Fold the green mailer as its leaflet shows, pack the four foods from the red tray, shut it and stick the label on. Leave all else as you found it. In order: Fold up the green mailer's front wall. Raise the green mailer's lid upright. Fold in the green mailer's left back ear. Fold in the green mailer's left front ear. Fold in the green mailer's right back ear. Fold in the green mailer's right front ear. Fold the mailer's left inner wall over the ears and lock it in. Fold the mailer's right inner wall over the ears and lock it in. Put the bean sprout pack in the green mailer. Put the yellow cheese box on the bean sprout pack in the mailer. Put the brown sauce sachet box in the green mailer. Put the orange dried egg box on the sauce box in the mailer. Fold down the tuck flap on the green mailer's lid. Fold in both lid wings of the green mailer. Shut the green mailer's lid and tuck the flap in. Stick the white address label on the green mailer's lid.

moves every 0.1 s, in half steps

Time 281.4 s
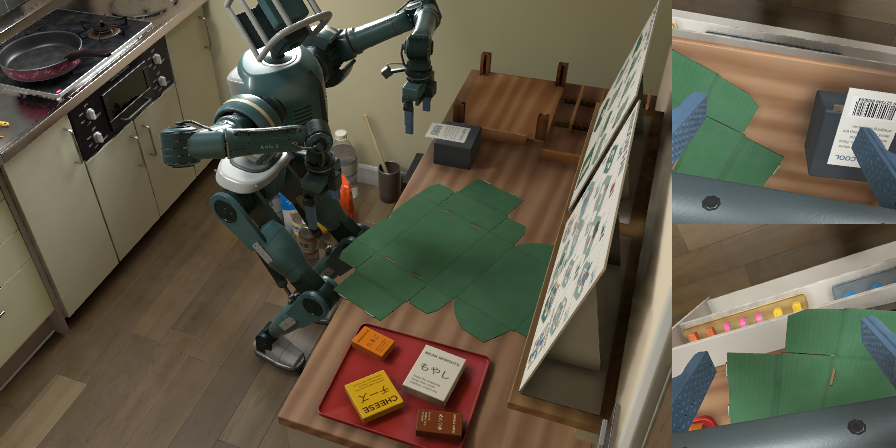C541 R473787589501600500546499589110e398729583 L535778671500600500547500588110e546735745

hold
B500499500
B501495502
B501490504
B502485506
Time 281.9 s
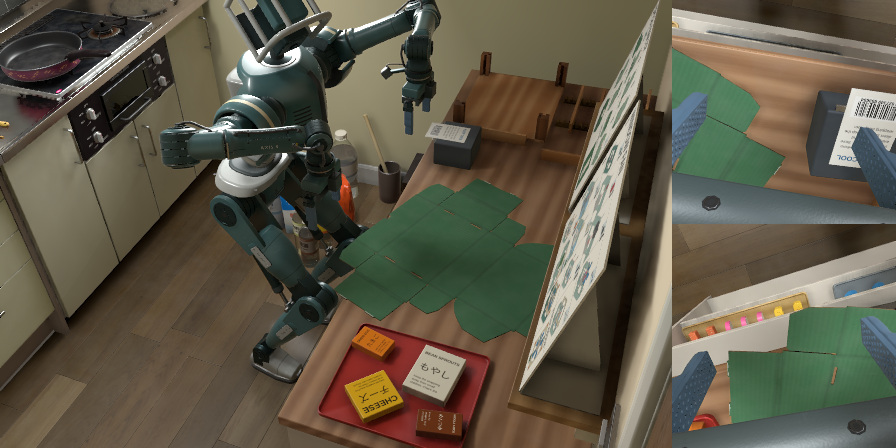C541 R473787587501600500546499589110e398729581 L535778670500600500546500589110e545735743

B503480507
B503476508
B504472510
B504469511
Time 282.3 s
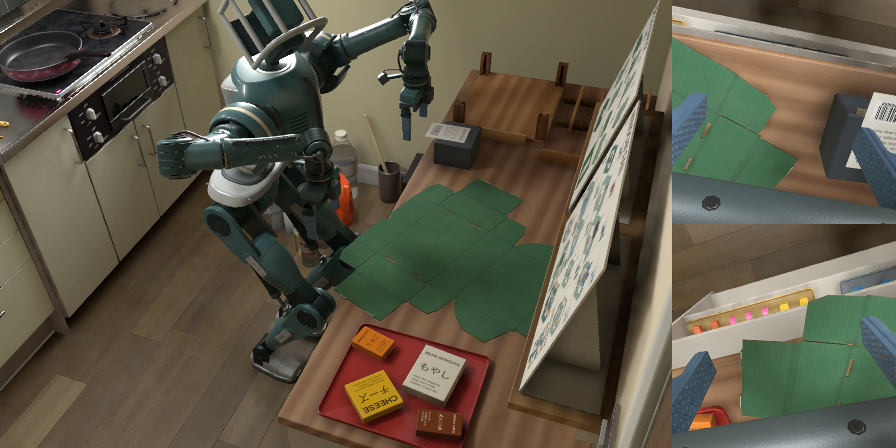C541 R473787579501600500544499590110e398729571 L532778663500600500544500590110e541735737

B505466512
B505464513
B505462514
B505462514
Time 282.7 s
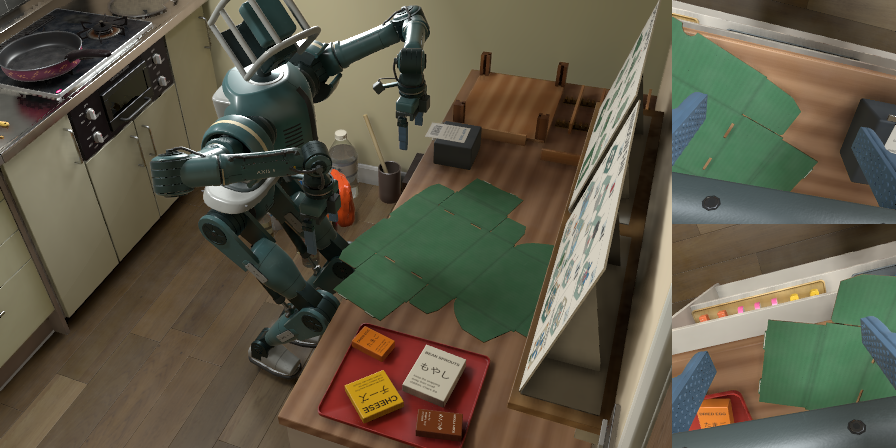C541 R473787566501600500540499592110e398729555 L529778652500600500541500591110e535735726

B505462514
B506463513
B505464513
B505466512
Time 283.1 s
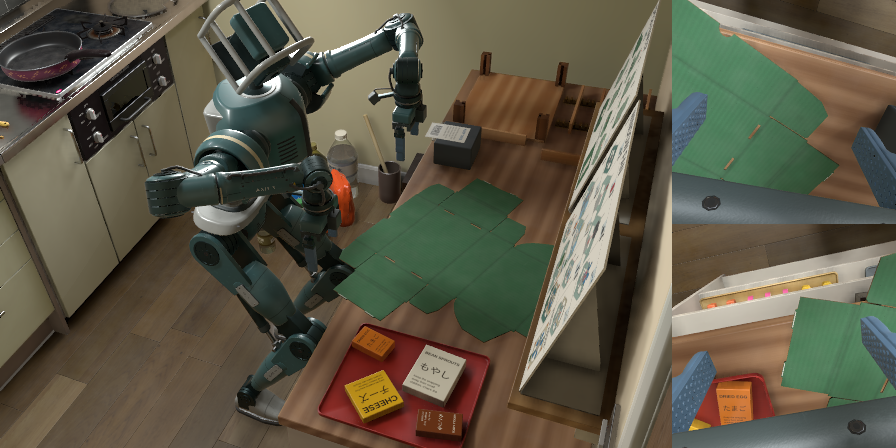C541 R473787552501600501536499593110e399729539 L526778640500600500537500593110e528735715

B504468512
B504471510
B503476509
B503480507
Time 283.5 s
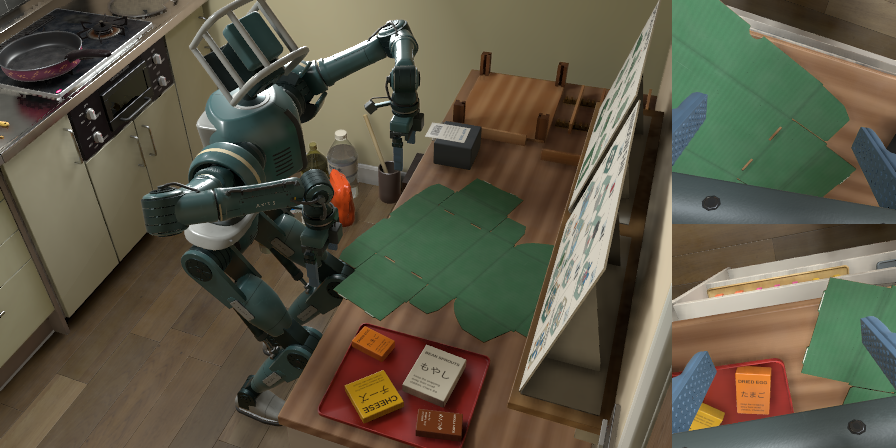C541 R473787541501600501534499594110e400729526 L523778631500600500534500594110e524735706

B502484506
B501489504
B501494502
hold
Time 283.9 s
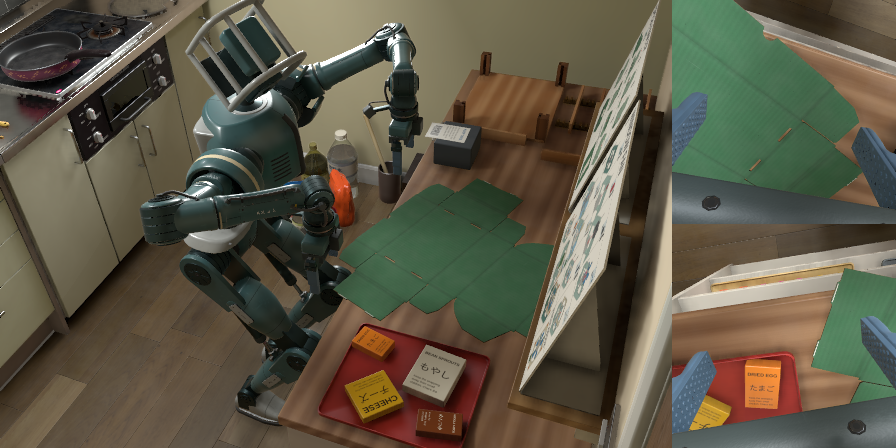C541 R474787537501600501532499595110e400729520 L523778628500600500533500594110e522735702

hold
hold
hold
hold
R549492446490512466460 L536512491495460497460
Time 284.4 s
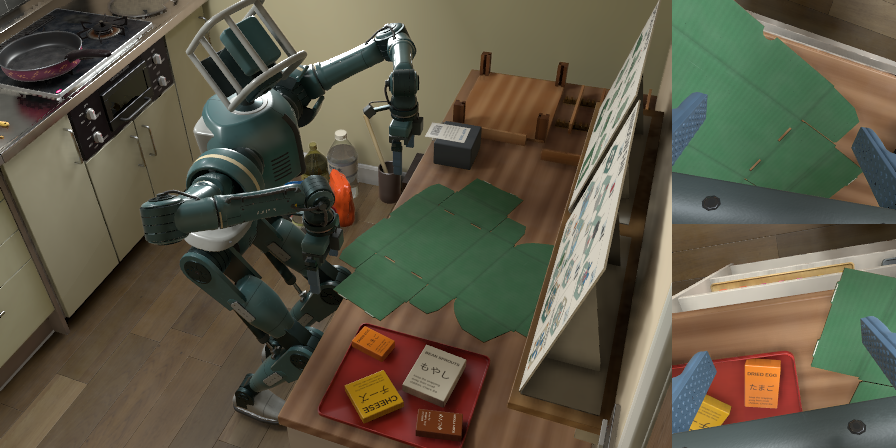C541 R474787537501600501532499595110e400729520 L523778628500600500533500594110e522735702

R597480391480522435460 L570524483489420495460
R611468367476522422460 L590530479487402496460
R601454369473520423460 L589528481487402496460
R590440379472514424460 L589528481487402494460e502502483
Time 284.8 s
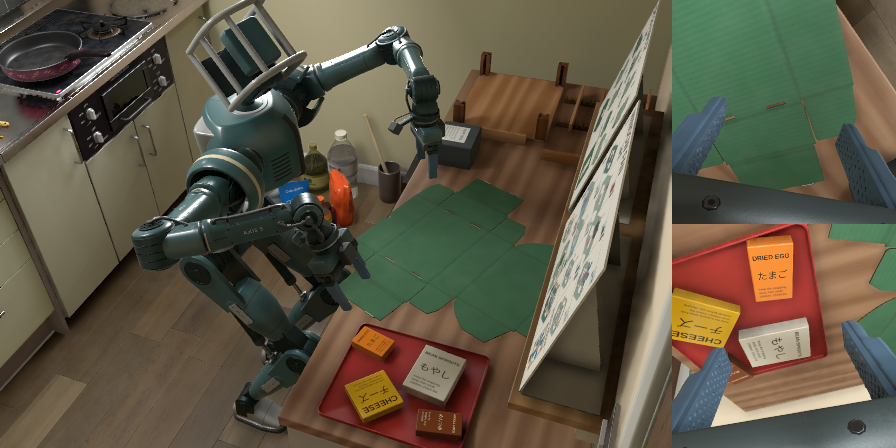C541 R494781513547587481545495589080e394743516 L539784624505600493471508595079e523737701

R580432390471508426460 L590528479487402494460
R570428405470502430460 L591528477487402494460
R564424422467498435460e520616492 L588530474485402495460
R560424445465494439460e516576499 L589532468475406497460
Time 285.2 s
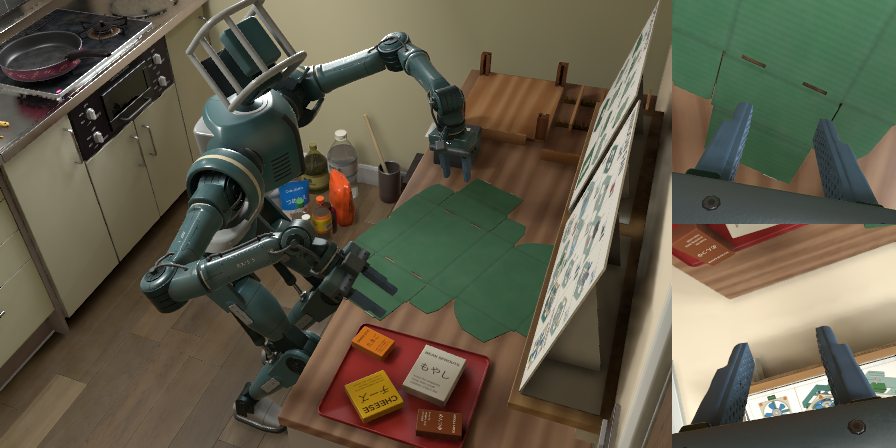C541 R509767493580549466543492590044e395768513 L558790619514599491416517551043e524739694

R557424465463488442460e513554502 L590532461465414499460
R555426491464480447465e520546501 L592534451453420501466
R553430515461476452500e529542501 L594534443445424500500
R552440540458470458500e531536500 L595536442441424498500
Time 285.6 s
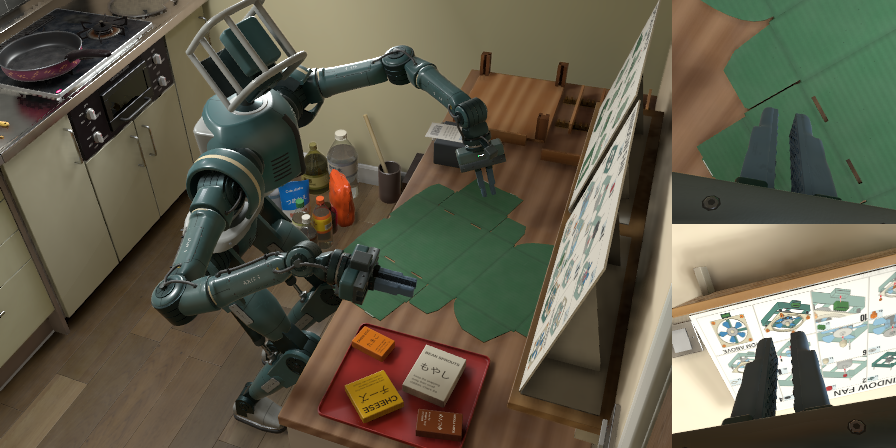C541 R520752490595506470530503595008e399777513 L577797609524593472403521488007e526747689

R548448557457468464500e528514498 L590530442443430499500
R535468552469474476500e520494496 L565522458458450500500
R519484538482482487500e506484496 L539512474474470499500
R510492529488488492500e502482496 L524506483483480498500
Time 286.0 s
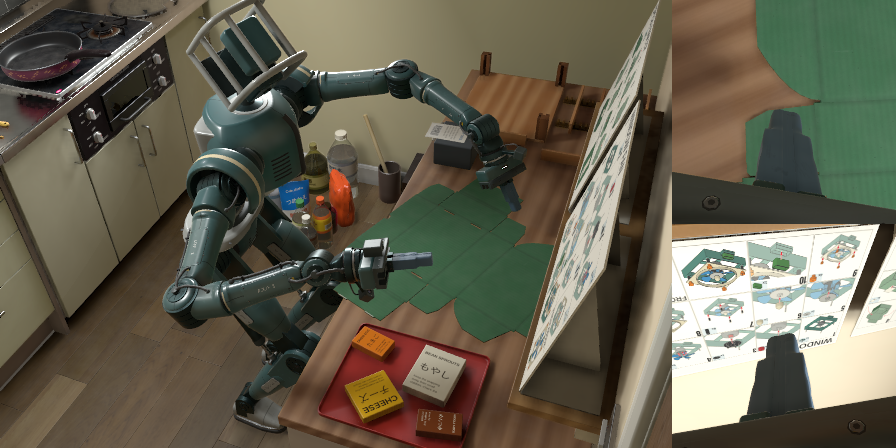C541 R528744500598483490514522597000e403778512 L591802600537582457416511448000e527754685

R510494525489490495500e502480496 L520508485487484498500
R513496528489488495500e502478496 L522508486487484498500
R511494528489488495500e502470496 L522508486487484500500
R510494525489490495500e503466495 L522508486487482500500
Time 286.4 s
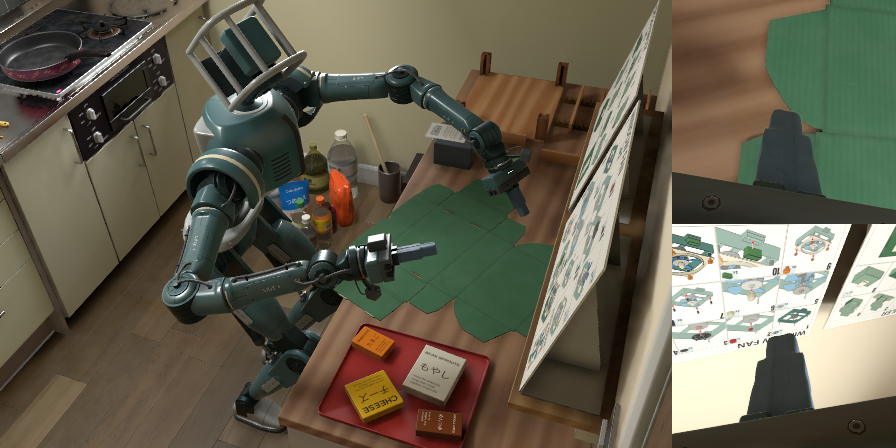C541 R530743505598479498508528596000e404773511 L595803597542578454422506438000e527756682

R510494525487492494500e503464495 L522508486487482500500
R512498535486488493500e507468495 L519504489489486499500
R516500554479480492500e517476497 Le499508493
R521502572472474493500 L503498499498498499500
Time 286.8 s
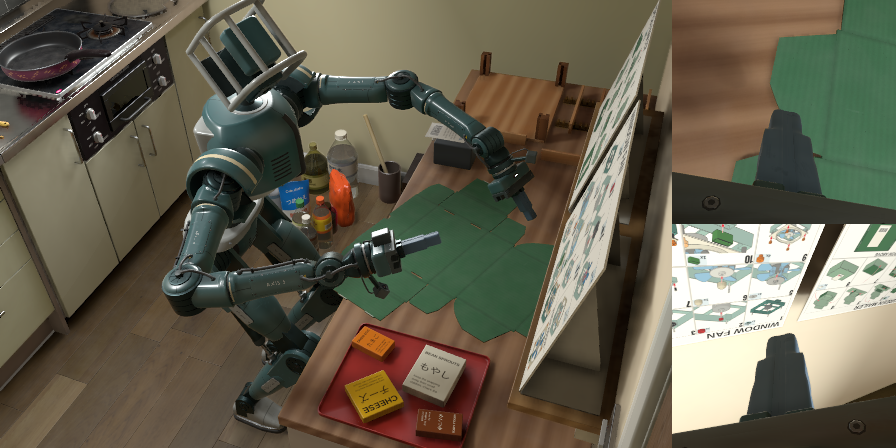C541 R533742513596474511500539592000e406767511 L599805595547575453429500429000e526758679

R523506582468470493500
R523518604459464493500
R523534631449456495500
R520552643439450502500
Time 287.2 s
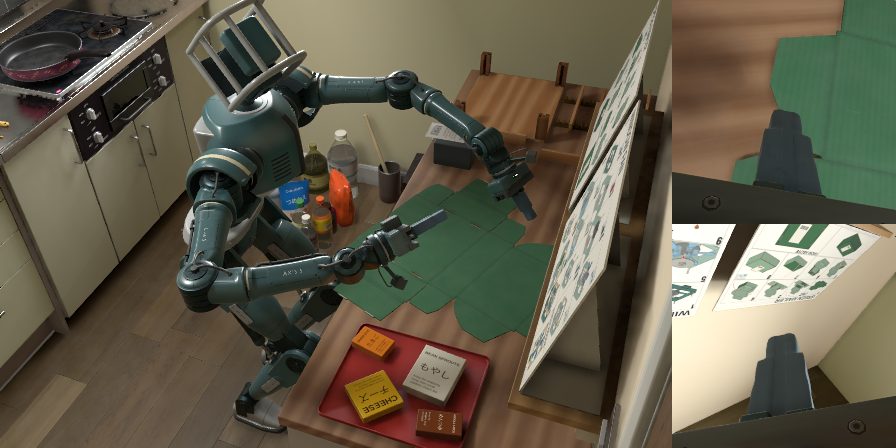C541 R537744532590477538483561578000e415764510 L599805595547575453429500429000e526758679

R513568642433448505500
R506586625429450510500
R500600609424452514500
R495610580420458519500e567440522
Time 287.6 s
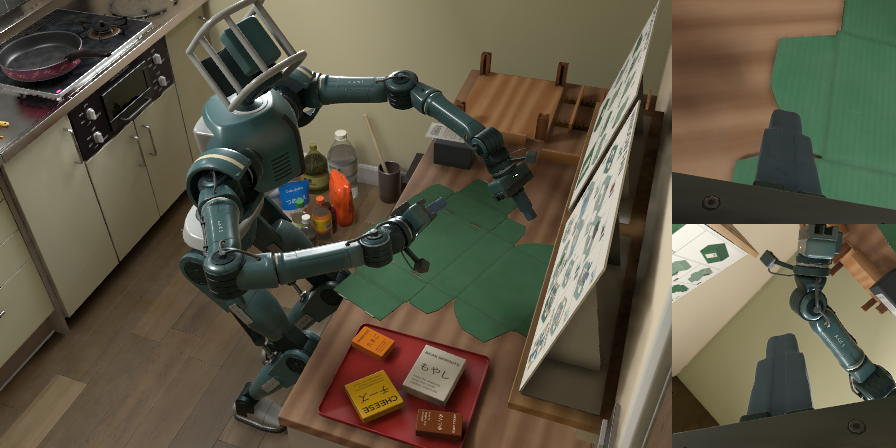C541 R539763562565516574455587521000e429756512 L599805595547575453429500429000e526758680

R491614551416464522500e562432528
R489610513412470526500e559426535
R489602481408476529500e557422543
R491580445406486530500e551416551 L500500500
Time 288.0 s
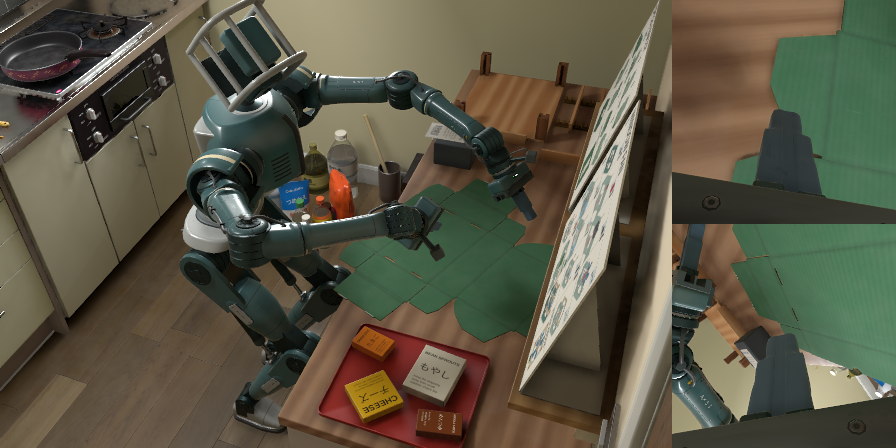C541 R537786566540570559442569457000e441741519 L599805595547575453429500429000e526758680

R490556415402494528500e546428551
R491520387398504526500e540446546
R491490371399512525500e537462542
R506504401430512515500e538486532
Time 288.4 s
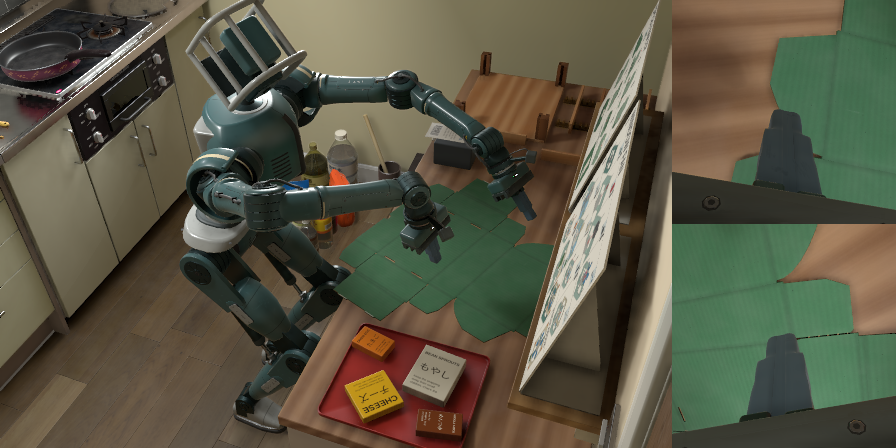C541 R534791543521598495431511428000e450729529 L599805595547574453429500429000e526758679

R526546450471506506500e538522514
R535578477e540552499
R538582485e538556499
R526556493
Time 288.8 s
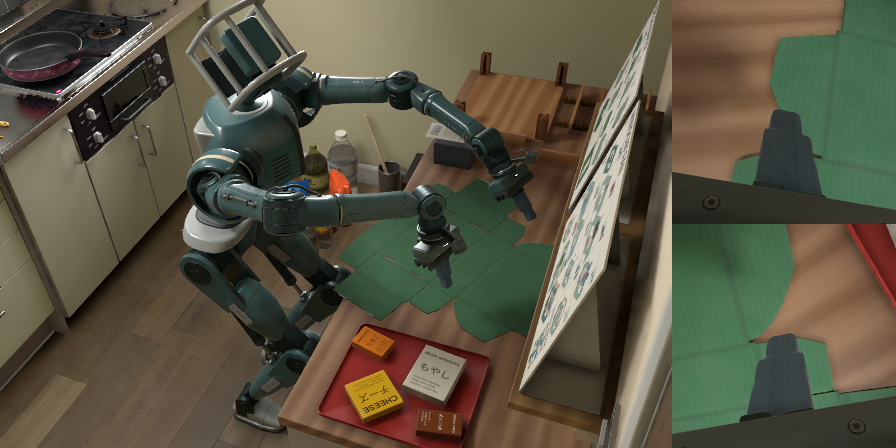C541 R541803535518597482429500429000e458737530 L599805595547575453429500429000e526758680

hold
R502502501
hold
hold
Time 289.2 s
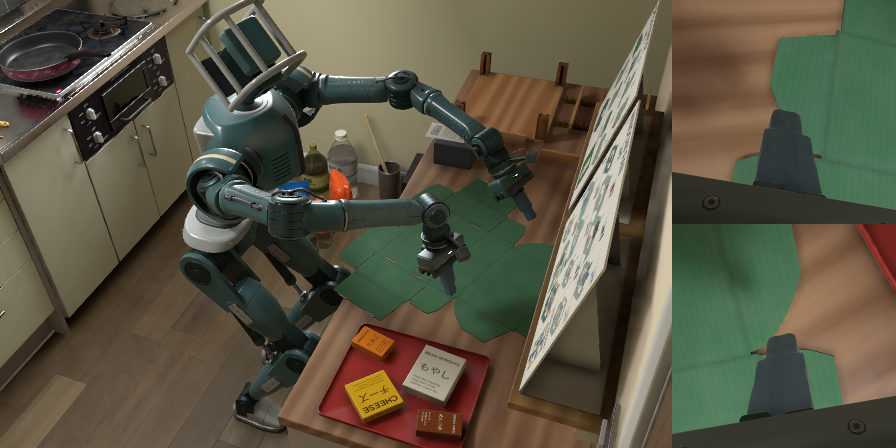C541 R542806535518597482430500429000e460738530 L599805595547574453429500429000e526758680

R500508500e500508500 L500508500e500506500
R499522502e500522500 L500522500e500520500
R500534500e500534500 L500534500e500532500
R500532500e500534500 L500534500e500534500
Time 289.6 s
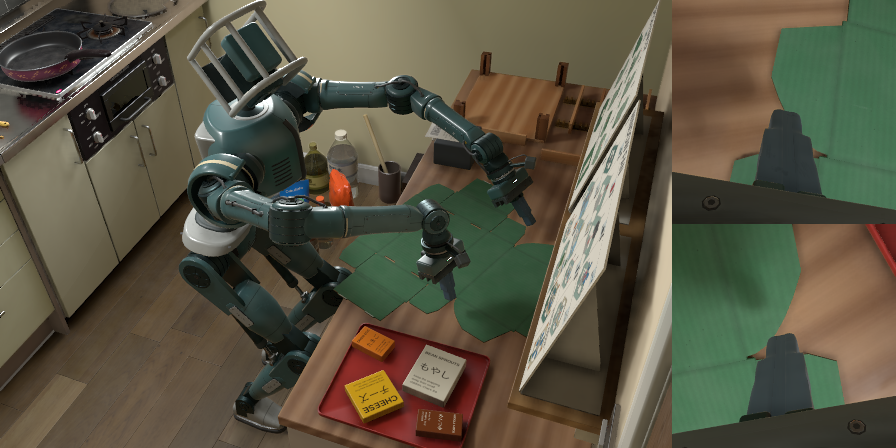C541 R542811535518597482430500429000e460743530 L599810595547575453429500429000e526762679

R500520500e500522500 L500520500
hold
hold
hold
hold
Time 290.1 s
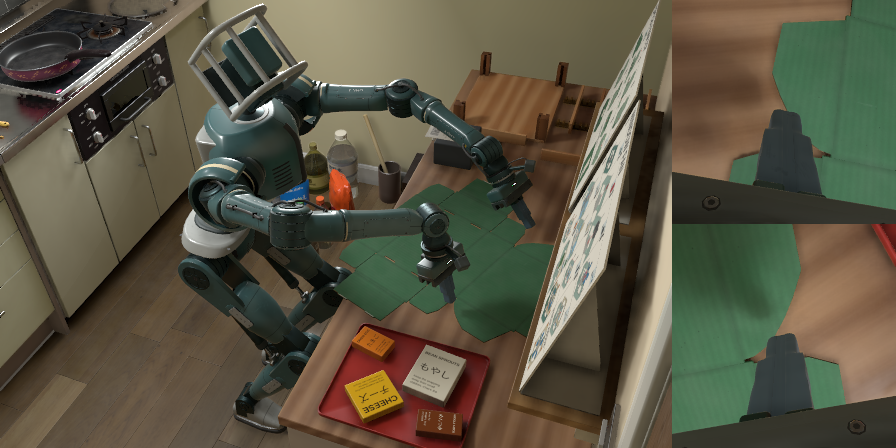C541 R542812535518597482430500429000e459745530 L599811595547574453429500429000e526764680

R496524494 L502526496
R493546488 L503548495498500499500
R495550487 L503552495
R498536495500502500500 L502534496
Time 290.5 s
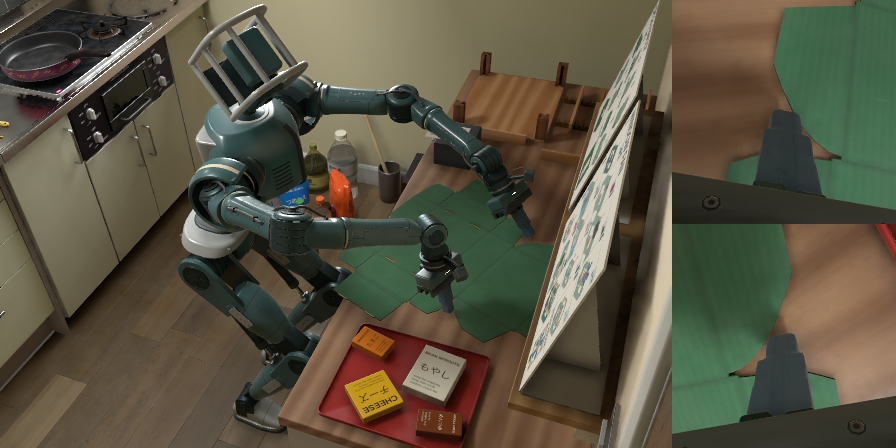C541 R541820533518597482430500429000e459748529 L600819594547574452429500429000e526769678

R498518499 L500516500
L500510500
hold
hold
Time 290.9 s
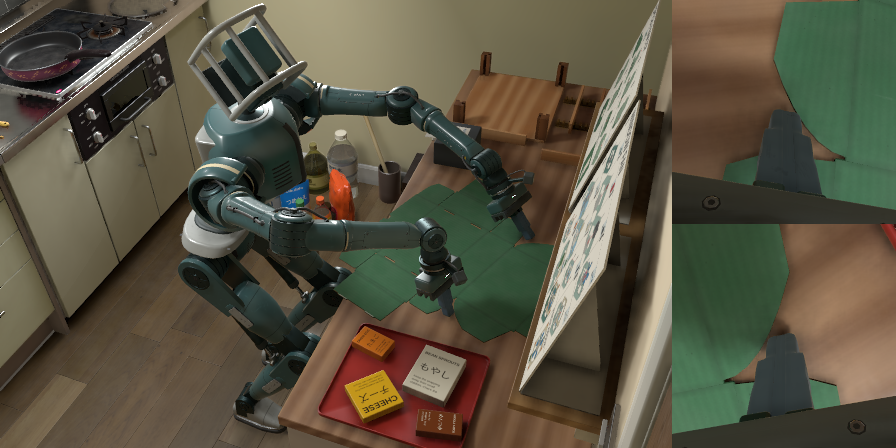C541 R541821533519596481429500430000e460749529 L600820594548573452429500429000e526769678

R504504511 L485506490
R507502523 L469502481
R509502531 L461502475501500503500
R511502528500496500500 L467502482501498503500
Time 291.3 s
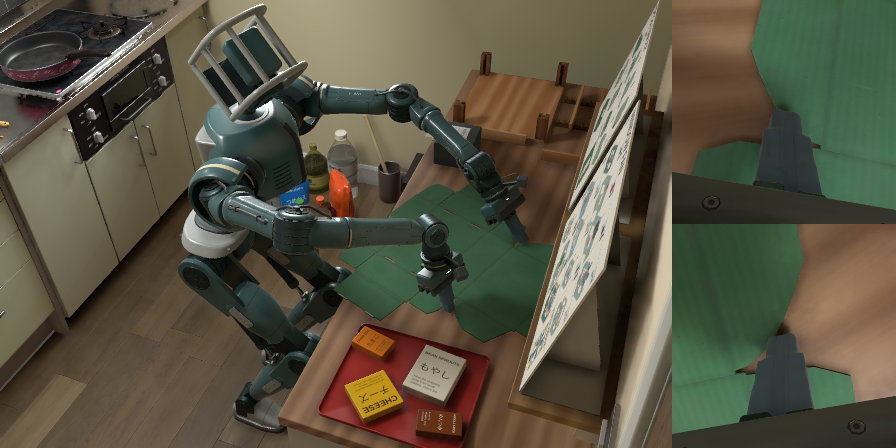C541 R542821537518597481429500429000e461749530 L594820591548574453430500429000e526767678

R524502518500488500500 L478502509499490502500
R538502514500478500500 L486502538499480502500
R543502512500472500500 L491502556499472502500
R543504512500472500500 L489502555502470501500
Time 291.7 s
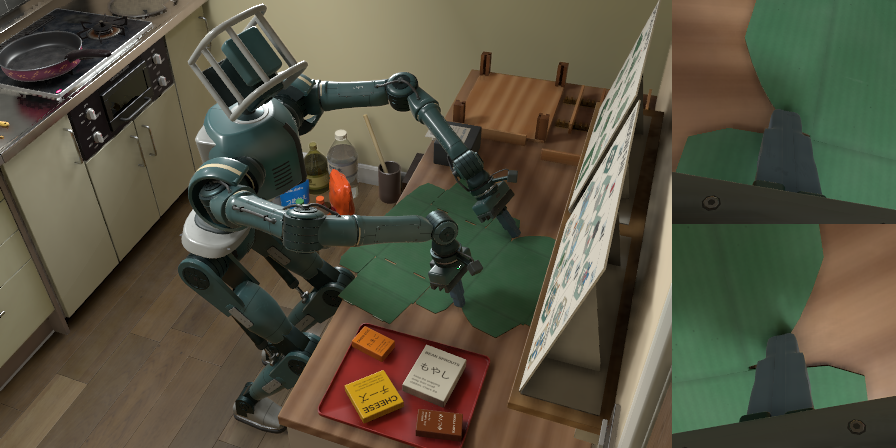C541 R549821540521597485441500419000e466751533 L591820598555574460442500419000e527762684

R544504515500472500500 L487502554502472501500
R545506517500472500500 L483502554499472502500
R543506521501470498500 L480502555499472502500e498472528
R539508521501472498500 L478504549502472501500
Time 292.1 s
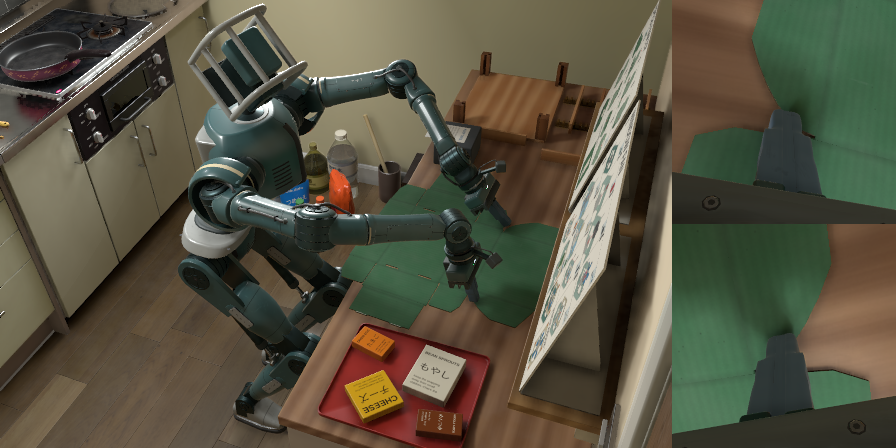C541 R558820543524597490459500409000e471755538 L587820610562574472459499409000e527757691

R524508514500482500500 L487504531502482501500
hold
R504508502
L501502498
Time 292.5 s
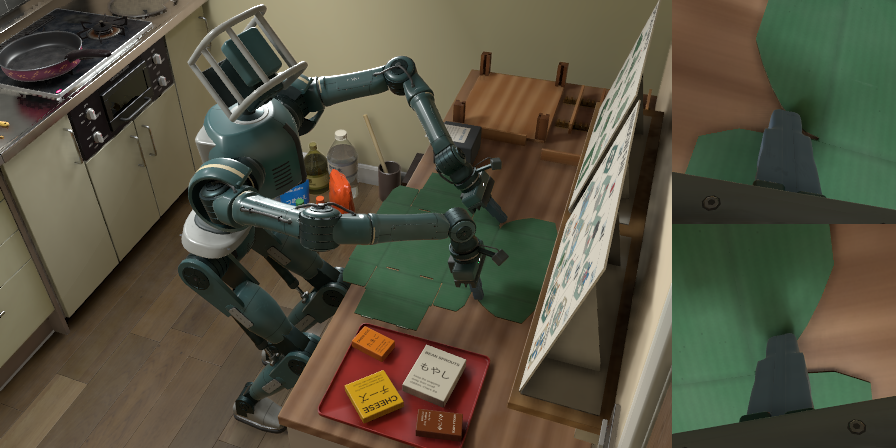C541 R560820545524597491464500407000e474756540 L586820612563574476464500407000e527755692

R500504504 L496496498
R488482525501502503500 L480472499502500505500
R471464550504502506500 L456448503503502508500
R449464582504504511500 L417454506505502513500
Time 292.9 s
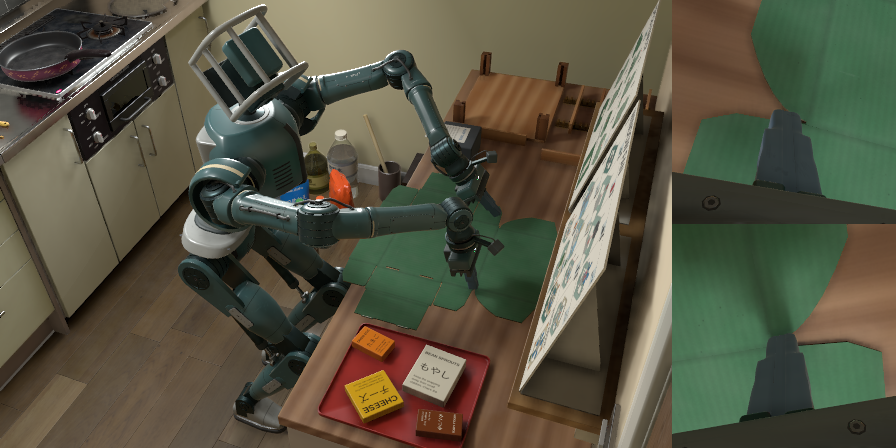C541 R556816552521597492463500407000e473753540 L580813613560577476464500407000e526751694

R432484605506506516500e492460507 L382480510506502519500
R425500617506506519500e497464514 L366496511509504522500
R428504612507506517500 L361496511509504522500
R449516578506504512500 L361498511509504522500e487468505
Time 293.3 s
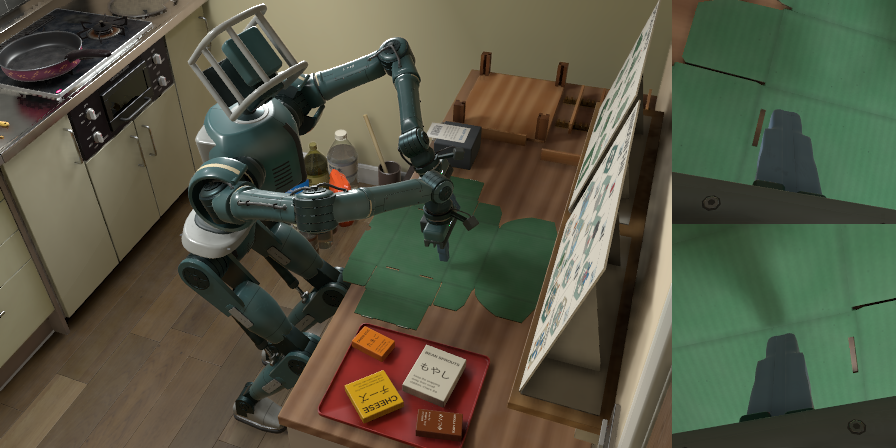C541 R542816575510599496459500409000e472746542 L552811616547586480461500408000e524744699

R475528539504502506500 L362498509509502522500e488470497
R491538514 L363500507510502525500e490476488
R497540505 L362502500507504521500e491480478
R500526500 L367506489501502503500
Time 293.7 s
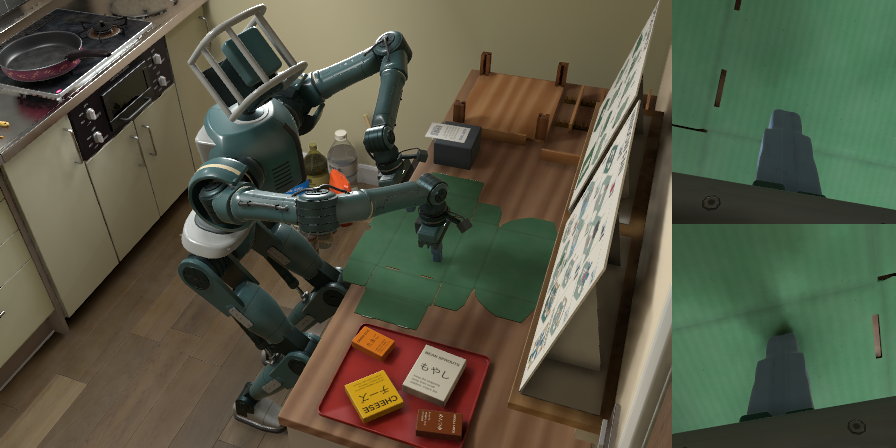C541 R540821578508600496459500409000e473747543 L527811617535592484459500409000e521738697

L375510477493500483500
L382516468487500472500
L386520460486502469500
L404528465487500472500
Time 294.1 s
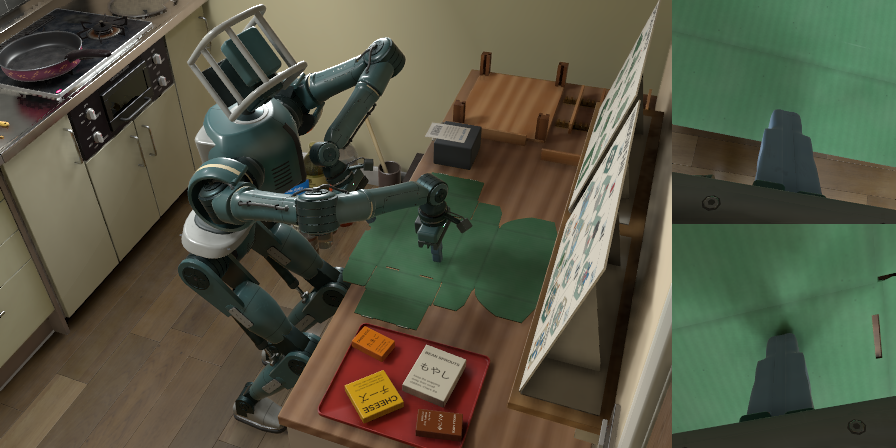C541 R540821578508600496459500409000e473748543 L501814612550583477459500409000e515733676

L427538471488500479500
L461552483494500490500e470522419
L493558492
L528534489500498500500
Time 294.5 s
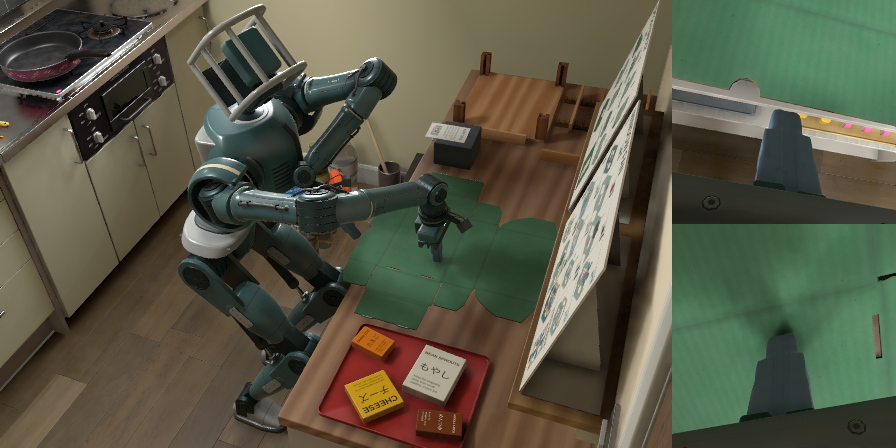C541 R540821578508600496459500409000e473748543 L491825608559577473459500409000e508737658

L546504482
L542472482
L531452486
L528440487e500464538
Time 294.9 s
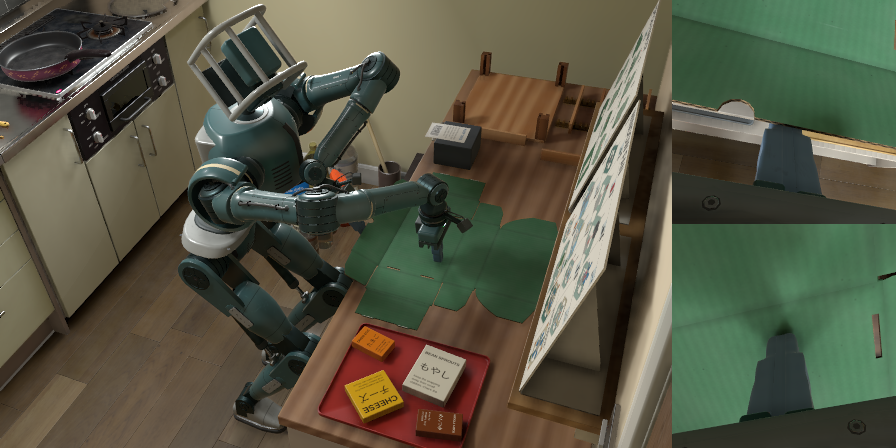C541 R541821578509600496458500409000e473748543 L498819605558577474459500409000e511735662

L528440487e497464539
L536444484e500472538
R497524501 L544450482
L553462479
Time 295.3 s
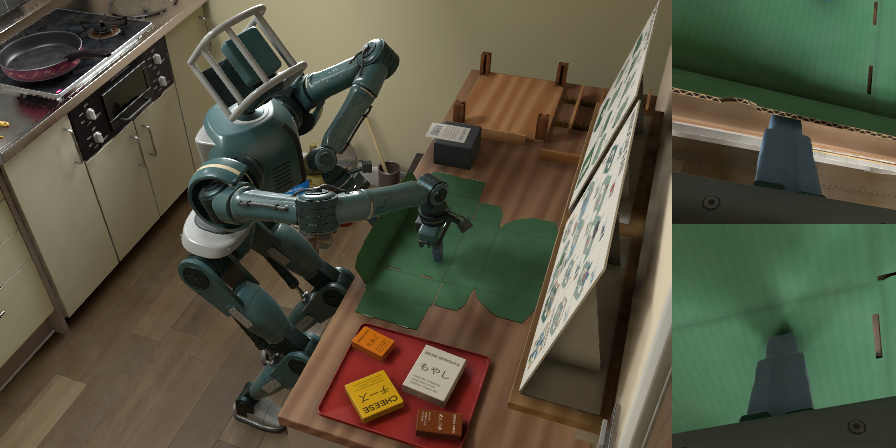C541 R541821578509600496458500409000e473748543 L504809602558577474459500409000e511730669

L559474475
L562490472
L564504473
L561520476
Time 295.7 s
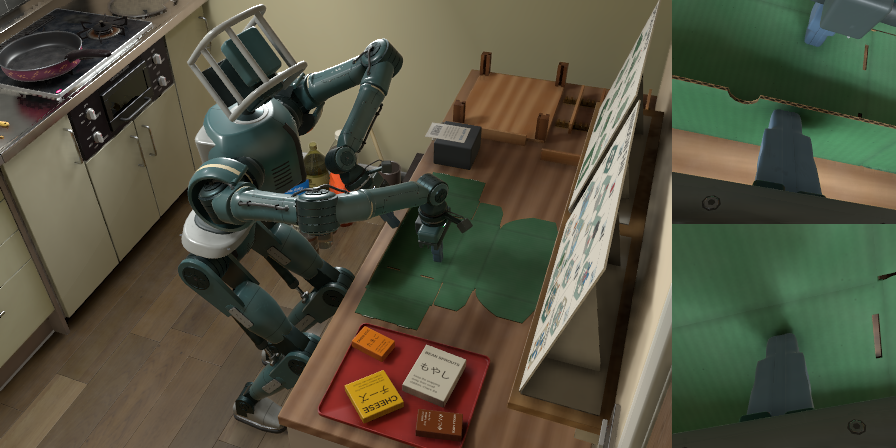C541 R541821578509600496458500409000e473748543 L517806596559577474459500409000e513732672

L553528479e510520494
L534522485
L513504495
L491474509502500505500
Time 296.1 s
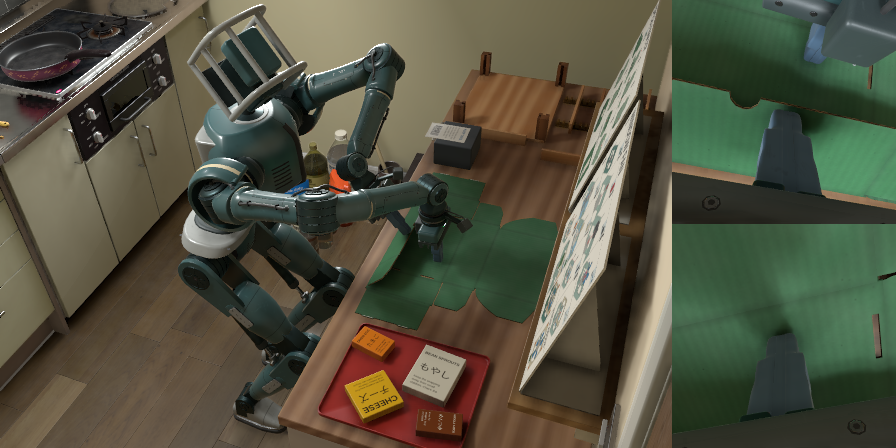C541 R541821578509600496458500409000e473748543 L522809594558577474459500409000e514734672

L480452519505500513540
L480448528508500520500
L485460531510500525500
L496488531513500528500
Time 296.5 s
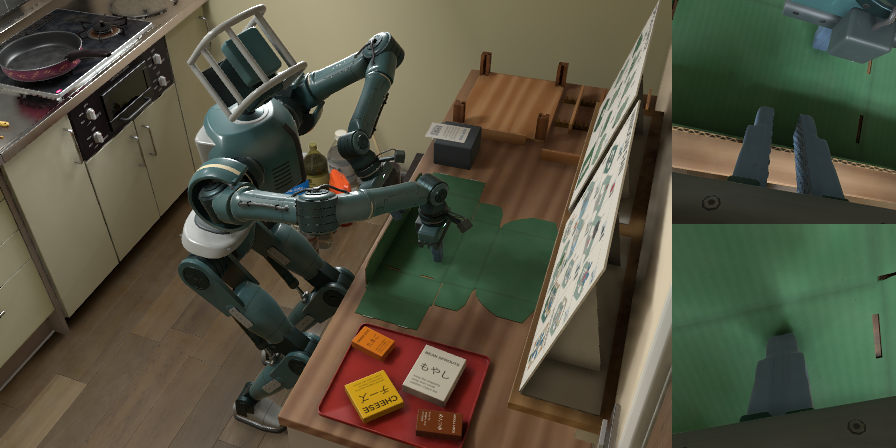C541 R541821578509600496458500409000e473748543 L518799600547586479459499409022e515730679

L507516528514500531500
L510554516512502526500
L512576503508500520500
L508558497
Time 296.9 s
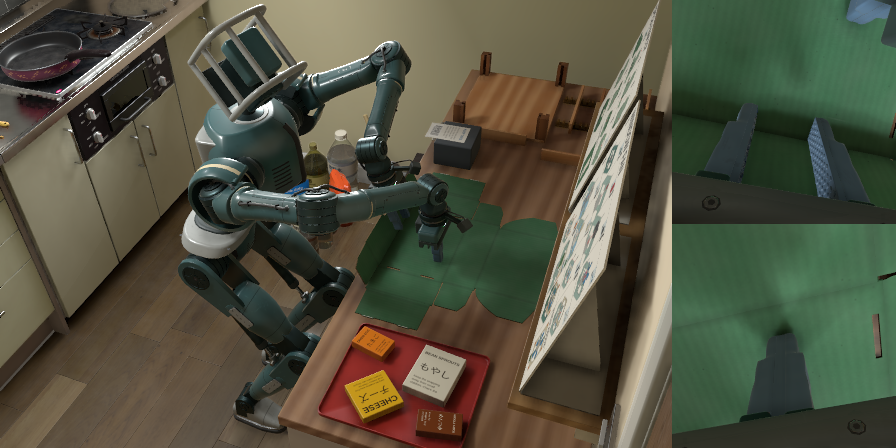C541 R541821578509600496458500409000e473748543 L520811603531594486459500409040e519738682

L504522497
hold
hold
hold
L502502501
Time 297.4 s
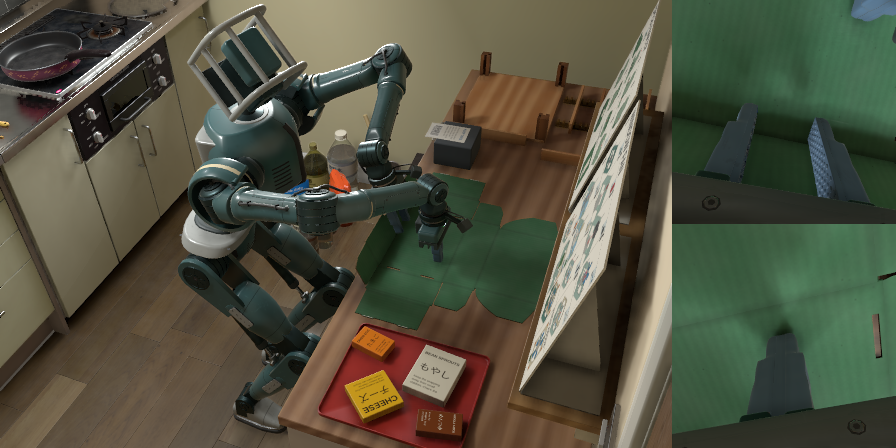C541 R541821578509600496458500409000e473748543 L520811603531594486459500409040e520739681

R504500495502500505540 L499510502504500506500e501500498
R517462488502500510540 L498526504507500517500
R527426480505498509540 L496536505510502525500
R527414477510498507540 L492538507512502526500
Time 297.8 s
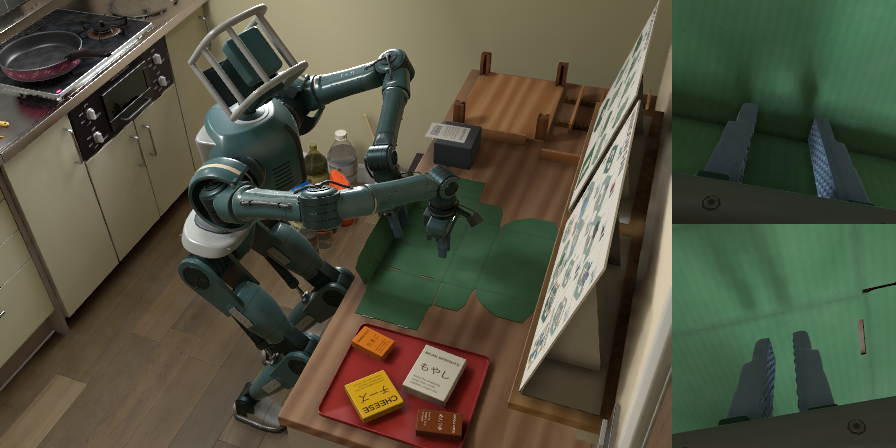C541 R544811575503600499459501409020e474747545 L519817603519598491459500409040e521743680

R518436471519496498539 L484530510508500520500
R508466464530494484500 L470516512
R501486461540494473500 L459504516501500503500
R497494461545492471500 L456500518
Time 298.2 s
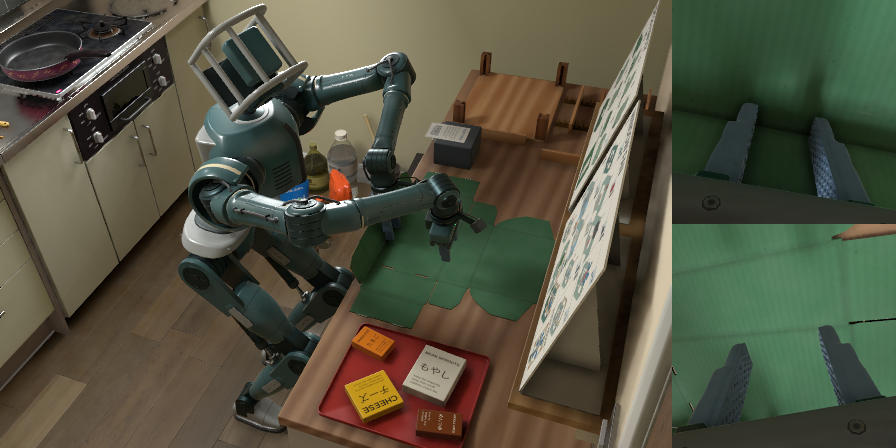C541 R546805569512597519463522410052e467748536 L514820606513599494459500409040e522745680

R498498459545492471500 L457500519
R498498459543492470500 L457500519
R496496458543492470500 L456502518
R495494455543492470500 L456502517
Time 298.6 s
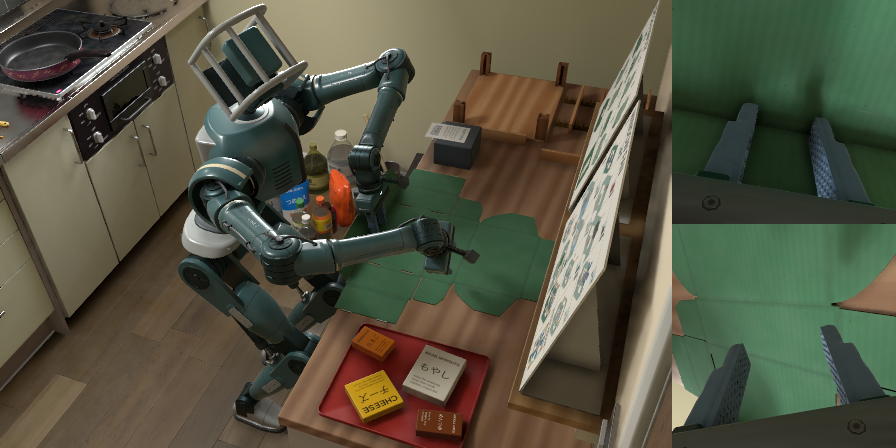C541 R545804560531579553480560423055e454760522 L504819610513599494459499409040e522743682

R493494454543492472500 L467502513
R493494454543492472500 L483500507
R493494454543492472500 L496504503498500495500
R491494454543492470500 L501510498493500483500
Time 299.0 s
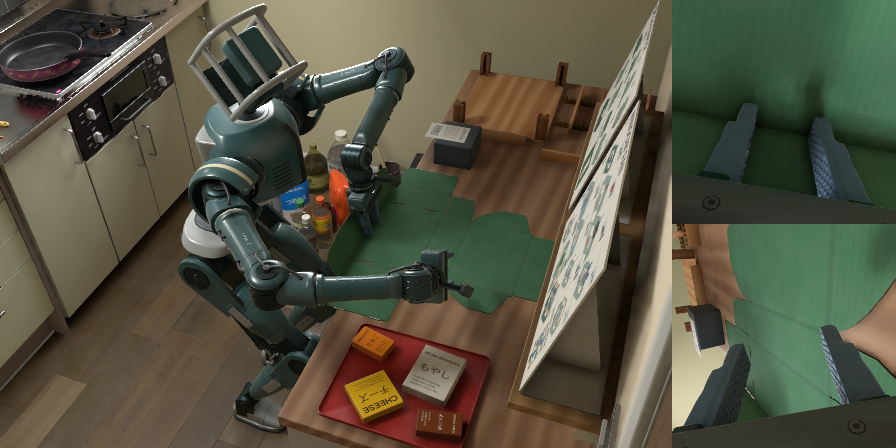C541 R543803551541550576499584445055e446773517 L501820612516598492459500409040e521742681

R491494454543490470500 L501516498490500475500e485478484
R490494453543490470500e507548508 L501518498489500472500e485478480
R491492454543492472500 L503516499491500478500e489486481
R490492451544492473500 Le494494488
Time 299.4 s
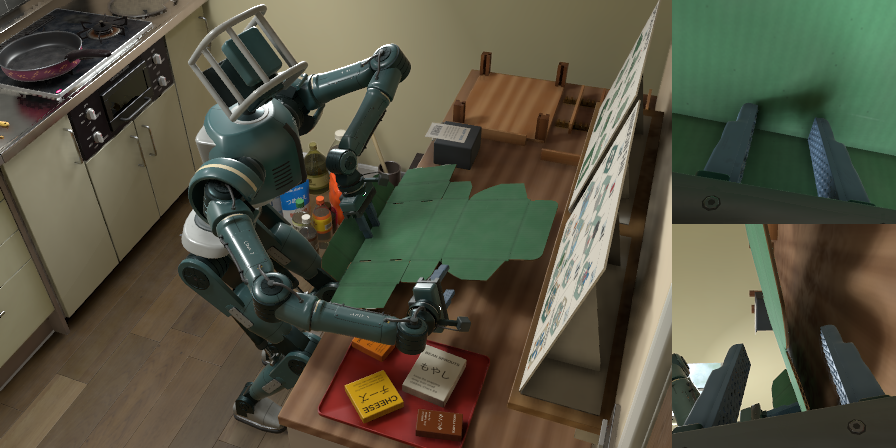C541 R541801541543514589521594475055e447783518 L501823612533593485459500409040e518738678

R491496463535492477500
R495500482
R499498497504500497500
hold
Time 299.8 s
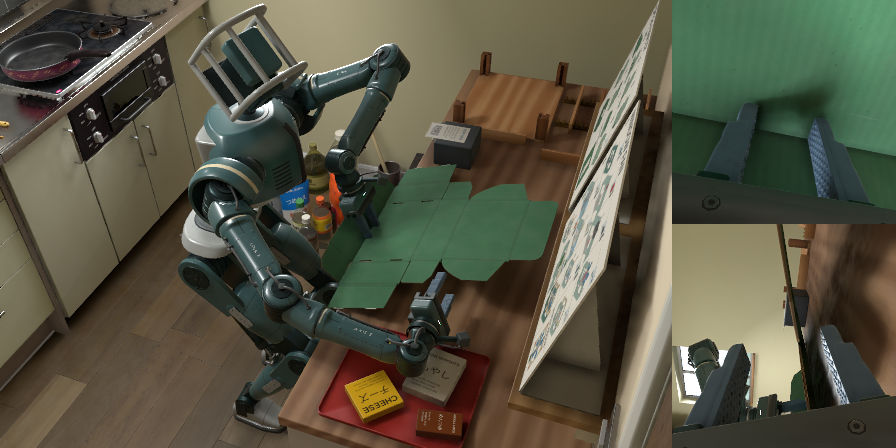C541 R540800537541500591530595486055e451788522 L501822612533593485459500409040e518737677

R502502501500500500500
hold
hold
R513500528501500503495
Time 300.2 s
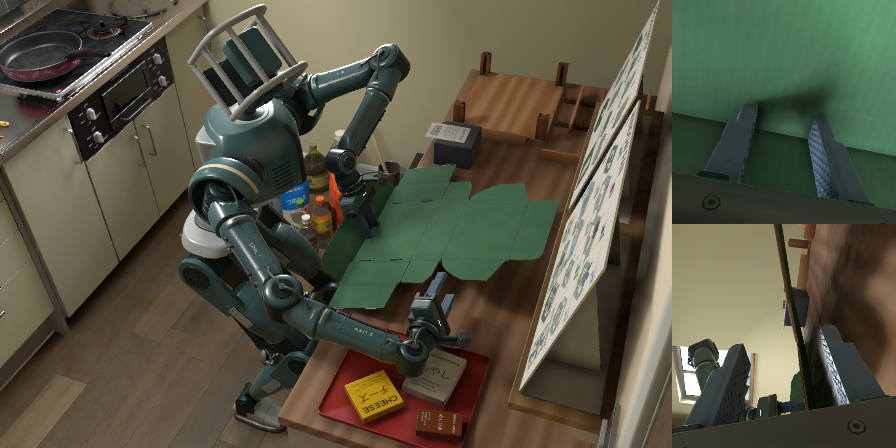C541 R540800538541500591529595486055e451788522 L501822612533593485459500409040e518737677

R528502558502500505500
R534502572502498505495
R535502570502498505495
R534504572504500506500
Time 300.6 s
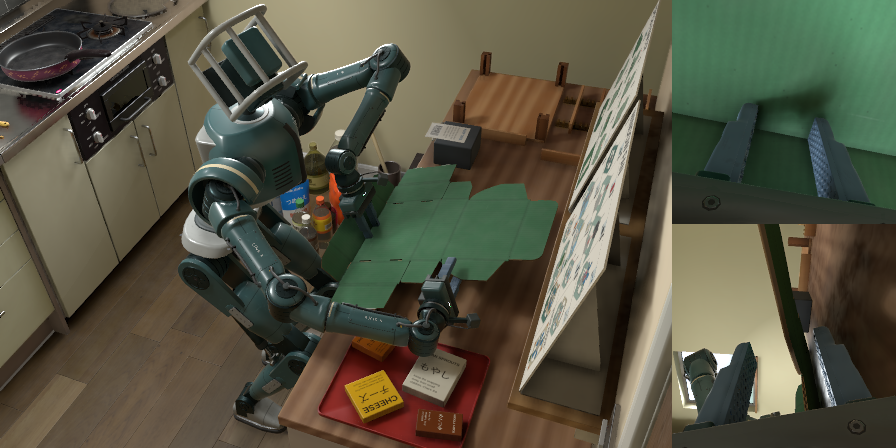C541 R547801553540500591526596488045e453790523 L501822612533593485459500409040e518737677

R532504567504500506495 L505498498
R520502541 L528470489
R508500515500500500495 L558442477498498499500
R500500500 L584446465
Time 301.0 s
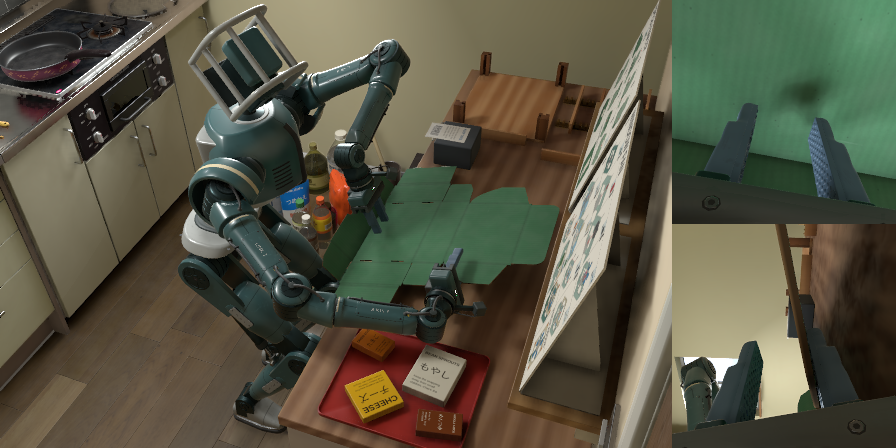C541 R551801560540500591524596489035e456791525 L507817609533593485459500409040e518736680

R498500499499500497495 L590470461
R495500502494500486500 L569506471
R489500504485500471495 L541532484
R487498505483500463500 L520548492
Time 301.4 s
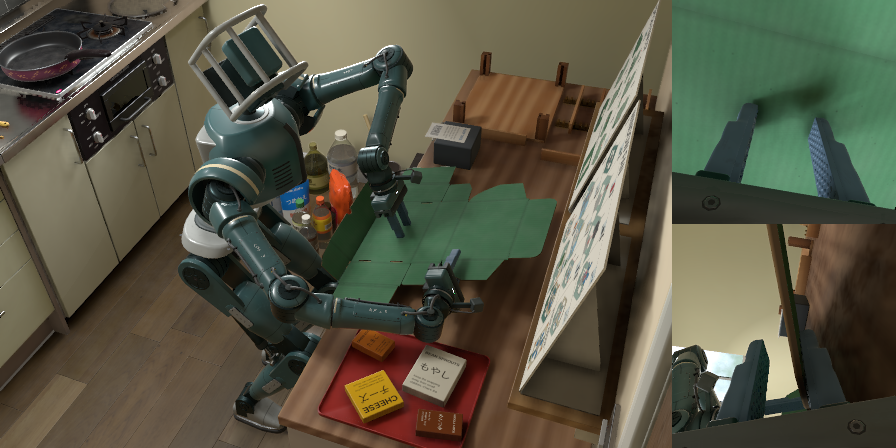C541 R549801560540501591537591483025e454791524 L521817603532593485460500408040e520740680

R487498505483500461495 L512550494
R488496506483500461500 L508540497e503514488
R487494505483500461495
R480486508483500461500
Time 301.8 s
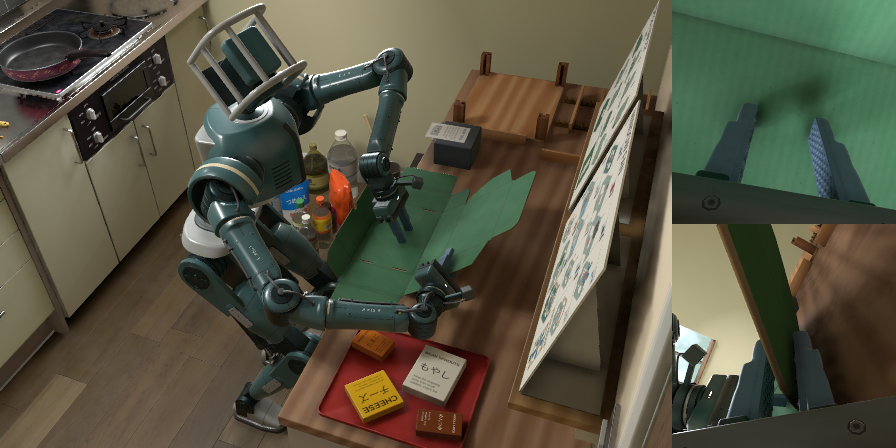C541 R547800562540501591559576473016e451793523 L522820603533593485460500408040e520741679

R472478511483500461496e466494479
R466472515482500458500
R464474516482500458500
R462476515482500458500
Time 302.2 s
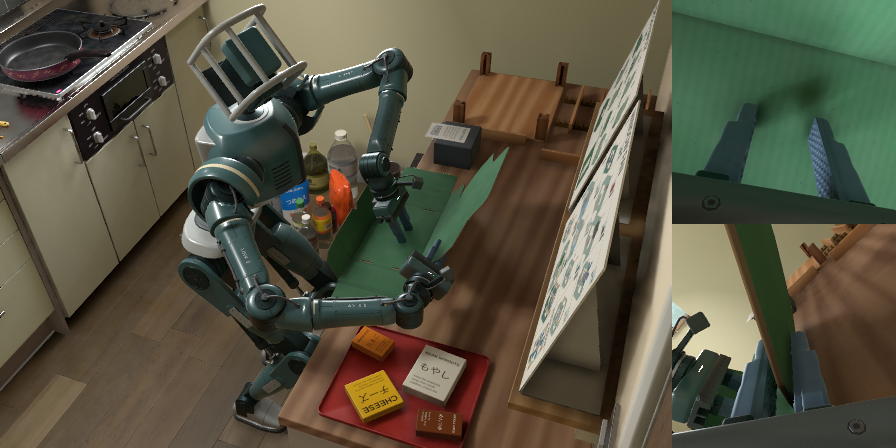C541 R539795565541500591580548464012e443792519 L522820603533593485460500408040e520742679

R461480517482498460500
R459484516482498460500
R458488518482500460500
R458494518482500458500
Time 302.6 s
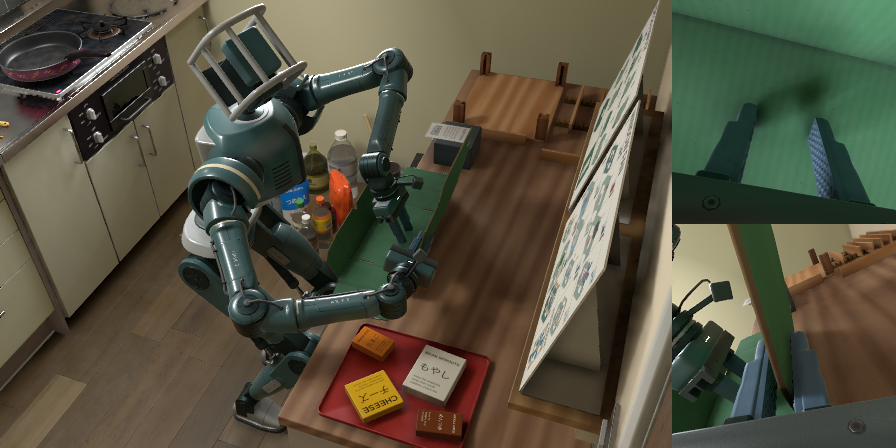C541 R530791569541500591590516459012e434792516 L522820603533593485460500408040e520742679

R461498517483500461496
R475500510489498477500
R492502503495498491497
hold
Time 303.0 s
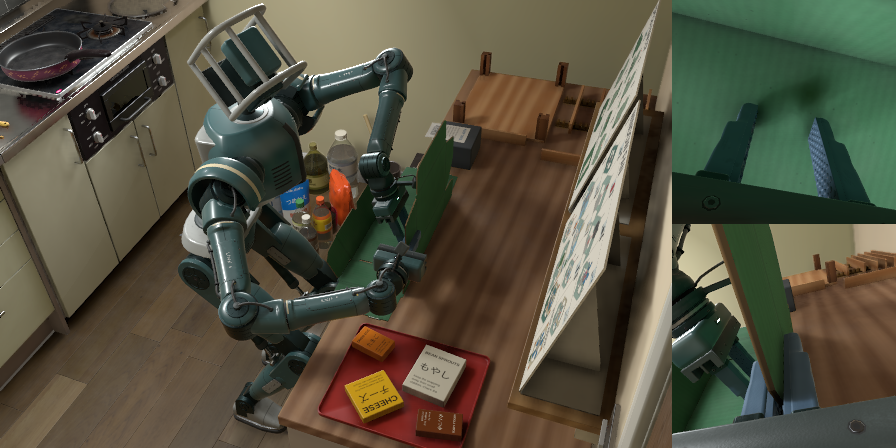C541 R526791571541500591591499459003e429793515 L522820603533593485460500408040e520742679

hold
hold
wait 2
L511494514496500503495
L519470534492500507500
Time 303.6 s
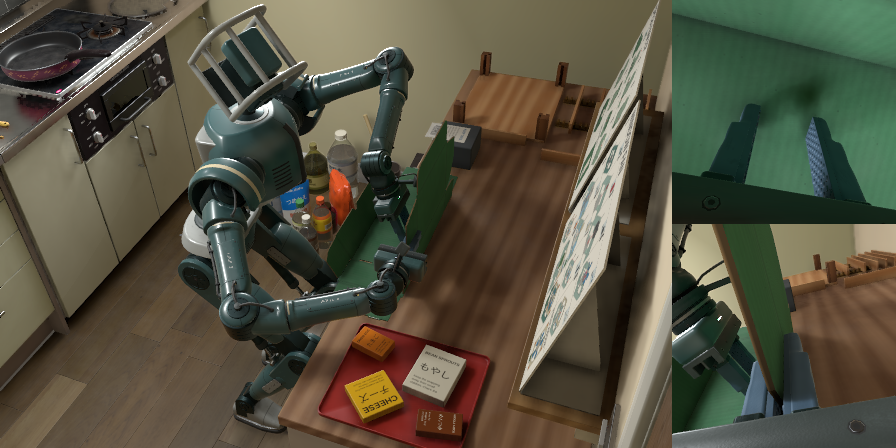C541 R526791570540500592592500460003e429793515 L523819604532593484460498408035e521741680

L527458560484500510495
L531464577480500510500
L536476586479500512495
L537478589478500514500e487524642
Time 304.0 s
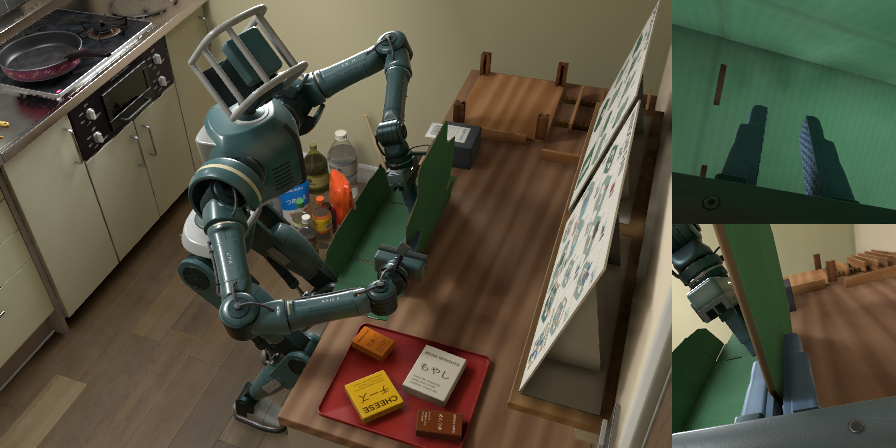C541 R526791571540500592592500460003e429793515 L530812620524593471461482410026e522742706

L537478589478500514495e475530639
L537476589478500514500e464536629
L538478587478500514495
L540478586478500514500
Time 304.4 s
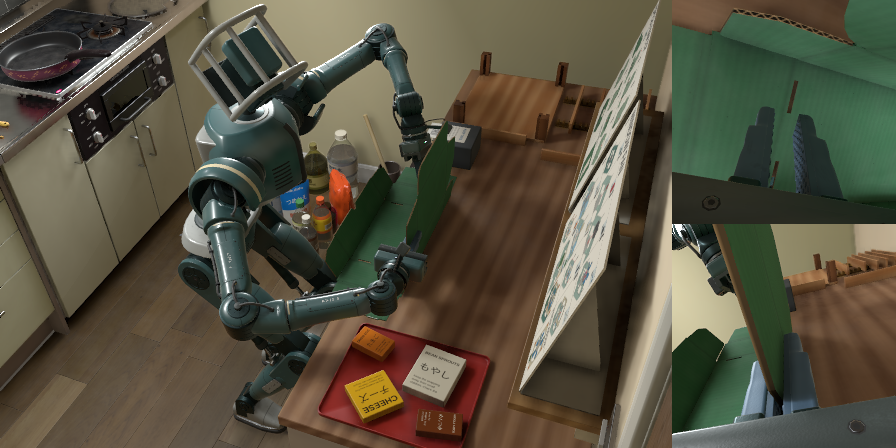C541 R526791571540500592592500460003e429793515 L538807639515588456463463415016e515750734

L546482575479500516495
L552486558481498520500
L562496528485496535497
L572502502487496549500
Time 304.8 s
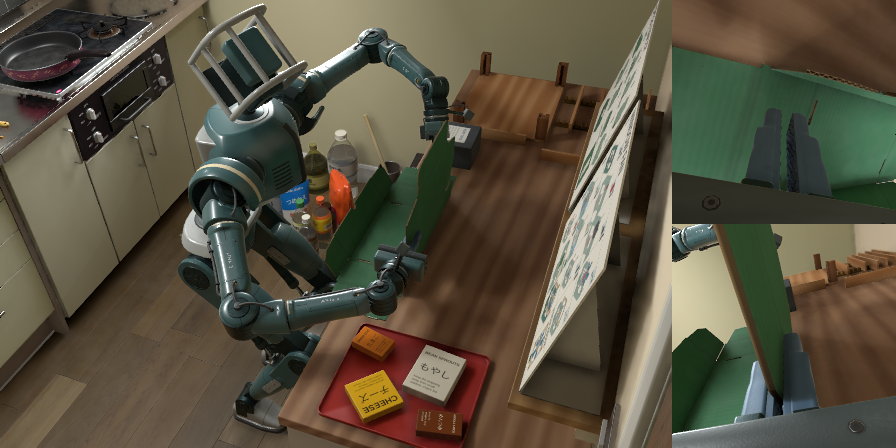C541 R526791571540500592592500460003e429793515 L550804649498583445475446420007e510758744

L578508482488498557497
L573510473487498554500
R500502500500500500500 L540518450479498543500
L496530429467500531500
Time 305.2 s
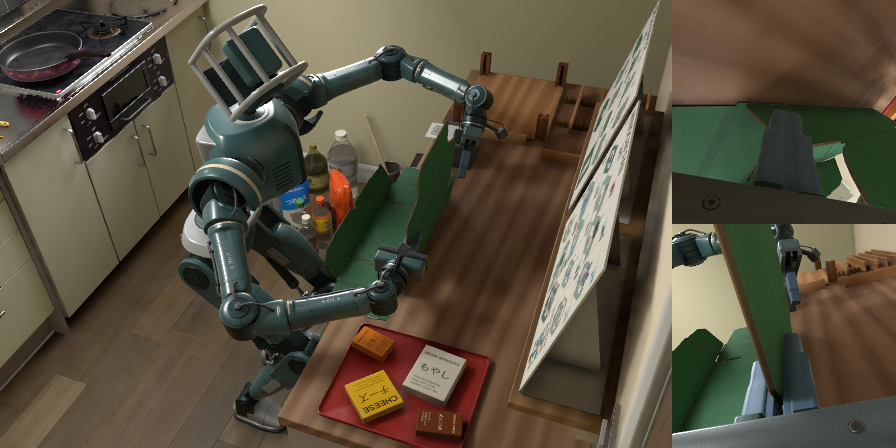C541 R526791571540500592592500460003e429793515 L561807640470570435497431428000e521764728

L464528445471500519500e504538495
L451516481484498506500
L449502504498492486500
L448502510507486468500
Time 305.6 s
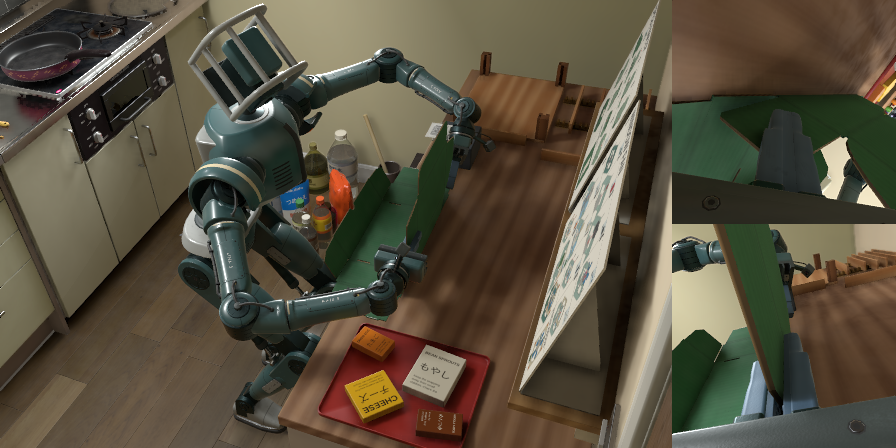C541 R526791570540500592592500460003e429793515 L553810636471562427500424435000e520768732

L445504502510482456500
L451498496513480451500
L454498484515482452500
L458496471516482454500e494434490
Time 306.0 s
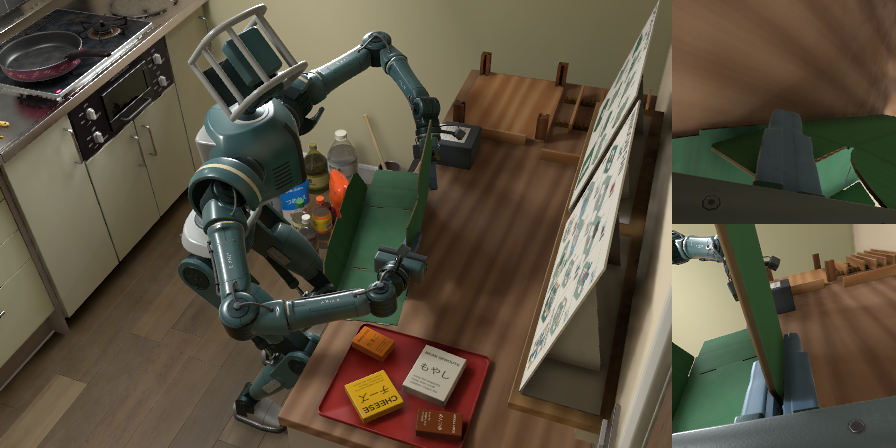C541 R526791569541500591591501459003e429793515 L542810636507573432484434427000e512760743

L461498457516484457500e510420456
L466500446520486459500e527426426
L481502442522486464500
L496500440516488472500
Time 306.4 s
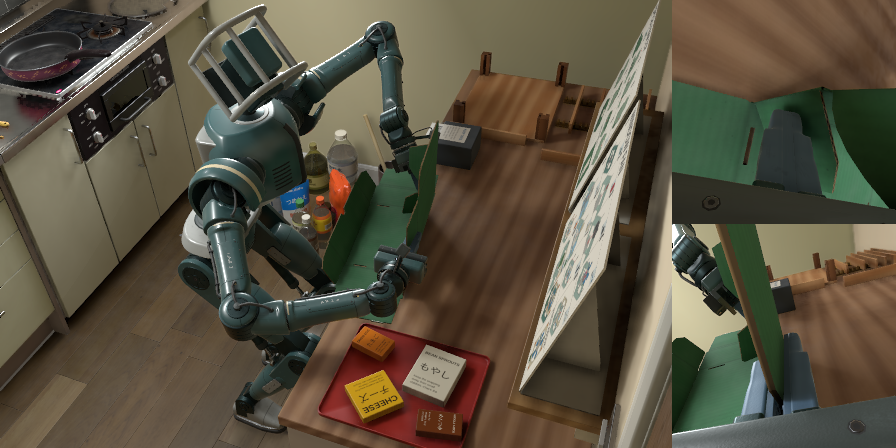C541 R526791570540500591591501460003e429793515 L536810626534573441475447419000e515748732

R501500507 L507500439510492485500
L522502442
L523504458e516492448
L511502481
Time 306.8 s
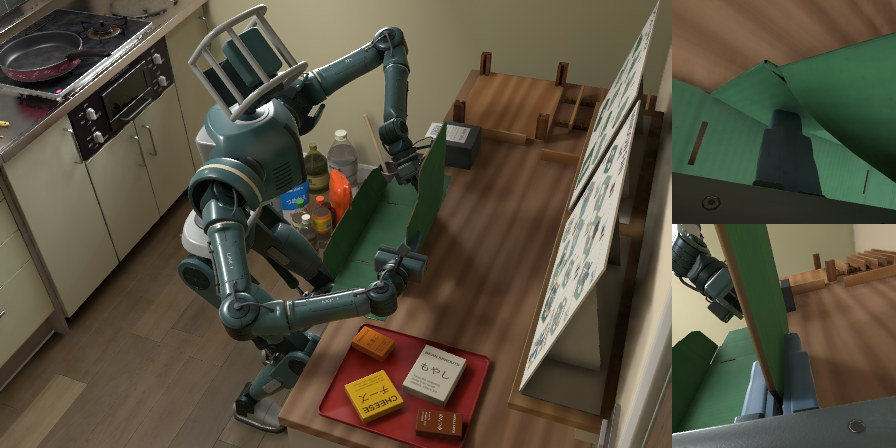C541 R526791570540500591591501460003e429793515 L539810616538573444475450417000e521746718

hold
hold
L470500530498500499500
L442498561496500503500
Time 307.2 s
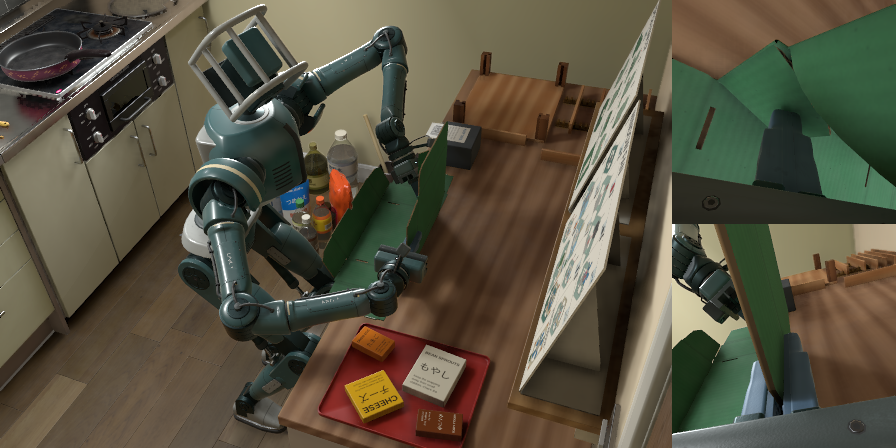C541 R526791570540500592591501460003e429793515 L535810620538573443475449418000e520746720

L436498582497502507500e463508591
L449500587499504515500e450504594
L468504589507508528500e444514597
L488504590509510540500e445540591
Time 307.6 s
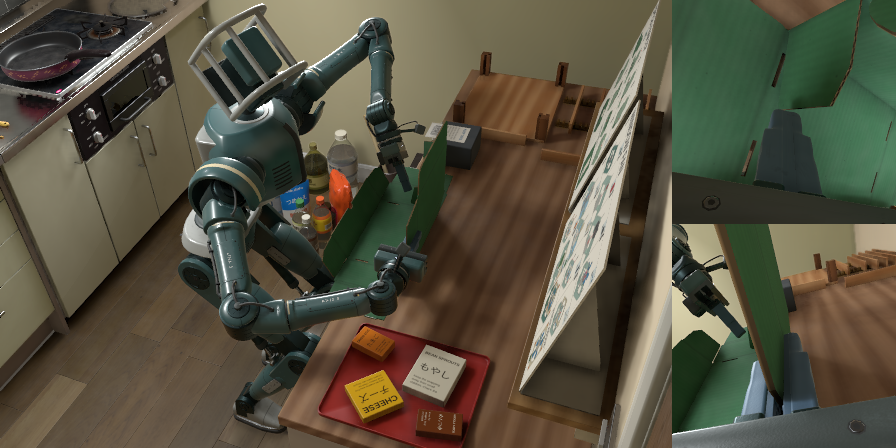C541 R526791571540500592592501460003e429793515 L526810638526578443479447418000e511748740

L497504594510512547500e447558581
L498504601510514552500
L482504598504516546500
L460504583492514539500
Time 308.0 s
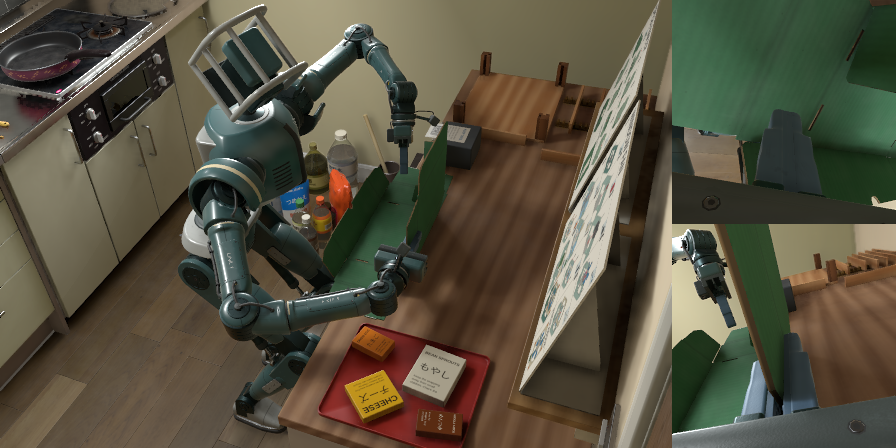C541 R526791571540500592592501460003e429793515 L523810658493584446488446417000e500759755

L435508566482508529500
L416512550473504520500
L415514519474502512500
L432516480480502508500
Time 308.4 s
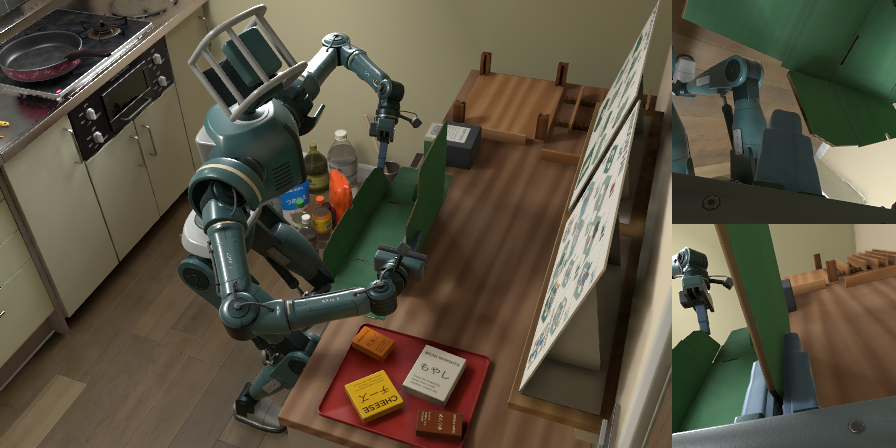C541 R526791571540500592592501460003e429793515 L507813665481572433494431428000e482771767

L465510452489502504500
L498498444
L524484450502500501500
L542476460509500500500e567458457
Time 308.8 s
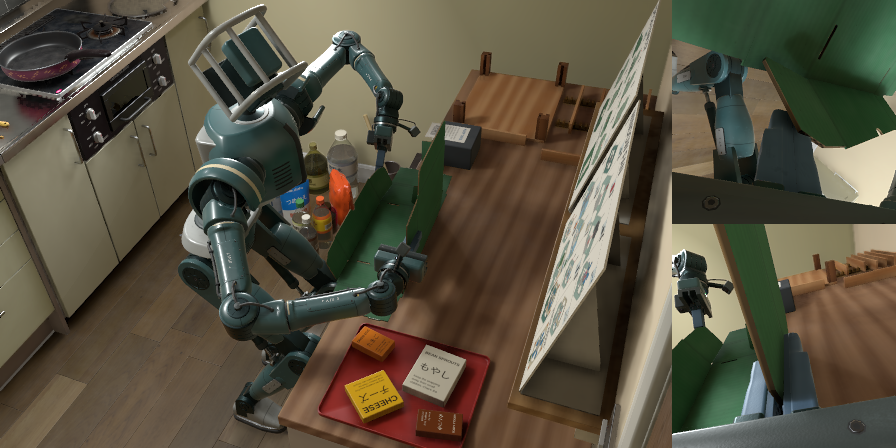C541 R526791570540500591591500460003e429793515 L508811655480570432495430429000e490768763

L546474460516500499500e570446447
L539474452519502498500e572444439
L524480445519502498500
L511488436519500498500
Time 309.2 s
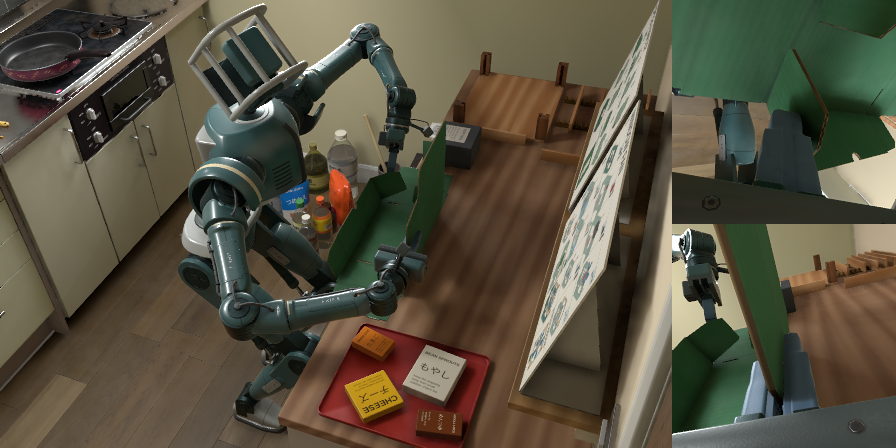C541 R526791571540500591591500460003e429793515 L514807645480579442493440420000e504757751

L496496436521500499500
L483500438521502499500
L471508446514502498500
L458518453e522468442
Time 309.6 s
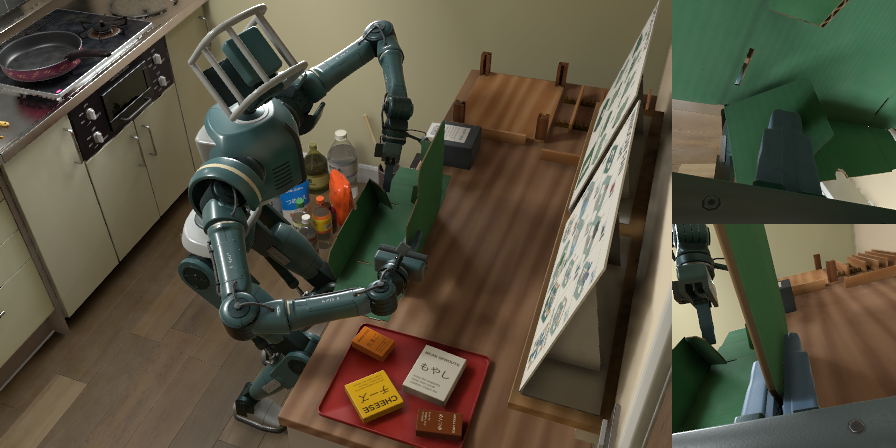C541 R526791571540500592592500460003e429793515 L511807634480586453491450414000e515747734

L449528464e515478456
L444534477500500500500
L459530489
L479514497
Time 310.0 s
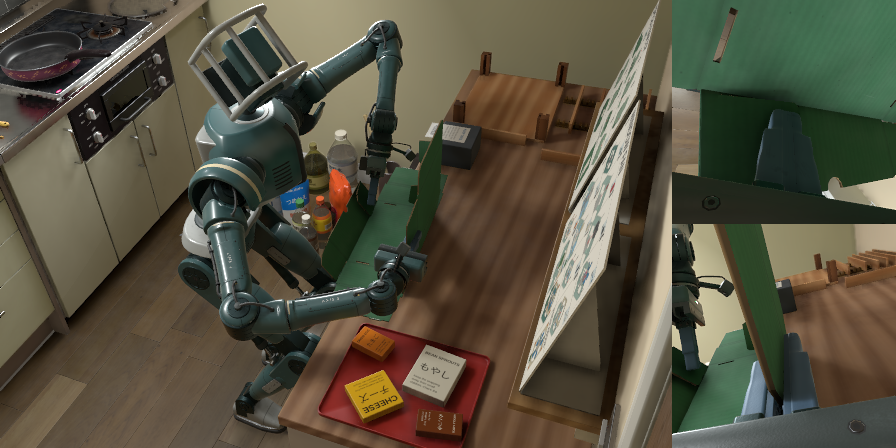C541 R526791571540500592592501460003e429793515 L500813628480586453491451413000e517744726

L496504500
hold
hold
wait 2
L519468502477516478540
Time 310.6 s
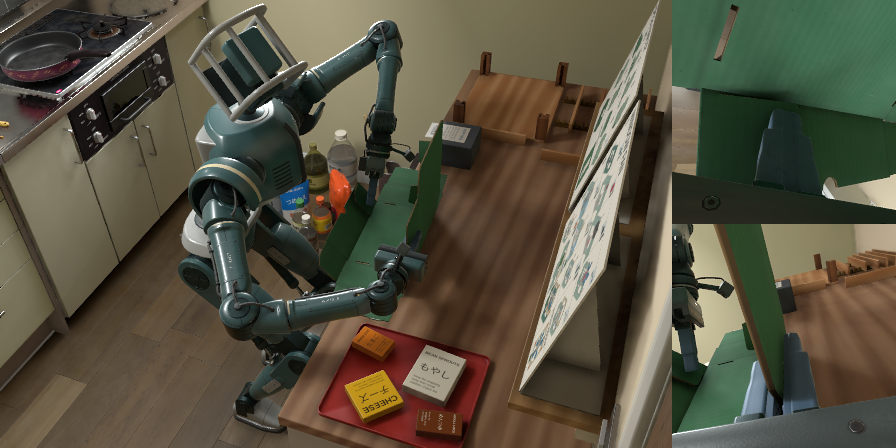C541 R526791571540500592592501460003e429793515 L500814628480586453491451413000e517744726

L535434506456530454540
L543420512446536443540
L543426516448536442540
L550440526454528435533
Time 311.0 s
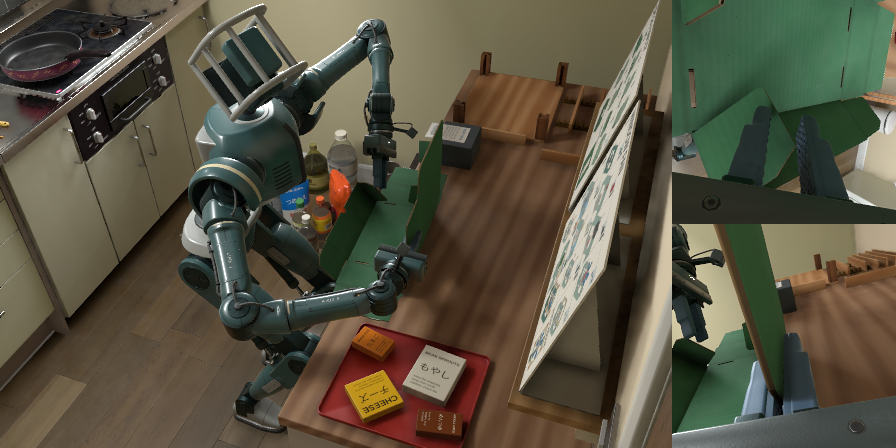C541 R526791571540500592592501460003e429793515 L508799630495569428452435441026e508752745

L554452535457518428500
L555458542458512426500
L552460543462510428500
L542468533470508443500
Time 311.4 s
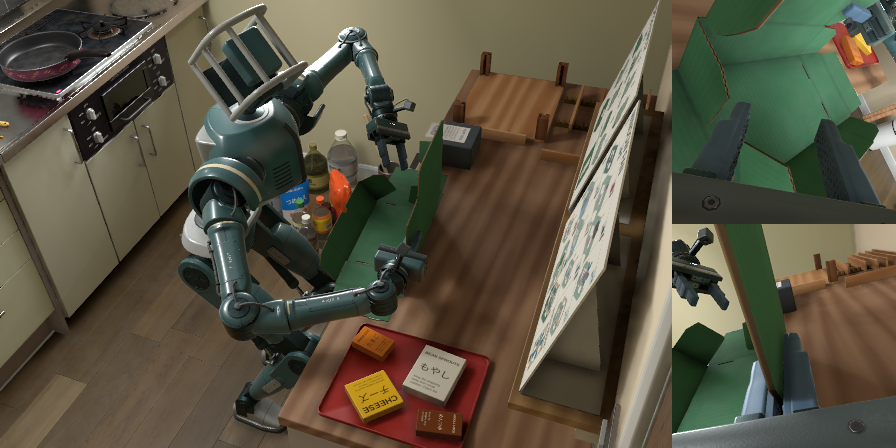C541 R526791571540500592592501460003e429793515 L518791637513545411421451464050e493765761

L529478518480506464500
L522484510484504472500
L520484510486504473500
L519484511486504473500
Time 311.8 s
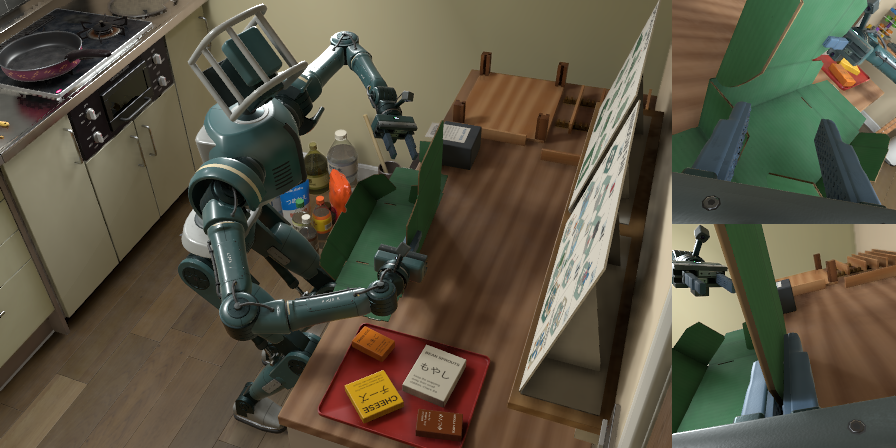C541 R526791571540500592592501460003e429793515 L524785642519524405408472474050e488769765

L522484510487506476500
L528480502487506476500
L535474492486508473500
L537472489484510472500
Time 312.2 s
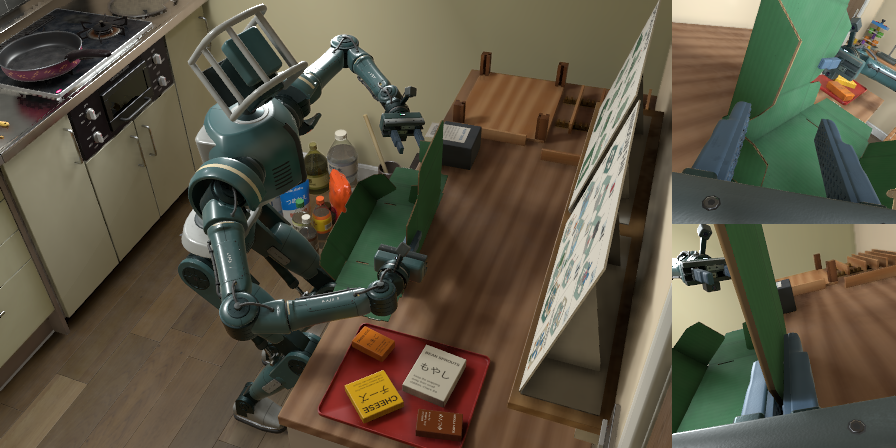C541 R526791571540500592592501460003e429793515 L530781642518511402403487480050e489772764

Re500502500 L536470491485510475500e526532484
L523478493489506481500e518528486
L511490496e506514496
Le503498499
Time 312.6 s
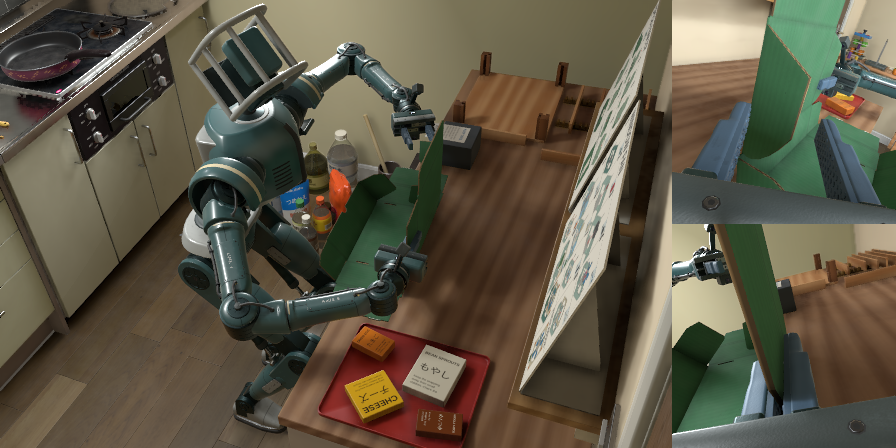C541 R526791571540500592592501460003e429793515 L536777641515501401401498485050e492777762

hold
hold
L509500473500502500500
L518500449500504500497
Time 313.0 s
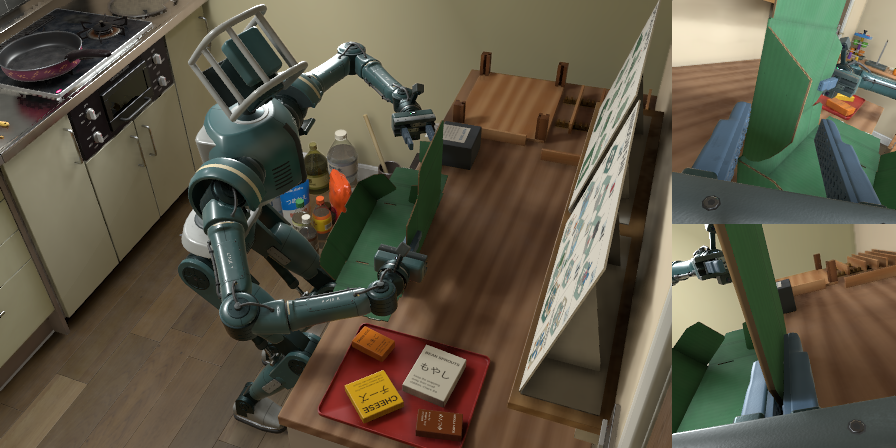C541 R526791571540500592592501460003e429793515 L536777639514501401401498486050e494777760

L527500449500508500500
L532500466500514500495
L534500485499524502495
L534500494499532502495
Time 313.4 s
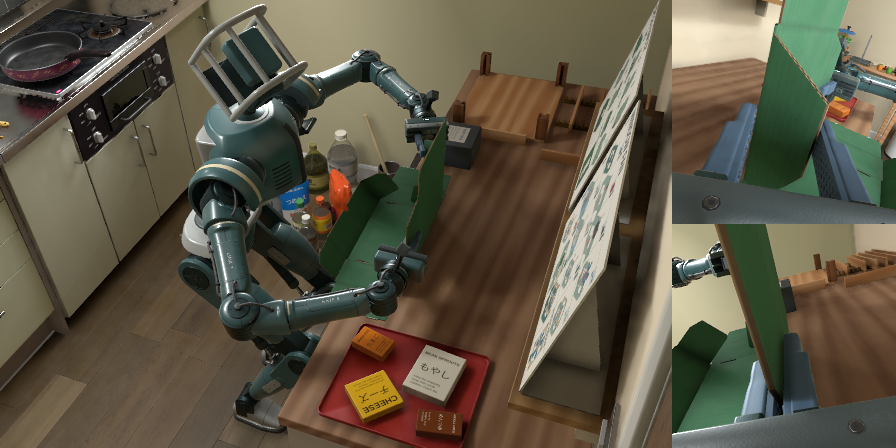C541 R526791571540500592592501460003e429793515 L542777631503501400400498497042e504779752

L528502498498538499495
L522502495498540499495
L521502488500540500495
L520500481500536500495
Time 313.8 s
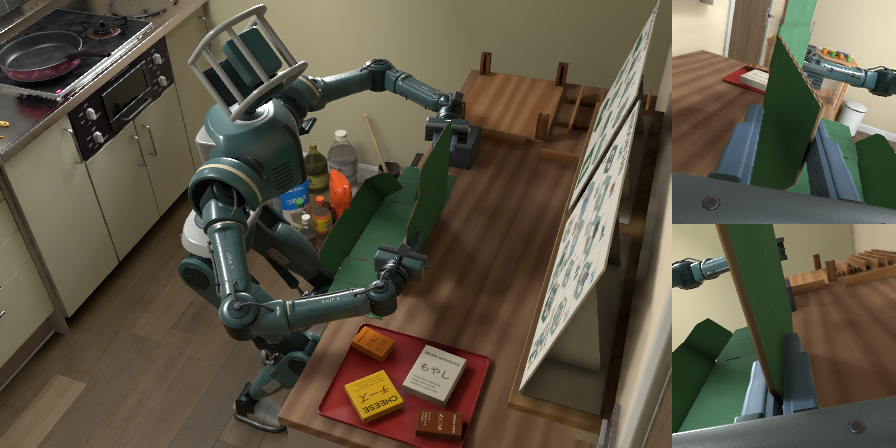C541 R526791571540500591591501460003e429793515 L548777630475500403403498525032e514782741

L504500473500522500495
L485500466500508500495
L476500462
L469500458500502500495
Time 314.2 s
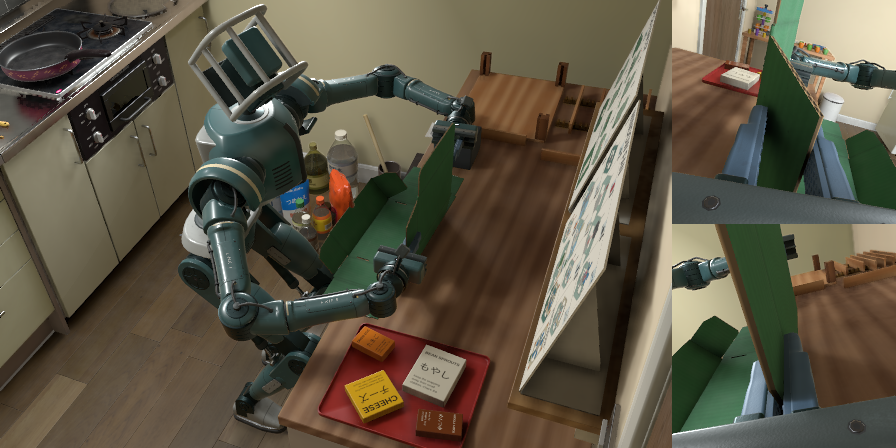C541 R526791569541500591591501459003e428793515 L548777625467500406406498533026e518782734

L471502464
L474504472499506502495
hold
L492502489499504502495
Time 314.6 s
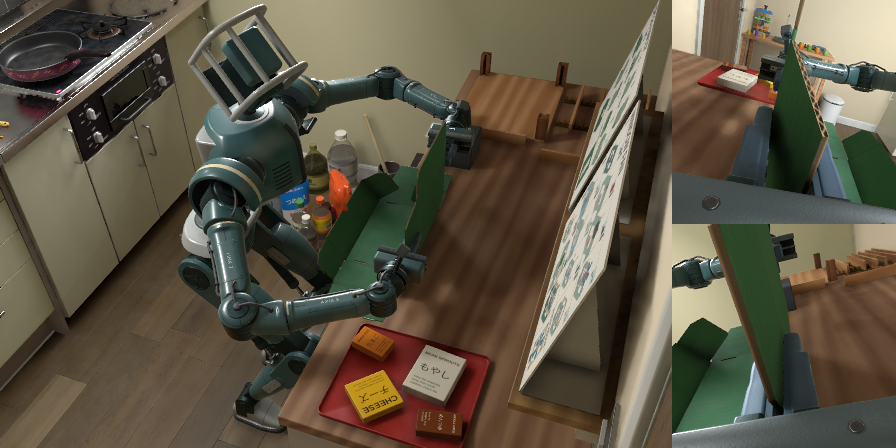C541 R526791570540500592592501460003e429793515 L545777621467500406406498533019e518783733

hold
L496502498500502500495
hold
L500500500500500500497
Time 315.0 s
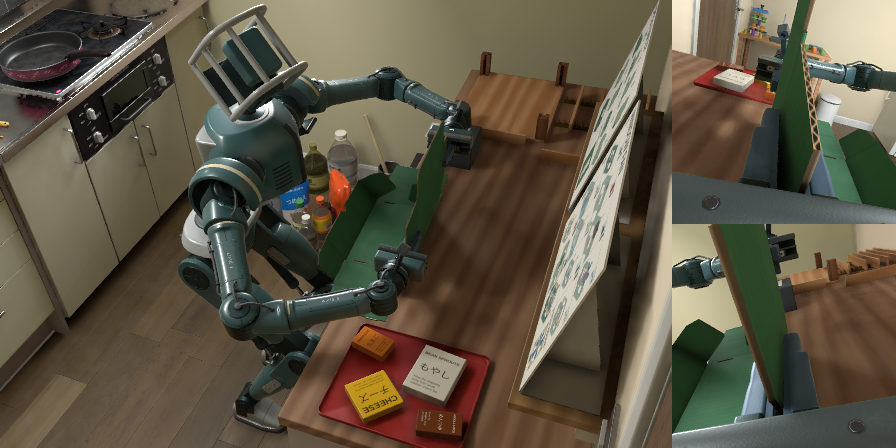C541 R526791571540501592592501460003e429793515 L544777620465499406406498535009e519783732

L500500500
L500500500502500501497
hold
hold
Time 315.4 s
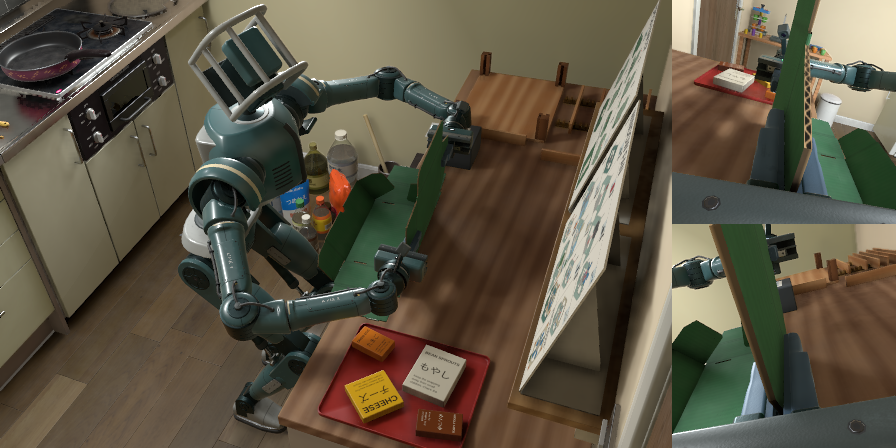C541 R526791571540500592592501460003e429793515 L544777620465500406406498535003e519783732

L500502500500500500504
R503500499501502498527
R509500495 L508502497
R517502493 L517502493
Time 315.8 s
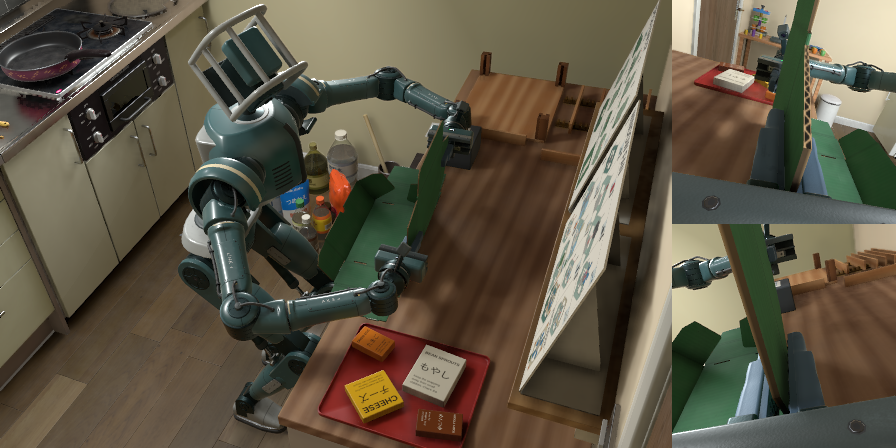C541 R527791570540500591591501460013e430793515 L545777620465499406406497535002e519783732

R521502493 L522504491e511492481
R521502493 L521502493
R513502495 L515502496
hold
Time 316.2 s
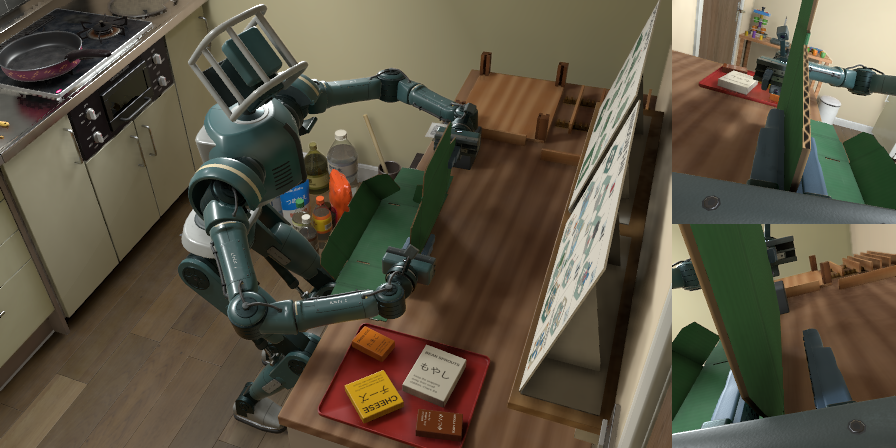C541 R531791569540500591591500460030e433794516 L549777619465498406406497535003e521783729

hold
hold
R483500461e482486491 L503500499501500498490
R468500424500500500470
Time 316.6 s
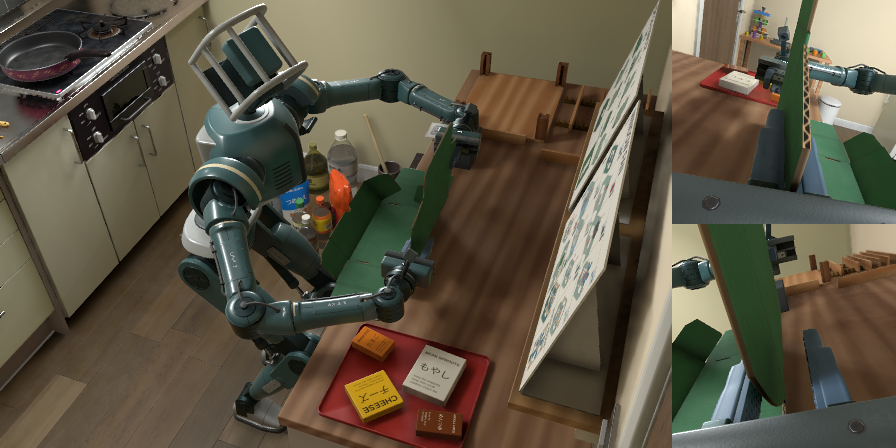C541 R529791564541500591591500459030e432793515 L549777619465498406406497535002e521783728

R461500410 L504500497
R468504424501502507500 L504500497
R482506445506510534500 L505502498
R496510467510520562500 L505500498
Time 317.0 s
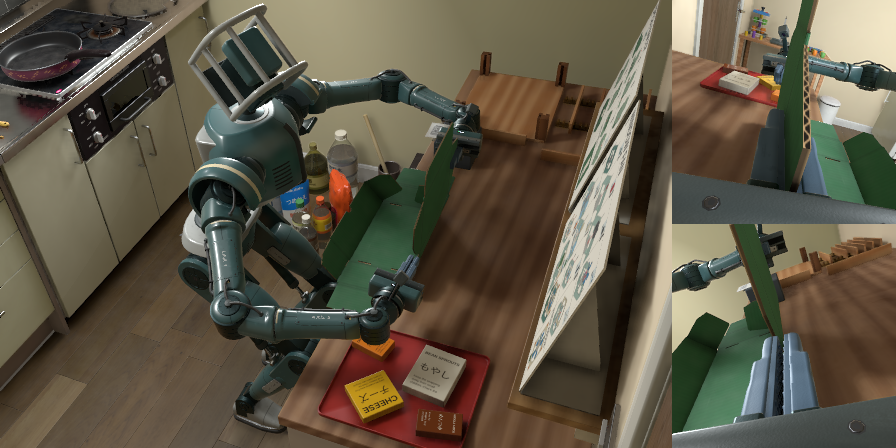C541 R523792549545504589588516455000e425790513 L550777618465498406407497535002e521783727

R504514482512526577500 L505502498504498495500
R508516488514526578500 L503502499507500495500
R506516492515526579500 L500504500507500495500
R504516491515526579500 L500508500509500495500
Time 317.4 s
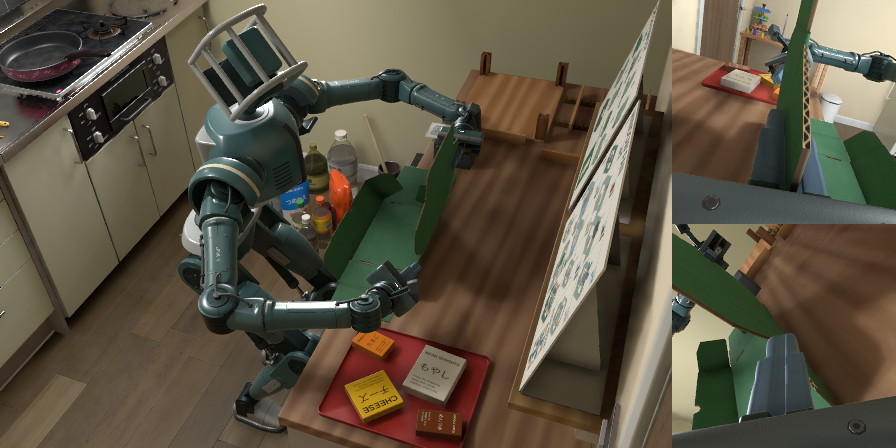C541 R524796547553525581554563445000e420783511 L550777618465500406406497535002e521782727

R504516491514526580500
R503518490514526580500
R502518492513528579500
R499516493513528579500e529470501
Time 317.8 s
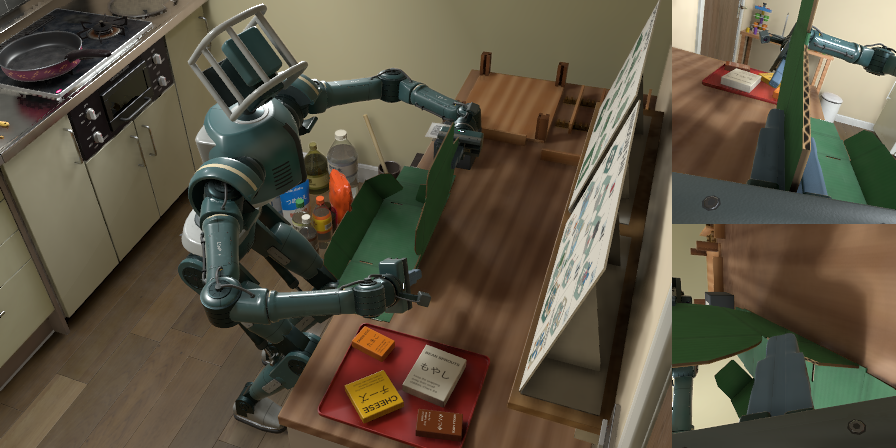C541 R524799545548548574499584446000e422778511 L550777618465500406406497535002e521782727

R499516493514526580500e534468503
R500520496514524576500e546478507
R506542519511512554500
R509562540507500528500
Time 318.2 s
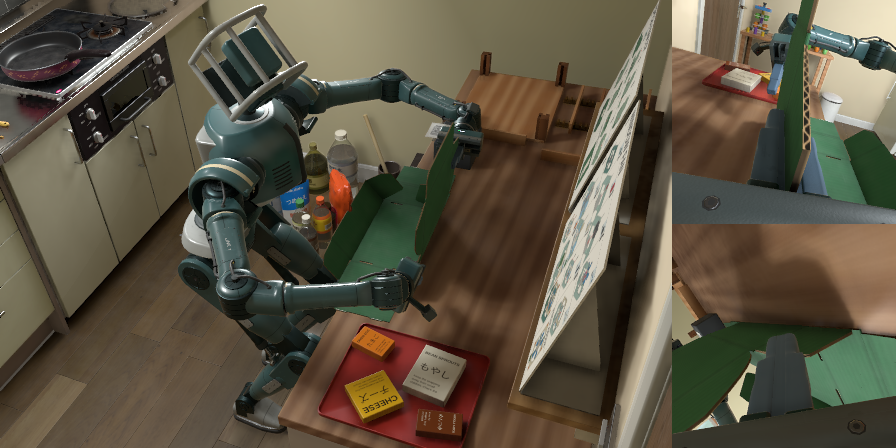C541 R525804545534560573456578456000e431773512 L550777618465500406406497535002e521782727

R499556539500500504500
R480530528495508487500
R464506518488516474500
R458494518484518468500
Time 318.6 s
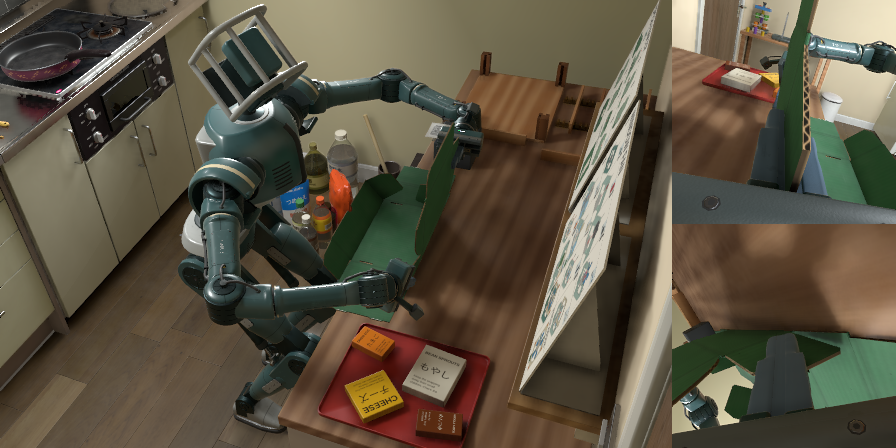C541 R520811552544560567460580455000e424776511 L550777618465500406406497535002e521782727

R458490522482518464500
R462490528483518467500
R476492522490512480500
hold
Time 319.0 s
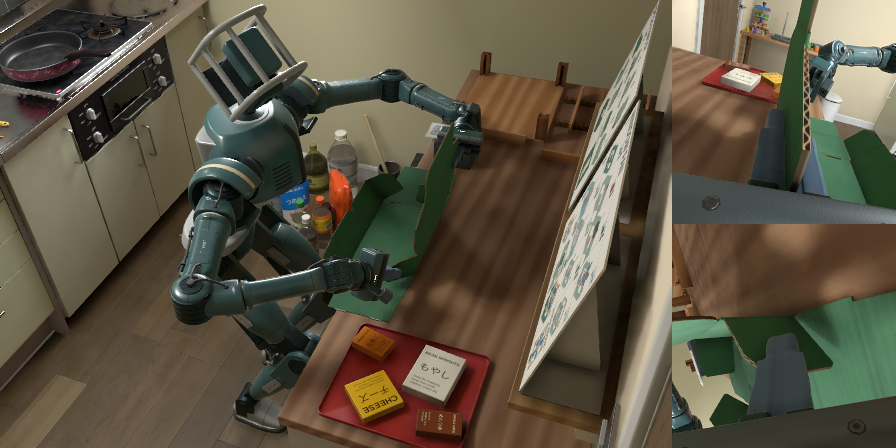C541 R514810557561556555471582450000e407774510 L550777618465500406406497535002e521782727

hold
hold
hold
R495498520488506492500
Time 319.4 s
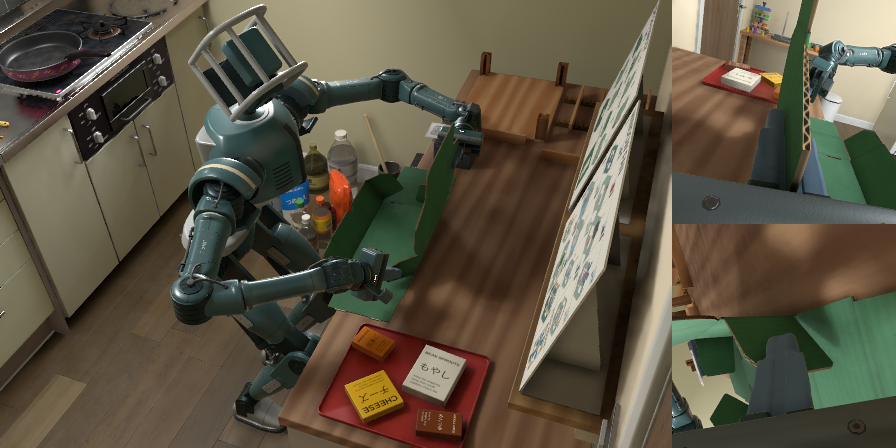C541 R514810557562556555471581450000e407774510 L550777618465500406406497535002e521782727

R491494538477514484500
R492492554469516487500
R498494555467514495500
R510498552468514502500
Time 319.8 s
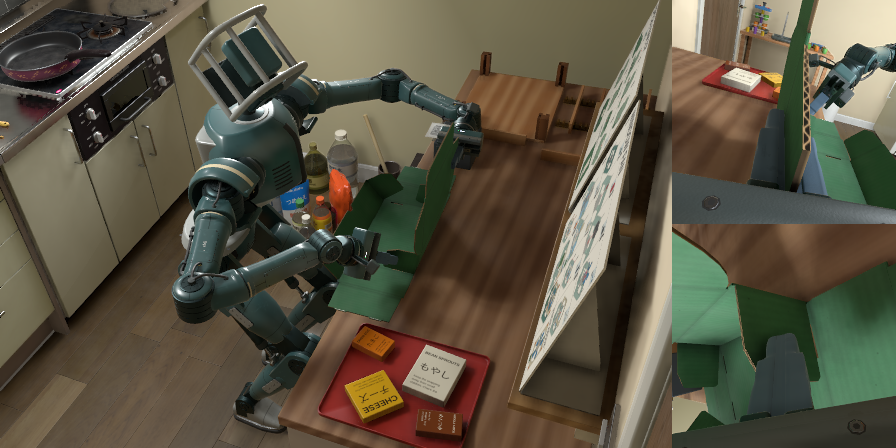C541 R513809567571562534470570435000e408773510 L550777618465500406406497535002e521782727

R519502547467514508500
R531504542468512511500e616488507
R540504537470512512500e622480519
R548508530480508510500
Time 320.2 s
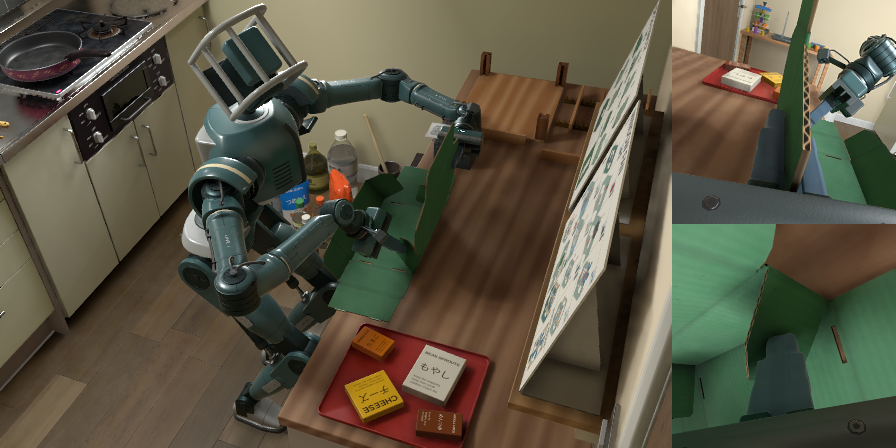C541 R521809576567573512459551424000e430770512 L550777618465501406406497535002e521782727

R553510523
R540508513
R518504504
hold
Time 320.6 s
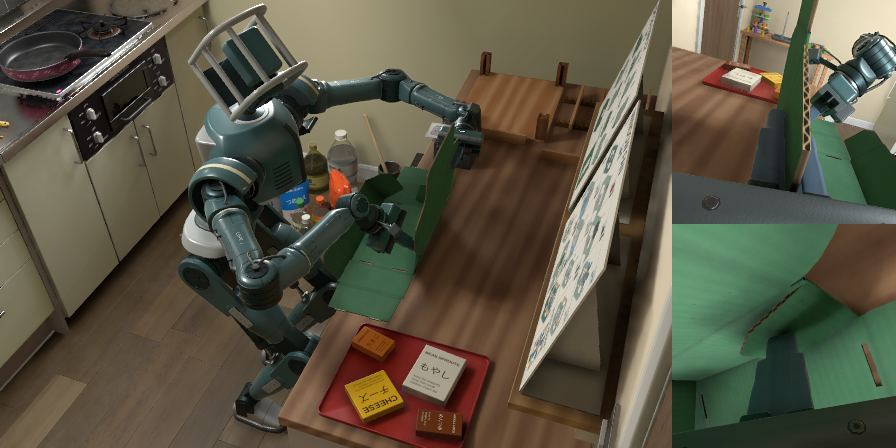C541 R527810578566574510458549424000e441770515 L550777618465501406406497535002e521782727

hold
R456500499503500499500
R412502498505498498500
R393502486507496503500
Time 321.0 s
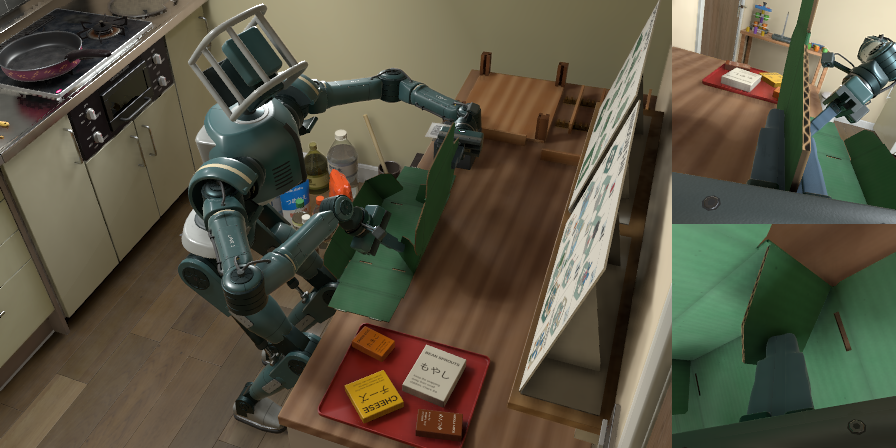C541 R515810578567573513459551425000e434771513 L550777618465501406406497535002e521782727

R402504473512494512500
R413506451517490528500
R418506431523488540500
R424502423527486546500
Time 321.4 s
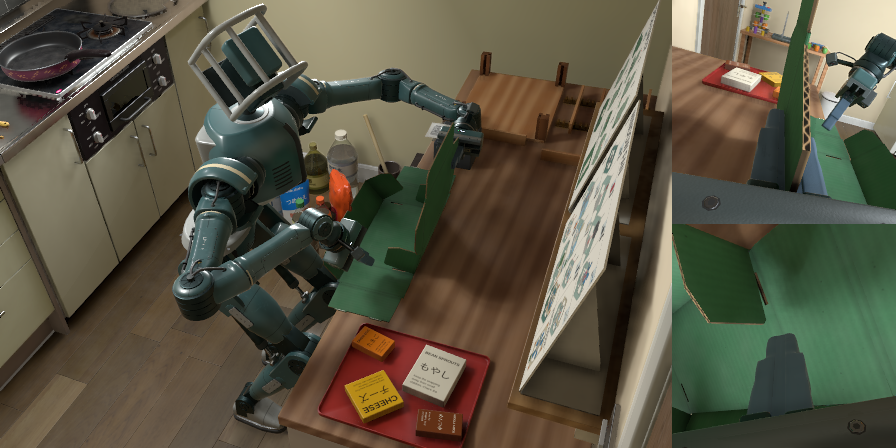C541 R497811567549583528452552429000e410771510 L550777618465501406406497535002e521782727

R424502428530484543500
R418506454530486530500
R410510483531490515500
R407518513530494501500e390504534
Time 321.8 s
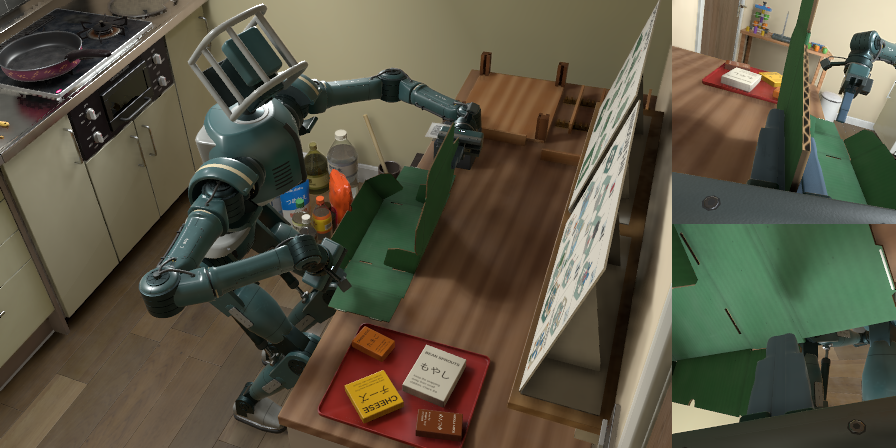C541 R479813559530581550449558437000e392771513 L550777618465501406406497535002e521782727

R412522531529498492500e387506545 Le500494500
R441522549523500489500
R478516560517500493500
R514506553510498498500
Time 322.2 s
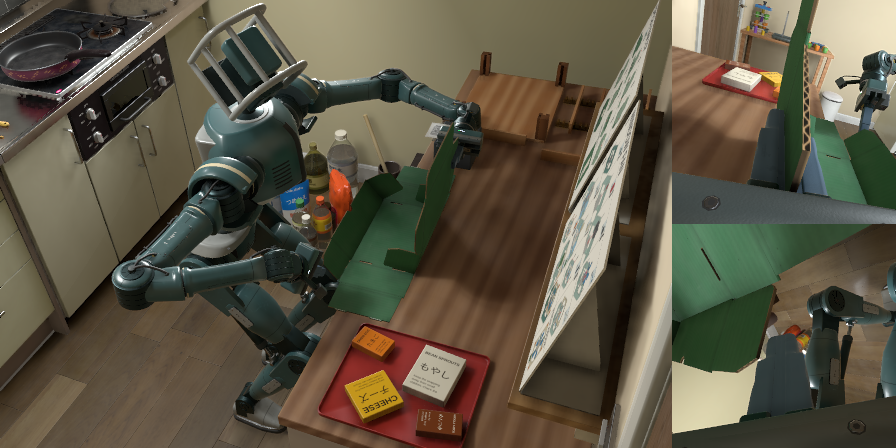C541 R468816569535571561453570446000e376771520 L550777618465501406406497535002e521782727

R540490537
R553474515496498503500
R554466499492500507500
R554464504488500510500
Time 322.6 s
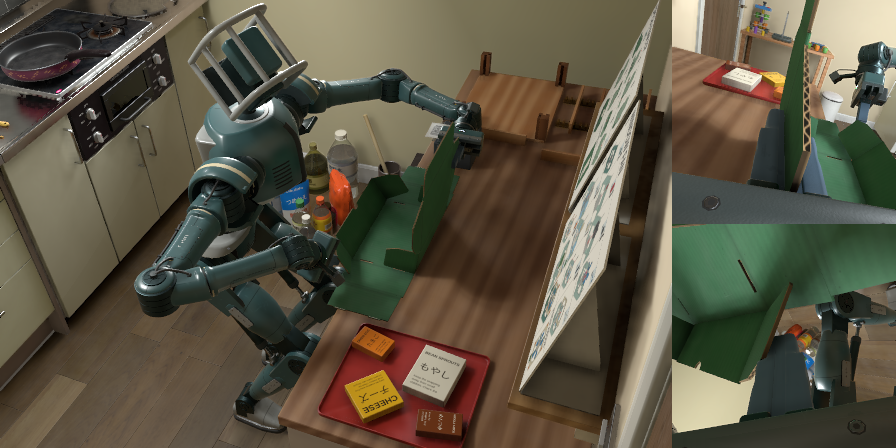C541 R479811573532573560451567444000e389771514 L551777618465501406406497535002e521782727

R553466515488498512500
R551476532485498513500
R546486542484498515500
R536496553484498515500
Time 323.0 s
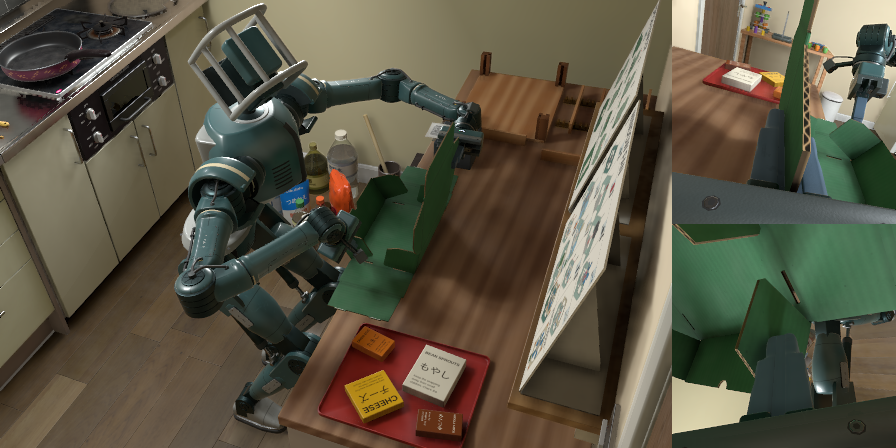C541 R490807580523583552446555436000e411769510 L550777618465501406406497535002e521782727

R525504559485498513500
R512516562
R501528563
R488540557
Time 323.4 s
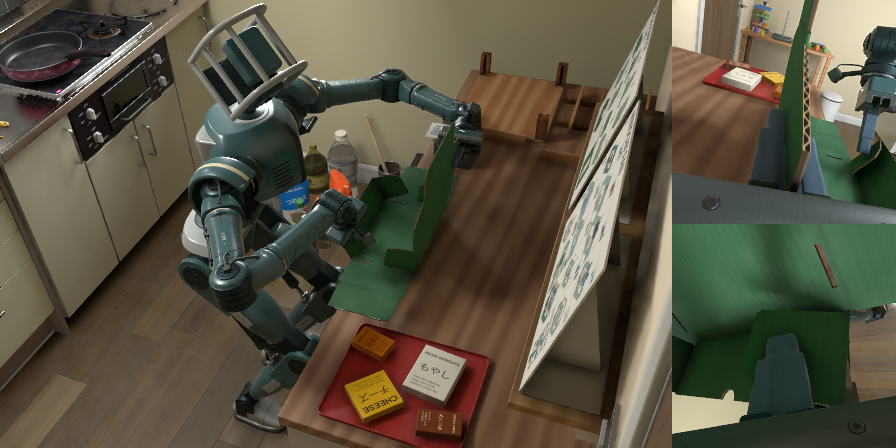C541 R492811593520586547444549433000e429767512 L550777618465501406406497535002e521782727

R482542547
R484528528
R493508510497496501500
R502478492484478497500e522476509
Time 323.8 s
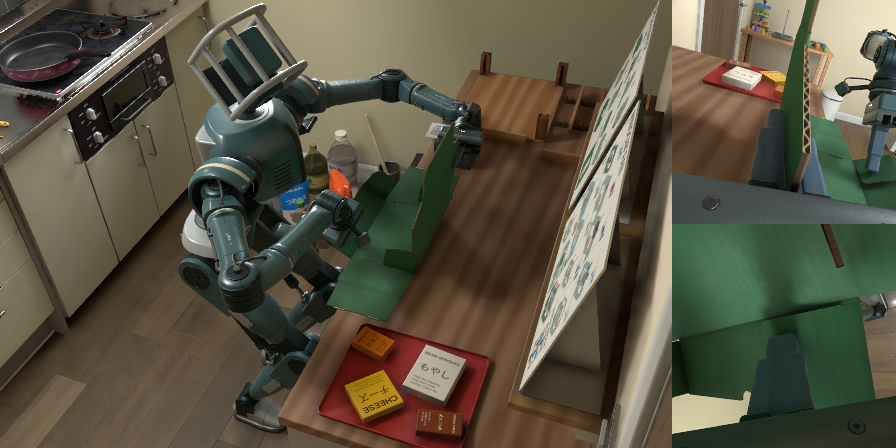C541 R489815597518587545446547431000e433769512 L550777618465501406406497535002e521782727

R504450482470458492500e537456516
R505434476463448489500
R507436477463444489540
R507458477469442490540
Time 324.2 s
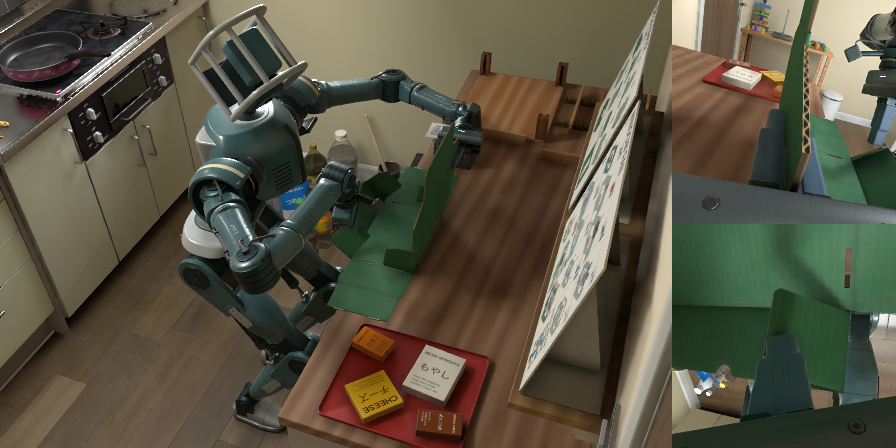C541 R491802592511596528481529406002e441759516 L550777618465501406406497535002e521782727

R507480477479440492540
R505492476483438494540
R507494477485436495540
R509494478485438495540e514494507
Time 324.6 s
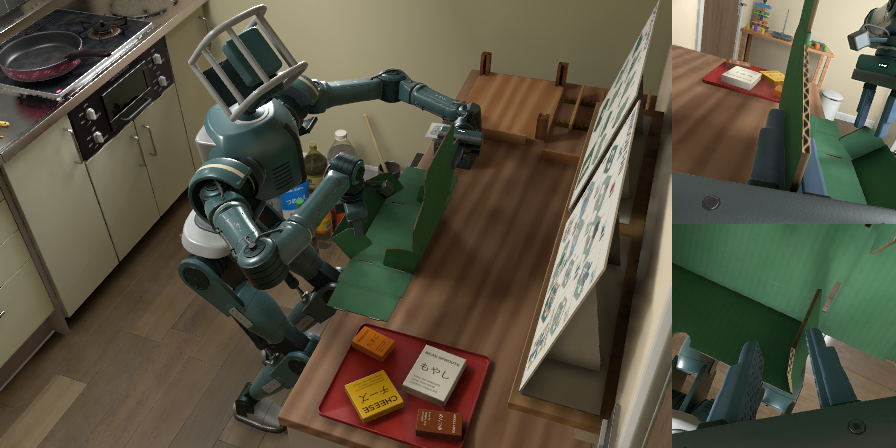C541 R492800587503598519526518405038e445758518 L550777618465501406406497535002e521782727

R509494478486438493540e512492508
R507494477484438492540
R508494475483438494540
R510492476483436494540
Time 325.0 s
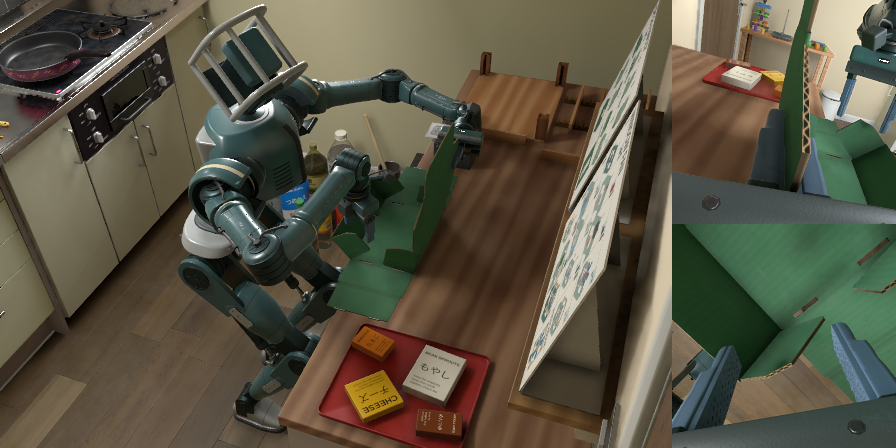C541 R494798582501600509566506425074e447757519 L550777618465501406406497535002e521782727

R510492476486436493539
R510494476486438493500
R509494478485442495500
R506496487490462497500
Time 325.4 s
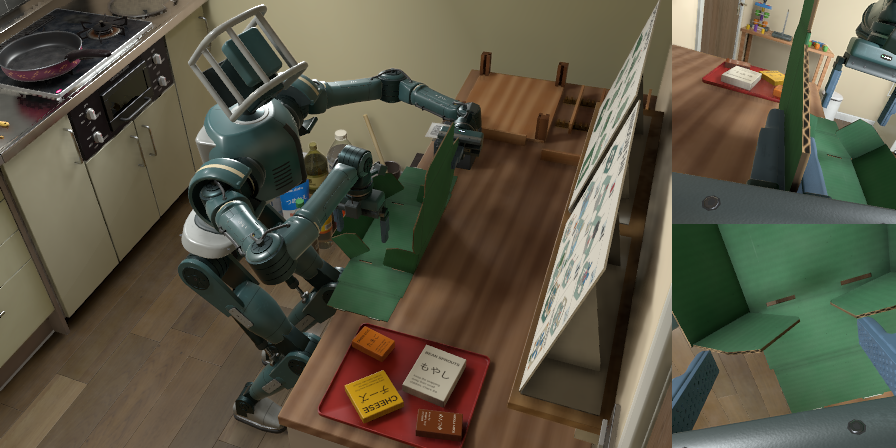C541 R495797578502600499591498459109e449757520 L550777618465501406406497535002e521782727

R503498495496486498500
hold
hold
R504516502e502500501
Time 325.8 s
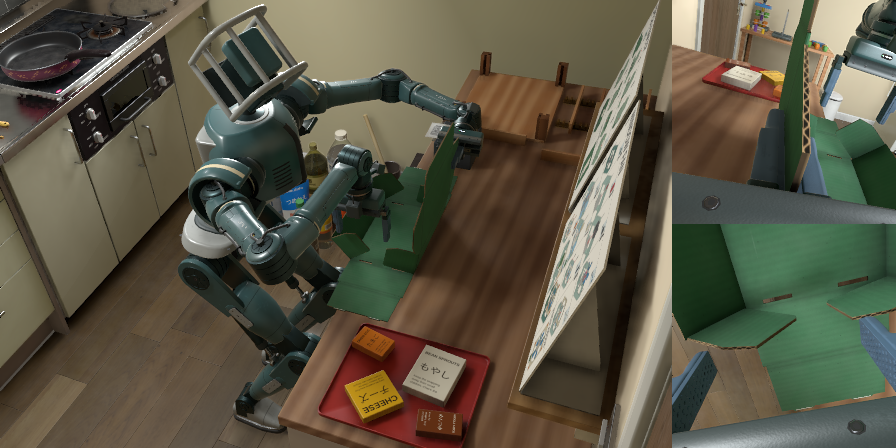C541 R495797578503600499592497462109e449757520 L550777618465501406406497535002e521782727

R510530503501504503500e504506500
R523524498500504500500
R538510490499502497497
R547510485496500494500
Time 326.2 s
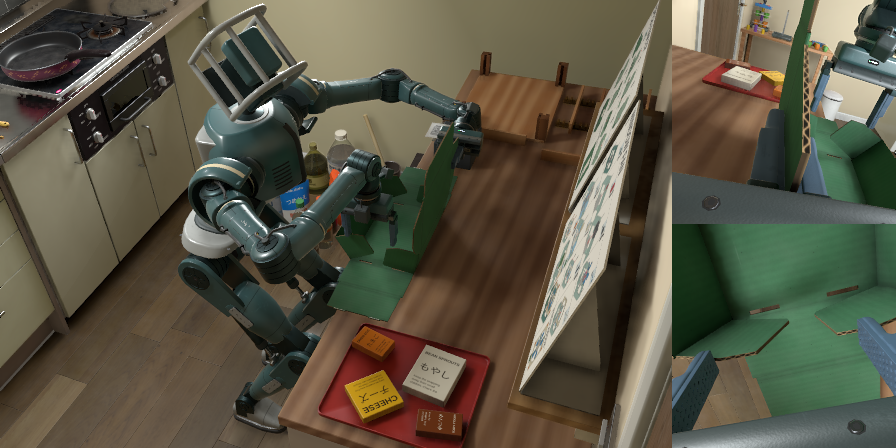C541 R500800577502600499592498460106e451758521 L550777618465501406406497535002e521782727

R545514484497500492503
R529524492500500500500
R511530496503500508480 L498504499
R500530500 L491502500504502497500
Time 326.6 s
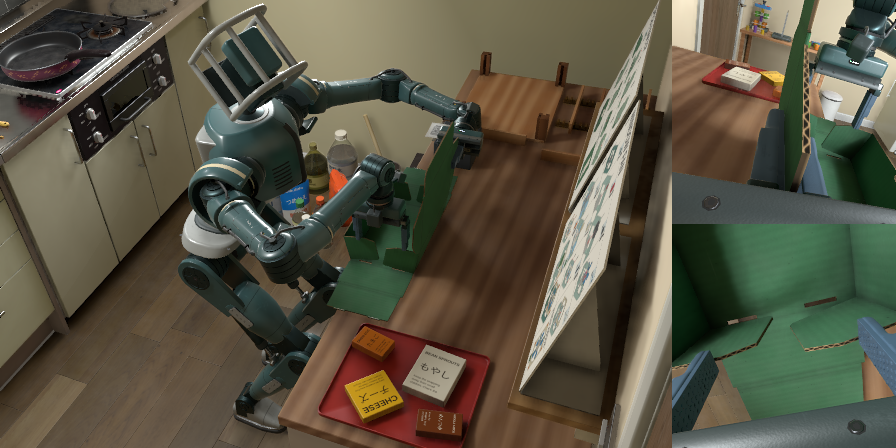C541 R506802575501600500592499460106e454759522 L550777618465501406407497535002e521782727

R496528498499500497460 L485500499503504499500
R496524500495500491467 L482498500500506500500
R496524500494500490500 L484496501496506503540
R497524501495498491500 L491496500496504503540
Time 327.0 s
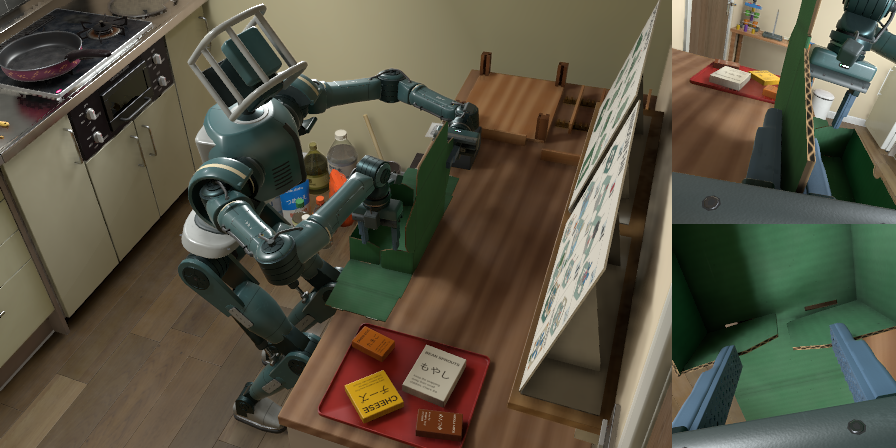C541 R505803576504600498592495460064e453760522 L546777619461500408408497539010e521783728

R504530500 L497496496499502502538
R509532500
R510532503
L505504498
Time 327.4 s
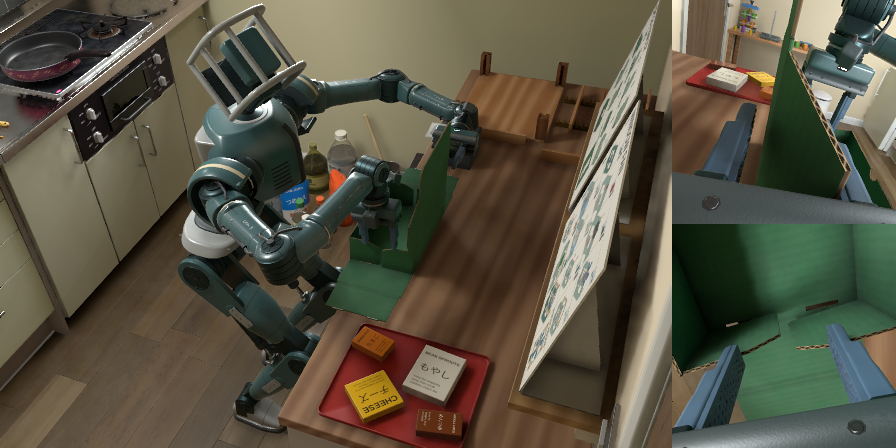C541 R505803576505600498592495461063e453760522 L546776619460500408408497540044e521783727

R510532503499502497500
hold
hold
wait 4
L507504499
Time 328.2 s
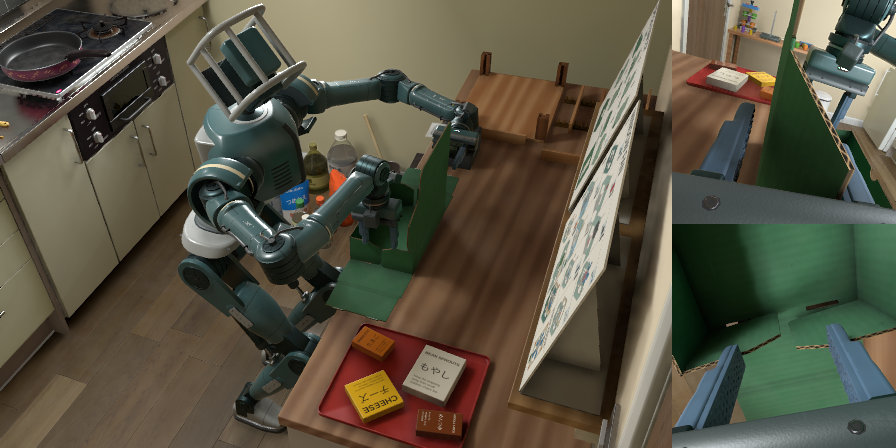C541 R505803576504600497592495461063e454760522 L546776619460500408408497540044e521783727

L510504498
hold
hold
L506502505
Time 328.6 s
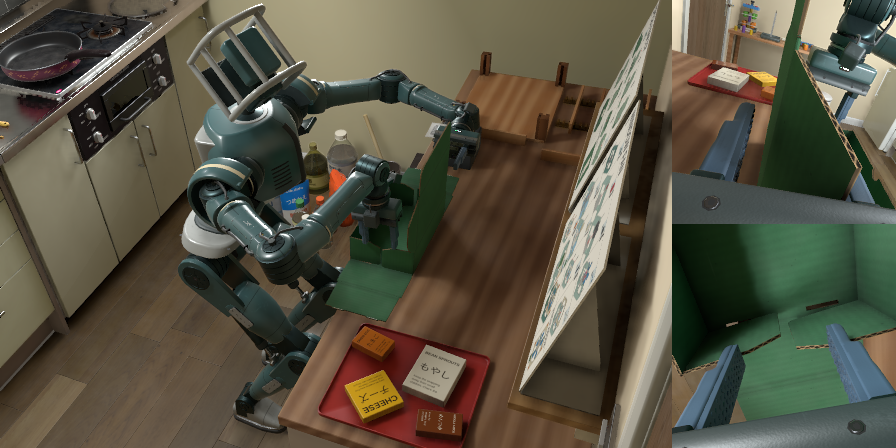C541 R505803576504600497592495461063e454760522 L547777619460500408408497540044e521783727

L517504535e493490519
L527504569
L530504585
L523508586
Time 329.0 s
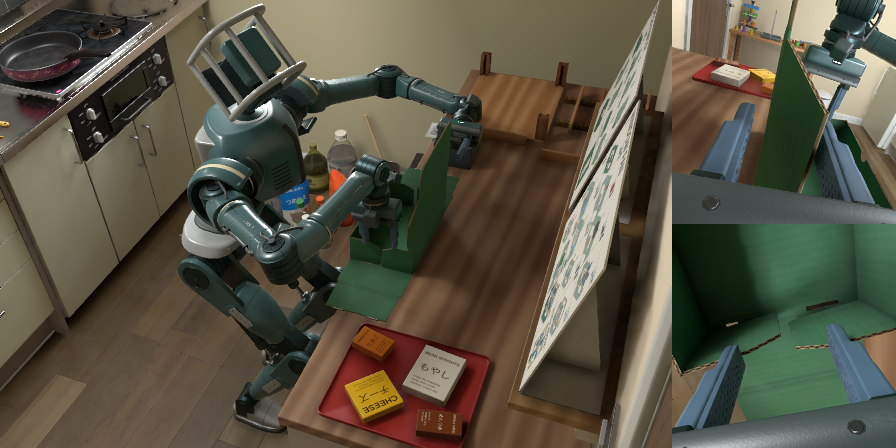C541 R505803576504600497592495461063e454760522 L550777630461500408408497539044e519782733

L503516581
L485522573
L484518543
hold
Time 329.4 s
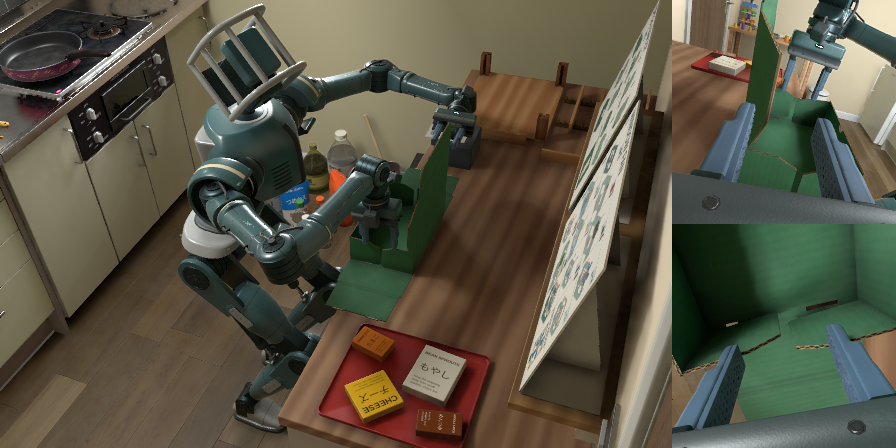C541 R505803576504600497592495461063e454760522 L549780645461500408408497539044e512782743

hold
L505502498
L505502494
L509500462
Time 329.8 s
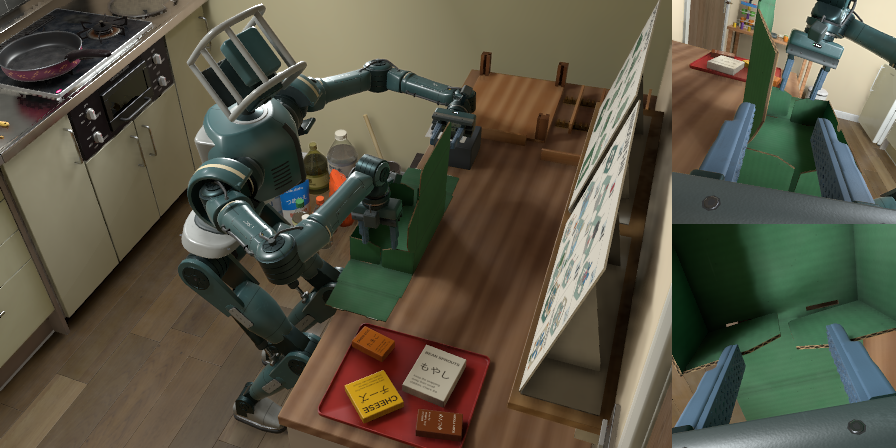C541 R505803576504600497592495461063e454760522 L549780645460500408408497540044e512782742

L515498432
L527498426e536498444
L540502440e535494441
L554504453
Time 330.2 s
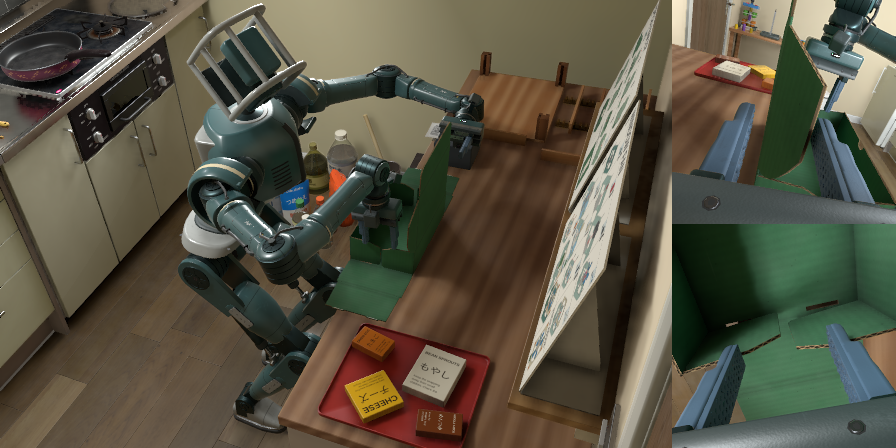C541 R505803576504600497592495461063e454760522 L553779632460500408408497540044e519782732

L563506462
L568506466
L563506471
L543504481
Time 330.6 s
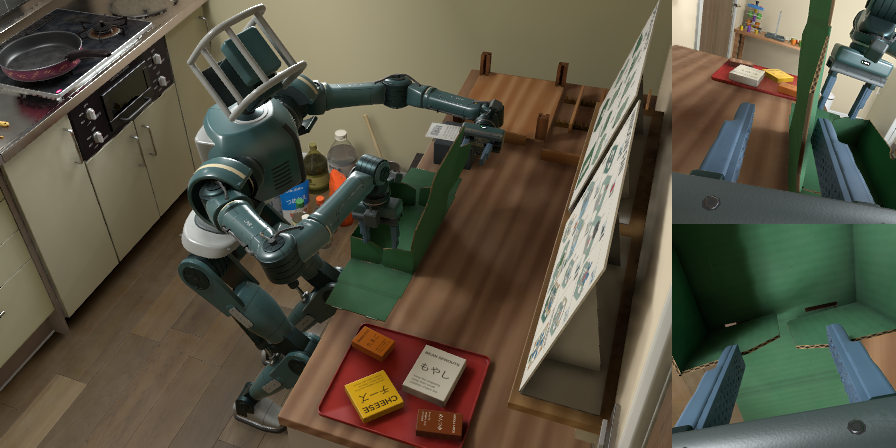C541 R506803576505600497592494461063e454760522 L564779625460500408408497540044e525782716

hold
hold
hold
L492504540
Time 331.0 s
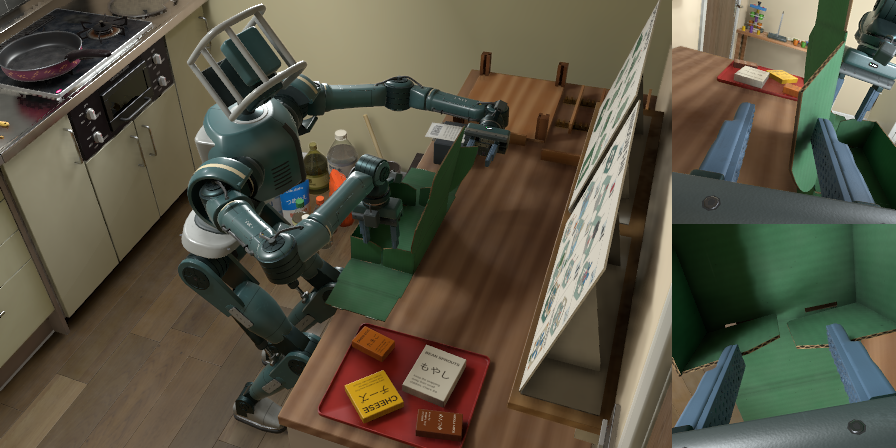C541 R506803576505600497592494461063e454760522 L567779624460500408408497540044e526782714

L479506581503498504495
L464516583510486520500
L451524556519474538495e436492627
L437534543528464553495e418476632
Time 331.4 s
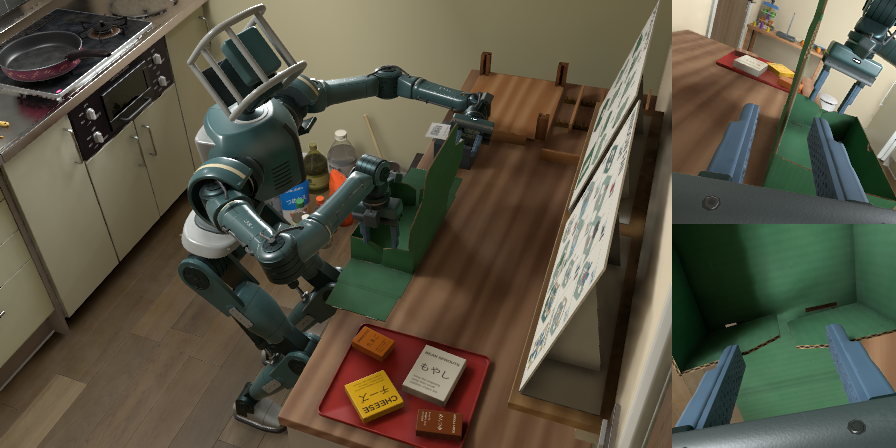C541 R506803576505600498592494461063e454760522 L560782638469502405406482530038e517782736

L430536539530458561500
L424542539533456565495
L421544539535454566500
L425542539534456563495
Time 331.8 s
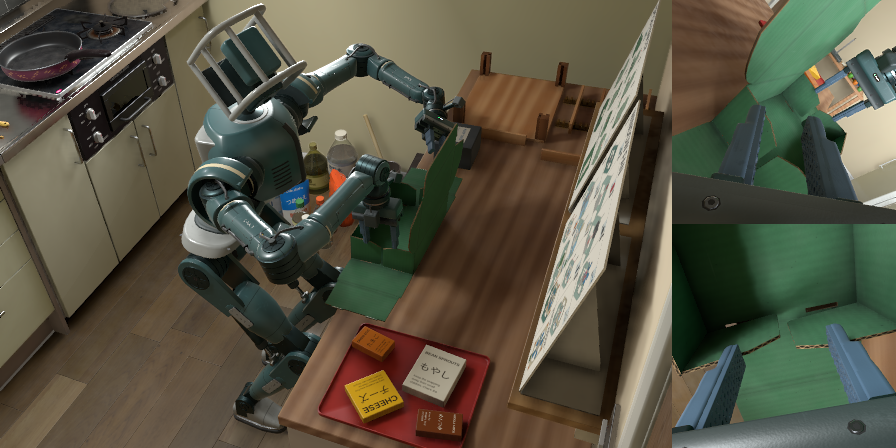C541 R506803576505600498592495461063e454760522 L544790647497518402421439491029e497775759

L435536533528462558500
L441534529524468552495
L454528522518474540500
L479516512510486520495
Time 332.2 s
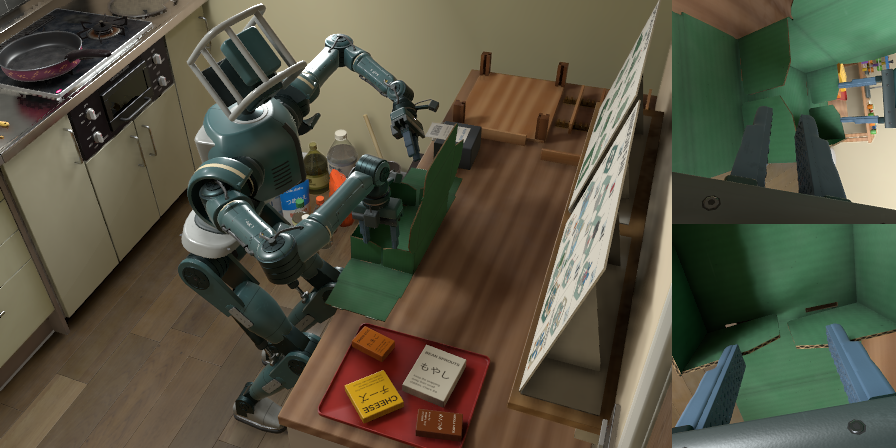C541 R506803576505600498592494461063e454760522 L531796654512537408453420462019e483772767

L497506501
L504502497501502503495
L504502497
L504502497502500501497
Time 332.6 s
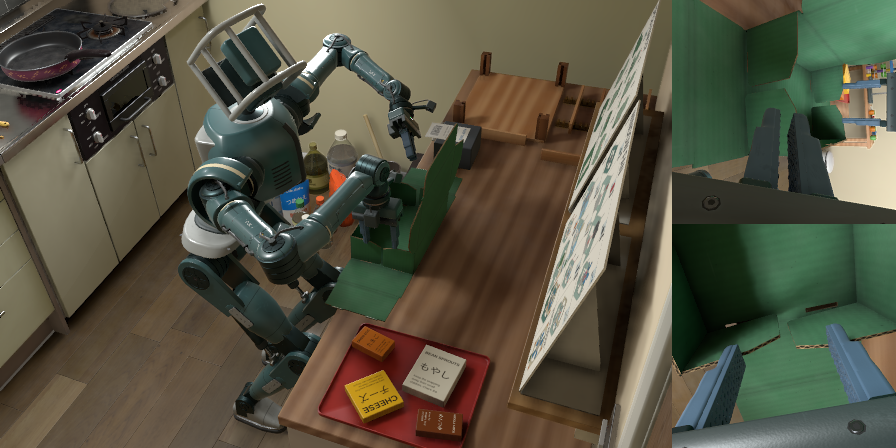C541 R506803576505600498592494461063e454760522 L530797655512539409456420460008e482772767

hold
L503502499500500500500
hold
hold
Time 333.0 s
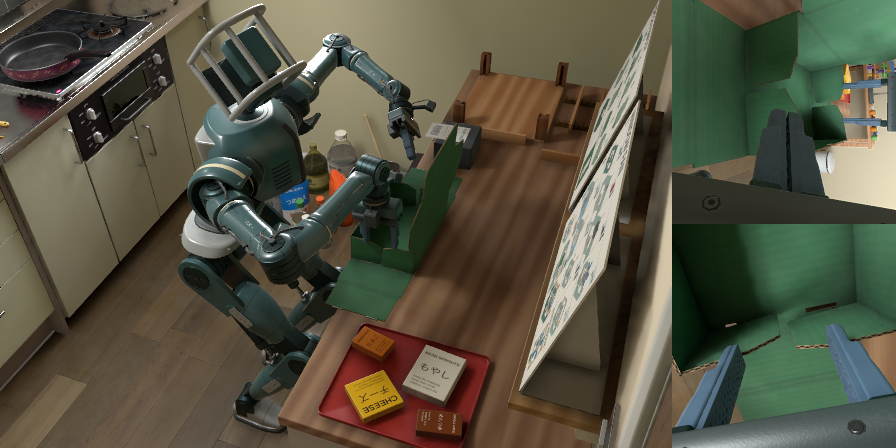C541 R506803576505600498592494461063e454760522 L530797655512539409455420460000e482772767

hold
L503534488519494502500
L503564479535488501500
L503578475544484501500
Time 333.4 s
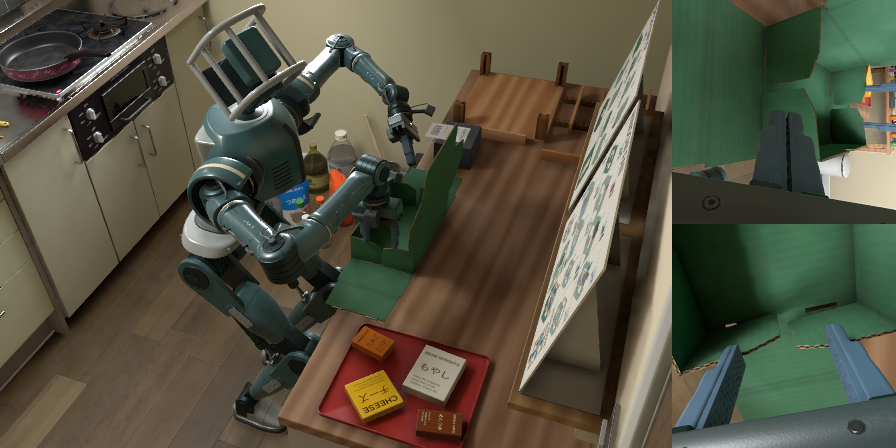C541 R506803576505600498592494461063e454760522 L530803653515550415458425449000e486772765

Re497512496 L504582478546480502500e567488462
L507576481542482500500
L508554488525488499500
L504534497
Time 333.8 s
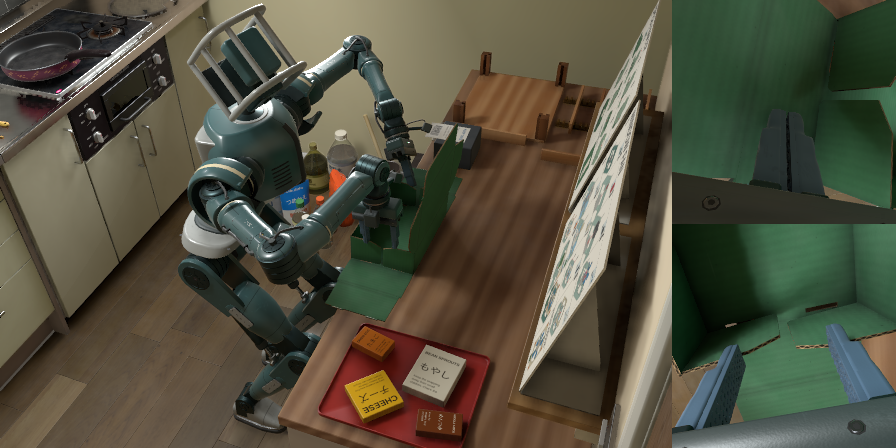C541 R506803576505600498592494461063e454760522 L530817649524570433464442427000e498770758

L495516502502496501500
L487510505501494503500
L481510506501494503500
L482506505501496503500
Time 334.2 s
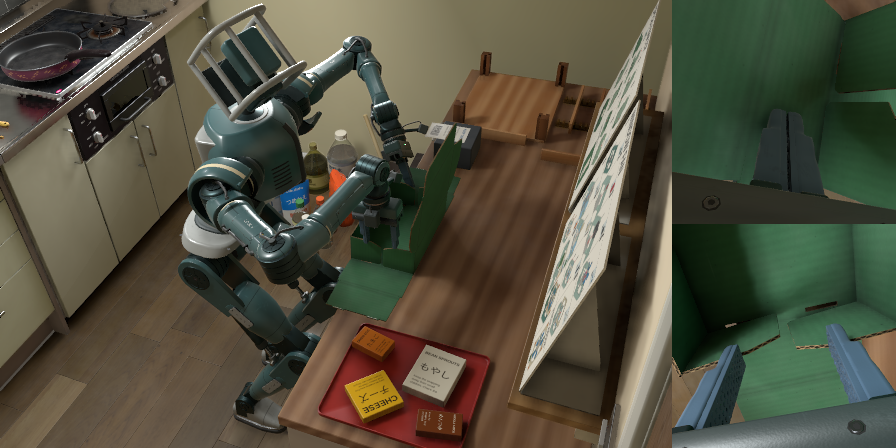C541 R506803576505600498592494461063e454760522 L529818650527570434467442426000e497771759

L485494504
L484488515497500507500
L482494542481500511500
L474506567471500515500
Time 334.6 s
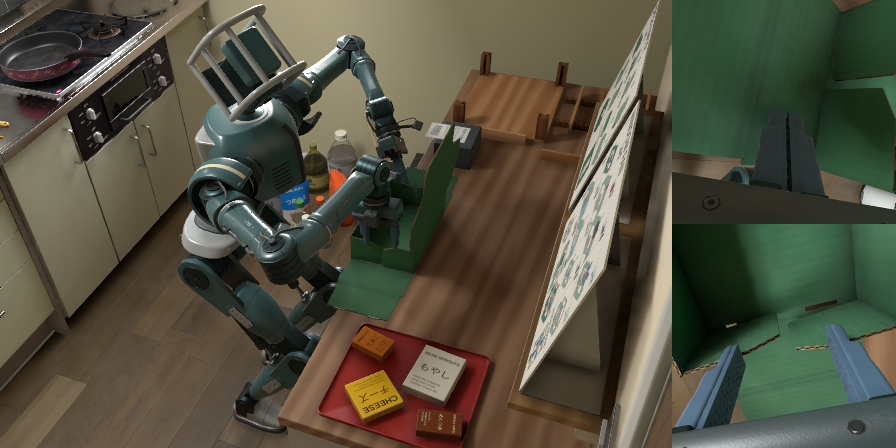C541 R506803576505600498592495461063e454760522 L525817654525568431470437428000e489771764

L471510577466500515500
L474512572469500514500
L483528558475500510500e408514520
L487550540481500506500e447518508
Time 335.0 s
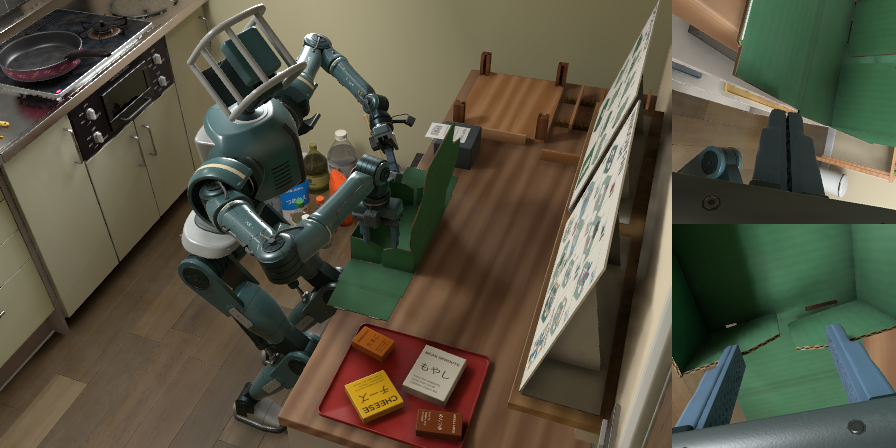C541 R506803576505600498592495461063e454760522 L519820669520553417477421444000e464774773

L493572519489502504500
L497580505497502501500
L503554499
hold
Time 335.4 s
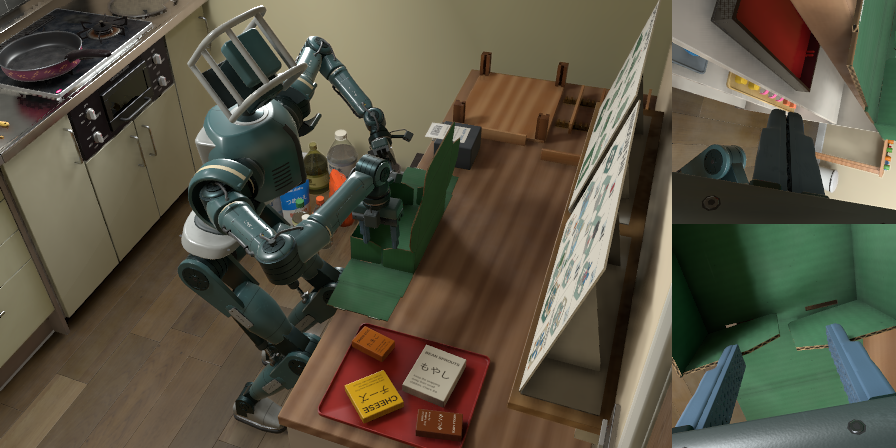C541 R506803576505600498592495461063e454760522 L518833672519549415478418448000e465776772

L503504499
hold
hold
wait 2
L502500496
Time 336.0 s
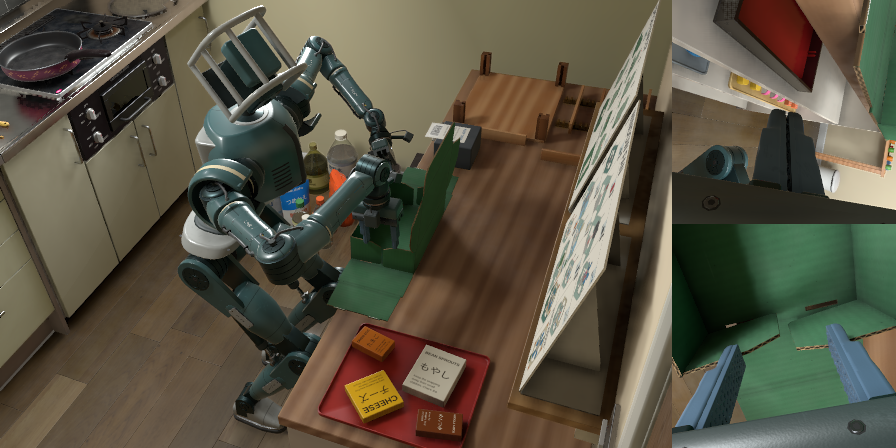C541 R506803576505600498592495461063e454760522 L518834672519549415478418448000e466776772

L500498496
hold
hold
L505502498e508494497
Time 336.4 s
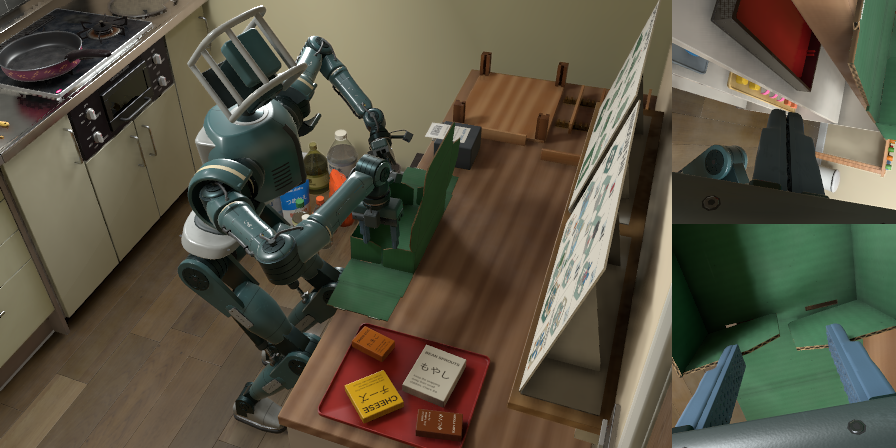C541 R506803576505600498592495461063e454760522 L518833672519549415477418448000e466776772

L521500494499496497500e521488497
L537498487498494495500
L545500484498492495500
L545490484498492495500
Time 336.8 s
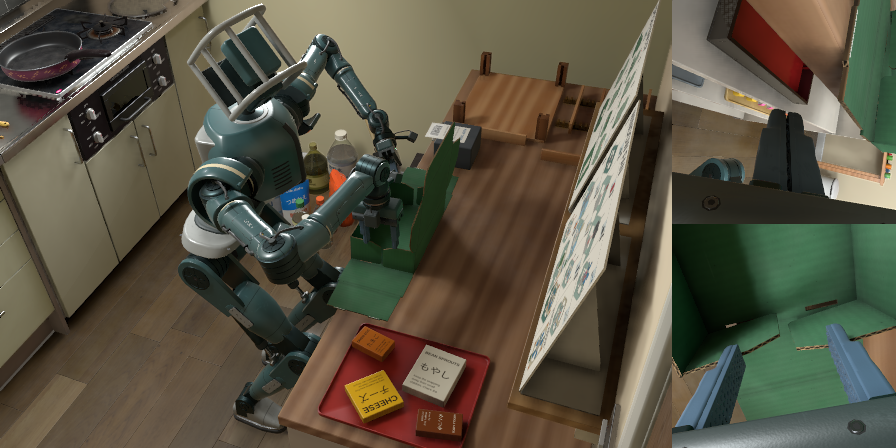C541 R506803576505600498592495461063e454760522 L524833670523548415477418448000e472774771

L529462490
L512432493
L503416495498502504500
L500414491497506507500
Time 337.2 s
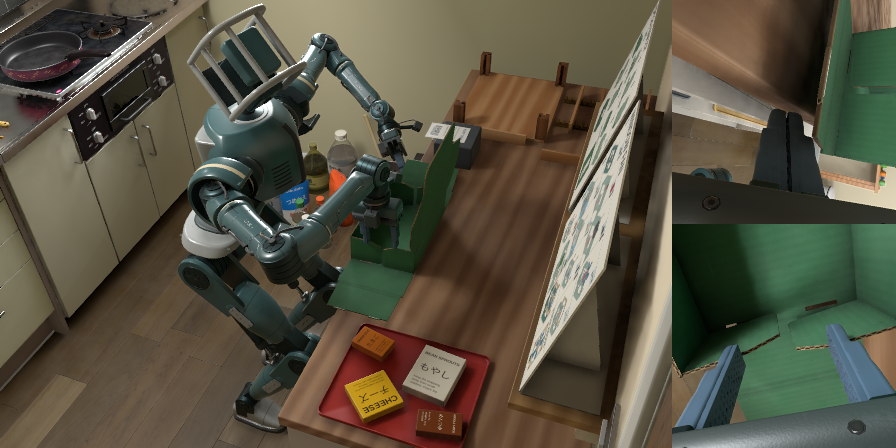C541 R506803576505600498592495461063e454760522 L527820668525547415477418448000e470773772

L495414482497514512500
L492416471497520514500
L487422458497522516500
L482430449497520516500
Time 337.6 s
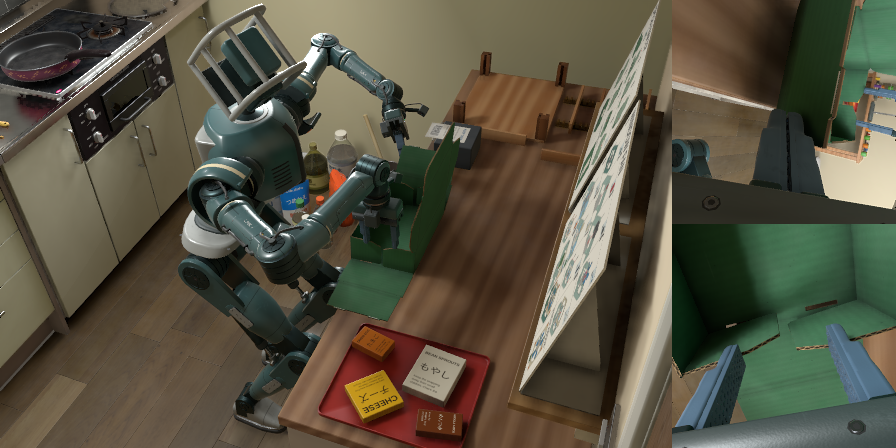C541 R506803576505600498592495461063e454760522 L525803663509547412479415452000e474772770

L478440440497514510500
L475450432501506503500
L473460427503500499500
Re497512496 L478472436504500497500e553480472
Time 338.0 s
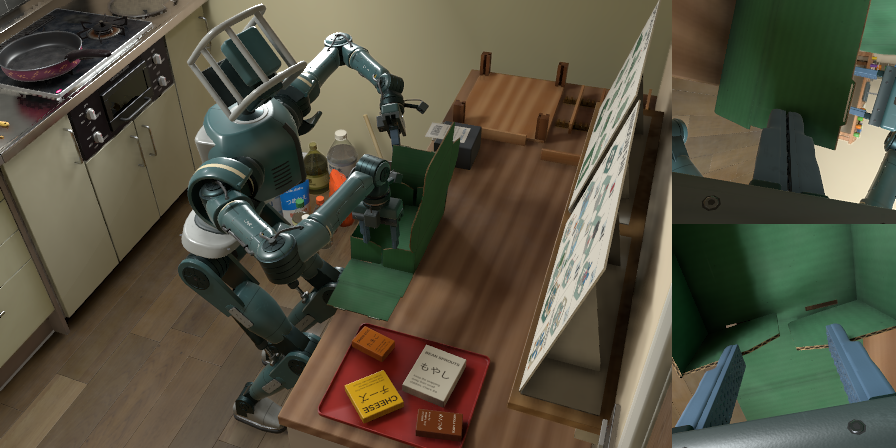C541 R506803576505600498592495461063e454760522 L519792650503548412479414453000e486770766

L505496494505500498500
L540520555508500497500
L567544577508498497500
L581552557508500497500
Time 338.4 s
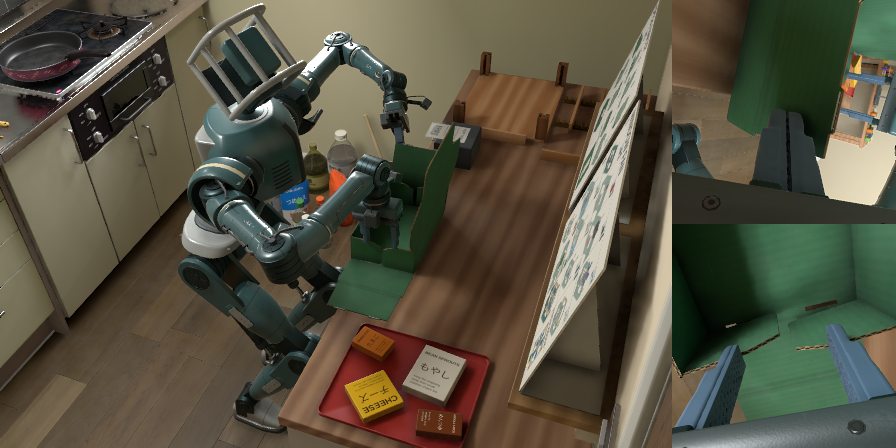C541 R506803576505600498592495461063e454760522 L523793654504551414477417449000e484770767

L596540513506498496500
L600518477502494496500
L567504472
L528500487
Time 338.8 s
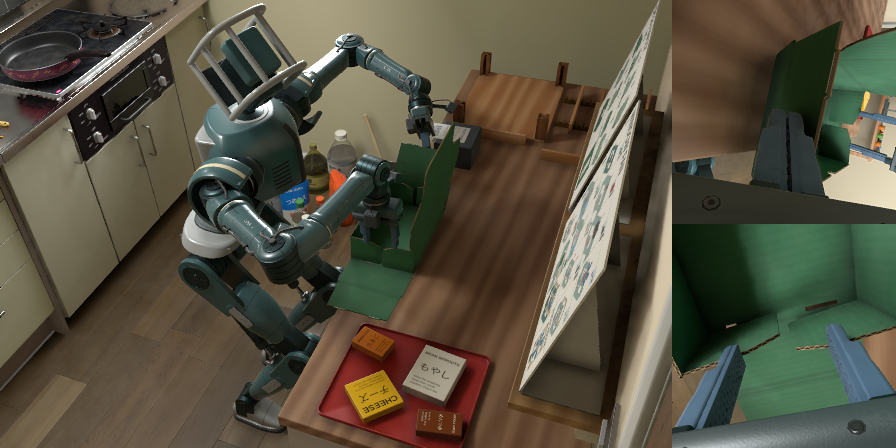C541 R506803576505600498592495461063e454760522 L542799655507553416476419447000e493770761

L506500496
hold
L501500494500500500515
L493486474492500503500
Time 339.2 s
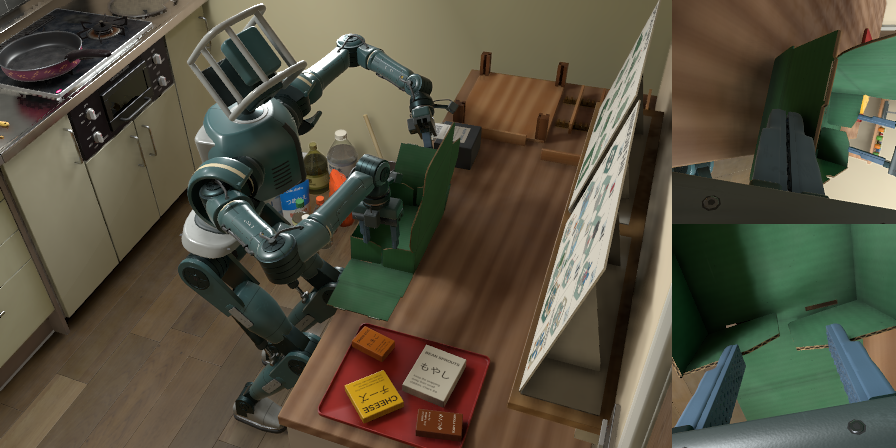C541 R506803576505600498592495461063e454760522 L542798655507553416476419447000e493770761

L483472452487500505532
L478472440491500505500e525486481
L477480438497500501529e533482474
R503536499504500506500 L476490435505500498500e537474469
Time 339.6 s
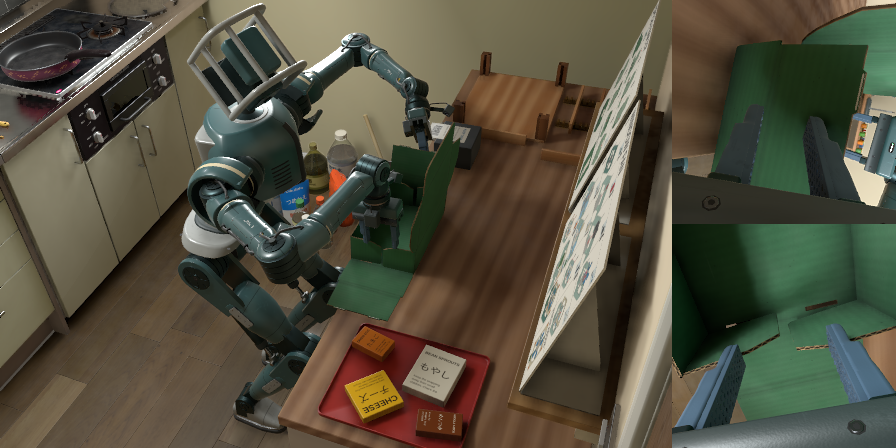C541 R506803576505600498592495461063e454759522 L538793644506548413478415452036e498767758

R501538498506500514500 L475500437513500495518
R501538498505500513500 L481508444516500494500
L487516454516500494505
L490526462519500494500
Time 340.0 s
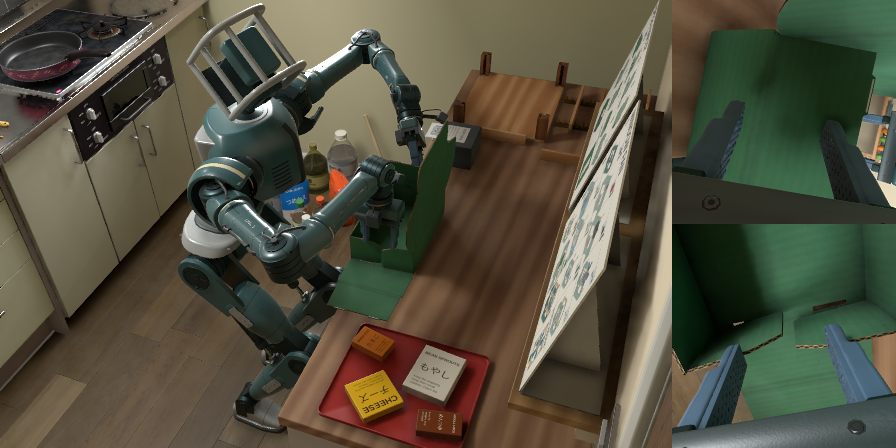C541 R505804577499600500592501460060e455760523 L532794633509556418475422443059e506761750

L491528469521500493500
L496524480516500494500
hold
hold
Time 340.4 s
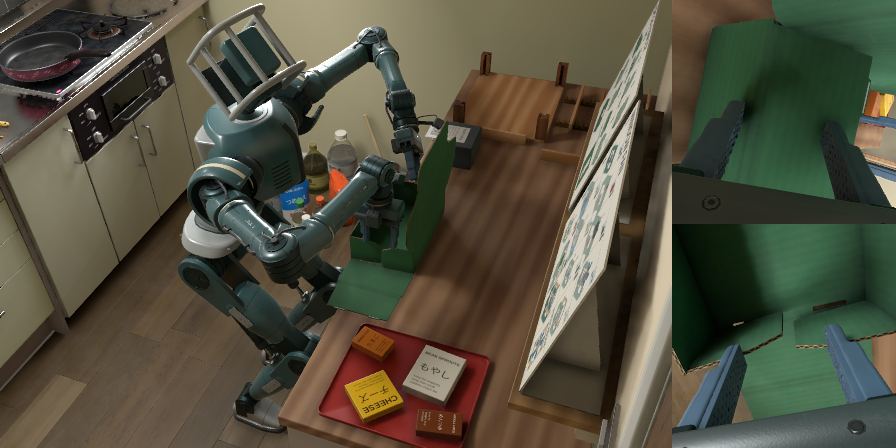C541 R505804577499600500592501460060e455760523 L531797629512564424471429436059e510757744

hold
L498524490523502493510
L496542485544500483511
R504536495503500504500 L497548483553500479500e536440417
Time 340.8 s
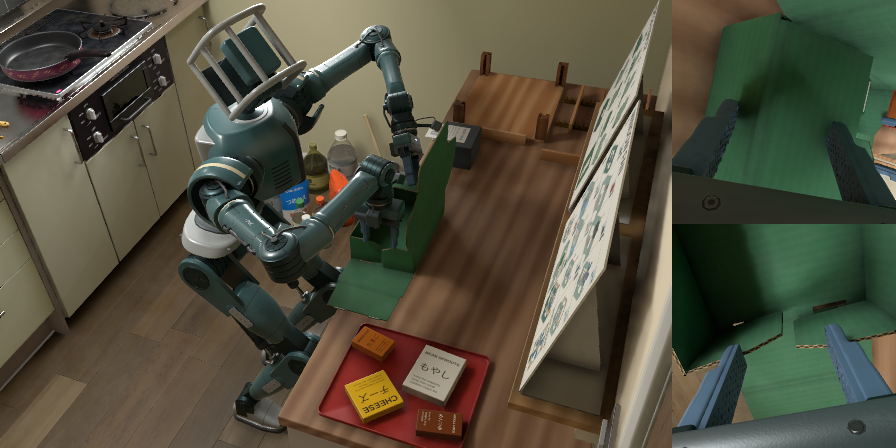C541 R505804577499600500592501460060e455760523 L530801628516573434467441426070e514753738

L499550488552500481488e531442408
L503550495553500479500
L506550501553500477463
L508548506550500480500
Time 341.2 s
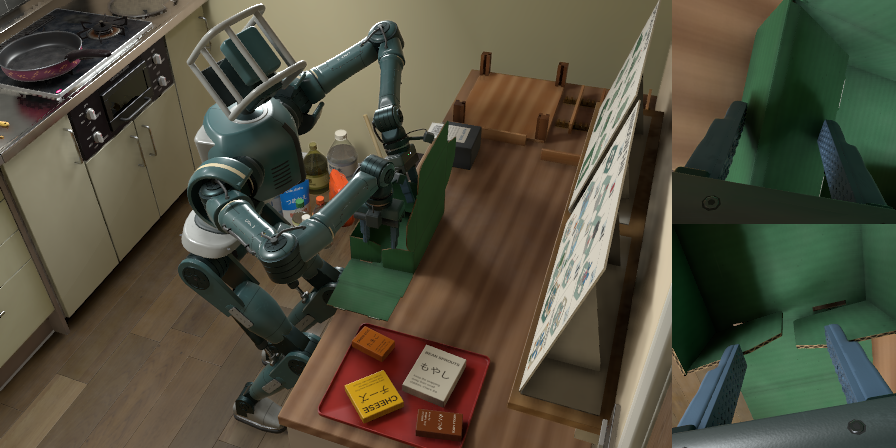C541 R505804577499600500592501460061e455760522 L530810627530589465461478411050e519741719

L508546511543500485469
L508534511526500493500
L507520508509500500490
L507514508501502503490
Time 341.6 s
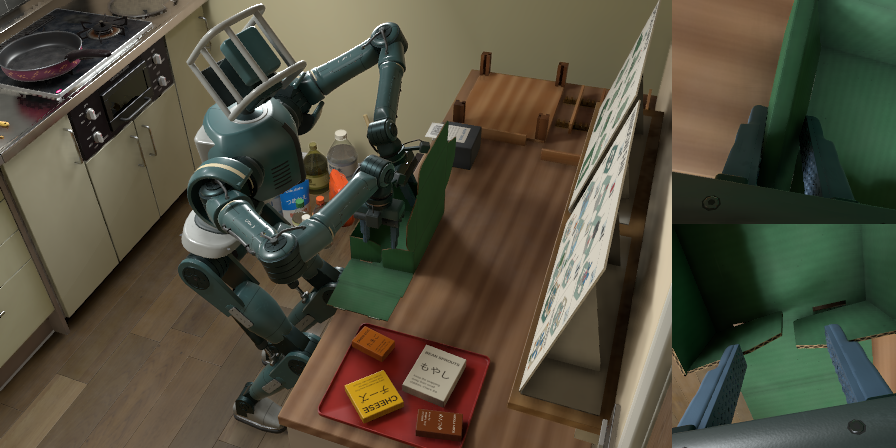C541 R505804577500600501592501460061e455760522 L531814630538591483460499408025e520738709

L508514511501500503490e498500508
L507514508504500502490
L507514508506500501490
L505512507506500501490
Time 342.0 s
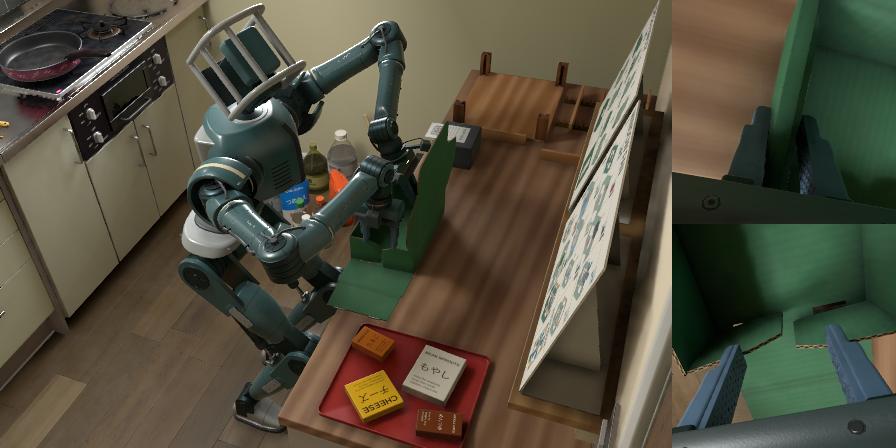C541 R505804577500600501592501460061e455760522 L531814631538591480460497409020e520738711

L506512505508500502490
L505512504508500502491
L505514503506500501491
L504514502506500501492
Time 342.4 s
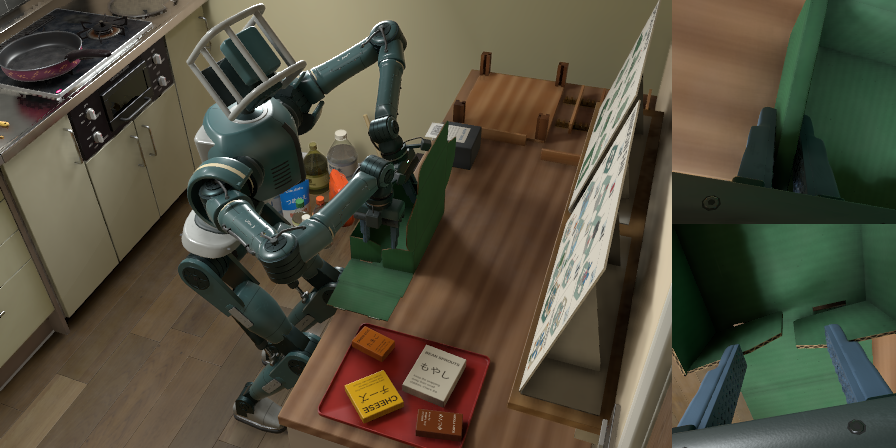C541 R505804577500600501592501460061e455760522 L532814632538591482460498409010e519738711

L503512499504500502495
L502512496501500503495
L502514496501500503497
L502524496
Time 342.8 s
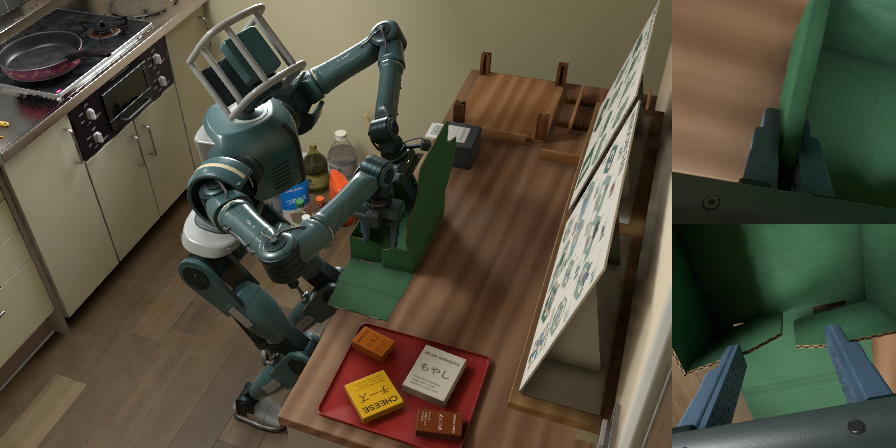C541 R505804577500600501592501460061e455760522 L532814632538591483460500409009e519738711

L501534498
L503546499
L502554501500500504507
L502552501
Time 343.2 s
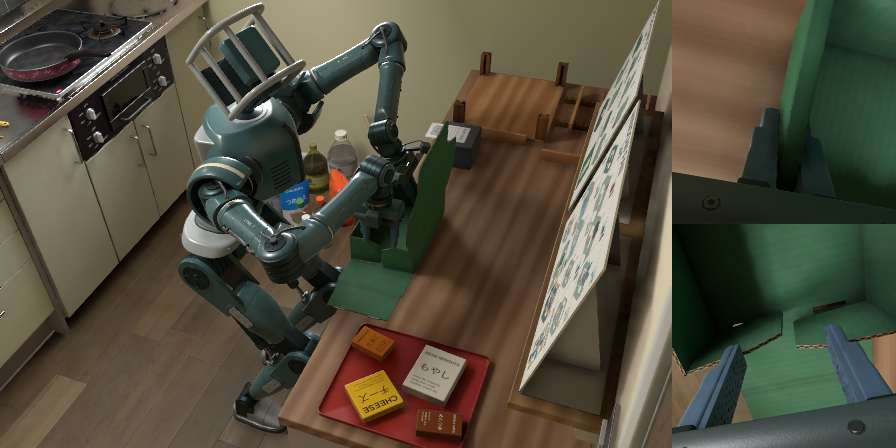C541 R505804577500600501592501460061e455760522 L532816632539591483459500409010e520739710

hold
hold
R502498492500500504495 L505526498498498499504
R496466489503506504500 L505524498
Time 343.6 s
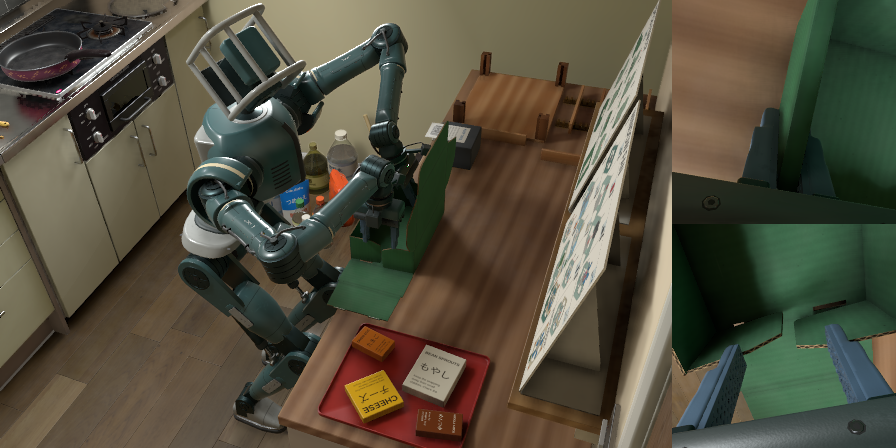C541 R505803576499600500592502460061e455760523 L531817632537592484459500409009e520739710

R479462483519532502500 L505522498
R459478475532560502495
R448500466540574504500e388522448
R447506463542578505495
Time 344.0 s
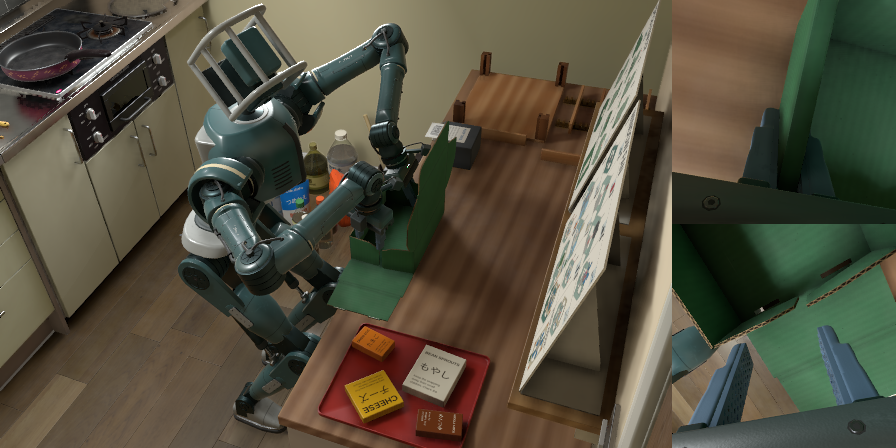C541 R498798572502598520572513431050e440762515 L531817632537592484459500409009e520739710

R449508464540578504500
R450512465540578504495
R450518465541576502500
R452526466542574500495
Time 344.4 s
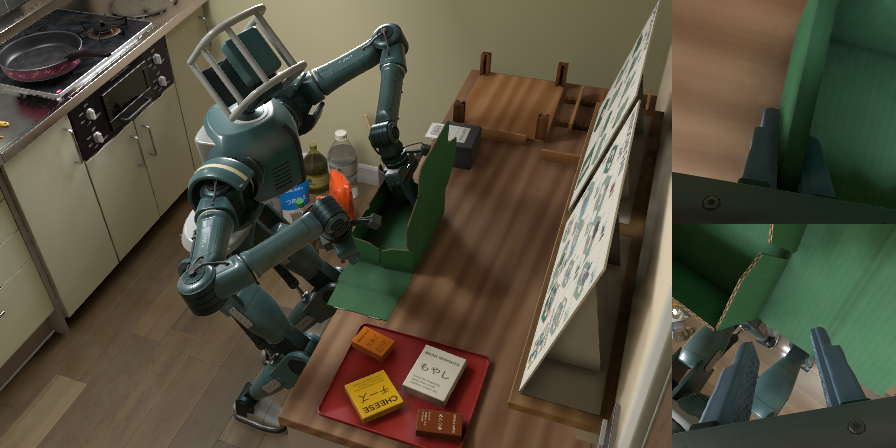C541 R487800566516590541530535411040e409768510 L531817632537592484459500409009e520739710

R453538468546568496500
R454548471549562490495
R453556473551558487500e342508570
R455564474548556488495e365506577
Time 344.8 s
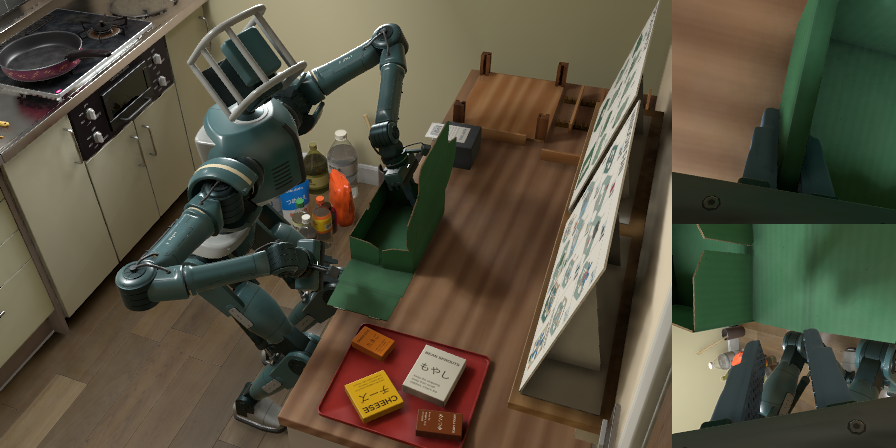C541 R475810560548568555488567427030e375771521 L531817632537592484459500409009e520740710

R467574477538546490500e410508563 Le507512499
R479582483526532493495e456508536 Le508512497
R495588487512516497500e496510503 Le504504495
R512582488504506500495e526512479
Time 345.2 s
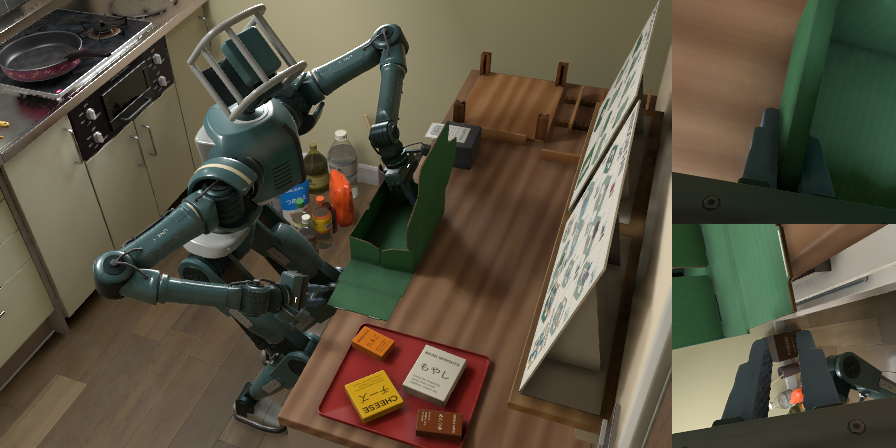C541 R470826557565553554477582447020e363773529 L531817632537592484459500409009e520739710

R535550483e546510465
R548516479499498502495e549506464
R536500484
R516500494500500500497
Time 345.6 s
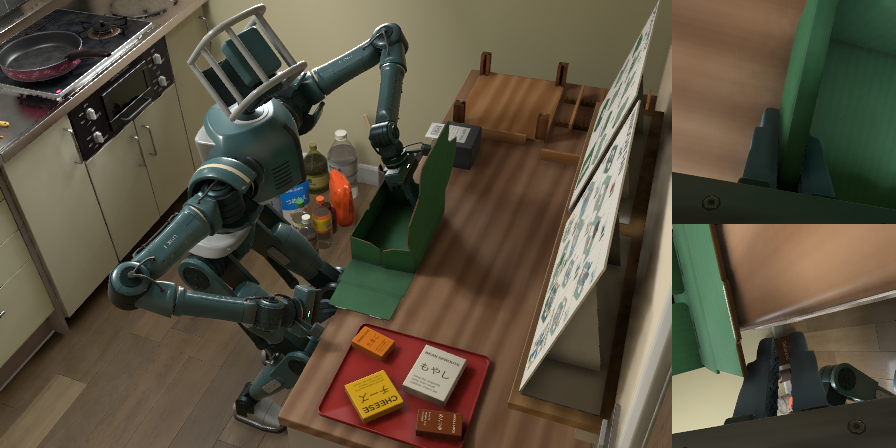C541 R477832553565553555477582447010e372775523 L532817632537592484460500408009e520739710

L505522498498502499500
R502502501500500500497
hold
hold
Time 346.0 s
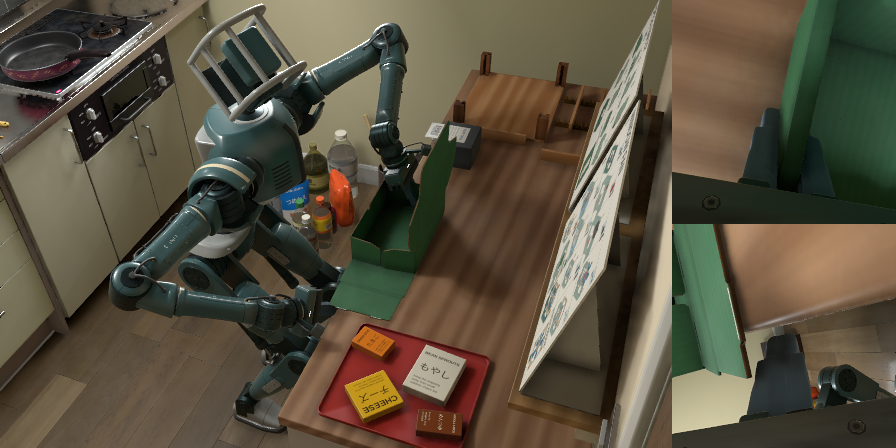C541 R477832553565553554477582447000e372775523 L532817632537592484460500408009e520739710

hold
R503502499
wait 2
R504468497
R504432497502498501500
R504416502
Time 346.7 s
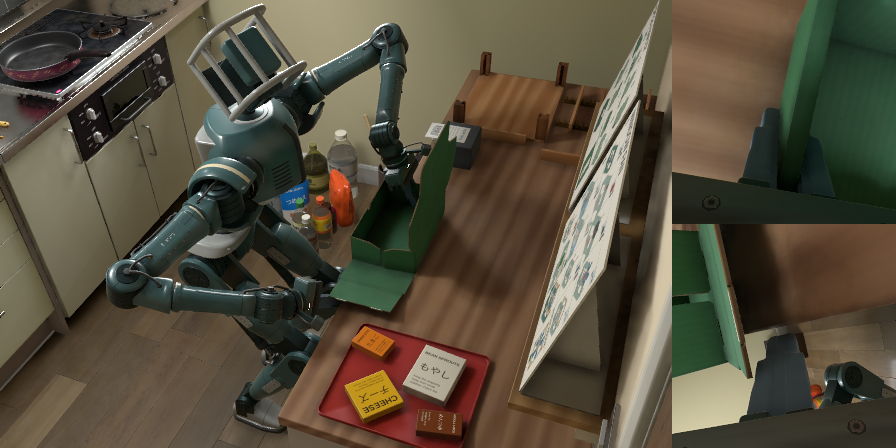C541 R477823553565553555478582448000e370774524 L532817632537592484460500408009e520739710

R507418508504498500500
R511418519508498497500
R514420527511500496510e499510502
R521426535512500494500
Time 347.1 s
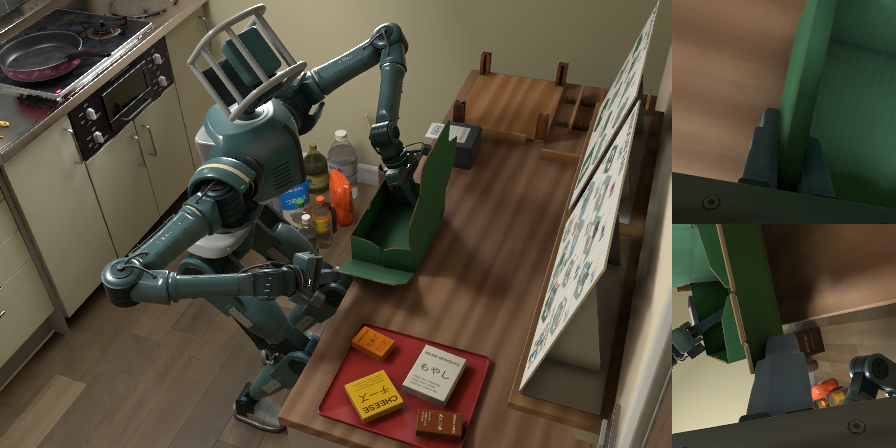C541 R480806557565549558479585452003e369774525 L532817632537592484460499408009e520739710

R532434540511500496521
R551448538505500498500
R567462530498500499516
R578476522496502500500
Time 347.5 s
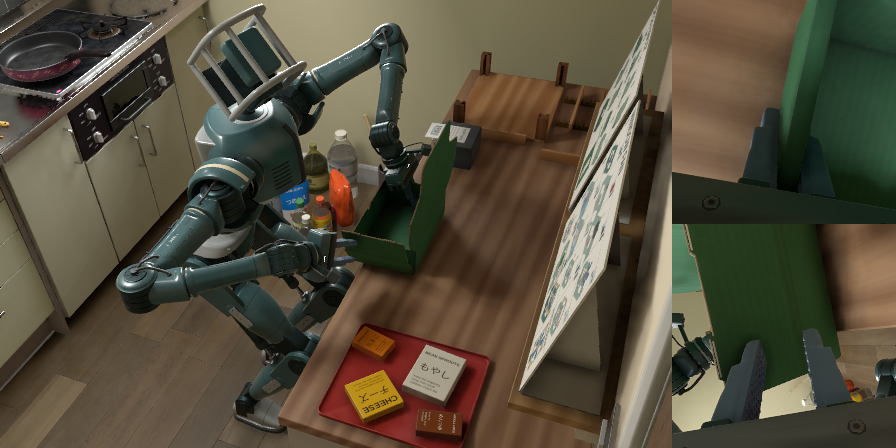C541 R491795564566547559480586453032e379773519 L532817632537592484460500408009e520739710

R582484520493504501517
R578492527488504501500
R569498536485502504513
R549506541486502506500
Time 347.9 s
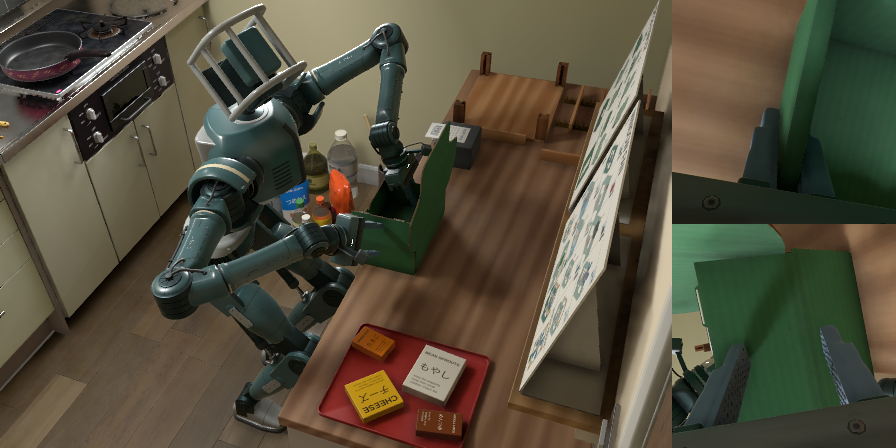C541 R506794570566554553478581445054e399771512 L532817632537592484460500408009e520739710

R528514538486502506505
R517526535483500507500
R515530529480500510500
R509524518485500508500
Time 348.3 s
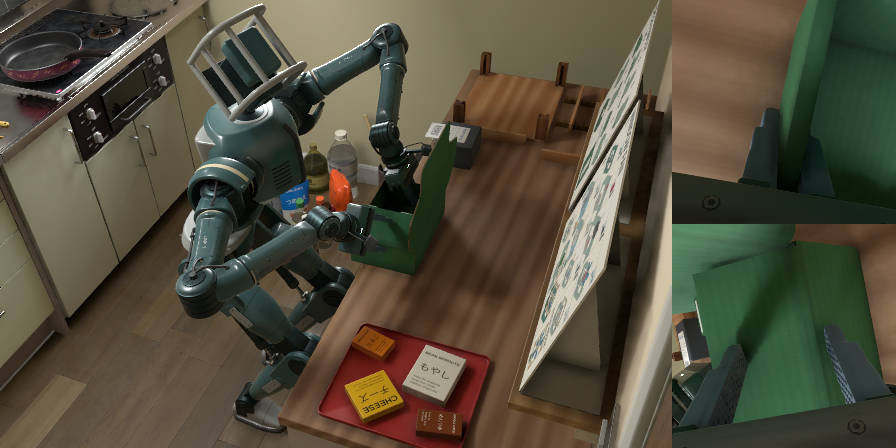C541 R509798577563564545473572436059e412769510 L532817632537592484460500408009e520739710

R504512506
hold
hold
R505524507478500509510e540480504
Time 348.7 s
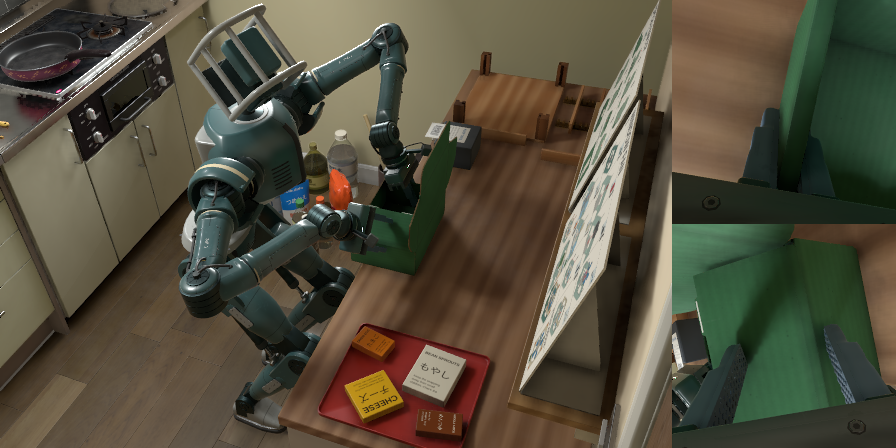C541 R509799577563565543472570434060e414769510 L532817632537592484460500408009e520739710

R509544513457500519500e581472506
R511552514449500522500e600472513
R509552509451500523489e600472519
R505552503449500522500
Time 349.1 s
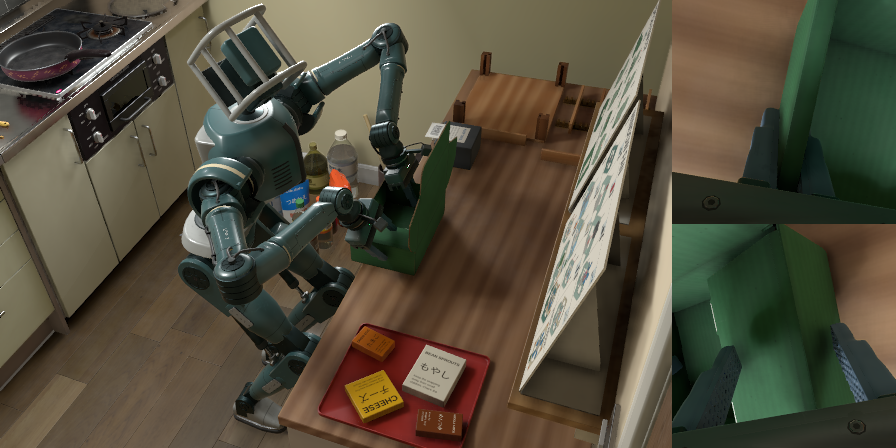C541 R511808580551585516464538415064e432763513 L532817632537592484460500408009e520739710

R502550496447500523462
R498548490449500522500
R495546487459500520490
R495532487476498513490
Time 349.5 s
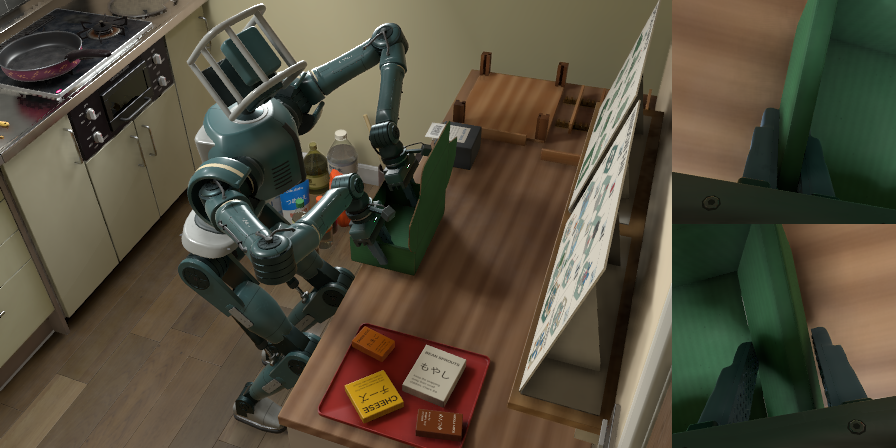C541 R510816577538591485460501408042e450758520 L532817632537592484460500408009e520739710

R496518485493500505469
R498504486
R497502488500500500468
R499500488
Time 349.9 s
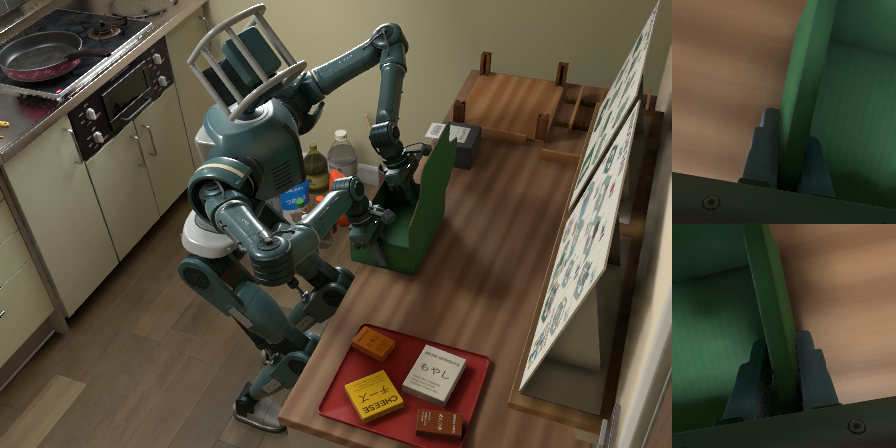C541 R509817574538591484460500408014e449759520 L532817632537592484460500408009e520739710

hold
R504502502
R504500502
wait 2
R503510504504498500507
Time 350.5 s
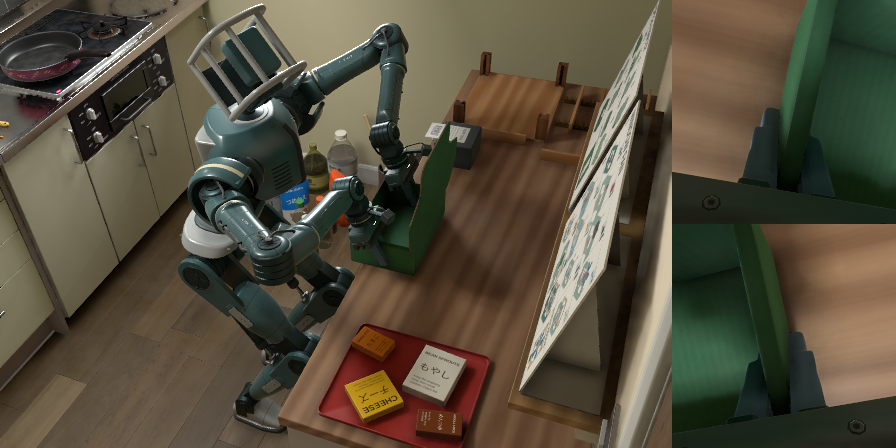C541 R509817574537591482460498408009e450758520 L532817632537592484460500408009e520739710

R503522504e498506499
R501532503e495508496
R501540503
R501538503
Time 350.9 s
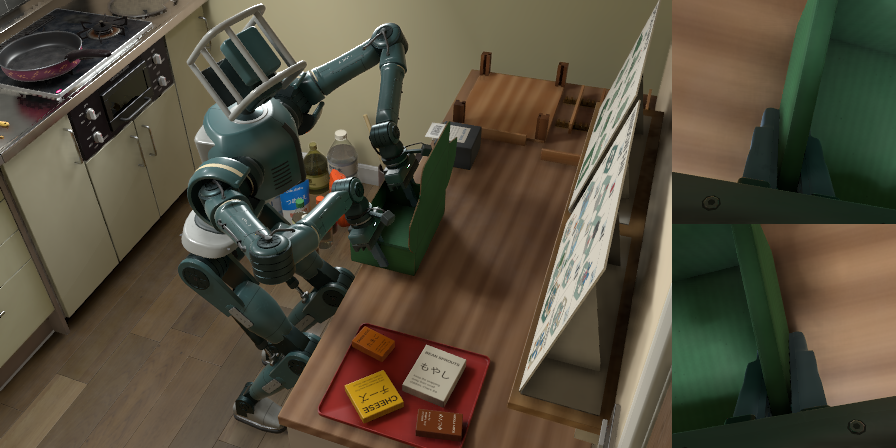C541 R509818574537591482460498408010e450758520 L532817632537592484460500408009e520739710

hold
hold
R504516502504498497504 L504510500
R508504502 L508502502
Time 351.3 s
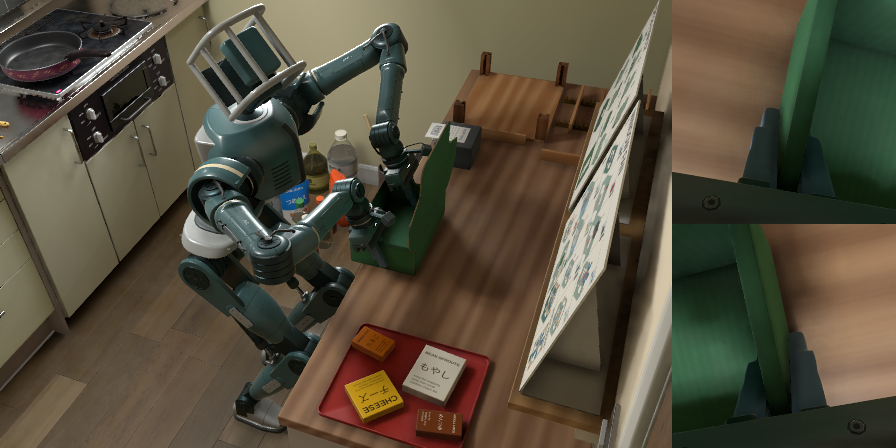C541 R508818574536592483460498408010e450758520 L532817632537592484460500408009e520739710

R533500505502496496500 L529500505498498499500
R563500508502494496500 L553500510498496499500
R576500508504492497500 L561500512500494500500
R576500508504492497500 L561500512500492500500
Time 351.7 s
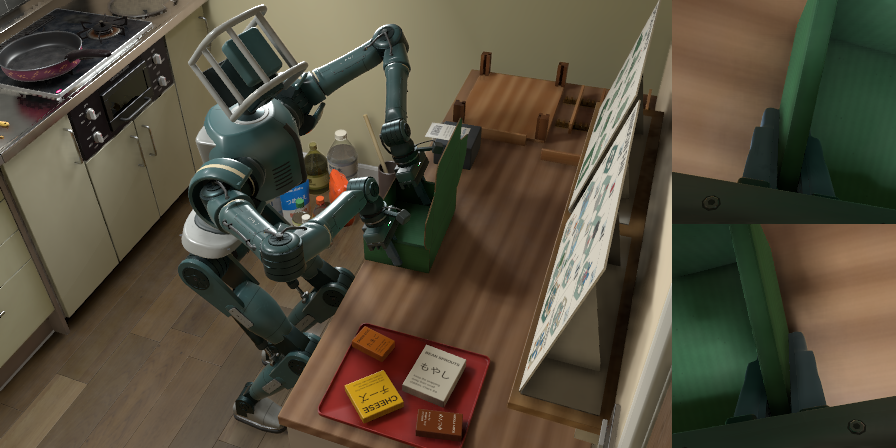C541 R519818575536592484463498407009e455759523 L541817634537592485463500407009e520741712

R574500507504492497500 L561500512498492499500
R569500509502492496500 L557502512498494499500e502506505
R546500507 L537502507
hold
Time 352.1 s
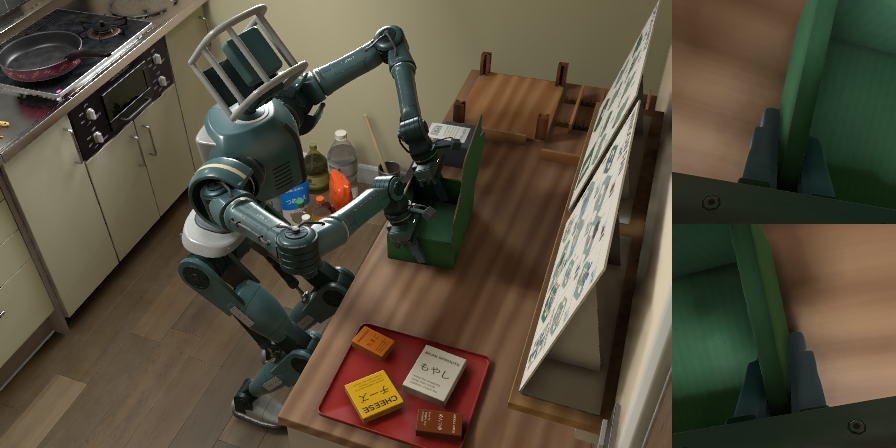C541 R532818576537592485467498406009e462759528 L551817636538591486467500406009e521742714

hold
R500500500
L500502500
L500502500500500500500 B501497499
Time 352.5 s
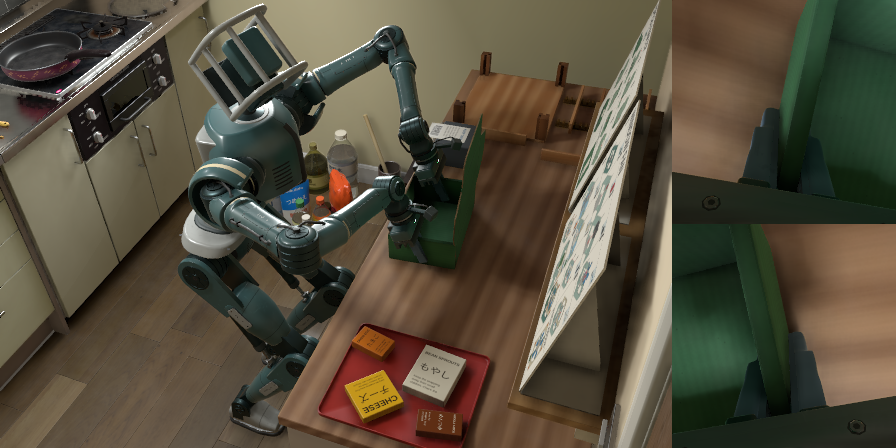C541 R532818576537592485467498406009e462759528 L551817635538591486467500406009e521742714

B502490497
B504483494
B505476492
L501502498 B506471490
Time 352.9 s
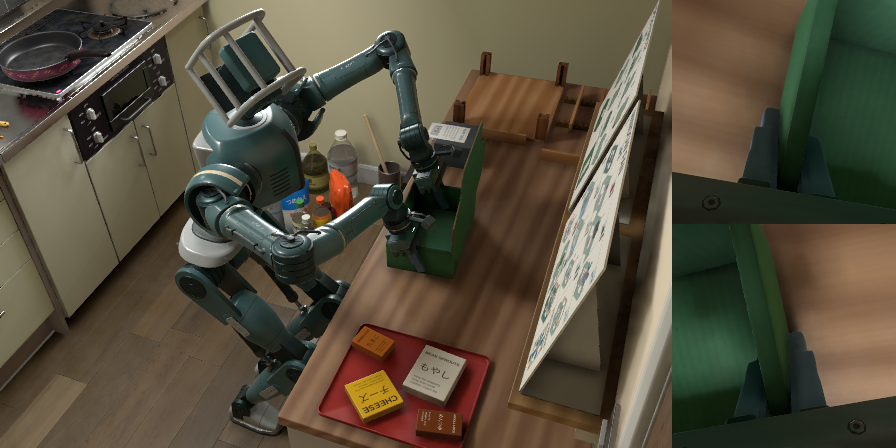C541 R530818566537592484466498406009e460759521 L550817625538591485465500406009e521742706

B507468489
B507466489
B507465489
B507467489
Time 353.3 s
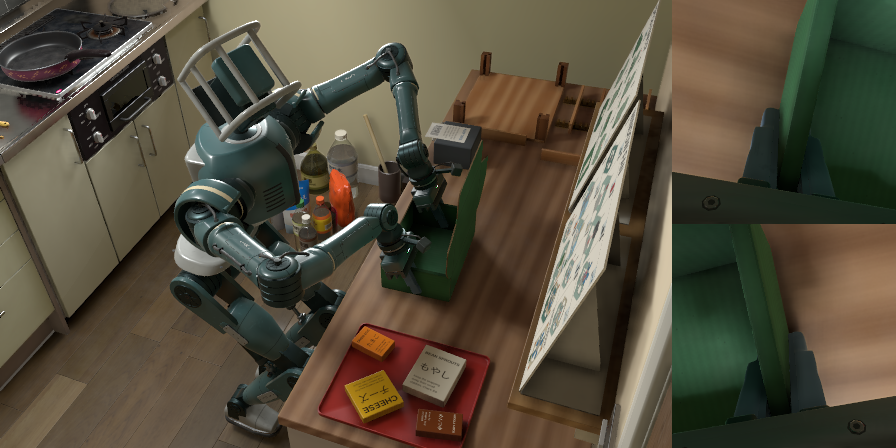C541 R525818548536592483462498407009e454759506 L548817606538591484462500408009e521742688

B507470490
B506474491
B504479493
B503486495
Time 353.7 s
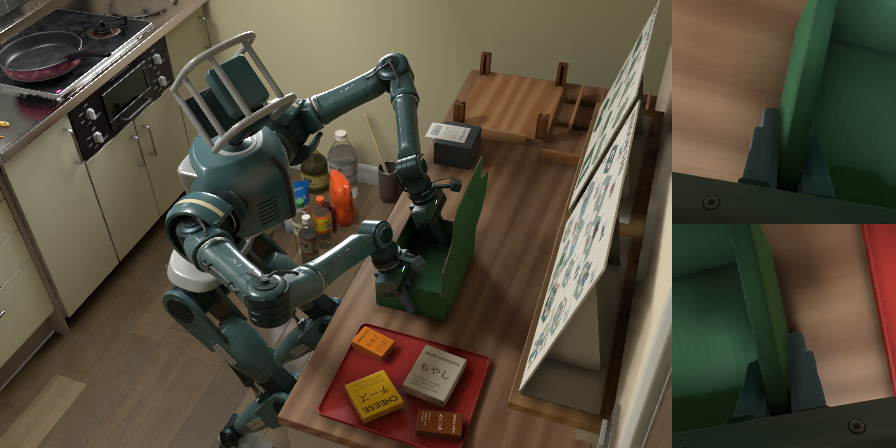C541 R522818535536592482460498408009e449759493 L545817592537591483460500409009e521742674

B501493498
hold
hold
hold
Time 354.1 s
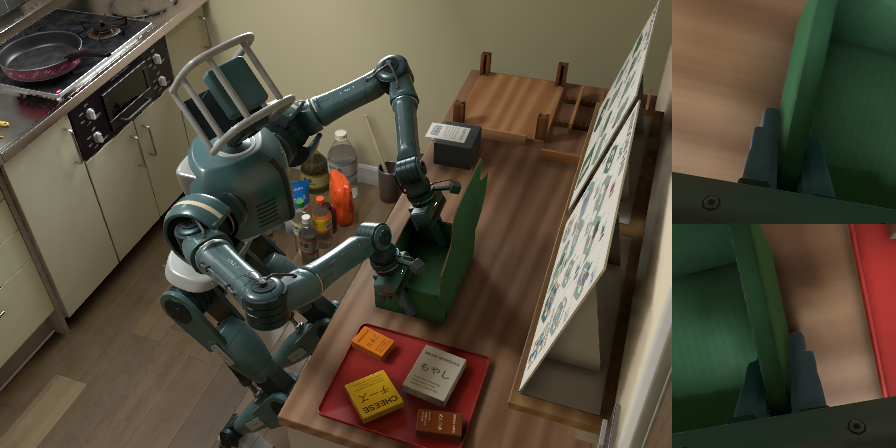C541 R521818534536592482460498408009e448759491 L545817591537591483460500409009e521742672

hold
R500500500500500500519 L500500500500500500519
hold
hold
hold
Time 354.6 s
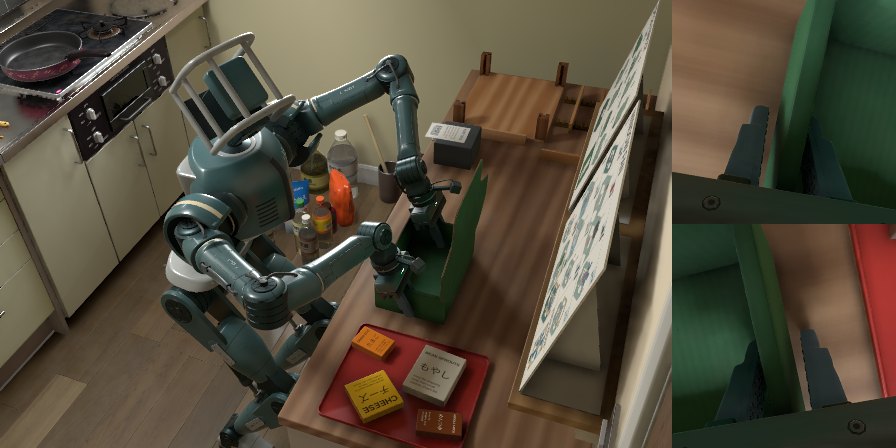C541 R521818534536592482460498408028e448759491 L545817591537592483460500409028e521742672

hold
hold
hold
R496488500 L497488501
R490470502 L492470503
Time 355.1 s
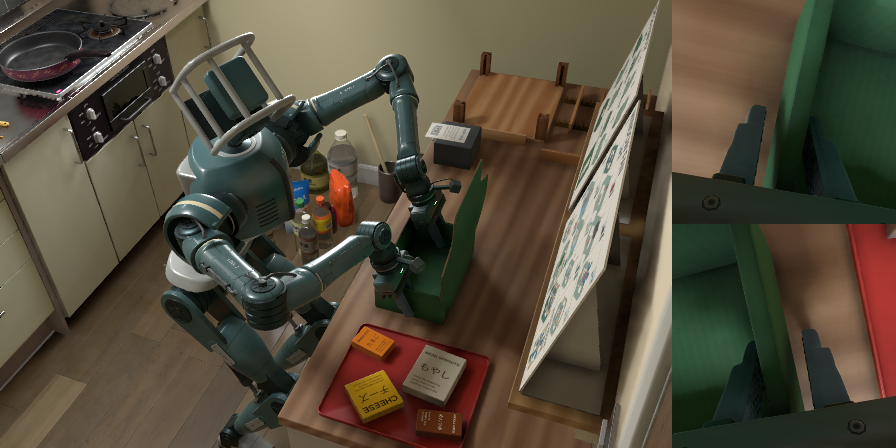C541 R521816534536592482460498408028e448759491 L545816592537592483460500409028e520742672

R484444506 L484442506
R480422510 L478420509
R475408510 L475408510
R473404509500498500540 L472402511e472458522
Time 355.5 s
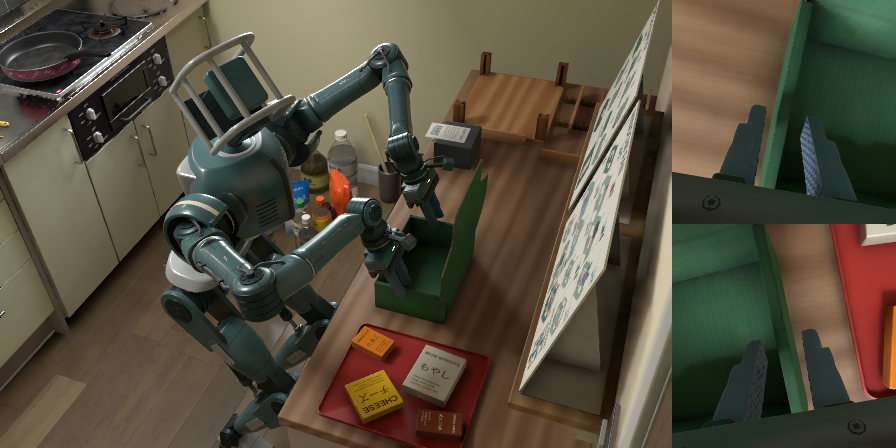C541 R516800536536592483460498408029e445752491 L540799594537591483460500409028e517736676

R475432483499480502540 L487416518498518499500e475476543
R479472447497456501540 L508436529495542497500
R485502421499440502540 L525450536494558499500
R487510416499434502540 L529452536493562497500
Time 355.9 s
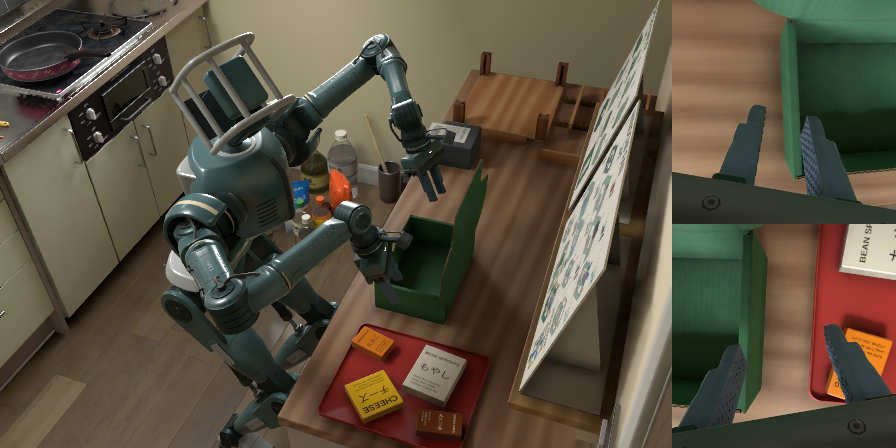C541 R512794527538592493486498401060e433753485 L541786599532590472438498422028e513736689

R498512417497434501540 L528454534493562497500
R511518418497434501540 L529456532493562497512
R526524419496434503533e490524493 L533460523493562497500
R537530418496432503500e513516502 L539468512493562497500
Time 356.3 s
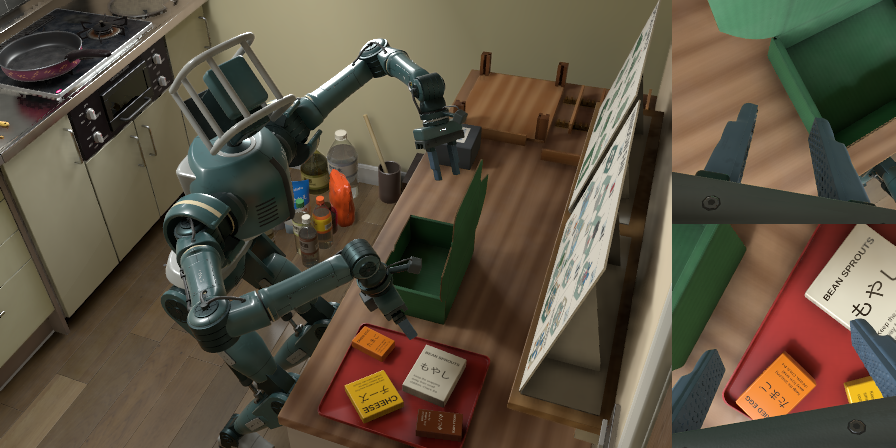C541 R515798508534593513539498408100e424760480 L548776605515587453408496461040e511744699

R546534418497432501500 L547474499493564497500
R549538417497434501500 L553480488493564497500
R546534422497440501500 L553484483493558497500
R542532431497446501500 L548488483495552497500
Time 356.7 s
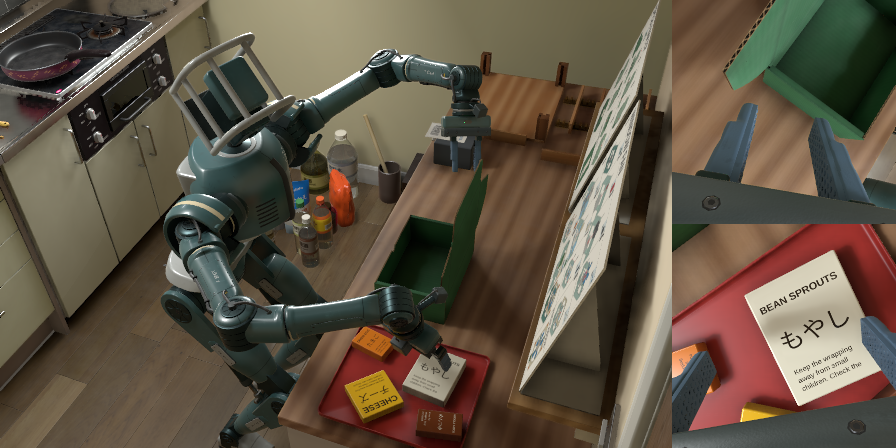C541 R524805491523594527576500435110e435764483 L559772603494584447400496504040e517747691

R535528441497452501500 L545490484495546497500e528498429
R520518463497470501500 L544492483495544497500
R507506486 L545490486495542497500
L537490489495538497500
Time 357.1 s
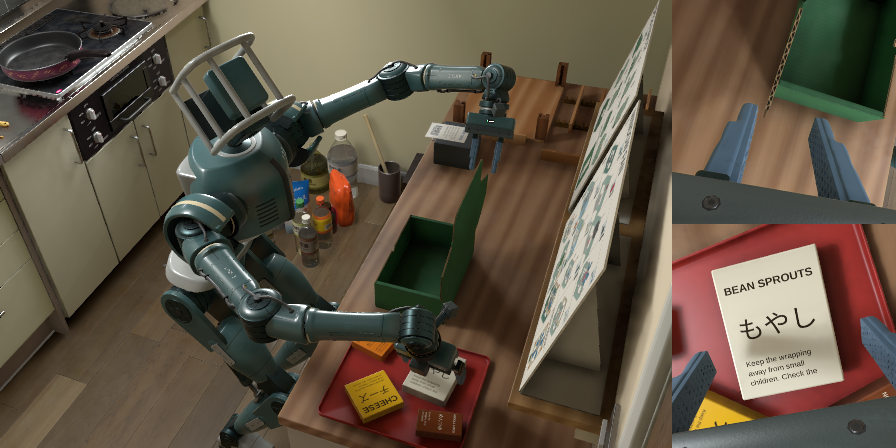C541 R527808485517594530586500450110e446765489 L567770600480583447405497532040e522747673

L521494493496524498500
hold
hold
hold
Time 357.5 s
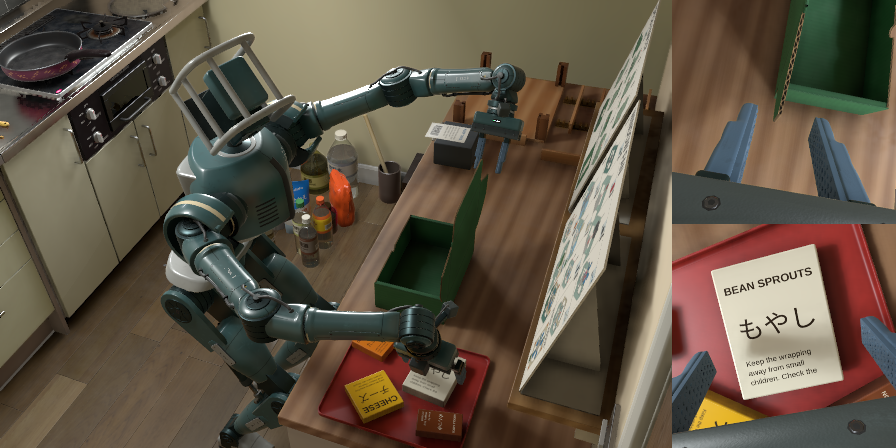C541 R527808485517594529586500449110e446765489 L570769599474582449409498542040e523747665

L502500501
hold
R500498500
R498498499
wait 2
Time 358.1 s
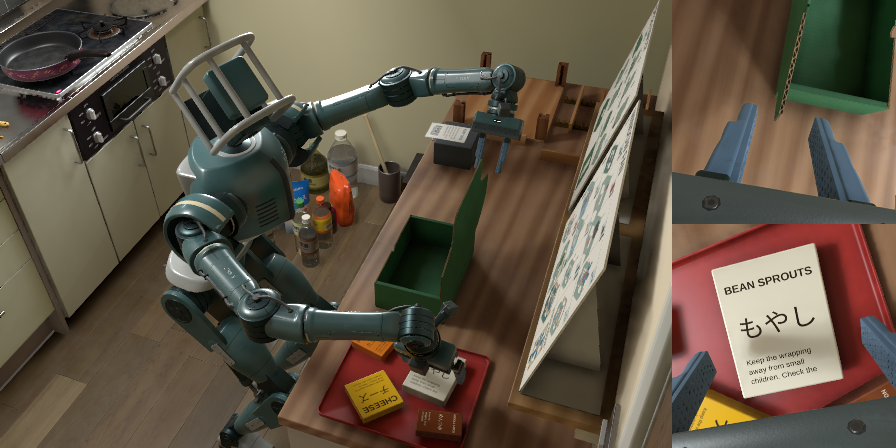C541 R527808485517594529586500449110e445765489 L570769599475582449409499542040e523747665

R501502503
R504518511500498500500
R504534520
R505538518
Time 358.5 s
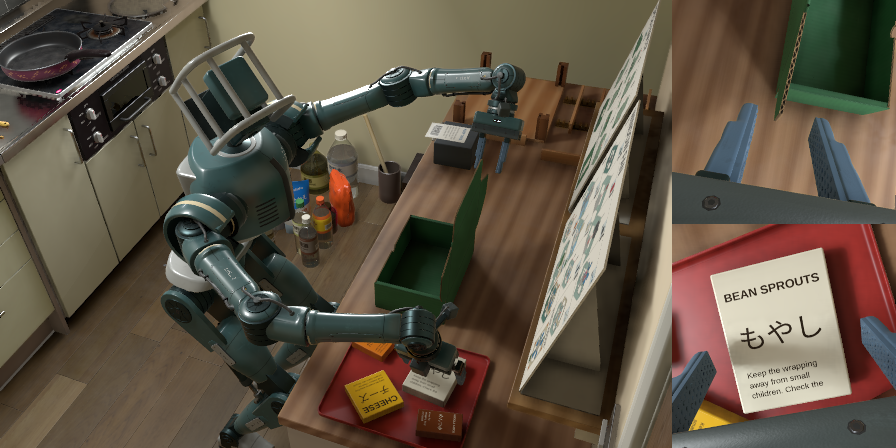C541 R528812487517594530587500450110e445767489 L570769599475582449409498542040e523747665

R506534512
R505532509
R505530509
R503518504
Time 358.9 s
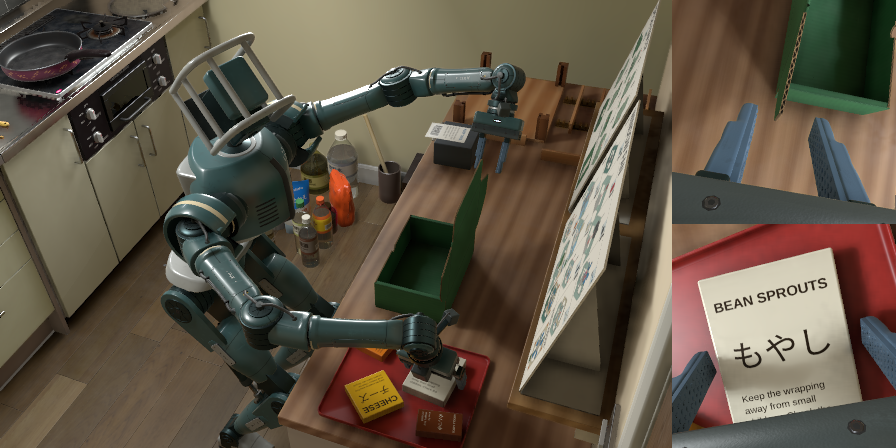C541 R528818489517594529587500450110e446770489 L570769599475582448409499542040e523747665

R501506503
hold
R500500500500500500497
hold
R500500500500500500497
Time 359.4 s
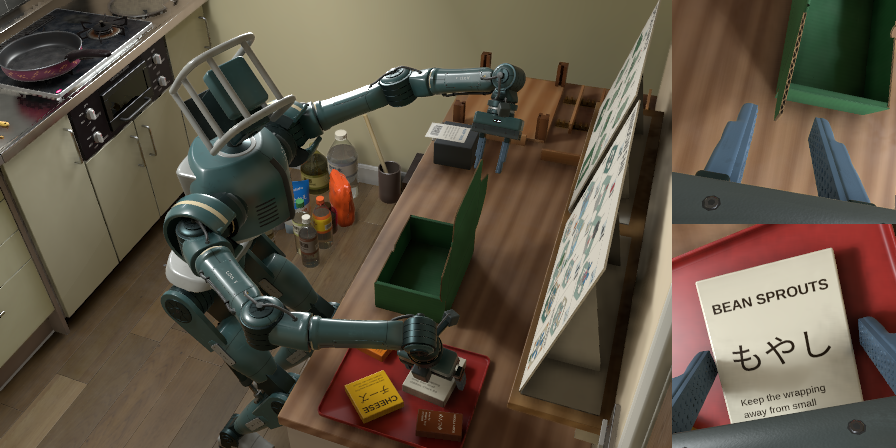C541 R529819489517594529587500450107e446770489 L570769599475582448409499542040e523747665

hold
R500500500500500500497
hold
R500500500500500500497
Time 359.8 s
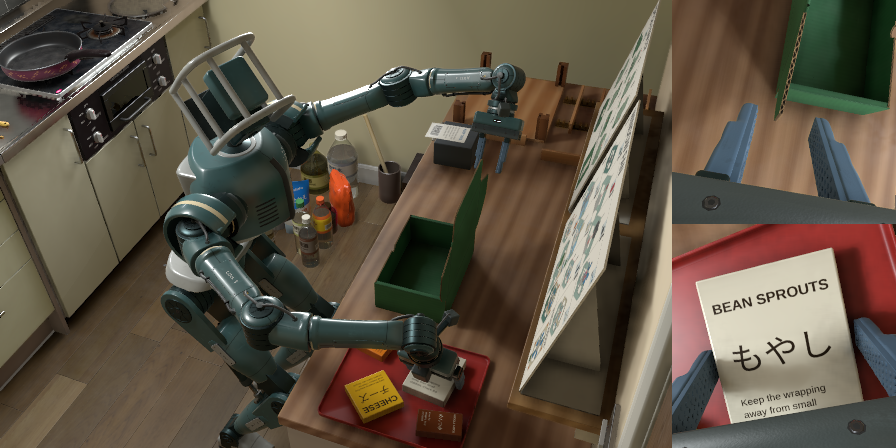C541 R529819489517594529587500450101e446770489 L570769599475582448409499542040e523747665

hold
R500500500500500500497
hold
R500500500500500500497
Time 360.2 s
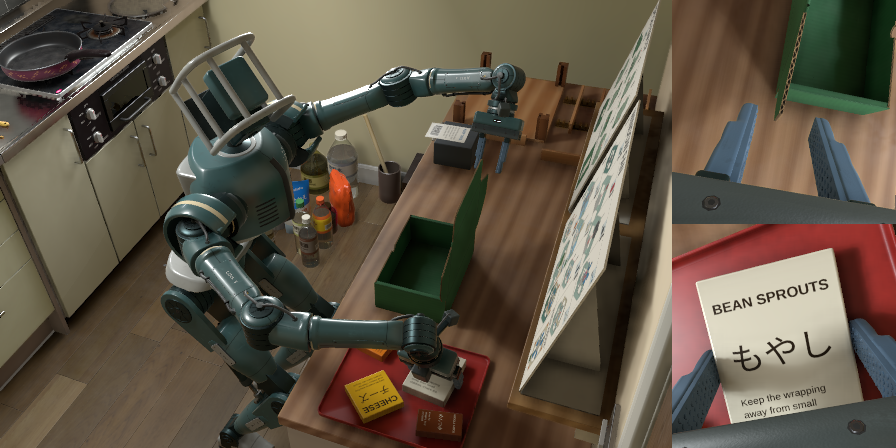C541 R529819489517594529587500450095e446770489 L570769599475582448409499542040e523747665

hold
R500500500500500500497
hold
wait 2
R496466503
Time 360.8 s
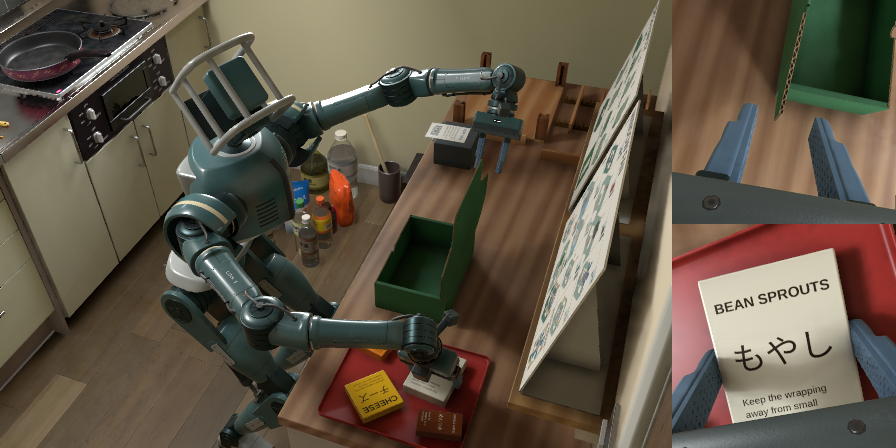C541 R529819489517594529587500450092e446770489 L570769599475582449409498542040e523747665

R490434511500504500500
R474426536500520500500
R456442559502536501500
R444450575502546501500
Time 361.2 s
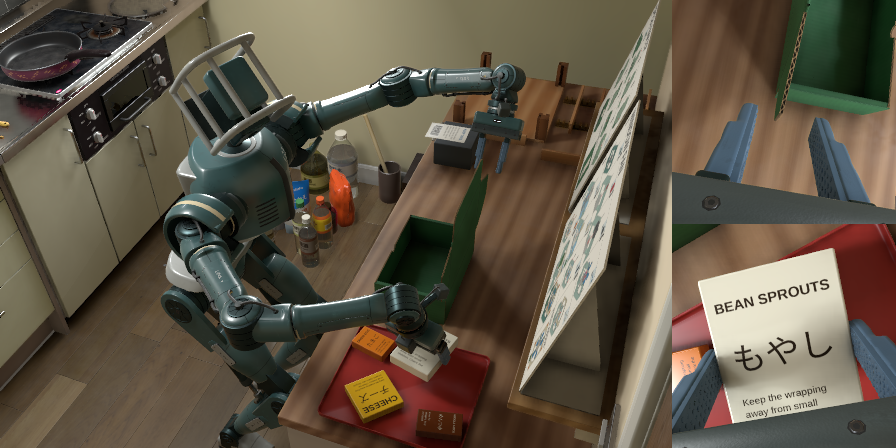C541 R522805498522594526576500436092e438765485 L570769599475582449409498542040e523747665

R438450581502550501500 L500500500
R447454587502552501500
R459460589502552501500e473468496
R481472595504550502500e505466507
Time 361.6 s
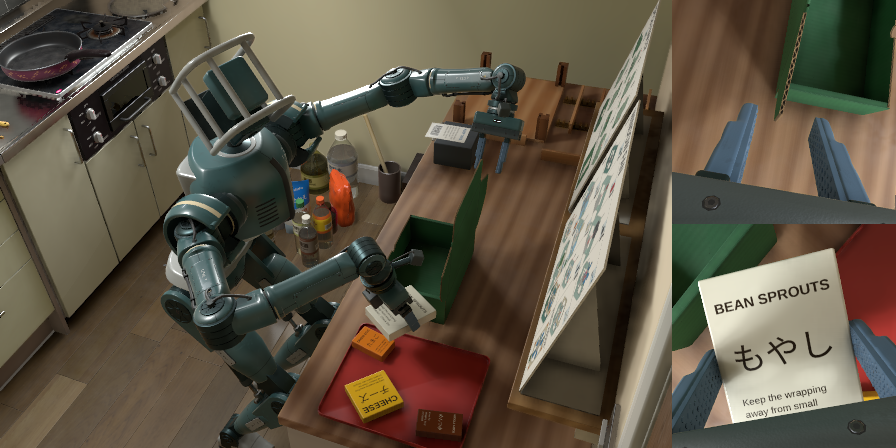C541 R513796516530594515547499412092e427760481 L570769599475582449409498542040e523747665

R504482597504548502500e535466519
R528492603504548502500
R543500603502548501500
R551502607502548501500
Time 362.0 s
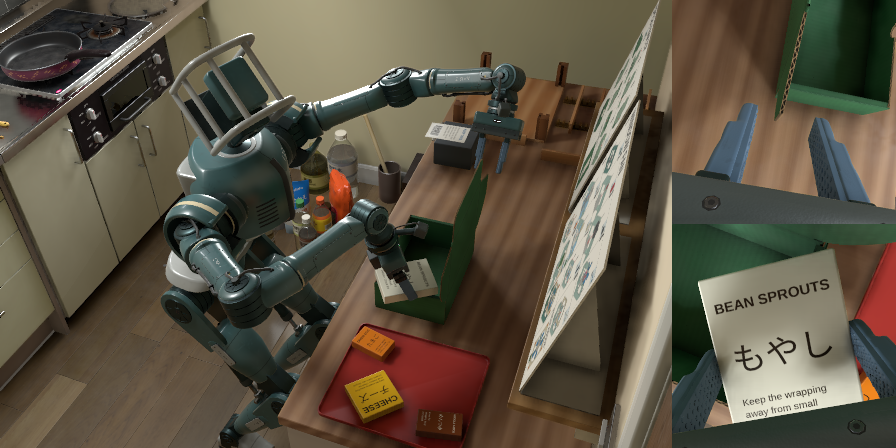C541 R519795537534594504514499401092e439753488 L570769599475582449409498542040e523748665

R551504605504548502500
R552504603504548502500
R552504603502548501500
R551504605502548501500
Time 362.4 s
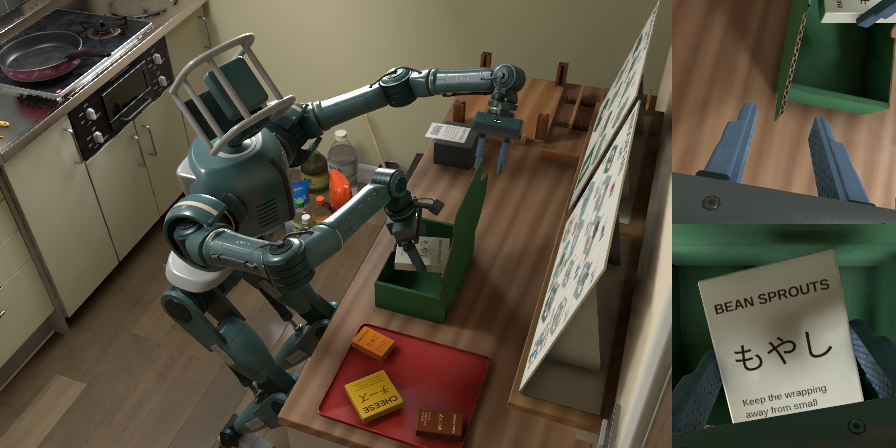C541 R531796559533594493479500402092e459747505 L570769599475582449409499542040e523748665

R550504602501548503500
R533502569500532500500
R512500530500514500500
hold
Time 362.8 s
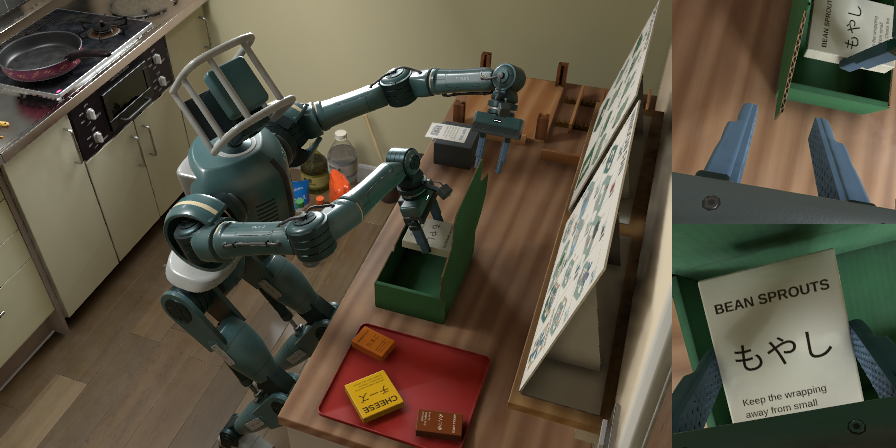C541 R537796571531594486460500408092e470745522 L570769599475582449409499542040e523748665

hold
R500536500
R501572498
R501590498
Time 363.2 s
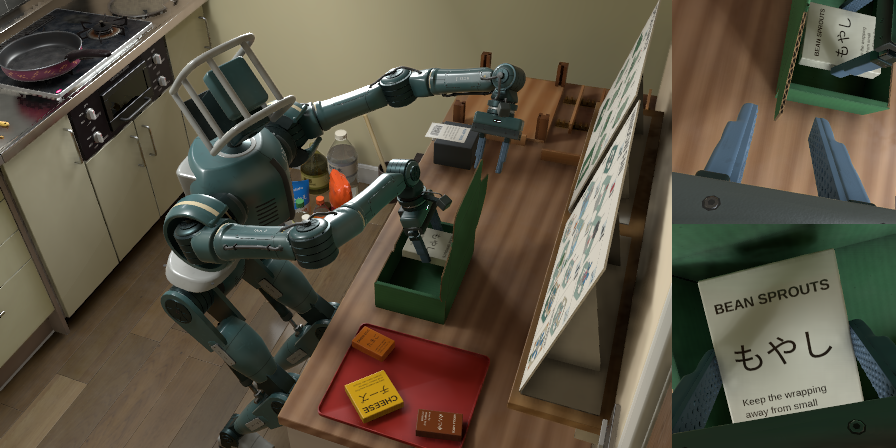C541 R537806570531594486460500408092e471749521 L570769599475582449409498542040e523748665

R501582498e507532495
R500564500
R500544500500500500510
R500524500
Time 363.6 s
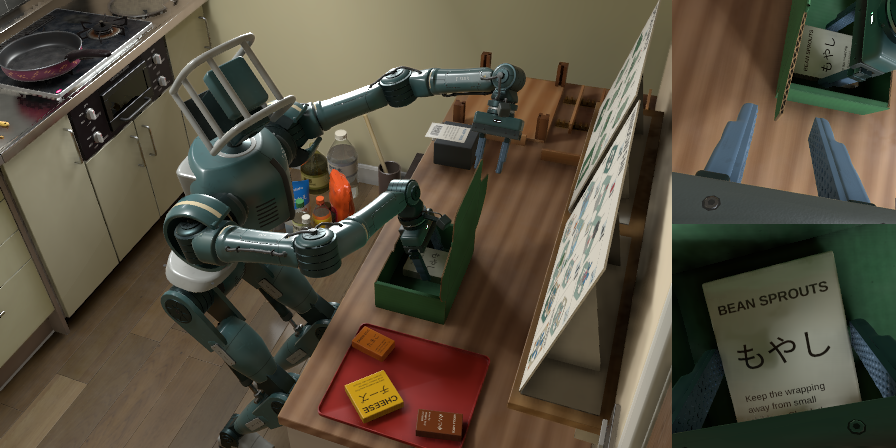C541 R537818570531594486461500408100e472755520 L570769599475582448409499542040e523748665

hold
hold
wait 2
R500458500
R500414500
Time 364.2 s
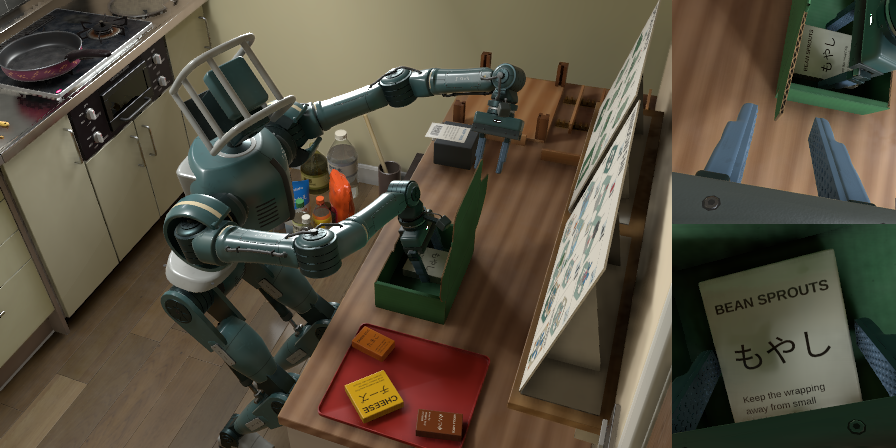C541 R537816570531594486461500408102e472754520 L570769599475582449409498542040e523748665

R498392499
R495402491500498500508
R477436451500490500500
R456472408500482500500
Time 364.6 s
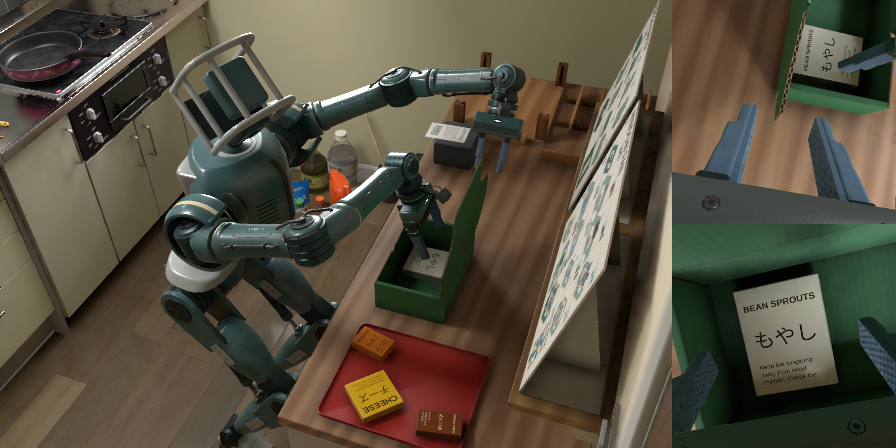C541 R536797569531594487462500408107e467746517 L570769599475582448409498542040e523748665

R444492382499478497500
R442496381499476497500e408508396
R443496384498476499500
R443496384500476500500
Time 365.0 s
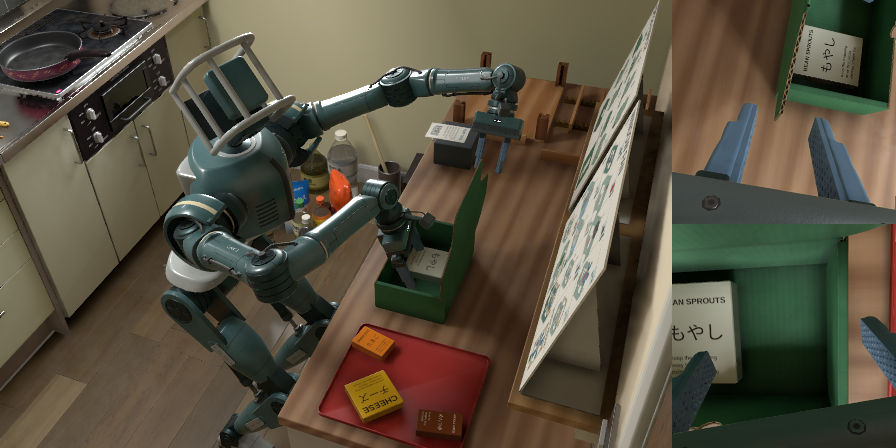C541 R523795542534594493480500402110e449748495 L570769599475582448409499542040e523747665

R444496382500478500500
R446500383498478499500
R449508384497476501500
R452514388497472501500e408532464
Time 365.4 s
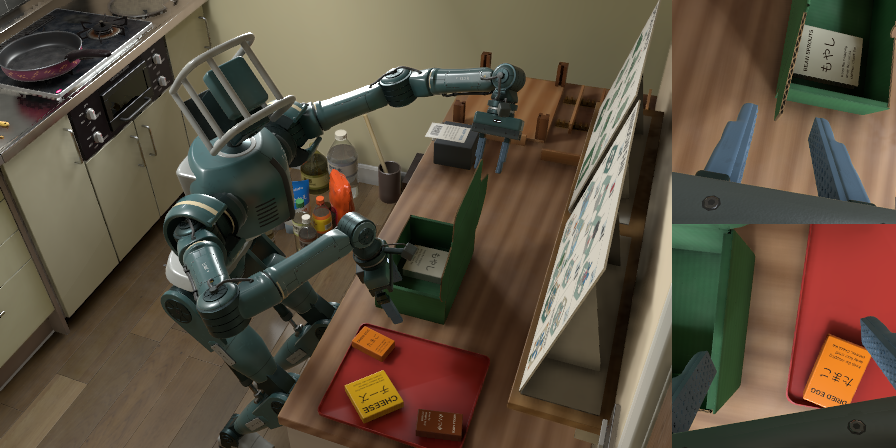C541 R511795518534594499497500400110e427755482 L570769599475582448409499542040e523748665

R457522388498470499500e413532473
R458530389498468499500e420530481
R460536390497466501500
R462536390497466501500
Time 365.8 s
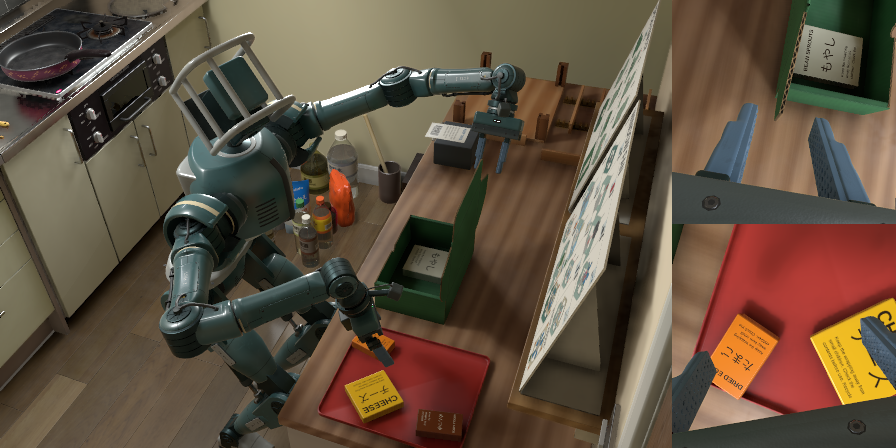C541 R501801495533594507520501402110e410761478 L570769599475582448409498542040e523748665

R464538391498468499500
R465536398498470499500
R478524436498480499500
R492508476
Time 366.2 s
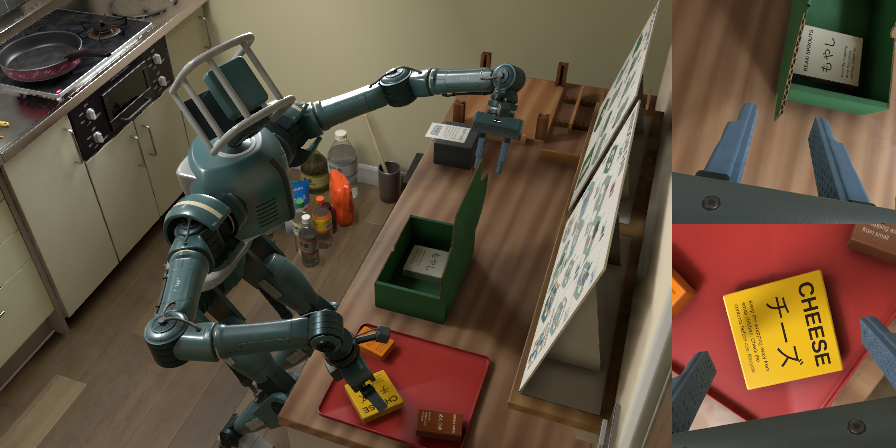C541 R494808475531594514539501408110e402766477 L570769599475582449409499542040e523747665

hold
hold
hold
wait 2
R502500501
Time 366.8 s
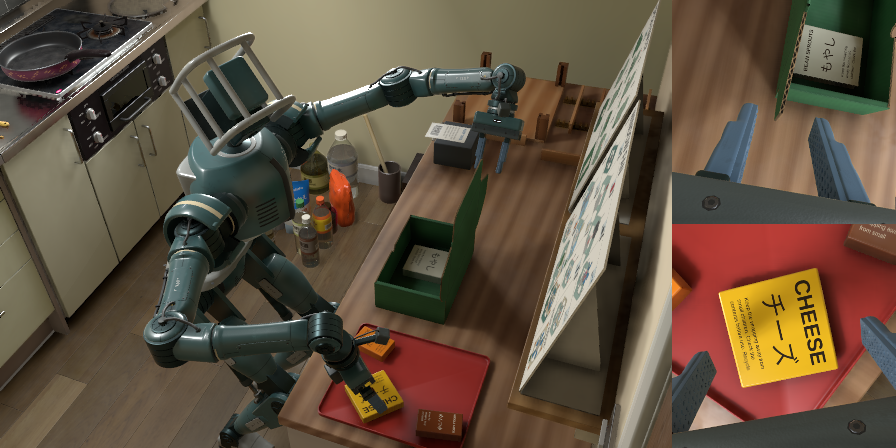C541 R494808475531594514540500408110e402766477 L570769599475582448409499542040e523747665

hold
hold
hold
R505512504
R507526508500498500500
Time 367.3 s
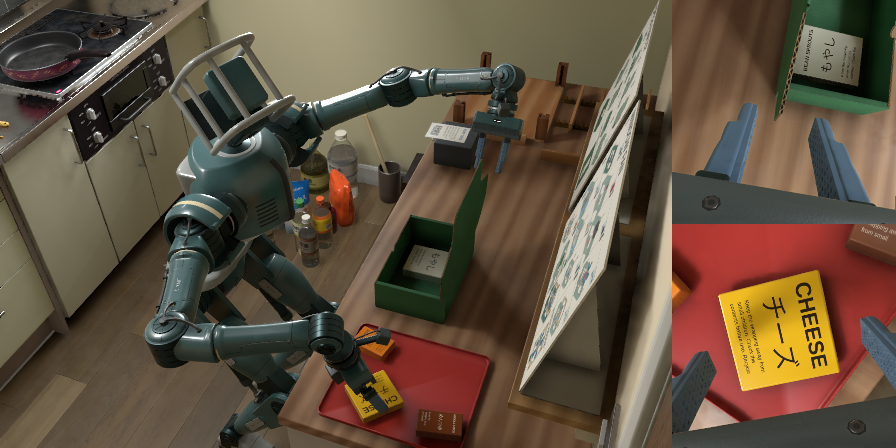C541 R494809476531594514540500408110e403766477 L570769599475582448409499542040e523747665

R509534509
R508534506
R510534507
R508532506
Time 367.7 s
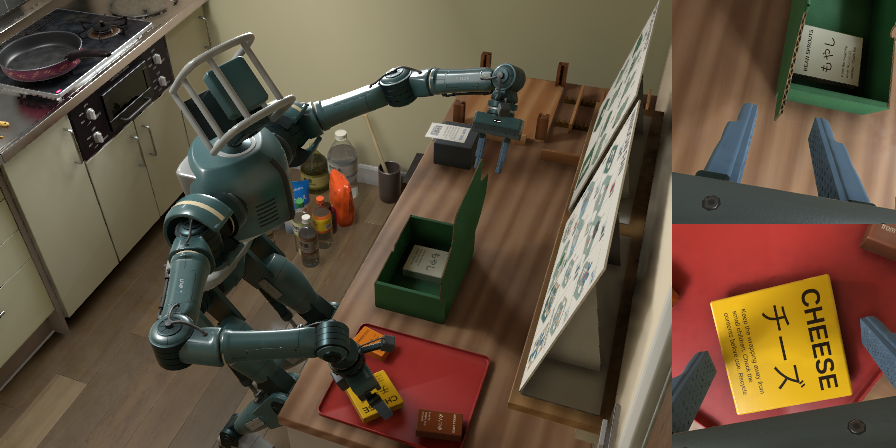C541 R497817477531594514541500409110e404768477 L570769599475582449409499542040e523747665

R505520504
hold
hold
R500498500500500500497
R500498500500500500496
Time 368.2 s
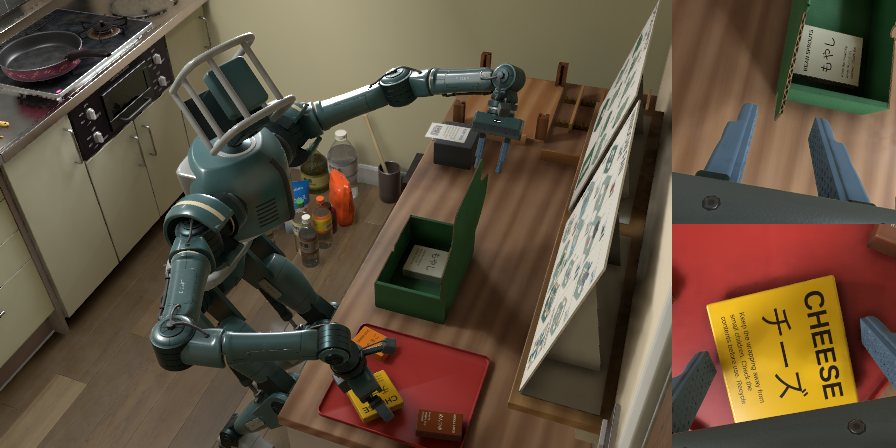C541 R497819478531594514541500409109e405768477 L570769599475582448409499542040e523747665

hold
R500500500500500500497
hold
R500500500500500500497
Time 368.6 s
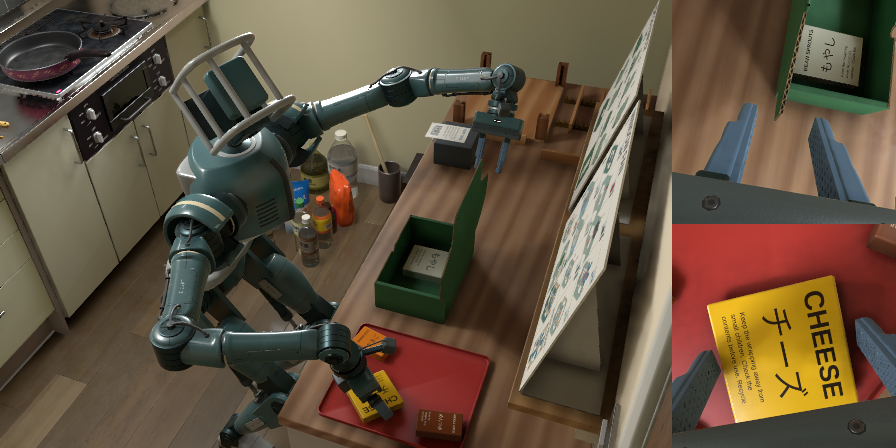C541 R497819478531594514541500409103e405768477 L570769599475582448409499542040e523747665

hold
R500500500500500500497
hold
R500500500500500500497
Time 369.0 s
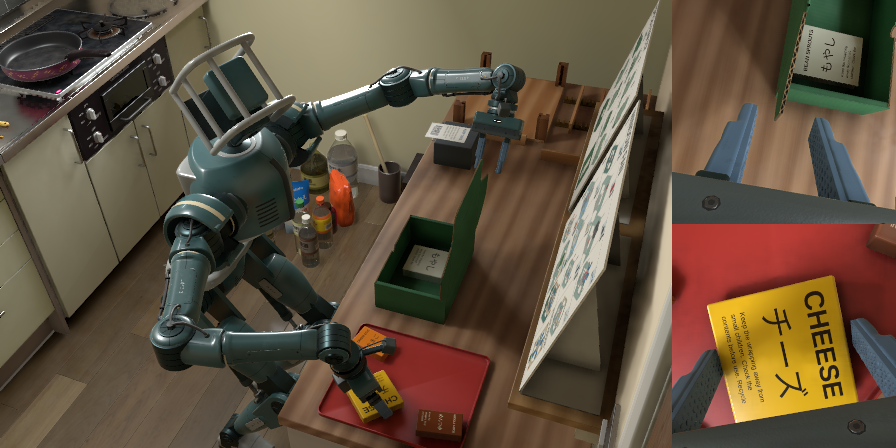C541 R497819478531594514541500409097e405768477 L570769599475582448409499542040e523747665

hold
R500500500500500500497
hold
R500500500500500500497
hold
hold
R500500500500500500496
R500500500500500500508
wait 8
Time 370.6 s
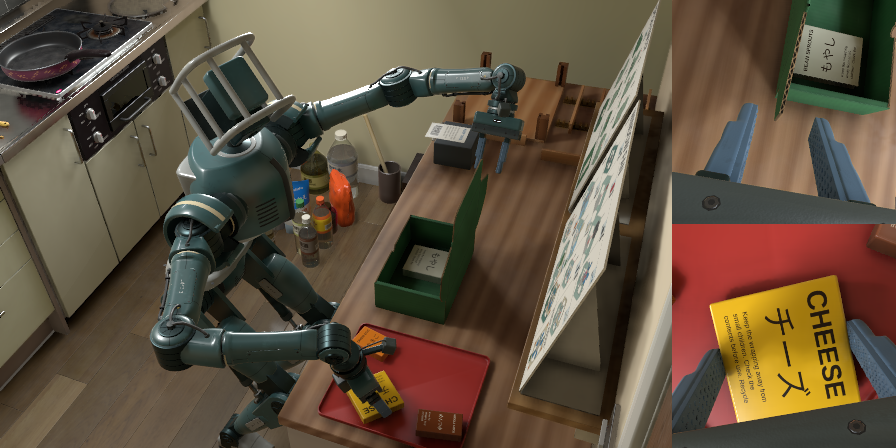C541 R497819478531594514541500409091e405768477 L570769599475582448409499542040e523747665

R502468505
R505436518500504500500e508474502
R515426552500516500500e514470503
R523440585500528500500
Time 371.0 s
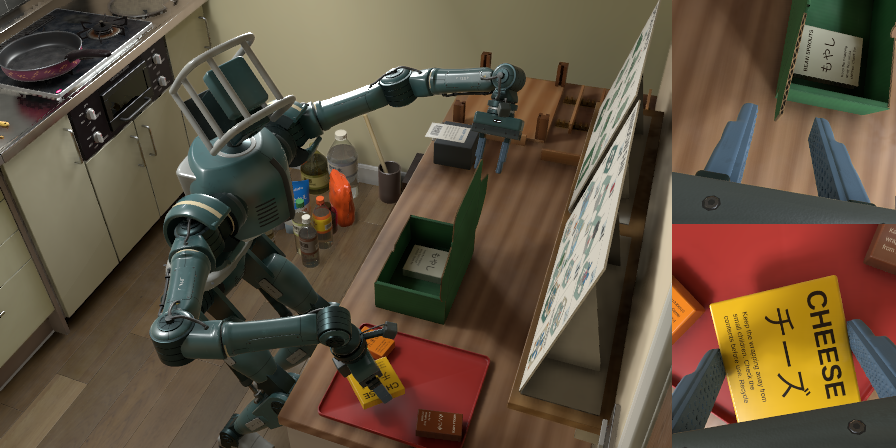C541 R498809482532594512536500407091e406764477 L570769599475582449409499542040e523747665

R530452603502534501500
R532454609502534501500
R534458610502534501500
R535462610502534501500
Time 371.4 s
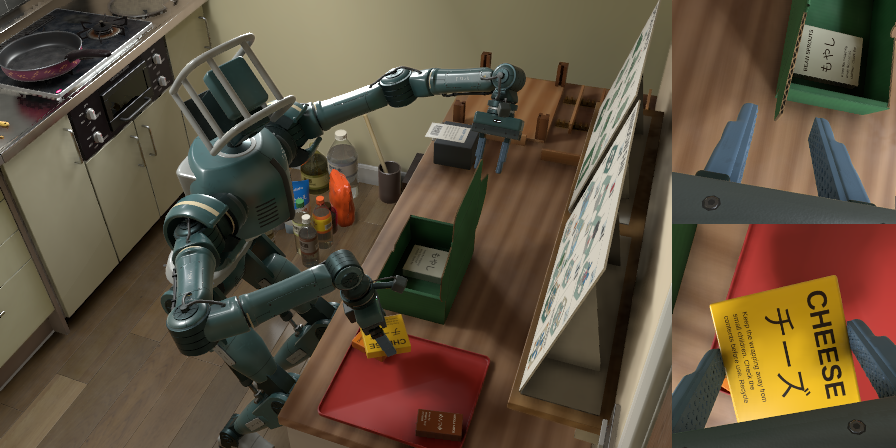C541 R505799504534594504512499401091e416759479 L570769599475582449409498542040e523748665

R540472610502532501500e582456528
R544482610503528499500
R549492610503524499500
R551498609504524502500
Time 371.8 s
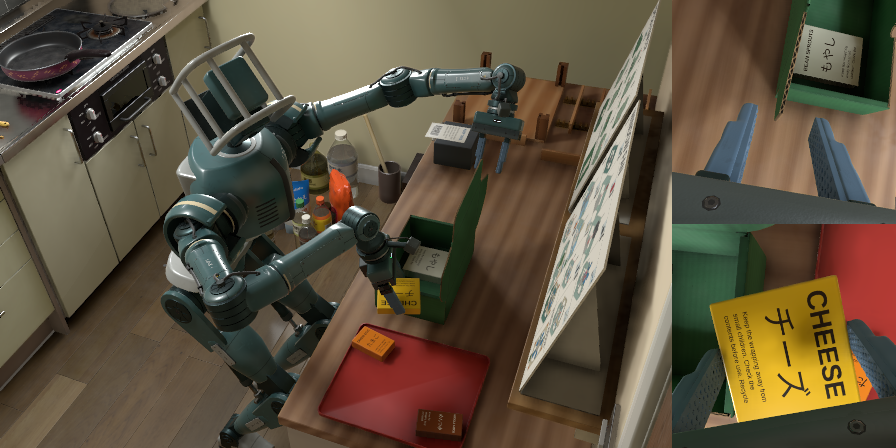C541 R514795524534594497493499400091e435751486 L570769599475582449409499542040e523748665

R553502610502522501500
R553504610502522501500
R553504610502522501500
R553504610502522501500e583480594
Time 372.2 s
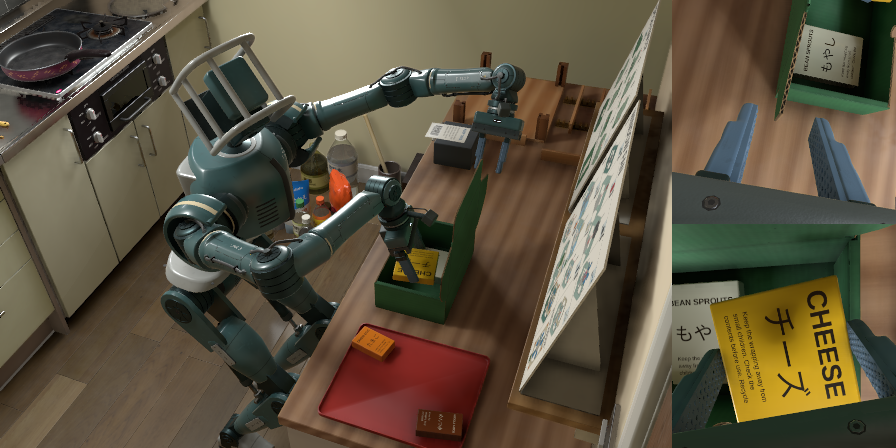C541 R527795550532594491474500403091e456747502 L570769599475582449409499542040e523748665

R552504612500522500500
R550504604500520500500
R530504566501514498500
R511500523
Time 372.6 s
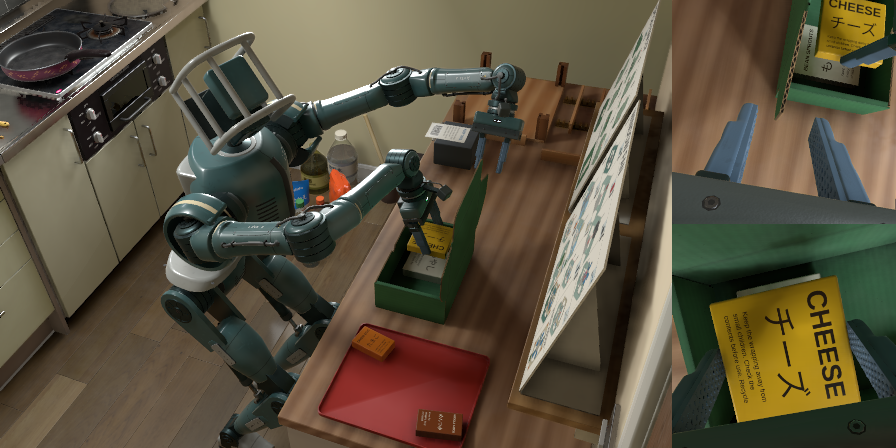C541 R537796571531594486461499408091e470745521 L570769599475582448409498542040e523747665

hold
hold
hold
hold
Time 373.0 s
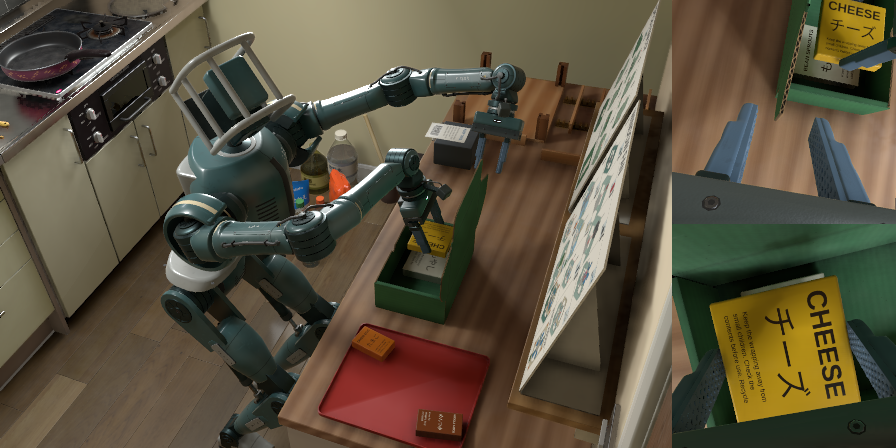C541 R537796571532594487461500408091e470745521 L570769599475582448409498542040e523747665

R499528497
R500556500
R500568500
R500558500
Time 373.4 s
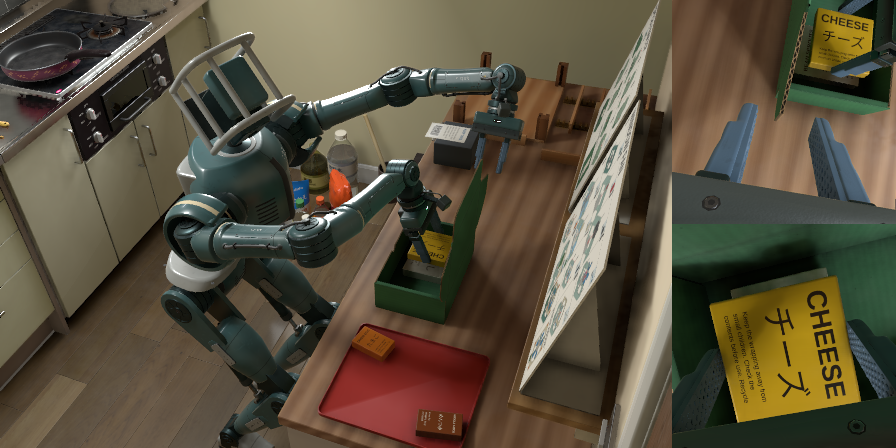C541 R537805570532594487461500408091e471749521 L570769599475582449409498542040e523747665

R500546500
R500532500500500500510
R499516502
hold
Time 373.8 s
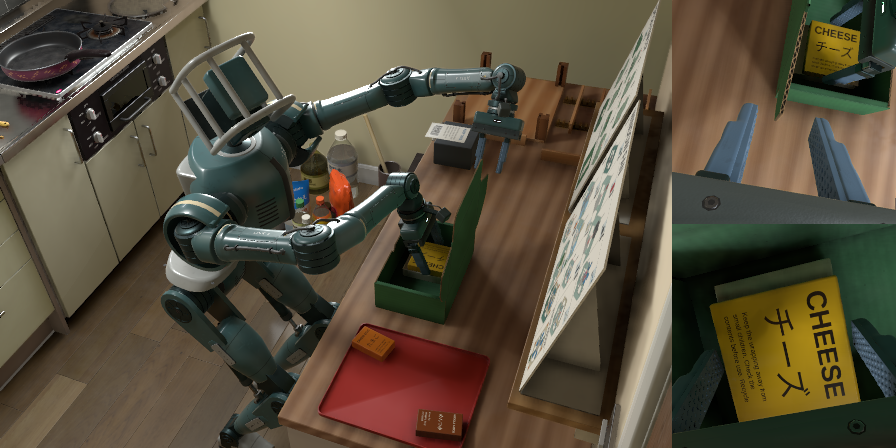C541 R537812570532594487461500408098e472752520 L570769599475582448409499542040e523747665

hold
R500502500
hold
hold
hold
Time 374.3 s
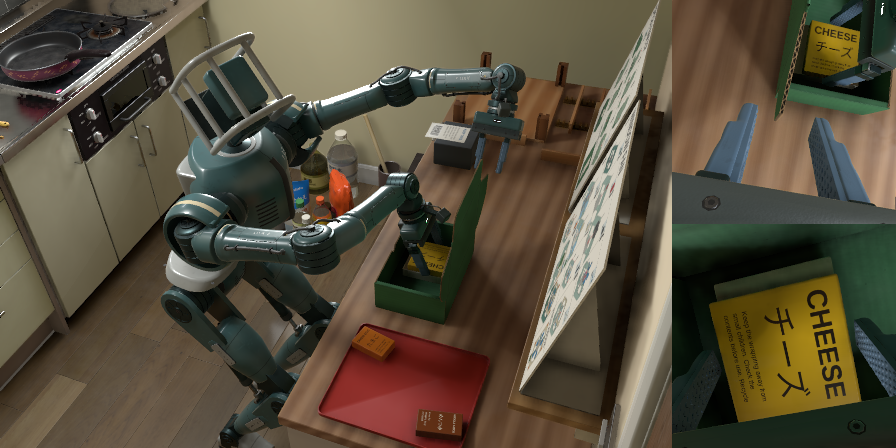C541 R537813570532594486461500408101e472752520 L570769599475582448409499542040e523747665

R500468500
R501436498
R501420498
R495428491500500500497
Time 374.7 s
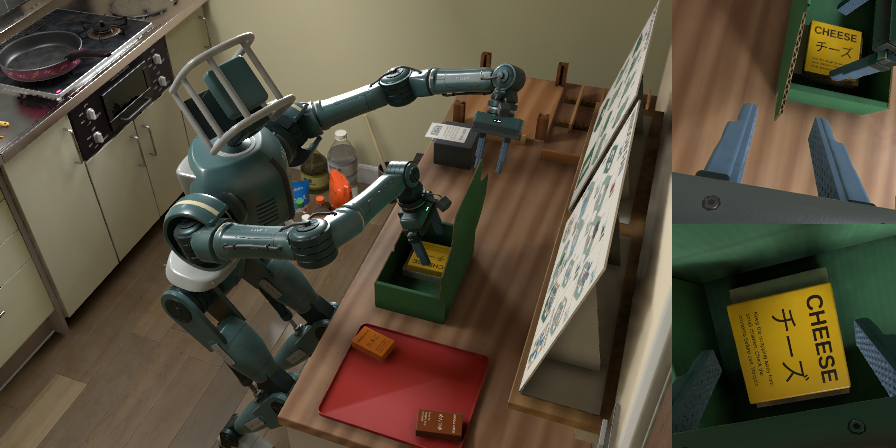C541 R537802570532594487461500408101e470748521 L570769599475582448409499542040e523747665

R475452450500498500496
R453478404500496500497
R443494379500494500500e422500395
R441496378500494500497e414502403
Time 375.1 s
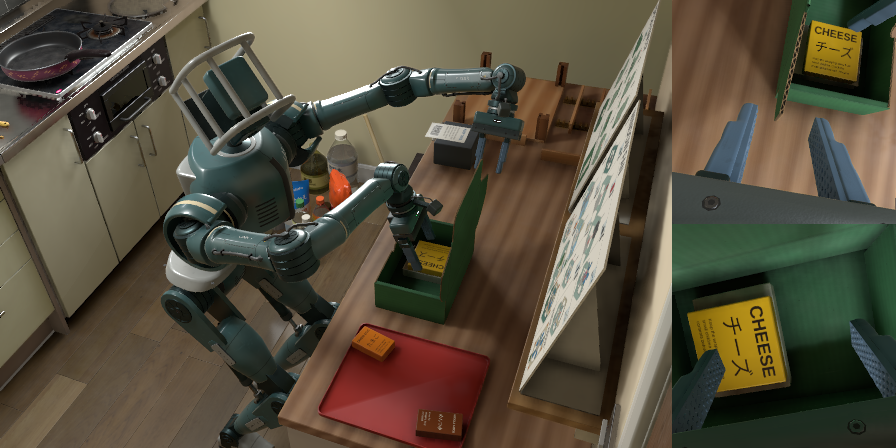C541 R529796554532594488463501407095e459745506 L570769599475582449409498542040e523747665

R441496378497494501500
R442496376497496501497
R447498376500496500500
R455498378500496500497
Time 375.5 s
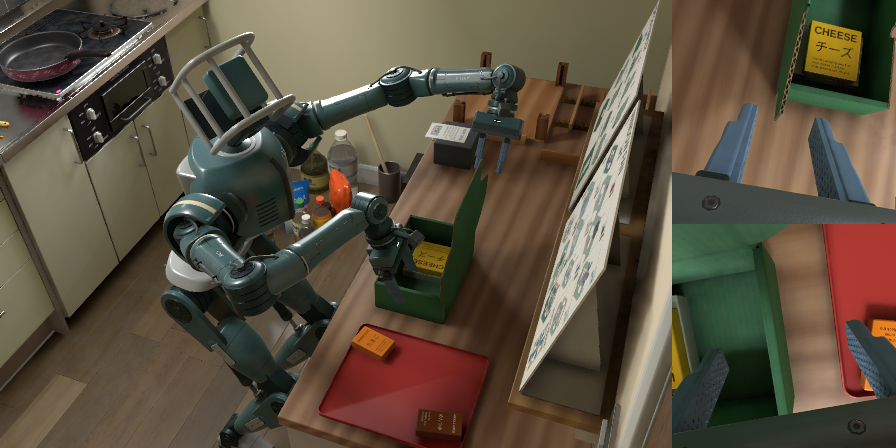C541 R516795528533594489467500406089e439749489 L570769599475582448409498542040e523747665

R471504381498494499500
R489512381497494501497e436520471
R508518382499496502500
R522522382500496500497
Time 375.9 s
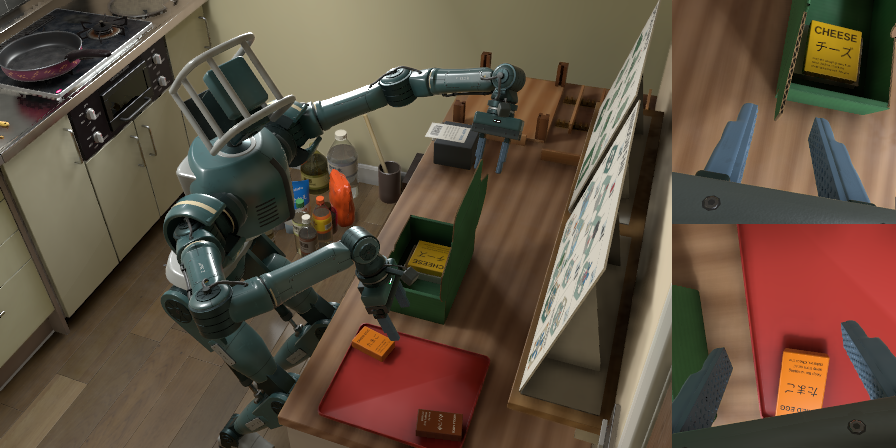C541 R513797503532594490471500404083e425754482 L570769599475582448409498542040e523748665

R531528382498494499500
R535528381498494499497
R539528383498494499500
R538530385498494499497
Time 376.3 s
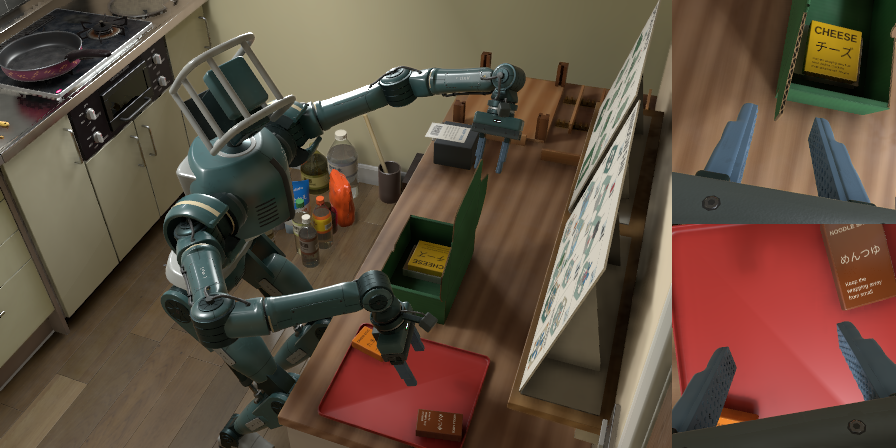C541 R519803479533594492475500403077e426759481 L570769599475582448409499542040e523747665

R539530383498494499500
R535528390498496499497
R524518432
hold
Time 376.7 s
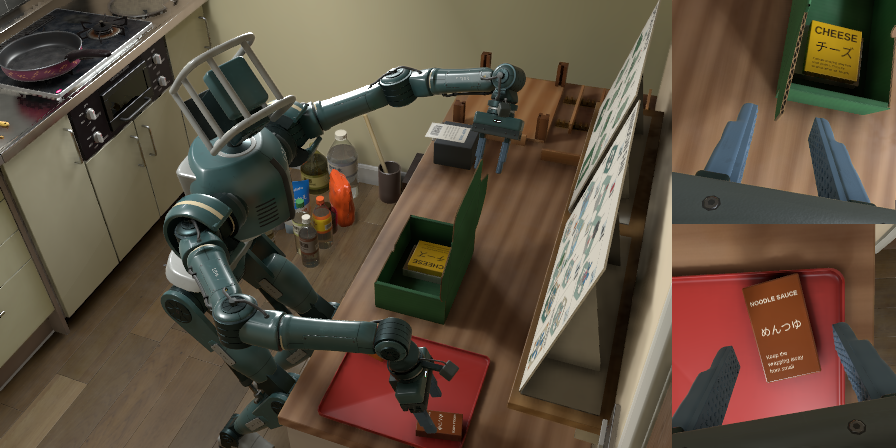C541 R525808457533594493478500402071e435762484 L570769599475582449409499542040e523747665

R503498499
hold
R502502501500500500497
R505514503500498500496
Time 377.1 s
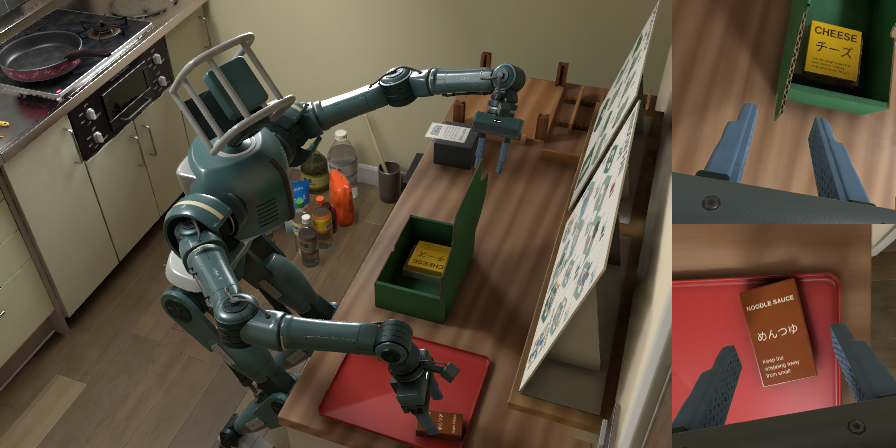C541 R525808457533594493478500402068e435762484 L570769599475582449409499542040e523747665

R508526502500496500497
R511534501
R511534501500498500500
R508534502500496500500
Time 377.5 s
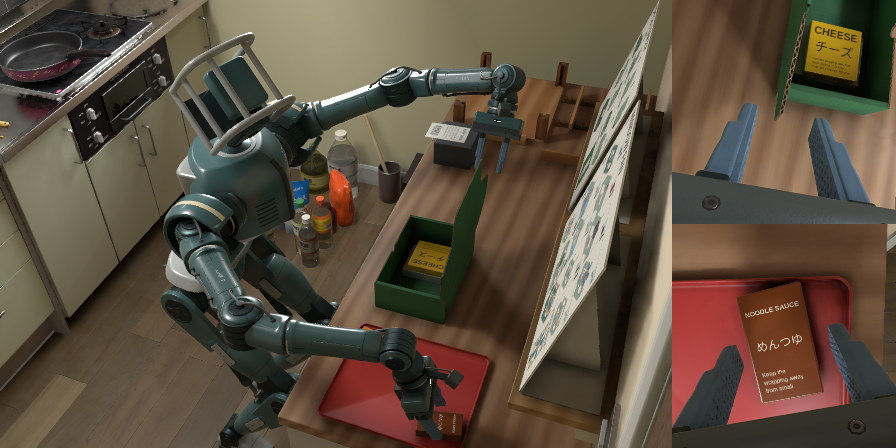C541 R527815458533594493480500402065e437765484 L570769599475582449409499542040e523747665

R509530500
R506518501
R502508501
hold
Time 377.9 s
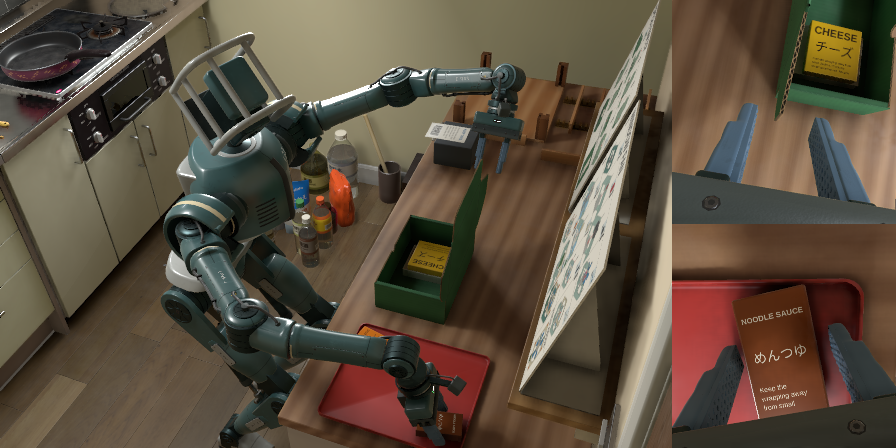C541 R528819458533594494482500402065e438767485 L570769599475582449409498542040e523747665

R500500500500500500497
R500500500500500500496
R500498500500500500497
hold
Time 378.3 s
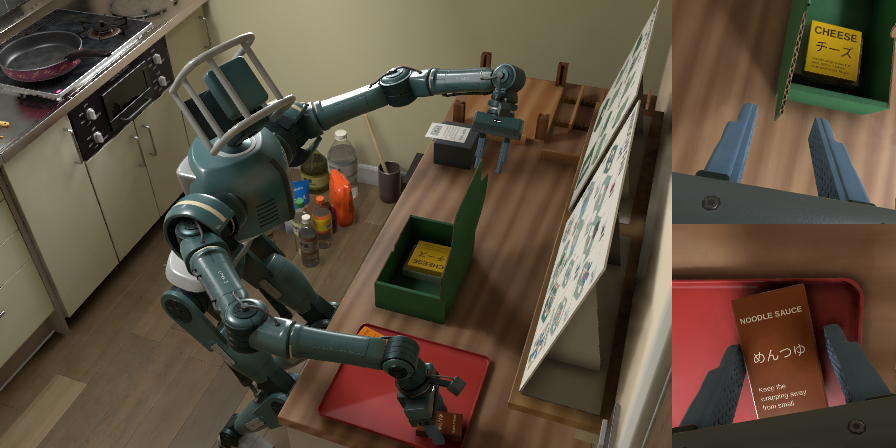C541 R528819458533594494482500402059e438767485 L570769599475582448409499542040e523747665

R500500500500500500497
hold
R500500500500500500497
hold
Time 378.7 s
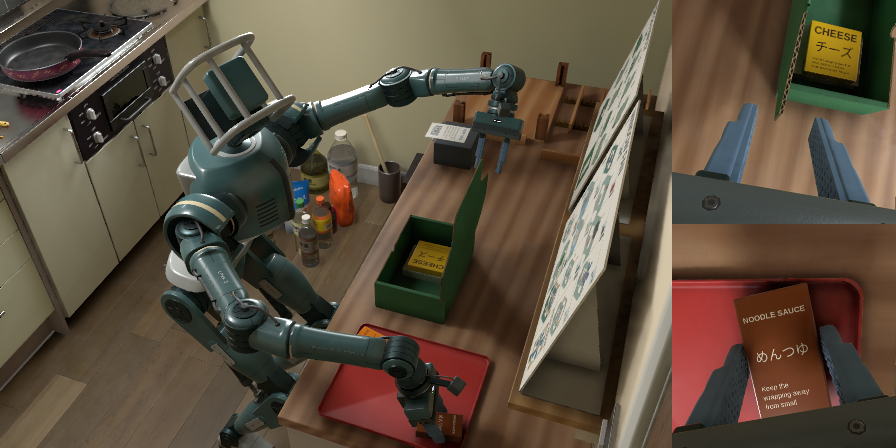C541 R528819458533594494482500402054e438767485 L570769599475582448409499542040e523747665

R500500500500500500497
hold
R500500500500500500497
hold
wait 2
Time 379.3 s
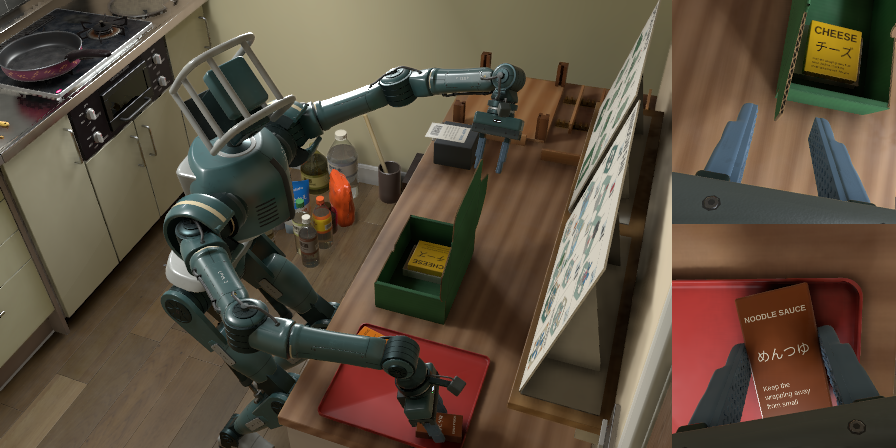C541 R528819458533594494482500402051e438767485 L570769599475582448409499542040e523747665

R500468504
R495438515
R483434549500502500500e469464490
R470452581500506500500e451470483
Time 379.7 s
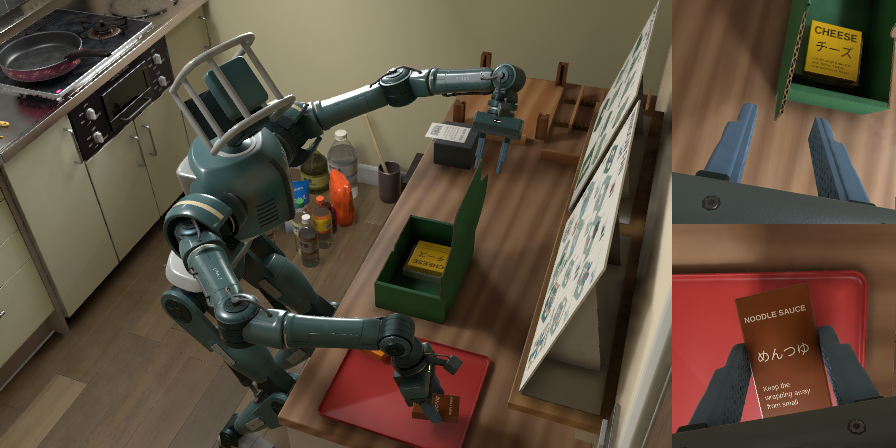C541 R527810462533594494481500402051e435763484 L570769599475582448409498542040e523747665

R463464600500508500500e448474484
R462468606500508500500
R460470610502506501500
R460470610502506501500
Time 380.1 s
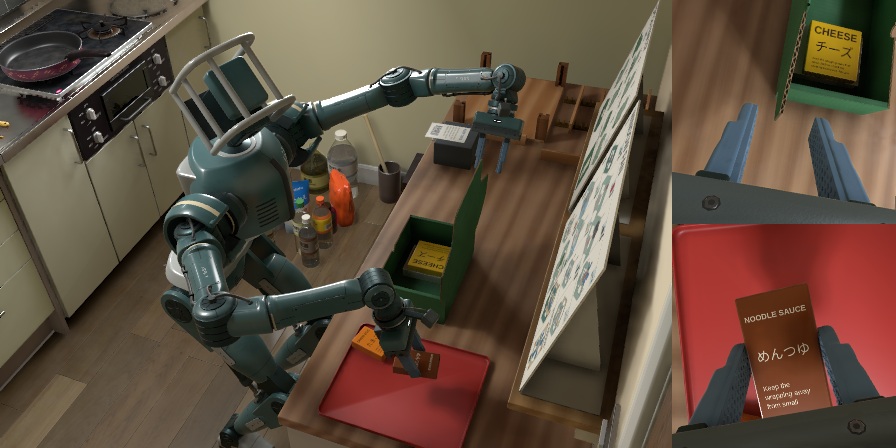C541 R518802486533594491475499403051e426758481 L570769599475582448409498542040e523747665

R460470610502508501500
R465470610502508501500
R474474609502508501500
R487480609502508501500e532470517
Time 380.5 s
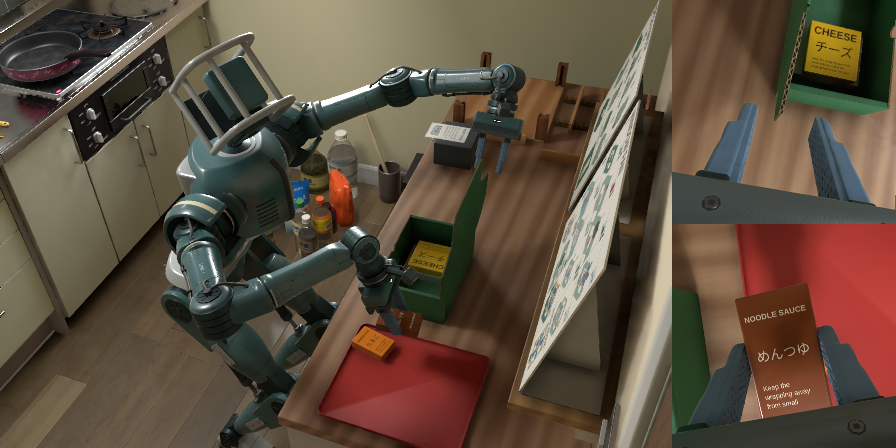C541 R512796509533594489469500405051e426754482 L570769599475582449409498542040e523747665

R505488609502506501500e551468527
R521494608502506501500e568470538
R538500605501506503500
R550504604502508501500
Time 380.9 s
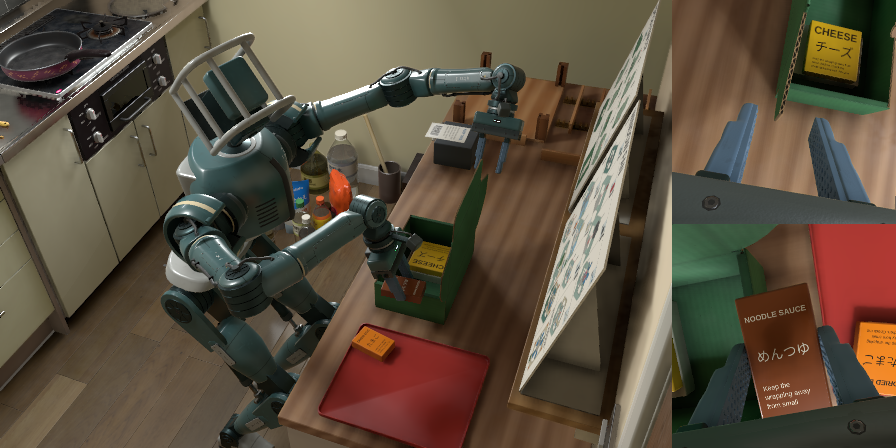C541 R518795531532594487464499407051e440748489 L570769599475582449409499542040e523748665

R556506605502508501500
R553506597502506501500
R532504562
R511502523
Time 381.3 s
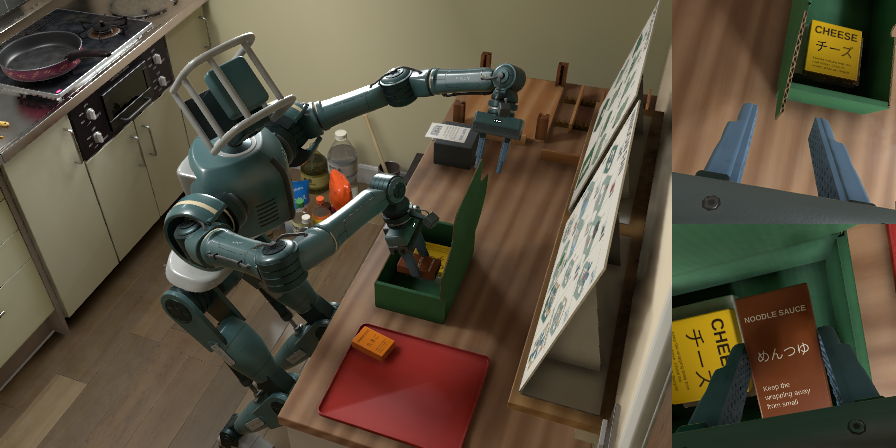C541 R527796548531594486461500408051e456746502 L570769599475582448409498542040e523747665

hold
hold
hold
hold
R500536500
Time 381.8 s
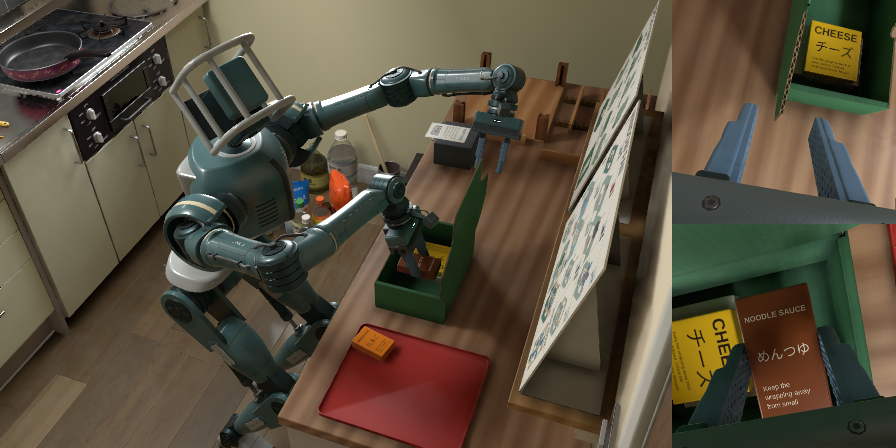C541 R527796547531594487461500408051e456746502 L570769599475582448409499542040e523748665

R500574500
R500592500
R502586501500502500500e512532499
R501570503
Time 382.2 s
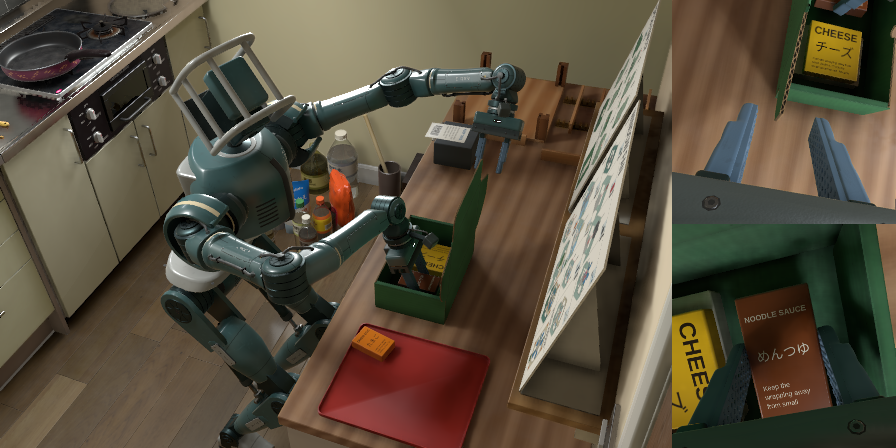C541 R527813547531594486461500408051e458753501 L570769599475582449409498542040e523747665

R499548502500500500510
R497526501
R500508500
hold
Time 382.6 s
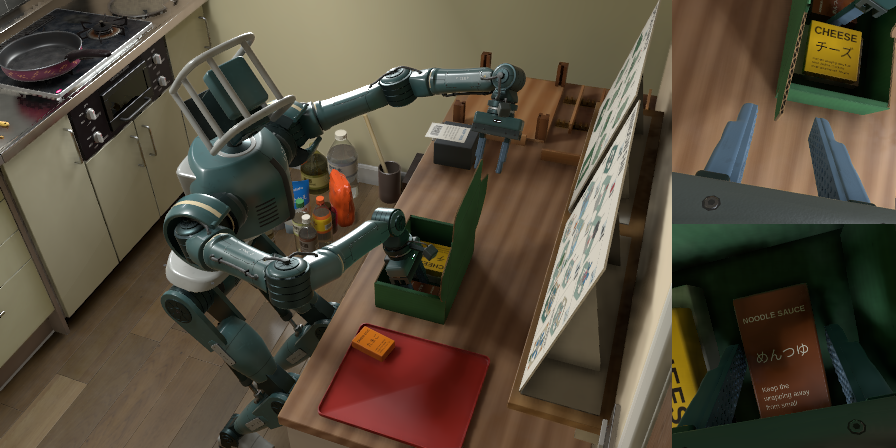C541 R527819547531594486461500408061e459756501 L570769599475582448409499542040e523747665

hold
hold
R500458500
R500414500
R501392498
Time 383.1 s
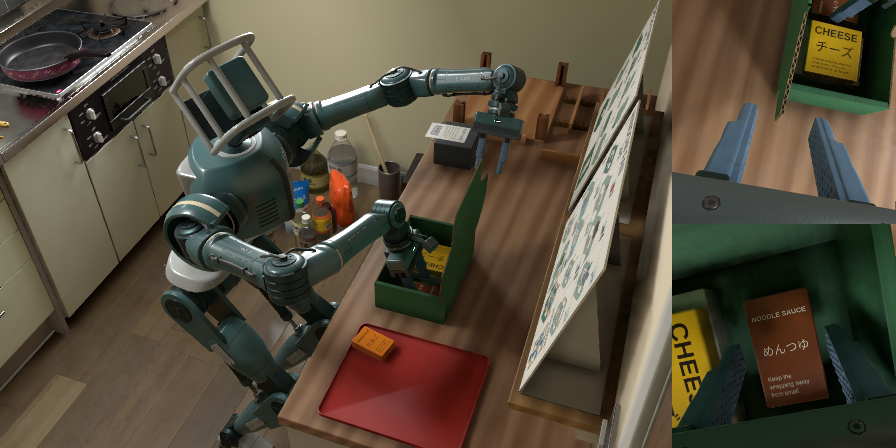C541 R527811548531594486461500408061e458752501 L570769599475582449409498542040e523747665

R493402492500502500512
R465434458500506500500
R435470419500512500500e423484443
R416490397500516500500
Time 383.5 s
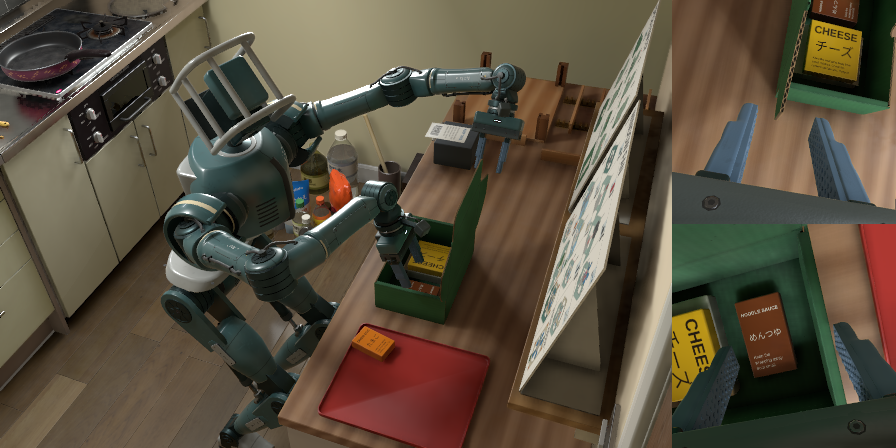C541 R520796539531594485457500410073e448746496 L570769599475582448409498542040e523747665

R416496399500516500500
R421512406499516502500
R426534413499518502500
R436560425499518502500
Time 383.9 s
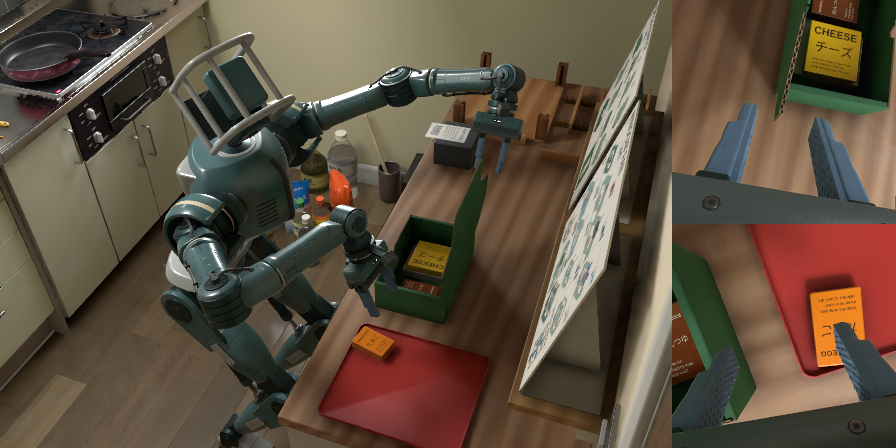C541 R505797522529594482448500415073e428750483 L570769599475582448409498542040e523747665

R448574437500518500500
R469554463
hold
R500502500
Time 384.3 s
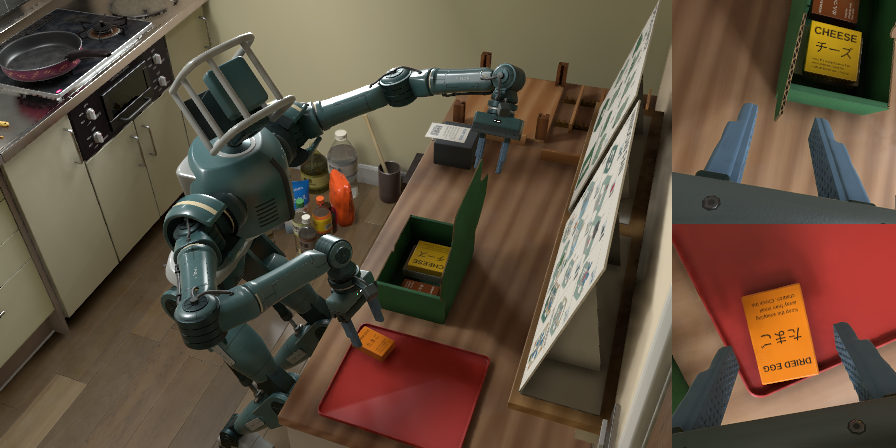C541 R496809511528594480440501420073e419757480 L570769599475582449409498542040e523747665

hold
R500502500500500500497
R504516502500500500496e505496503
R505532503500498500500
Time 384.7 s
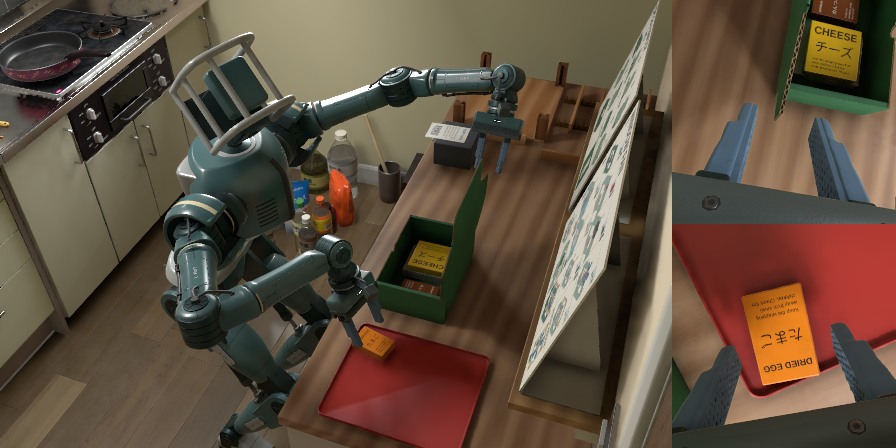C541 R496811511527594480440500420069e419757480 L570769599475582448409499542040e523747665

R507536499500498500497
R508532497
R509528495
R507526495
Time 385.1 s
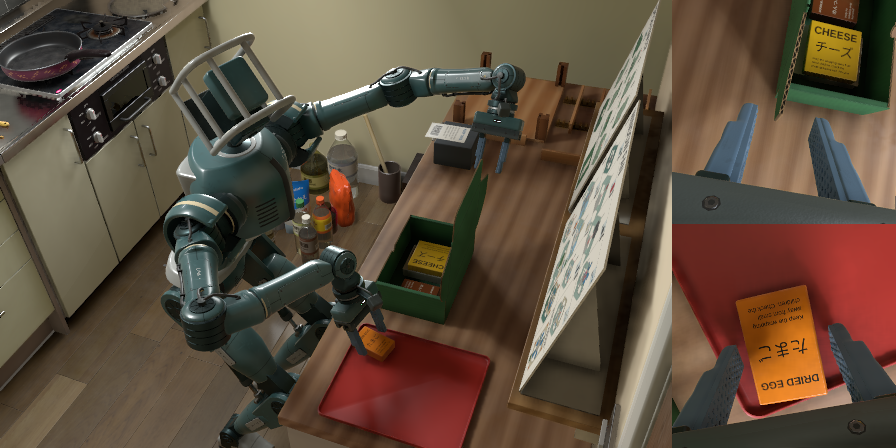C541 R497817511527594480440500420066e420759480 L570769599475582448409499542040e523747665

R504518497
hold
hold
R500500500500500500497
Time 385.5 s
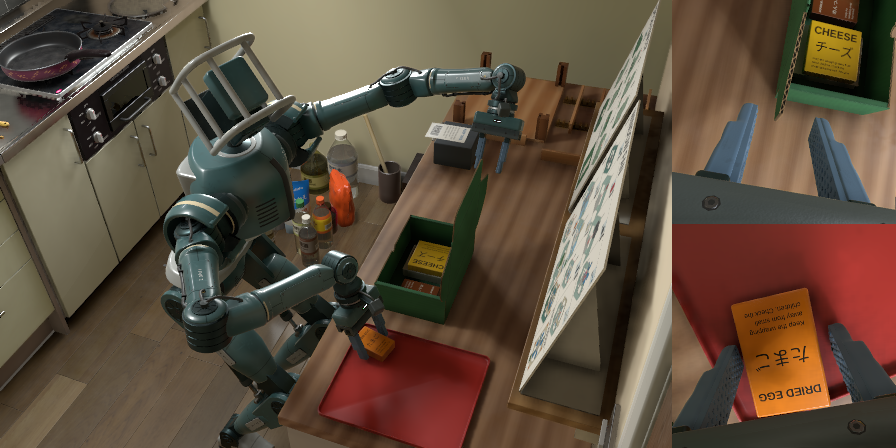C541 R498820511527594480441500420066e421760480 L570769599475582448409499542040e523747665

R500500500500500500496
R500500500500500500497
hold
R500500500500500500497
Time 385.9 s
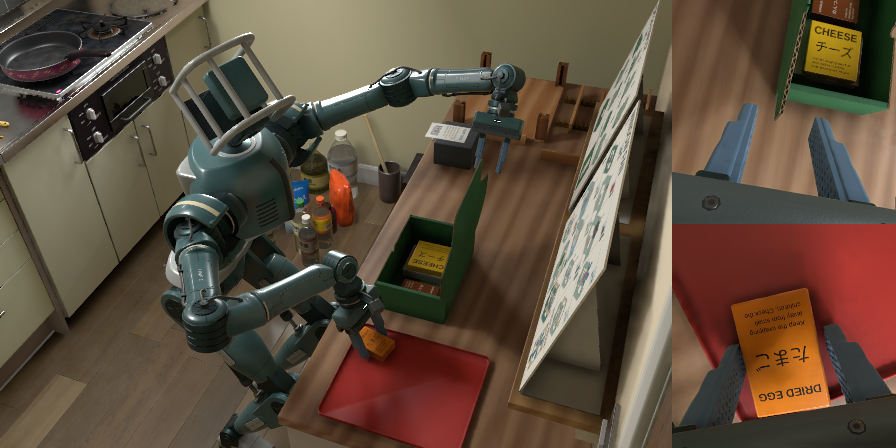C541 R498820511527594480441500420060e421760480 L570769599475582448409499542040e523748665

hold
R500500500500500500497
hold
R500500500500500500497
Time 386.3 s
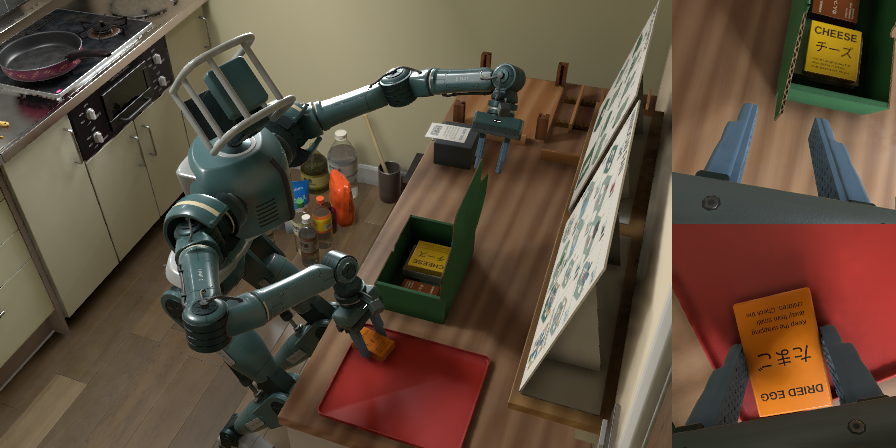C541 R498820511528594480441500420054e421760480 L570769599475582448409499542040e523748665

hold
hold
R500500500500500500497
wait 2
R501462503
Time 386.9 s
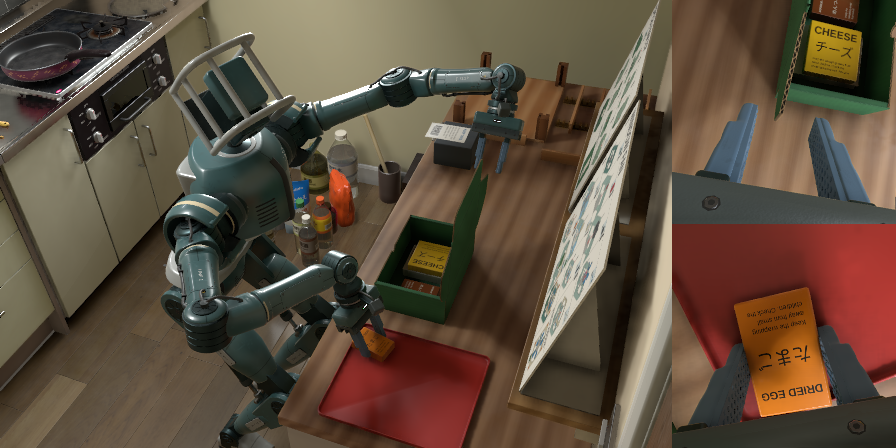C541 R498819511527594480441500420051e421760480 L570769599475582449409498542040e523748665

R506424512500498500500
R517402533498490499500
R528406556499486502500e544450524
R545426573500484500500e566452534
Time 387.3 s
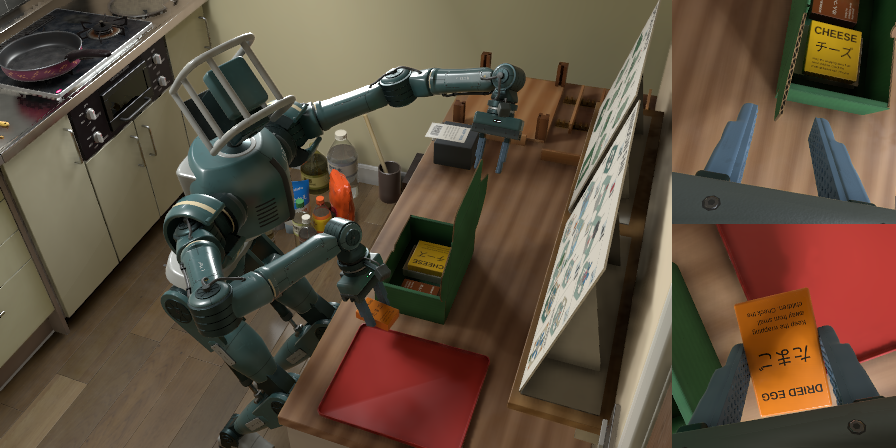C541 R503800519529594482446500416051e425752482 L570769599475582449409499542040e523747665

R560450582500484500500e579460543
R572480590500484500500e593474552
R581496595500486500500e597484560
R584506596500486500500e596490569
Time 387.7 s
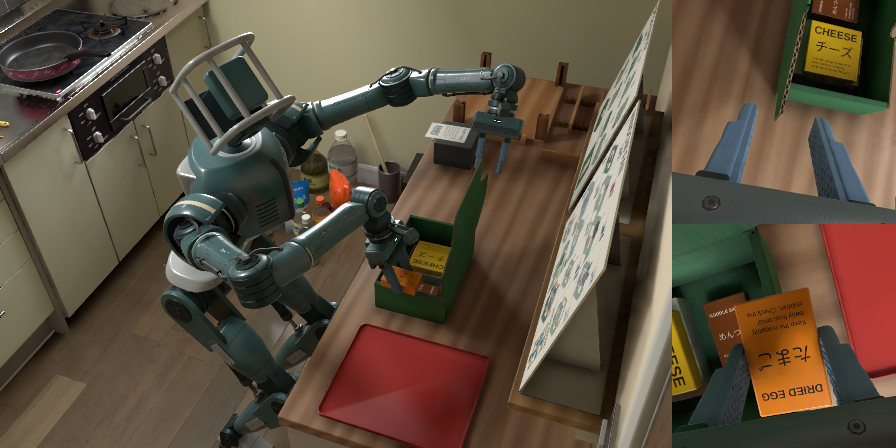C541 R518796538530594485456499410051e444746493 L570769599475582449409499542040e523747665

R579508589501486498500
R550506558
hold
hold
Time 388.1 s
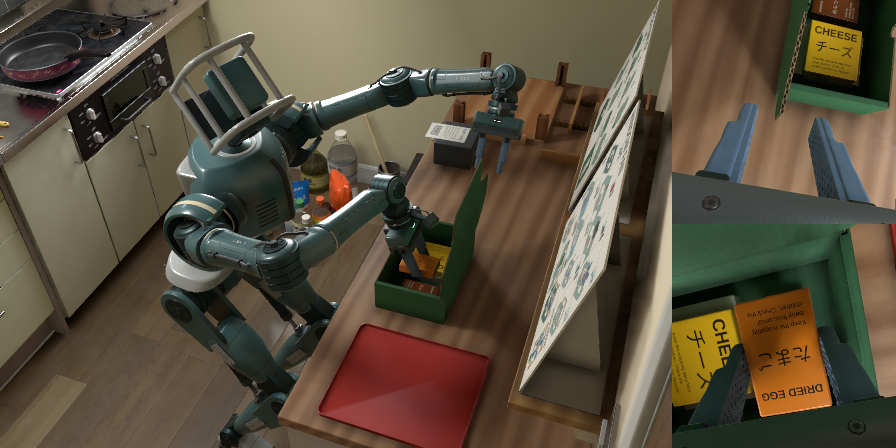C541 R527797548531594486460500408051e456745503 L570769599475582449409499542040e523747665

R499500497
R500506500
R500530500
R501556498
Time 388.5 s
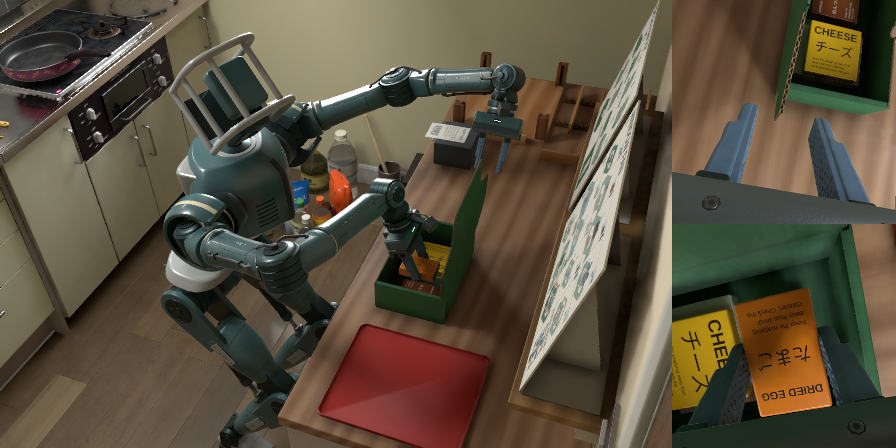C541 R527801548532594486460500408051e456746502 L570769599475582448409499542040e523747665

R499568497
R498562499
R498548499
R500534500500500500510
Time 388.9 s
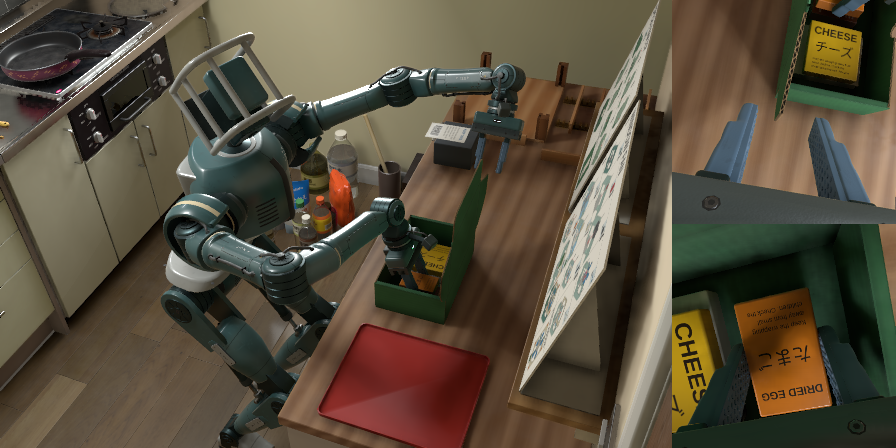C541 R527813547532594486460500408051e457752501 L570769599475582448409499542040e523747665

R500518500
hold
hold
R500500500
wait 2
R501464503 L494522488500498500495
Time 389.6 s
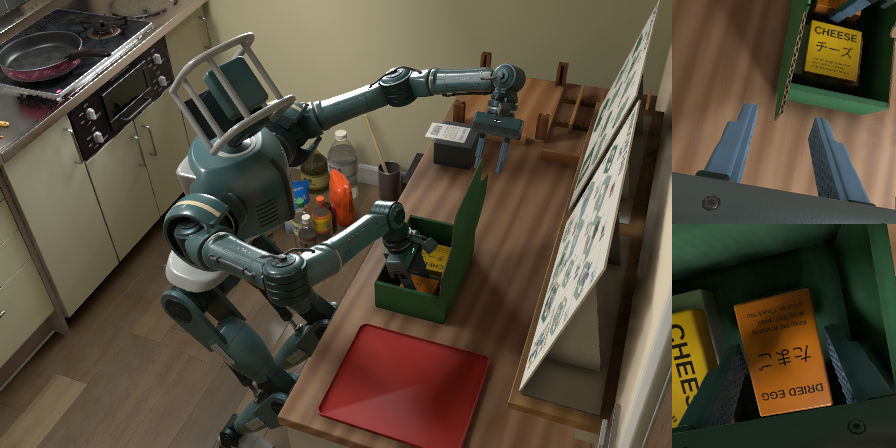C541 R527814547531594486460500408061e458753501 L570769599475582448409499542040e523747665

R501430503 L488544474
R501414503 L484554470502498501495
R501420507498498499495 L485550471
R506420538494500488500e504452529 L491532482500498500495
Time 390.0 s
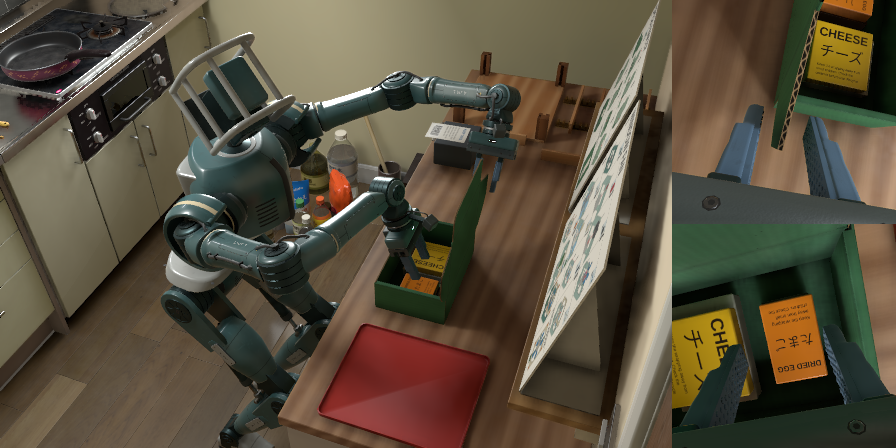C541 R528796549533593486461500408056e457747502 L567780593475582449409498541027e524752668

R512420572490500475495e514442549
R511422592488500470495 L499500502499500502495
R514422591486500469495 L500500500
R520416574488502470495 L501500498500500500495
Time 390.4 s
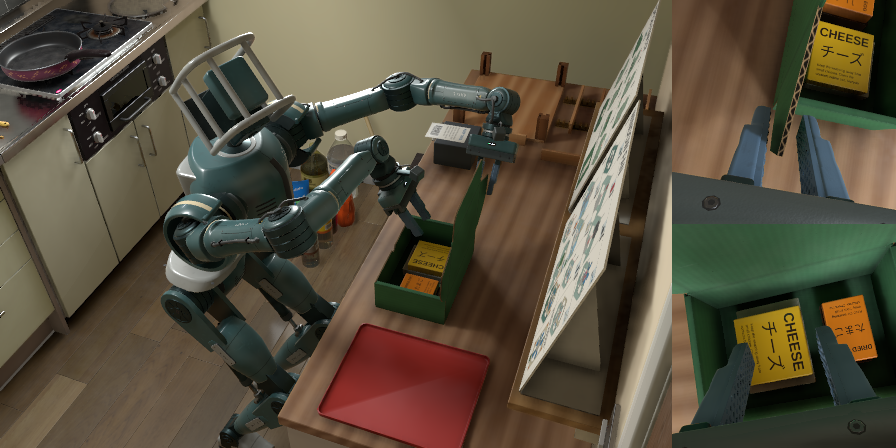C541 R531779567552582477460499408046e460735515 L567780593474582449409497541017e524753668

R527408555490500471495
R534400526490500475495 L500498500500500500495
R543394503492500480495 L500500500500500500500
R550388489494500481495 L500500500500500500497
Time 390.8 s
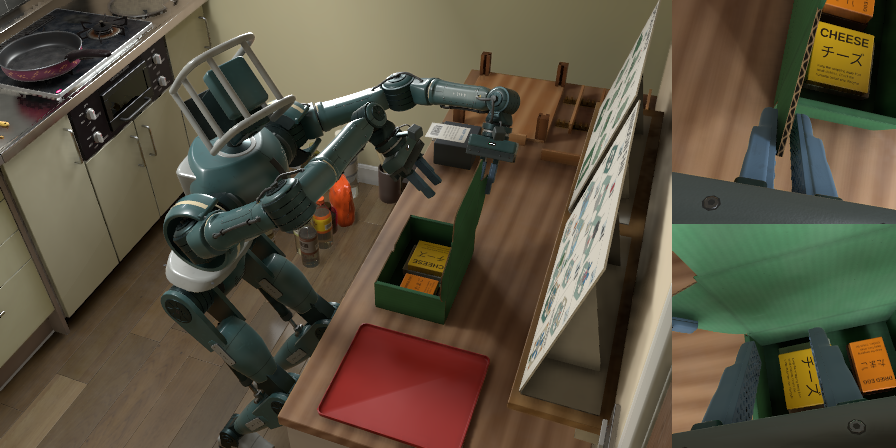C541 R539758571565571472460500408036e461727525 L567780593475582448409498541008e524753668

R552390481494500481495 L500500500
R559404475493500483495 L500500500500500500497
R568424471494500486495
R580460468497500492495
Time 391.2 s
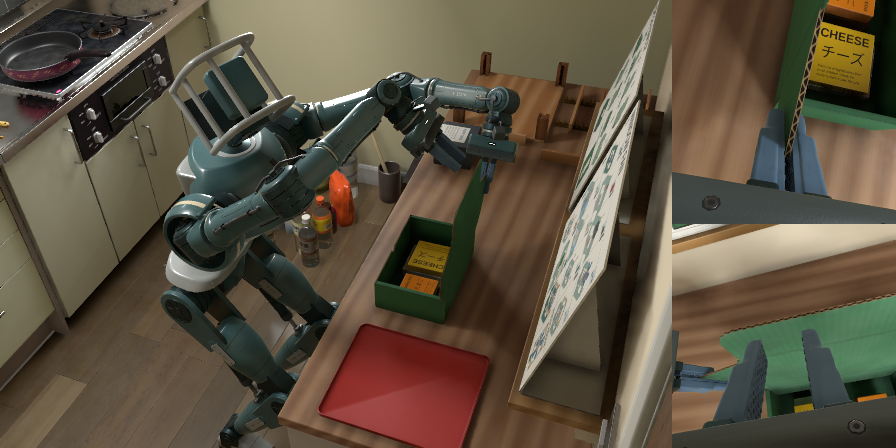C541 R551739566572562468460500408026e460723530 L567780593475582448409498540002e524753668

R584490465499500497495
R556524476498500499495 L500500500500500500497
R514542494
R475540510
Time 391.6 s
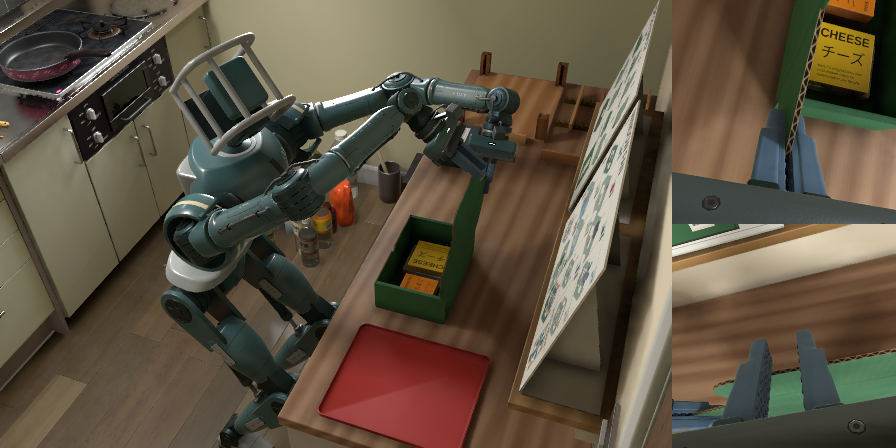C541 R560744562572561468460499408021e465727533 L567780593475582448409498540002e524753669

R453528519e480488473 L500500500500500500504
R444536524502500501500
R449550522
R460564518
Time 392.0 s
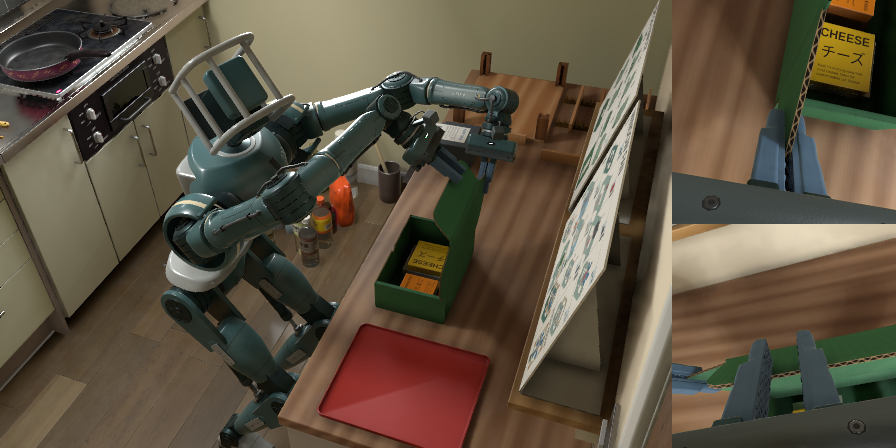C541 R549749567573560468460500408021e461725528 L566780593475582448409498541002e524753669

R469564514
R481544506
R492522503
hold
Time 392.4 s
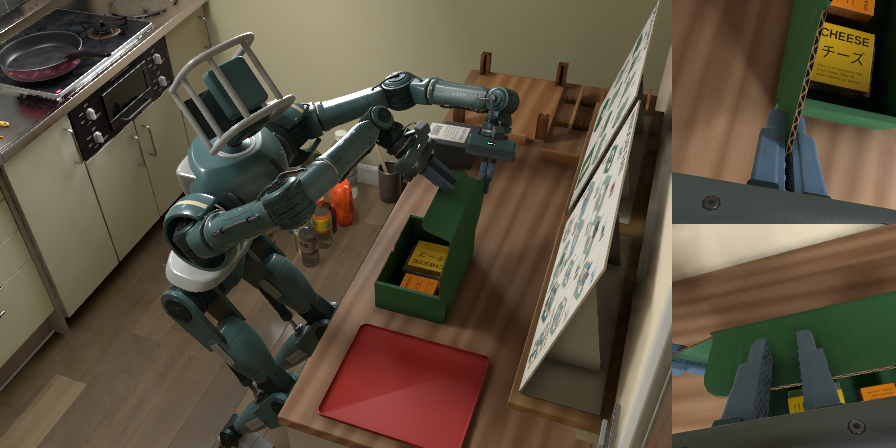C541 R546756568573560468460500408021e461726525 L566780593475582448409498541002e524753669

hold
hold
R499534502
R503560499
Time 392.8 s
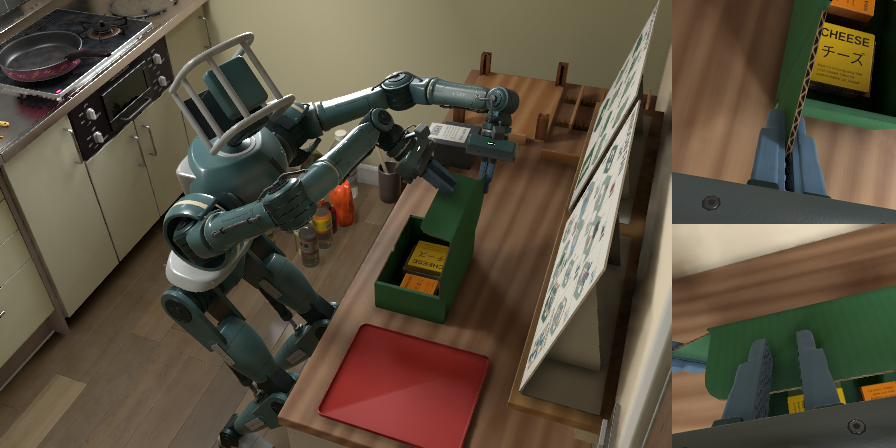C541 R546759568573561468460500408021e461727525 L566780593475582448409498541002e524753669

R514572494
R525564490
R521542493501500503500
R503520493
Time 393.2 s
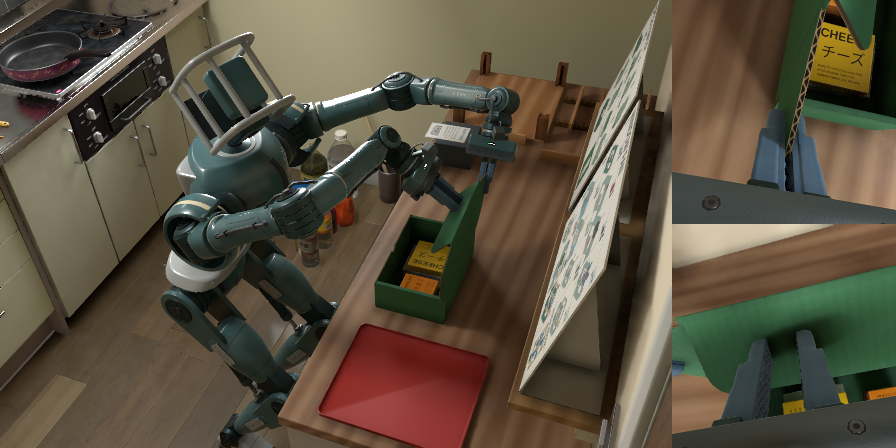C541 R550768566573561468460500408021e464732524 L567780593475582448409498541002e524752669

R464504478
R427494458
R409486445e436478431
R409486445499500502520
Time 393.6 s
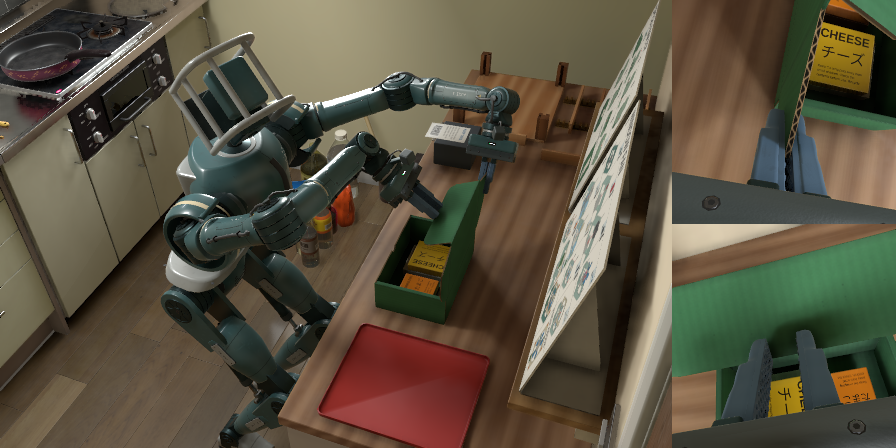C541 R535767558573561469461500408021e456729514 L567780593475582448409498540002e524753669

R421486437497492505500
R437486427497480510500
R459486416497466516500
R477484409495454520500
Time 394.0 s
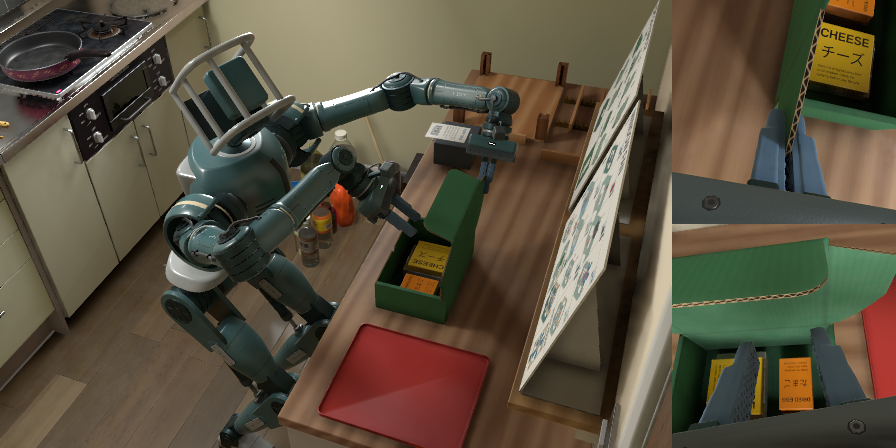C541 R524764543571567481478496403040e439732497 L567780593475582448409498540002e524753669

R486484404492450521500e421546433
R488486405491448522500e435540451
R492488412491448522500e457538466
R497494419492446521500e479532479
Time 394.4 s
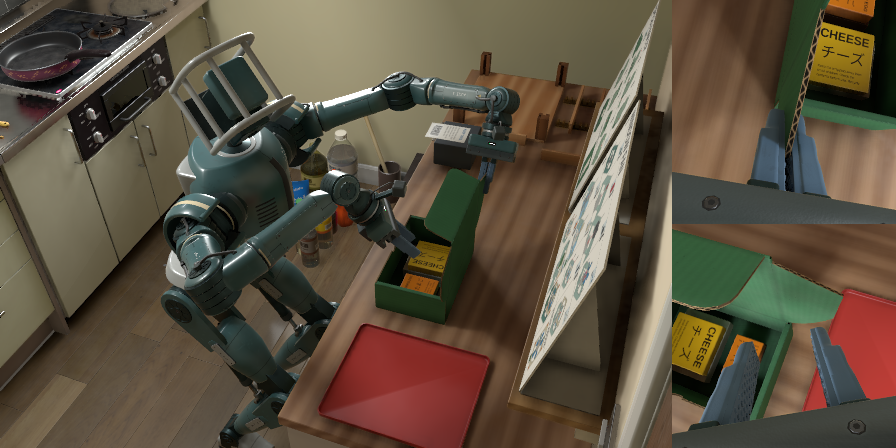C541 R521762524562579504517492402040e426741486 L567780593475582448409498540002e524753669

R507502439496444513500
R518508458501440507500
R526516470502440505500
R530520479502440505500
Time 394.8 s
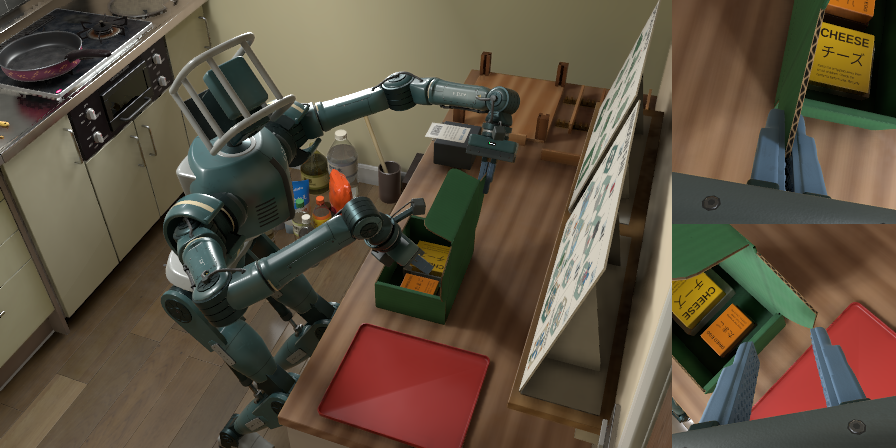C541 R525764515549582529557496418040e429748485 L567780593475582448409498540002e524753669

R531520482503438504500
R529520481505440504500
R528520478505442504500
R526520479503446504500
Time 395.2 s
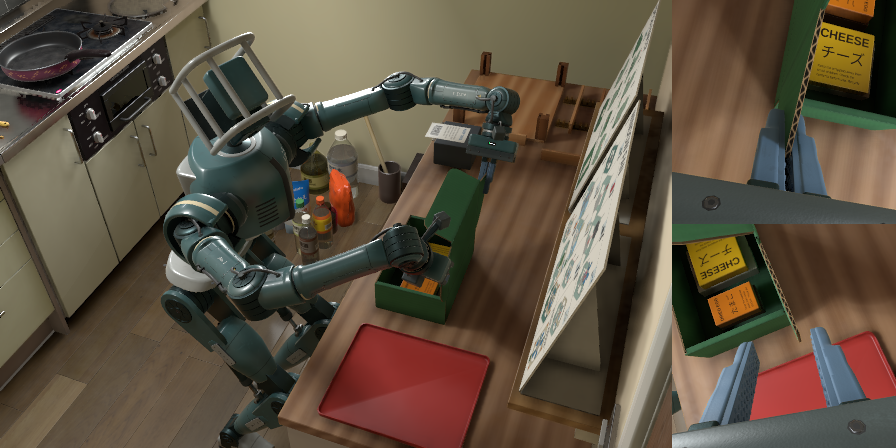C541 R530768511528582550586502450040e444751491 L567780593475582448409498540002e524753669

R518516486501462503500
hold
hold
hold
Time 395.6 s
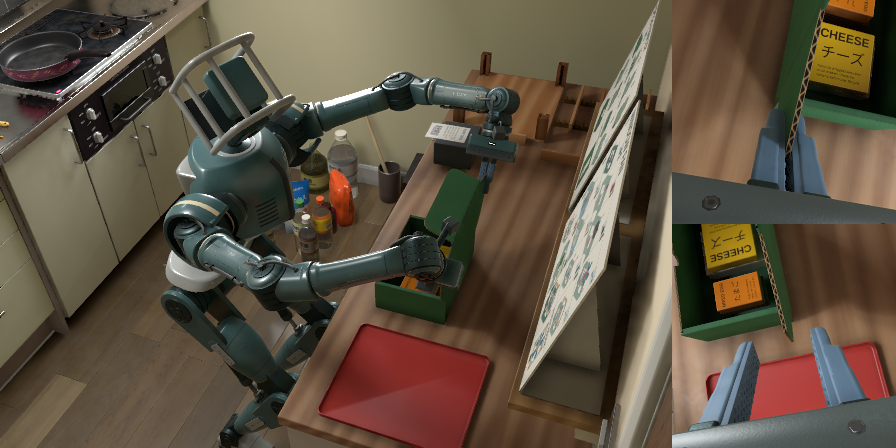C541 R532769510521582553592503460040e452751496 L567780593475582448409498540002e524753669

hold
R501500498
hold
L499500502
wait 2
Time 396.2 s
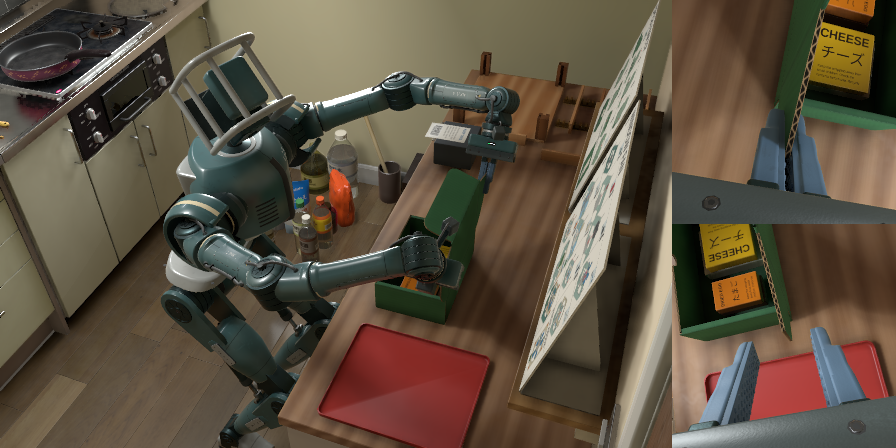C541 R532769510521582553592502460040e452751496 L567780593475582448409498540002e524753669

R505520513501498498495 L499500502
R509542527
R513552533500498500495
R512546530
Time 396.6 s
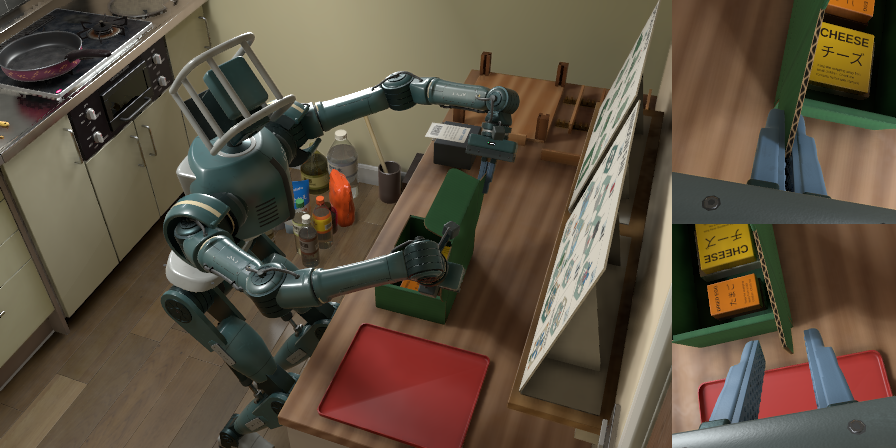C541 R534776514521582554592502461031e451755495 L566780593475582448409498540002e524753669

R506530519500500500495
hold
R500500500500500500495
hold
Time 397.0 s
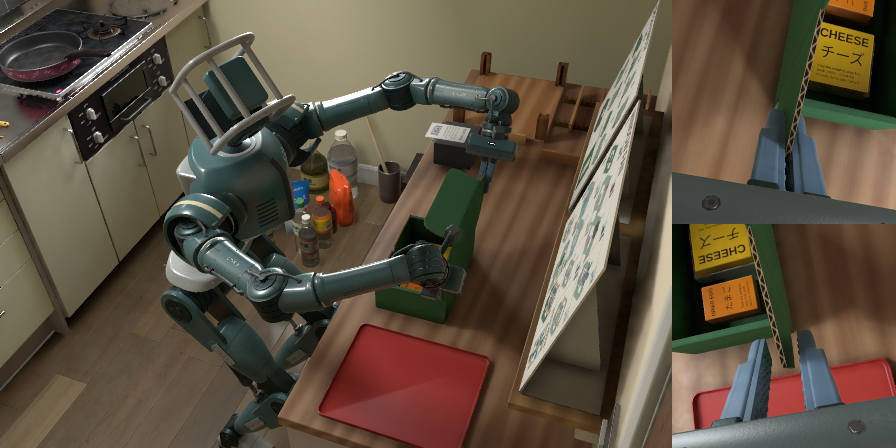C541 R535780517521582553592502461021e451757494 L566780593475582448409498540002e524753669

R500500500500500500495
R500500500
R500500500500500500495
hold
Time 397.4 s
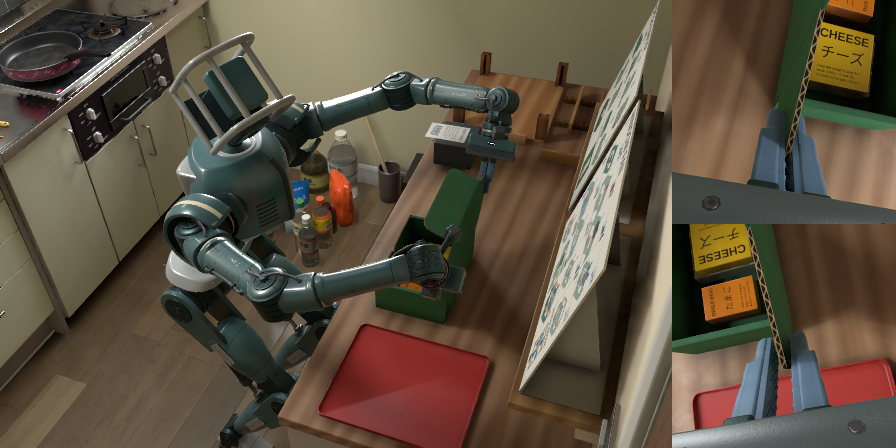C541 R535780517521582553592502461011e451757494 L566780593475582448409498540002e524753669

R500500500500500500497
hold
R500500500500500500497
hold
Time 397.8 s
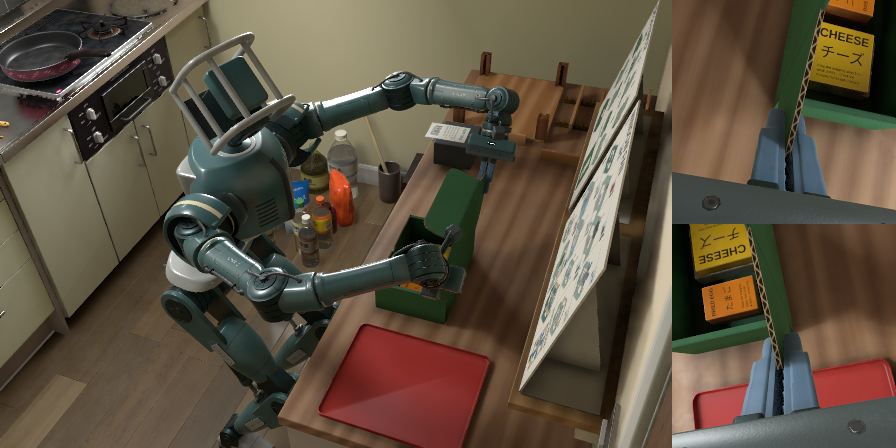C541 R535780517521582554592502461003e451757494 L566780593475582448409498540002e524753669

hold
hold
hold
R499500502499504497504 L497500501500496500500
R491498505498522499500 L489500504501472498500
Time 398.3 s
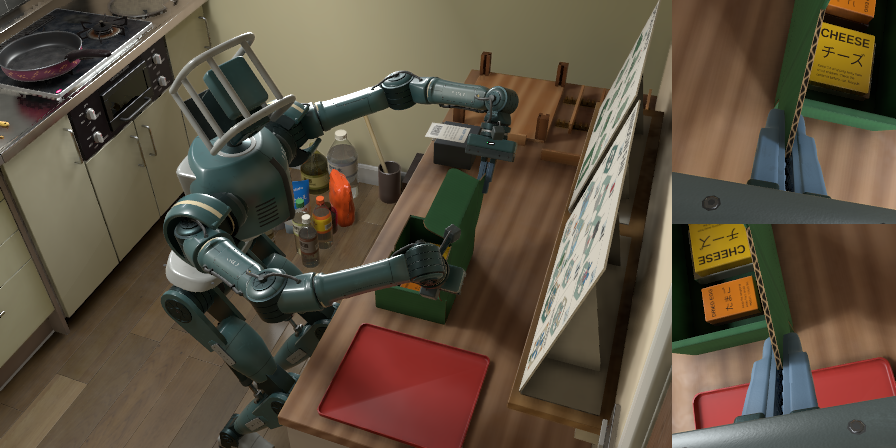C541 R534780517522582553591502459002e451757494 L566780593477582447407498537002e524753670

R485498508500544500500e440494460 L478500505501448498500
R480498515500554500500e429490459 L471500504501442498500
R481498517500556500500 L473500500500444500500e472476562
R482498518502556501500 L477500498502446501500e475472543
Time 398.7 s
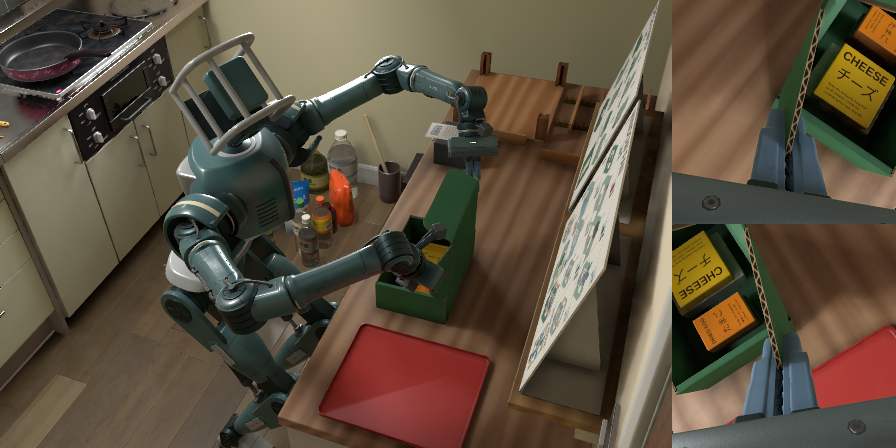C541 R531780520541582539569501427002e438755486 L561780594502582443400500496002e519750686

R484498519502556501500 L476500495502446501500
R487498523502556501500 L476500495502446501500
R489498523502556501500 L477500493502446501500
R490498524502554501500 L478500490500448500500
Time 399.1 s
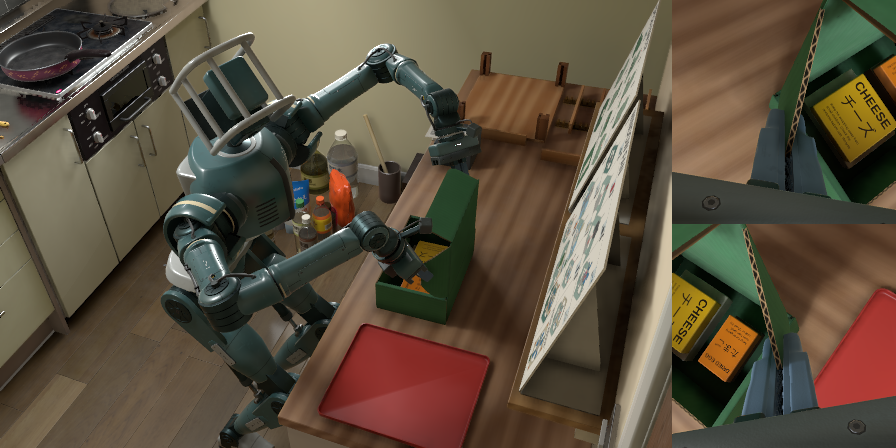C541 R528780524554582519534500406002e431751484 L556780593524582448410500457002e515744691

R493500523502554501500 L479500488500446500500
R497500525501556503500 L480500486500446500500
R499502524503556504500 L481500484500446500500e492452461
R501502525503556504500 L485500481500446500500e493452450
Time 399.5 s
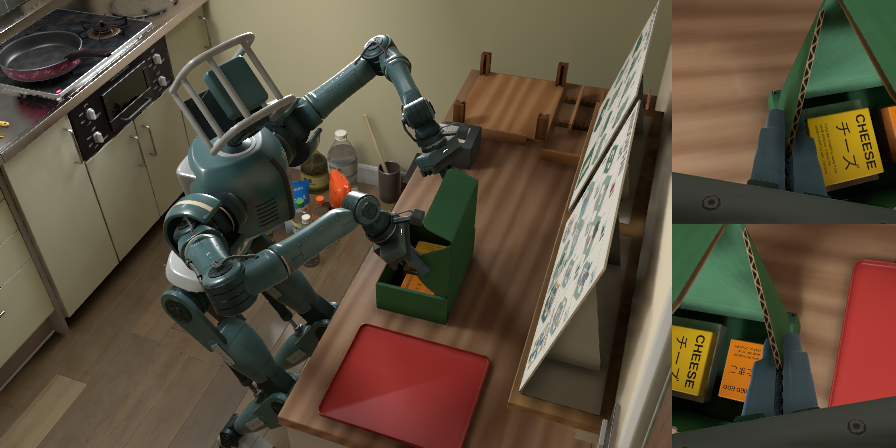C541 R527780528558582496494499400002e433744488 L552780590543582462434500425002e513735686

R502504523503556504500 L485500480500446500500e493454441
R505506522503556504500 L488500479500446500500
R506506521504552502500 L490502480500450500500
R500510513502534496500 L491504487498468495500
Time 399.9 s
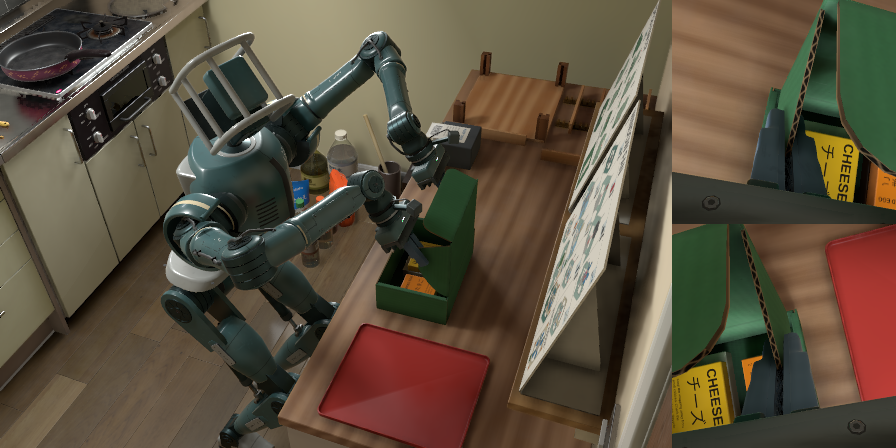C541 R528780533553581474457499410003e442737496 L550780587555581480466500406002e512727673

R494514508500514491500e501490507 L490508497494488488500
R485520504495504482500 L487514505493498479500
R479524506493502474500 L481520506488500470500
R477530507489502468500 L478524509485500466500
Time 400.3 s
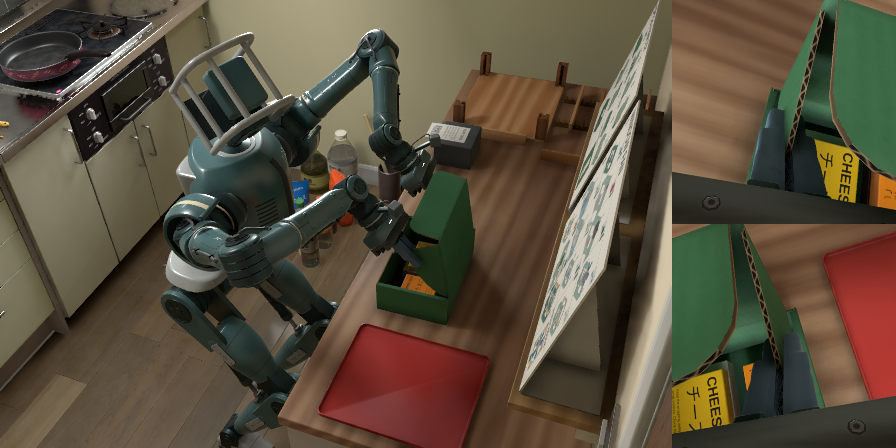C541 R525783535566568467455500411003e441735496 L546783588569568475467499406002e510725673

R477532507488502465500 L478528509486500464500e502500496
R479534507488500465500 L480530508486500464500e509506482
R479534506488500465500 L483532507486500464500e517516470
R482534505488502465500 L486532506485498466500e524524460
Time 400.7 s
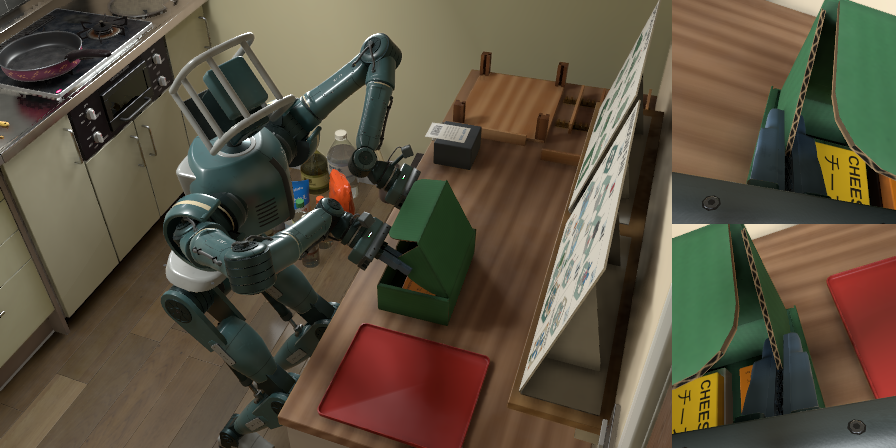C541 R521788536580546461455502411003e443739495 L542788589583546469466498406002e512726670

R487530505491502469500 L488530506486498469500e525528457
R492520503495500482500 L492520503491500482500
R497508501500500496500
hold
hold
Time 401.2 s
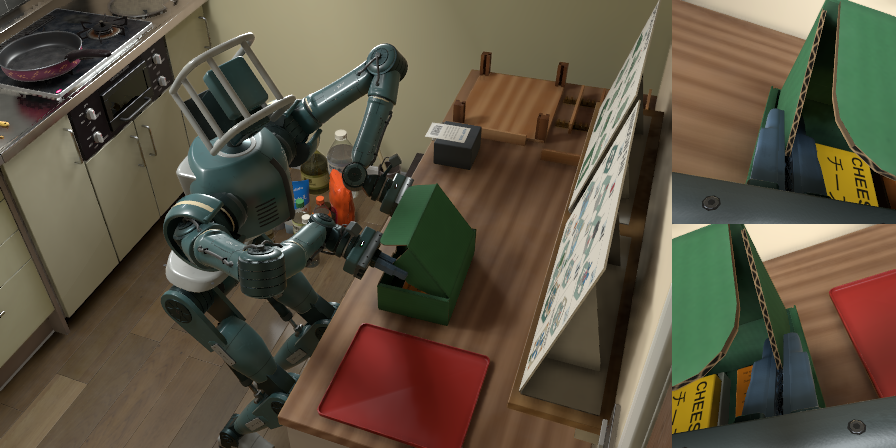C541 R519792537586530459456504410002e447743496 L540792590589530466466496406002e515730664

R500502500502500501518
hold
hold
hold
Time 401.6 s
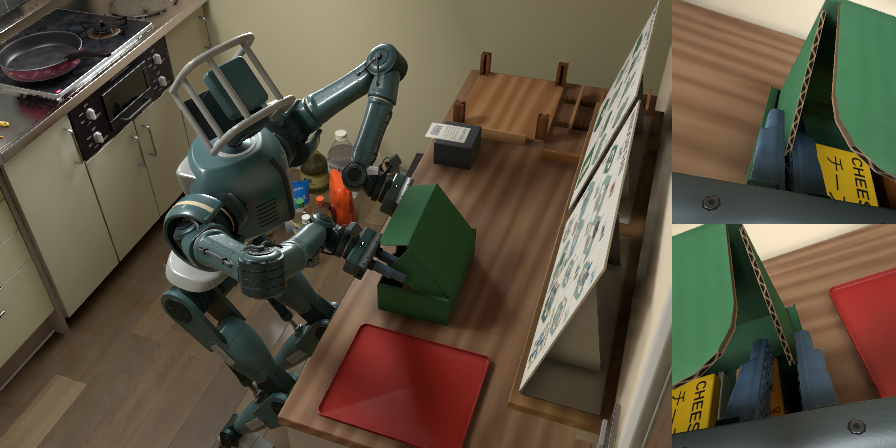C541 R519792537586530459456504410020e447744496 L540792590589530466466496406002e515730664

R500500500502500501500
hold
hold
hold
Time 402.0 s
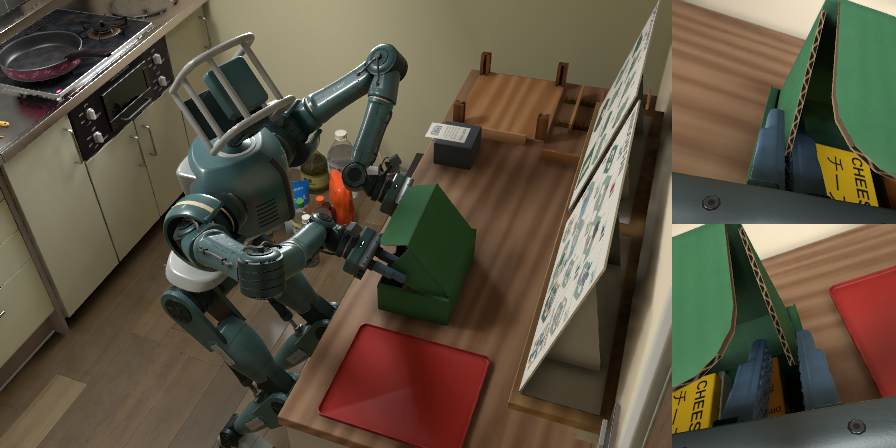C541 R519792537586531459456504410020e447744496 L540792590589530466466496406002e515730664

R483494507506500512500
R455486520514498531500
R435480515519496547500
R434476490525496554500e413472469
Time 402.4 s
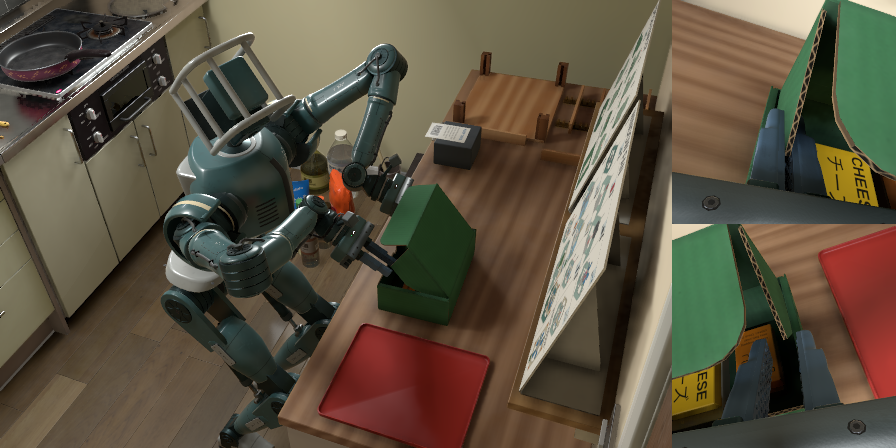C541 R509789540576555465456504410020e440739494 L540792590589530466466496406002e515730664

R444472460528498558500e398486459
R456466434528498560500
R468448442520484545504
R481418471503464517500
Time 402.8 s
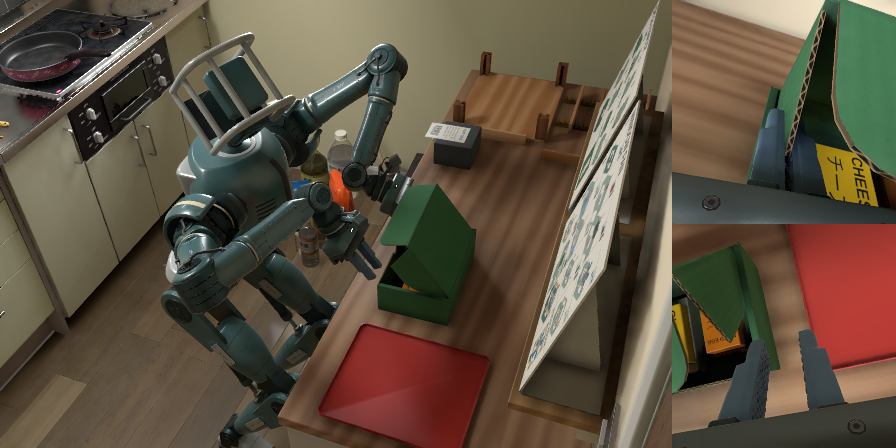C541 R501782529553582479458504409024e421739486 L540792590589530466466496406002e515730664

R494408504491454496500
R505416527490458488500
R519444553493470492500e516470517
R531476582e554454535
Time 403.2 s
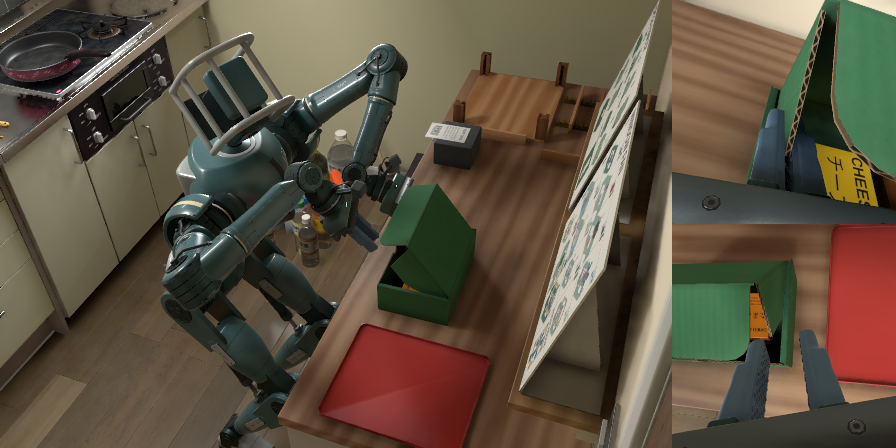C541 R503764536561579492487500401024e417737486 L540792590589530466466496406002e515730664

R541500600498496499500e578450551
R543510603e585456559
R546514602e584460565
R547520600502500501500e584468570
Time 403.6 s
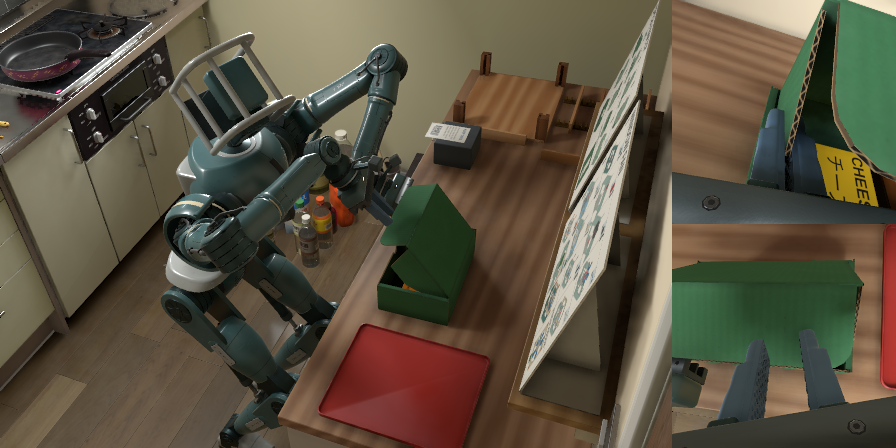C541 R512766558561579492487499401024e434727498 L540792590589530466466496406002e515730664

R536518577
R517510539
R505502509
R501500498
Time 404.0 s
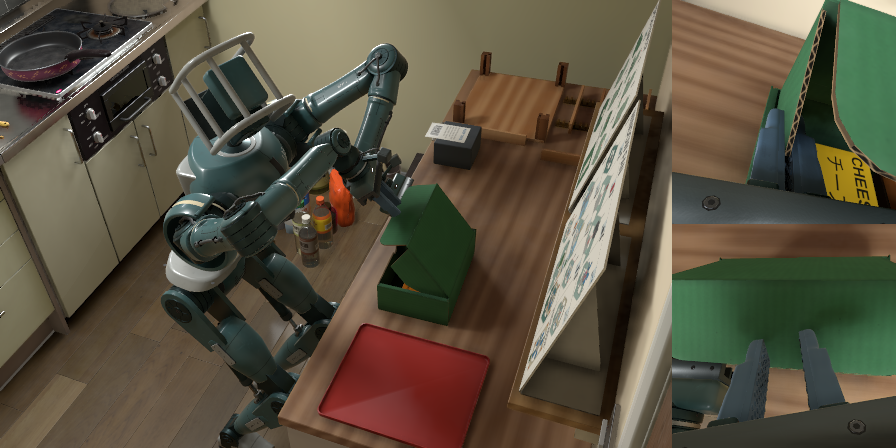C541 R516768565561579492487500401024e443724506 L540792590589530466466496406002e515730664

hold
hold
R504512497
R509524495
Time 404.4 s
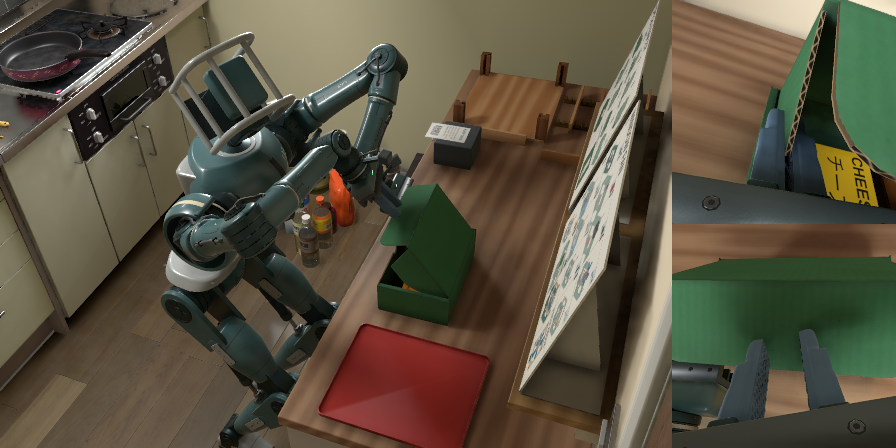C541 R516769565561579492487500401024e443725505 L540792590589530466466496406002e515730664

R510530494500498500500
R510526494 L502502501499500502518
R506516496
hold
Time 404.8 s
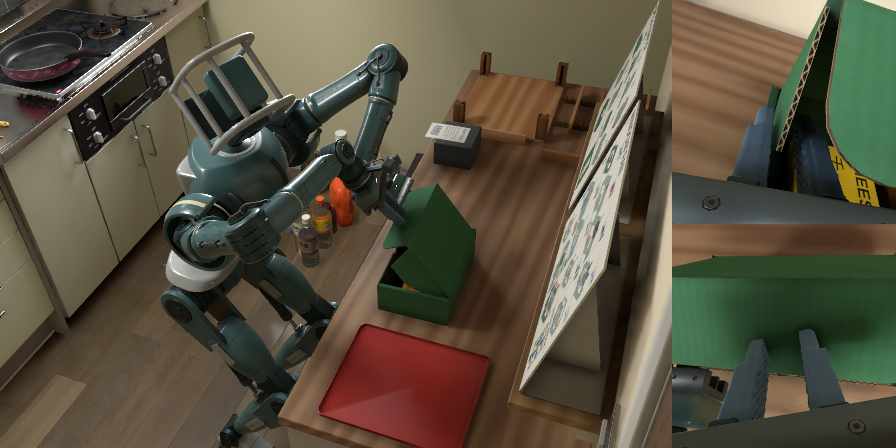C541 R518774564561579493488500401024e444727504 L540792590589531466466496406020e516730664

hold
L500500500
hold
L495498502503500504500
L468492511509500522500
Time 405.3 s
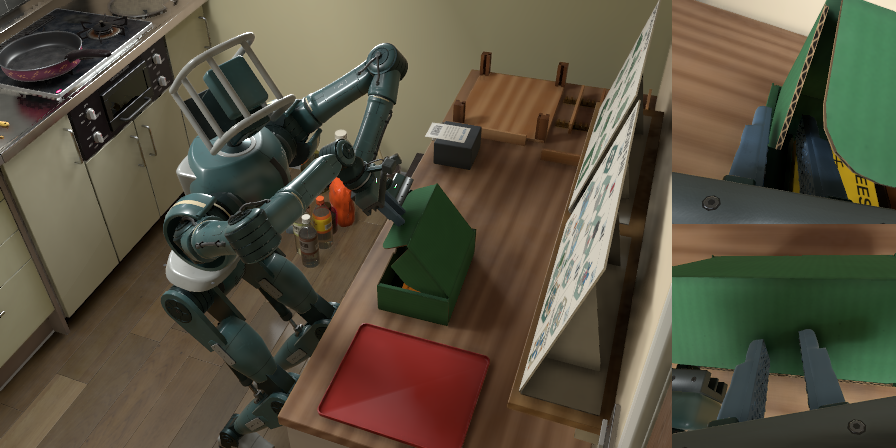C541 R518774564561579493488500401024e445727504 L539792591588534467466496406020e515730665

L443484526515500543500
L449478546519502556500e452466599
R500504500 L473474560522502564500
R496514503 L507472568520504570500
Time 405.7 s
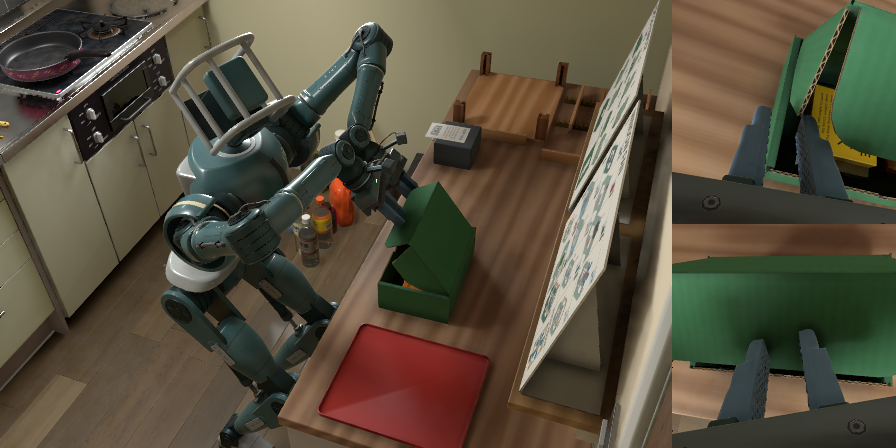C541 R518774564561579493488500401024e444728504 L531788599571565473467497406021e507725683

R492526503 L533472565514508571500
R489532504 L561478534497514565500
R490530502 L582484495479518561500
R495520502 L592488476472518558500
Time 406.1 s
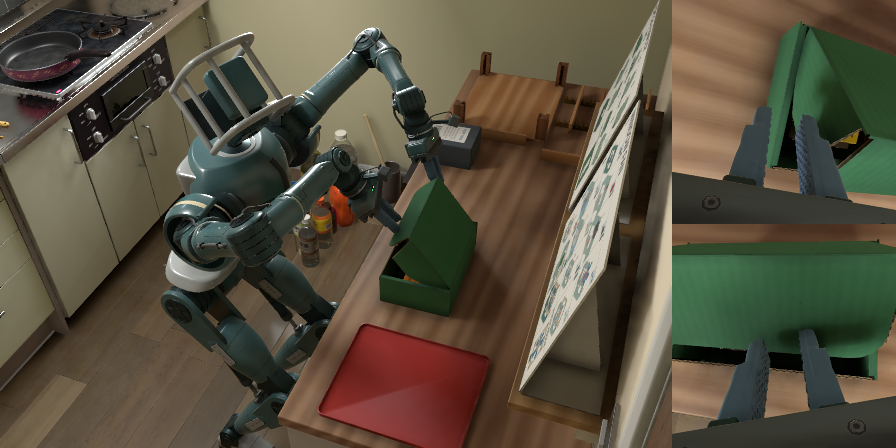C541 R516780565561579492488500401024e445729504 L545782605524590464462475411020e508735696

L592486471471518555500
L578486462470516552500
L563486453472516549500
L531490435480512532500
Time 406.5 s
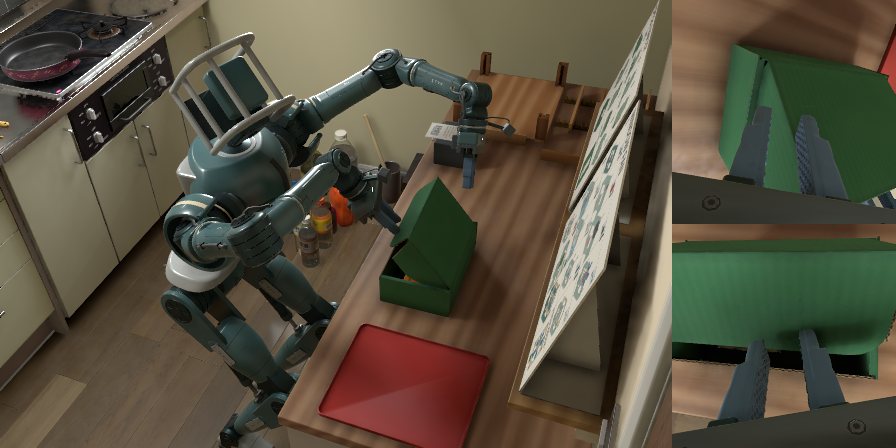C541 R516781565561579492488499401025e445729504 L559780598489585448467448422020e518744684

L499496415489504514500e524502427
L472500402495500506500e513492435
L461502397497500505500e509492435
L458506399497502505500e507496435
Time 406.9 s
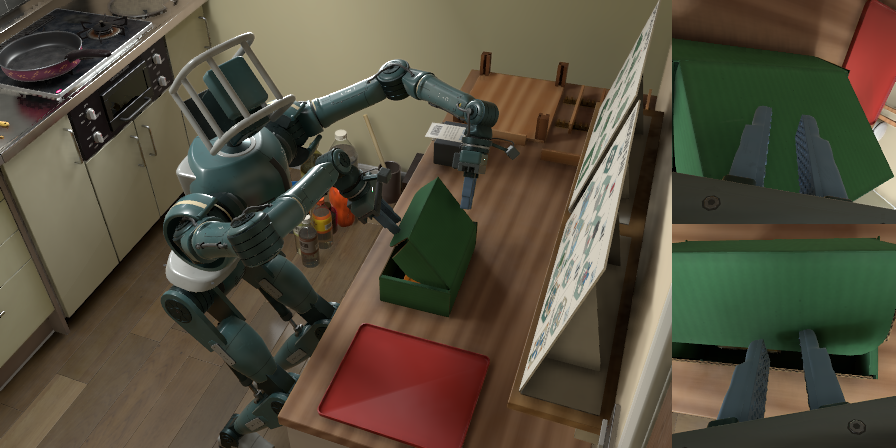C541 R516781565561579492488500401025e446729504 L553780575479580444470440426020e522744669

R500502500 L458508404496502505500
L455516423
L455524445
L469518472
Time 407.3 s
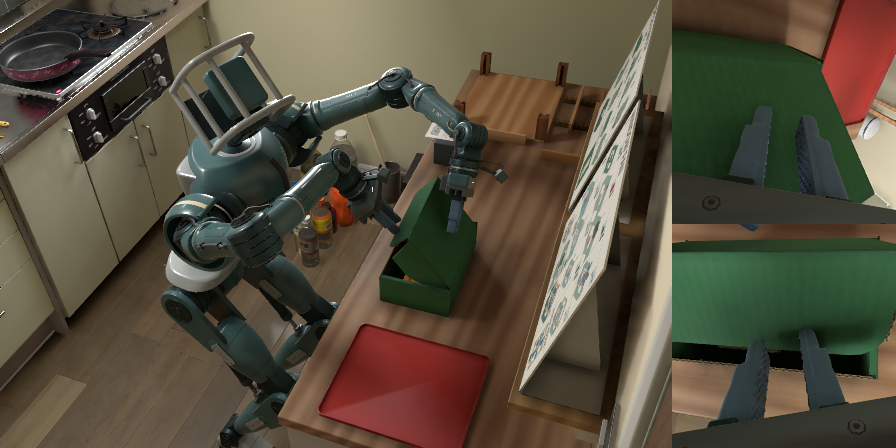C541 R516781565561579492488500401024e446729504 L544784561477579443470439427020e522744660

hold
hold
hold
L504502515
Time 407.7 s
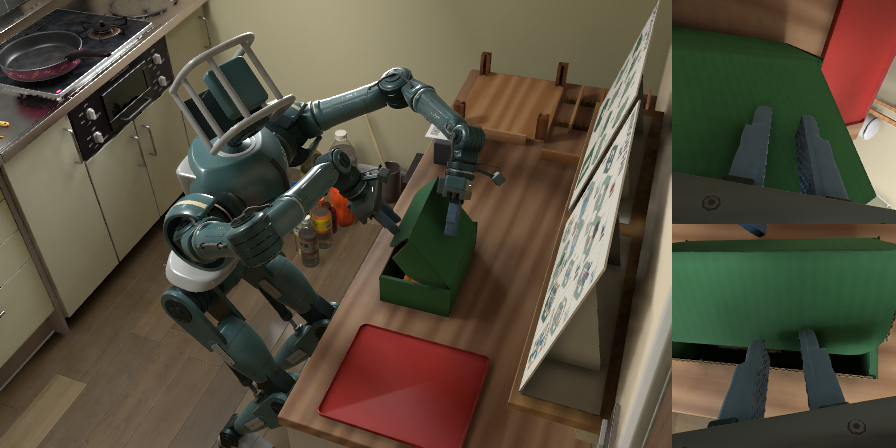C541 R516781565561579492488500401024e446729504 L543784561477579443470439427020e522745659

L507504528
L508506535
L504506533499502502500
L495510524
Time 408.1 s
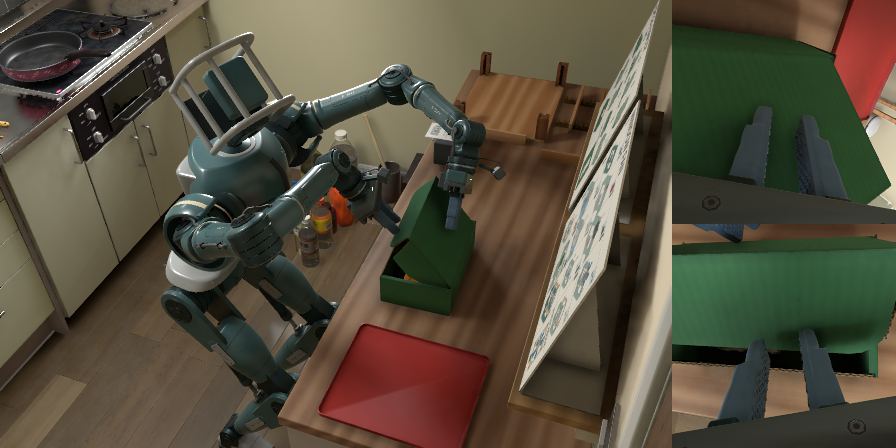C541 R516781565561579493488500401024e446729504 L545784567477578442470438428020e523745665

R500504500 L489516514
R500522500 L485520508
R497540501500502500500e508508502 L486522506
R496548503e512510503 L485522504
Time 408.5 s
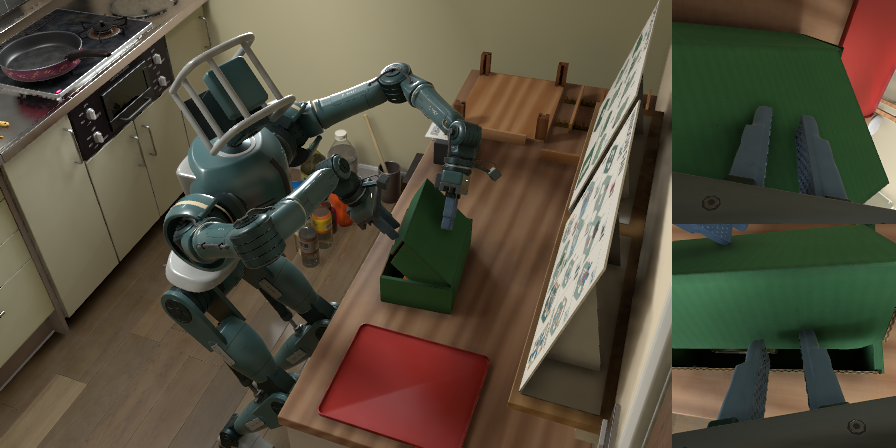C541 R515785565561579492487500401025e446730504 L543786569477578442470438428020e523746668

R496546503e513512502 L485520504
R499544502e514516498 L487522505
R499542502e514516498 L487522505
R496540503502500501500e513514500 L489522504
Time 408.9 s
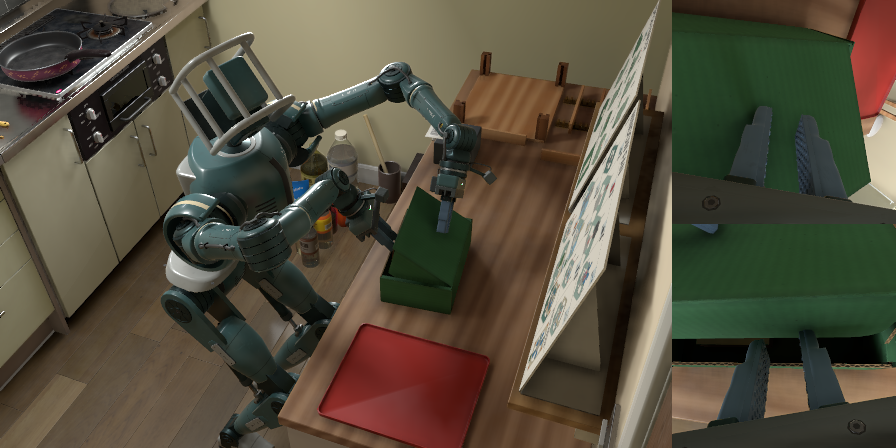C541 R514795565561579492487500401024e449733504 L540790570477578442470438428020e523747670

R496534503 L489520504
R495522502 L491520505
R496510503 L492518503
R497502501 L495514502
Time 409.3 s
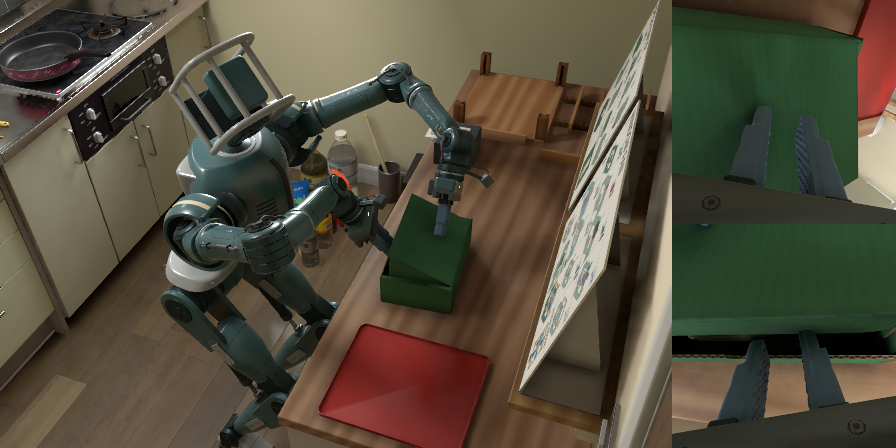C541 R513799566561579492487500401024e451735504 L539792570477578442470438428020e523748672

hold
hold
hold
R494498504 L491510509504494502500
R483494507 L487512514504490502500
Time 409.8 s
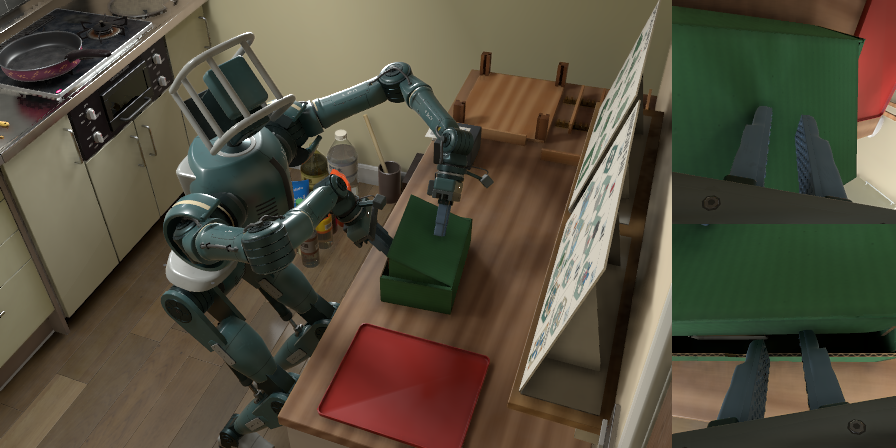C541 R513799566561579492487500401024e451735504 L539792570477578442470438428020e522747672

R473484509 L487516514502492501500
R470472503 L489520508
R480460464 L491524505
R494452421498500499500e420502441 L492526503
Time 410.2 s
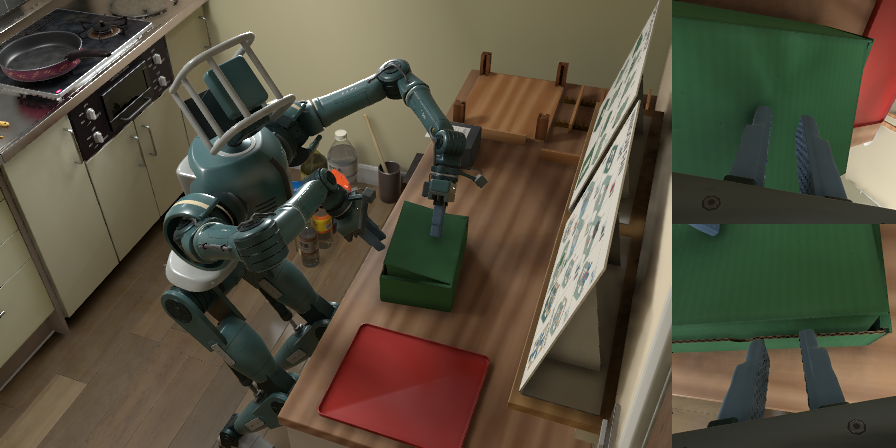C541 R507794565561579492487500401024e446732501 L537795572480578441474438426020e522747675

R500448398e403512433 L495526502e500502500
R501448396e405520439 L495524502
R501448396e412524448 L495520502
R501450396498500499500e420528459 L496522500
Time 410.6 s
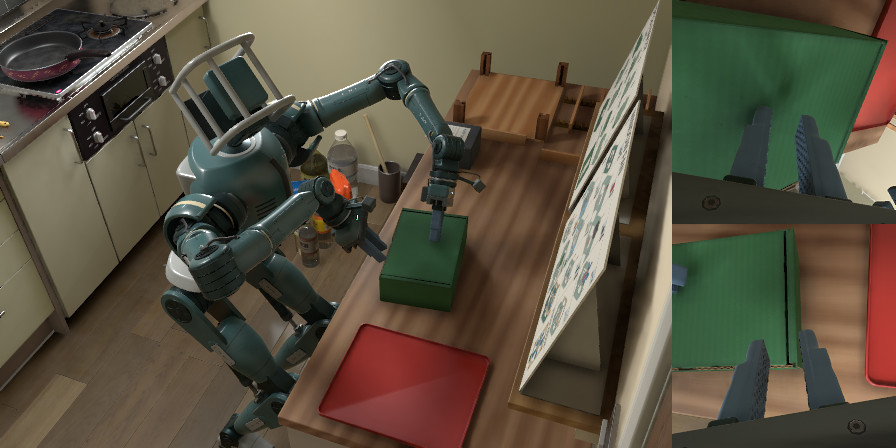C541 R506784546561579492487500401024e426736489 L536798573480578441474438426020e522748676

R503450397e428530465 L497518501
R502454403e439526475
R501472438
R502490479
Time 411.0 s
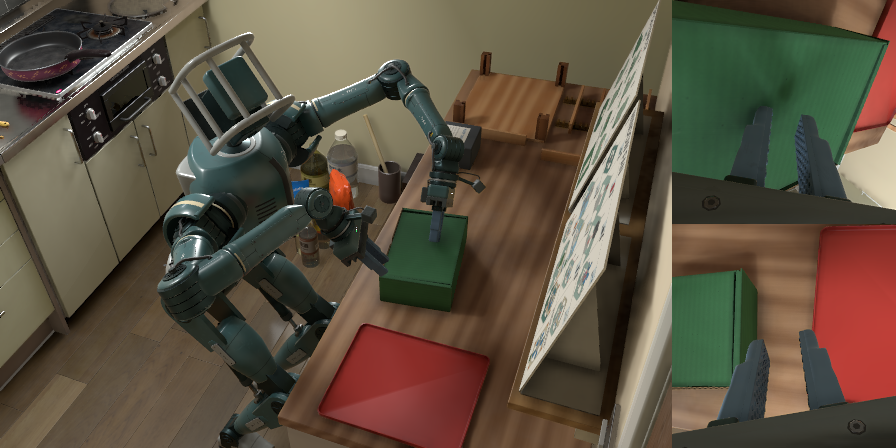C541 R506774525561579493487500401024e414741483 L536799573481578441474438426019e522748676

R503498499
hold
hold
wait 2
R504502500
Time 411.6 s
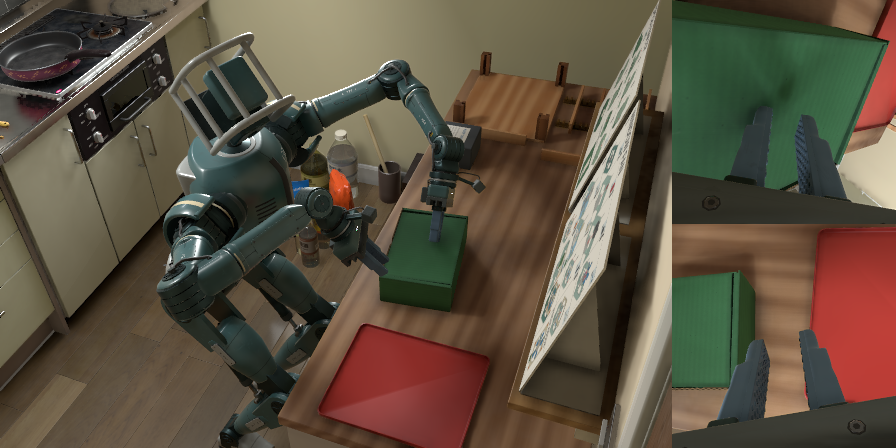C541 R506774525561579492487500401024e414741484 L536799573480578441474438426019e522748676

hold
hold
hold
L501482512
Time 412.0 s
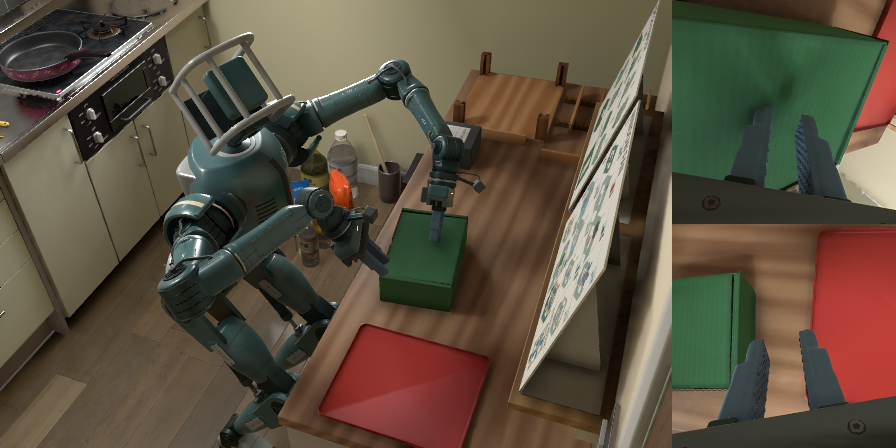C541 R506774525561579492487500401024e414741484 L536799573480578441474438426019e522748676

L504448524
L507418528
L505420527
L506450516
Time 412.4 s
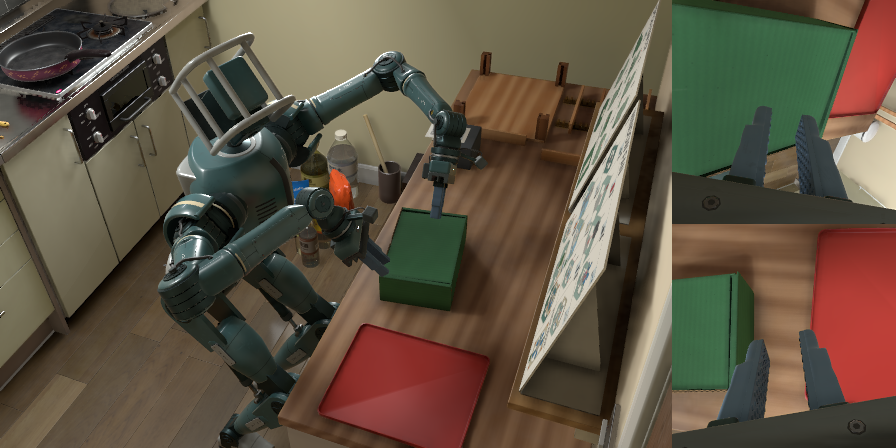C541 R507774525561579492487500401024e414741484 L537785578480579442474438426020e519744679

hold
L500500500
hold
B499500500
B492503500
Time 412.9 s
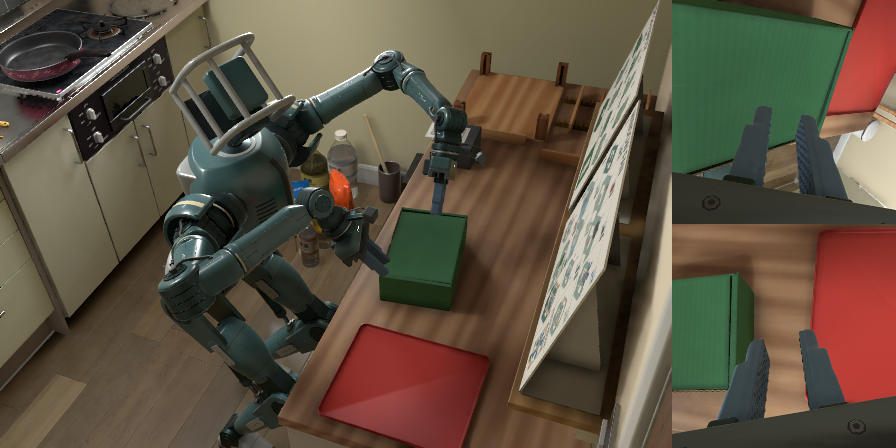C541 R507774525561579492487500401024e414741484 L537783579480579442474438426020e519743680

B479506500
R496498503 B464510500
B452514499
B445516499
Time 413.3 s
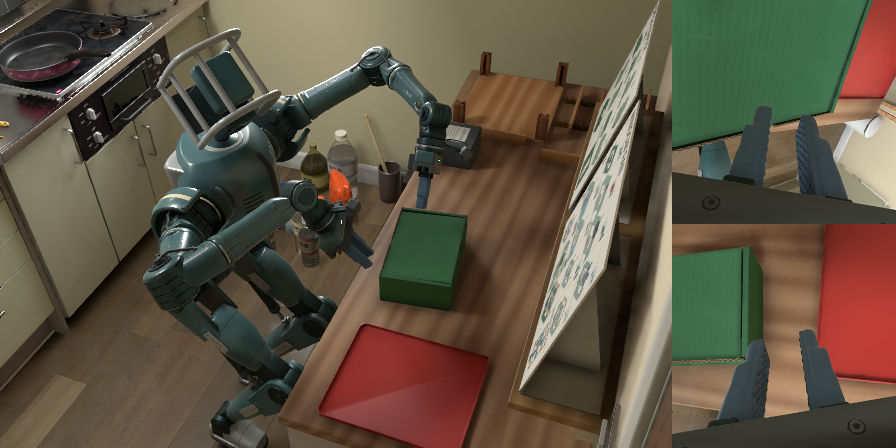C541 R496774533560579492487500401024e403741492 L527783587480579442474439425020e508743688

B444516499
B448515500
B457513500
B470509500
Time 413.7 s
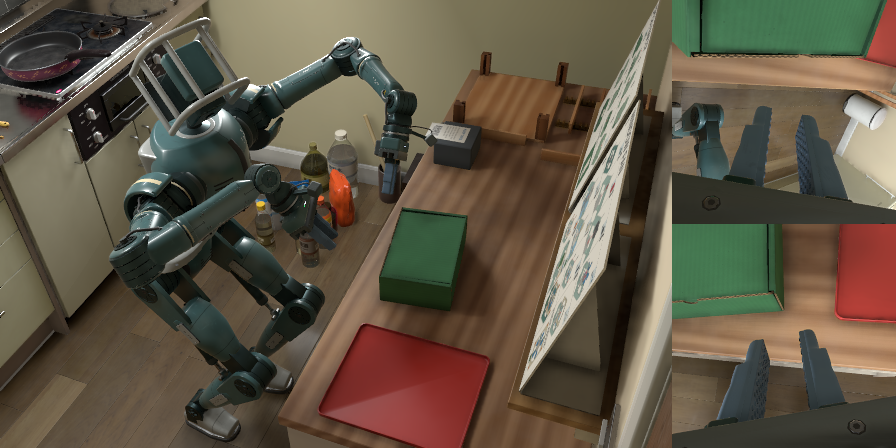C541 R478774548561579492487500401024e385741507 L509783602480579442474438426020e491743703

B485504500
hold
hold
hold
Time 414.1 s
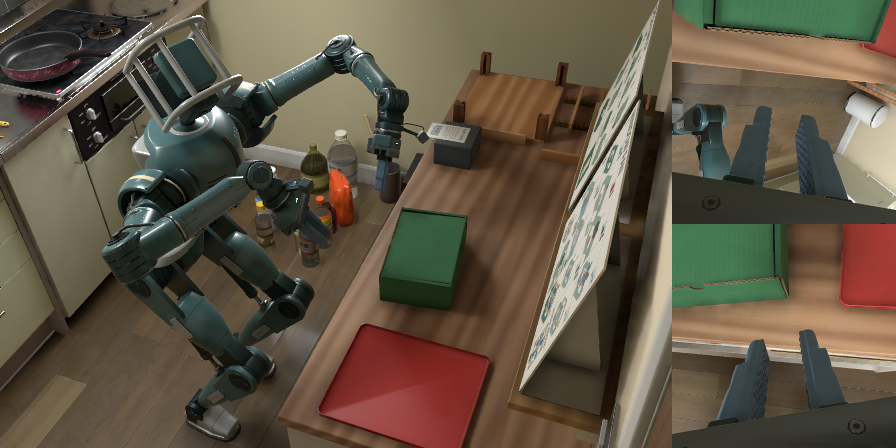C541 R475774550561579492487500401024e382741509 L506783604480579442474438426020e488743705

hold
hold
hold
L513500542510516476510
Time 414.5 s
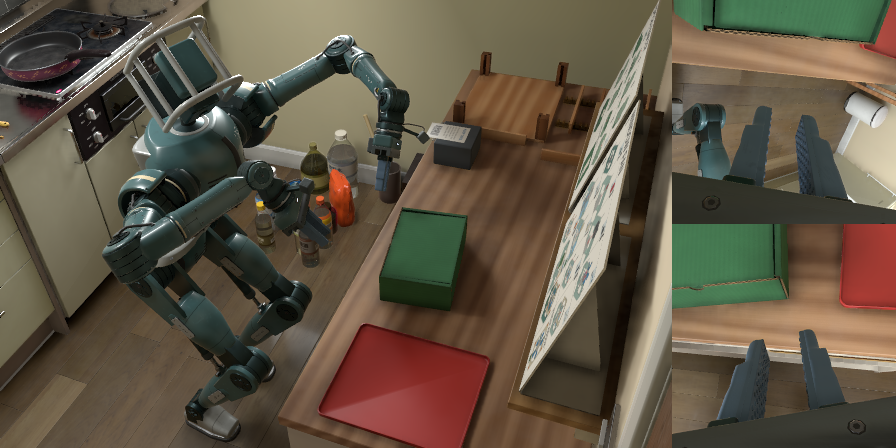C541 R475774550561579492487500401024e383741509 L506784605480579443472439426022e488743705

L523500585517530451500
L531498606521538439500
L532500604523538438500
L533498601523538438500e464494565
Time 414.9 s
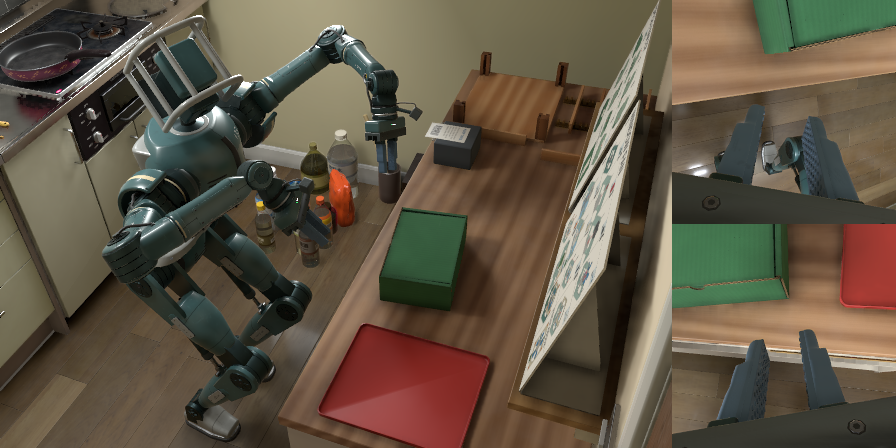C541 R475774550561579492487500401024e382741509 L512783623501590456437467430030e483741717

L532496600523538438500e460502569
L533494601523538438500e458516573
L533494601522538440500e456532577
L533492598522538440500e451542578
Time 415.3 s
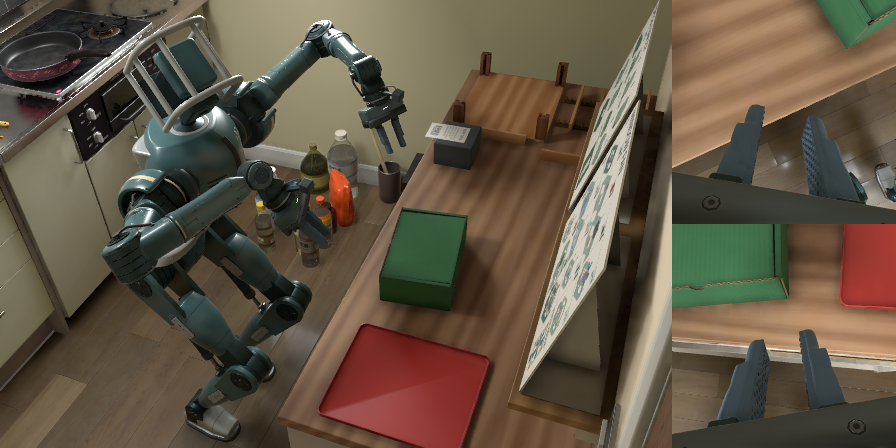C541 R475774550561579492487500401024e382741509 L520782647535587466413517453030e474744733

L533494598522536440500
L533500601522536440500
L533506602522536442500
L531514606520534445500
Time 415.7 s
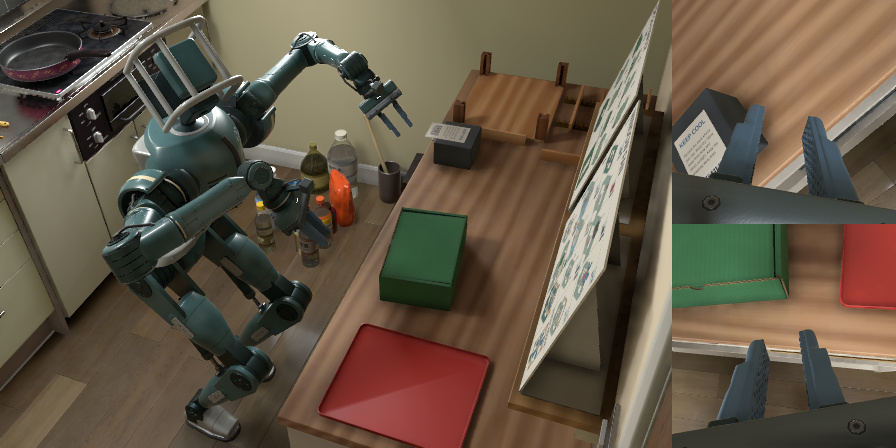C541 R475774550561579492487500401024e382741509 L527782668561571465421559482030e461760749

L532520609520530450500
L532528613519530451500
L532534613518530453500e398606526
L530534612517528455500e405596512
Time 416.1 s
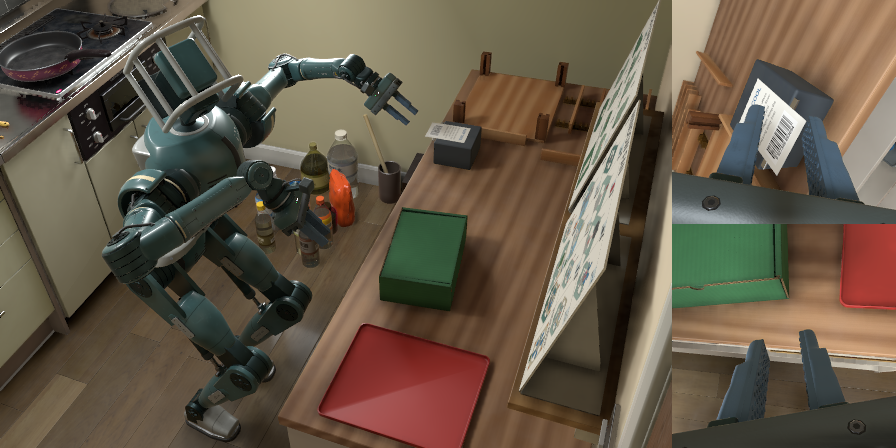C541 R475774550561579492487500401024e382741509 L534788692574551457446584505030e440783759

L526532602516526457500e417560506
L517522570513518469500e445524504
L507508532
hold
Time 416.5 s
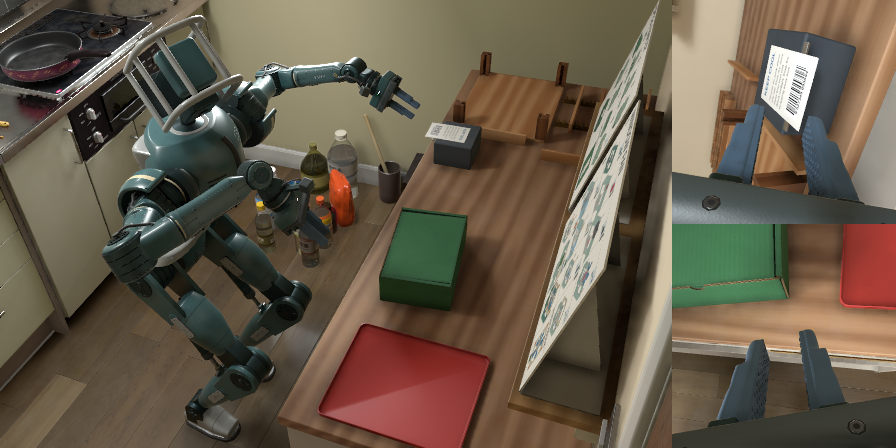C541 R475774550561579492487500401024e382741509 L537791704578540452463591516030e429791760

hold
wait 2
L501500498
L502500496
hold
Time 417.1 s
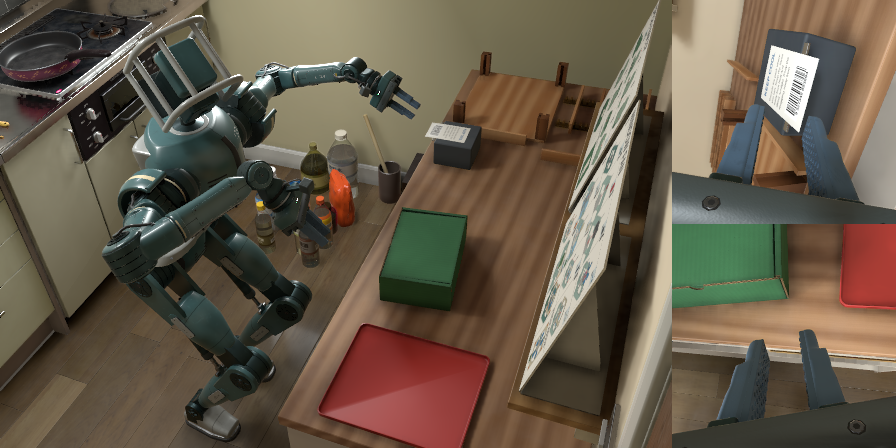C541 R475774550561579492487500401024e382741509 L537791703578541452462591516030e429791760

hold
hold
L508522493500500500495
L516542485
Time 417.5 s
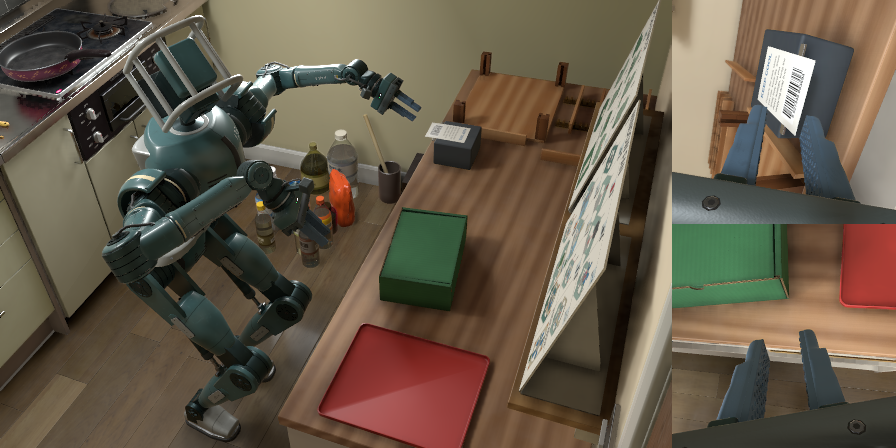C541 R475774550561579492487500401024e382741509 L538794702578541452462591516025e429790760

L522550482500500500497
L524542483
L526528484
L528512483
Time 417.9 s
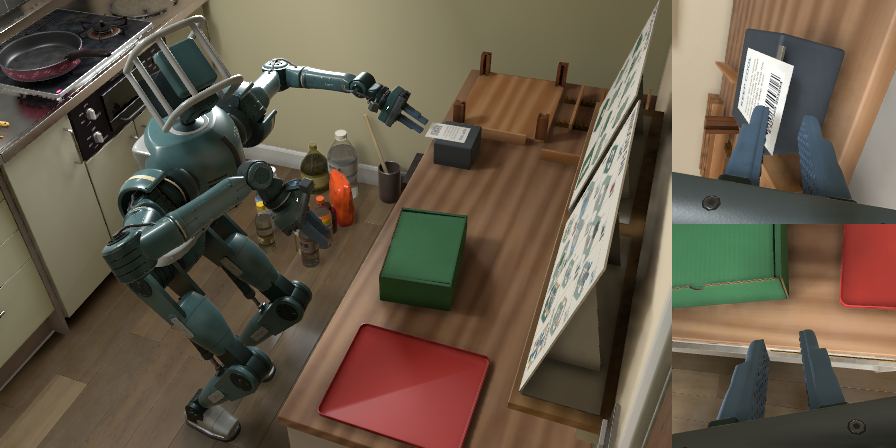C541 R475774550561579492487500401024e382741509 L544802698578540452462591516024e434787760

L530504484
L528502484e532466498
L517504488
hold
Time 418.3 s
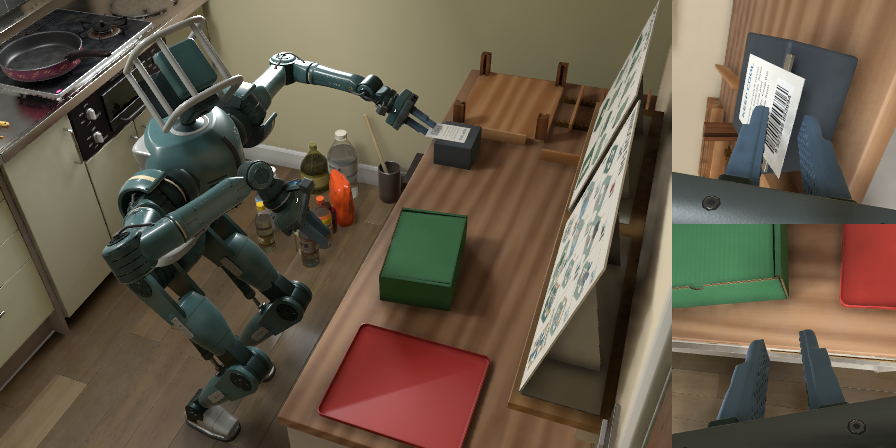C541 R475774550561579492487500401024e382741509 L548802695578541452462591516024e440781759

hold
L499498502500500500495
hold
L500498500500500500495
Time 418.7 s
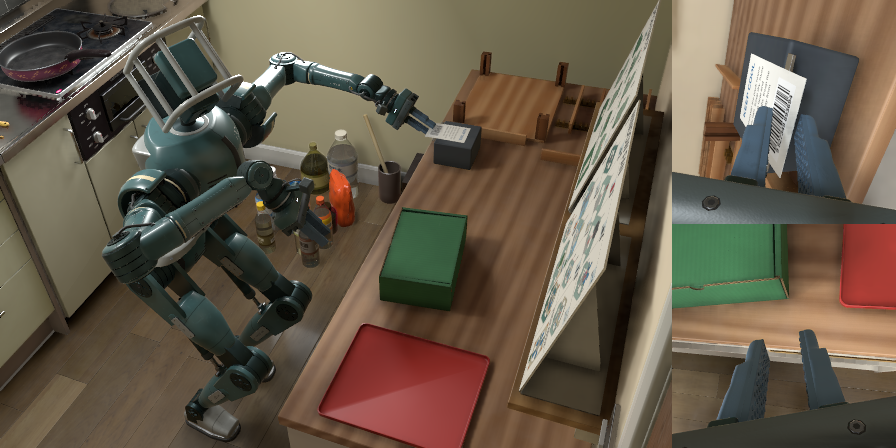C541 R475774550561579492487500401024e382741509 L548802696578541452462591516015e440781759

hold
L500498500500500500495
L500500500
L500500500500500500497
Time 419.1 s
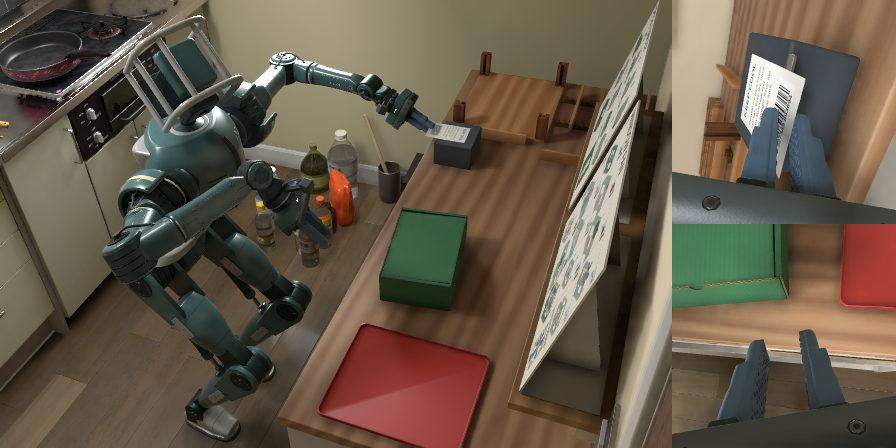C541 R475774550561579492487500401024e382741509 L548802696578541452462591516006e440781759

hold
L500500500500500500497
hold
hold
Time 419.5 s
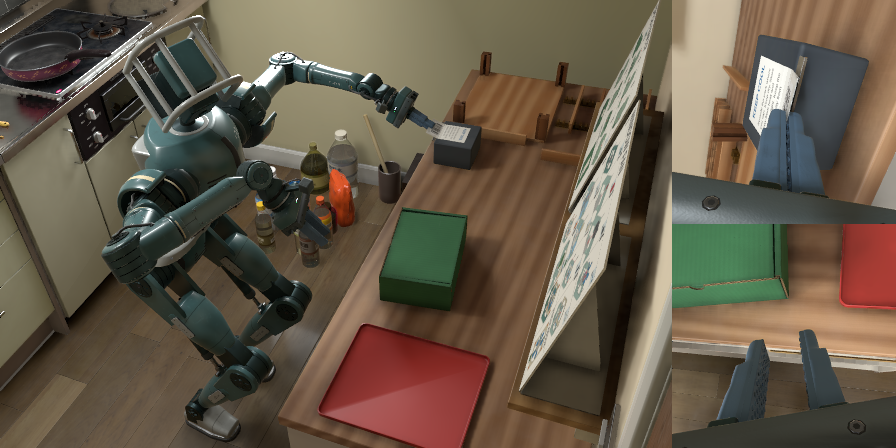C541 R475774550561579492487500401024e382741509 L549800695579538452464592515000e440781759

hold
hold
hold
L495492502
L489468504
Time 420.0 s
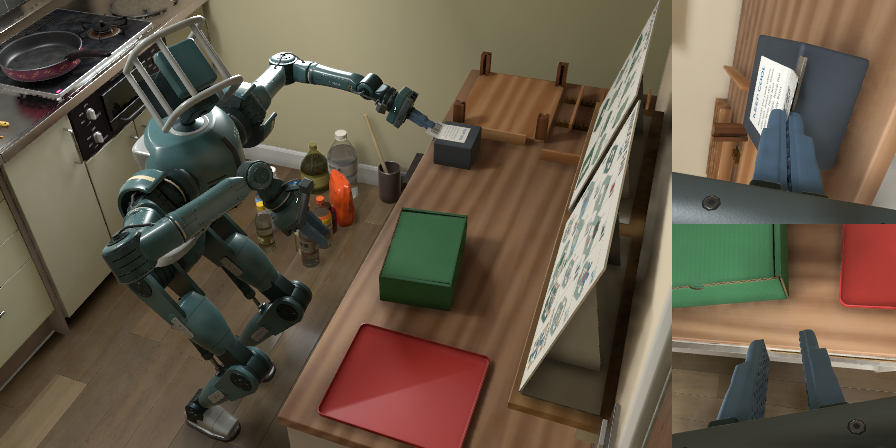C541 R475774550561579492487500401024e382741509 L549800695579539452464592515000e440781759

L473444509
L458436518
L442438523
L434440517e457536501
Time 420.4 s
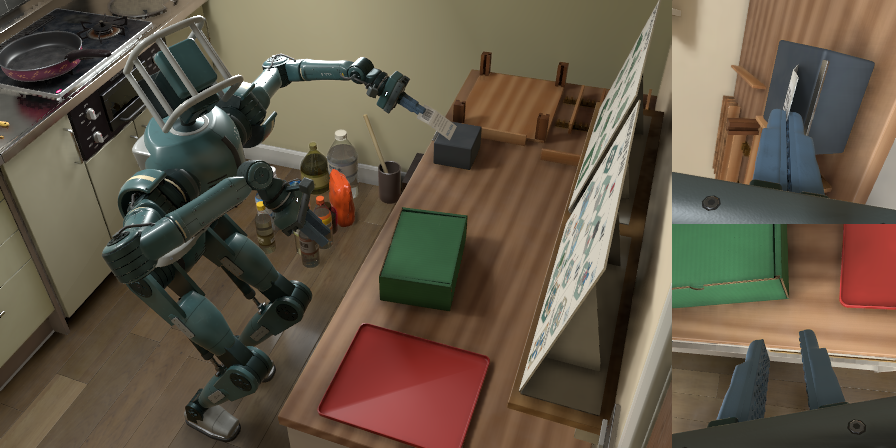C541 R475774550561579492487500401024e382741509 L540787699578540452462591516000e434784760

L449462464e489514499
L475486401500498500500e534476499
L488502365500496500500e568450493
L487502361e586440484
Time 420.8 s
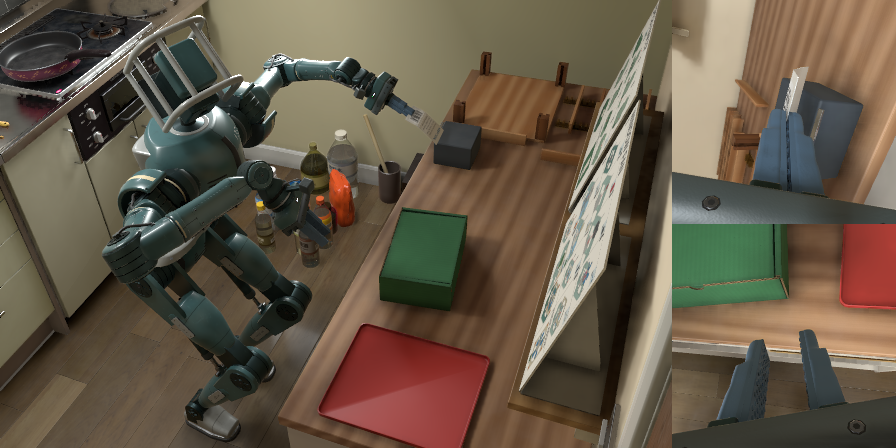C541 R475774550561579492487500401024e382741509 L533783683579541454462591516000e439782760

L486500364498496499500
L486502364
L486500364500496500500
L486500364e616408412
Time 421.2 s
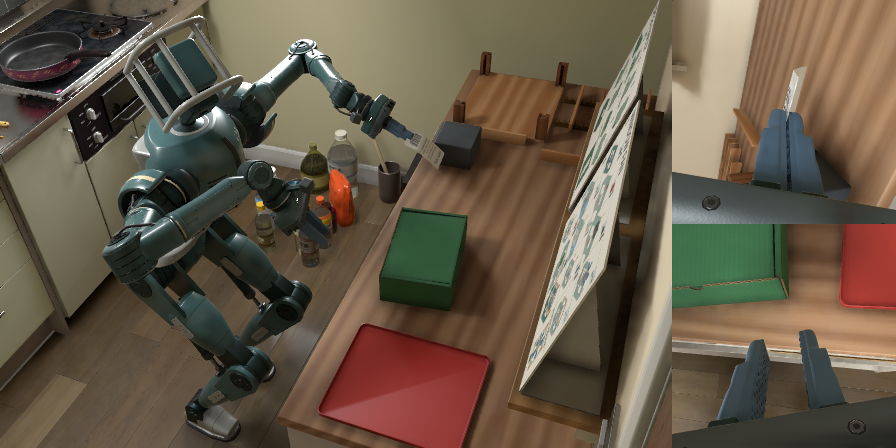C541 R475774550561579492487500401024e382741509 L529783655580541456462591515000e461765750

L486500364498496499500e610410387
R507502499500498500495 L488500365
R540508495500492500500 L486502364499498502500
R576514490499484502495 L487500362499498502500e570452352
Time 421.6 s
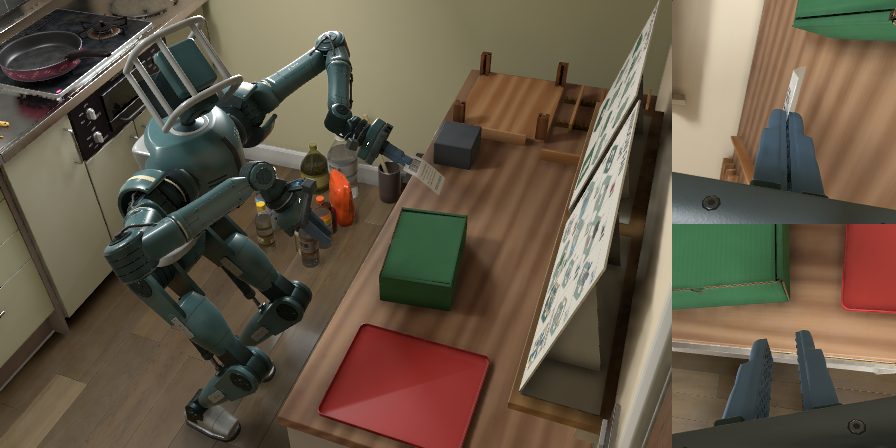C541 R478775550561579493489500401019e385741510 L526783626581541458461591514000e482750724

R596520486501480503500 L487502362500498500500
R598520485502480501495 L486500364501498498500
R598520485500478500500 L483502365500496500500e523486351
R600520486500478500497 L484500363e509492353
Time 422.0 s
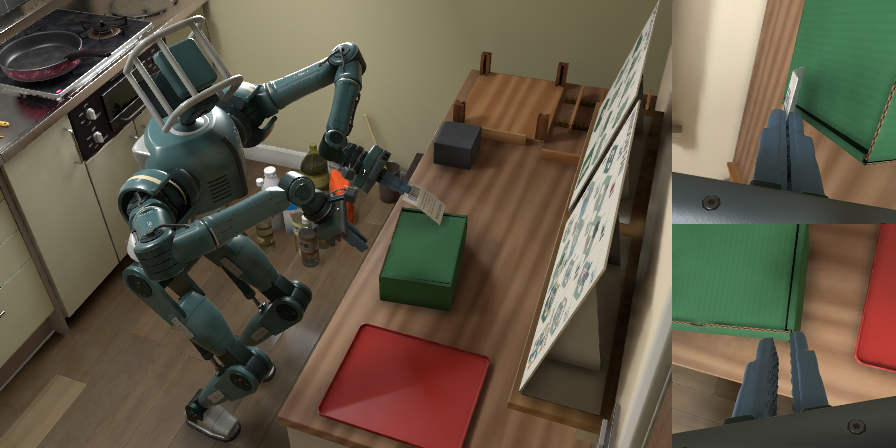C541 R498779547559580503504500400011e399744512 L523784598582541460461591513000e491744692

R598520485500480500500 L485502366498498499500e496500361
R598518485500480500497 L486506378
R598518485499480502500 L489522412500500500500
R598520485499480502500 L494538453500500500500
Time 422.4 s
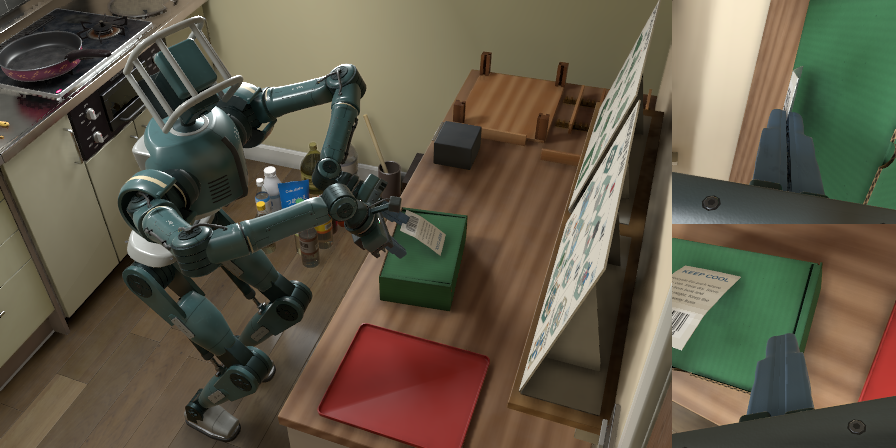C541 R519783543557582511520500402000e415748519 L520786573583541461461591512000e489746666

R593520487500480500500 L501546485
R584518487500482500500 L501548498
R561512489498488499500 L500536500
R530506497 L498518499
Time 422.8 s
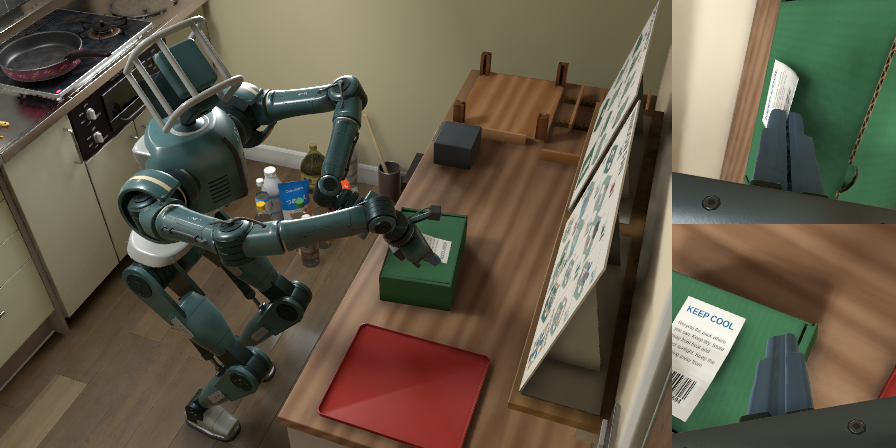C541 R535787541554582518532500405000e432754532 L520795571583540461461591511000e490751663

hold
hold
hold
hold
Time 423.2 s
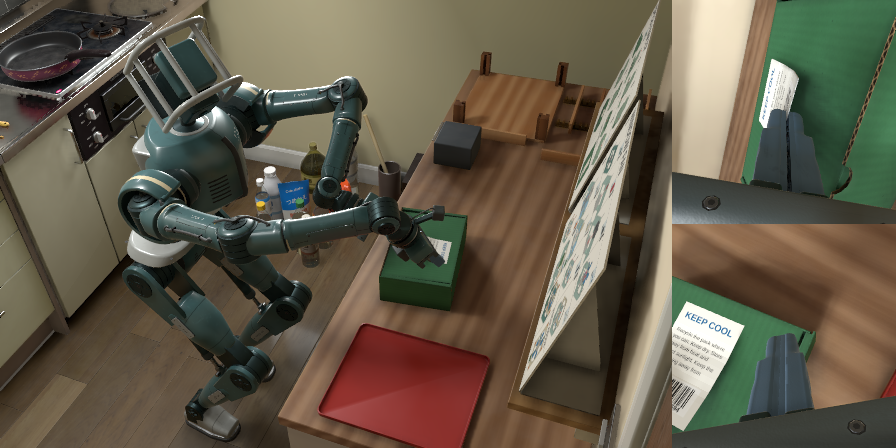C541 R536787541554582518532500405000e432755533 L520796571583540461461591511000e490751663

hold
R499498497 L501500503
L503500504
hold
hold
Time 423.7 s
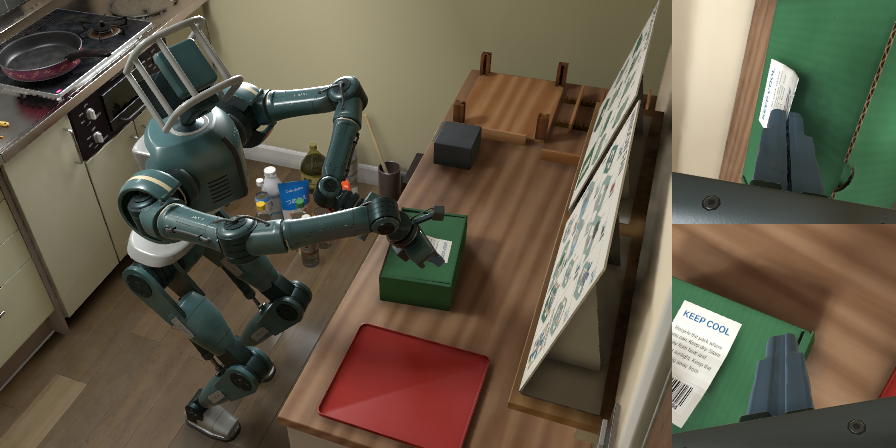C541 R536787540554582518532500405000e432755533 L520796571583540461461591511000e490751663

hold
R507514537 L496504498
R512528572502498501500 L492508498
R515536592 L492512498
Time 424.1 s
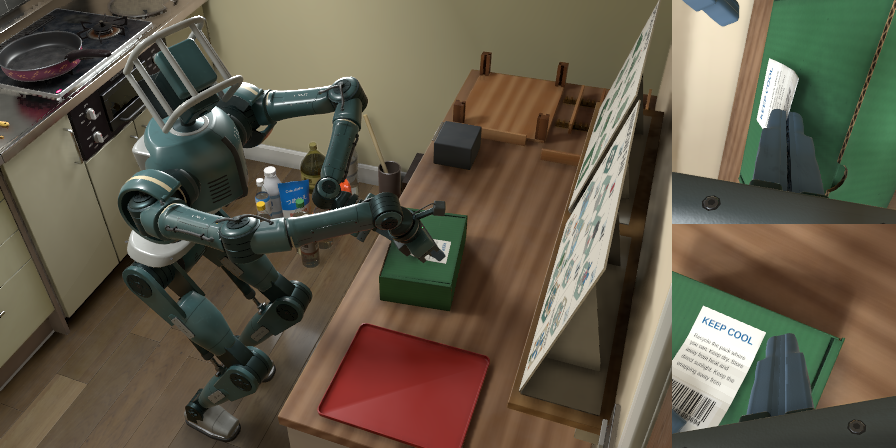C541 R538791550554582519533500406000e433755534 L519797571583540461461591511000e490751663

R514534585 L492510498
R513532575
R510530558e513500520 L496502498
R505528536
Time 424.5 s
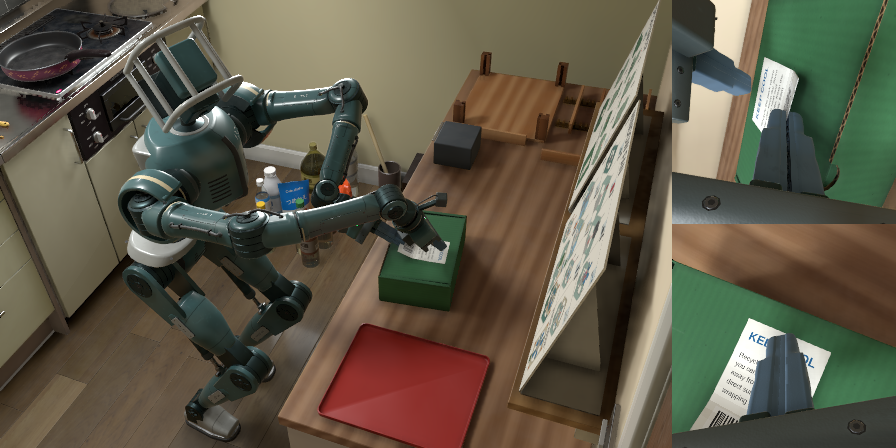C541 R541797564554582519533500406000e437757539 L519798571583540461461591511000e490752662

R501526512
R500528500
R499526497 L498500499500502500513
R500518500 L498496499
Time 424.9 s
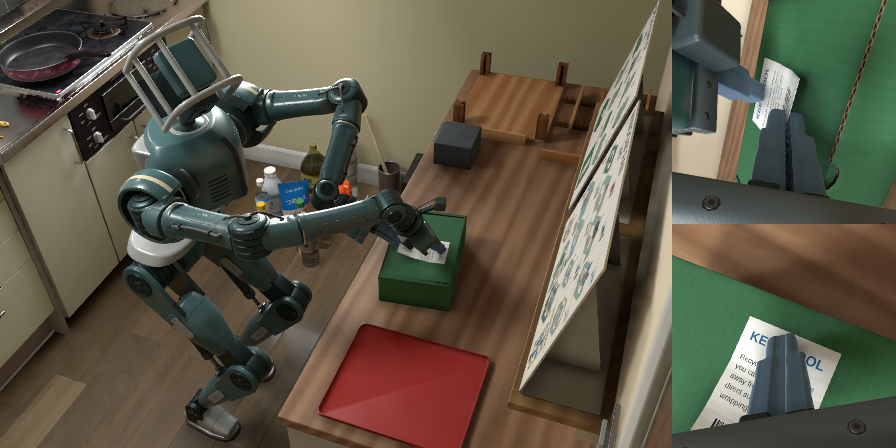C541 R541801565555581519533500406000e437758539 L518798571583540461461591512006e490752662

L500494500
hold
L501498503
L488498506
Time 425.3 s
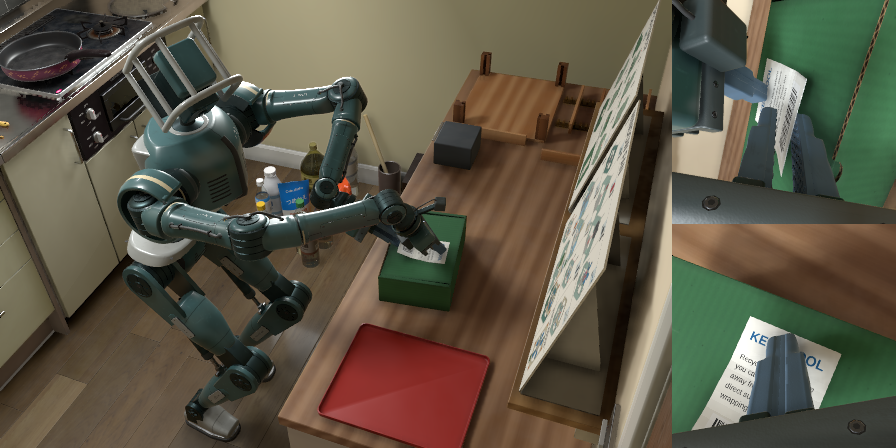C541 R541801565555581519533500406000e437758538 L518796571583540460461591512013e490752663

R500514500 L475496510
R495500502 L470494512
R485486504 L475492519
R464484509 L499478548
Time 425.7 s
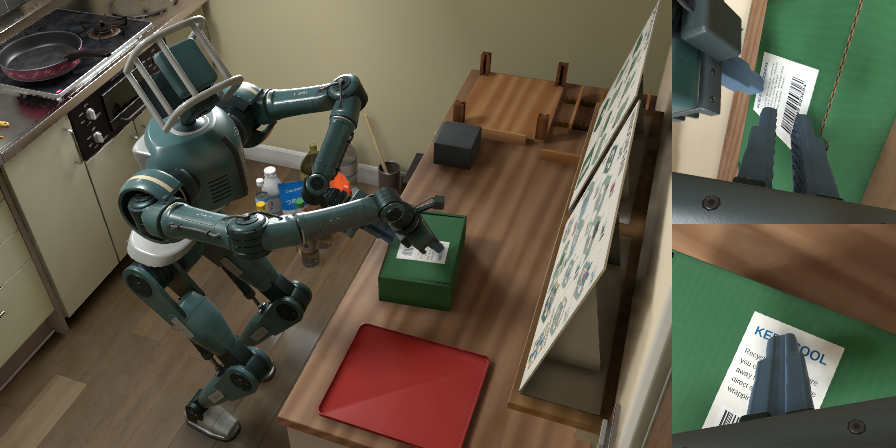C541 R539799565554582519533500406000e436757538 L512795575582540460461591512013e490750664

R449490513 L528464580e508470584
R461506512 L544458597
R481516506 L544462592
R495520502 L528478558
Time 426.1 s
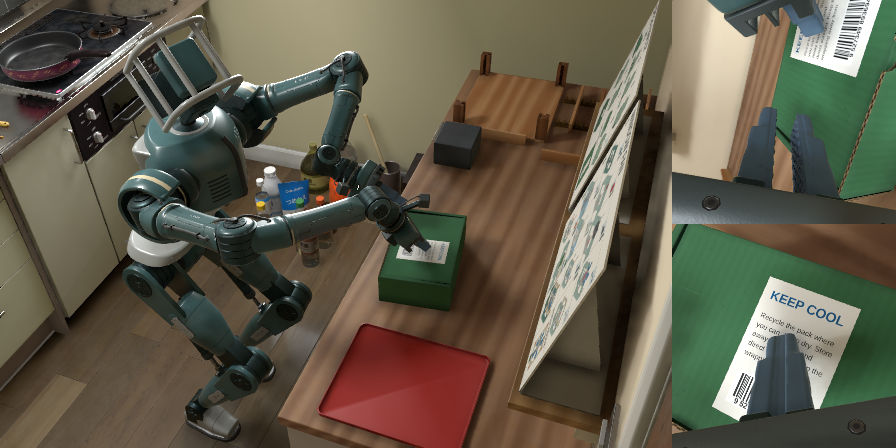C541 R532801567554582519533500405000e431755532 L521787594583540460461591511013e491745684

R497516501 L510492520
R493500501 L502500501
R483486503
R463482511
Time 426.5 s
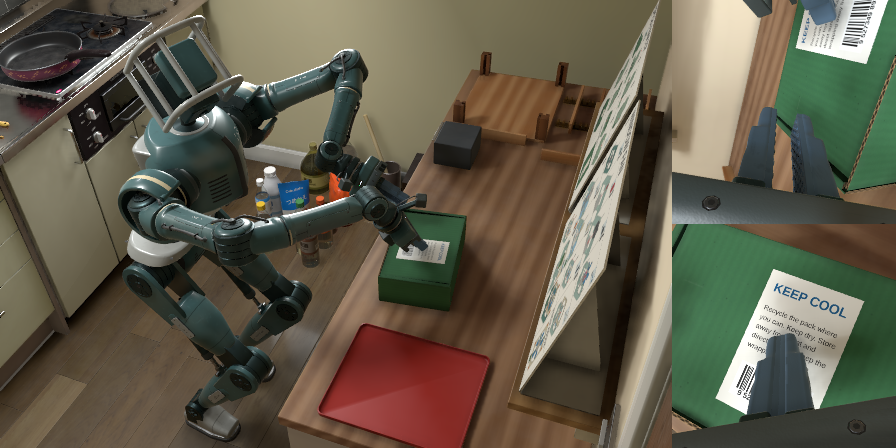C541 R530801568554582519533500405000e430754531 L521787595582540460461591512013e491745688

R448488515
R459508511
R482518505
R496522503
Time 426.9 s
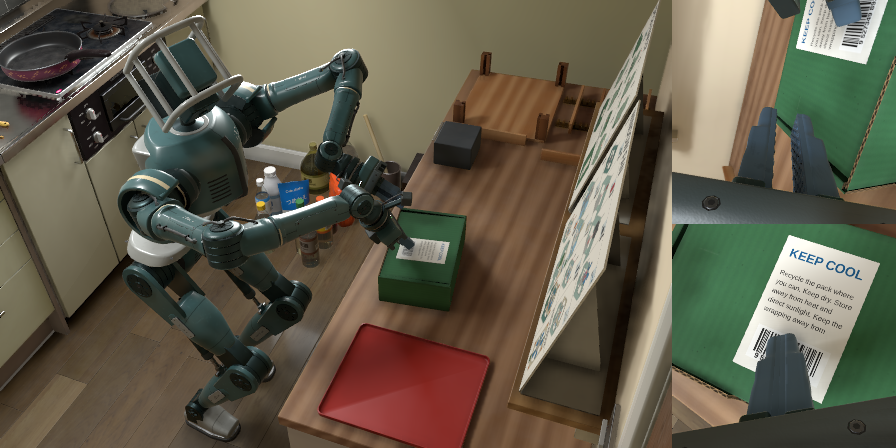C541 R523801570554582519532500405000e426752526 L521787595583540460461591512013e491745687

R497520501
R497516501
hold
hold
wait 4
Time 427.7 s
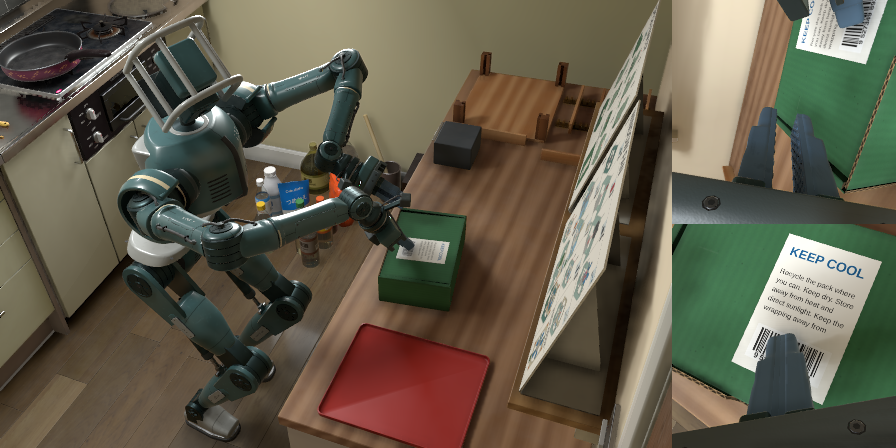C541 R523802570556581519533499405000e425753526 L521786595583540460461591512013e491745687

R495480496500500504540 L516488517500498500540
R494448486500500504540 L529474536500498500540
R490430462500500500540 L535466548500500500540
R479446439500500500540 L533466547500502500540
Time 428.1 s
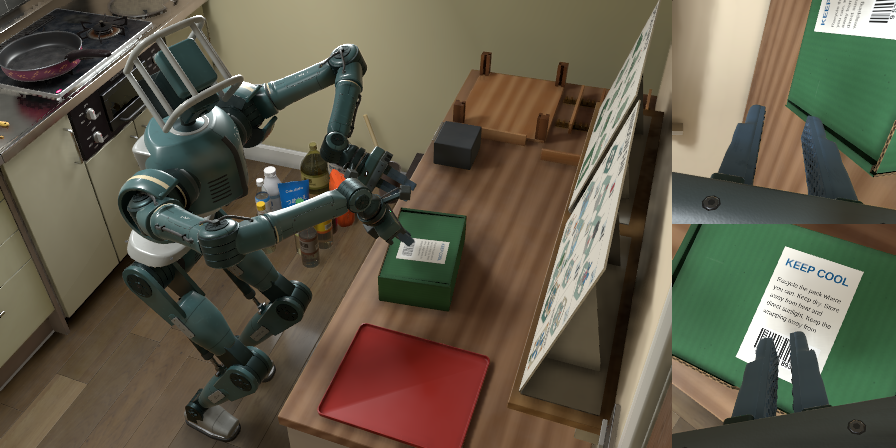C541 R521793566554582519533500405016e423750525 L526782601583540461461591511034e490744695

R474460421500500500540 L534468545500500500540e485490553
R473464418500500500540e455492469 L534468545500500500540e484490552
R471464417498500499540 L534468545500500500540e485494550
R472464415498500499540 L532470544500500500540
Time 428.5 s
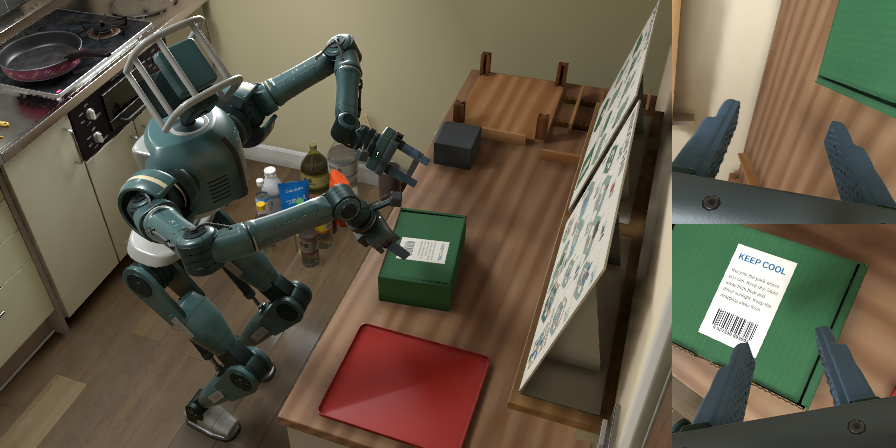C541 R515785550554582519532500405052e414748518 L533775610583540461461591511070e487742706

R473464414500500500540 L520482527500500500540
R474468421499500502540 L508492511
R484480450500500500540
R494494484500500500500
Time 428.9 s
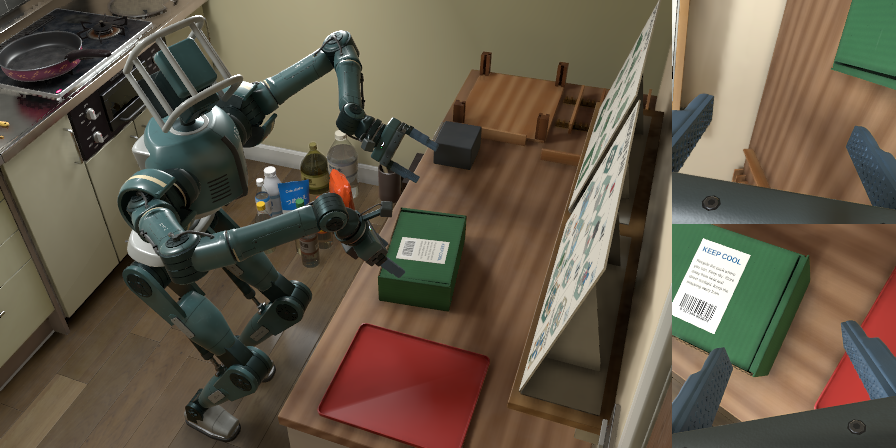C541 R510779535554582519533500406088e407749514 L536773614583540461461591511106e486742710

R500502500
hold
hold
hold
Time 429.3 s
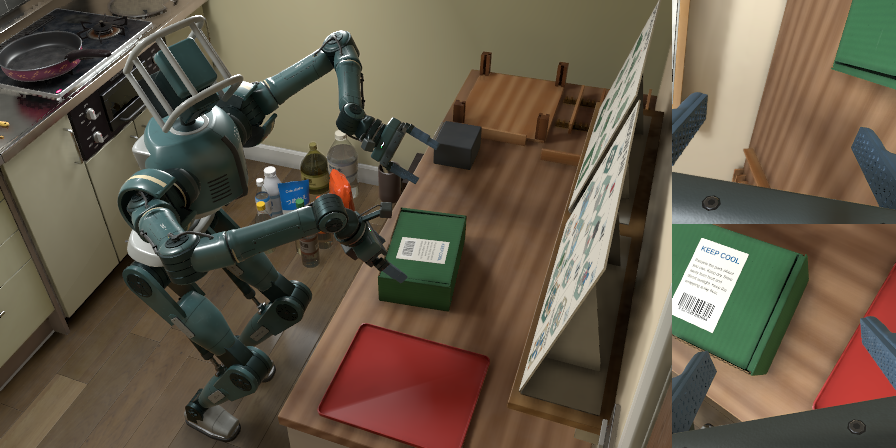C541 R510779534554582519533500405110e407749514 L536773614583540461461591511110e486742710

hold
hold
hold
hold
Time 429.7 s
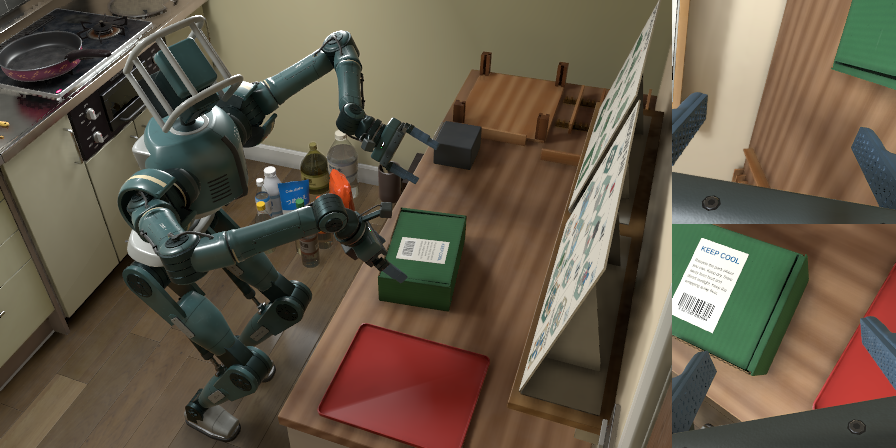C541 R510779535554582519533500405110e407749514 L536773614583540461461591511110e486742710

hold
hold
hold
hold
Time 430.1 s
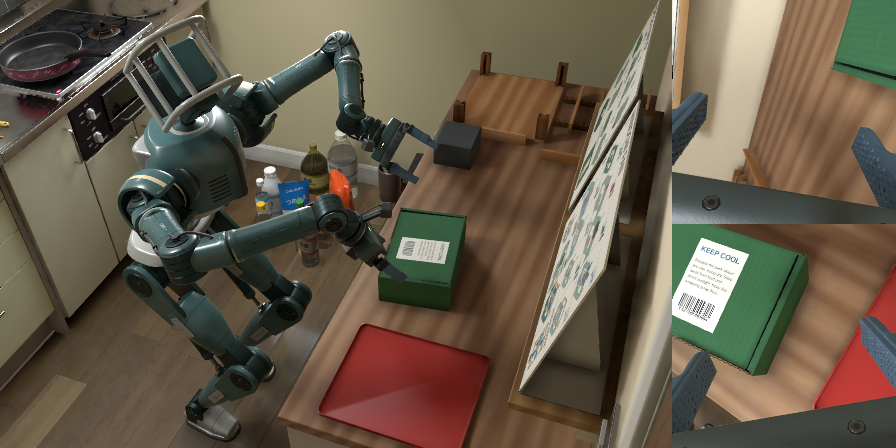C541 R510779535554582519533500405110e407749514 L536773614583540461461591511110e486742710

done
